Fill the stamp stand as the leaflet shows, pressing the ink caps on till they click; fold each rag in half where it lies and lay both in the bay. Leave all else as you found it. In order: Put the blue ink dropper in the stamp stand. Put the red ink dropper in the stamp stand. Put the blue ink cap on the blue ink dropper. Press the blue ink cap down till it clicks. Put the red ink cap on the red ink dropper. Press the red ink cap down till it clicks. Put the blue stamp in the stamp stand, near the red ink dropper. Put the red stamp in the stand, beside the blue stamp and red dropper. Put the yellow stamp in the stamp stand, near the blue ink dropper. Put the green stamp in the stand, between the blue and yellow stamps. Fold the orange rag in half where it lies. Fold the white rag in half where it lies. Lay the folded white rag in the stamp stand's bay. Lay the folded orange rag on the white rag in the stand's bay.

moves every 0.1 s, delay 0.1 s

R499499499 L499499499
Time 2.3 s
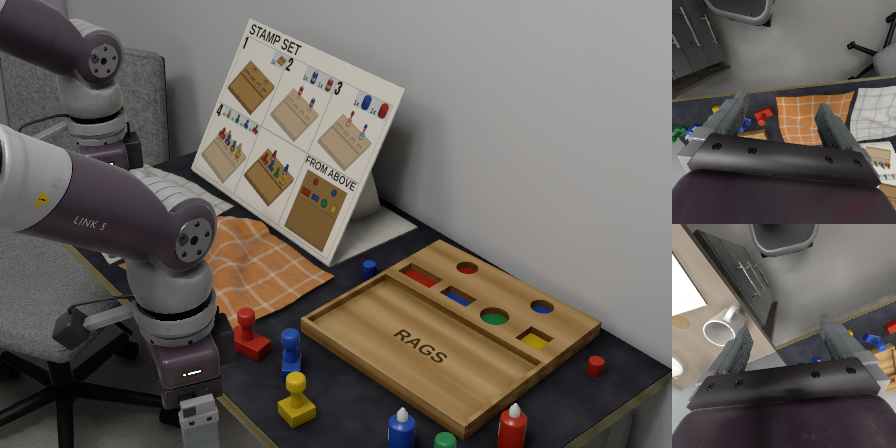C532 R462659404499600499464500593094e422567360 L427655488499600499464500593094e386564445

R499498499 L500497499
R500493499e500494500 L500493499e500494500
R500487499e500487500 L499487499e500487500
R499481499e500481500 L499481499e500481500
R499477499e499479499 L499476499e499479499
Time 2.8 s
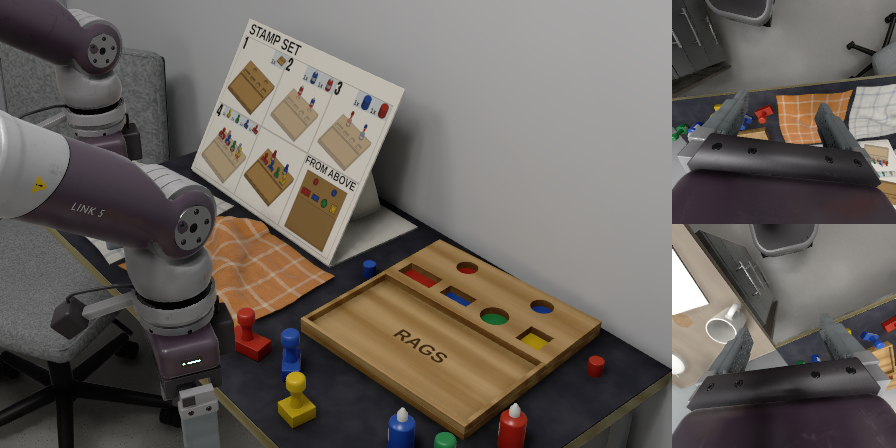C532 R462654404499600499464500593094e422562360 L427650488499600499464500593094e385559444

R500473500e499478499 L500473499e499478498
R500474499e499477499 L500474499e499477499
R499476499e500477500 L499476499e500477500
R499477499e500477500 L499477499e500477500
R499476499e500477500 L500476499e499477499
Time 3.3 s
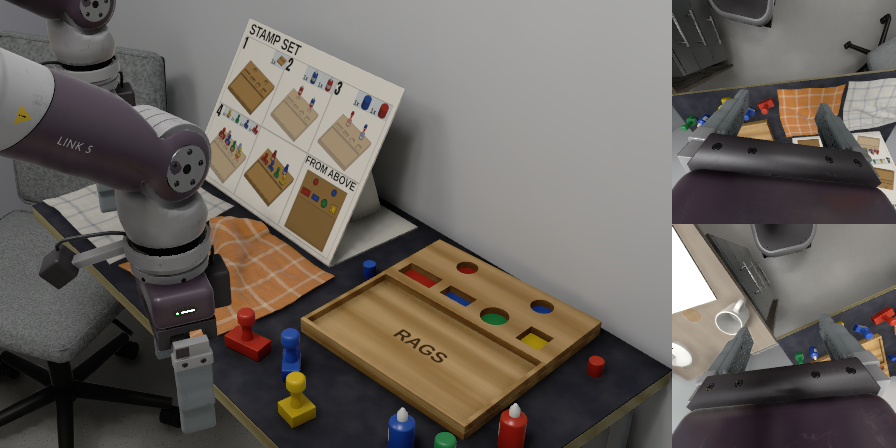C532 R462641404499600499464500593094e422550359 L427637488499600499464500593094e385547444

R500477499e500477500 L500476499e500477500
R500477499e501477501 L499477499e500478500
R499477499e500477500 L499477500e499478500
R499478499e500477500 L500477500e500478500
R499478499e500478500 L500477499e500478500
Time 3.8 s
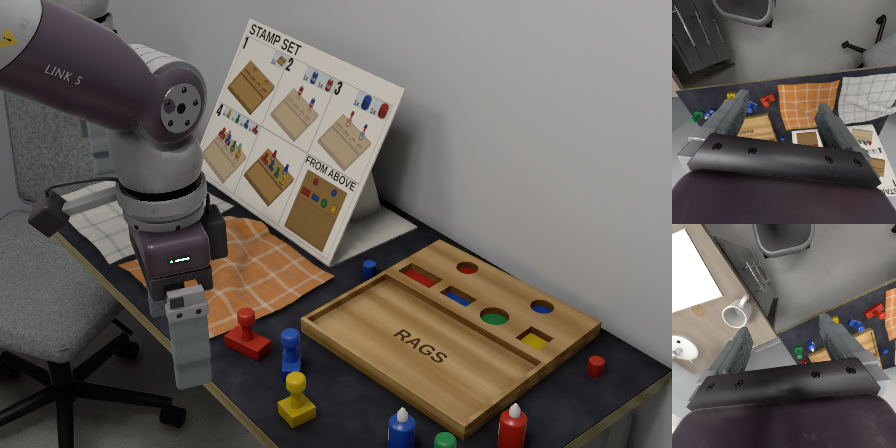C532 R462629404499600499464500593094e422538359 L427625488499600499464500593094e385535444

R500477499e500478500 L499477499e500478499
R500476499e500477500 L499476499e499478499
R499477499e500477501 L499477499e500478500
R499481499e501478501 L500480499e501479501
R500486500e502481502 L500486499e502482502
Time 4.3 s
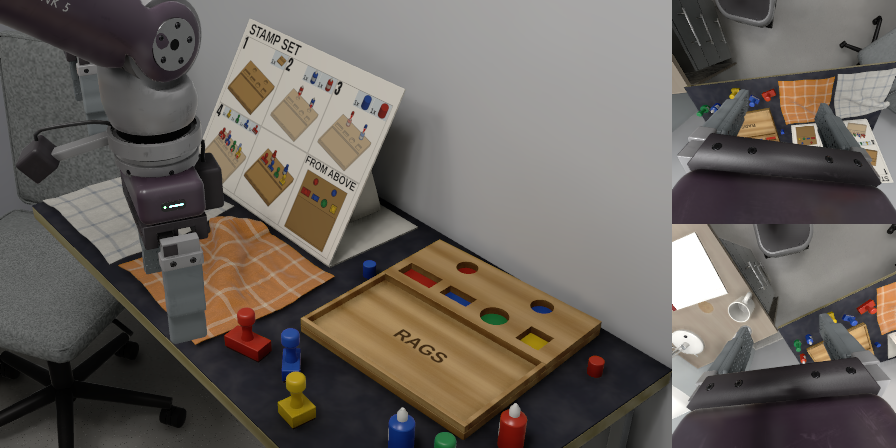C532 R462617404499600499464500593094e422526359 L427613488499600499464500593094e385523444

R500492500e501489502 L500493499e501489501
L499497499
hold
hold
hold
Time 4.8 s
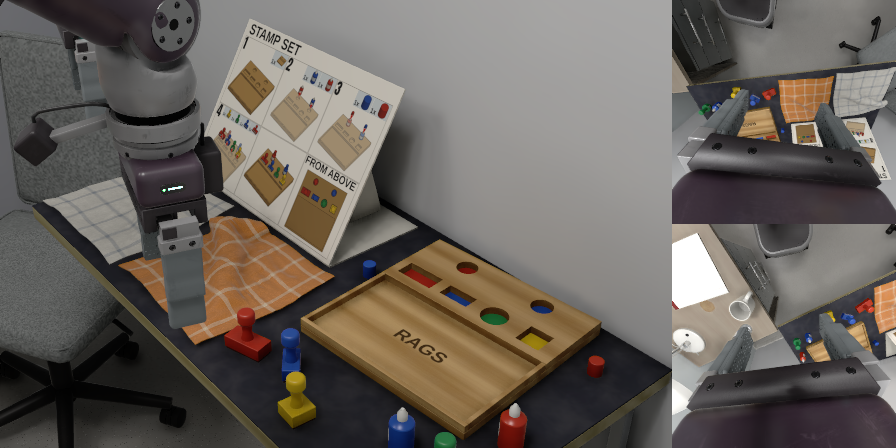C532 R462616404499600499464500593094e422523360 L427612488499600499464500593094e386520445

hold
B503501502
B511504508
B522508517
B533513525
B542517532
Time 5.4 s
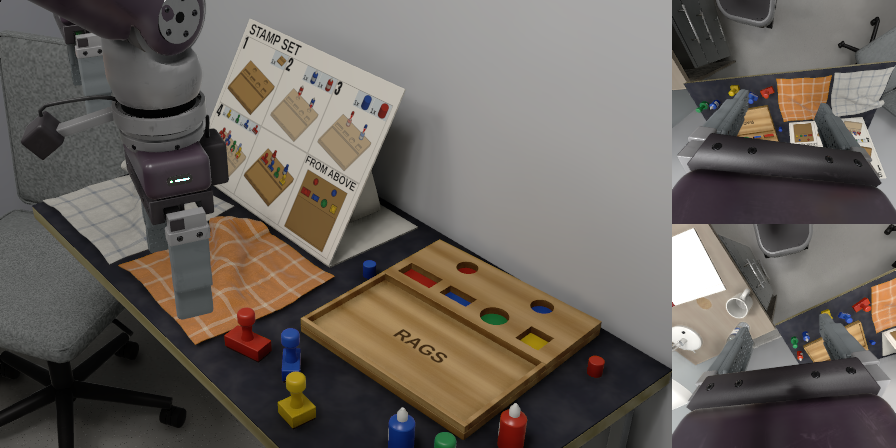C532 R465615410500600500460500592094e430523368 L427611493500600500461500592094e389520451

B550520538
B556523543
B560525547
B562526548
B562525548
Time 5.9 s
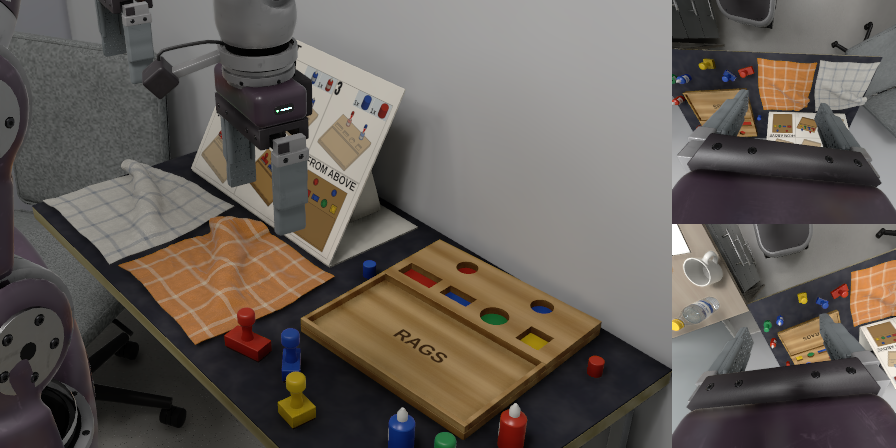C532 R482616446499600499447500585094e454523399 L432612522499600499447500585094e401520475

B560525546
B555523543
B549520538
B541516532
B533513525
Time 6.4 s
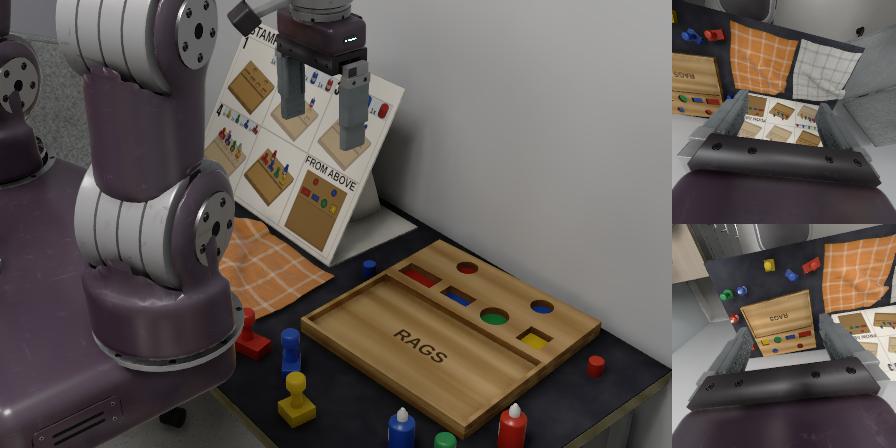C532 R493616485499600499434501575094e471523432 L432612553499600499435501576094e408520498

B522509517
B511504509
hold
hold
hold
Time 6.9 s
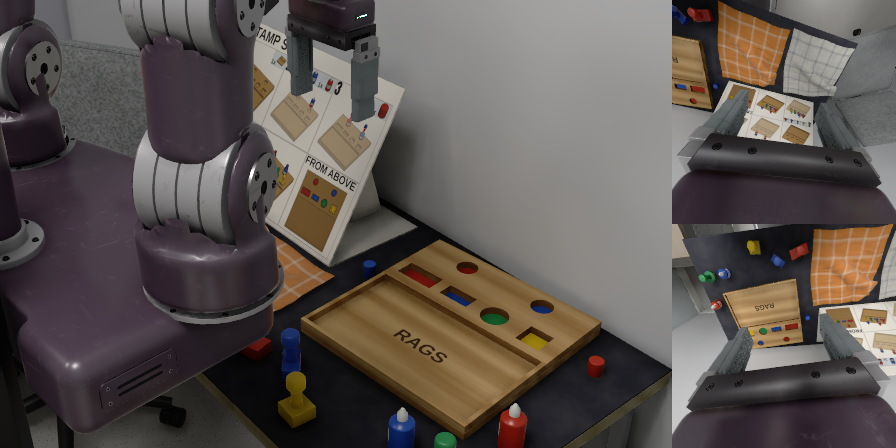C532 R495616495500600499431501572094e475523439 L430612560500600499431500573094e409520503

R501500500
hold
hold
hold
hold
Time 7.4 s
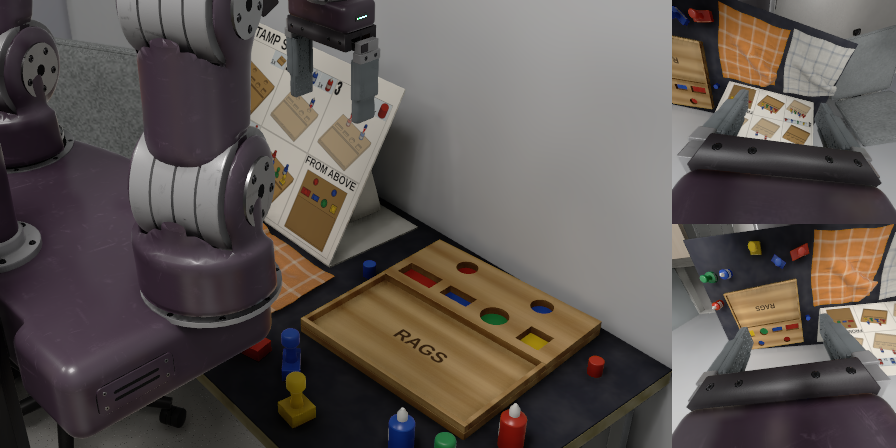C532 R495616495499600499431500573094e475523439 L431612561499600499431500573094e409520504

R503510489500504500496
R507523481500508500489
R511534473501512500500
R513540468501514500494
R513544465500515499500
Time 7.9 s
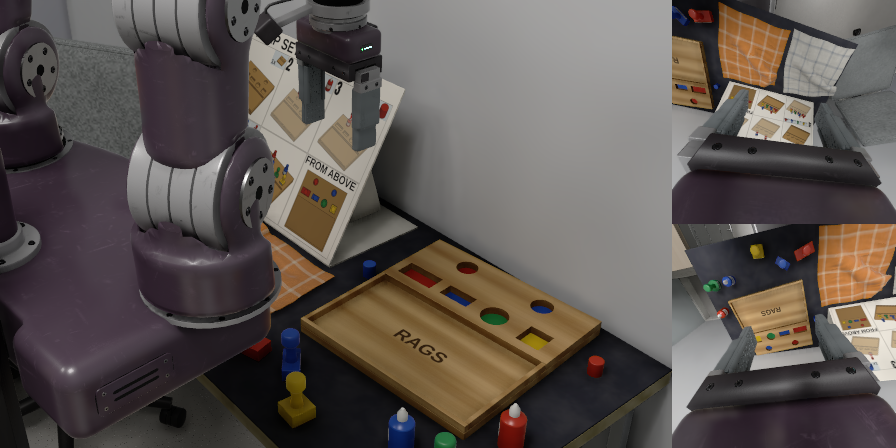C532 R498627487499600500441500581077e477524439 L431612560500600499431500573094e409520504

R513544464500515499493
R514544464500515499500
R514544464500515499494
R514545464500515499500
R514544464500515499493
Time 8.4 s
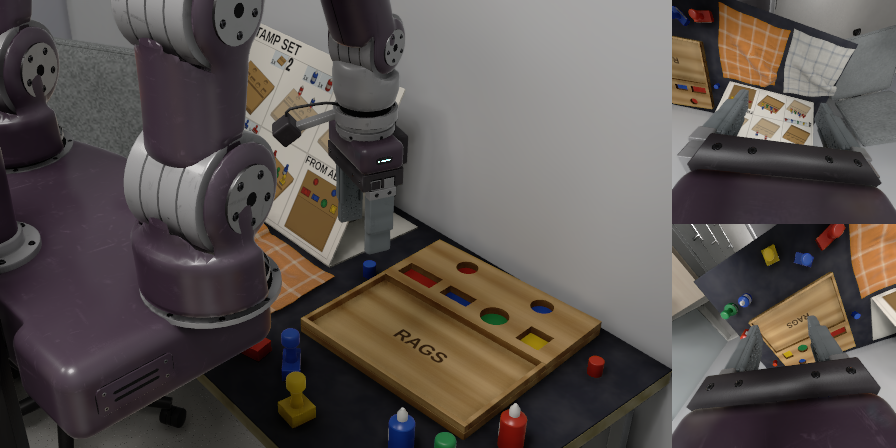C532 R505650469499600500466500594064e489532445 L431612560500600499431500573094e409520504

R514544464500515499500
R514544464500515499495e537533503 Le501500500
R513544465500514499500e536538495 Le501500500
R512543467500513499497e537539493
R509534476501511499500
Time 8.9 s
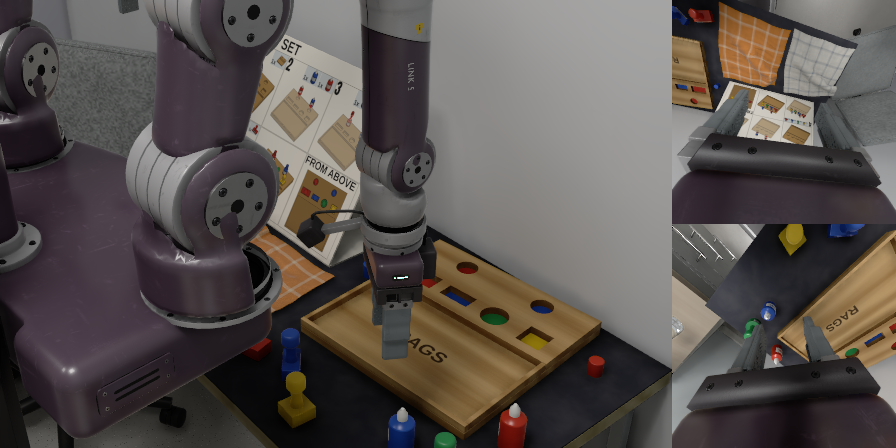C532 R512674450499600500492500600049e509549446 L431612560500600499431500573094e409521504

R506524485500509499500
R502513493500505499500
R501504498500502499500
hold
hold
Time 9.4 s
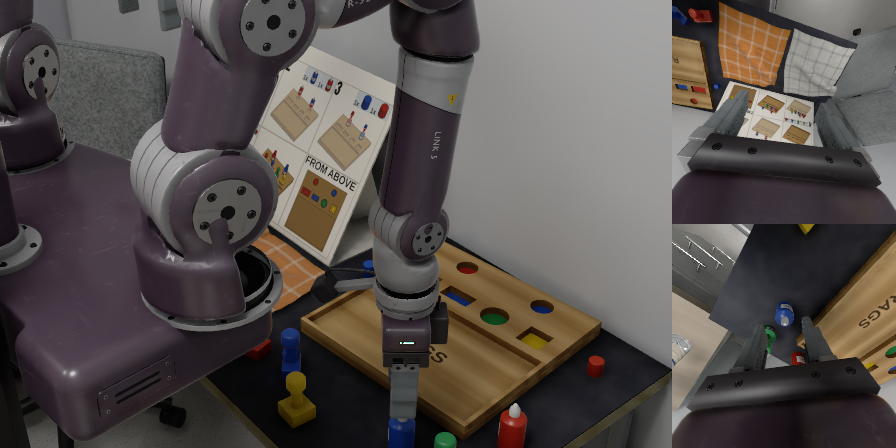C532 R514683445500600500503500600049e514556445 L431612560499600499431500573094e409521504

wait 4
R499499499
hold
hold
hold
R500511499
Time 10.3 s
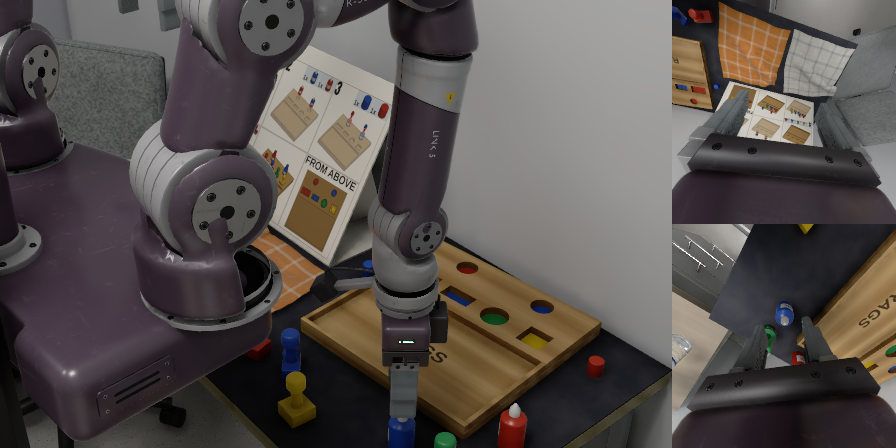C532 R514683445500600500503500600049e514556445 L431612560499600499431500573094e409521504

R500522499
R500526499
R500525499
R500521499
R499516500
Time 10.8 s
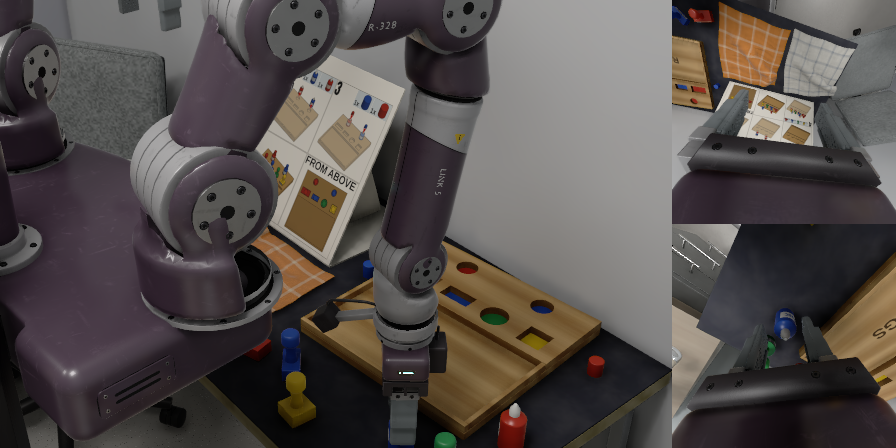C532 R515696445500600500503500600049e520569448 L431612560499600499431500573094e409521504

R499508500
hold
hold
R499499499500500500478
hold
hold
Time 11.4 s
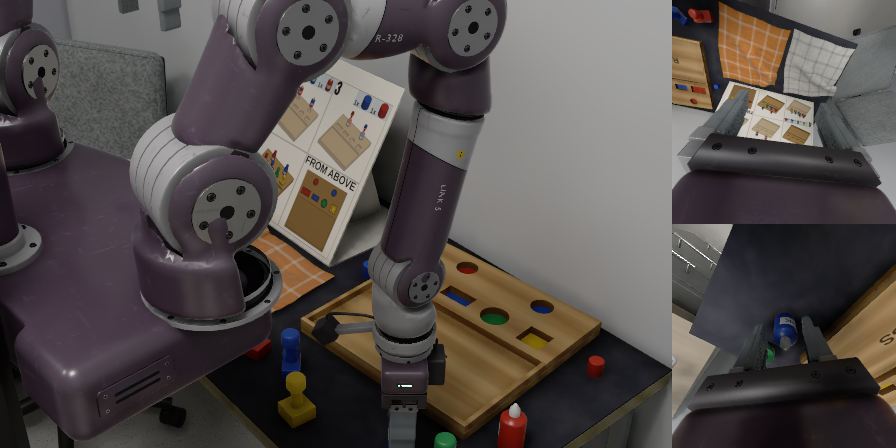C532 R514698445500600500503500600030e521571448 L431612560499600499431500573094e409521504

R500500499
R500497499
R500485499500499500500
R500473501500498500500
R504469506500494500500
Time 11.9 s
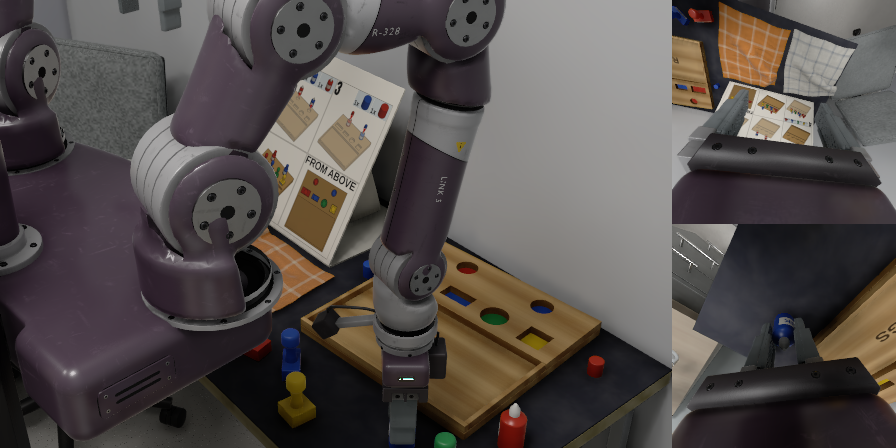C532 R515692445500600500501500600030e519565447 L431612560499600499431500573094e409521504

R511473513500489500500
R523483527500488500500
R532492539500489500500e505496521 Le500499500
R537497544500489500500e516501528 Le500498500
R538500544500489500500e515506526
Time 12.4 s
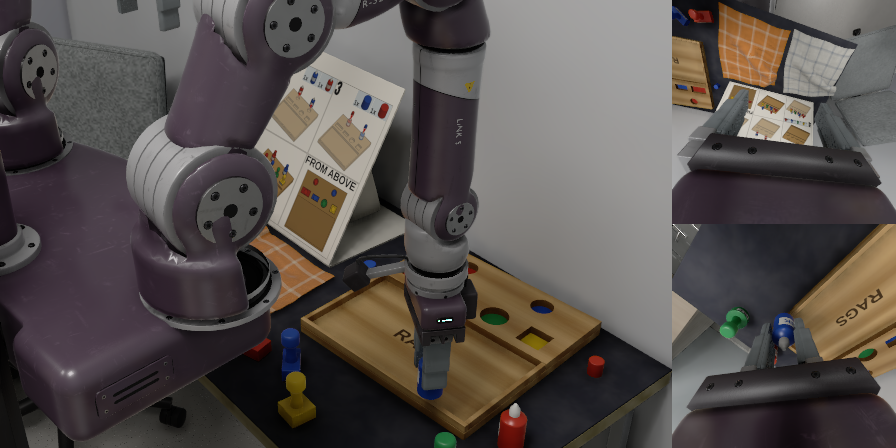C532 R528684460500600500482500598030e518558454 L431611560500600499431500573094e409520504

R537501544500488500500e509510521
R536499544501488499500e505512517
R536498544501488499500e505515515
R537498544501488500500e506519516
R537499544501488500500e508523516
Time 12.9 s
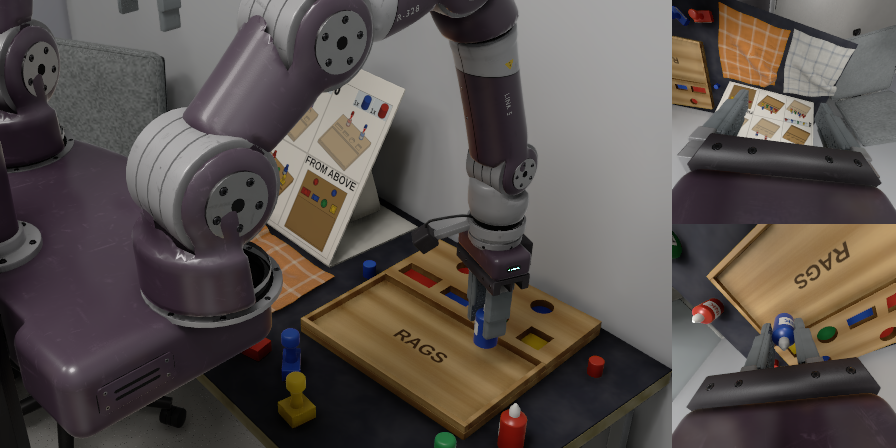C532 R547685484499600500461500592030e522565464 L431612560500600499431500573094e409520504

R538499544501488499500
R538500543500489499500
R535501541500490499500
R526505531501491499500
R516508519501492499500
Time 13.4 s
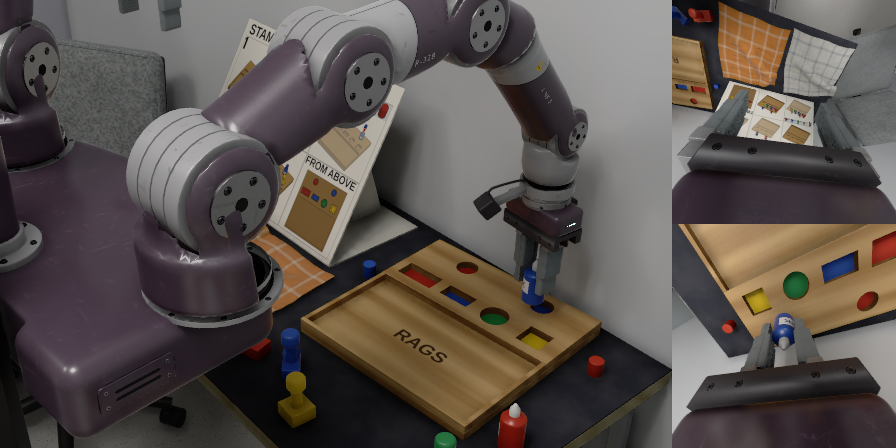C532 R566686505499600499443500582030e526582471 L431612560499600499431500573094e409520504

R507506508501495499500
hold
R500500499
hold
R500500499
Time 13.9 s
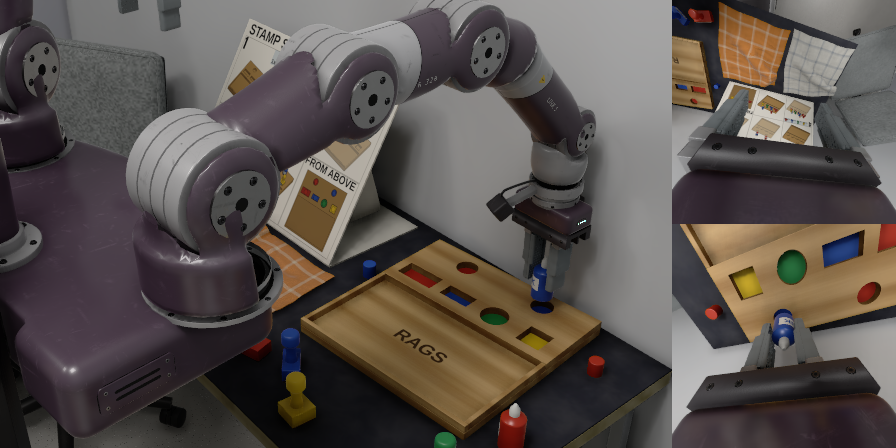C532 R568688508500600500440500580030e527586472 L431612560500600499431500573094e409520504

R501505499
R501511498
R501513498
R501511499
R501510499
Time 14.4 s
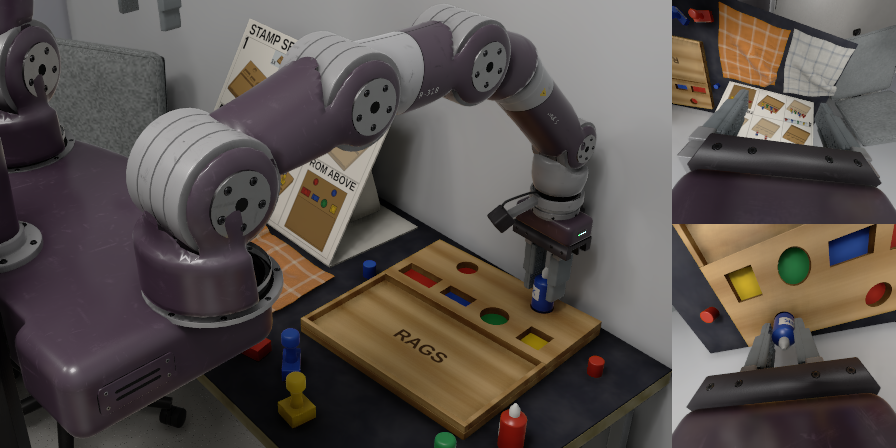C532 R568693508500600500440500580030e528591472 L431612560499600499431500573094e409520504

R500509499
R499505499
hold
hold
R499502499500500500516
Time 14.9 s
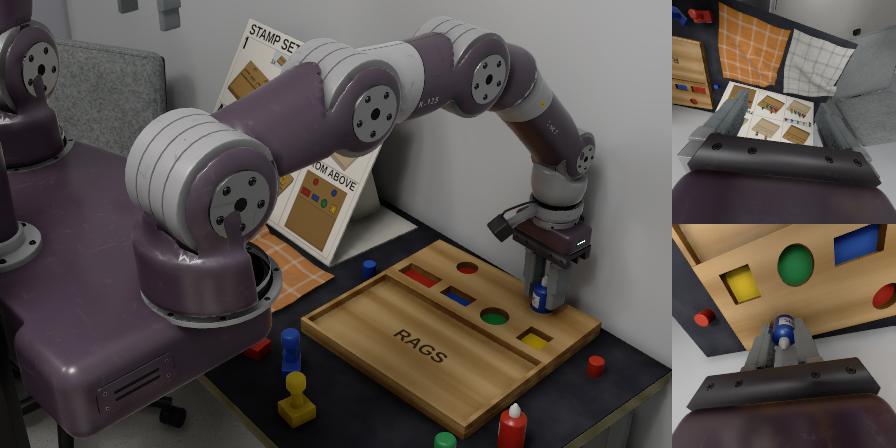C532 R569695508500600500440500580030e528593472 L431612560500600499431500573094e409520504

hold
hold
hold
R499496499
R500486499
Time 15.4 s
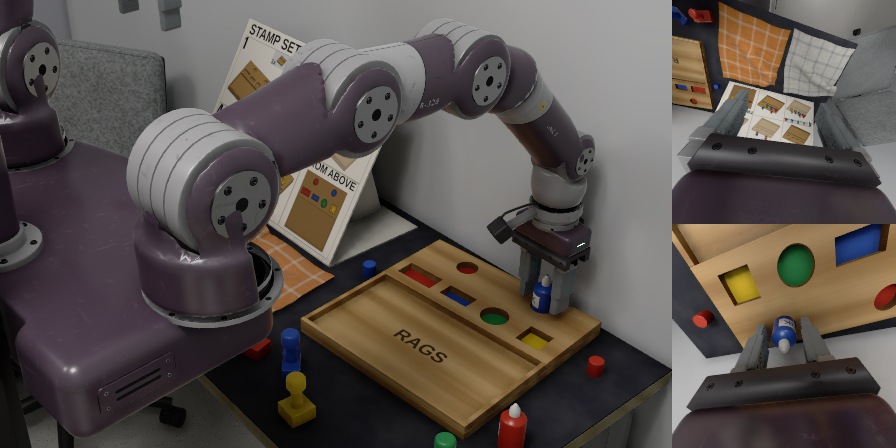C532 R568696507500600500440500580046e528594472 L431612560499600499431500573094e409520504

R499474498501499500500
R497466490501499499500
R493466480502499497500
R488477466502500497500
R484489455502502498500
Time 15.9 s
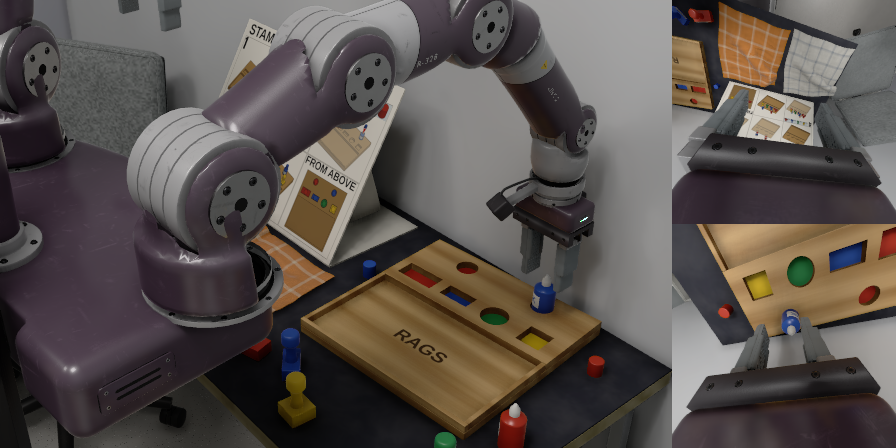C532 R566682500504600503439500579046e526574467 L431612560499600499431500573094e409520504

R482497450501505499500
R482499449501506498503
R482500449501507498500
R482500449501509498500
R482500448501510498500
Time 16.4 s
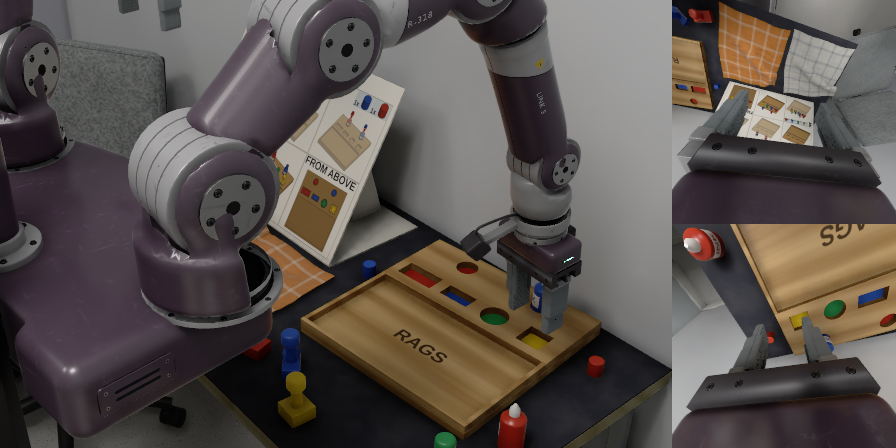C532 R557681474508599506448500586049e525561454 L431612560499600499431500573094e409520504

R482500448501511498500
R483501449500511498500
R484502453500511498500
R488505464500509498500
R493507476501506499500
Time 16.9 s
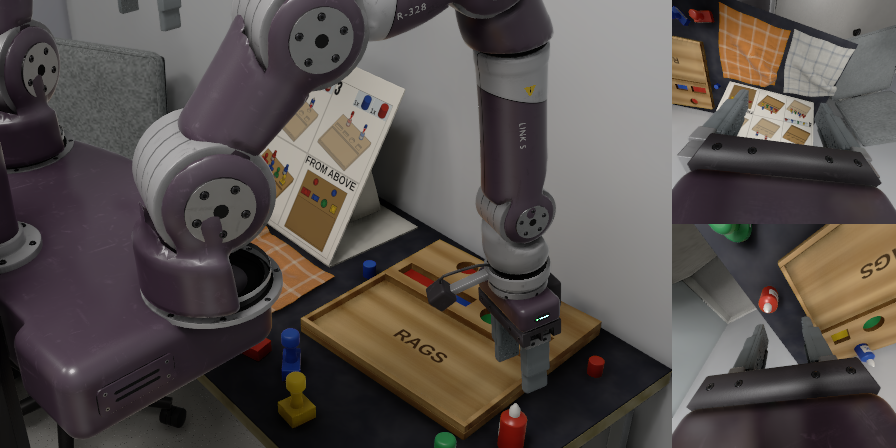C532 R548682450514599505465500594049e526557442 L431611560499600499431500573094e409520504

R496505487500503499500
hold
R499499499500501500500
hold
hold
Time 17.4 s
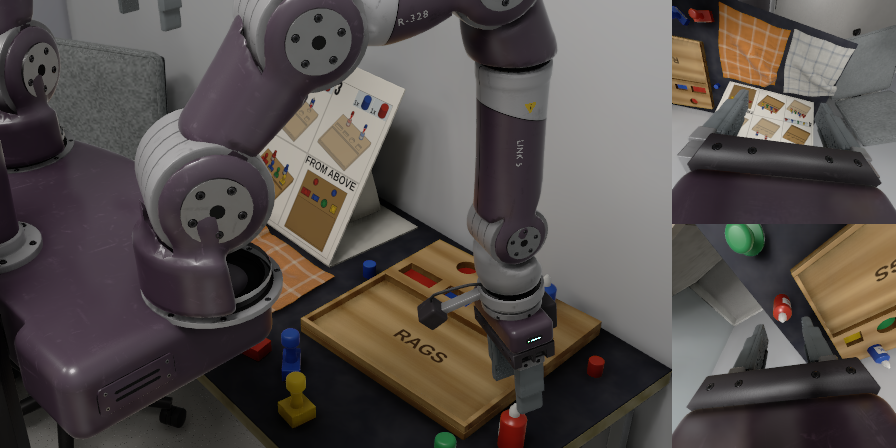C532 R548683447514599505468500595049e527558440 L431612560499600499431500573094e409520504

hold
R500511499
R500522498
R500526498
R500525499e513524504
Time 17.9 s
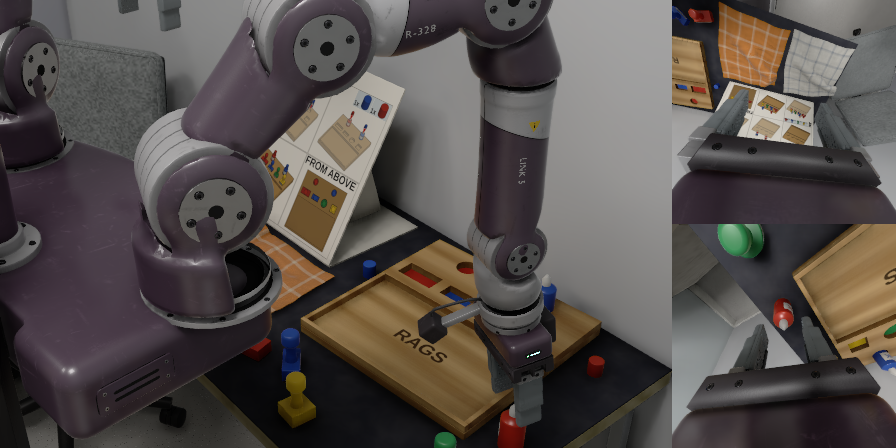C532 R548691447514599505468500595049e530565441 L431612560499600499431500573094e409520504

R499521499e511520503
R499516500e507516502
R499508500e503509501
Re501503500
R499499499
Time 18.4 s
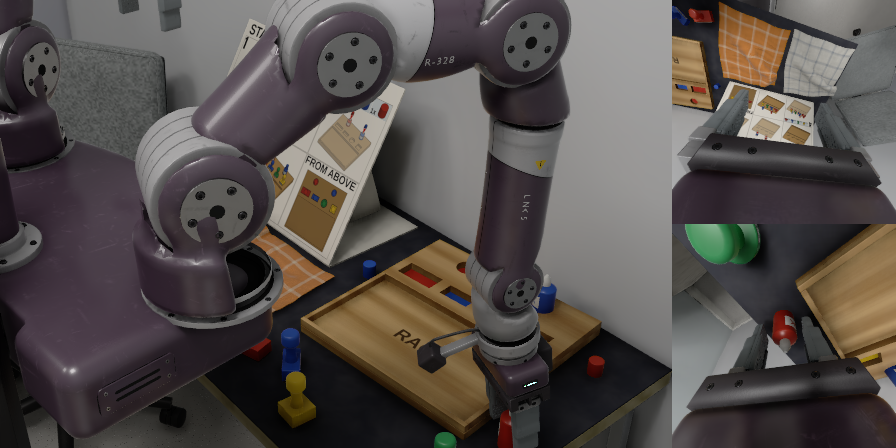C532 R548698447514599505468500595049e534572442 L431611560499600499431500573094e409520504

R499499499500500500478
R499499500
hold
hold
R499497499
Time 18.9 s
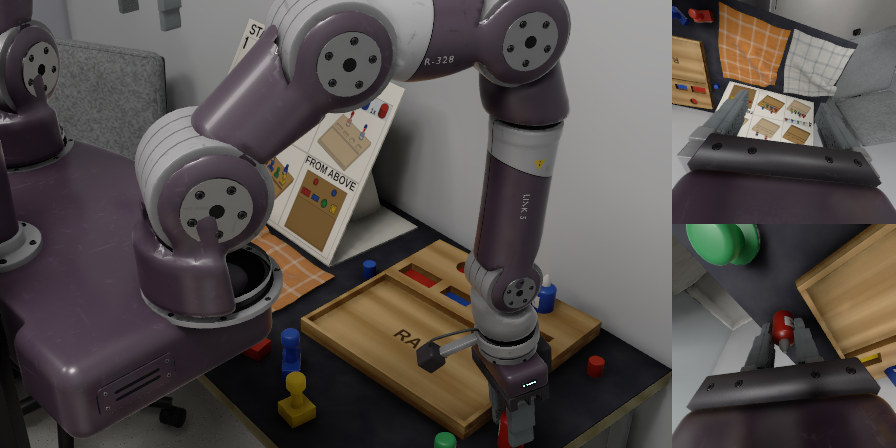C532 R548698447514599505468500595030e534572442 L431612560499600499431500573094e409520504

R499485499
R499473502500499500500
R499469516500495500500
R498473532500490500500
R498484546500486500500
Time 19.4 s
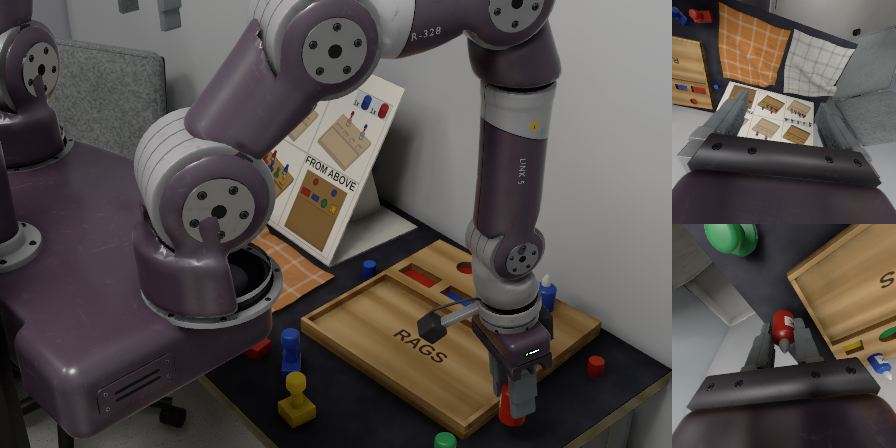C532 R548687453514599506461500592030e528561445 L431611560499600499431500573094e409520504

R498494555500484500500
R498499558500484500500
R497500559500485500500e484509531 Le500500499
R495500559500486500500
R495499560501487500500
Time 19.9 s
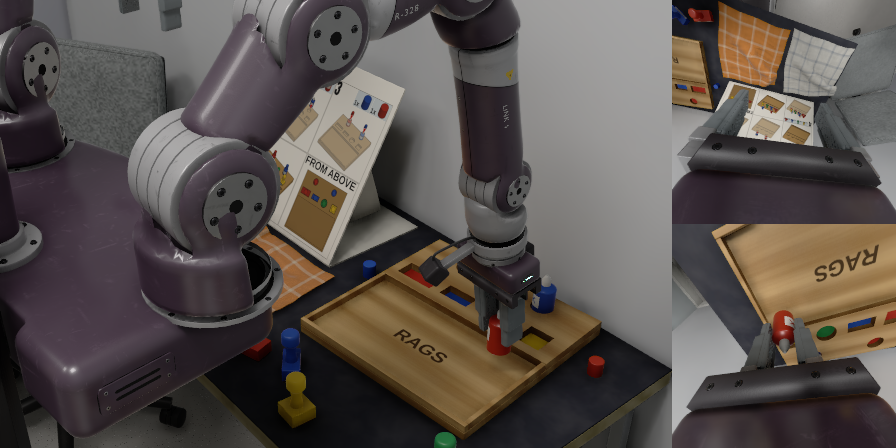C532 R547685483512599508438501578030e520564462 L431612560499600499431500573094e409520504

R497499560501488500500
R497500559501490500500
R497500558501493500500
R498499557501494500500
R498500557501495500500
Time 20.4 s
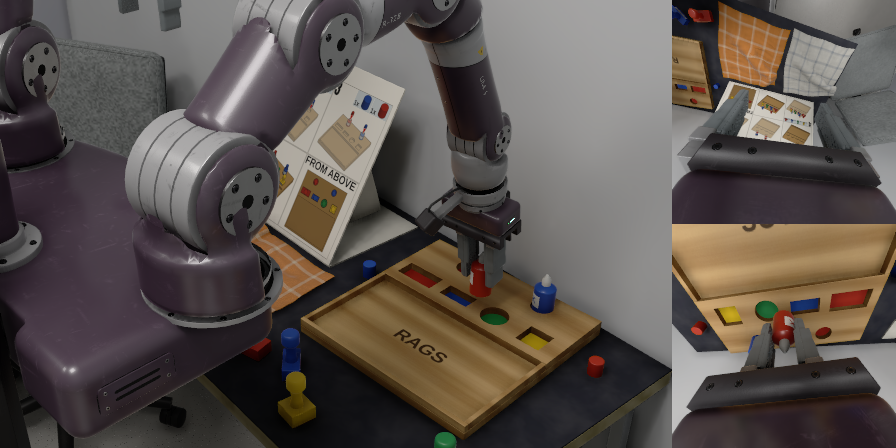C532 R546685514510599510426501567030e514572476 L431612560499600499431500573094e409520504

R498502554501496500500
R498506540501497500500
R499508525
R500506511
R500502503
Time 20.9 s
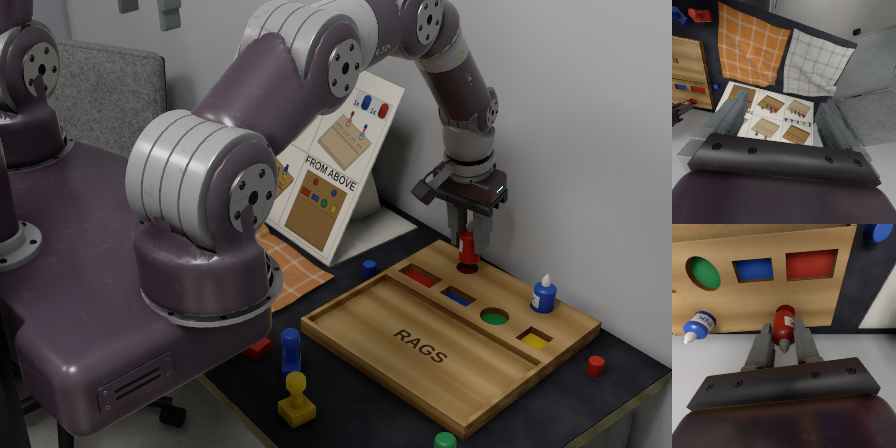C532 R546688532509599511423500564030e511583484 L431612560499600499431500573094e409520504

hold
hold
R500505500
R500510500
R499511500
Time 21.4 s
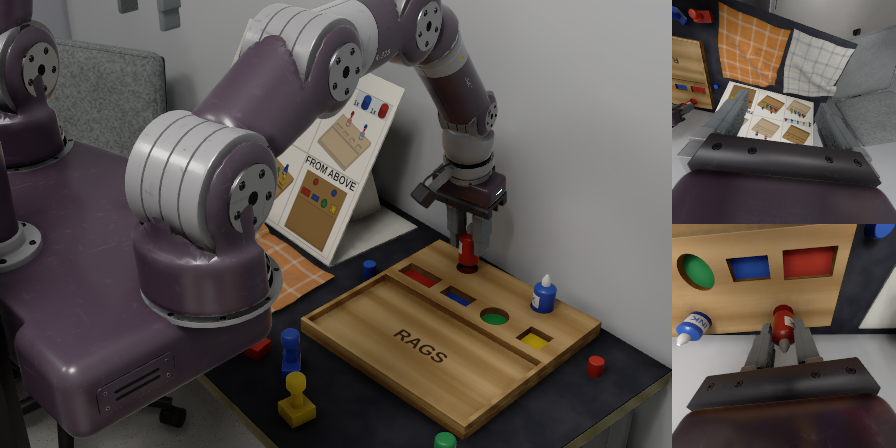C532 R546691533509599511423500564030e512586484 L431612560500600499431500573094e409520504

R499510499
R500509499
R500508499
R500504499
hold
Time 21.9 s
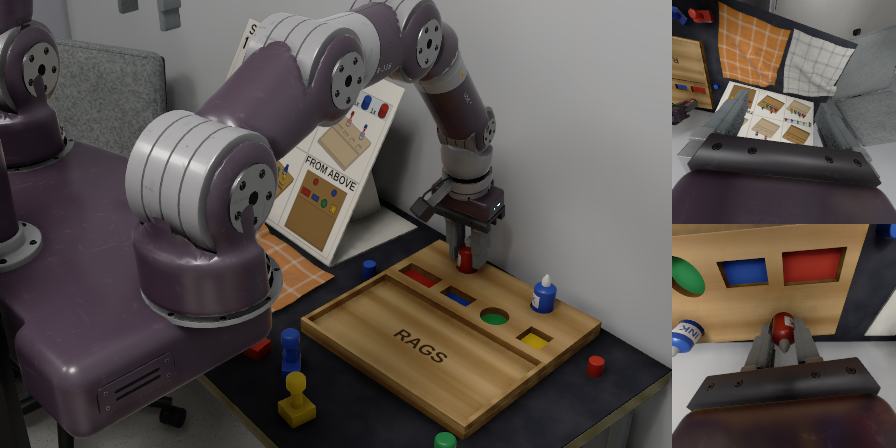C532 R546695533510599511423500564030e512590485 L431612560500600499431500573094e409520504

hold
hold
R500500499500500500516
hold
hold
hold
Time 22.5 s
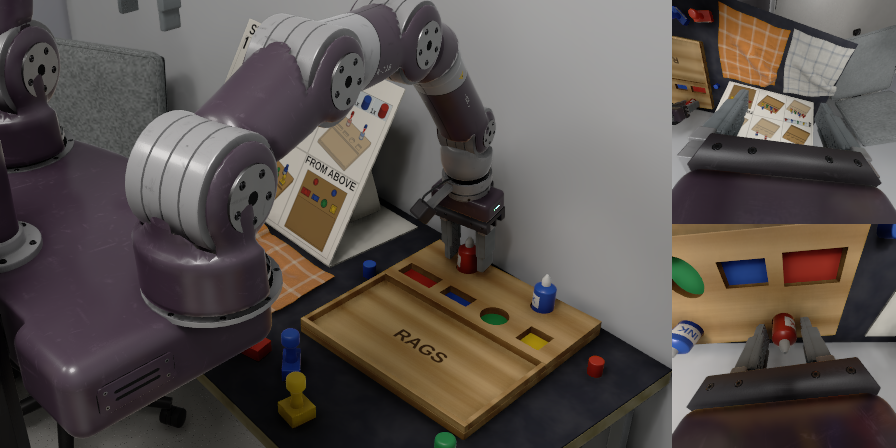C532 R546696533510599511423500564046e512590485 L431612560499600499431500573094e409520504

R499497499
R498486499500498500500
R496475499500495500500
R492466500500493500500
R484465501500491500497
R468473502500489500500
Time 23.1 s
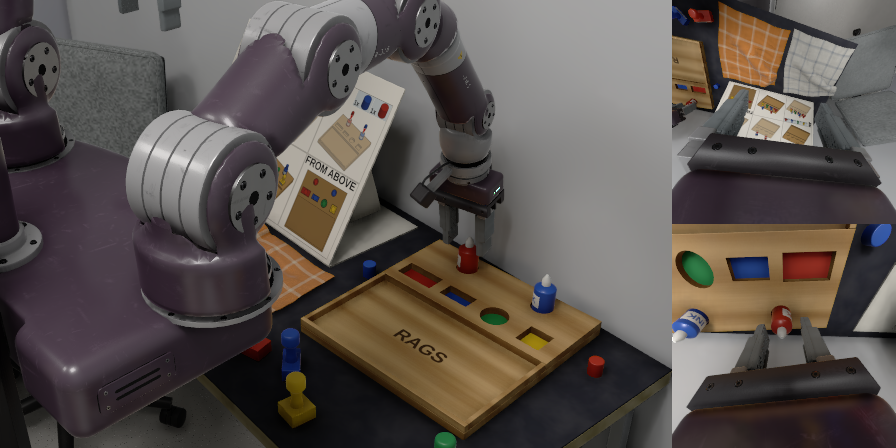C532 R543685533509599512419500558046e509578483 L431612560499600499431500573094e409520504

R453483504500489500497
R445492506500488500500
R444500506500486501500
R448513504499484501500
R456523503499485501500
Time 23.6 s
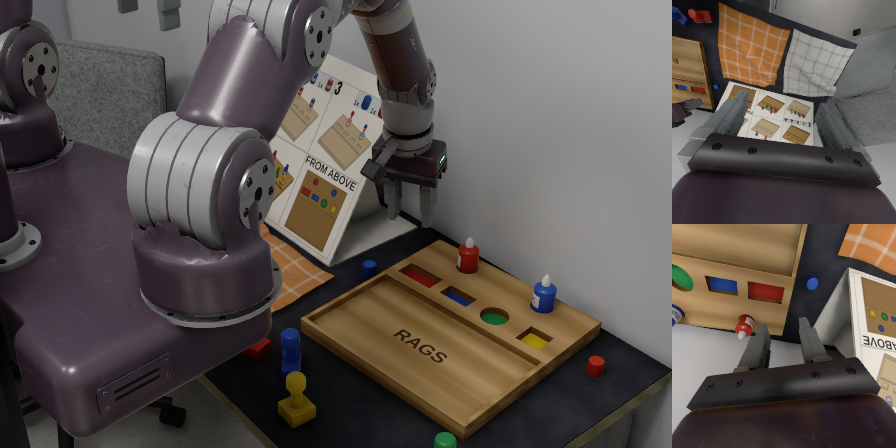C532 R518680536506599514407500538041e495570487 L430612560499600499431500573094e409520504

R472526502500489501500
R487522501501494501497
R496512500501498500497
hold
R500499498500500500500
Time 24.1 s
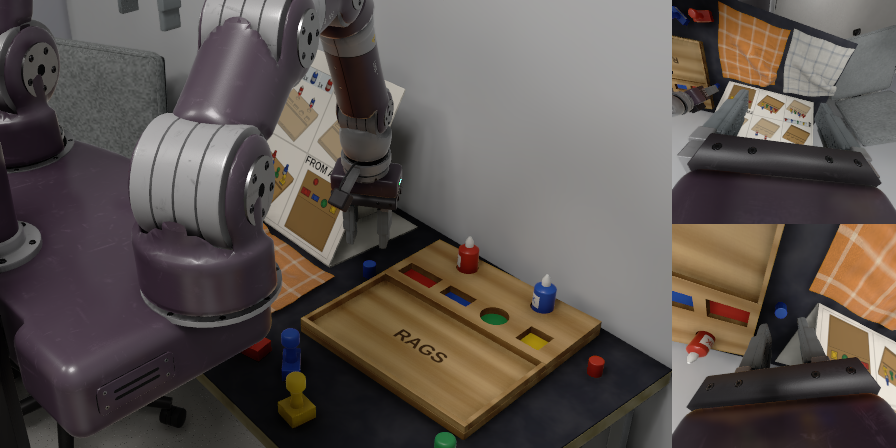C532 R508690537504599515403500525038e492576490 L431612560499600499431500573094e409520504

hold
hold
R500500499
hold
hold
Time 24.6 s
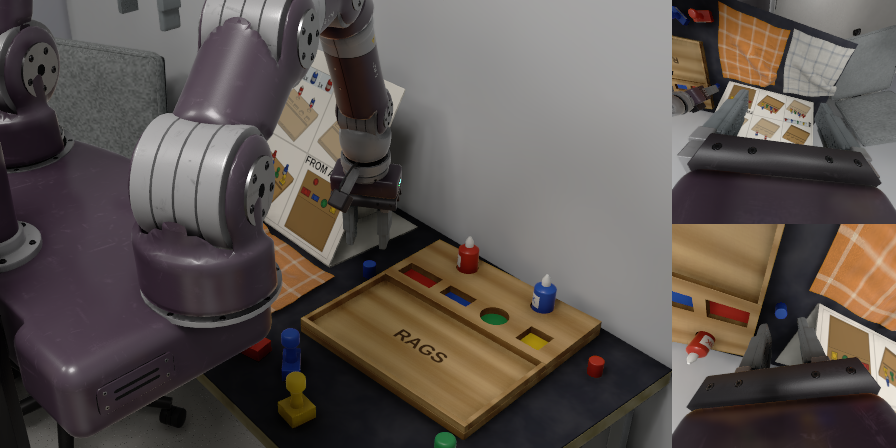C532 R508690537504599514403500525038e492576490 L431612560500600499431500573094e409520504

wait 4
R500499498
hold
hold
hold
R501508498
R502518498
R502523498
R501522498
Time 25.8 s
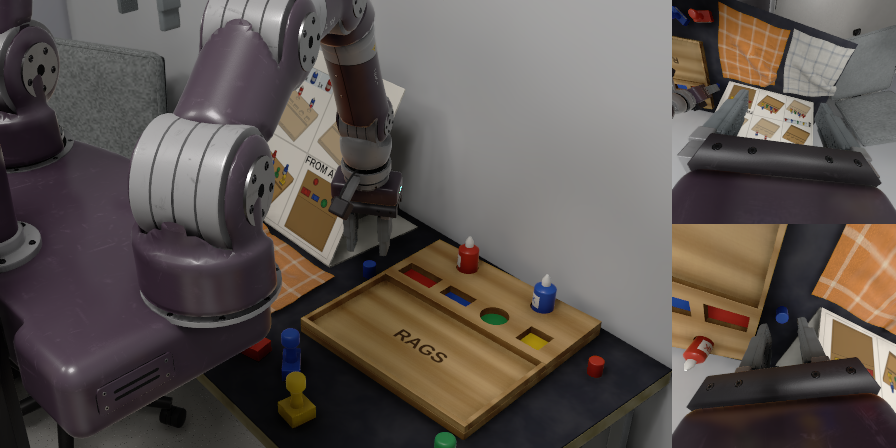C532 R509695536504599514403500525038e493582491 L431612560500600499431500573094e409520504

R500518498
R500514499
hold
R500502498
hold
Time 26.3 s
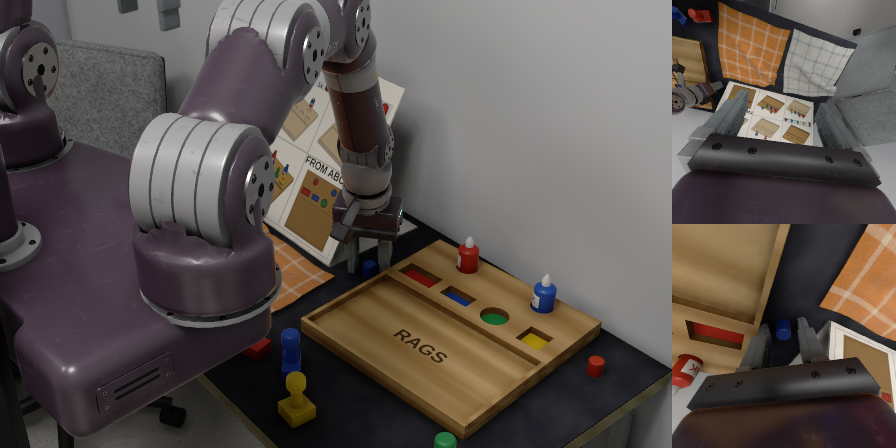C532 R509702536504599514403500525038e494587492 L430612560500600499431500573094e409520504

R500500498500500500462
hold
hold
hold
R501492499
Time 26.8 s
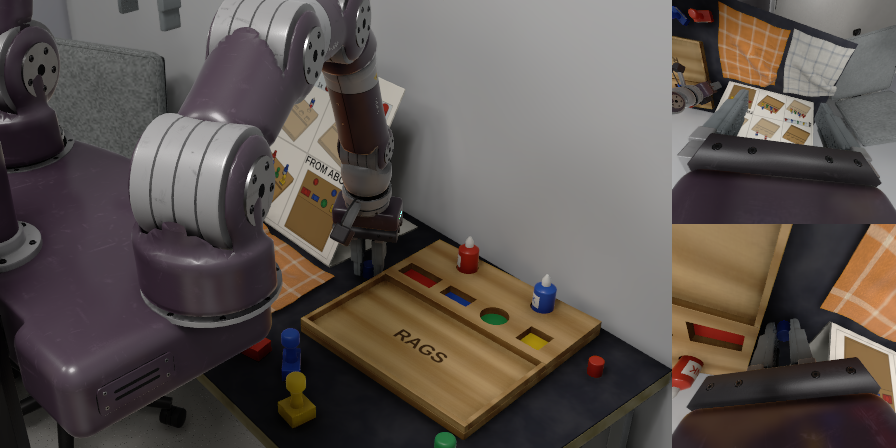C532 R509703536504599514403500525019e494587492 L431612560499600499431500573094e409520504

R503479498500501500500
R510467494500504500500
R519459489500507500500
R529459485500509500500
R537463482500509500500
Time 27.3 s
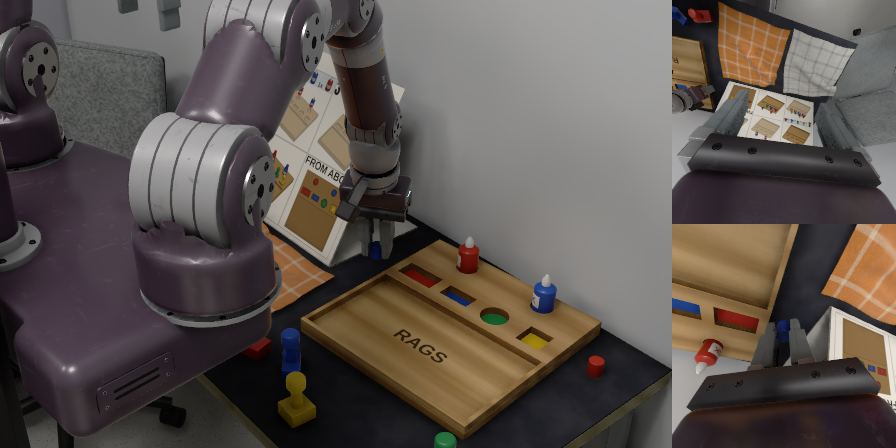C532 R514688534505599515405500532019e497573487 L430612560500600499431500573094e409520504

R543472479500509500500
R547481477500510500500
R549489475499510500500
R550495475499509500500
R550499474500509499500
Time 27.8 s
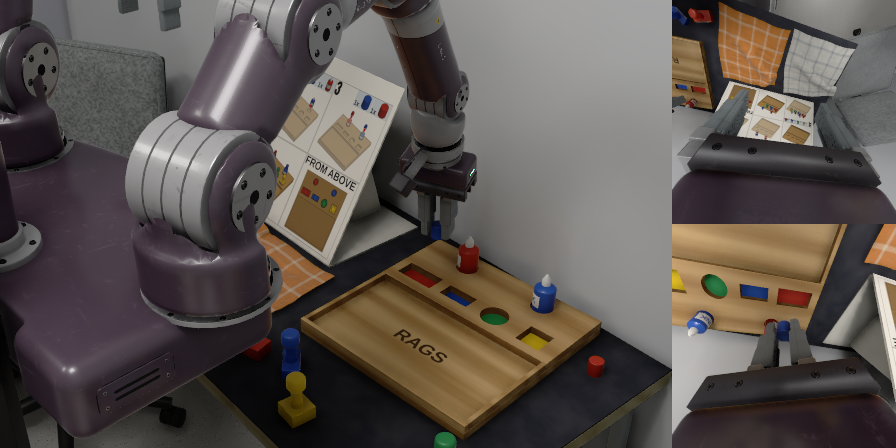C532 R538678523506599513412499547019e510568477 L431612560500600499431500573094e409520504

R550500474500509499500
R550499475500509499500
R549500475500508499500
R541503480500508499500
R528508486500507499500
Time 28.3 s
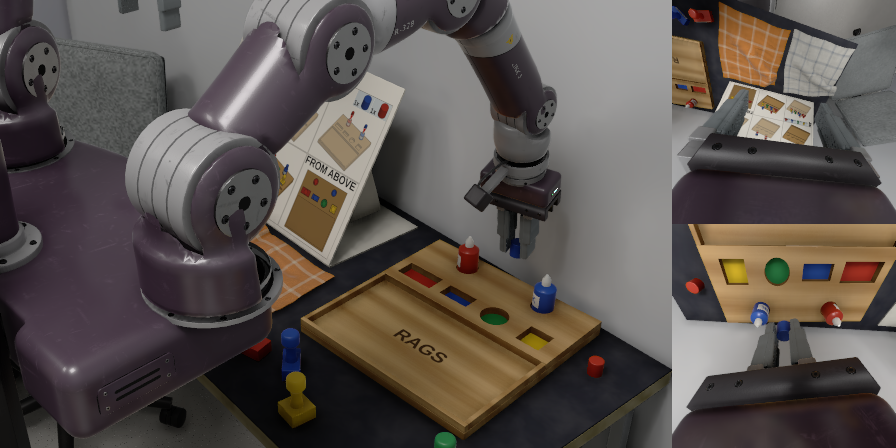C532 R563678510509599512420499560019e523573469 L431612560500600499431500573094e409520504

R514508492
R505504497500502500500
hold
hold
hold
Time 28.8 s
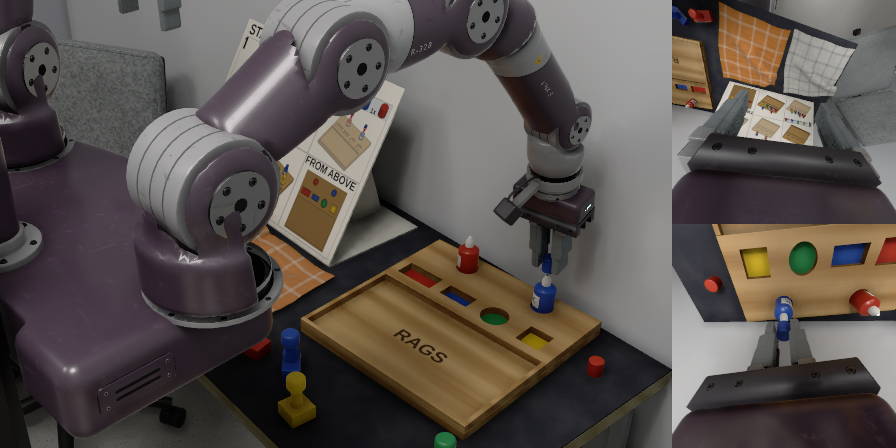C532 R569681508509599512424500565019e525576468 L431612560499600499431500573094e409520504

hold
hold
R499499500
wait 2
R499499499
hold
R499500499
R499503499
R499507498
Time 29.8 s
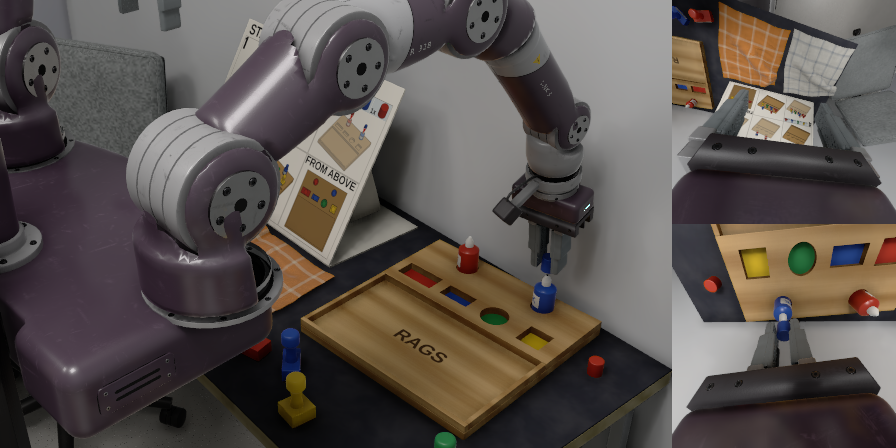C532 R569681508509599512424500564019e525576468 L431612560499600499431500573094e409520504

R499509498
R500509499
R500508499
R499507499500500499514
R499504499
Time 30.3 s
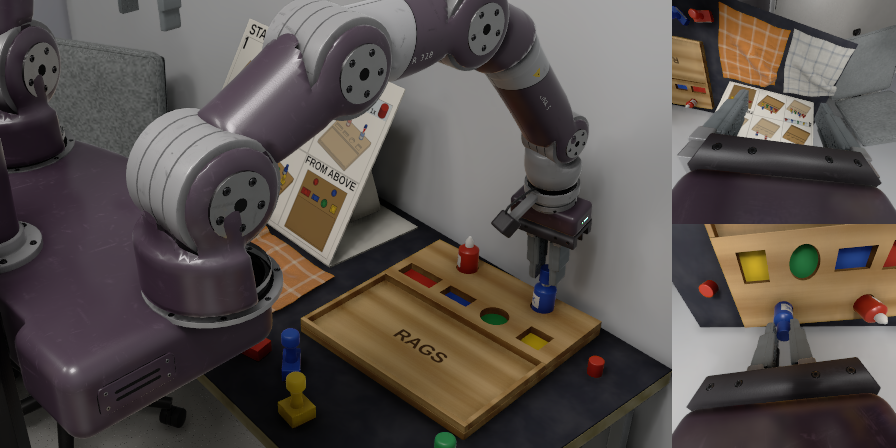C532 R569686507509599512424500564019e526580469 L431612560499600499431500573094e409520504

hold
hold
R500498499500500501500
R499492499496500504500
R499486499493500506500
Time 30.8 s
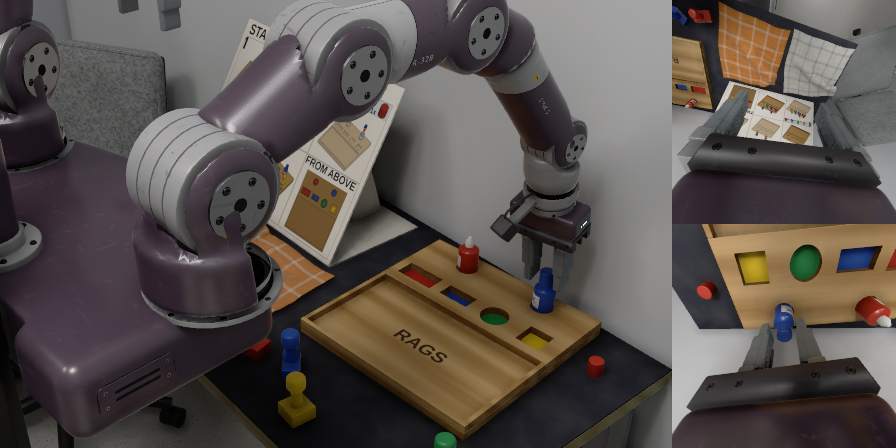C532 R569686507507599509424500564033e526580469 L431612560499600499431500573094e409520504

R500485499492500506500
R501488499493500505500
R500493499496500503500
hold
R499499499
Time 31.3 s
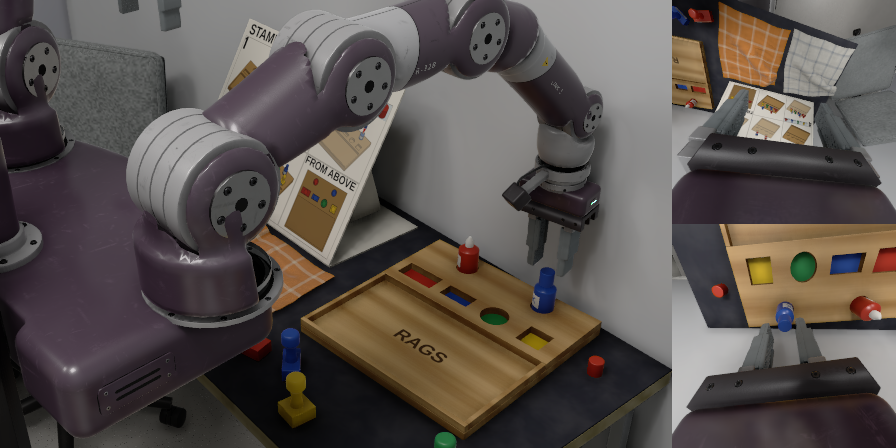C532 R569681507500600500424500564033e526582471 L431612560499600499431500573094e409520504

R499499499500500500467
hold
hold
hold
hold
R500502499
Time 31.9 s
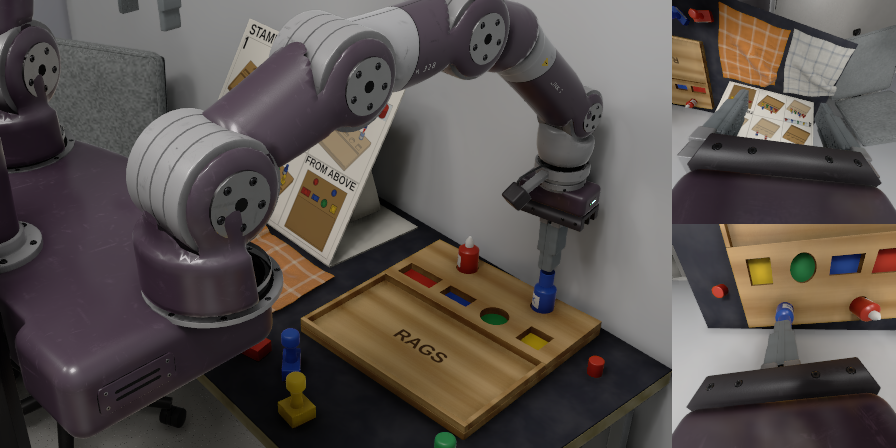C532 R569681507500600500424500564000e526582471 L431612560499600499431500573094e409520504

R500504499
R500505499
R499505500
R499503500
hold
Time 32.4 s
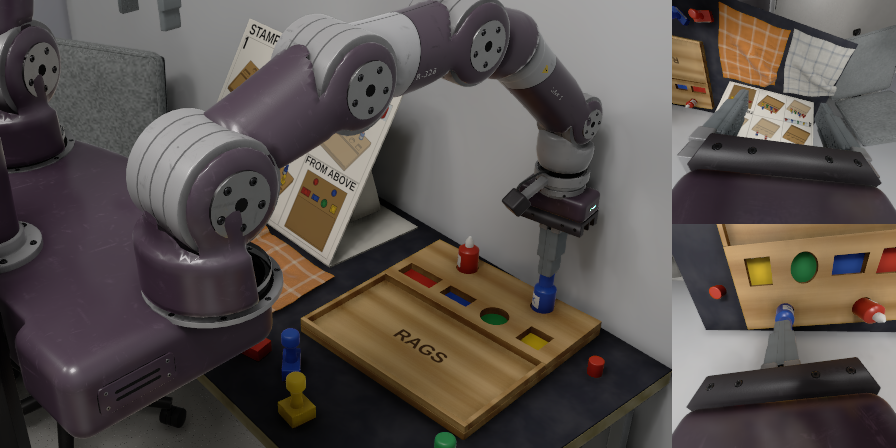C532 R569683508500600500424500564000e526584471 L431612560499600499431500573094e409520504

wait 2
R499506499
R498511498
R498516498
R498519498
R498520498
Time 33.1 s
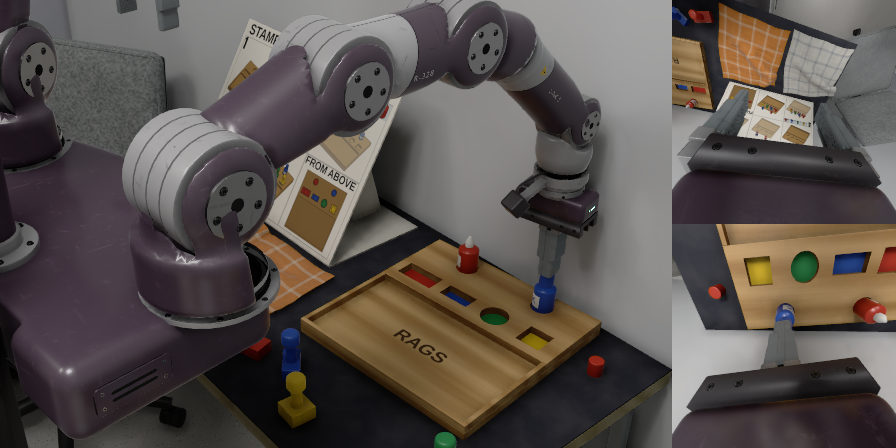C532 R569684507501600500424501564000e527586471 L430611560500600499431500573094e409520504

hold
hold
R498508497
R499497493500500501512
R506489480502502499500
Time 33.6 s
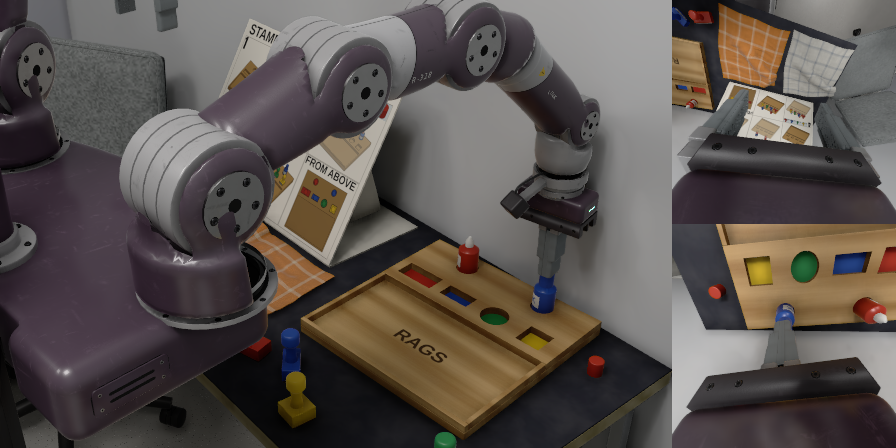C532 R569684507501600500423500564000e527584470 L430612560500600499431500573094e409520504

R513484466505505497522
R516488457505505496500
R517498453504504496513
R518512457504504496500
R516523465503504496500
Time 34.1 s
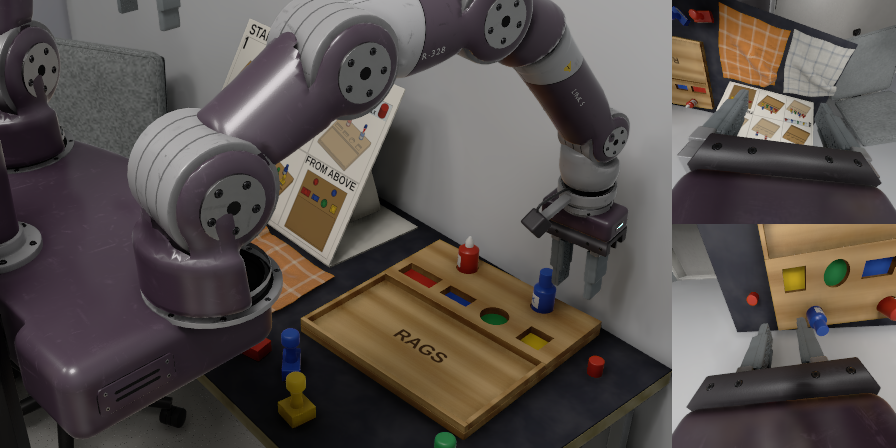C532 R576680488507599508428499570037e531574457 L430611560500600499431500573094e409520504

R510524477502503497500
R504518488501502498500
R501509496
R499503499500500499503
hold
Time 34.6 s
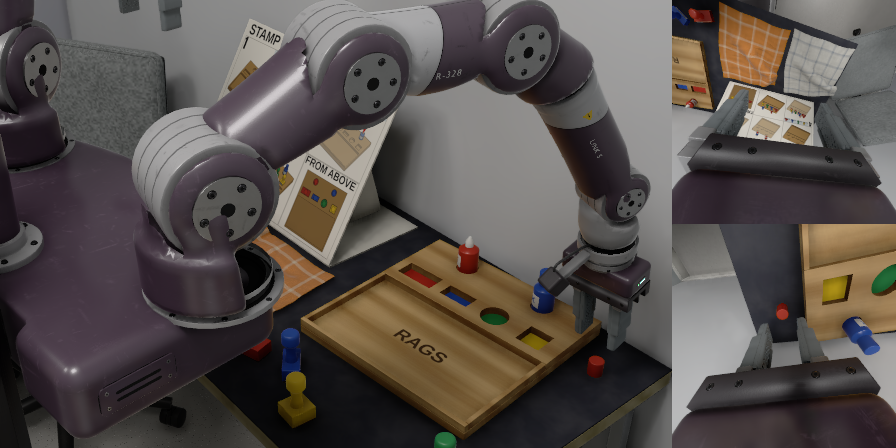C532 R580690480510599510431500572039e534579454 L431611560499600499431500573094e409520504

hold
hold
hold
R500509499
R501518499
R501523500
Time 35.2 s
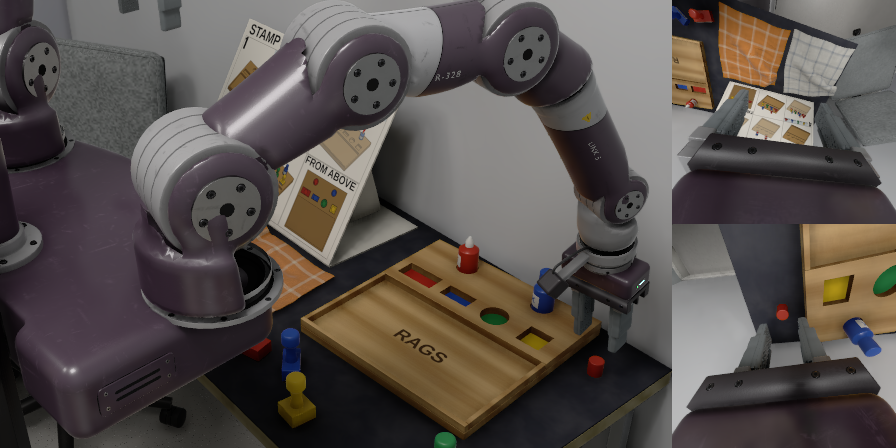C532 R580692480511599510431500572040e535582454 L431612560499600499431500573094e409520504

R501522500
R500519500
R499514499
R499507499
hold
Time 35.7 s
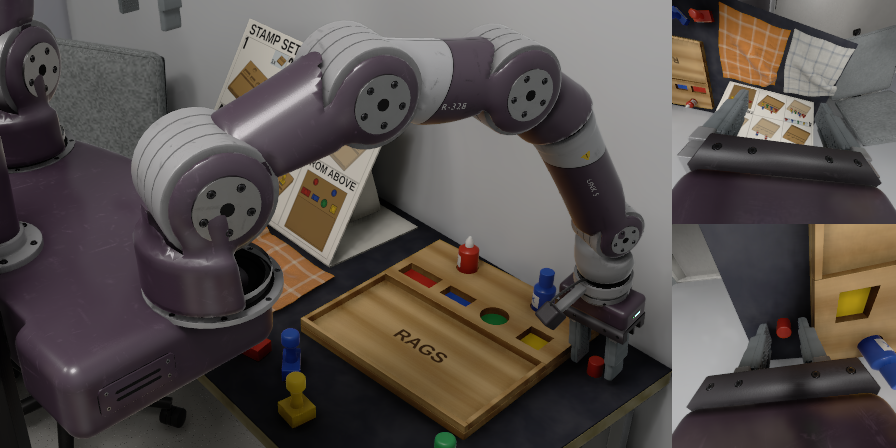C532 R581703480511599510431500572040e537591455 L431612560499600499431500573094e409520504

hold
R499499500500500500460
hold
hold
hold
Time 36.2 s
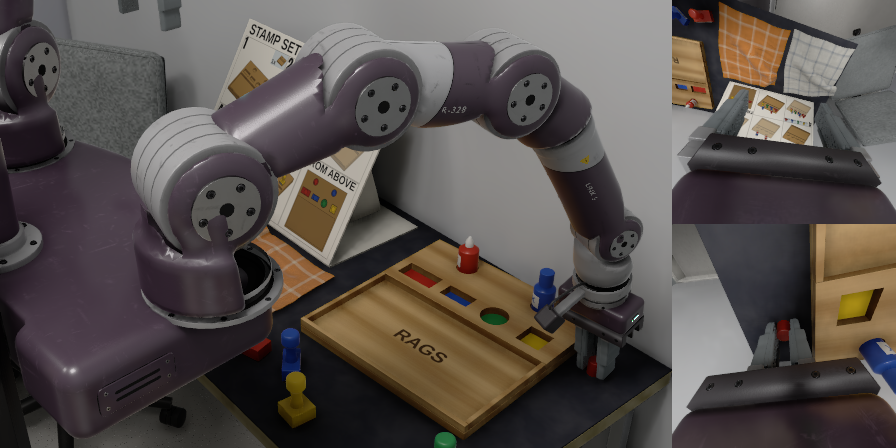C532 R581703480511599510431500572019e537591455 L431612560499600499431500573094e409520504

R499497499
R498486501
R496473504
R491462512
R485457520
R480457527
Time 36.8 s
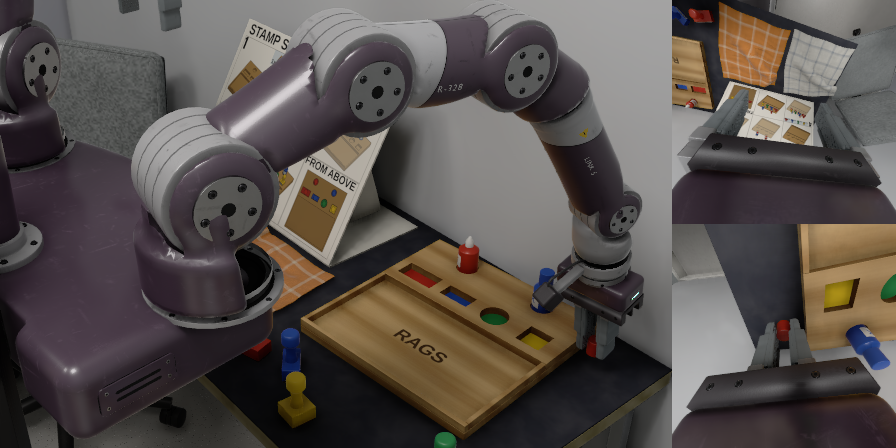C532 R579691483511599510431500572019e532578457 L431611560499600499431500573094e409520504

R477461532
R474469537
R472478540501500501500
R469487543
R469494545
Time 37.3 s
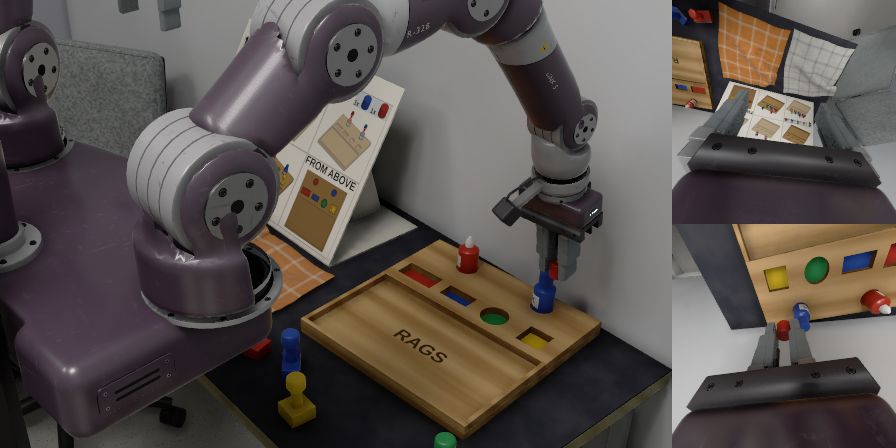C532 R566675502511599510431500573019e521567466 L431612560499600499431500573094e409520504

R468500545
R468504545
R469507543
R472510540
R479513529
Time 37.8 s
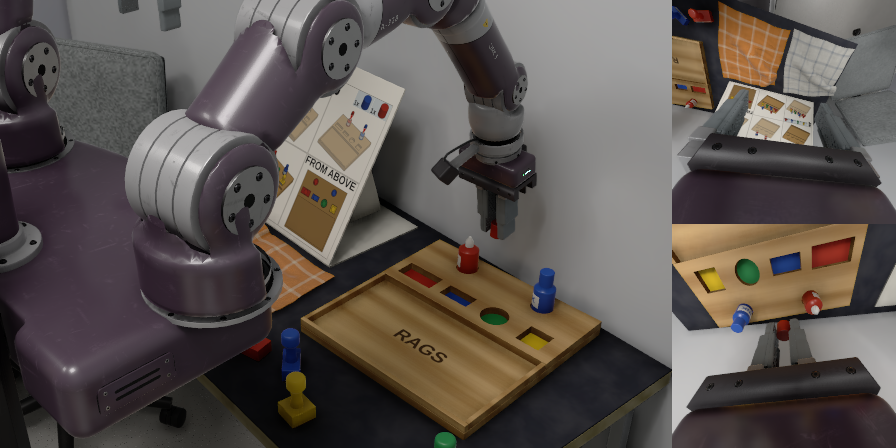C532 R550676526511599510431500573019e511574480 L431612560499600499431500573094e409520504

R488512517
R495507506
hold
R500500498
hold
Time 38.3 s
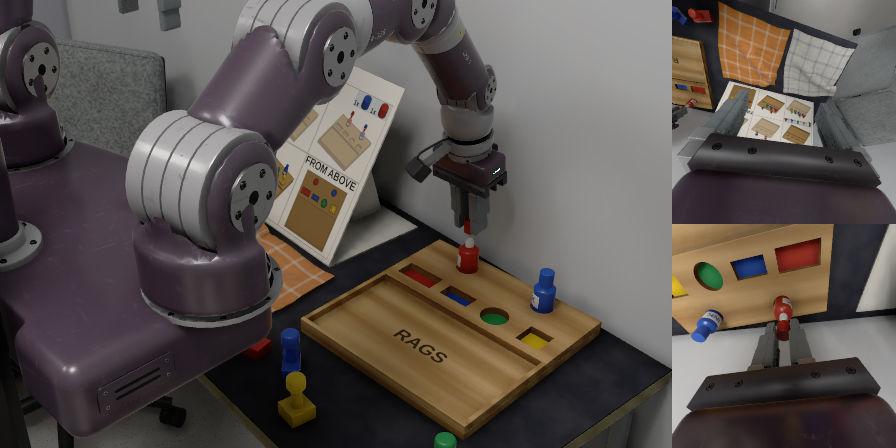C532 R545681532511599510431500572019e510578483 L431612560499600499431500573094e409520504

hold
hold
R499504499
R499508499
R499510499
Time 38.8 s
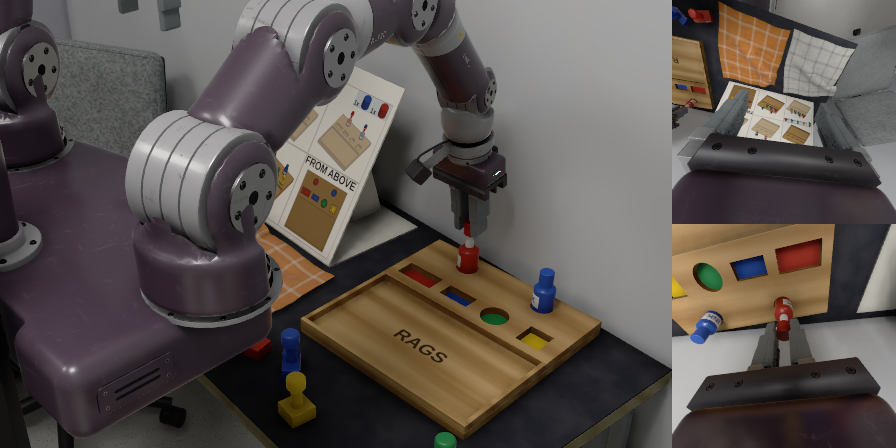C532 R545683532511599510431500572019e510579483 L431612560500600499431500573094e409520504

R500509500
R500508499
R500506499500500500514
R499504499
hold
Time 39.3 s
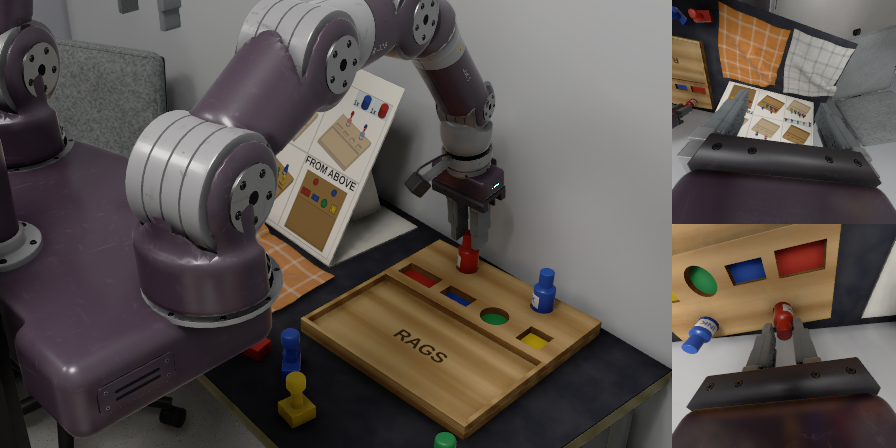C532 R545687532510599510431500572033e510583484 L431612560499600499431500573094e409520504

R500499499
R500498499
R500492498497500503500
R499486498494500507500
R500485498493500508500
R500488498494500506500
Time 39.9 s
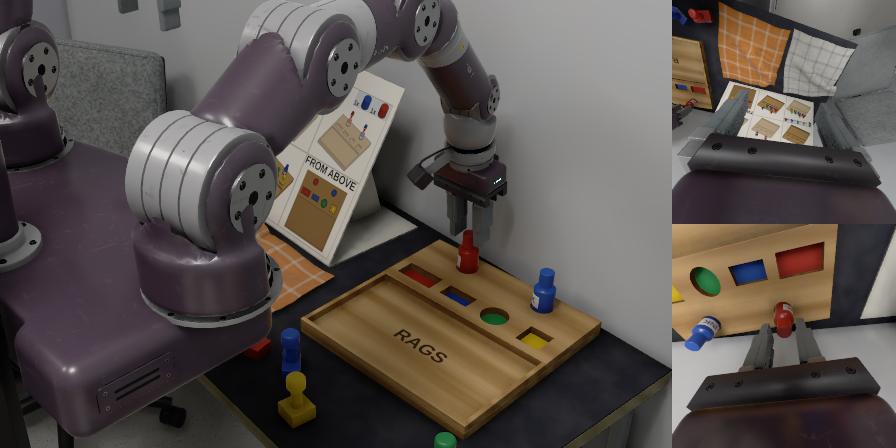C532 R545683532504600505431500573033e512584484 L431612560500600499431500573094e409520504

R501493499496500503500
R500497499
hold
R500499499501500500467
R500499499
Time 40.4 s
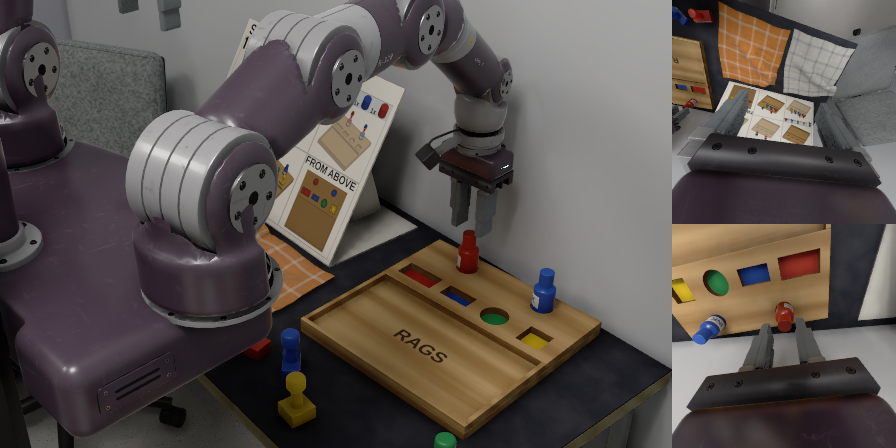C532 R545681532500600500431500572032e512585484 L431612560500600499431500573094e409520504

hold
hold
hold
R499502499
R499504499
R500505498
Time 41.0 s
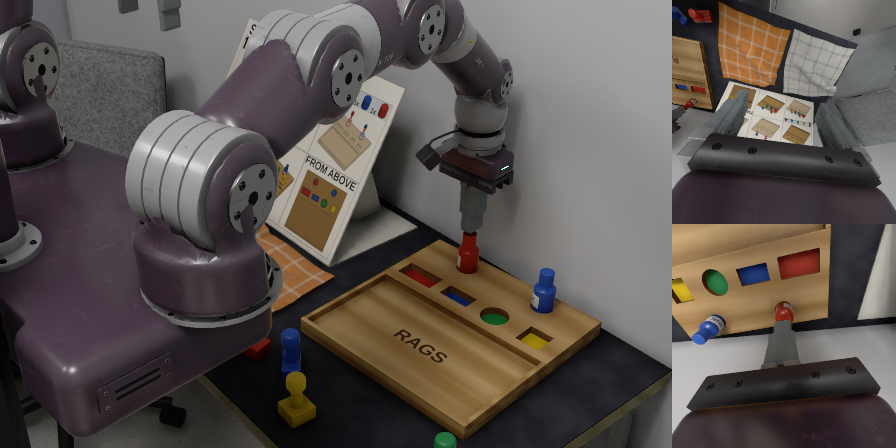C532 R545682532500600500431500572000e512586484 L431612560500600499431500573094e409520504

R500505499
R500503499
hold
hold
R499506498
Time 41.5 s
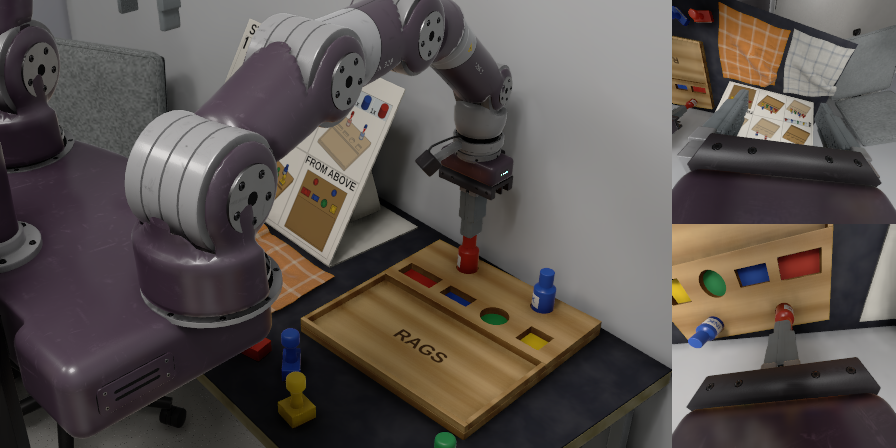C532 R545683532500600500431500572000e512587484 L431612560500600499431500573094e409520504

R499511498
R499516497
R498519497
R498520497499500501500
hold
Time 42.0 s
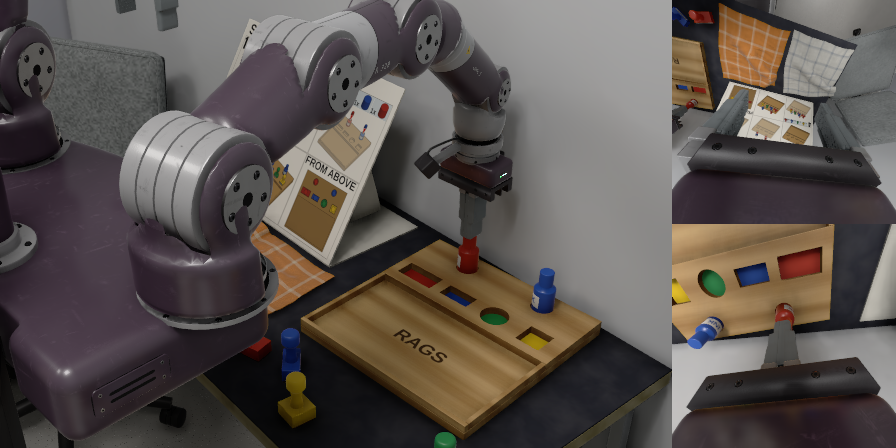C532 R545684532501600501431500572000e513588485 L430611559500600499431500573094e409520504

hold
hold
R496508495499502501500
R491498491499504501510
R479490483499509501508
R466486473500513501507
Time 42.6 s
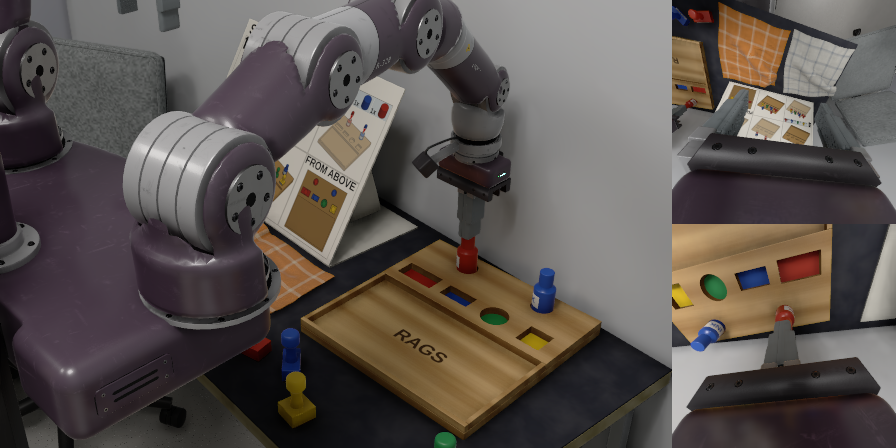C532 R543683530500600500434500575009e511582484 L431612561499600499431500573094e409521504

R459487467501515500500
R457494465500514500506
R458499466500513501500e484472495 Le501500501
R458501467500514501506
R458501466499514501500
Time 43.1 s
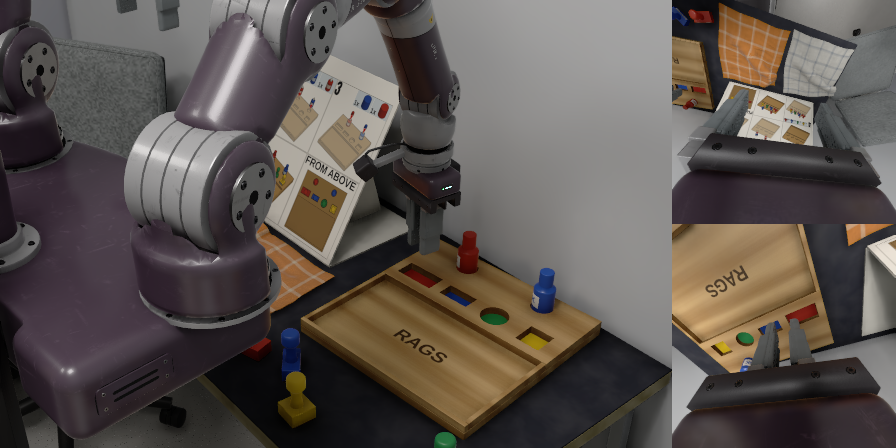C532 R522680514501600501455499589025e501563479 L430611560500600499431500573094e409520504

R457500465499514501506
R457500465500513501500
R457500465500513501506
R457501466500513501500
R457501466500513501504
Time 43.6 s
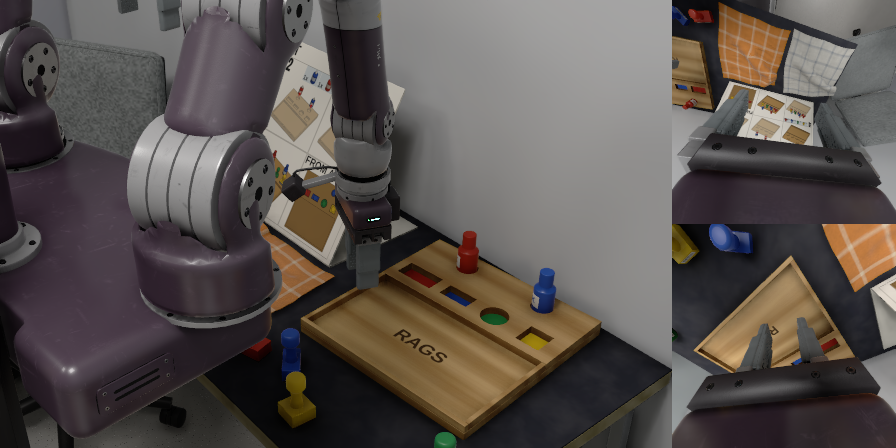C532 R500680496501600501479500598037e491555476 L430612560499600499431500573094e409520504

R458502467500513501500
R461503468500512501503
R470505475499510500500e481502503 Le500500500
R481506485499508500500e488505505
R491504494500505501500e495504503
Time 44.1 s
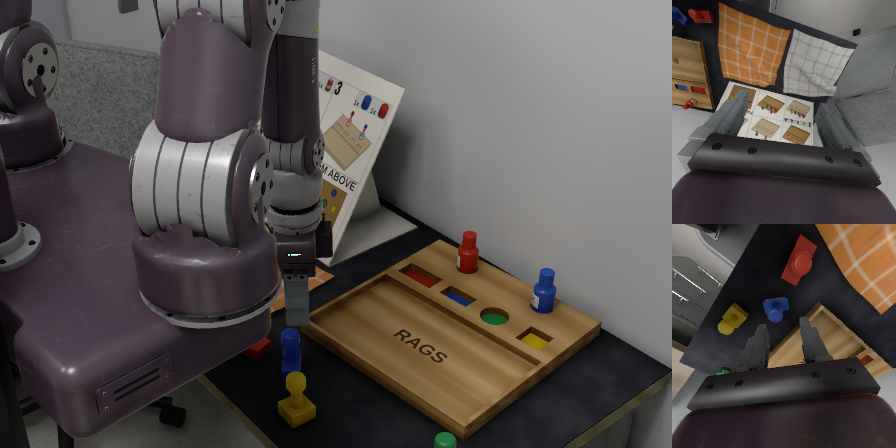C532 R482682482501600500499500600044e480555477 L430612560499600499431500573094e409520504

hold
hold
R500500498
R500501498
R501508497
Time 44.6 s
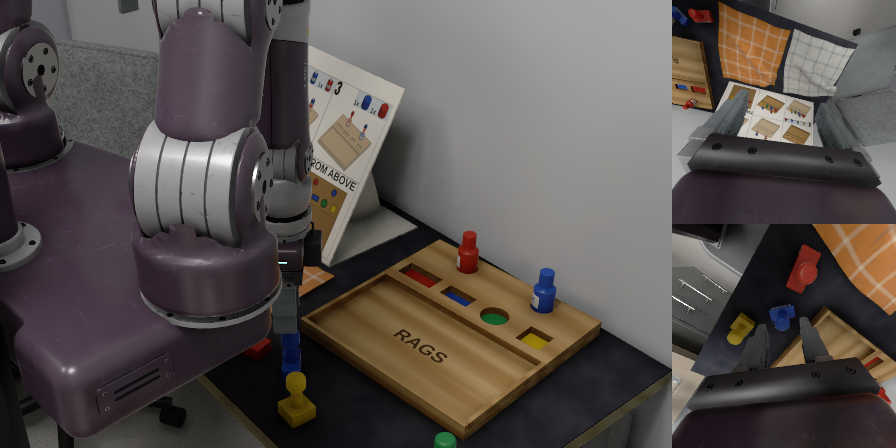C532 R480683481500600500502500600044e480556478 L431612560499600499431500573094e409520504

R503515497
R503519497
R502518498
R500515498
R500511499
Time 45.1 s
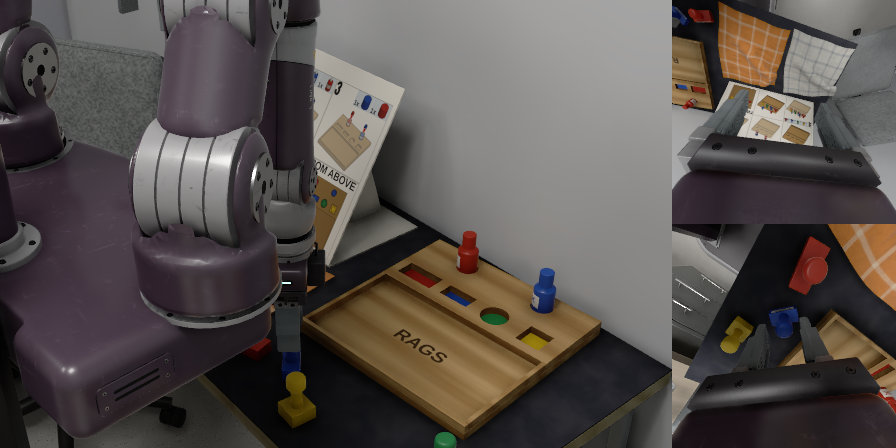C532 R482691480500600500502500600044e482565482 L431612560500600499431500573094e409520504

R500505499
R500501499
hold
R500499499500500500460
R500499499500500500460
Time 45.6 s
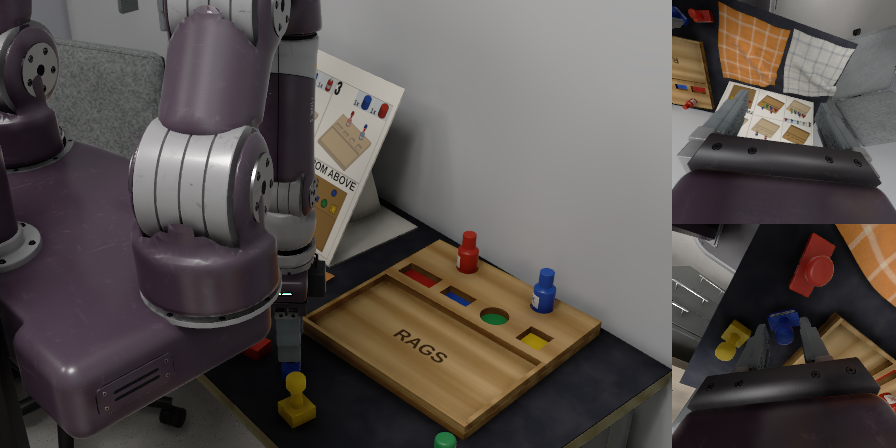C532 R482693480500600500502500600041e482566483 L431612560500600499431500573094e409520504

R500500499500500500473
hold
R501493499
R503481501
R512473506501498500500
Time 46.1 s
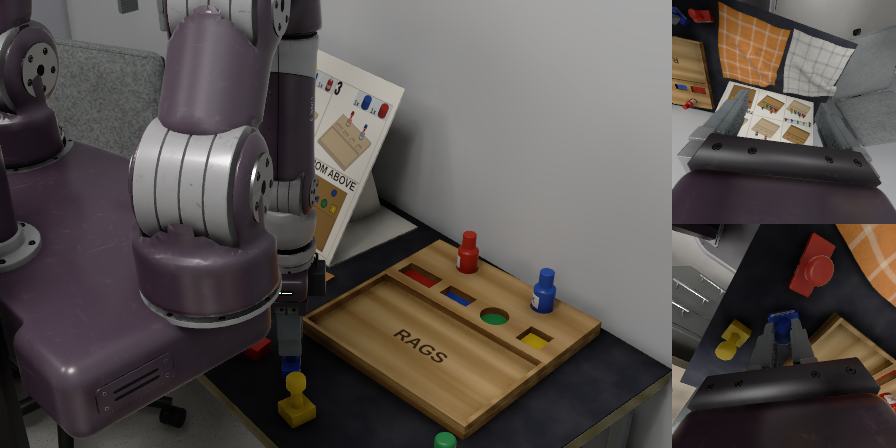C532 R482691480500600500502500600022e482563481 L431612560500600499431500573094e409520504

R524472512500494500500
R535478519500489499500
R541485523500485499500
R544491525500483500500
R546495526500483500500
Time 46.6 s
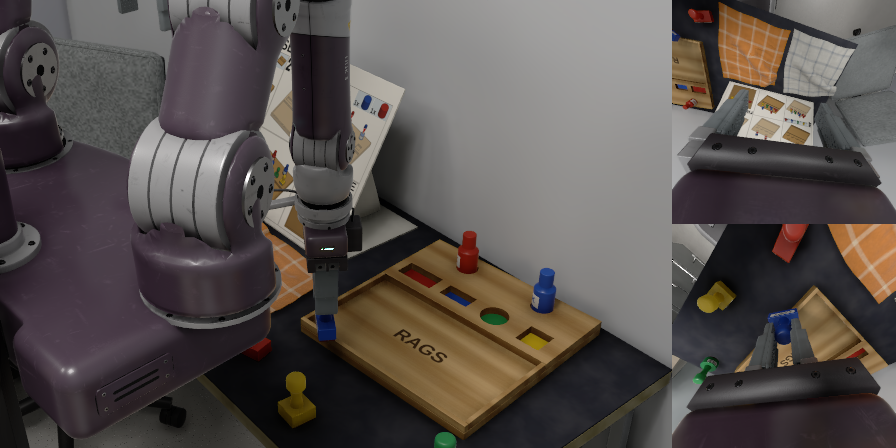C532 R497680489500600500485500599022e493555476 L431612560500600499431500573094e409520504

R547498526500483499500
R547499526500483499500
R546499526500482499500
R546499526500482499500
R545500525500483499500
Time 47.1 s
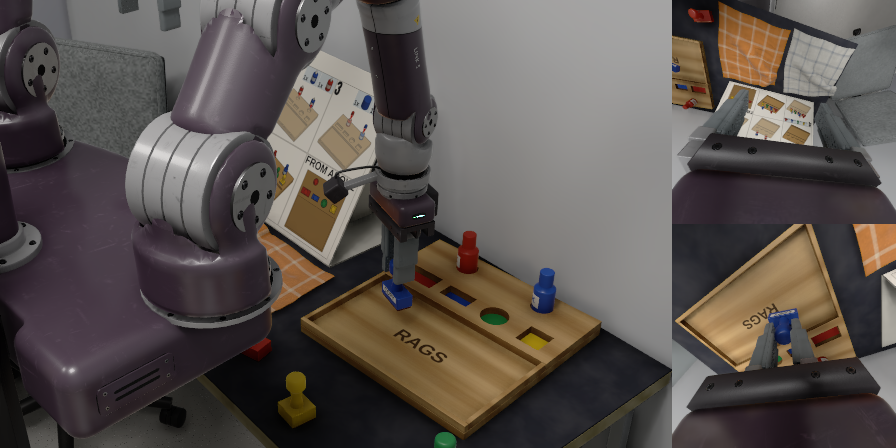C532 R522680503499600500455500589022e505561476 L431612560500600499431500573094e409520504

R543501524500483499500
R534504519501486499500
R522508513501489499500
R512508507501493499500
hold
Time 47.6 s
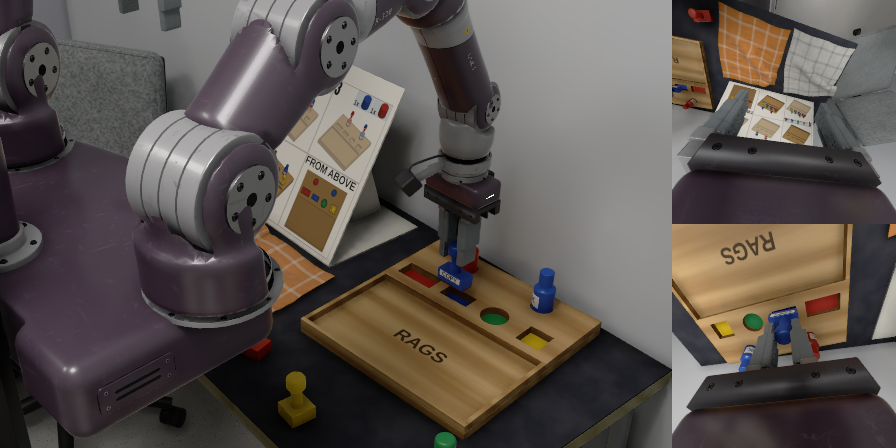C532 R539682514500600500434500575022e512571478 L431612560500600499431500573094e409520504

R500501500
hold
hold
R499505499
R499510499
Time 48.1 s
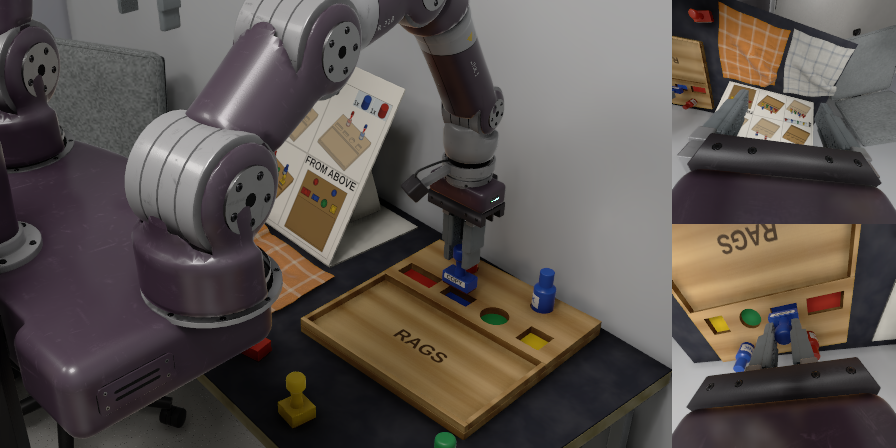C532 R540683514500600500433500574022e513572478 L431612560499600499431500573094e409520504

R499513499
R499512500
R499511499
R500508499
R500505499
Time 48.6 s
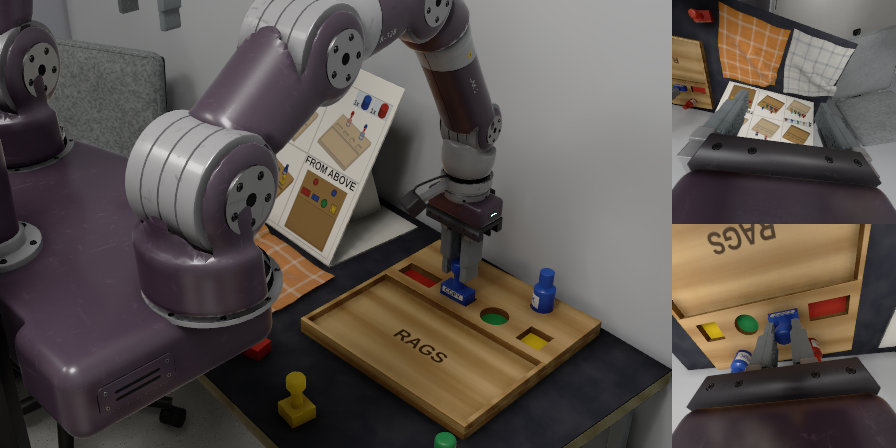C532 R539690514500600500433500574022e514577480 L431612560499600499431500573094e409520504

hold
hold
R499500499500501500519
hold
hold
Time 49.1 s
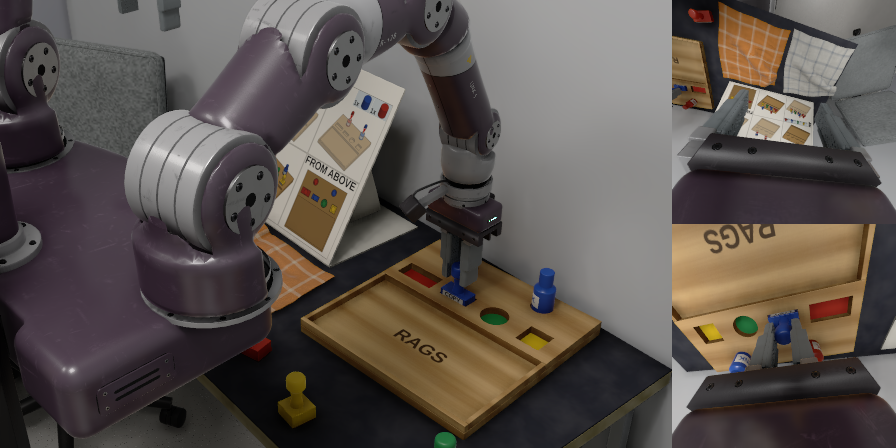C532 R539691514500600500434500575036e513578480 L431612560499600499431500573094e409520504

R500499499
R500492499
R500480499500501500500
R497474498500504500500
R493478497500510500500
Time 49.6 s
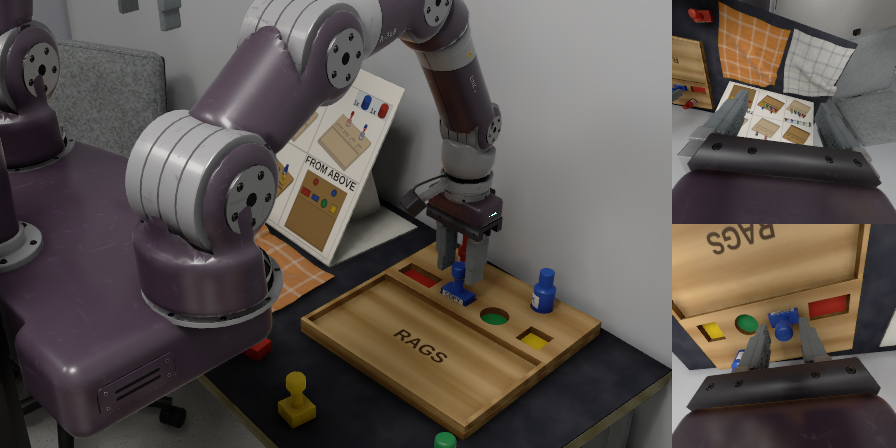C532 R540686514500600500435500576041e512572479 L431612560499600499431500573094e409520504

R482486494500513501500
R466493489500514501500
R453496486500515500500
R446498484500517500500
R445499483500518501500
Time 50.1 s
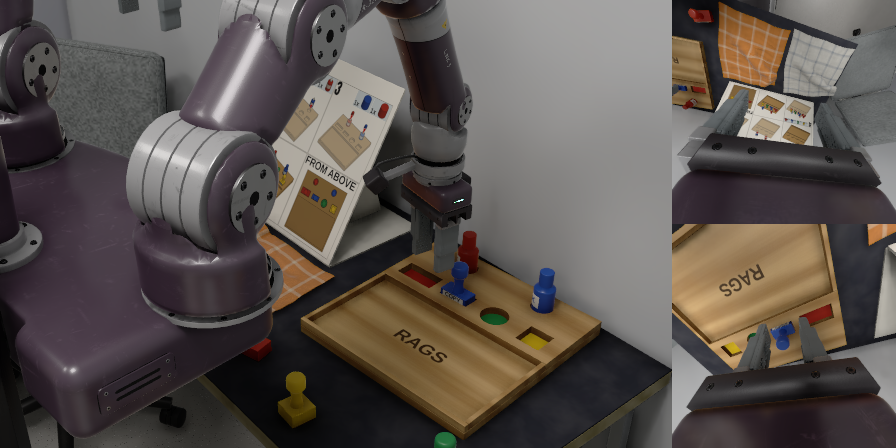C532 R524680510501600500455500590041e502562478 L431612560499600499431500573094e409520504

R445500482500518501500
R445500483500518501500
R444500483500519501500
R444500483500519501503
R444500483500519501500
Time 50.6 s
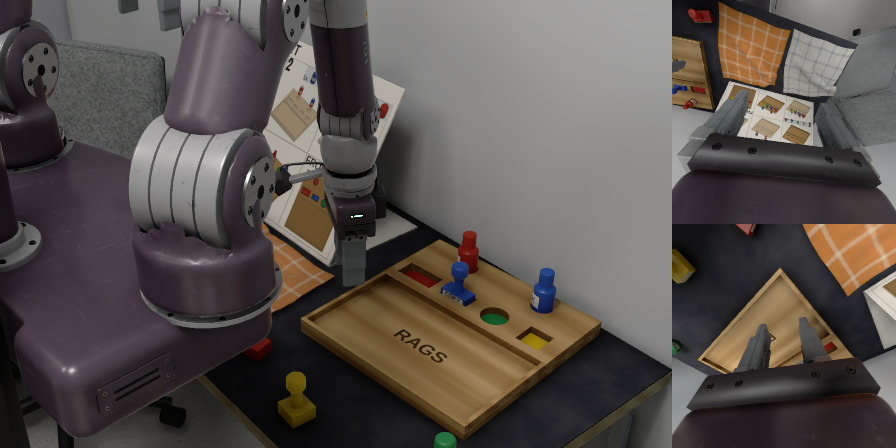C532 R495680501501600500488500599041e485556480 L431612560499600499431500573094e409520504

R444501483500518501500
R445501483500516501500
R453503485500515501500
R466507488501514501500
R480507493501510501500
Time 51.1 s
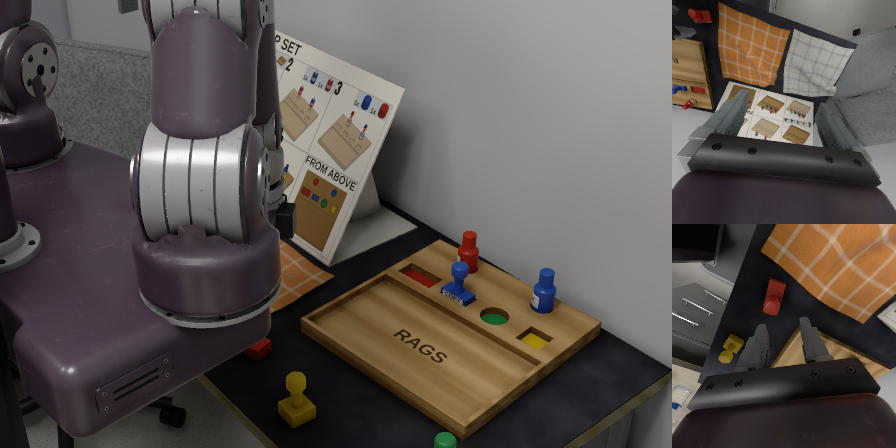C532 R469681493501600500518500598044e467556479 L430612560499600499431500573094e409520504

R492504496
hold
R500500499500500500500
hold
hold
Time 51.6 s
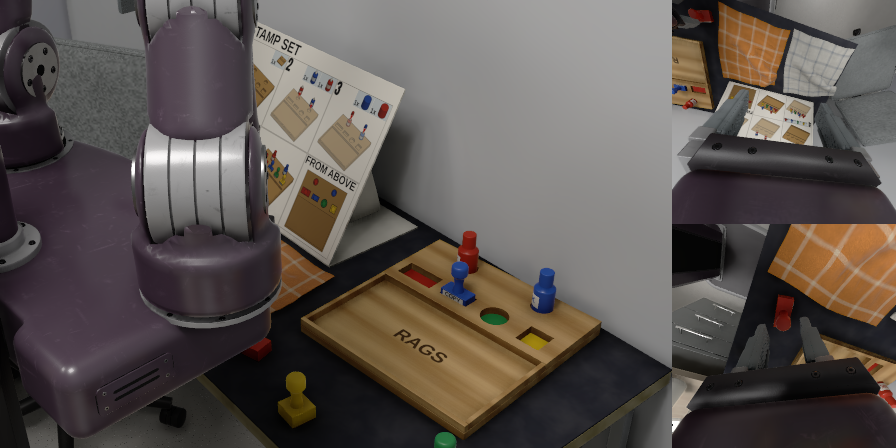C532 R465683492500600500525500597044e466557480 L431612560499600499431500573094e409520504

hold
hold
hold
R501500498
hold
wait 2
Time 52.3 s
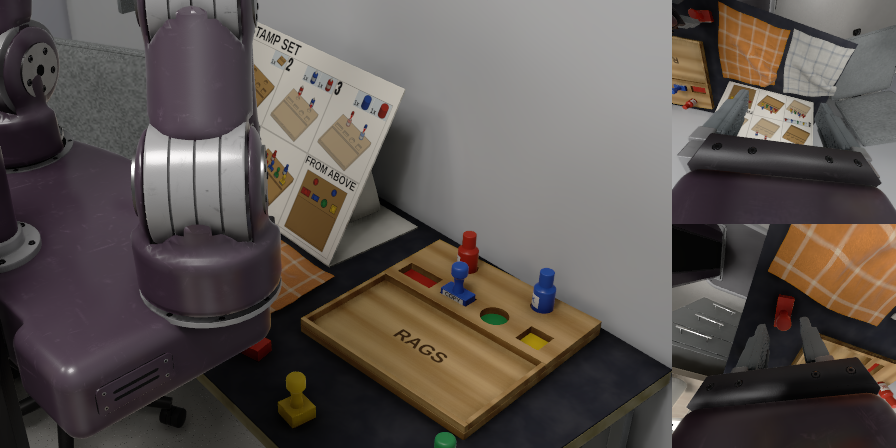C532 R466683492500600500525500597044e466557480 L431612560500600499431500573094e409520504

R501507498e501506509 Le500500500
R503515496e502513517 Le499500500
R503519496e502517516
R502518498e501517513
R501515498e500515510
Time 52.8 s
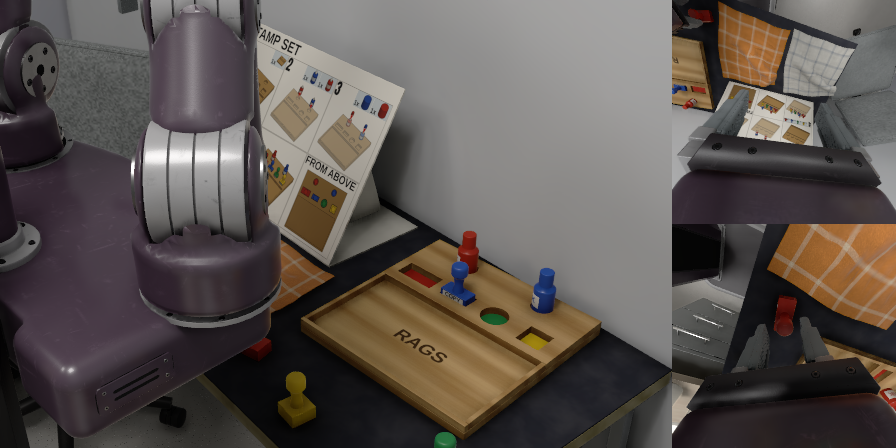C532 R466690491500600500525500597044e466563486 L431612560500600499431500573094e409520504

R501511498e500511506
Re501506502
R500501499
hold
R500499499500500500460
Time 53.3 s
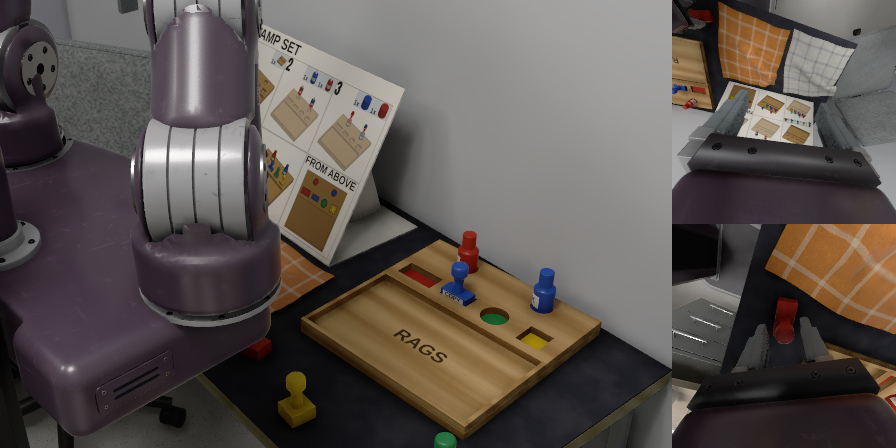C532 R467694491500600500525500597044e466566488 L431612560500600499431500573094e409520504

R500499499500500500460
R500499499500500500464
hold
R500498499
R500488499
R500478499500499500500
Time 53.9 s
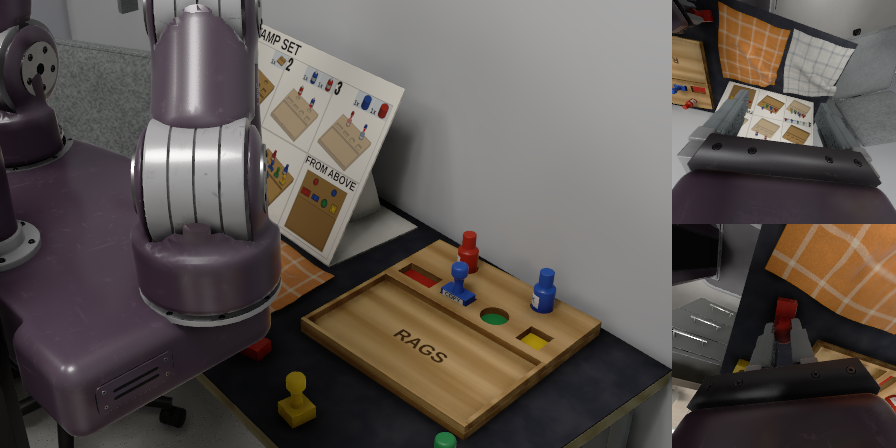C532 R467693491500600500525500597022e466564487 L431612560500600499431500573094e409520504

R500476498500492500500
R500481498500485500500
R500486498500481500500
R501489499500481500500
R503492501500481500500e502493501 Le500501500
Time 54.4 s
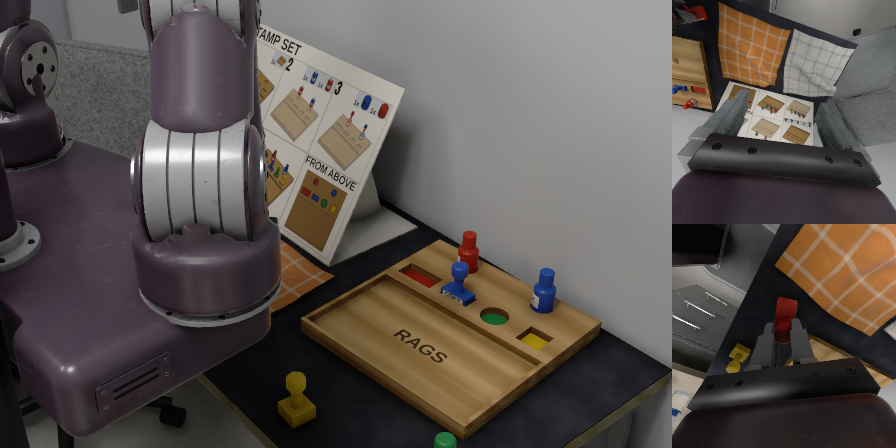C532 R467683491500600500503500600022e467555482 L431612560500600499431500573094e409520504

R505494502500481500500e504496503
R509496504500481500500e507497500
R512496506500481499500e510498498
R516496508500481499500e513500498
R519496511500481500500e515500499
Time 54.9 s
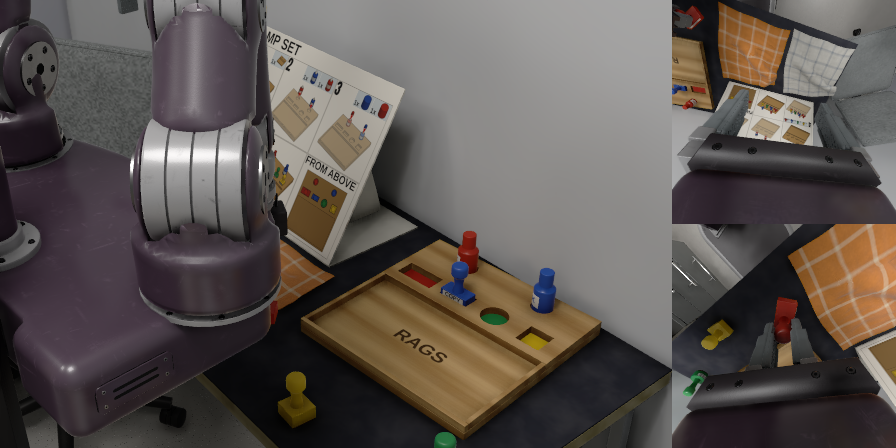C532 R471680493500600500468500595022e471554483 L431612560500600499431500573094e409520504

R521498511500481500500
R520499511500481500500
R519499509500480499500
R517499509500480499500
R516499508501481500500
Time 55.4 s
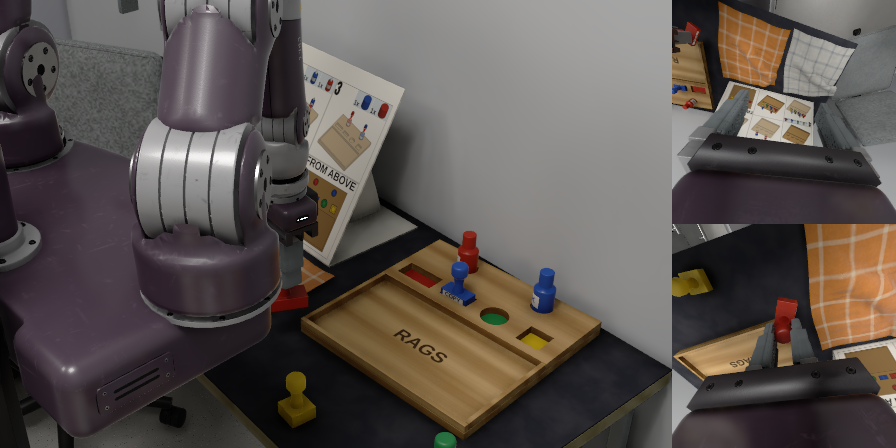C532 R481680500500600500437500578022e479555483 L431612560500600499431500573094e409520504

R516499508501481500500
R516499508500481499500
R516499508500481499500
R516499508500481500500
R516499508500481500500
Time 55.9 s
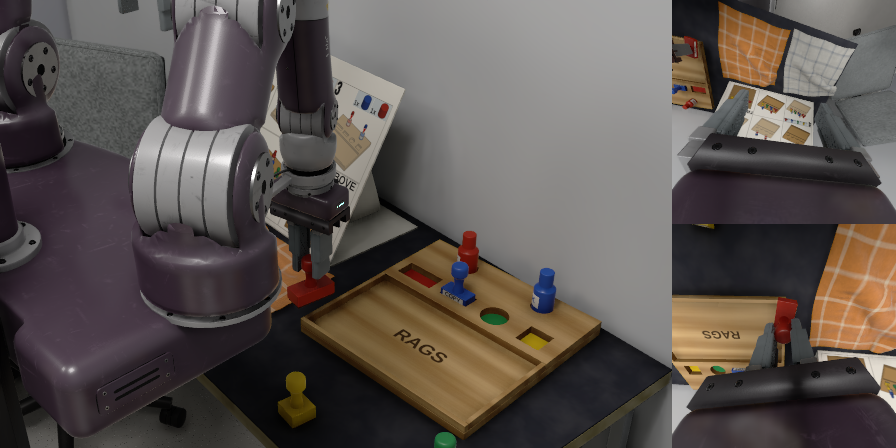C532 R490680505500600500414500551022e485556483 L431612560500600499431500573094e409520504

R516499508500481499500
R516499508500481499500
R516499508500480500500
R516499508500481500500
R516499508501481499500
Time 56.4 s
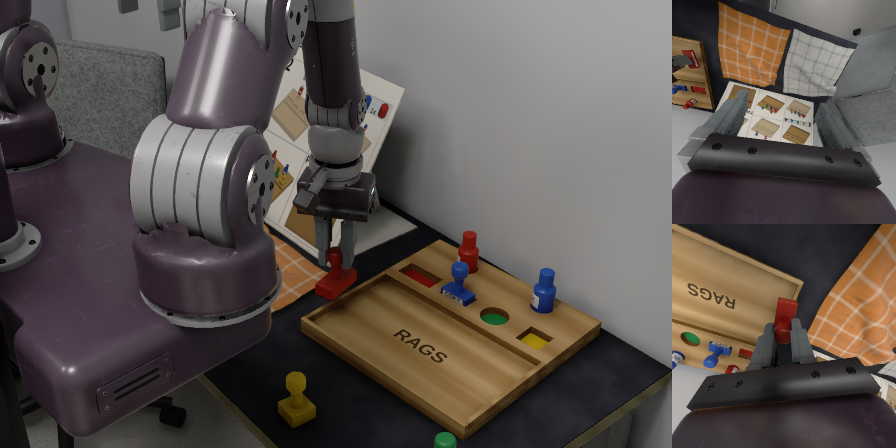C532 R498680510499600499402499517022e490558484 L431612560500600499431500573094e409520504

R516499508501481499500
R516499508500481500500
R516499508500481500500
R516499508500481499500
R516499509500481499500
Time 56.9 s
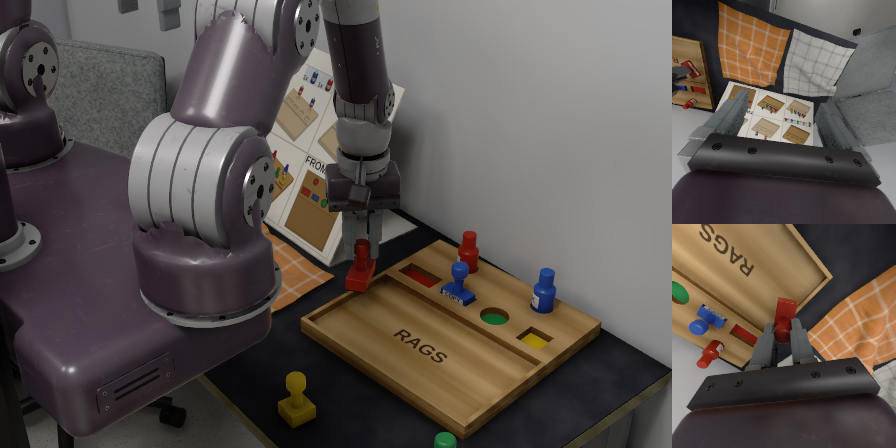C532 R507680515499600500402499482022e495561484 L431612560500600499431500573094e409520504

R516499508500481500500
R516499508501481500500
R516499508501481499500
R516499508500481499500
R518499510500481499500
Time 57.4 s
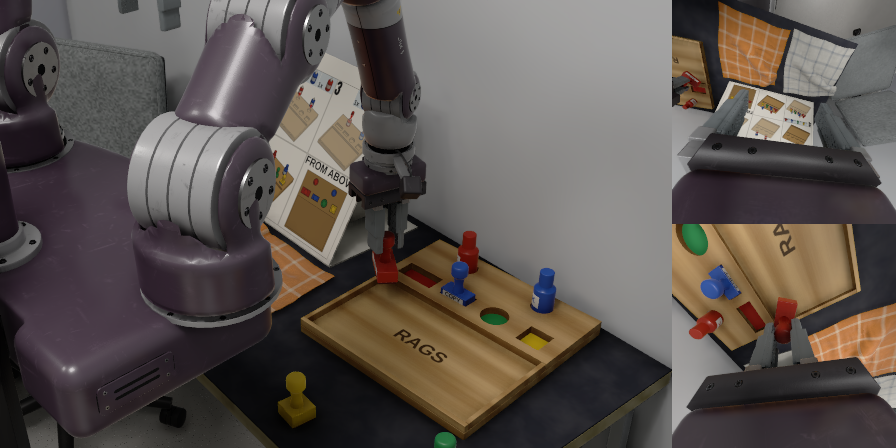C532 R515680520500600500414500449022e499565484 L431612560500600499431500573094e409520504

R520499511500481500500
R519500510500481500500
R517502509501481499500
R514503507501481499500
R510503505500481500500
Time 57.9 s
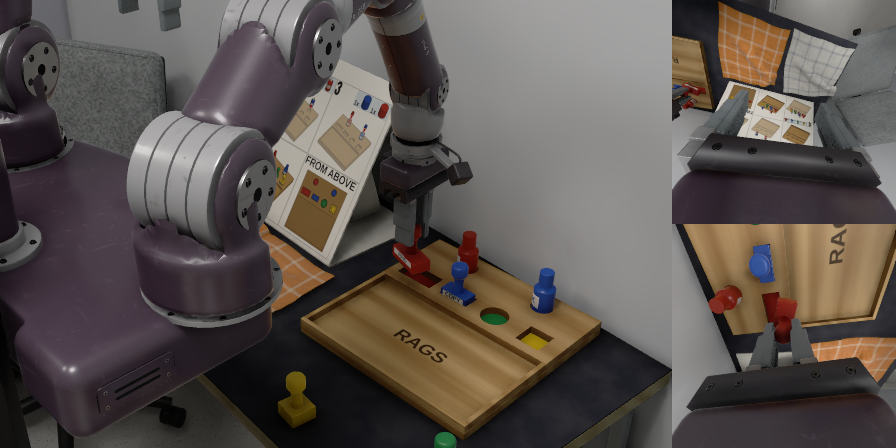C532 R525681525500600500437500422022e503571485 L431612560500600499431500573094e409520504

R506504503500483500500
R504504501500486499500
R502502500500492499500
R500500499501497500500
hold
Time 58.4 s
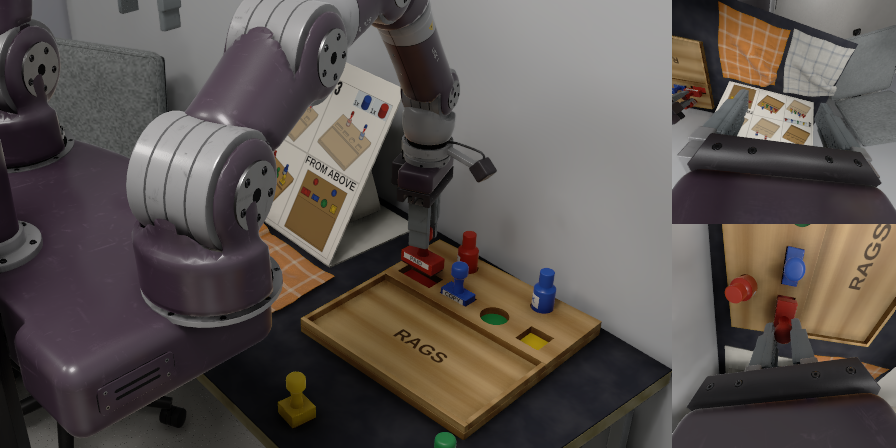C532 R527683527500600500457500410022e505574486 L431612560500600499431500573094e409520504

hold
R499505500500500500500
R498511500
R498513500
R499512500
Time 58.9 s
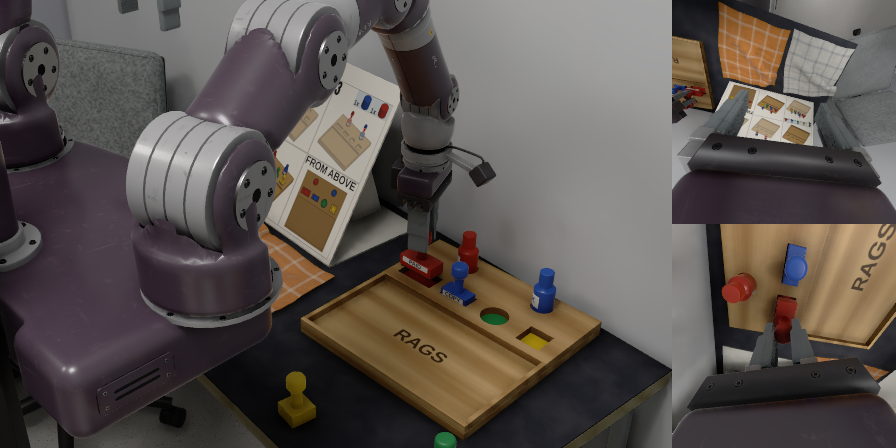C532 R527686527500600500458500409022e505577487 L431612560500600499431500573094e409520504

R499511499
R499510498
hold
R500501499
hold
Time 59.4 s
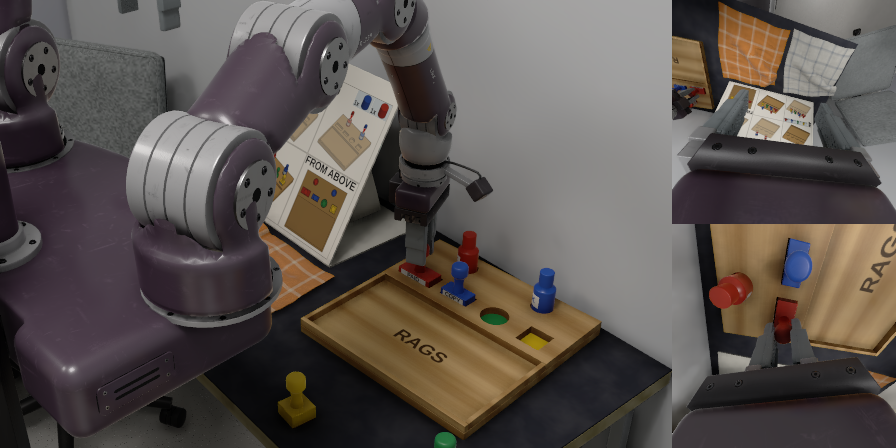C532 R527691527500600500458500409022e505580488 L430612560500600499431500573094e409520504

hold
R500501499500499500519
hold
R500501499500500500500
hold
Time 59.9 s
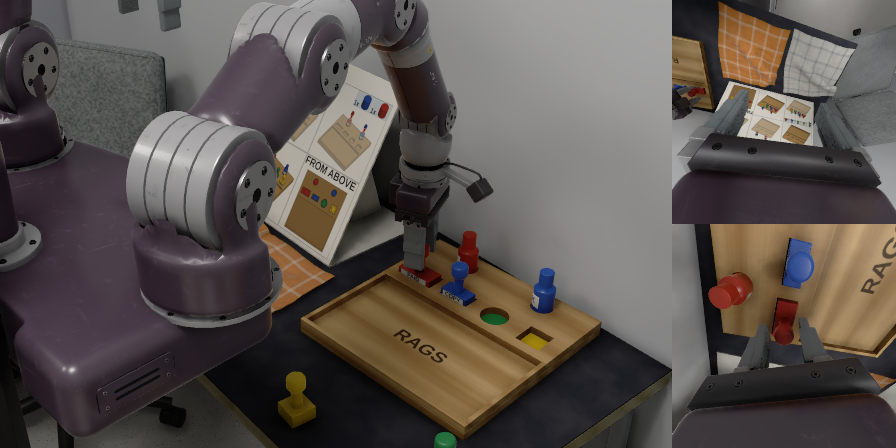C532 R527691527500600500458500409041e505580488 L431612560499600499431500573094e409520504

R499491498
R499477498
R496467492
R488466480500499500500
R479474467500498500500
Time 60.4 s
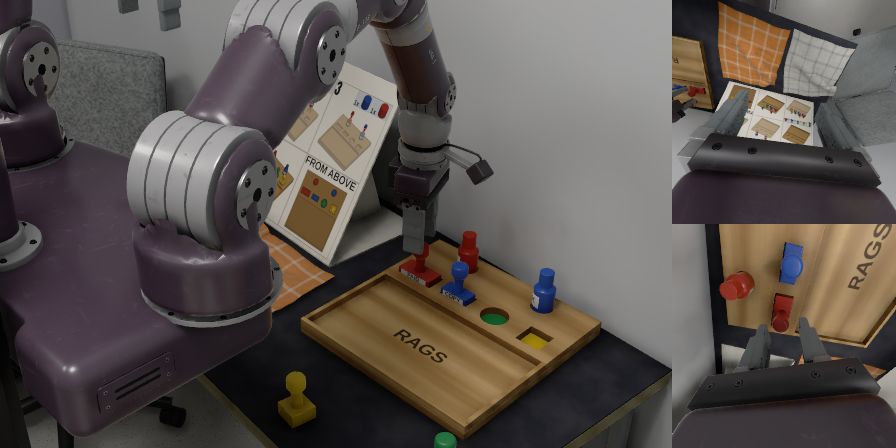C532 R525680524500600500459500409041e503569484 L431612560499600499431500573094e409520504

R473487457
R469496451499499501500
R468500449499499501500
R468500449
R468500449499498500500
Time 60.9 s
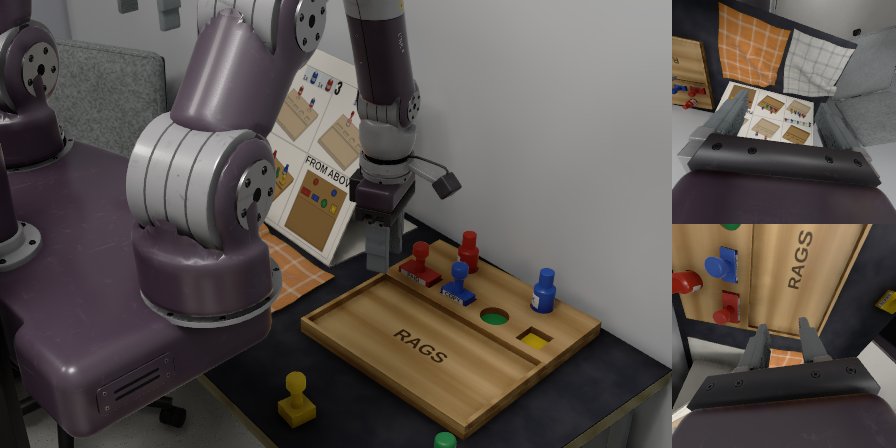C532 R509677500500600500460500408041e497554477 L431612560499600499431500573094e409520504

R468500450499498500503
R468500450e492490494 Le500500499
R468500449500499501500e493493496
R469500449
R475500460
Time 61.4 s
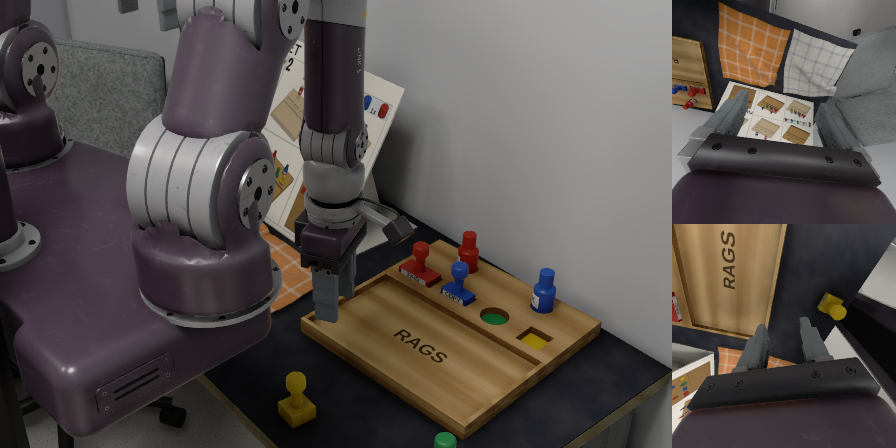C532 R493677474500600501463501407044e492549473 L431612560499600499431500573094e409520504

R487500480499499500500e492501491 Le500501500
Re492500484 Le500501501
Re493499480
Re492500480 Le500500501
Re491501477 Le501500500
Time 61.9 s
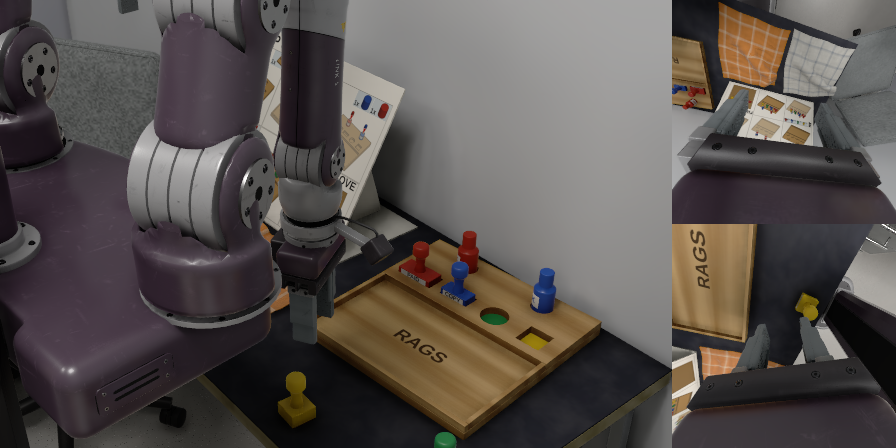C532 R489677469500600500463500407044e488550466 L431612560499600499431500573094e409520504

hold
Re497500491 Le500500500
R498500496
R488503481e488504479 Le501500500
R479507467500499500500e480508466 Le501500500
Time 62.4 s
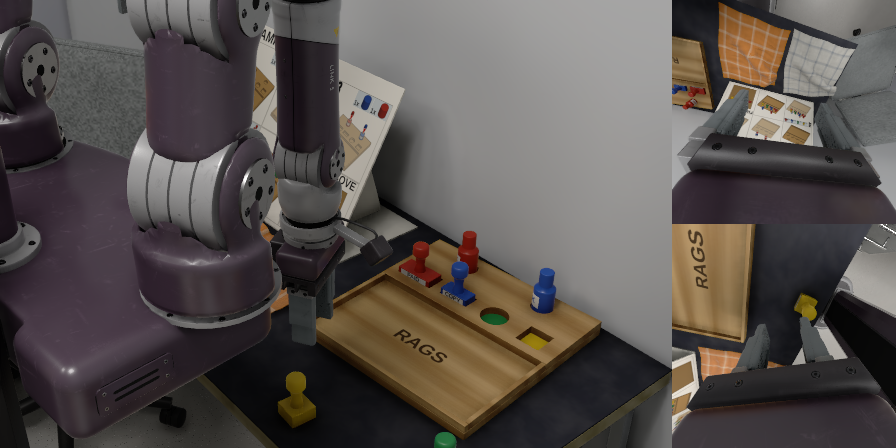C532 R487677466500600500464500407044e484551458 L431612560499600499431500573094e409520504

R484513474e485514473 Le501500500
R493516488e495517489 Le500500500
R499511498
hold
hold
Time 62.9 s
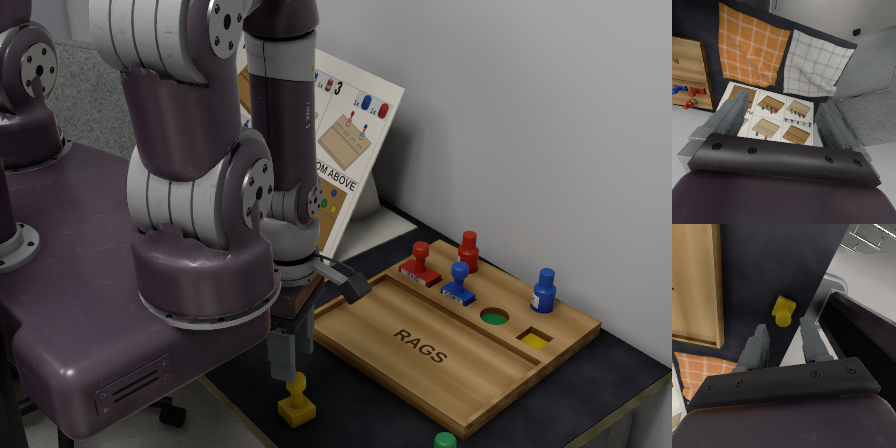C532 R483683459500600500464500407044e480556452 L431612560499600499431500573094e409520504

hold
R500507498e498509491 Le500500500
R501515497e499516492 Le500500500
R502519497e501519497 Le500500500
R502518498
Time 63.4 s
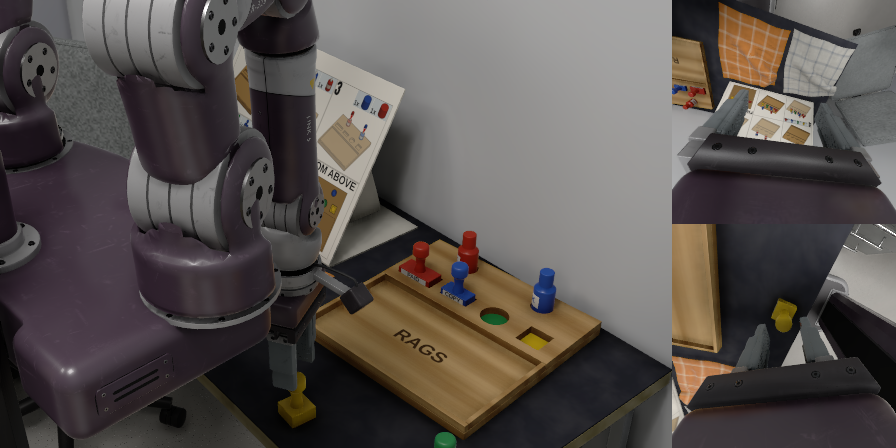C532 R484688459500600500464500407044e480562450 L430611560500600499431500573094e409520504

R501515499
R500510499
R499505500
hold
hold
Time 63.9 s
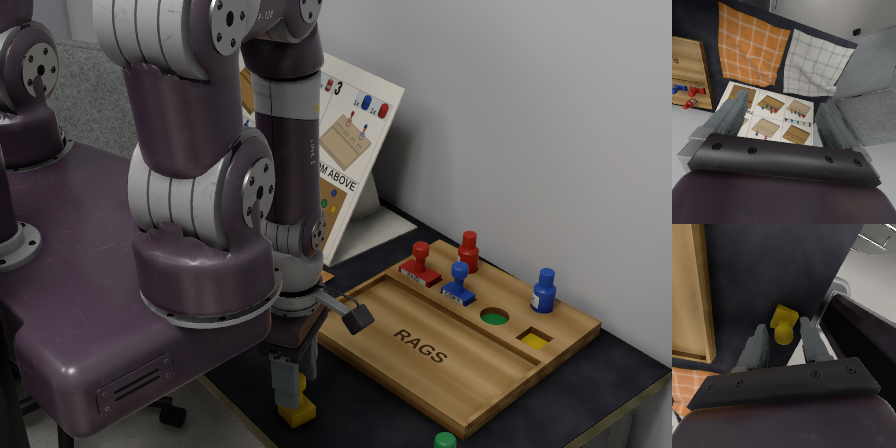C532 R484693459500600500464500407044e481567452 L431612560500600499431500573094e409520504

R500499499500500500460
R500499499500500500460
R500500499500500500467
hold
R500498499
R502491500500502500500e502492501 Le500500500
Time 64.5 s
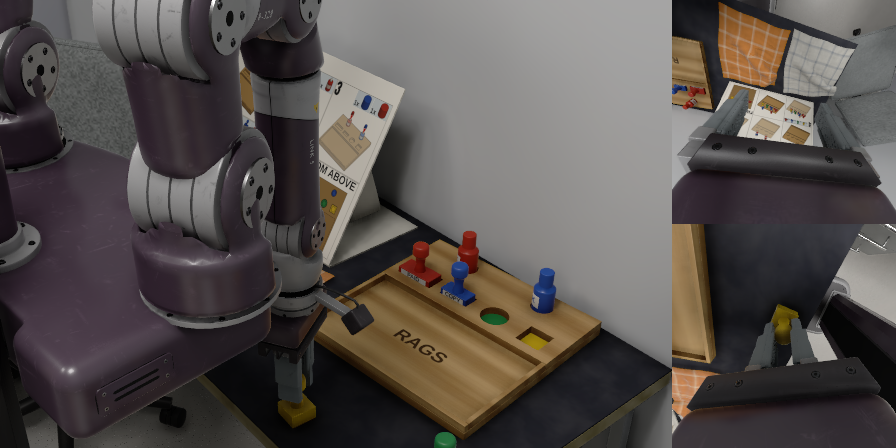C532 R484693459500600499464499407022e481566452 L431612560500600499431500573094e409520504

R503484501501505500500e504484502 Le500500500
R505483501500511500500e505483503 Le500500500
R507485502500516500500e507486504 Le499500500
R510488503500518501500e510488505 Le499500500
R512489504500519500500e512490506 Le500500500
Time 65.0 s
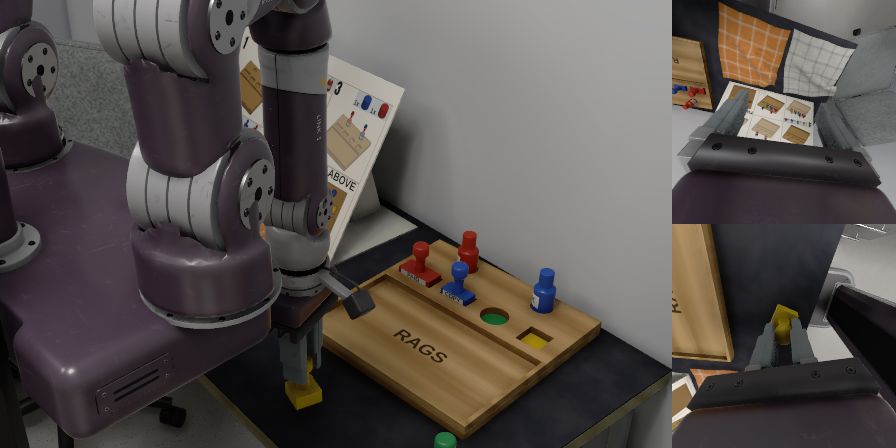C532 R487685460500600500445500416022e484559453 L431612560500600499431500573094e409520504

R515491505500519500500e514492507 Le500500500
R517493506500519500500e516493508 Le500500500
R517494506500519500500e517495510 Le500500500
R517495506501519500500e518495510 Le500500500
R518496506501519500500e518497510 Le500500500
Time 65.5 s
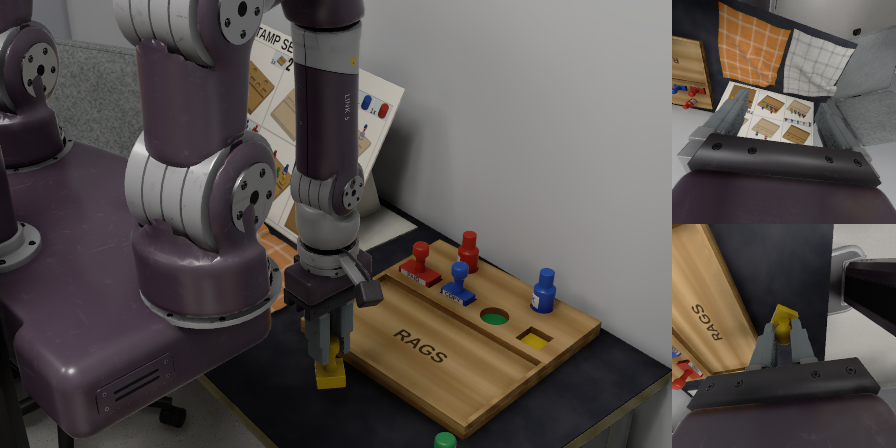C532 R496682464500600500420500441022e491555457 L431612560500600499431500573094e409520504

R518497506500519500500e519497510 Le499500500
R518497507500519500500e519498510 Le499500500
R518498506501519500500e515499506
R518498506501519500500e509501497
R518498507501519500500e505502492 Le500500501
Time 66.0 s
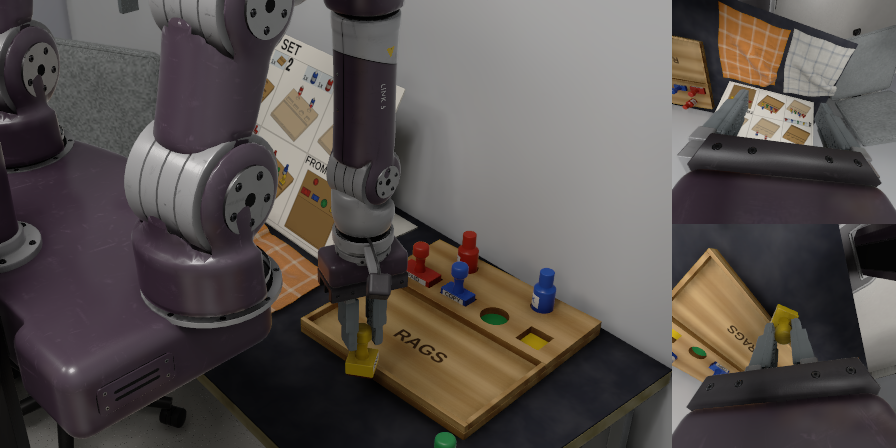C532 R506681467500600500404500472022e499554459 L431612560500600499431500573094e409521504

R519497507500519500500e506502494
R519498506500519500500e508502498
R520499506500519500500e509503500
R520499508500519500500e509503500
R519499507500519500500e509504501
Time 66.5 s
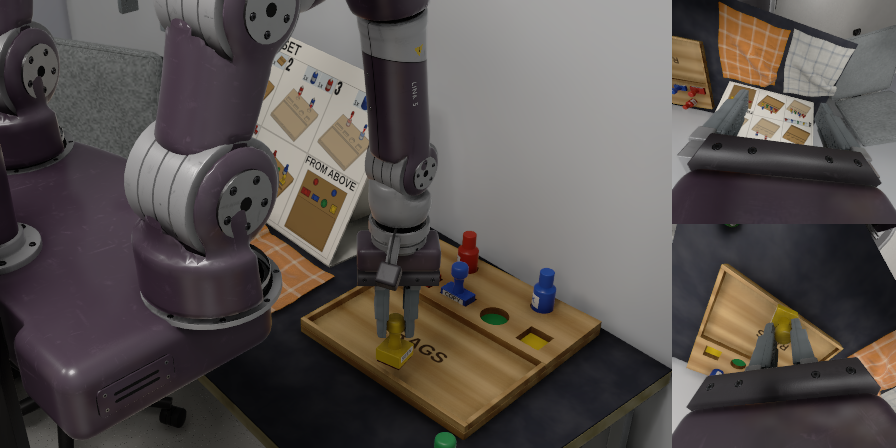C532 R516680472499600500400499507022e503555458 L431612560500600499431500573094e409521504

R519499507500519499500
R519499507501519499500
R518499506501519500500
R518499506500519500500
R519499507500519500500
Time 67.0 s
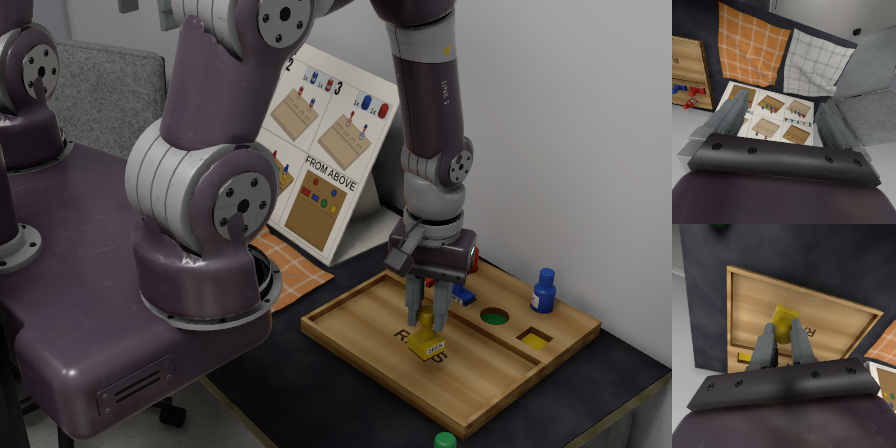C532 R526680476499600500409499542022e508557458 L431612560500600499431500573094e409521504

R519499507500519499500
R519499507500519499500
R519499507500519500500
R520498507501519500500
R519499507501519500500
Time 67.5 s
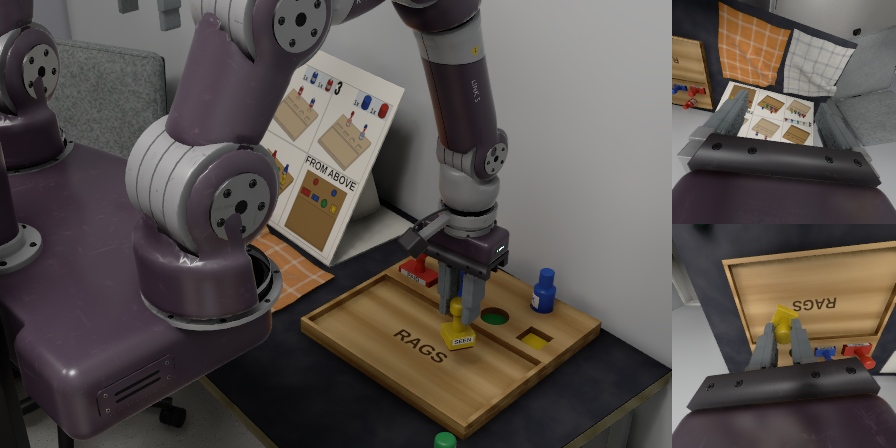C532 R537680480500600500429500571022e513560459 L431612560500600499431500573094e409521504

R519499507500519500500
R519499507500519499500
R519499507501519499500
R518499506501519500500
R517499506500519500500
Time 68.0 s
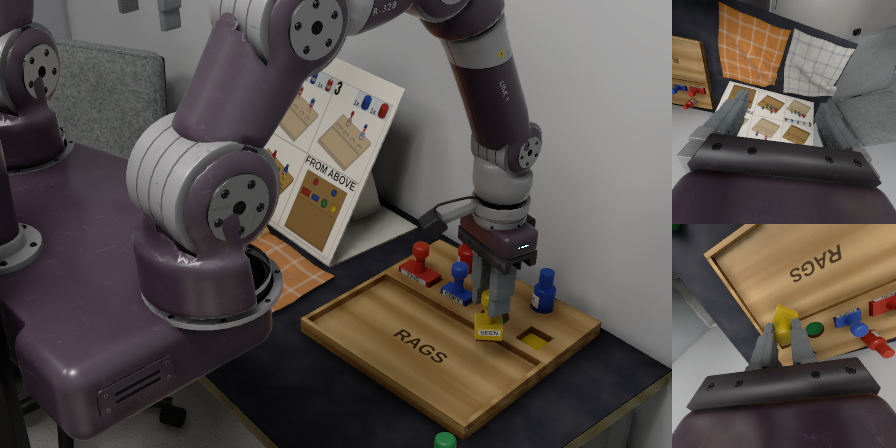C532 R547680484500600500458500591022e517564460 L431612560500600499431500573094e409521504

R518499507500518500500
R519499507500518499500
R520500507500518499500
R520501508501519500500
R519502507501519500500
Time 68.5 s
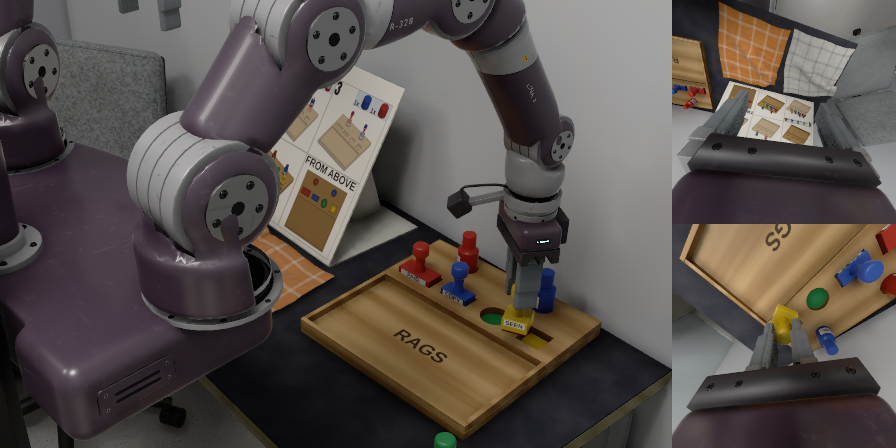C532 R557680488500600500491500600022e522570461 L431612560500600499431500573094e409521504

R515503505501519500500
R509505503500517499500
R505505502500514499500
R501503501500508500500
hold
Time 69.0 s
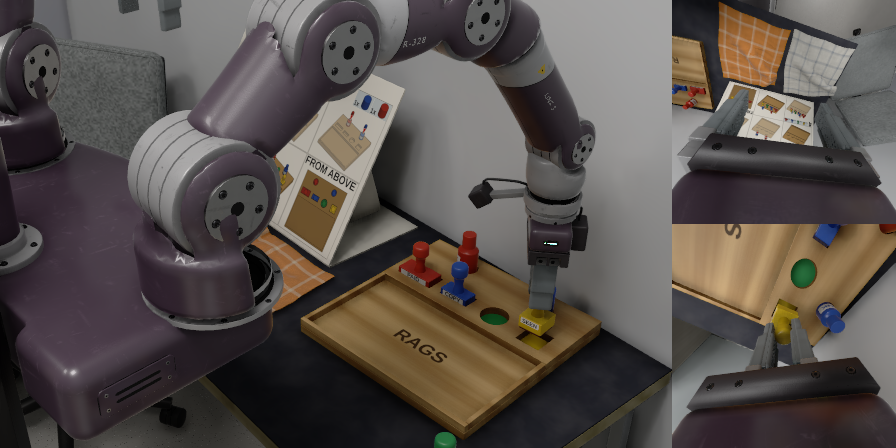C532 R562683490500600500519500598022e524574462 L431612560499600499431500573094e409521504

R499499499
hold
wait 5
R499504499500501500500
R500510499500502500500
R501513500
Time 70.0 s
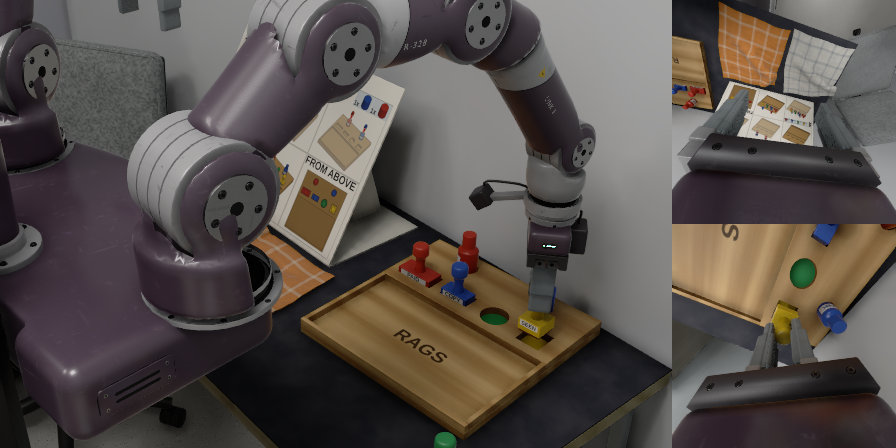C532 R562685490500600500520500598022e525576462 L431612560499600499431500573094e409521504

R500512500
R500510499
R499509499
R499505499
hold
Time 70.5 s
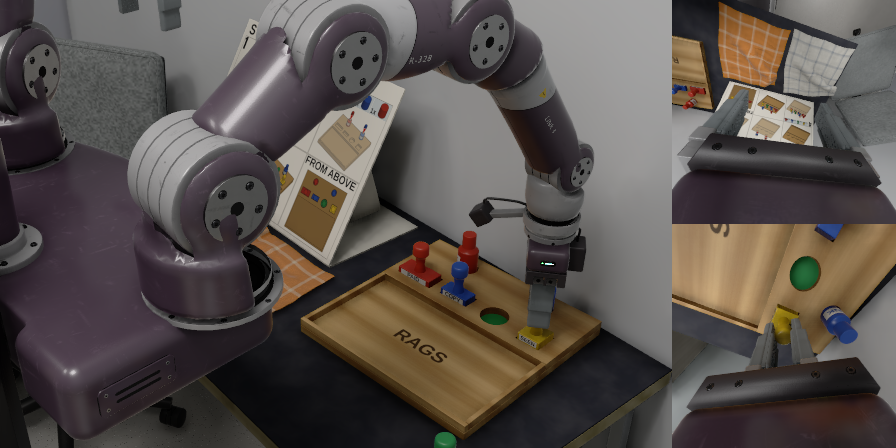C532 R563690490500600500520500598022e526580463 L431612560499600499431500573094e409521504

hold
hold
R500500500500500500519
hold
hold
R499499499
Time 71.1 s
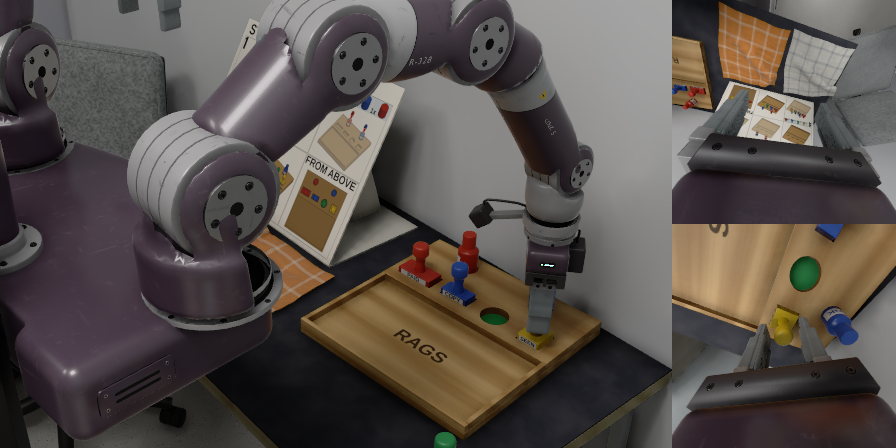C532 R563691490500600500520500598041e526581463 L431612560499600499431500573094e409521504

R499492498
R498480497
R492472489500501500500
R484469477
R477474466500501500500
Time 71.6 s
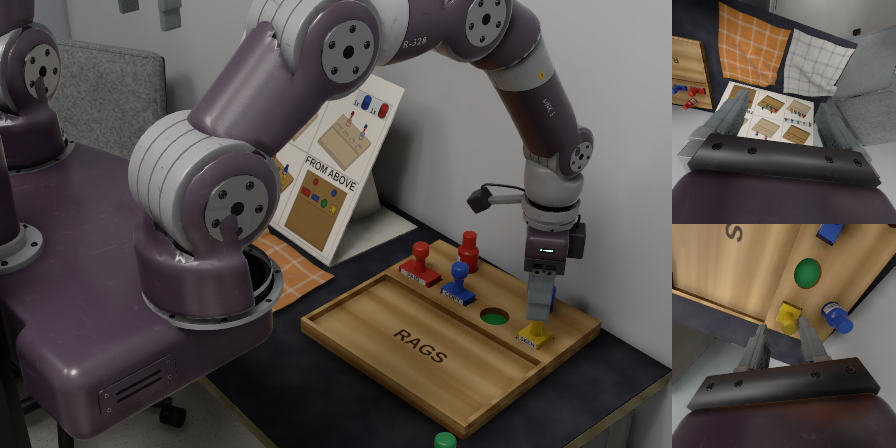C532 R560681486500600500521500598041e523570459 L431612560499600499431500573094e409521504

R473484458500501500500
R471493454
R470498454
R470500454499501501500
R469500454
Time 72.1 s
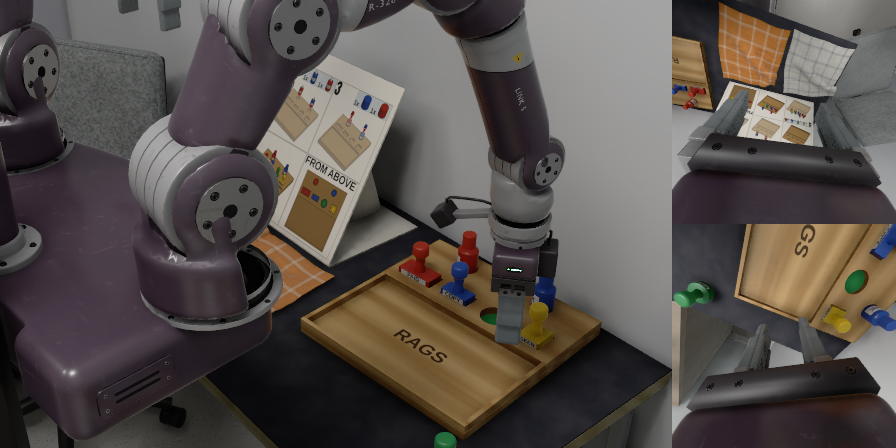C532 R545677463501600501523499597041e517557447 L431612560499600499431500573094e409521504

R469500453499501500503
R469501453
R470504454
R472508456500501501500
R477512464e499507479 Le500499500
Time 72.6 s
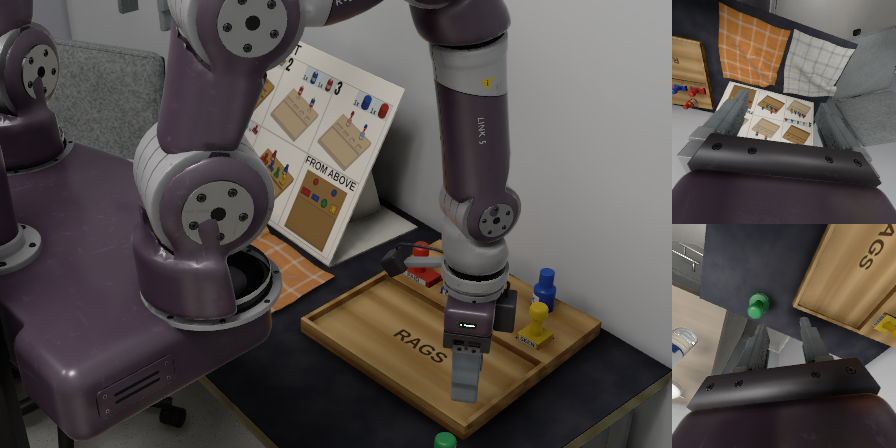C532 R529678440501600501524499597044e514553435 L431612560499600499431500573094e409521504

R485515477499501500500e498512487 Le500498500
R492512489e501510494
Re503505499
R499501499
hold
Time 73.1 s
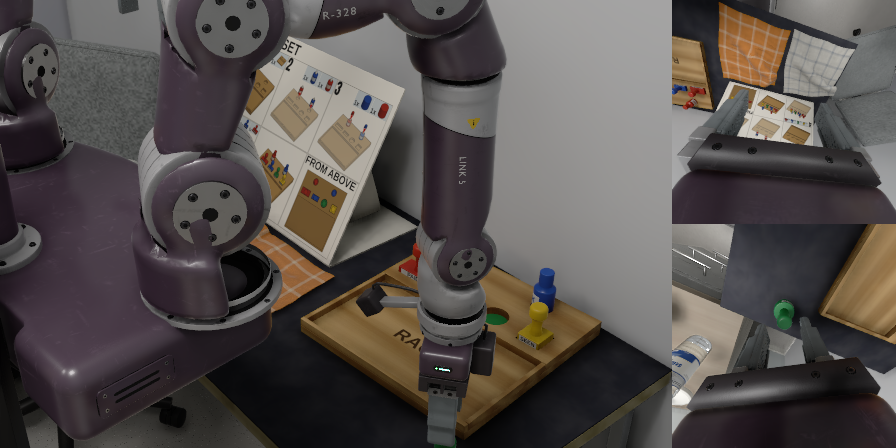C532 R525683434501600500525500597044e514557431 L431612560499600499431500573094e409520504

hold
R500507499
R500515499
R500519500
R500518500e503518501 Le500499500
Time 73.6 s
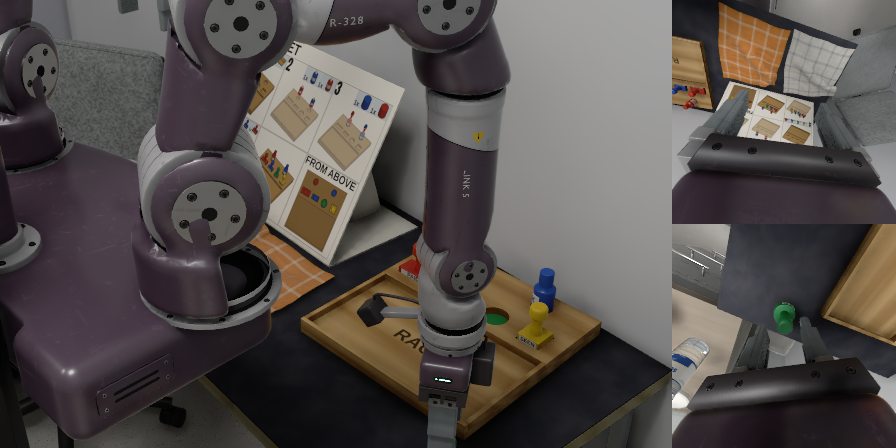C532 R526688434500600500525500597044e517562432 L431612560499600499431500573094e409520504

R500514499e499515500 Le500499500
R500510499e499511499
Re499506500
R498501500
hold
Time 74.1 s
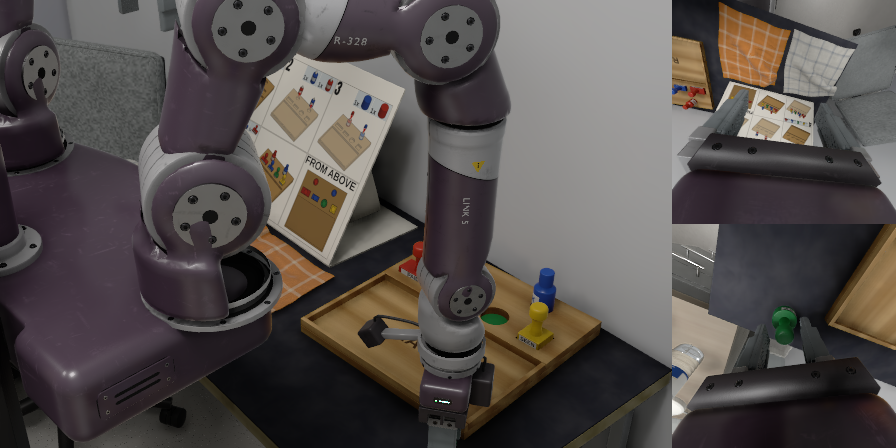C532 R526693434500600500525500597044e517567431 L431611560499600499431500573094e409521504

R499500500500500500460
R500499499500500500460
R500499499500500500467
hold
R499497500
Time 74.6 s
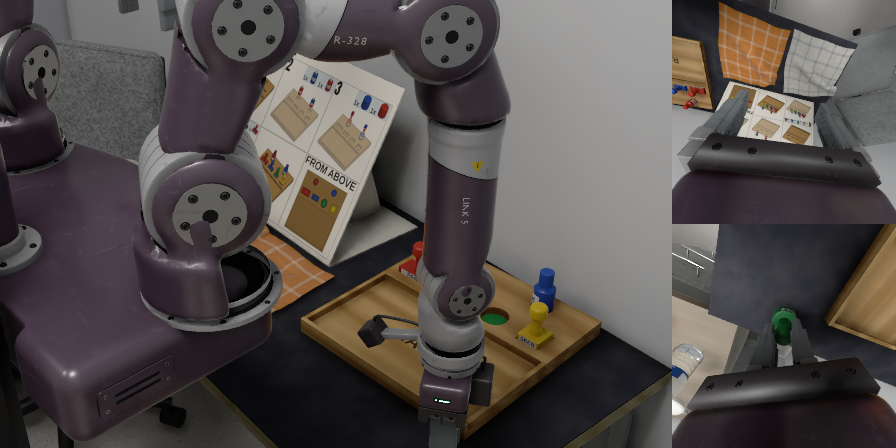C532 R526693434500600500525500597022e517567431 L431612560499600499431500573094e409521504

R499486500500499500500e499487500 Le500499500
R499475500500497500500e500476500 Le500498500
R500473500500491500500e500474500 Le500498500
R500476501500484500500e501477501 Le500499501
R502483506500481500500e503484506 Le500500501
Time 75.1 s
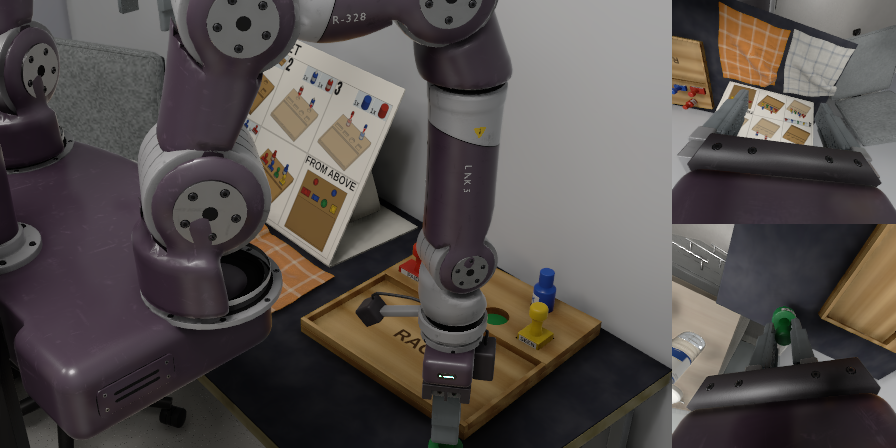C532 R526683434501600500512500599022e516556432 L431612560499600499431500573094e409520504

R505490514500480501500e506491512 Le500500500
R509495526500481501500e509496522 Le499500500
R511497534500481500500e506499526
R512498536501481500500e501502525
R511499534501481500500
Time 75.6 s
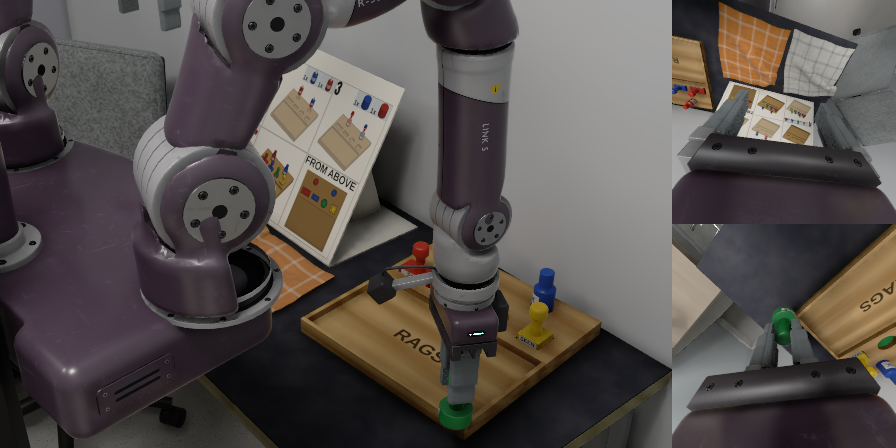C532 R531680447500600500477500597022e518554442 L431612560499600499431500573094e409520504

R510499532501481500500
R511499531500480499500
R511499532500480499500
R511499532501481500500
R511499531501481500500
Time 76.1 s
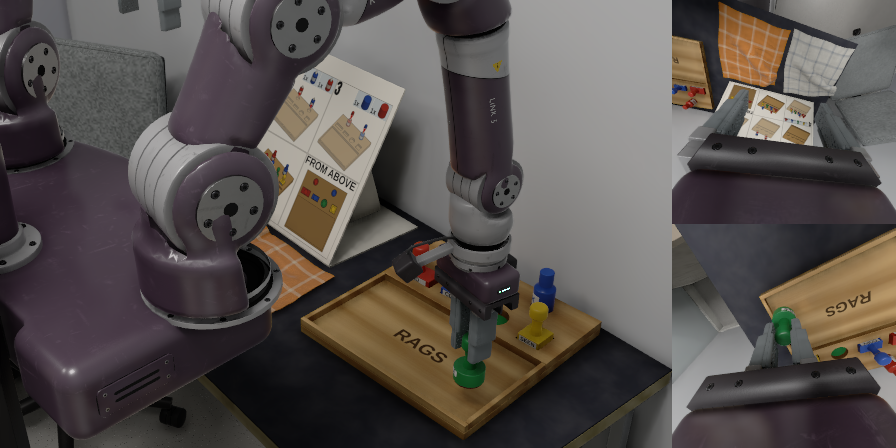C532 R537680464500600500444500583022e518556452 L431612560499600499431500573094e409520504

R510499531500480500500
R511499531500481500500
R511499531501481500500
R511499530501480500500
R511499531501481499500
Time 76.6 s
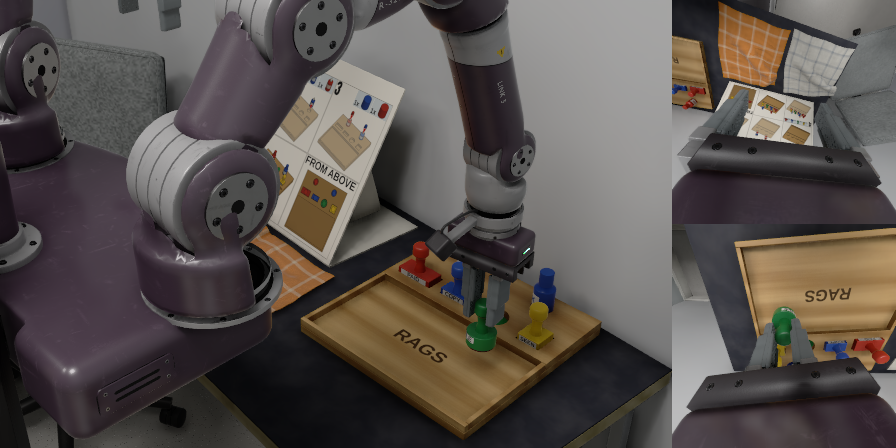C532 R543680481499600500418500558022e518561460 L431612560499600499431500573094e409520504

R511499532500481499500
R511499533500481500500
R512501533501481500500
R511503530501482499500
R508505522501483499500
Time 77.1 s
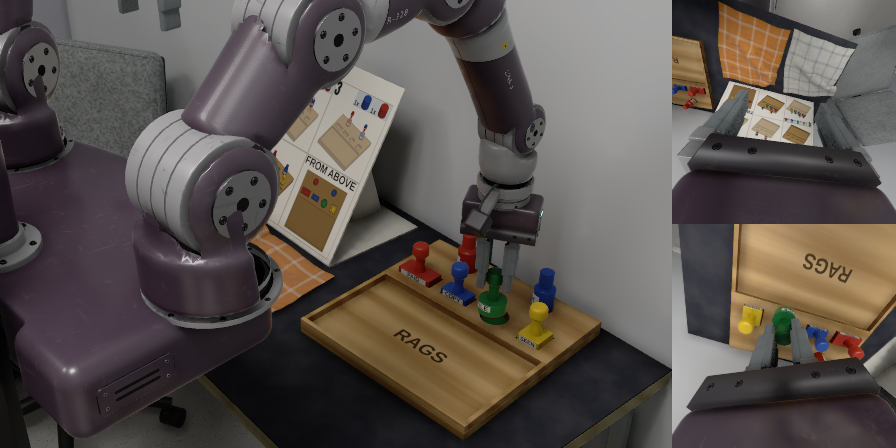C532 R549681499500600500403500526022e518569468 L431612560499600499431500573094e409520504

R505506512501485500500
R502504504501491500500
R500501500
hold
hold
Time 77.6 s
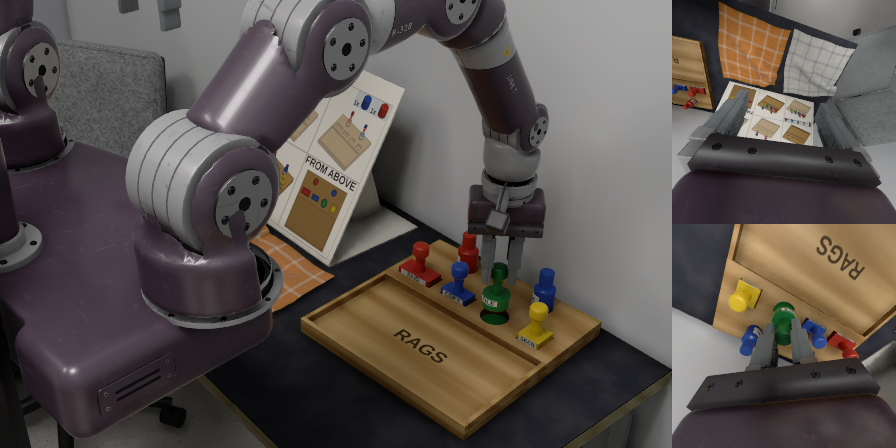C532 R551683502500600501401500512022e519572470 L431612560499600499431500573094e409520504

R500505499
R500511500
R500513500
R500512500
R499511499
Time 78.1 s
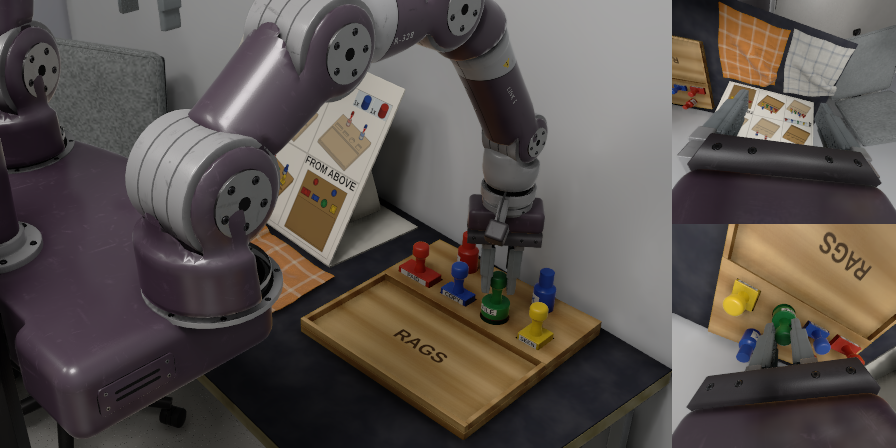C532 R551688502499600500401499512022e520576471 L431612560499600499431500573094e409520504

R499509499
R499505499
R500501499
hold
hold
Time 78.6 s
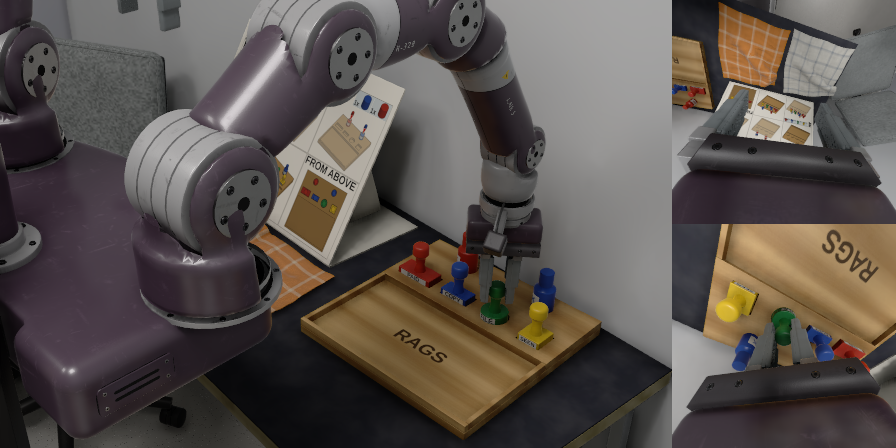C532 R551691502500600501401499512022e520578472 L431612560500600499431500573094e409520504

R500500499500500500519 L508508492500506500497
R500498499 L516516485500512500493
R499488498500499500500 L522523479500516500500
R498477495500496499500 L525525477500518500496
R494474489500490499500 L526527475500519499500
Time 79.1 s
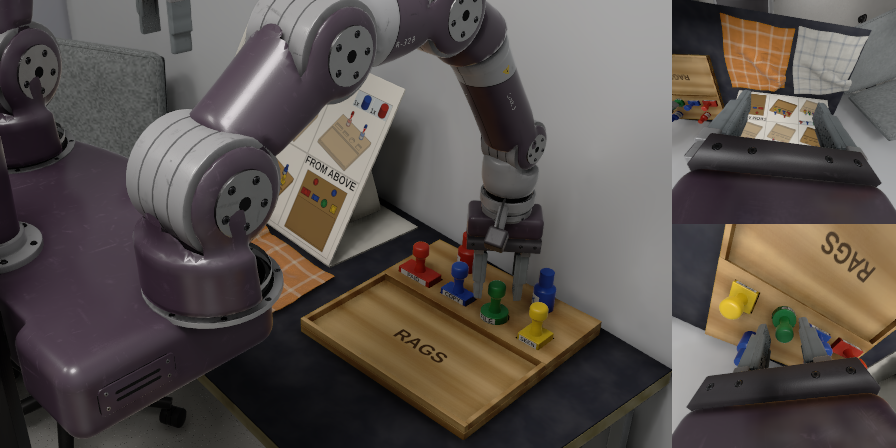C532 R551686502500600500400500510041e519574471 L439621553499600499448500586083e412521505

R490479481500486500500 L526527475500519499495
R485486470499484501500 L526527475500519499500
R480493461499483501500 L527527475500519499496
R478497457499482500500 L527527475500519499500
R477499455500483500500 L527528475500519499496
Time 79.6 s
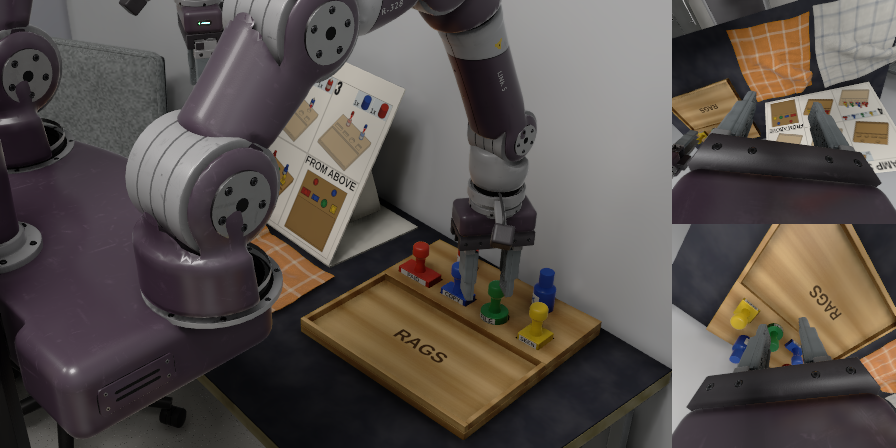C532 R543680486500600500402500481041e516561462 L453636540499600500481500598074e422524508

R476500454499483500500 L527528475500520499500e530511508
R476501454499482500500 L527527475500520499496e532512506
R478505457499482500500 L527527475500519499500e533514503
R480509461499483500500 L527528475500519499496e533517501
R485510471499486500500 L526528476500519499500e533519498
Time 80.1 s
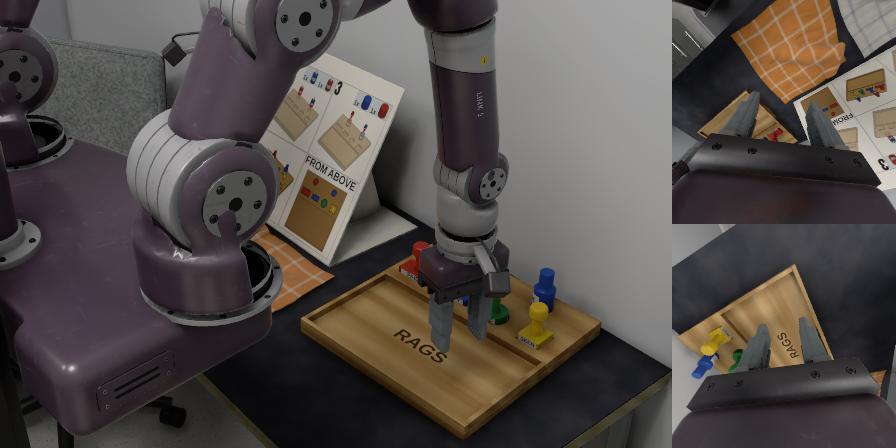C532 R531682463500600500413500451041e516557453 L468651527498600500516500599062e440532510

R490508481500490500500 L527528476500519498495e533520496
R494505491500495500500e502503497 L527527476499519498500e533521494
R497501497e499503498 L527527476499520499496
L527527476500520499500
L527528475500519499496
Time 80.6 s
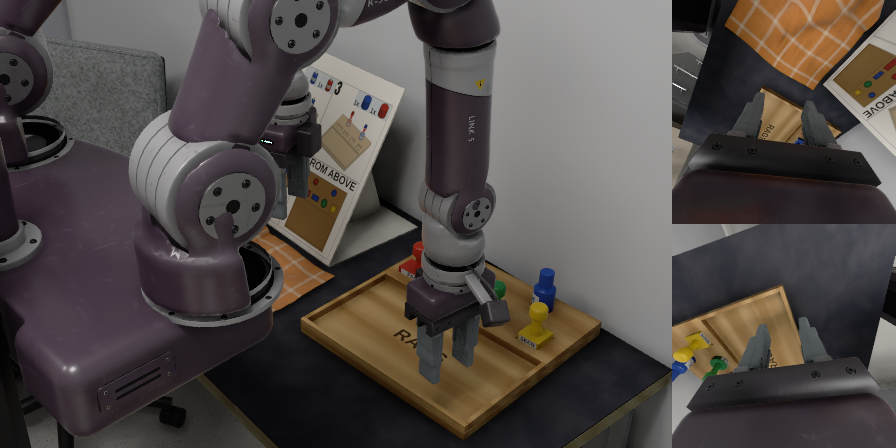C532 R528684458500600500418500443041e517558451 L482666515499600500549500587053e456544506

L526527475500519499500
L526528476499519499496
L526527476499519499500
L525526477500519499500
L520521481500515499500
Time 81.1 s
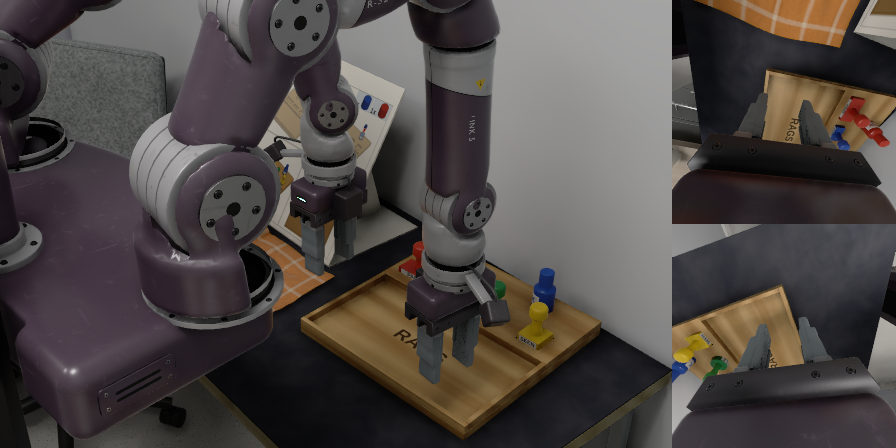C532 R528684458500600500418500443041e517558451 L496680503499600500576501565045e470558498

L514514487499510499500
L507506494499505499500
L502501498500502499497
L499500500500501499497
L499500500500500499500
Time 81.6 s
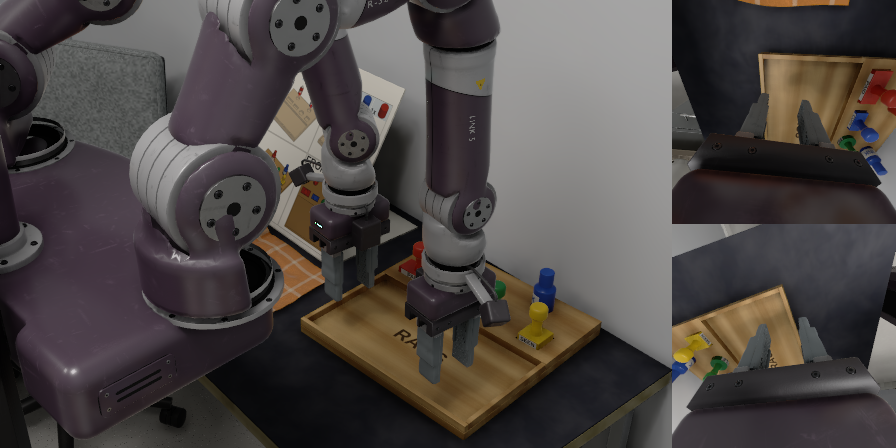C532 R528684458500600500418500443041e517558451 L500684499500600500582500557042e472562496

L499499500
hold
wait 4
R499499501 L498499500
L497498501
hold
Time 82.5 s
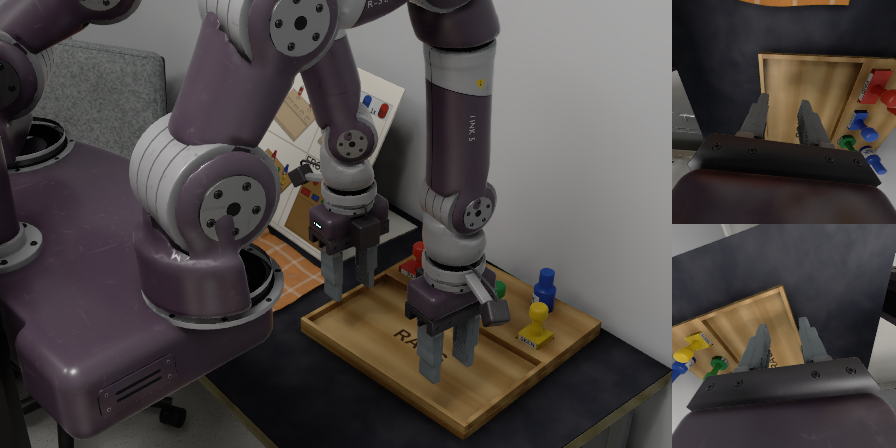C532 R529684458500600500418500443041e517558451 L500684499500600500582500557042e472562496

L499499500
hold
hold
B499505500
B496514499
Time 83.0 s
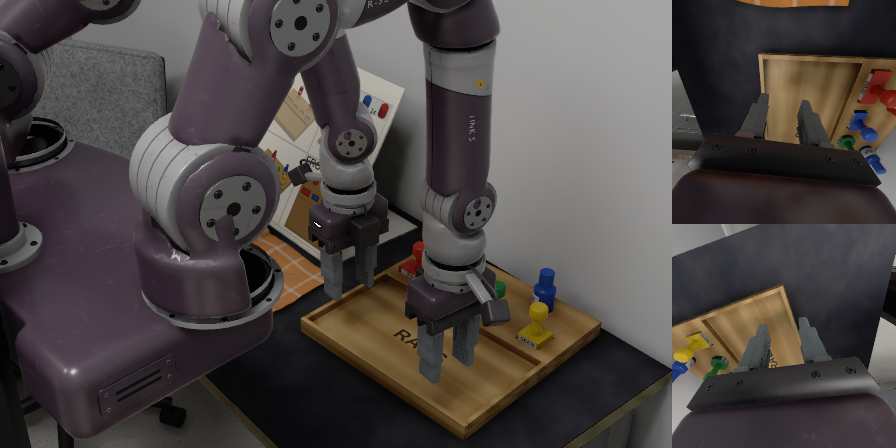C532 R528684459500600500418500443041e516558451 L500684499500600500582500558042e472562497

L497499501 B492526499
B489536499
B487544499
B485551498
B484558498
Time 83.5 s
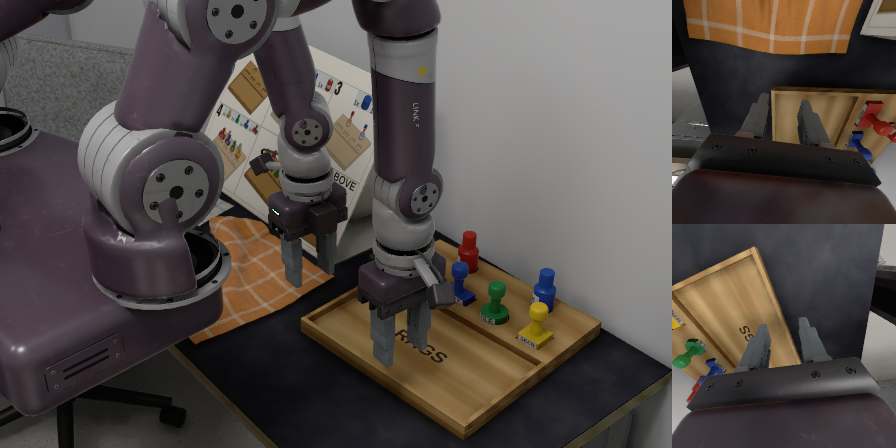C532 R510684469500600500418500443041e498558461 L482684509500600500582500557042e454562507

B482563497
B481565497
B481566498
B481565498
B482563498
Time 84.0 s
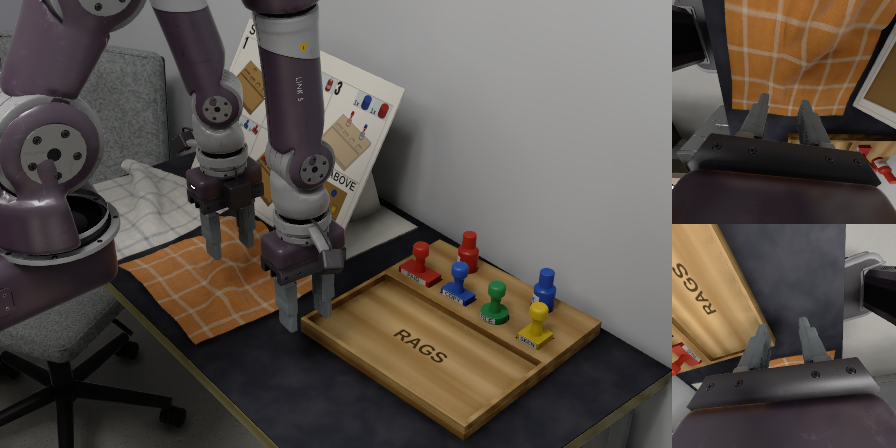C532 R480684486500600500417500444041e468558479 L451684527500600500583500556042e424562524

B483558498
B485552498
B487545498
B490537499
B492527499
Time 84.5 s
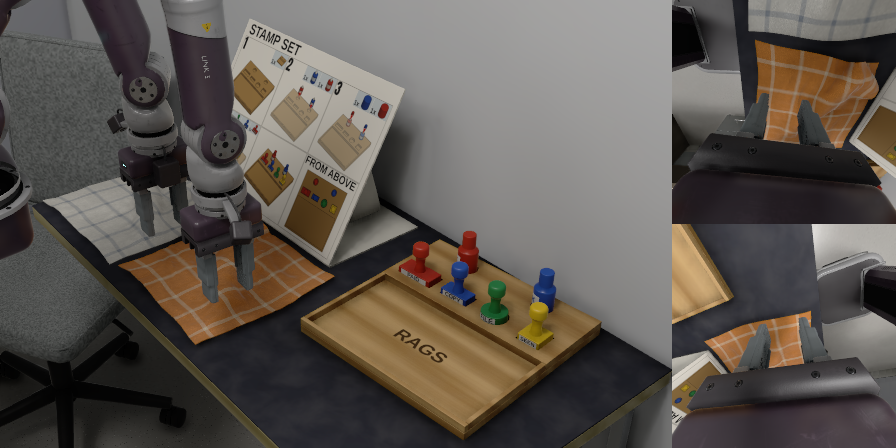C532 R456684500500600500417500445041e445558492 L428684541500600500583500556042e401562538

B495517499
hold
hold
hold
hold
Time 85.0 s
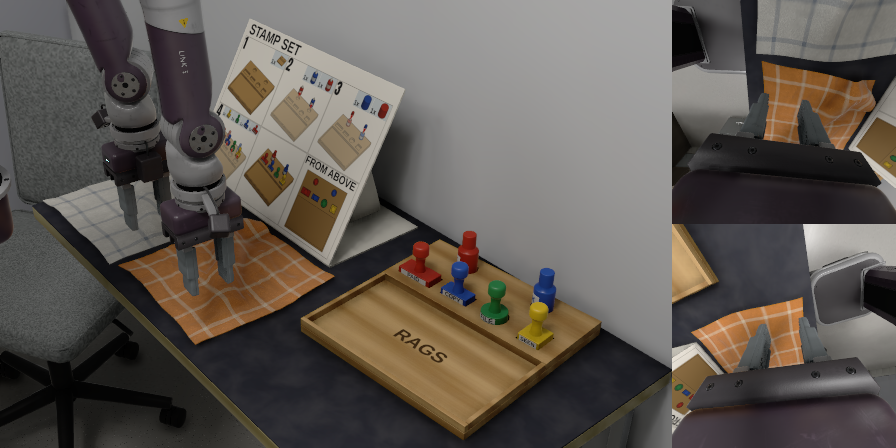C532 R453684501500600500417500445041e441558494 L425684543500600500583500556042e398562541

hold
hold
hold
hold
R499501500 L499501500
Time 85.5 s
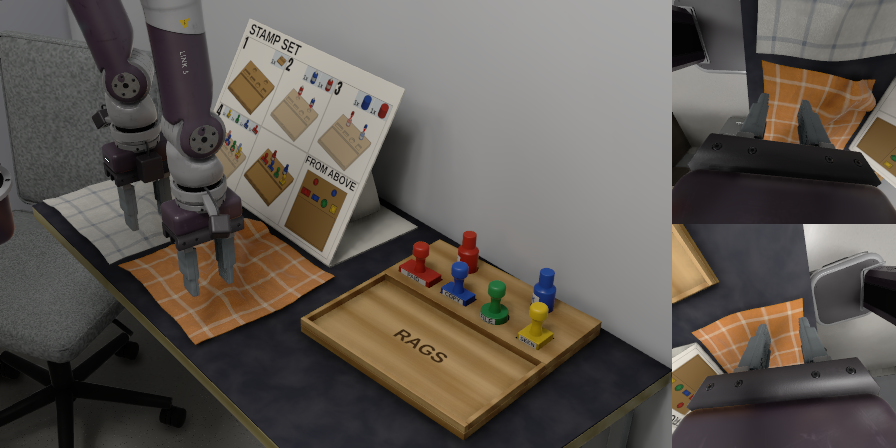C532 R453684502500600500417500445041e441558494 L425684543500600500583500556042e397562541

R498512503500499500500 L497512503
R498524506e504524507 L495524506500499500500e505510503
R498531507500499500500 L494533508500498500500
R498532507500498500500 L494534508
R499526504 L496527506500499500500
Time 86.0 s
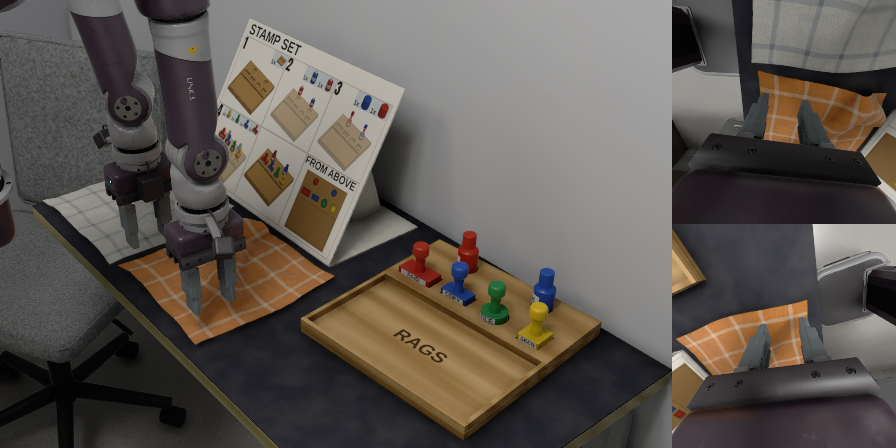C532 R452697504499600500418499443041e444570499 L423697546499600500582501557042e402573543

R498518502500499499500 L498519502500499499500
R498513500 L498514500
R499511500 L498512500
R499506500 L498507500
Re484506489 L499502500
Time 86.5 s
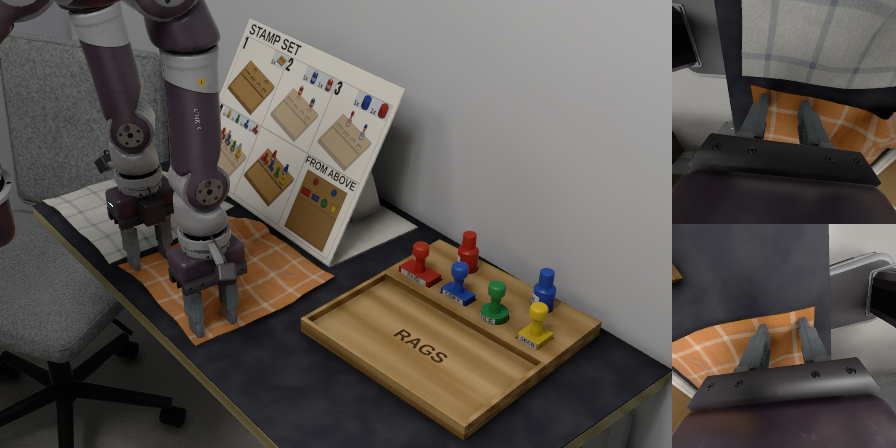C532 R452704505500600500418500442041e446577501 L423704546500600500582500558042e404579544

R499501500e483505489
Re482505488
hold
hold
R500502501500499500496 L500503501500500500496
R501503502500500500490 L502504502500500500490
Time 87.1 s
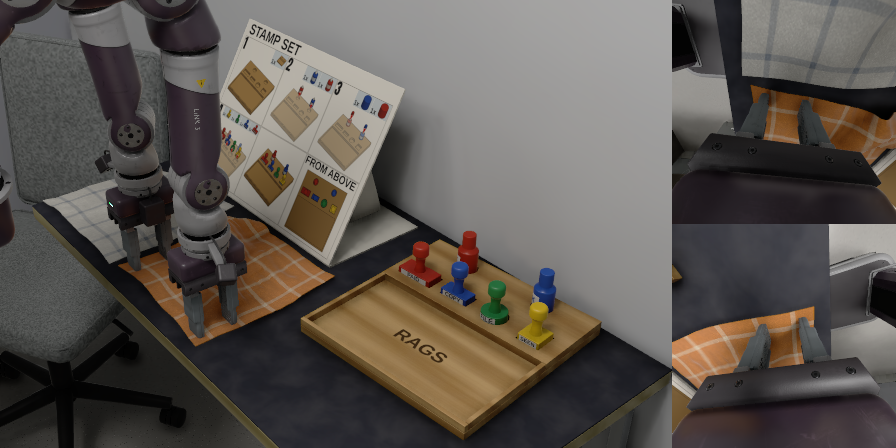C532 R452704505500600500418500442041e446577501 L423704546500600500582500558041e404580544

R504503504501500499490 L504504503500500499490
R506503505501500499490 L505504504500499499490
R507503506501500499490 L506504505501499499490
R508503506501500499490e504503503 L506504506501500499490e500504500
R508503506500500499490e505502503 L507504506500501499490
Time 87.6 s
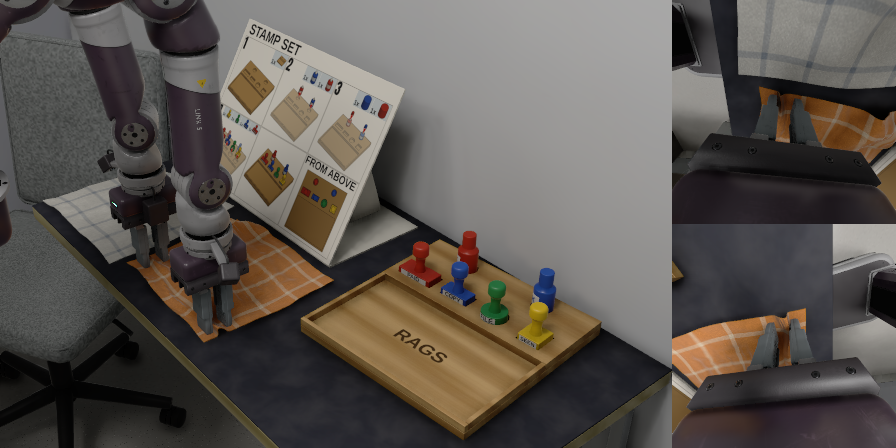C532 R453704505499600500419499442014e447577501 L424704547500600500581500558014e404581545

R508503506500500499494e505503504 L507504506500500499493e499504503
R508503506500500499495e504503503 L508504507500500499494e501505502
R507503506e501503502 L507504506e502504503
R506502505 L506503505
R504500504 L504501504
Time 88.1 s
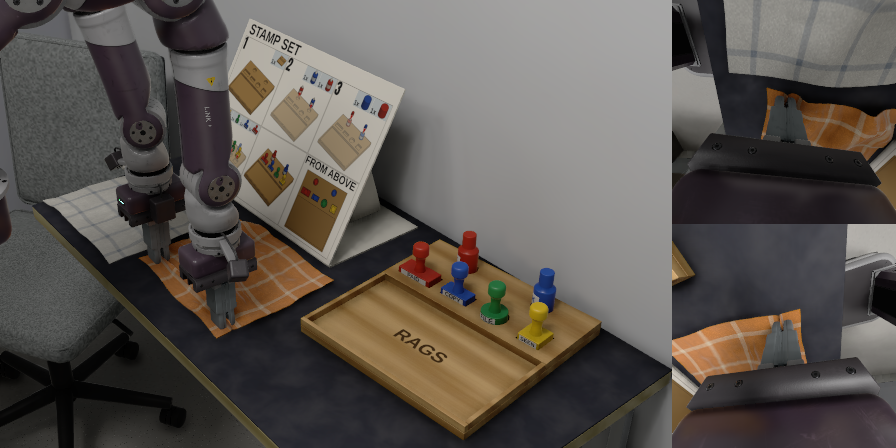C532 R456704507499600500419499442003e448578502 L426704549499600499581501558003e404581546

R503499503 L502500503
R502497502 L501498502
R499493501 L499493501
R498489500 L498489500
R498487499 L498486499
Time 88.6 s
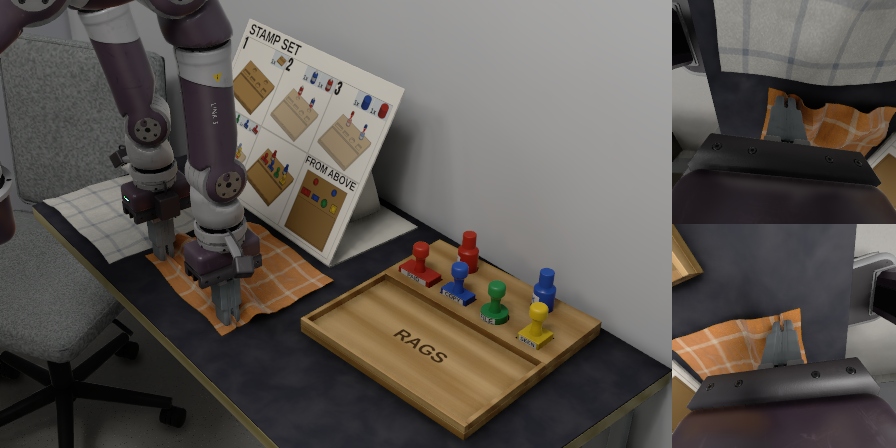C532 R457702508500600500419500442003e448575502 L427703550500600499581501558003e403579546

R498487499 L498487499
R499492499 L499492500
R499497500
hold
R499499500
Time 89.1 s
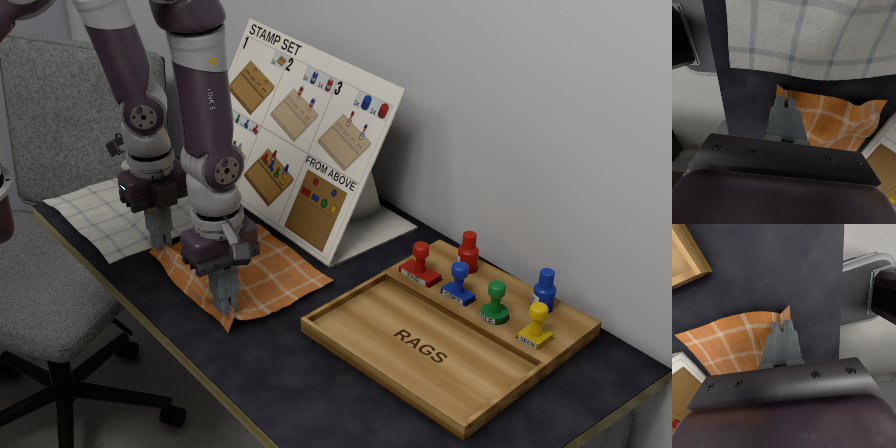C532 R457699508500600500419500442003e447572501 L427699550500600500582500558003e403576546

hold
hold
hold
R499486497500499500500 L496486495500498500500
R498471494500497500500 L493471490500497500500
R497457491500496500500 L489457485500496500500
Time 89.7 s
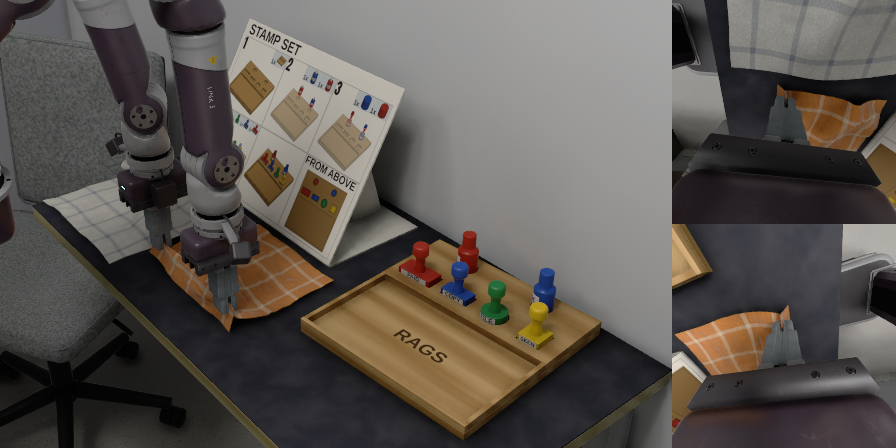C532 R457695507500600500419500441003e445566500 L427695548500600500580500559003e401570544

R496450489500496500500 L487449482500496500500
R496446489500496500500 L487445481500496500500
R497446490500496500500 L488446482500496501500
R498451493499496500500 L490452487500496501500
R499456495499496500500 L494457493500496501500
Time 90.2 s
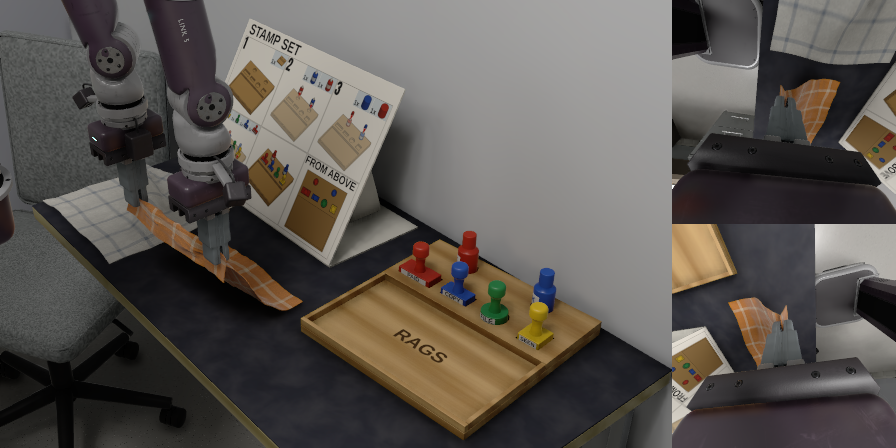C532 R456669502501600501424501435003e434544489 L421669539500600500576499565003e388547537

R499459498499496501500 L497460497499496501500
R499461499500497501500 L498461500499497501500
R498466500 L498466500500498500500
R498473500 L498474500500499500500
R499485500 L498485500
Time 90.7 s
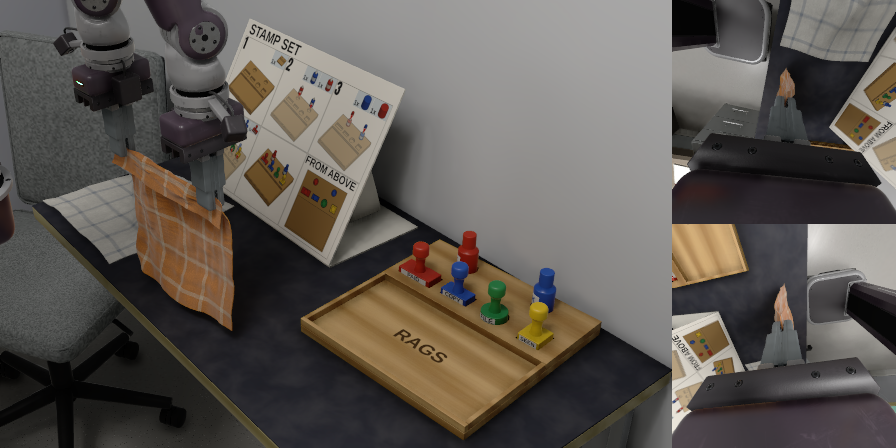C532 R456649501500600501427501431003e422532482 L420649538501600500573499569003e377536536

R500496501 L500496501
R504510504 L504510504
R508521508 L508522509
R513528514 L513528514
R518529519 L518530519
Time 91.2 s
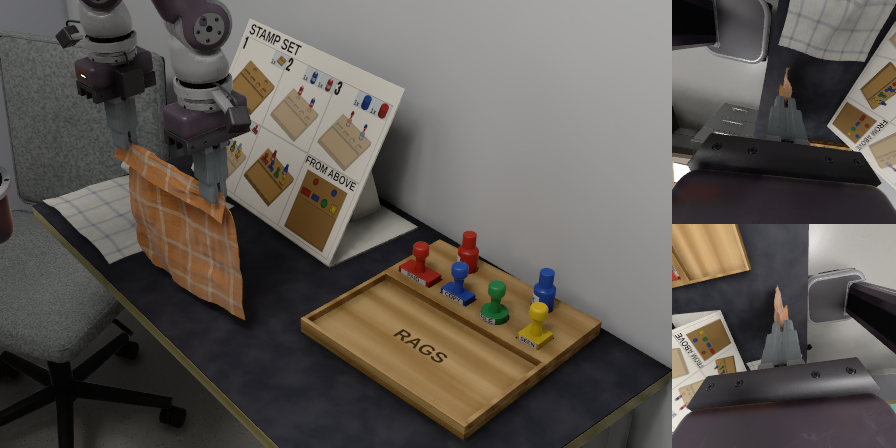C532 R458653503499600500427500431003e428537486 L423653540500600500572500569003e382541539

R524529523 L523529524
R527528527 L528528527
R529527529 L529528529
R530527529 L529528530
R529528529 L530528530
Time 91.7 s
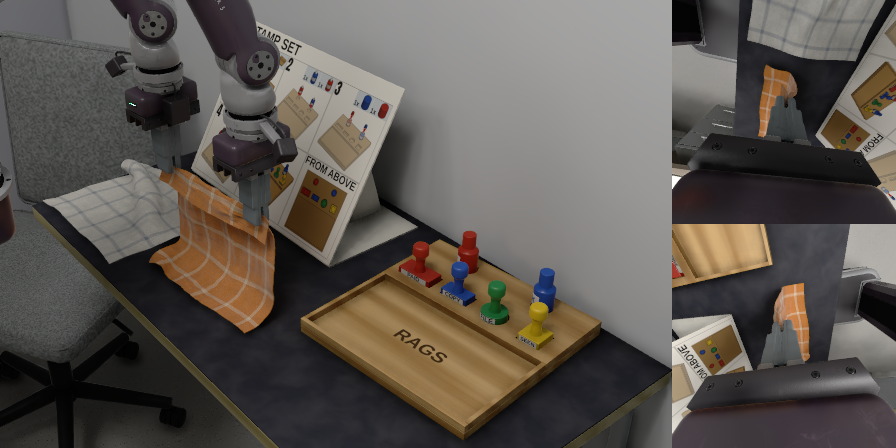C532 R472669517499600500427499431003e442554498 L437669554499600499572501569003e395558547

R530528530 L530528530
R530527530 L529528530
R529526528 L528527529
R524522524 L524523524501500499500
R518516519 L518517519
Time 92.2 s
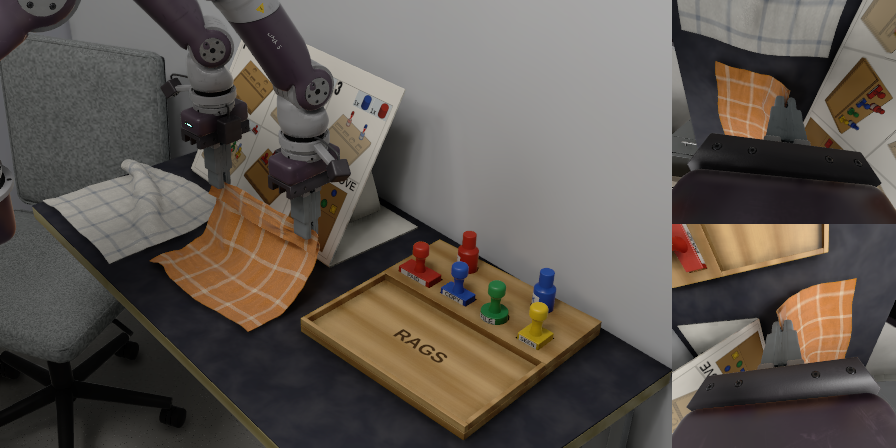C532 R488684532499600500427499431003e451575507 L452684569499600499572501569003e403581556

R510508510 L509509510
L502503504
R499498500
hold
L499499500
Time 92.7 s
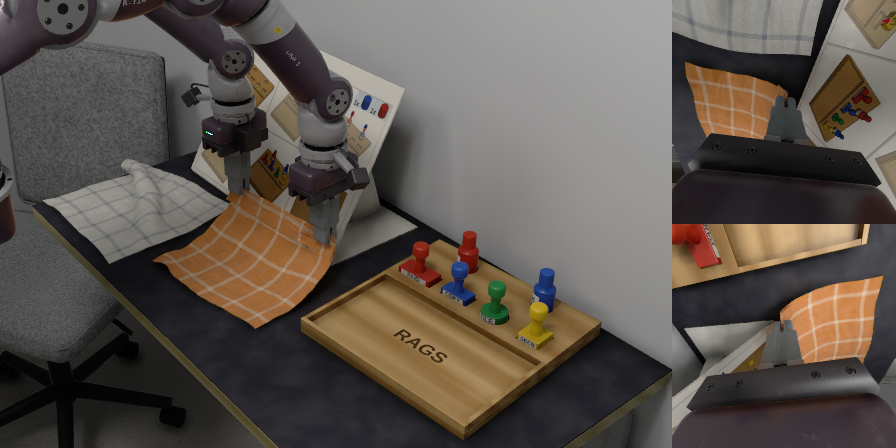C532 R491687535500600500427500431003e452579508 L456688572500600500572500569003e404587557

R497500498 L496499497
R489500489500499500500 L487500488
R479501478 L478502477
R471503469 L469503468500499500500
R468506467 L466506465
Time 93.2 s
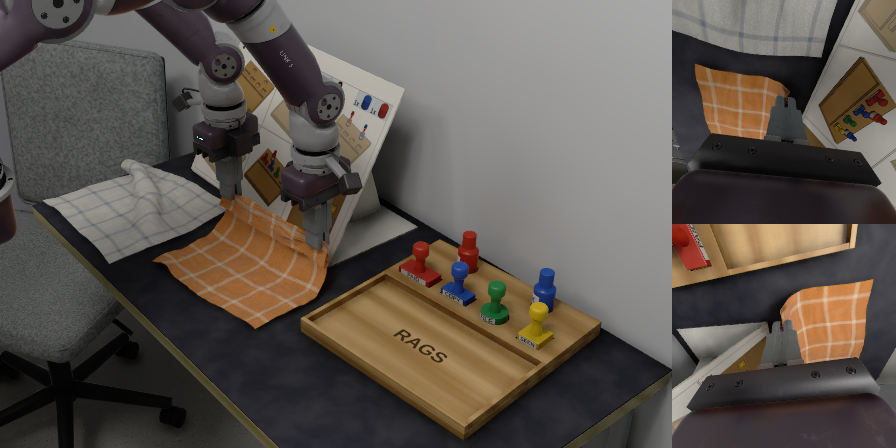C532 R486688529500600500428500431003e451573505 L450689566500600500572500569003e403579553

R469511469499499500500 L468511468
R475516475 L474516475
R481519482 L481520482
R487520488 L487521488500499500500
R492519493500499500500 L491520493
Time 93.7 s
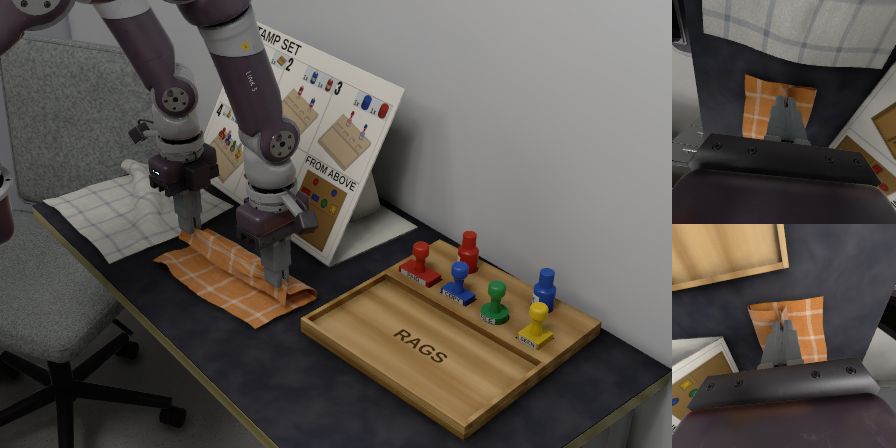C532 R473696516500600500428500430003e451574502 L437696552500600500572500570003e403579546

R495518496 L495517496
R497516498 L497516498
R497513498500500499512 L497513499500500500511
R496507497 L494509497
R492504494499500500514 L493506496500500500517
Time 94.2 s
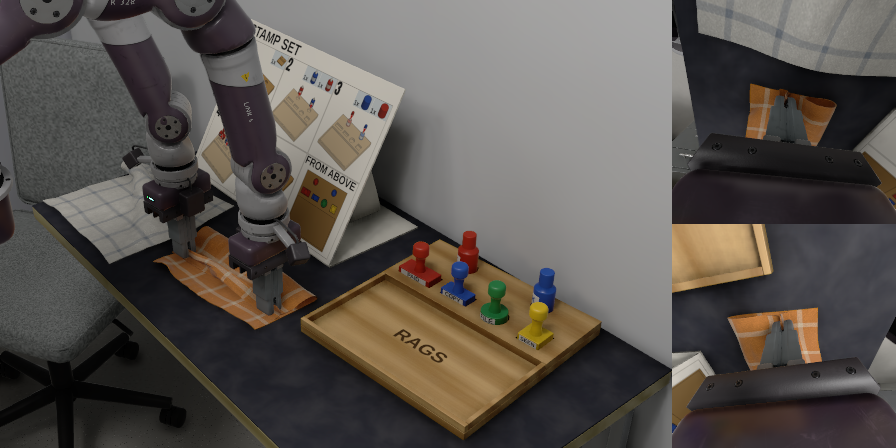C532 R472704514501600501429501429014e452580502 L435704550500600500571500570014e404584545

R491504492 L493503494
R490504491500500501516 L494503494499500500514
R489504491 L491502493
R489501492 L492499494
R490490495499501501500 L492488496500501501500
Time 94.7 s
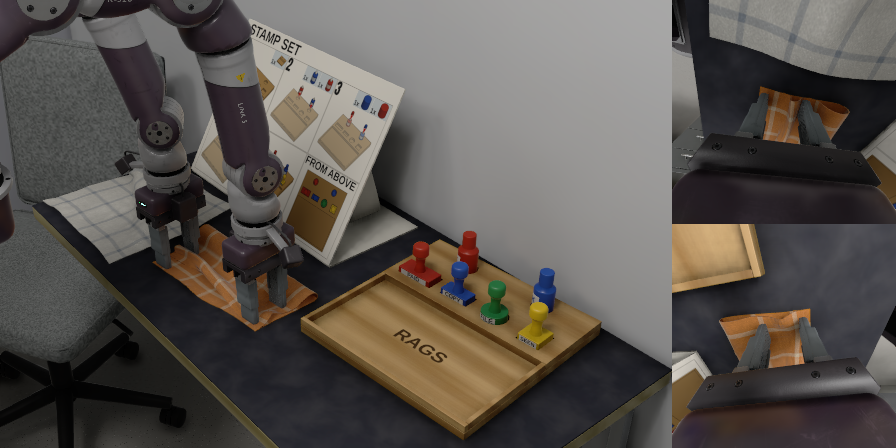C532 R469704512501600501429501429042e452579501 L432704548501600500571499570043e404582544

R490477501500502501500 L491475502500502501500
R484466511500502500500 L485465512500502500500
R474464520500502500500 L476464522499502500500
R464468528500502500500 L467469530500502500500
R459476532500503501500 L462477535500502500500
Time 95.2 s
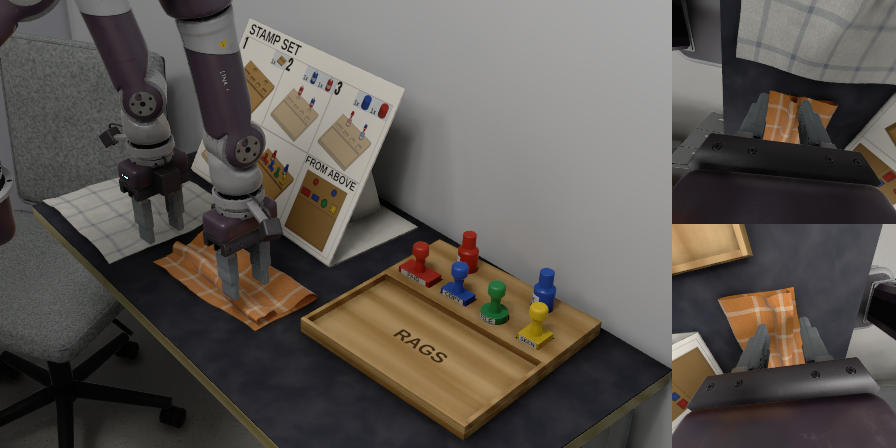C532 R460690516501600500427501432043e442564505 L424690553501600500573500568043e397566550

R456486535 L460486538500502501500
R454493536500502501500 L458494539500503501500
R453498537500502501500 L457498540
R453499537500503501500 L457499540501502501500
R453499536 L456500539501502501500
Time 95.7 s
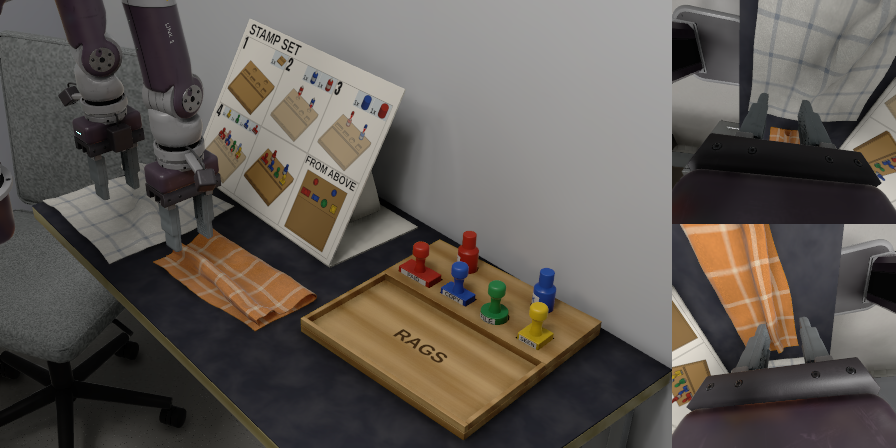C532 R438685535500600499424500435043e424561519 L403685573500600499576500565043e386560567

R453499535501502500500 L457500539501502500500
R454500535501502501500 L458499538501502500500
R458499533501502501500 L461499535501502501500
R469499524 L471499526
R480500514 L482499516
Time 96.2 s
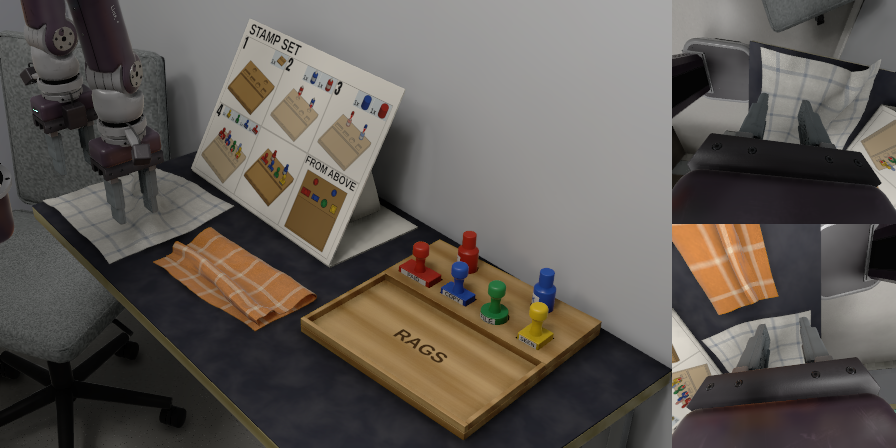C532 R415685553501600499421500438043e407563528 L383685592500600500579500562043e373559583

R491500506 L493499507
L499499502
R500499499 L500499500
L500499500500500500500
hold
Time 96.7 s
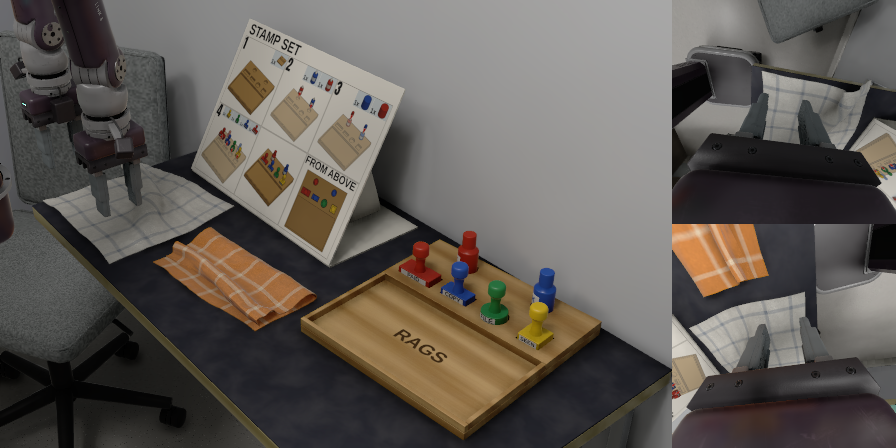C532 R412685555500600500421500438043e406563528 L380685595500600500579500562043e371559584

hold
hold
hold
hold
R501499498 L500499498
R501499497 L501499497
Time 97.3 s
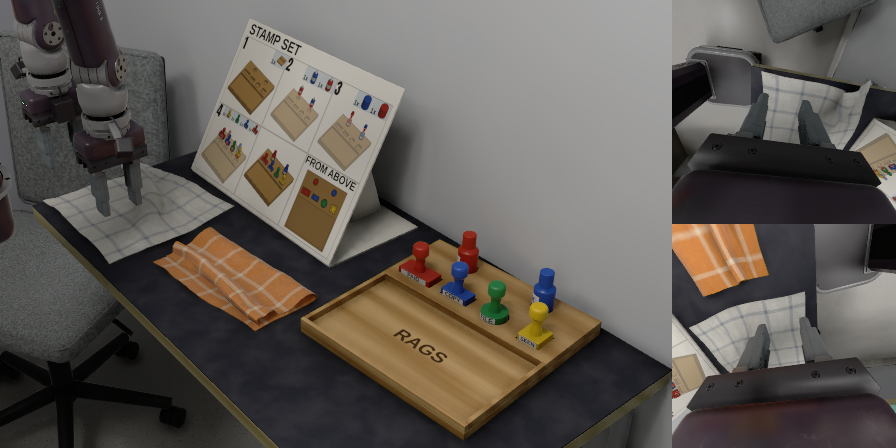C532 R412685555500600500421500438043e406563528 L380685595500600500579500562043e371559584

hold
hold
R500500499
hold
R500508499 L500508499
R500520499 L500520499500499500500
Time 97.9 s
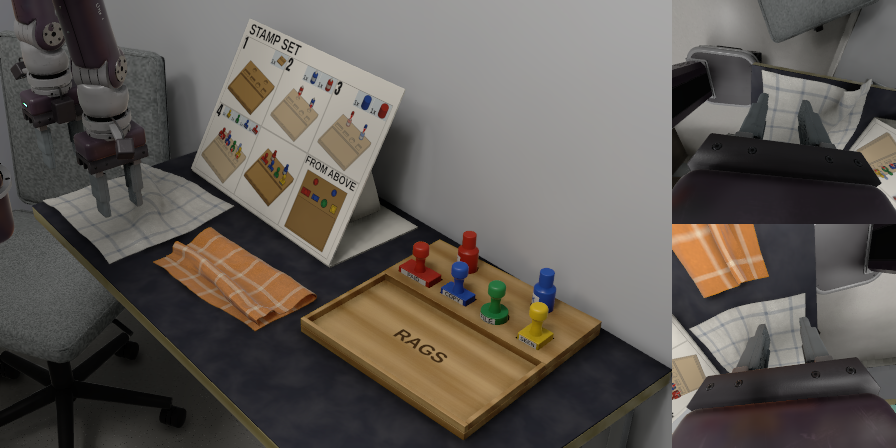C532 R412686555500600500421500438043e406565529 L380686595500600500579500562043e372560585

R501529500500499500500 L500528499
R501532501500498500500 L500531499500499500500
R500527500 L500527499
R499519499501499500500 L500520499501498499500
R499514498 L500514499
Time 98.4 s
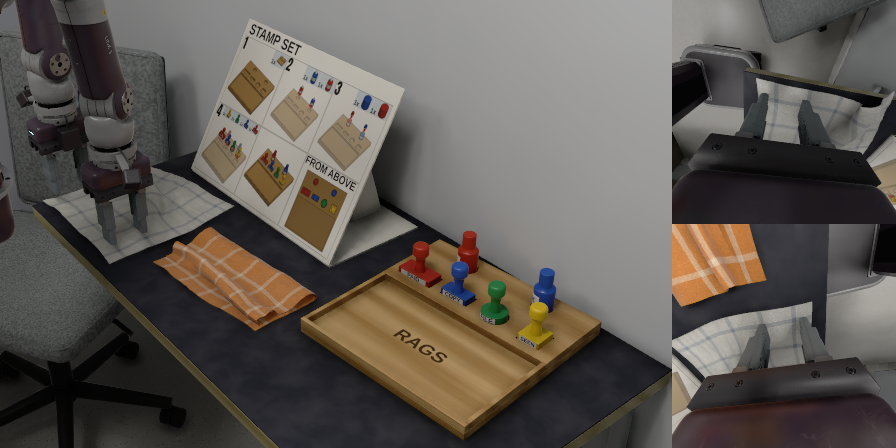C532 R412700555500600499423500437043e407577534 L380700595500600499578501563043e375574589

R500512498 L499512498
R500508499 L499508499
hold
R500502499 L500502499
hold
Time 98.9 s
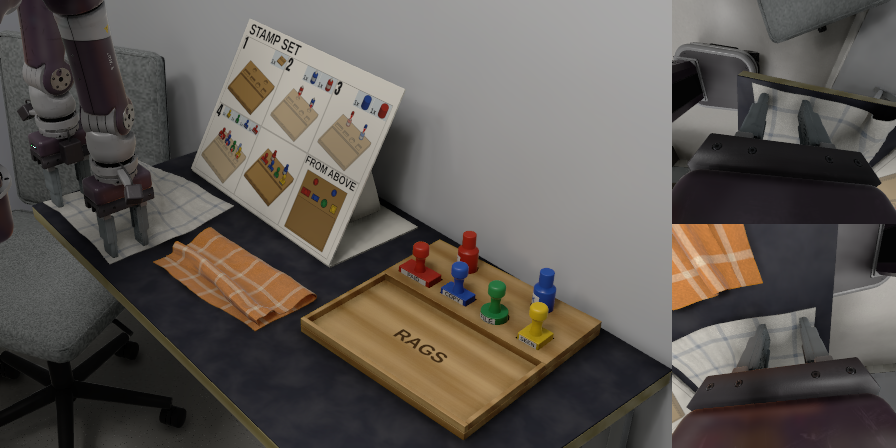C532 R412704555500600500423500436043e408580534 L380704595500600500577500564043e376577590

R500502499500500500494 L500502499500500500494
R501503500
R502504501501500499490 L502503500501500500490
R504504502 L504503502501500500490
R505504503501500500490 L505503504501500500490
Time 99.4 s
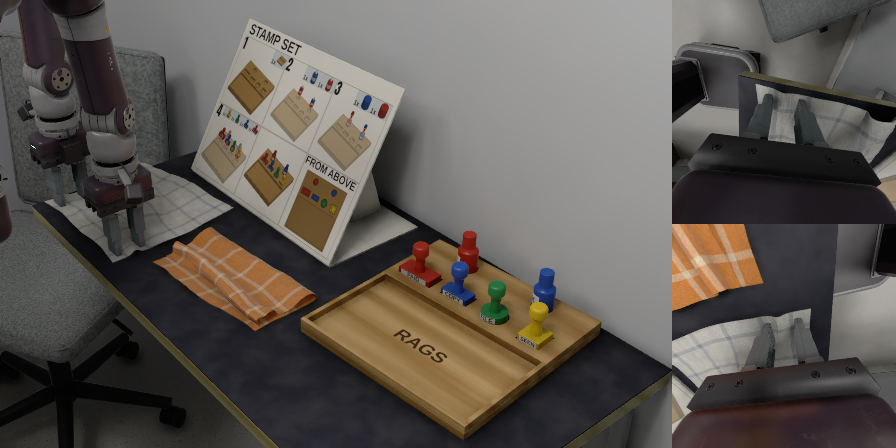C532 R412704555500600500423500436029e408581534 L380704594500600500577501564029e376577589

R507504505 L507503505501500499490
R507504505500500500490 L508503506501501499490
R508504506 L508503506500501500490
R507504505501500499495 L507503506500500500493
R508504506501500499495 L507503505501500499495
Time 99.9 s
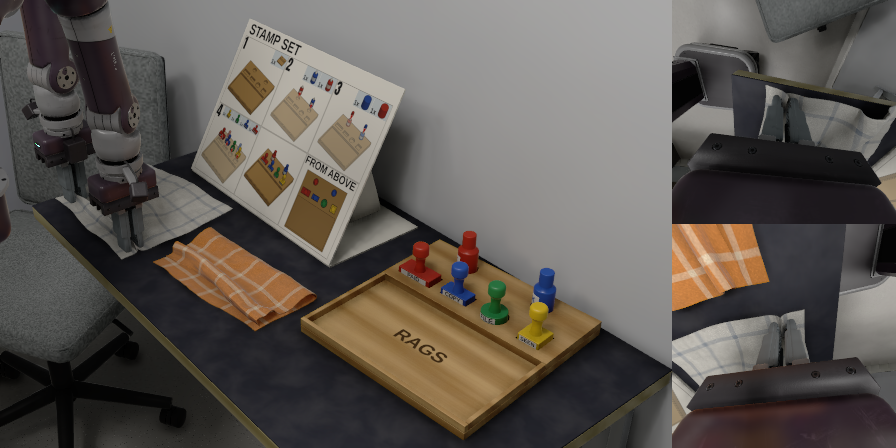C532 R414704557499600499423499436003e409581535 L382704596499600499577501564005e377578590

R507504505 L508503506
R507503505 L508502506
R506502504 L508501506
R505500503 L506500504
R503499502 L504498502
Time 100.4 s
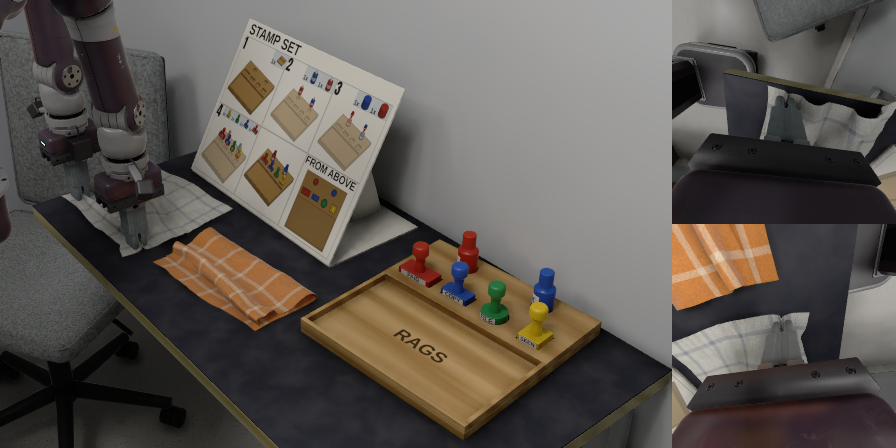C532 R416704558499600499423499436003e410582535 L384704598500600500577500564003e377578590

R502495500 L502494500
R500490499 L500490499
R499487498 L499487498
R498487497 L499486498
R499490499 L499490498
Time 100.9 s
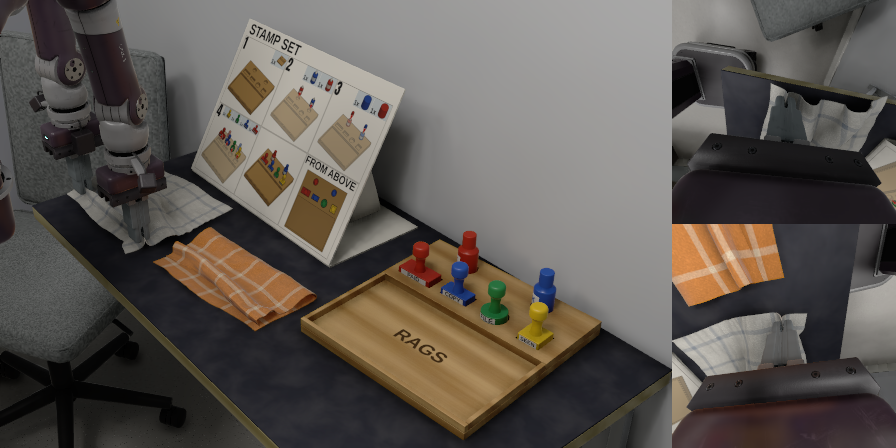C532 R417700559500600500423500436003e410577533 L385700598500600500577500564003e376573588

hold
hold
hold
hold
R499486496501499500500 L497486496500499500500
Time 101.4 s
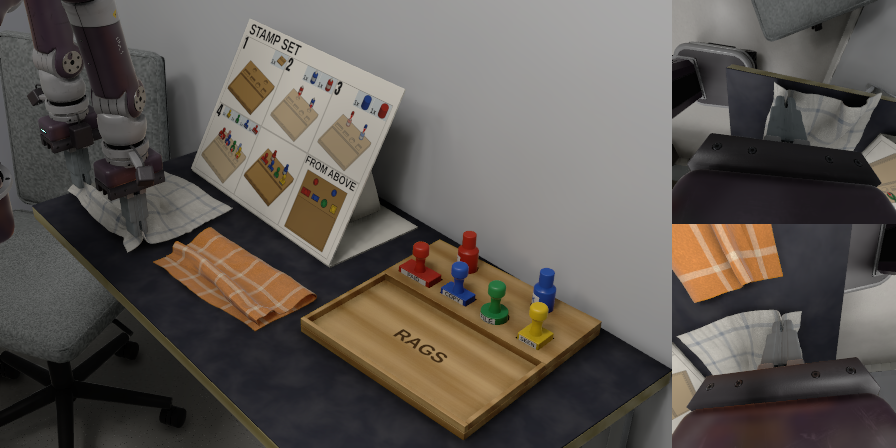C532 R417699559500600499423500436003e410577533 L384699598500600500577500564003e376572588

R497471494501498500500 L494471492500498500500
R495457492500498500500 L491457488
R494449491499498500500 L489449486500498501500
R494446491499498500500 L489445487
R495447491 L490446488500498500500
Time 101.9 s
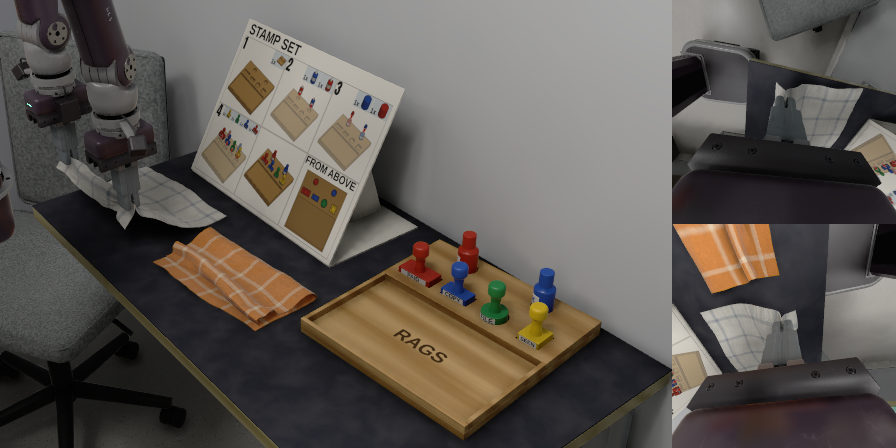C532 R415680556500600500425500434003e406557525 L381680594500600500575500566003e368551580

R497451493500498500500 L493451491
R498456495 L496457494499498501500
R499460497499498500500 L498460497499498501500
R499462499499498500500 L499462498
R499468499 L500467499
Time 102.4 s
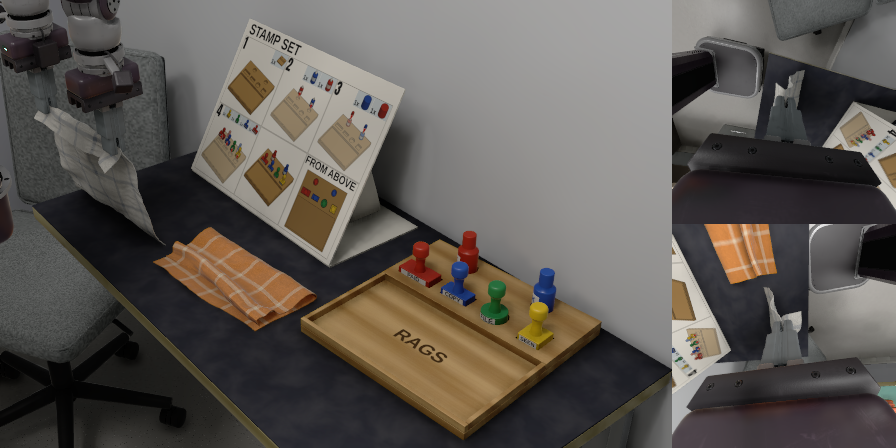C532 R413656554500600501427501432003e403541512 L378656591500600500573499568003e357534567

R500475498 L500474499
R500485499 L500485499
R501496500 L501496500500499500500
R504511503 L504510503
R509522508 L508521508
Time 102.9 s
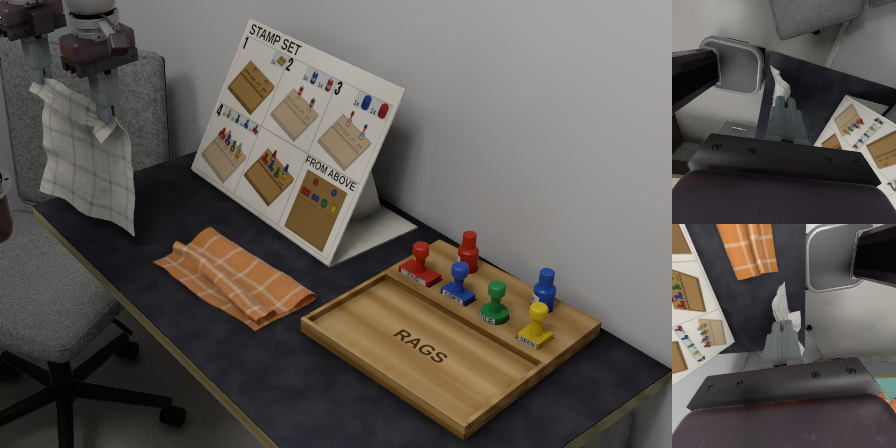C532 R414648554500600500427500431003e403539510 L378648591500600500572500569003e355532564

R514528513 L514527513
R519529517500500500500 L519529517
R525529522 L525529522
R529528526 L528528526
R530528528 L530528528
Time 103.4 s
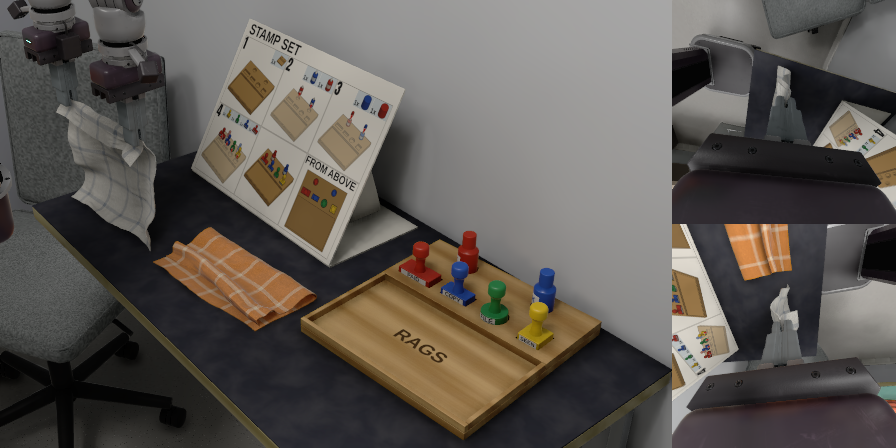C532 R423663563500600499428499431003e411553523 L388663600500600499572501569003e367546577

R531528528 L531528528
R531528528 L531527528
R531528528 L530527528
R531528528 L530527529
R530527527 L530527528
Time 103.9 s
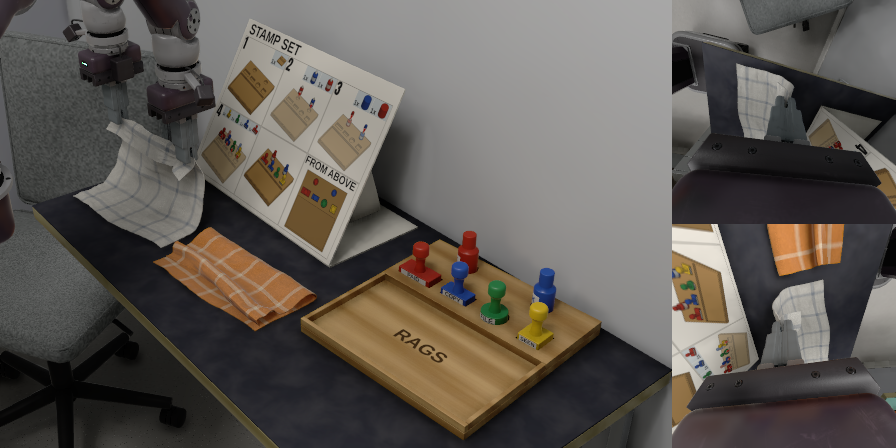C532 R439678579499600499428499431003e421576533 L404678616499600499572501569003e377566587

R525523524 L526522523
R520517518 L519516517
R511508509 L510508509
hold
hold
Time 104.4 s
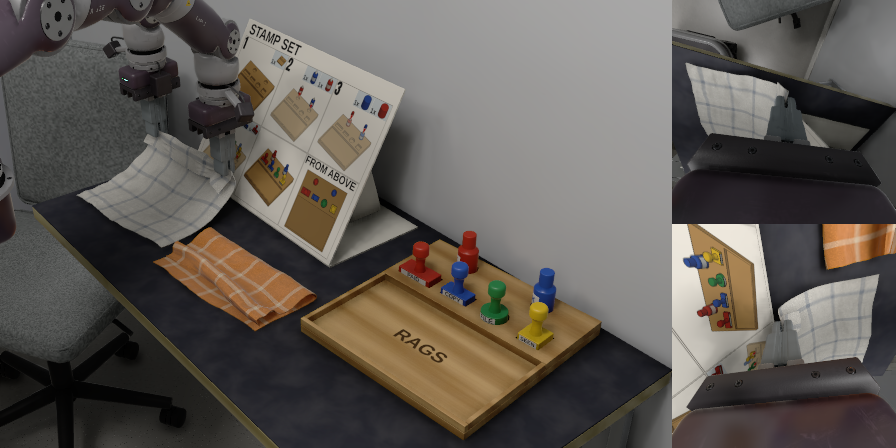C532 R449688588500600499428499431003e425591536 L414688625500600500572500569003e381579590

hold
hold
hold
R491501490 L490500489
R481502479500499500500 L479502477500499500500
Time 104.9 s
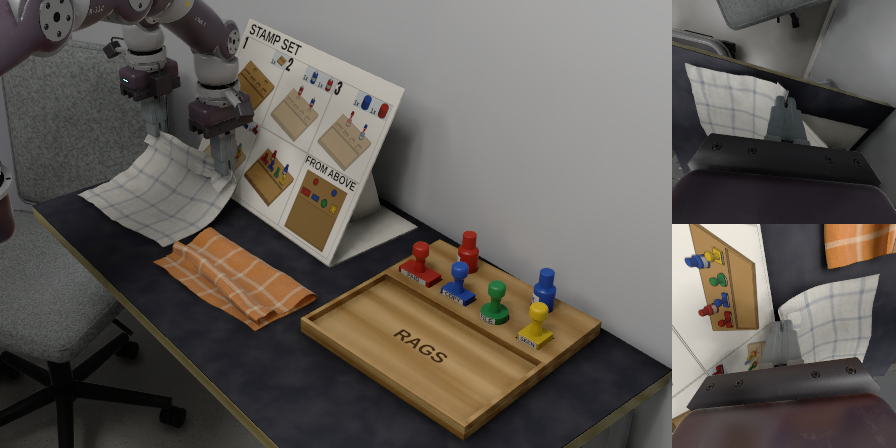C532 R449688588500600500427500431003e424589536 L414688625500600500572500569003e380577590

R472502470500498500500 L470503468
R469504467 L466505464500499500500
R471510468500499500500 L467510466500498501500
R475515473500498500500 L472515471
R481519479 L480519478500499500500
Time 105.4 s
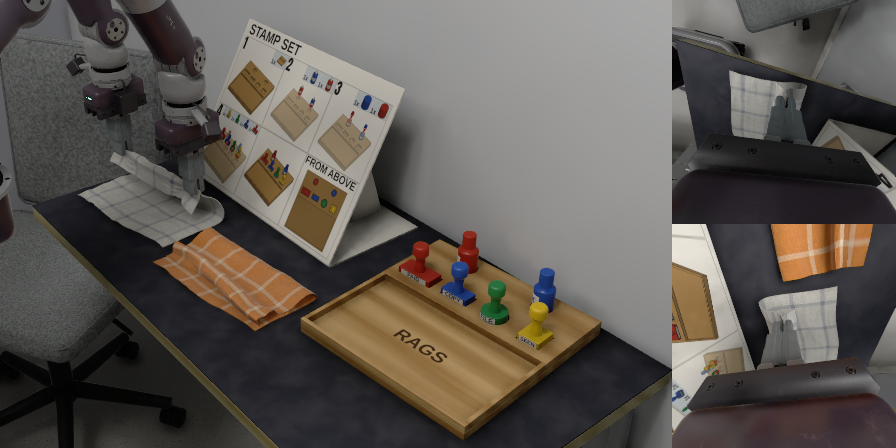C532 R435691573500600500429501429003e418579533 L398691608500600500571500571003e378571587

R487521485 L487521485500499500500
R492520491500499500500 L492520491
R495518495500498500500 L496518495500499500500
R497517496 L498516497500499500500
R499514497500500500511 L498514497500499500512
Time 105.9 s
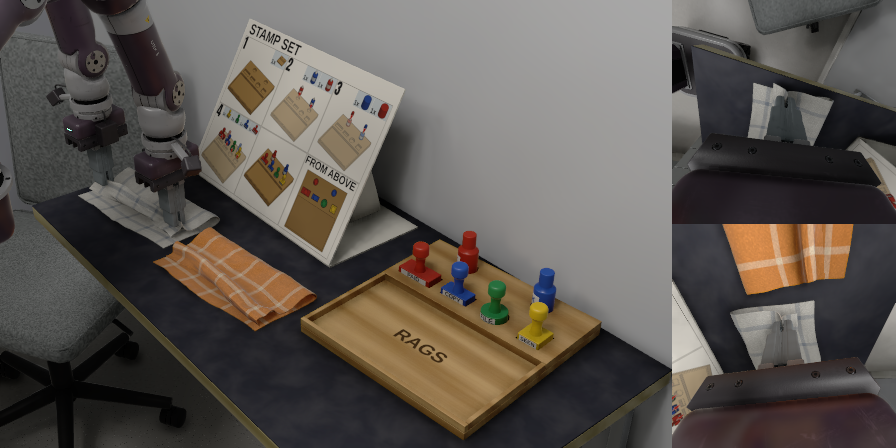C532 R429702568500600500431500427003e417585534 L393702603500600500569500572003e379578588

R498508496 L497507496
R494504492500500500519 L493503493500500501517
R492504490 L492503491
R492504489499500501515 L491503490499500500515
R492505489 L491503490
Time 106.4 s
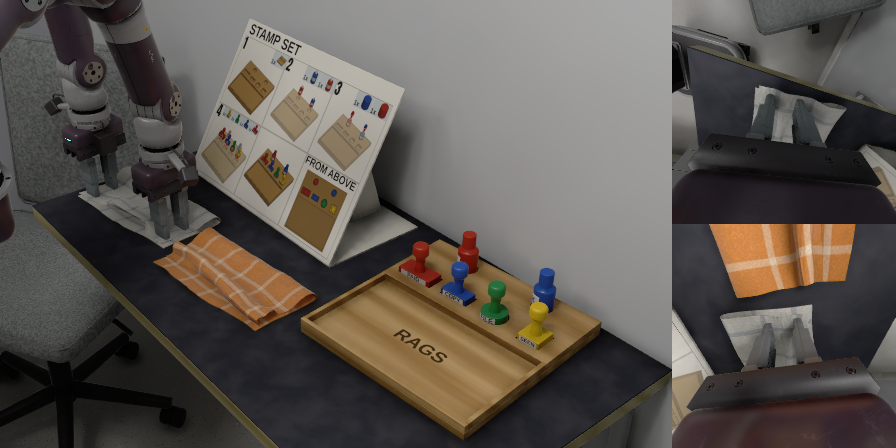C532 R428704567501600501431501428041e416585534 L391704601500600501569499572040e379579588

R493503490499500500497 L492502491
R495493493 L495492494
R501480500500500500497 L500480500500500501496
R512471513 L513471512
R521469523 L524469521500500500500
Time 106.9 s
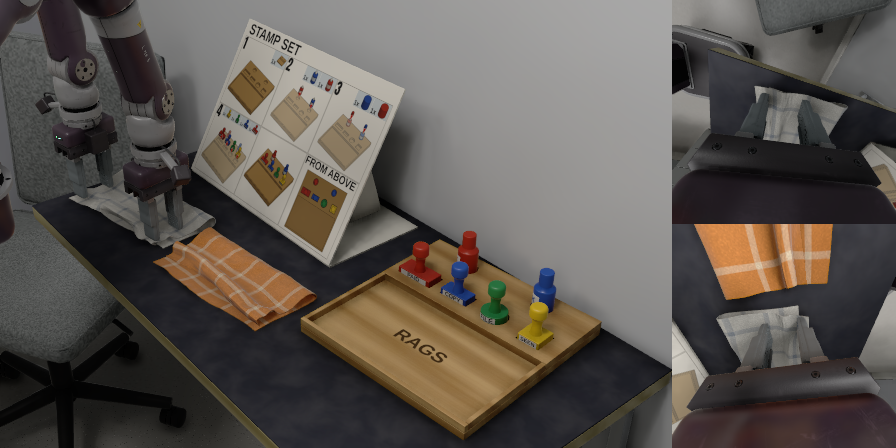C532 R427699565500600500431500427036e416579533 L390699600500600500569500573038e378573587

R527472530 L531471527500500500497
R529475532 L531474529500500500496
R523480525 L524480523
R514487515500500500497 L515487514
R505493506 L507493505
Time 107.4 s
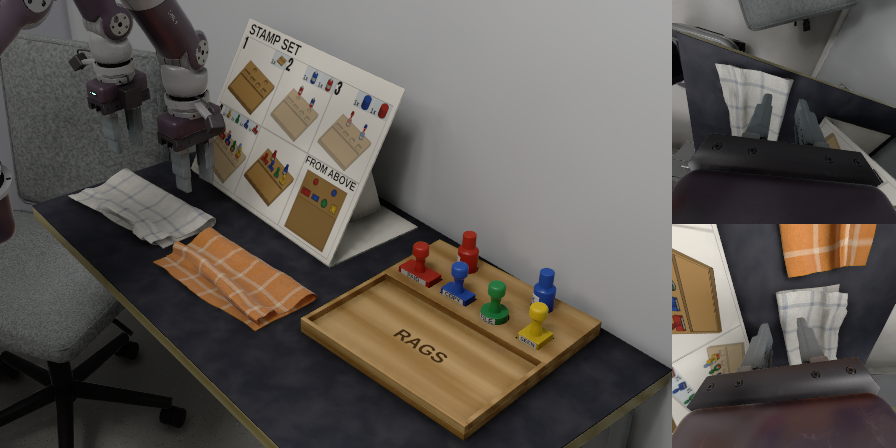C532 R440687580500600499431499427036e421580534 L404687613500600500569500573034e378569586

R501497501
R500499499501500499500
hold
hold
hold
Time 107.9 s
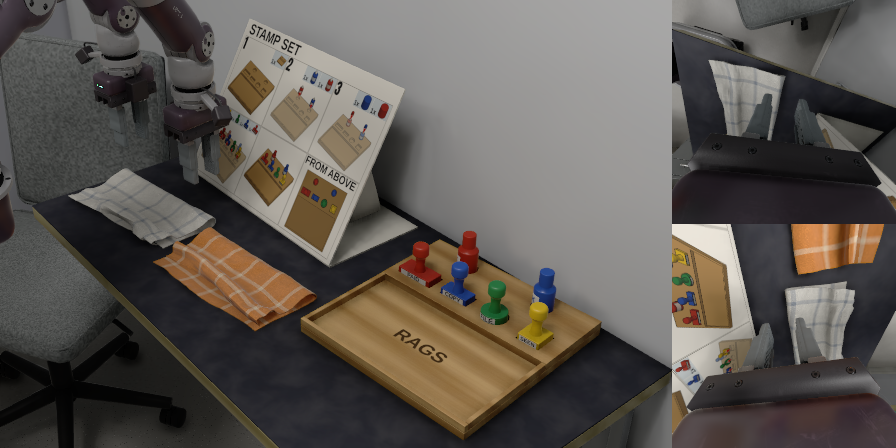C532 R441686581500600500431500427033e421580534 L405686614500600500569500573034e378569586

R500511495 L499511498
R501523491500501500500 L499523496500501500500
R502528490 L499529496
R502527492500501500500 L499527497500501500500
R500522494 L499522497
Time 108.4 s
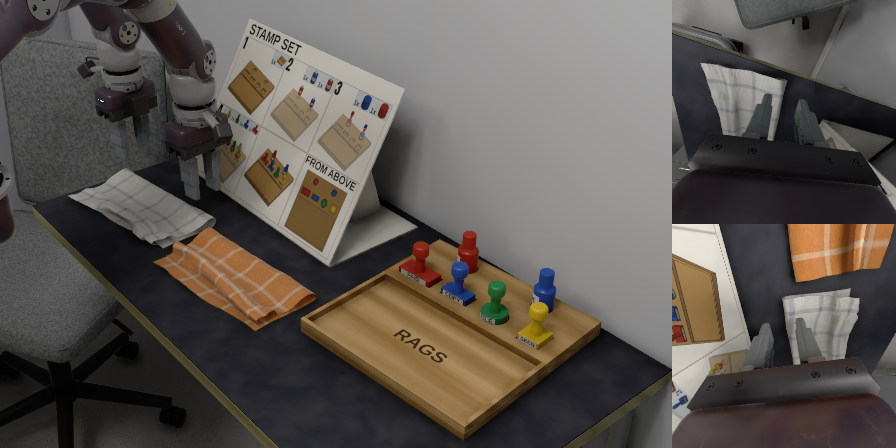C532 R441695578500600500431500428033e422587535 L405695613499600500570501572034e381578588

R500517497501501500500 L499517498501501499500
R500514498 L500514498
R500513498500501500496 L500513498500500500496
R499510498 L499510498500500500500
R498507498500500500493 L498506498500500500492
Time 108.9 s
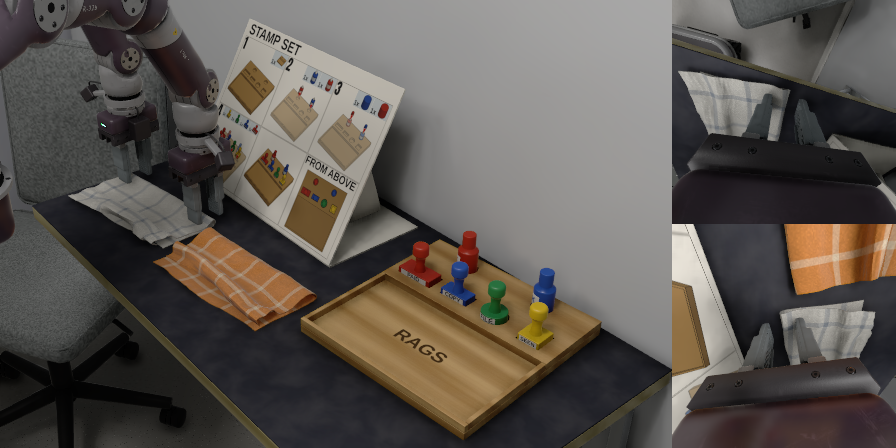C532 R441704577500600499429499429029e423594535 L405704613500600500570500571030e382585589

R497505497 L497504497
R497504497501500500493 L497504497500500500493
R496504496 L496504496
R497504496500500500494 L497504496500500500493
R495504495 L495504495
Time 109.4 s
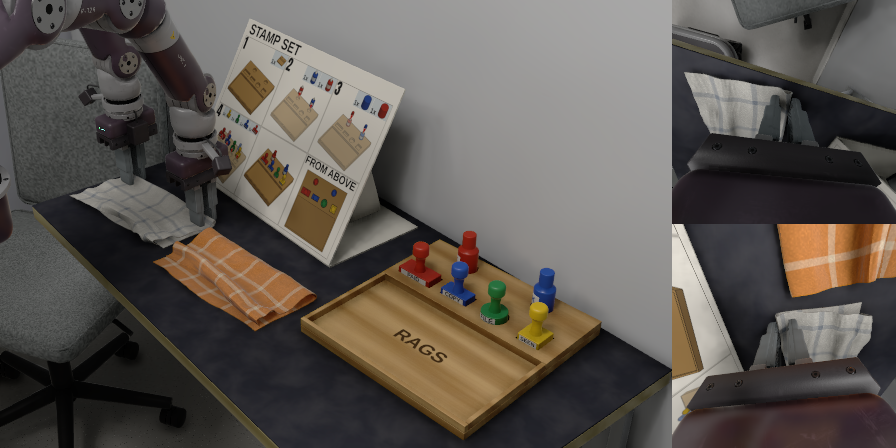C532 R440704576500600500429500429009e422593535 L404704612499600500570500571009e382585589

R496504495500500500495 L495504495500500499495
R495504494 L494504494499500500495
R494504493 L494504494
R494503493 L494503494
R495502494 L494501494
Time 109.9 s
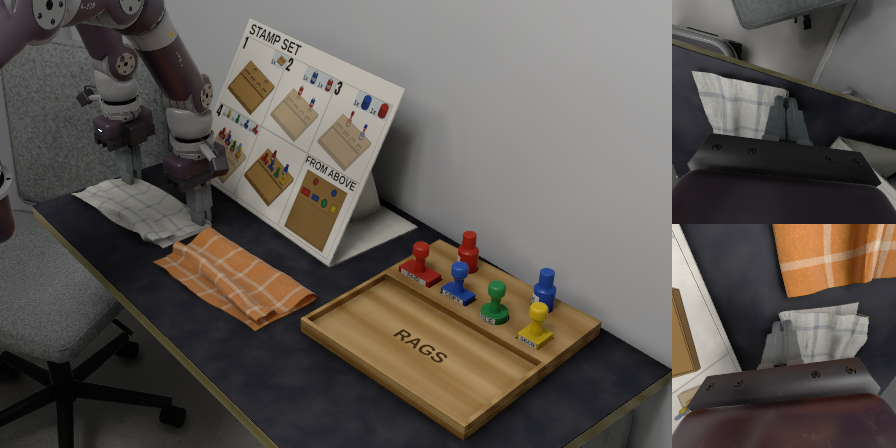C532 R439704575501600500429501429002e421592535 L403704611500600501570499571006e381583589

R496500495 L495500495
R496498495 L497498496
R497493496 L498493496500500500500
R499488497 L498488497
R500485498500500500490 L499485498
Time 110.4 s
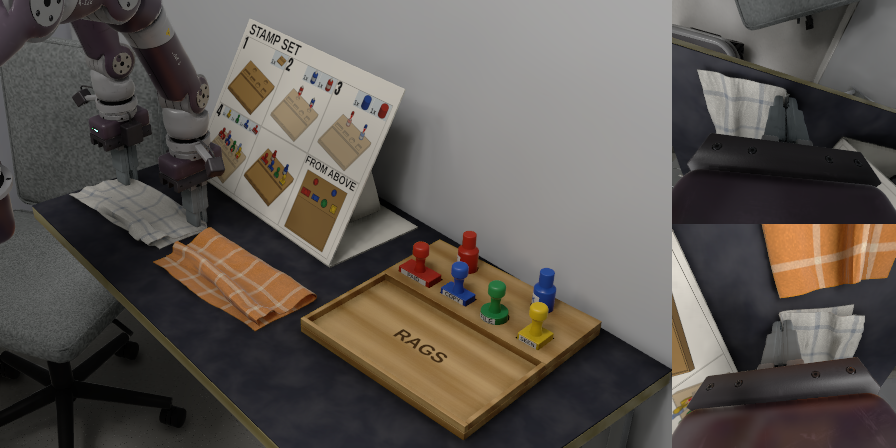C532 R438702574500600500429500429002e421589535 L402703610500600500570500571006e381581588

R499486499 L499486499
R499491499 L500490499
hold
hold
hold
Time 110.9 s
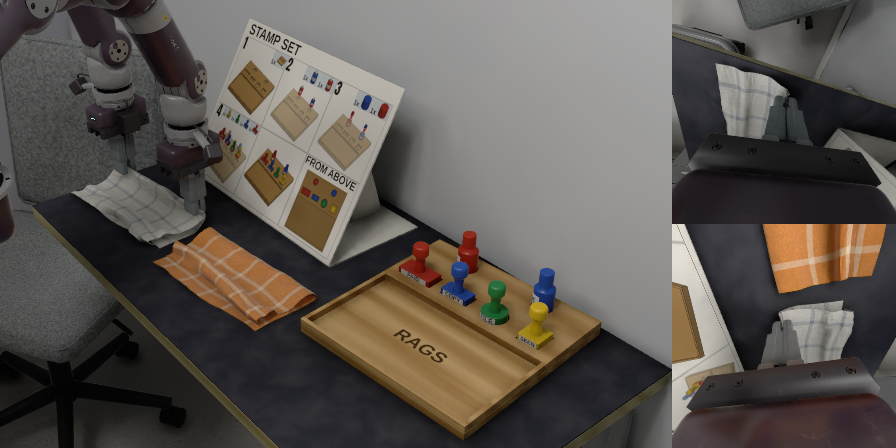C532 R438698574500600500429500429002e421585534 L402698609500600500570500571006e380577588

hold
hold
R497485496 L496485496
R494471491 L494471492
R495460480 L496460482500501500500
R500458469 L500458470
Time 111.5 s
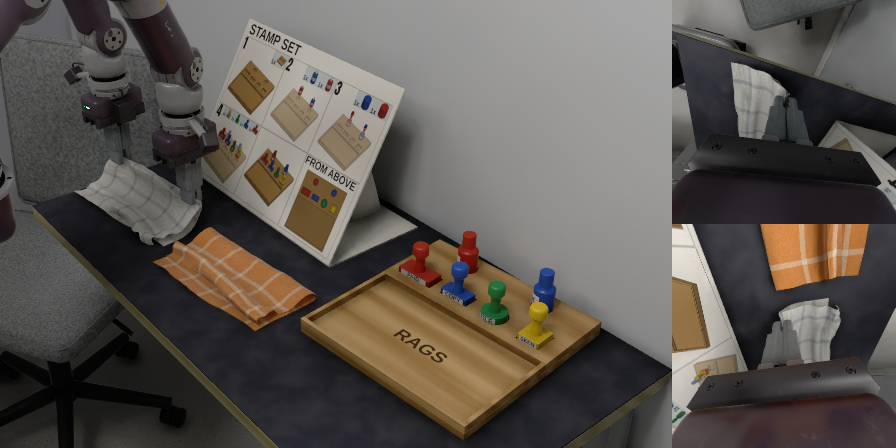C532 R436688570501600500429501429002e419575531 L400688606501600500571499571006e378567584

R510467457 L510467458
R518480449 L518480449
R523488445499501500500 L523487446
R524489445 L524489446
R522489445 L523489446499501500500
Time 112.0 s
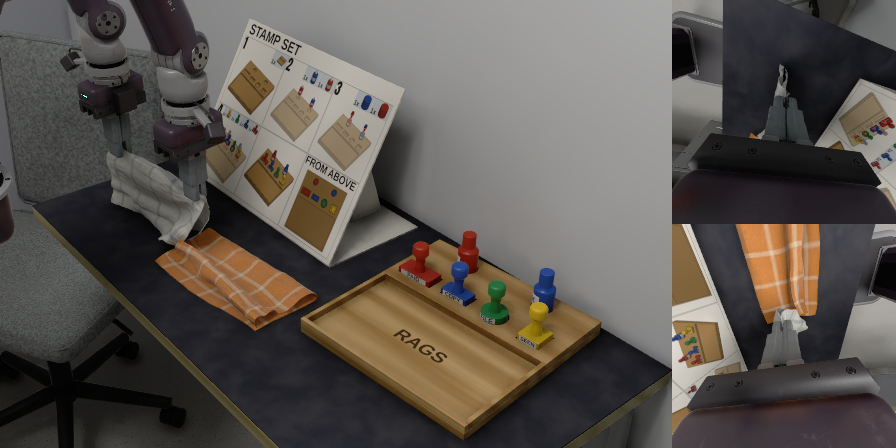C532 R445677545500600501429501430002e426558516 L409677582500600501571499571006e383556566

R522489444 L523489445
R522489444 L523489445
R522489444 L523489445
R523489445499501500500 L523489446
R523489445 L523489446
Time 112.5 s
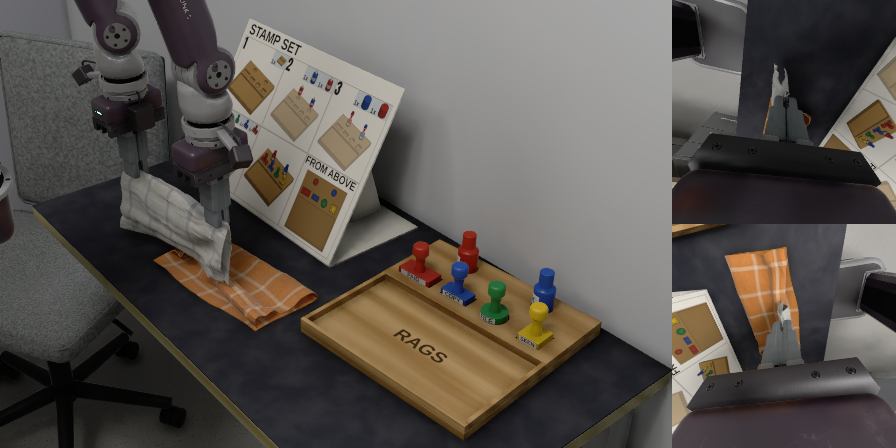C532 R456671517499600501429500430002e434550499 L421671554500600501571499570006e388552547

R522489445 L523489446498501500500
R521489445498500499500 L522489446
R522489445 L522488446
R522489445e504496480 L522488446e507502469
R521489446499501499500 L522489447
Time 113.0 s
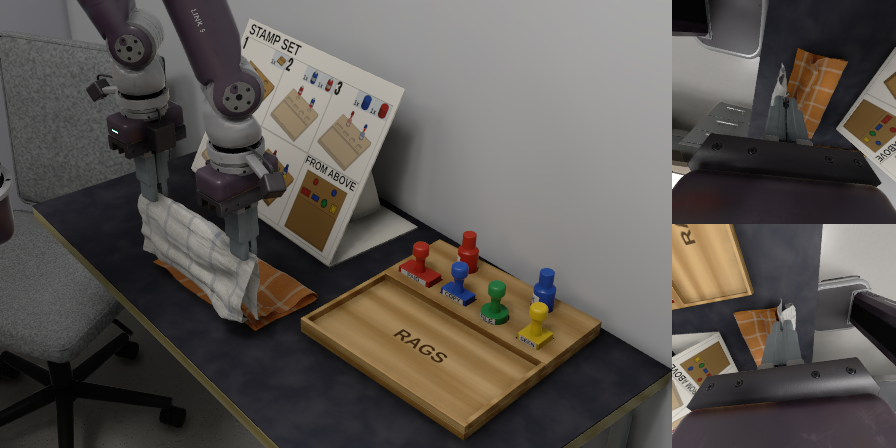C532 R468666489499600501428500430002e439545480 L434666526499600500572500570006e391553529

R521489448 L520490450
R516491459 L515492462499501499500
R510494474 L510494475
R504496488 L504497488
L500498496500500500500
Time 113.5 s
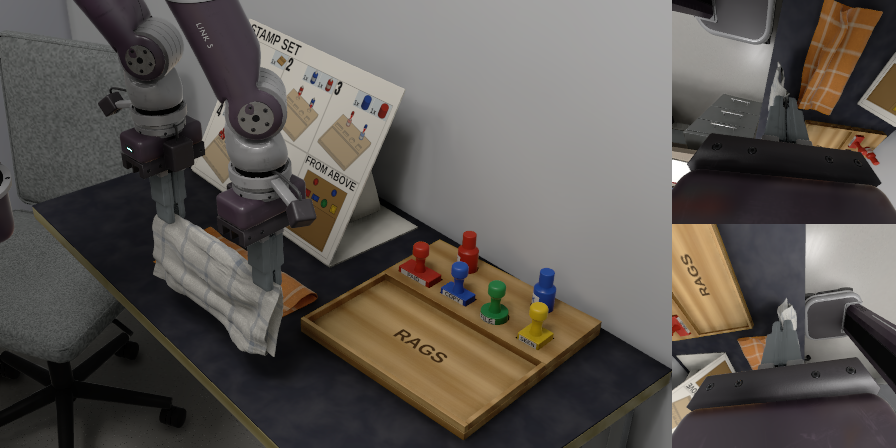C532 R475663471500600501428501431002e441544469 L441662509500600500572500569006e393555520

R499499499499500500500
hold
L499500500
hold
hold
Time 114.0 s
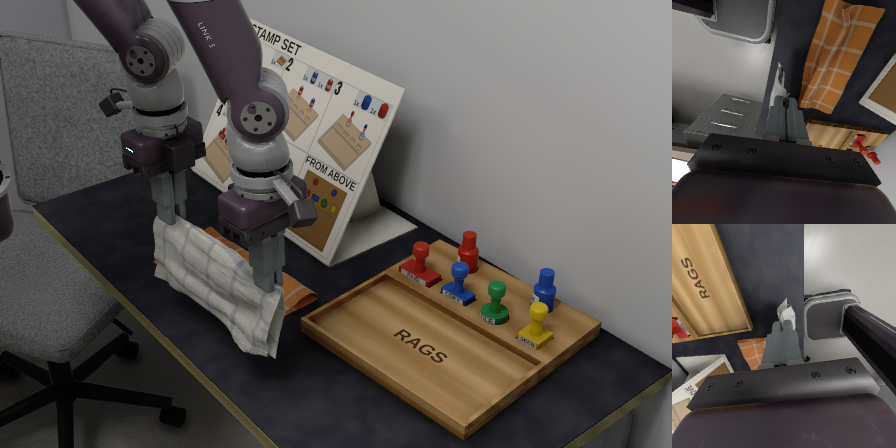C532 R475663471500600500428500431002e441544469 L441662509500600500573500569006e393555520

R499498501 L498499501
R498498502 L497499502
hold
hold
hold
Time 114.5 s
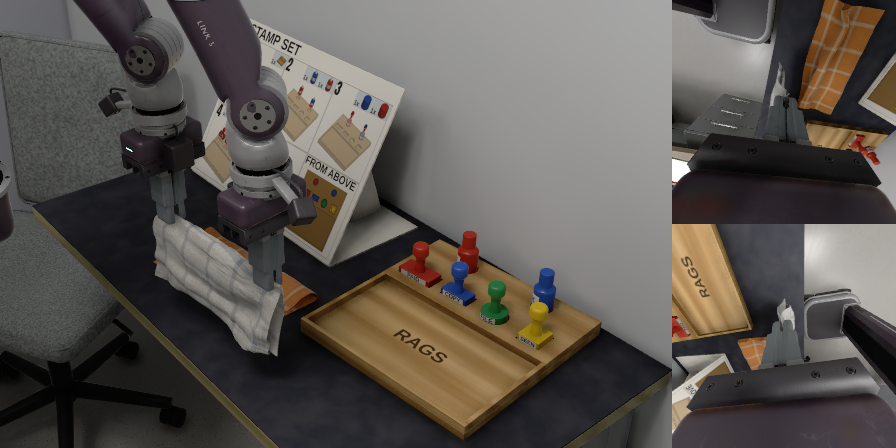C532 R475662472500600500428500431002e441544469 L441662509500600500573500569006e393555520

hold
B502497500
B508488501
B515476502
B522465502
B528457502
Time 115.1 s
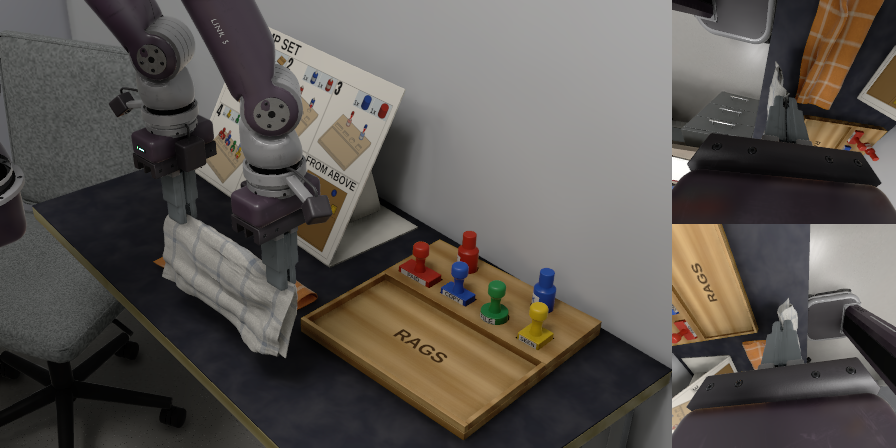C532 R484662470500600500428500431002e451544466 L450662507501600500572500569006e403555518

B532451503
B534447503
B534447503
B532450503
L497499501 B528456503
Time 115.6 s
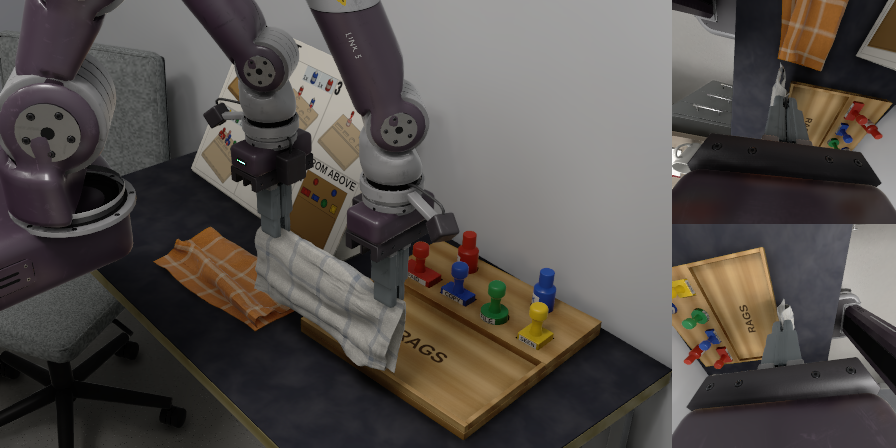C532 R517663463499600500429500430002e482544459 L482663500500600500572500570006e433555510

B523464503
B517474502
B509486501
hold
hold
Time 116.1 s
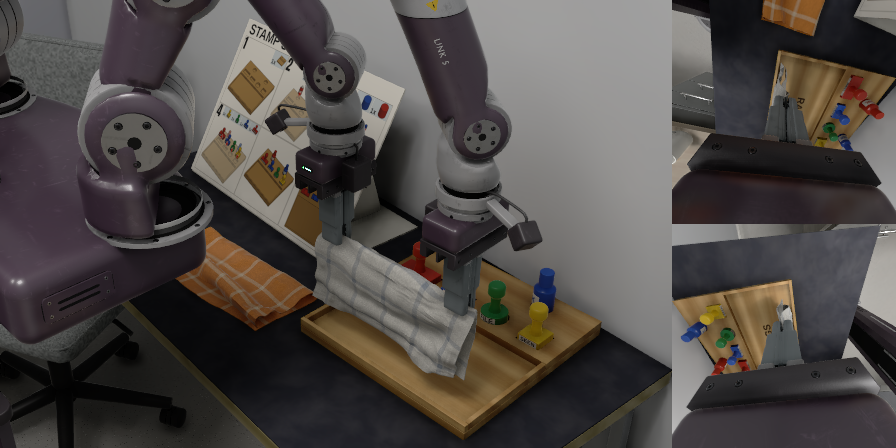C532 R531663460499600500429500429002e495544457 L496663497500600500571500570006e446555507

hold
hold
hold
hold
hold
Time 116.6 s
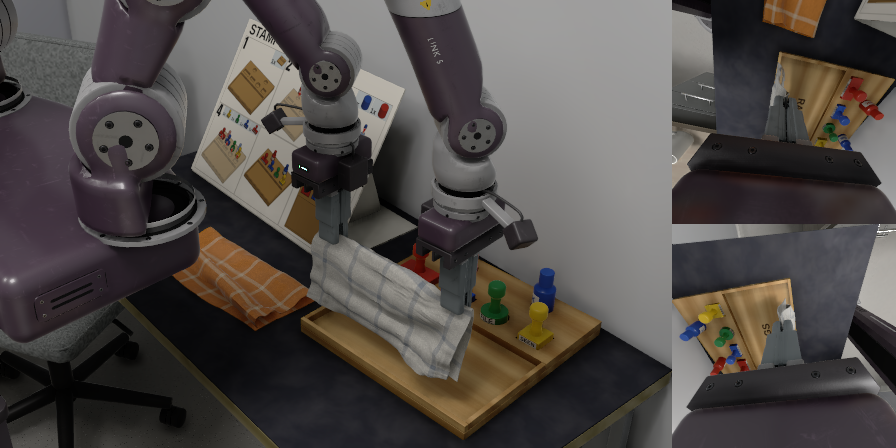C532 R530663460499600500429500429002e496544457 L495663497500600500571500570006e447555507

hold
hold
hold
R499510501 L498511501
R499521503 L498523502
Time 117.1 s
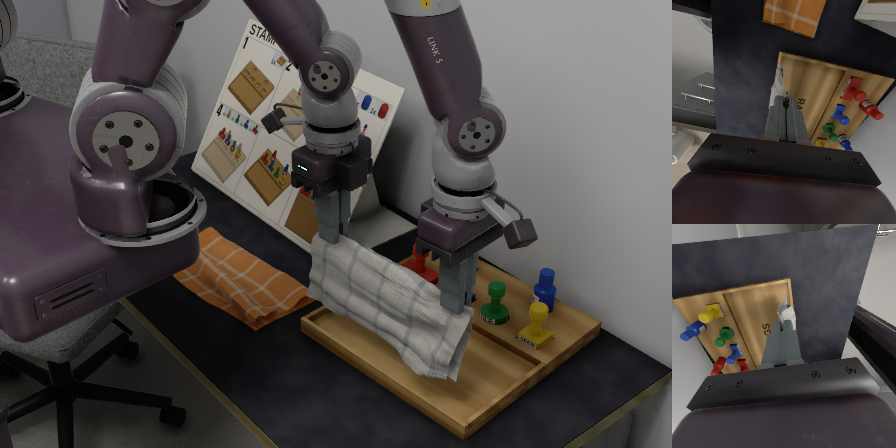C532 R530664460500600500429500429002e497545457 L495664497500600500571500570006e447556507

R502528506 L502529505
R507528509500501499500 L507529509500501500500
R514528515 L514529516
R520528521 L520529522
R523528524 L524529525
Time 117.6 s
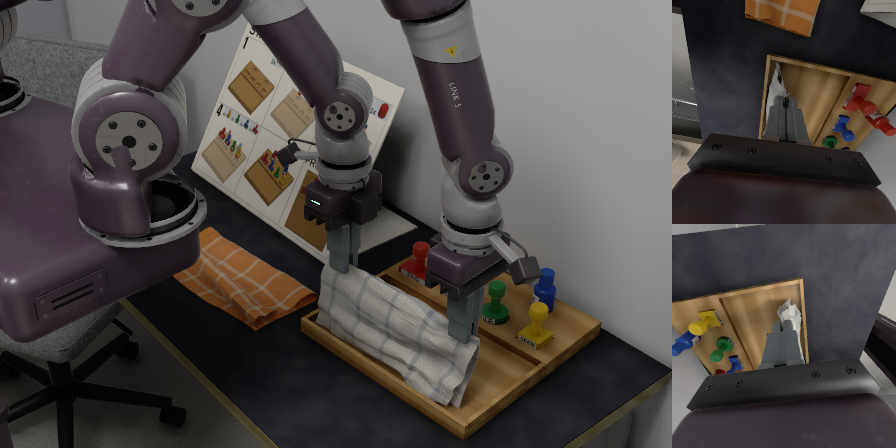C532 R536680467499600500429499430002e507559462 L501680503499600500572501570006e455570510

R524528524500501499500 L524529525
R522526522 L522527522
R519524519 L519525520500501498500
R514519514 L513520515
R508515509501501499500 L508516510
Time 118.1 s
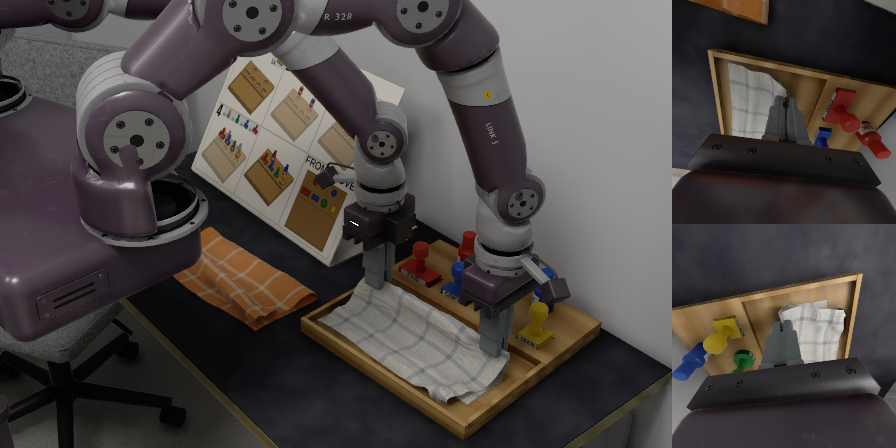C532 R547694477499600499428499431002e514575469 L512694514500600499572501569006e460589517

R505513506 L505514506
R504511505501500499510 L504513505501500500510
R503506503500500499509 L502507504501500500505
R501500502500500500517 L501500502500500499506
R500497501500500500500 L500497501
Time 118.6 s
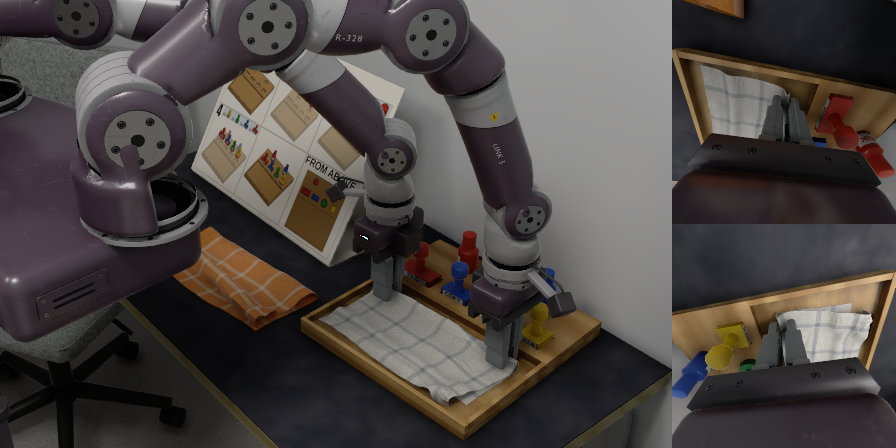C532 R549699480500600500427500431019e516580470 L514699516500600500572500569022e461596518

R499495501500500500504 L499495501
R497487502 L497487502
R493478504 L493478504
R481473512 L482473512
R468474521500499500503 L469474520500500500504
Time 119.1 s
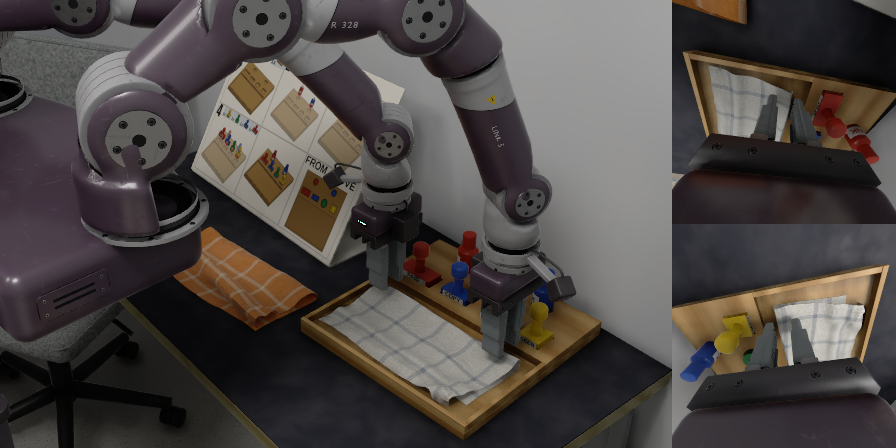C532 R546691482500600500427500431023e513572472 L511691519501600500572500569022e460586519

R460479527 L460479526
R456485530 L456485528500499501505
R454492531 L455492529
R454497531501500500503 L455497529501500501507
R453499531 L454500530
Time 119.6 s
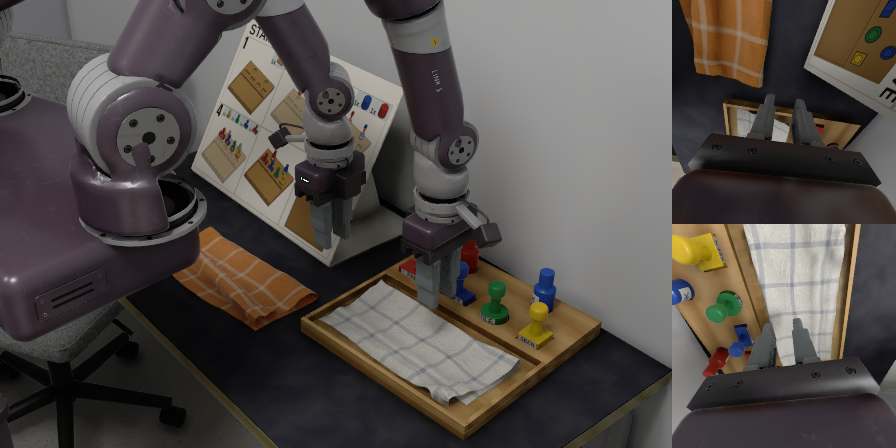C532 R524684497501600500428501431029e500562483 L490685533501600500572500570029e452568529

R453500532500499501500 L453500530
R453500532 L453500530500499501500
R453501532501499501503 L454501530500499501503
R452501532 L454501530
R453500531 L454500530
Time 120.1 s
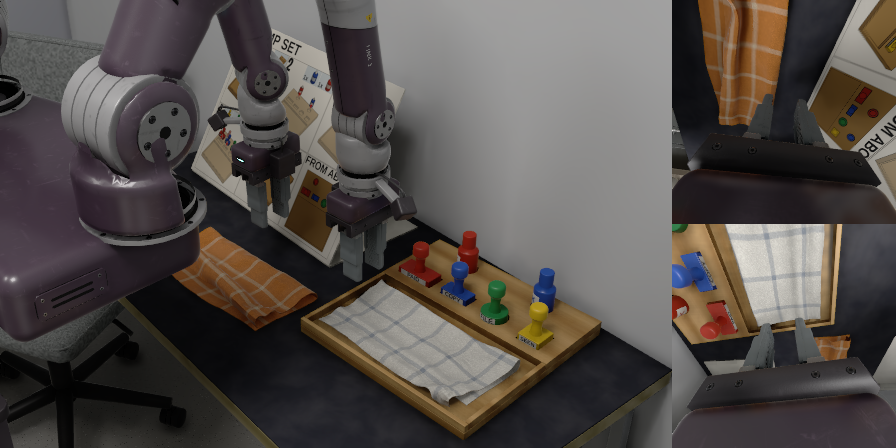C532 R500685514501600500429500430032e486561497 L466685549500600499571500570032e444561542

R454500531 L455500530
R457500529 L458501528
R467500522 L468501521
R478500514500500501503 L479500513501500500503
R489500506 L490500505
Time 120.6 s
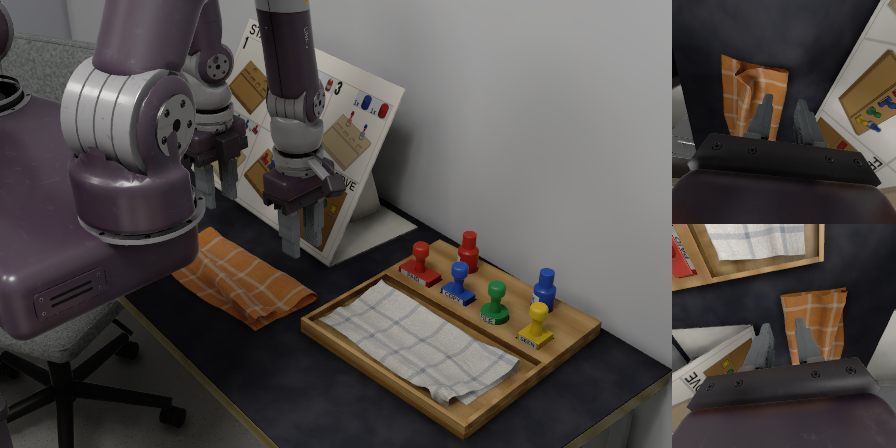C532 R482685526501600499429500430033e472561507 L448685561501600499571500570033e435559553

L497500501
hold
hold
hold
hold
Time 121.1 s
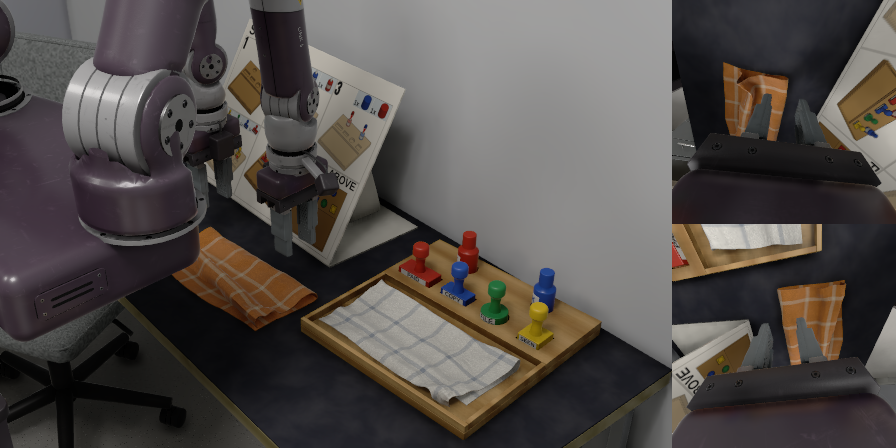C532 R481685527500600500429500430035e472561507 L447685561500600500571500570035e435559554

hold
hold
R500500499 L500499498
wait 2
R500499499 L500499499
hold
R500501499 L500501499
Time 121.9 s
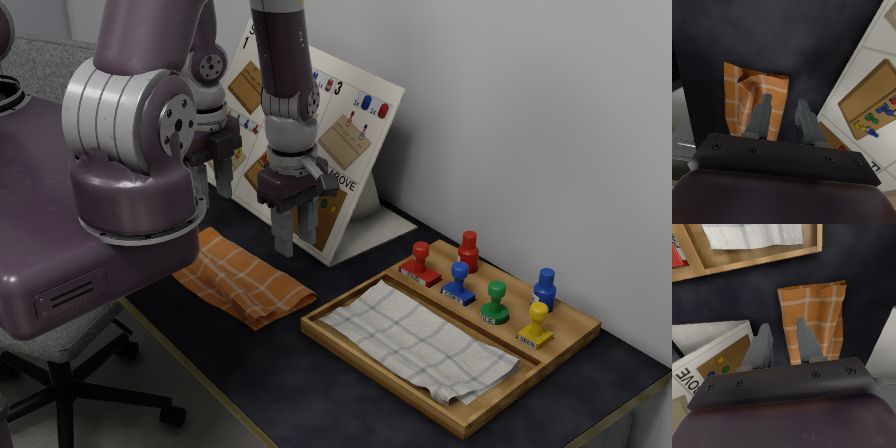C532 R482685527500600500429500430035e472561507 L447685561500600500571500570035e435559554

R503511497 L502511500
R506522495 L504522500
R507527494 L505528500
R506527495501501500500 L505527500
R504523496 L503522499500501500500
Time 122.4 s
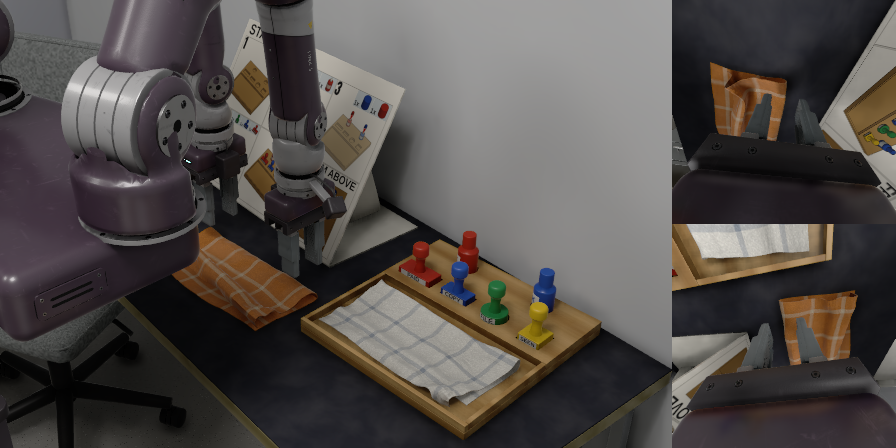C532 R484696525500600500429500430035e476571509 L449696561500600500571500570035e440569556

R501518498 L501517499
R499514499 L500514499
R499512499500500499495 L499513499500500499495
R499509498 L499510499
R498506498500500500492 L498506498500500499493
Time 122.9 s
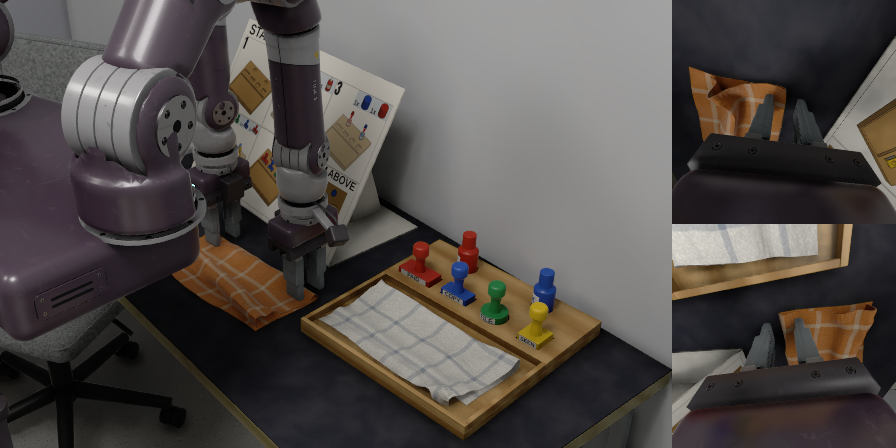C532 R485704524500600500428500430030e478578511 L450704561500600500572500569030e441577556

R497504497 L497503497
R497503497500500500493 L497503497500500500492
R496503496 L496503496
R497503497501500500494 L497503497500500500494
R495503496 L496503496
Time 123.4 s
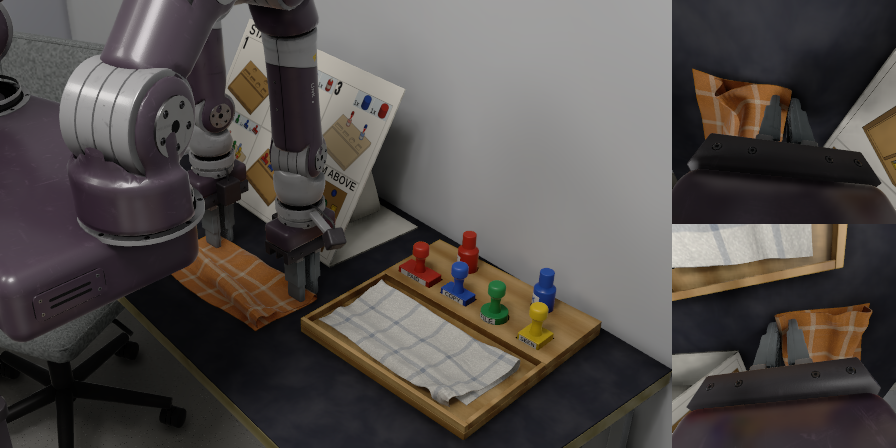C532 R483704523500600500428500430009e477578511 L448704559500600500572500569007e440577555

R495503495 L497503497500500499495
R494504494500500500495 L496503496
R493503494 L496503496
R493502493 L496502496
R494501494 L496501496
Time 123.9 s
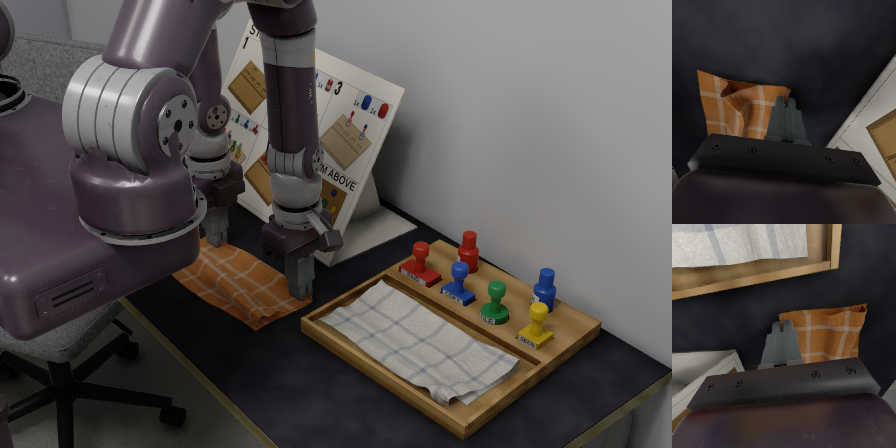C532 R483704522501600501429501430003e476577511 L447704559501600500572499569002e437577553

R495500495 L496499496
R497497496499501500490 L497497497
R498493497 L498493498
R498488498500500500500 L498488499
R499486499 L499485499
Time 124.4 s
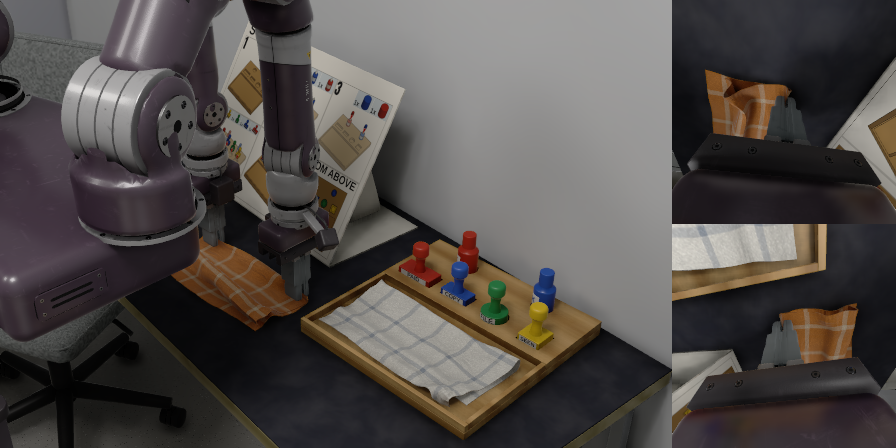C532 R481701521500600500428500431002e475575510 L446701558501600500572500569002e436575552

R499486499 L499486499
R499491499 L499491499
L499497499e507497503
Le508499504
Le508500504
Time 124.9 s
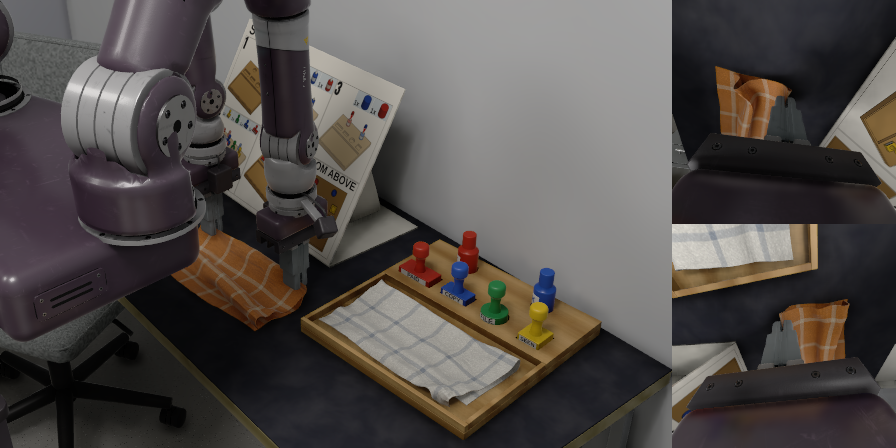C532 R481698521500600500428500431002e475571509 L446698558501600500572500569002e435571552

Le507500503
Le507500503
R499497499 L499497499
R496486496 L496486496
R494472493 L494472493
R495458488 L494459488
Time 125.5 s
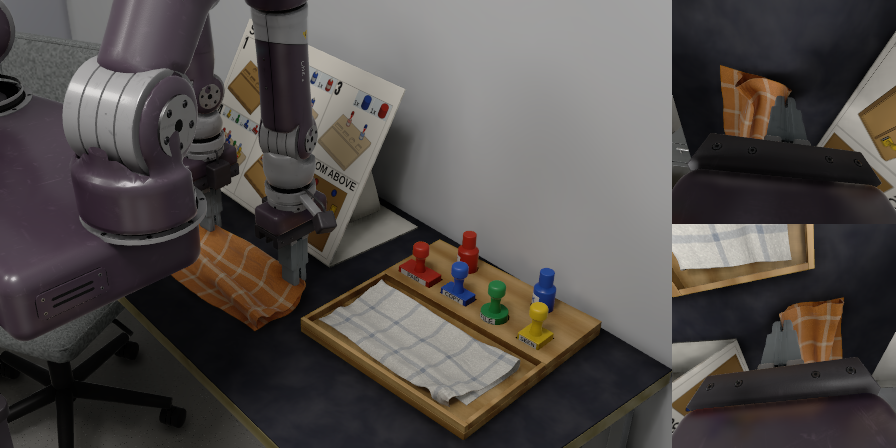C532 R480692520500600501428501431002e473566507 L445692557501600500572499569002e434565550

R498450483 L498451483500500501500
R506449478 L506449478
R515452474 L515451474
R524459469 L523458469
R530466465 L529466464
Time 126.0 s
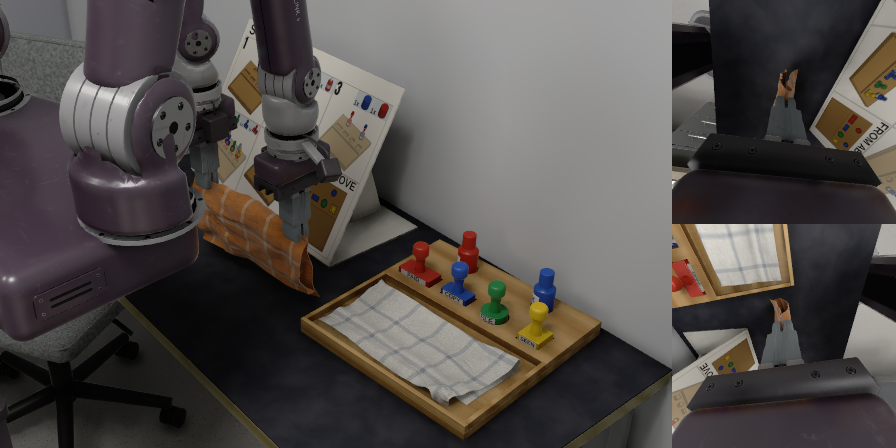C532 R485667508500600501428501430002e472543489 L450667545500600501572499569002e427544537

R534478460 L534478460
R537489458e508493482 L537489457e517498474
R539497457498501499500 L539497456
R541501456 L539502456
R540504456 L539503456
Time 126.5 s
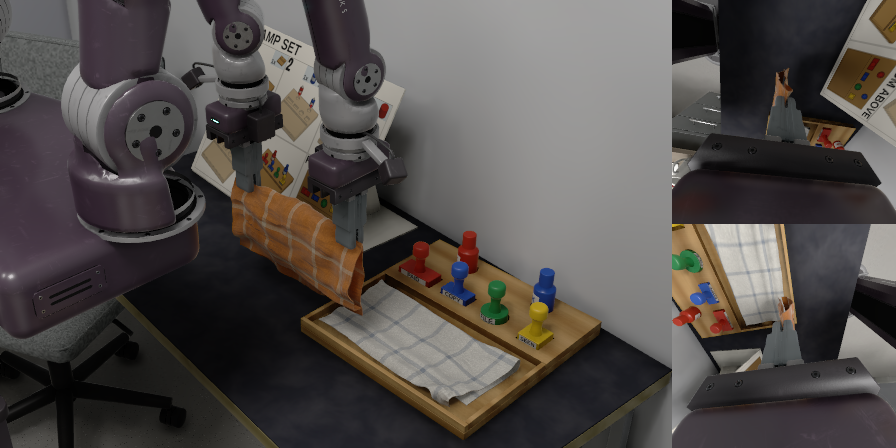C532 R504661487499600501428500431002e482539473 L469662524499600501572500569002e434544522

R539503456 L539503456
R539503456 L538503457
R539503457 L538504457
R536506461 L536507461
R532511467 L531512468
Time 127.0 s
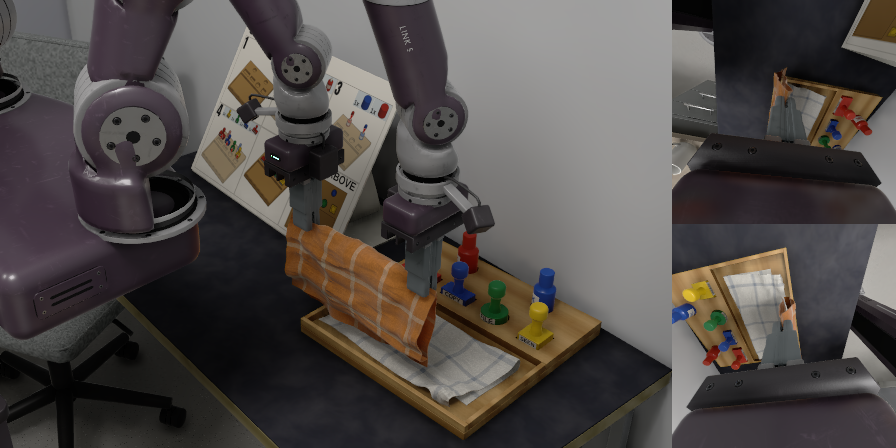C532 R525664466499600501428500431002e494544460 L490664503499600501572500569002e444554510

R523519483 L523519484
R516526499 L516526500499501499500
R516529513 L516530514
R521529521 L520531521499500499500
R524529525 L524530524
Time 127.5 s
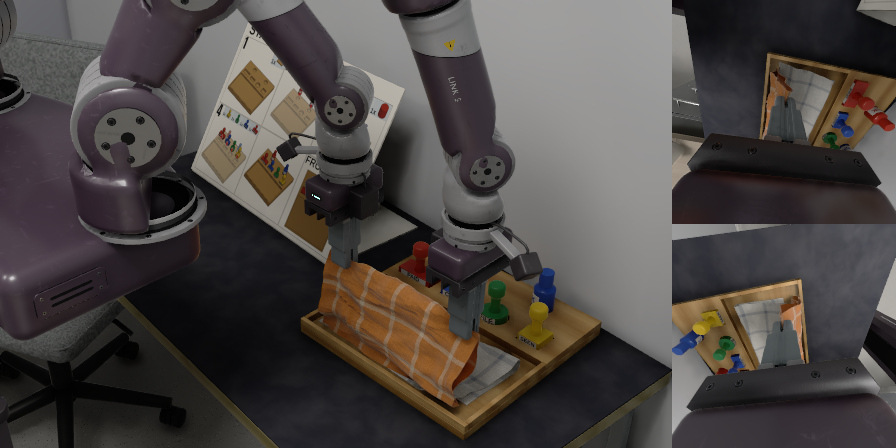C532 R536677466499600500428500431002e506557461 L501678503500600500572501569002e453570510

R525529525 L525530524
R523527523 L523528523
R519525520 L519526521
R514521515 L513522515
R509517509 L509518510
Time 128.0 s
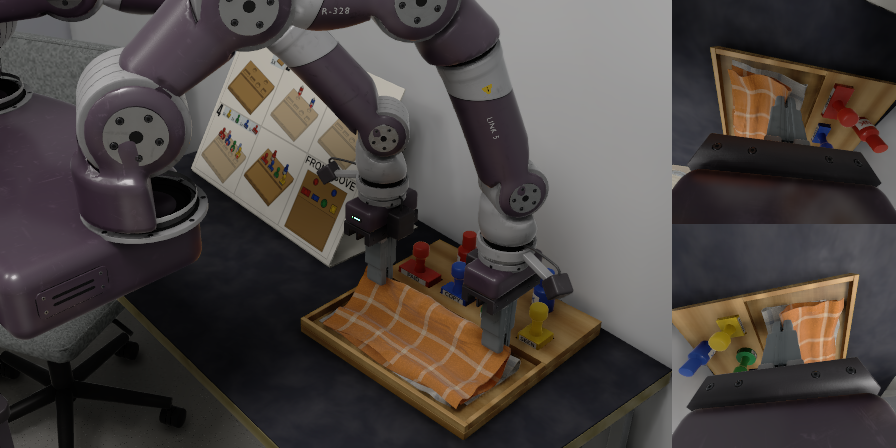C532 R547692477499600500428499431002e514573468 L512692514499600499572501569002e459589516

R506514506 L506515506
R504512505500500499510 L504513505500500499510
R502506504500500499509 L502507504500500499509
R500500502500500500510 L500501502500500499520
R500497501 L500497501
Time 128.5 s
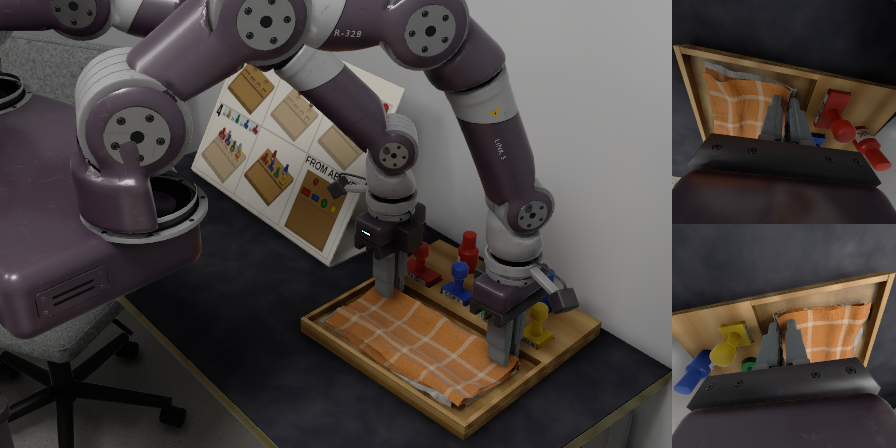C532 R550697479500600500428500431011e515579470 L515697516500600499572500569013e460596518

R500495500500500500516 L500495501500500500514
R499487500 L499488500
R497478498500500499511 L496479498500500500512
R491470493 L490470492
R484466486500500500510 L483465486501500500509
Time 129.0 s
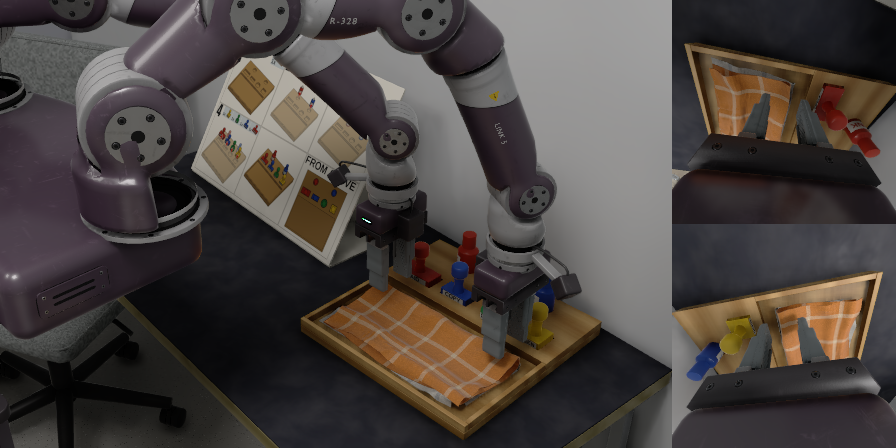C532 R549689478501600500428501431038e513571469 L514689515501600499572500569039e459587517

R476467478 L476466479
R470470473500500501509 L470470473500500501509
R468474471 L468474471
R470478473500500501503 L470478473499500501503
R478484480 L478484480
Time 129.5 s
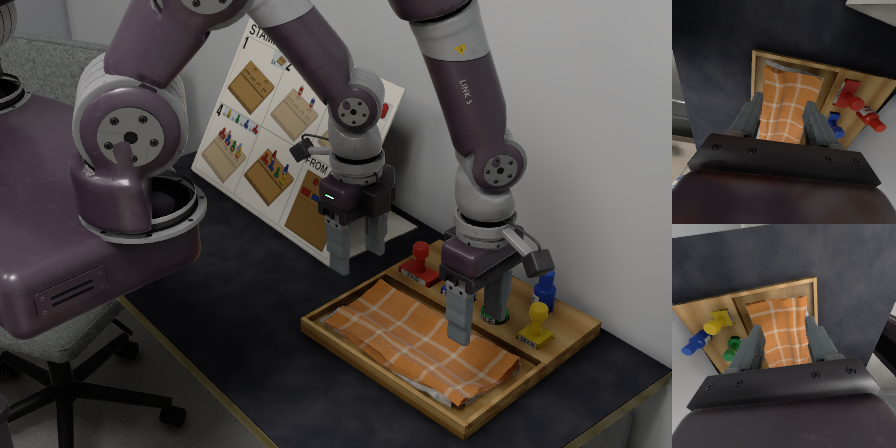C532 R535674465501600501428501431060e504554460 L500675502501600500572499569060e451567509

R485490487 L485490487
R492495494499500500500 L493495494
L497498498500500500500
hold
R499499500
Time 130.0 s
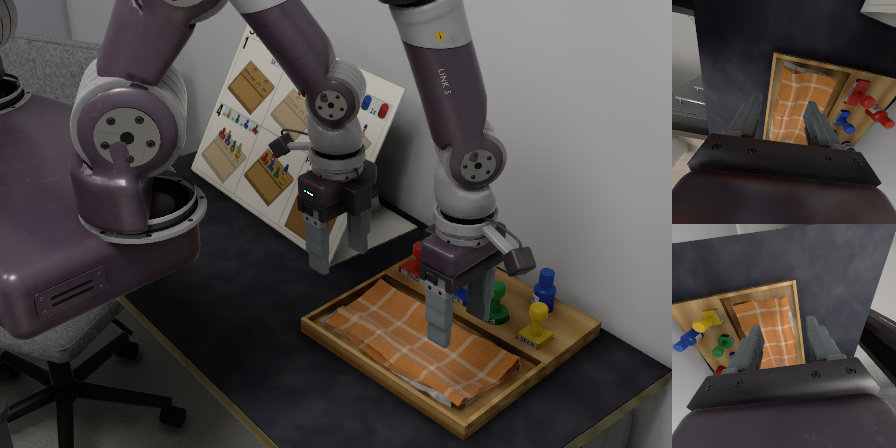C532 R532672462500600500428500431060e501551458 L497672499501600500572500569060e449563507

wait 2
L498499500
R498499501
hold
L498499500
hold
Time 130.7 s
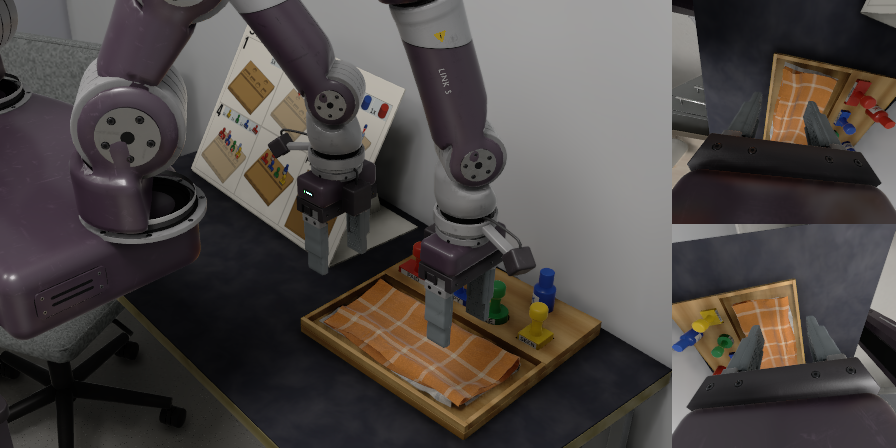C532 R531672462500600500428500431060e501551458 L496672499500600500572500569060e449563507

hold
hold
hold
hold
hold
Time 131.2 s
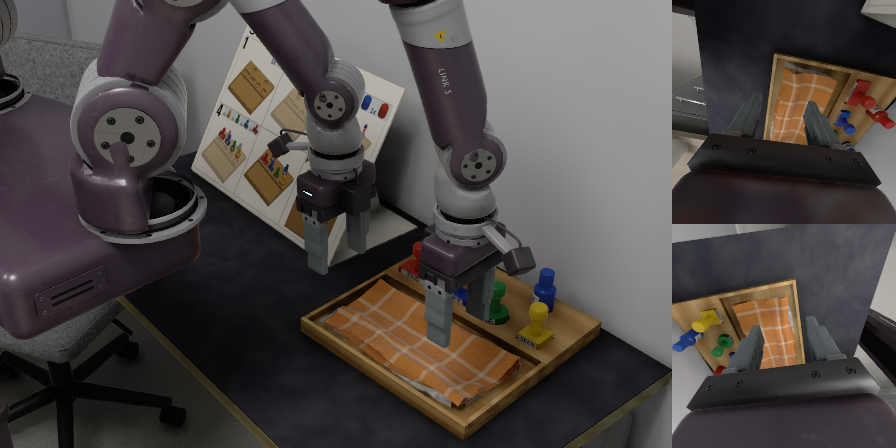C532 R531672462500600500428500431060e501551458 L496672499500600500572500569060e449563507

hold
hold
hold
hold
hold
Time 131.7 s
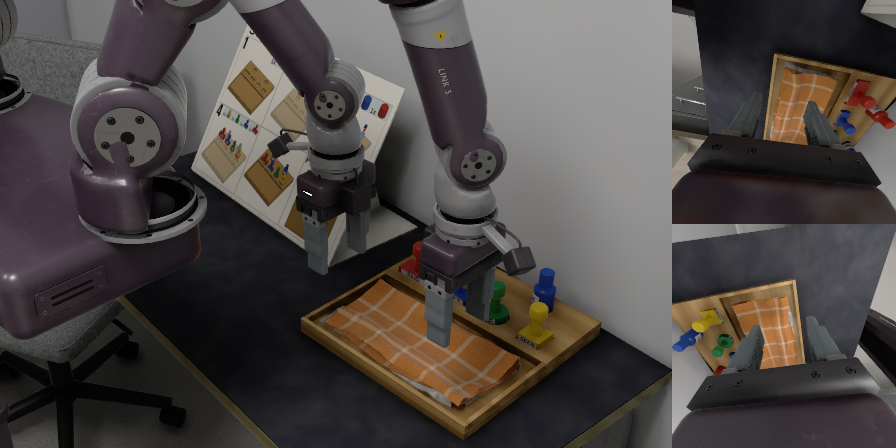C532 R531672462500600500428500431060e501551458 L496672499500600500572500569060e449563507

done
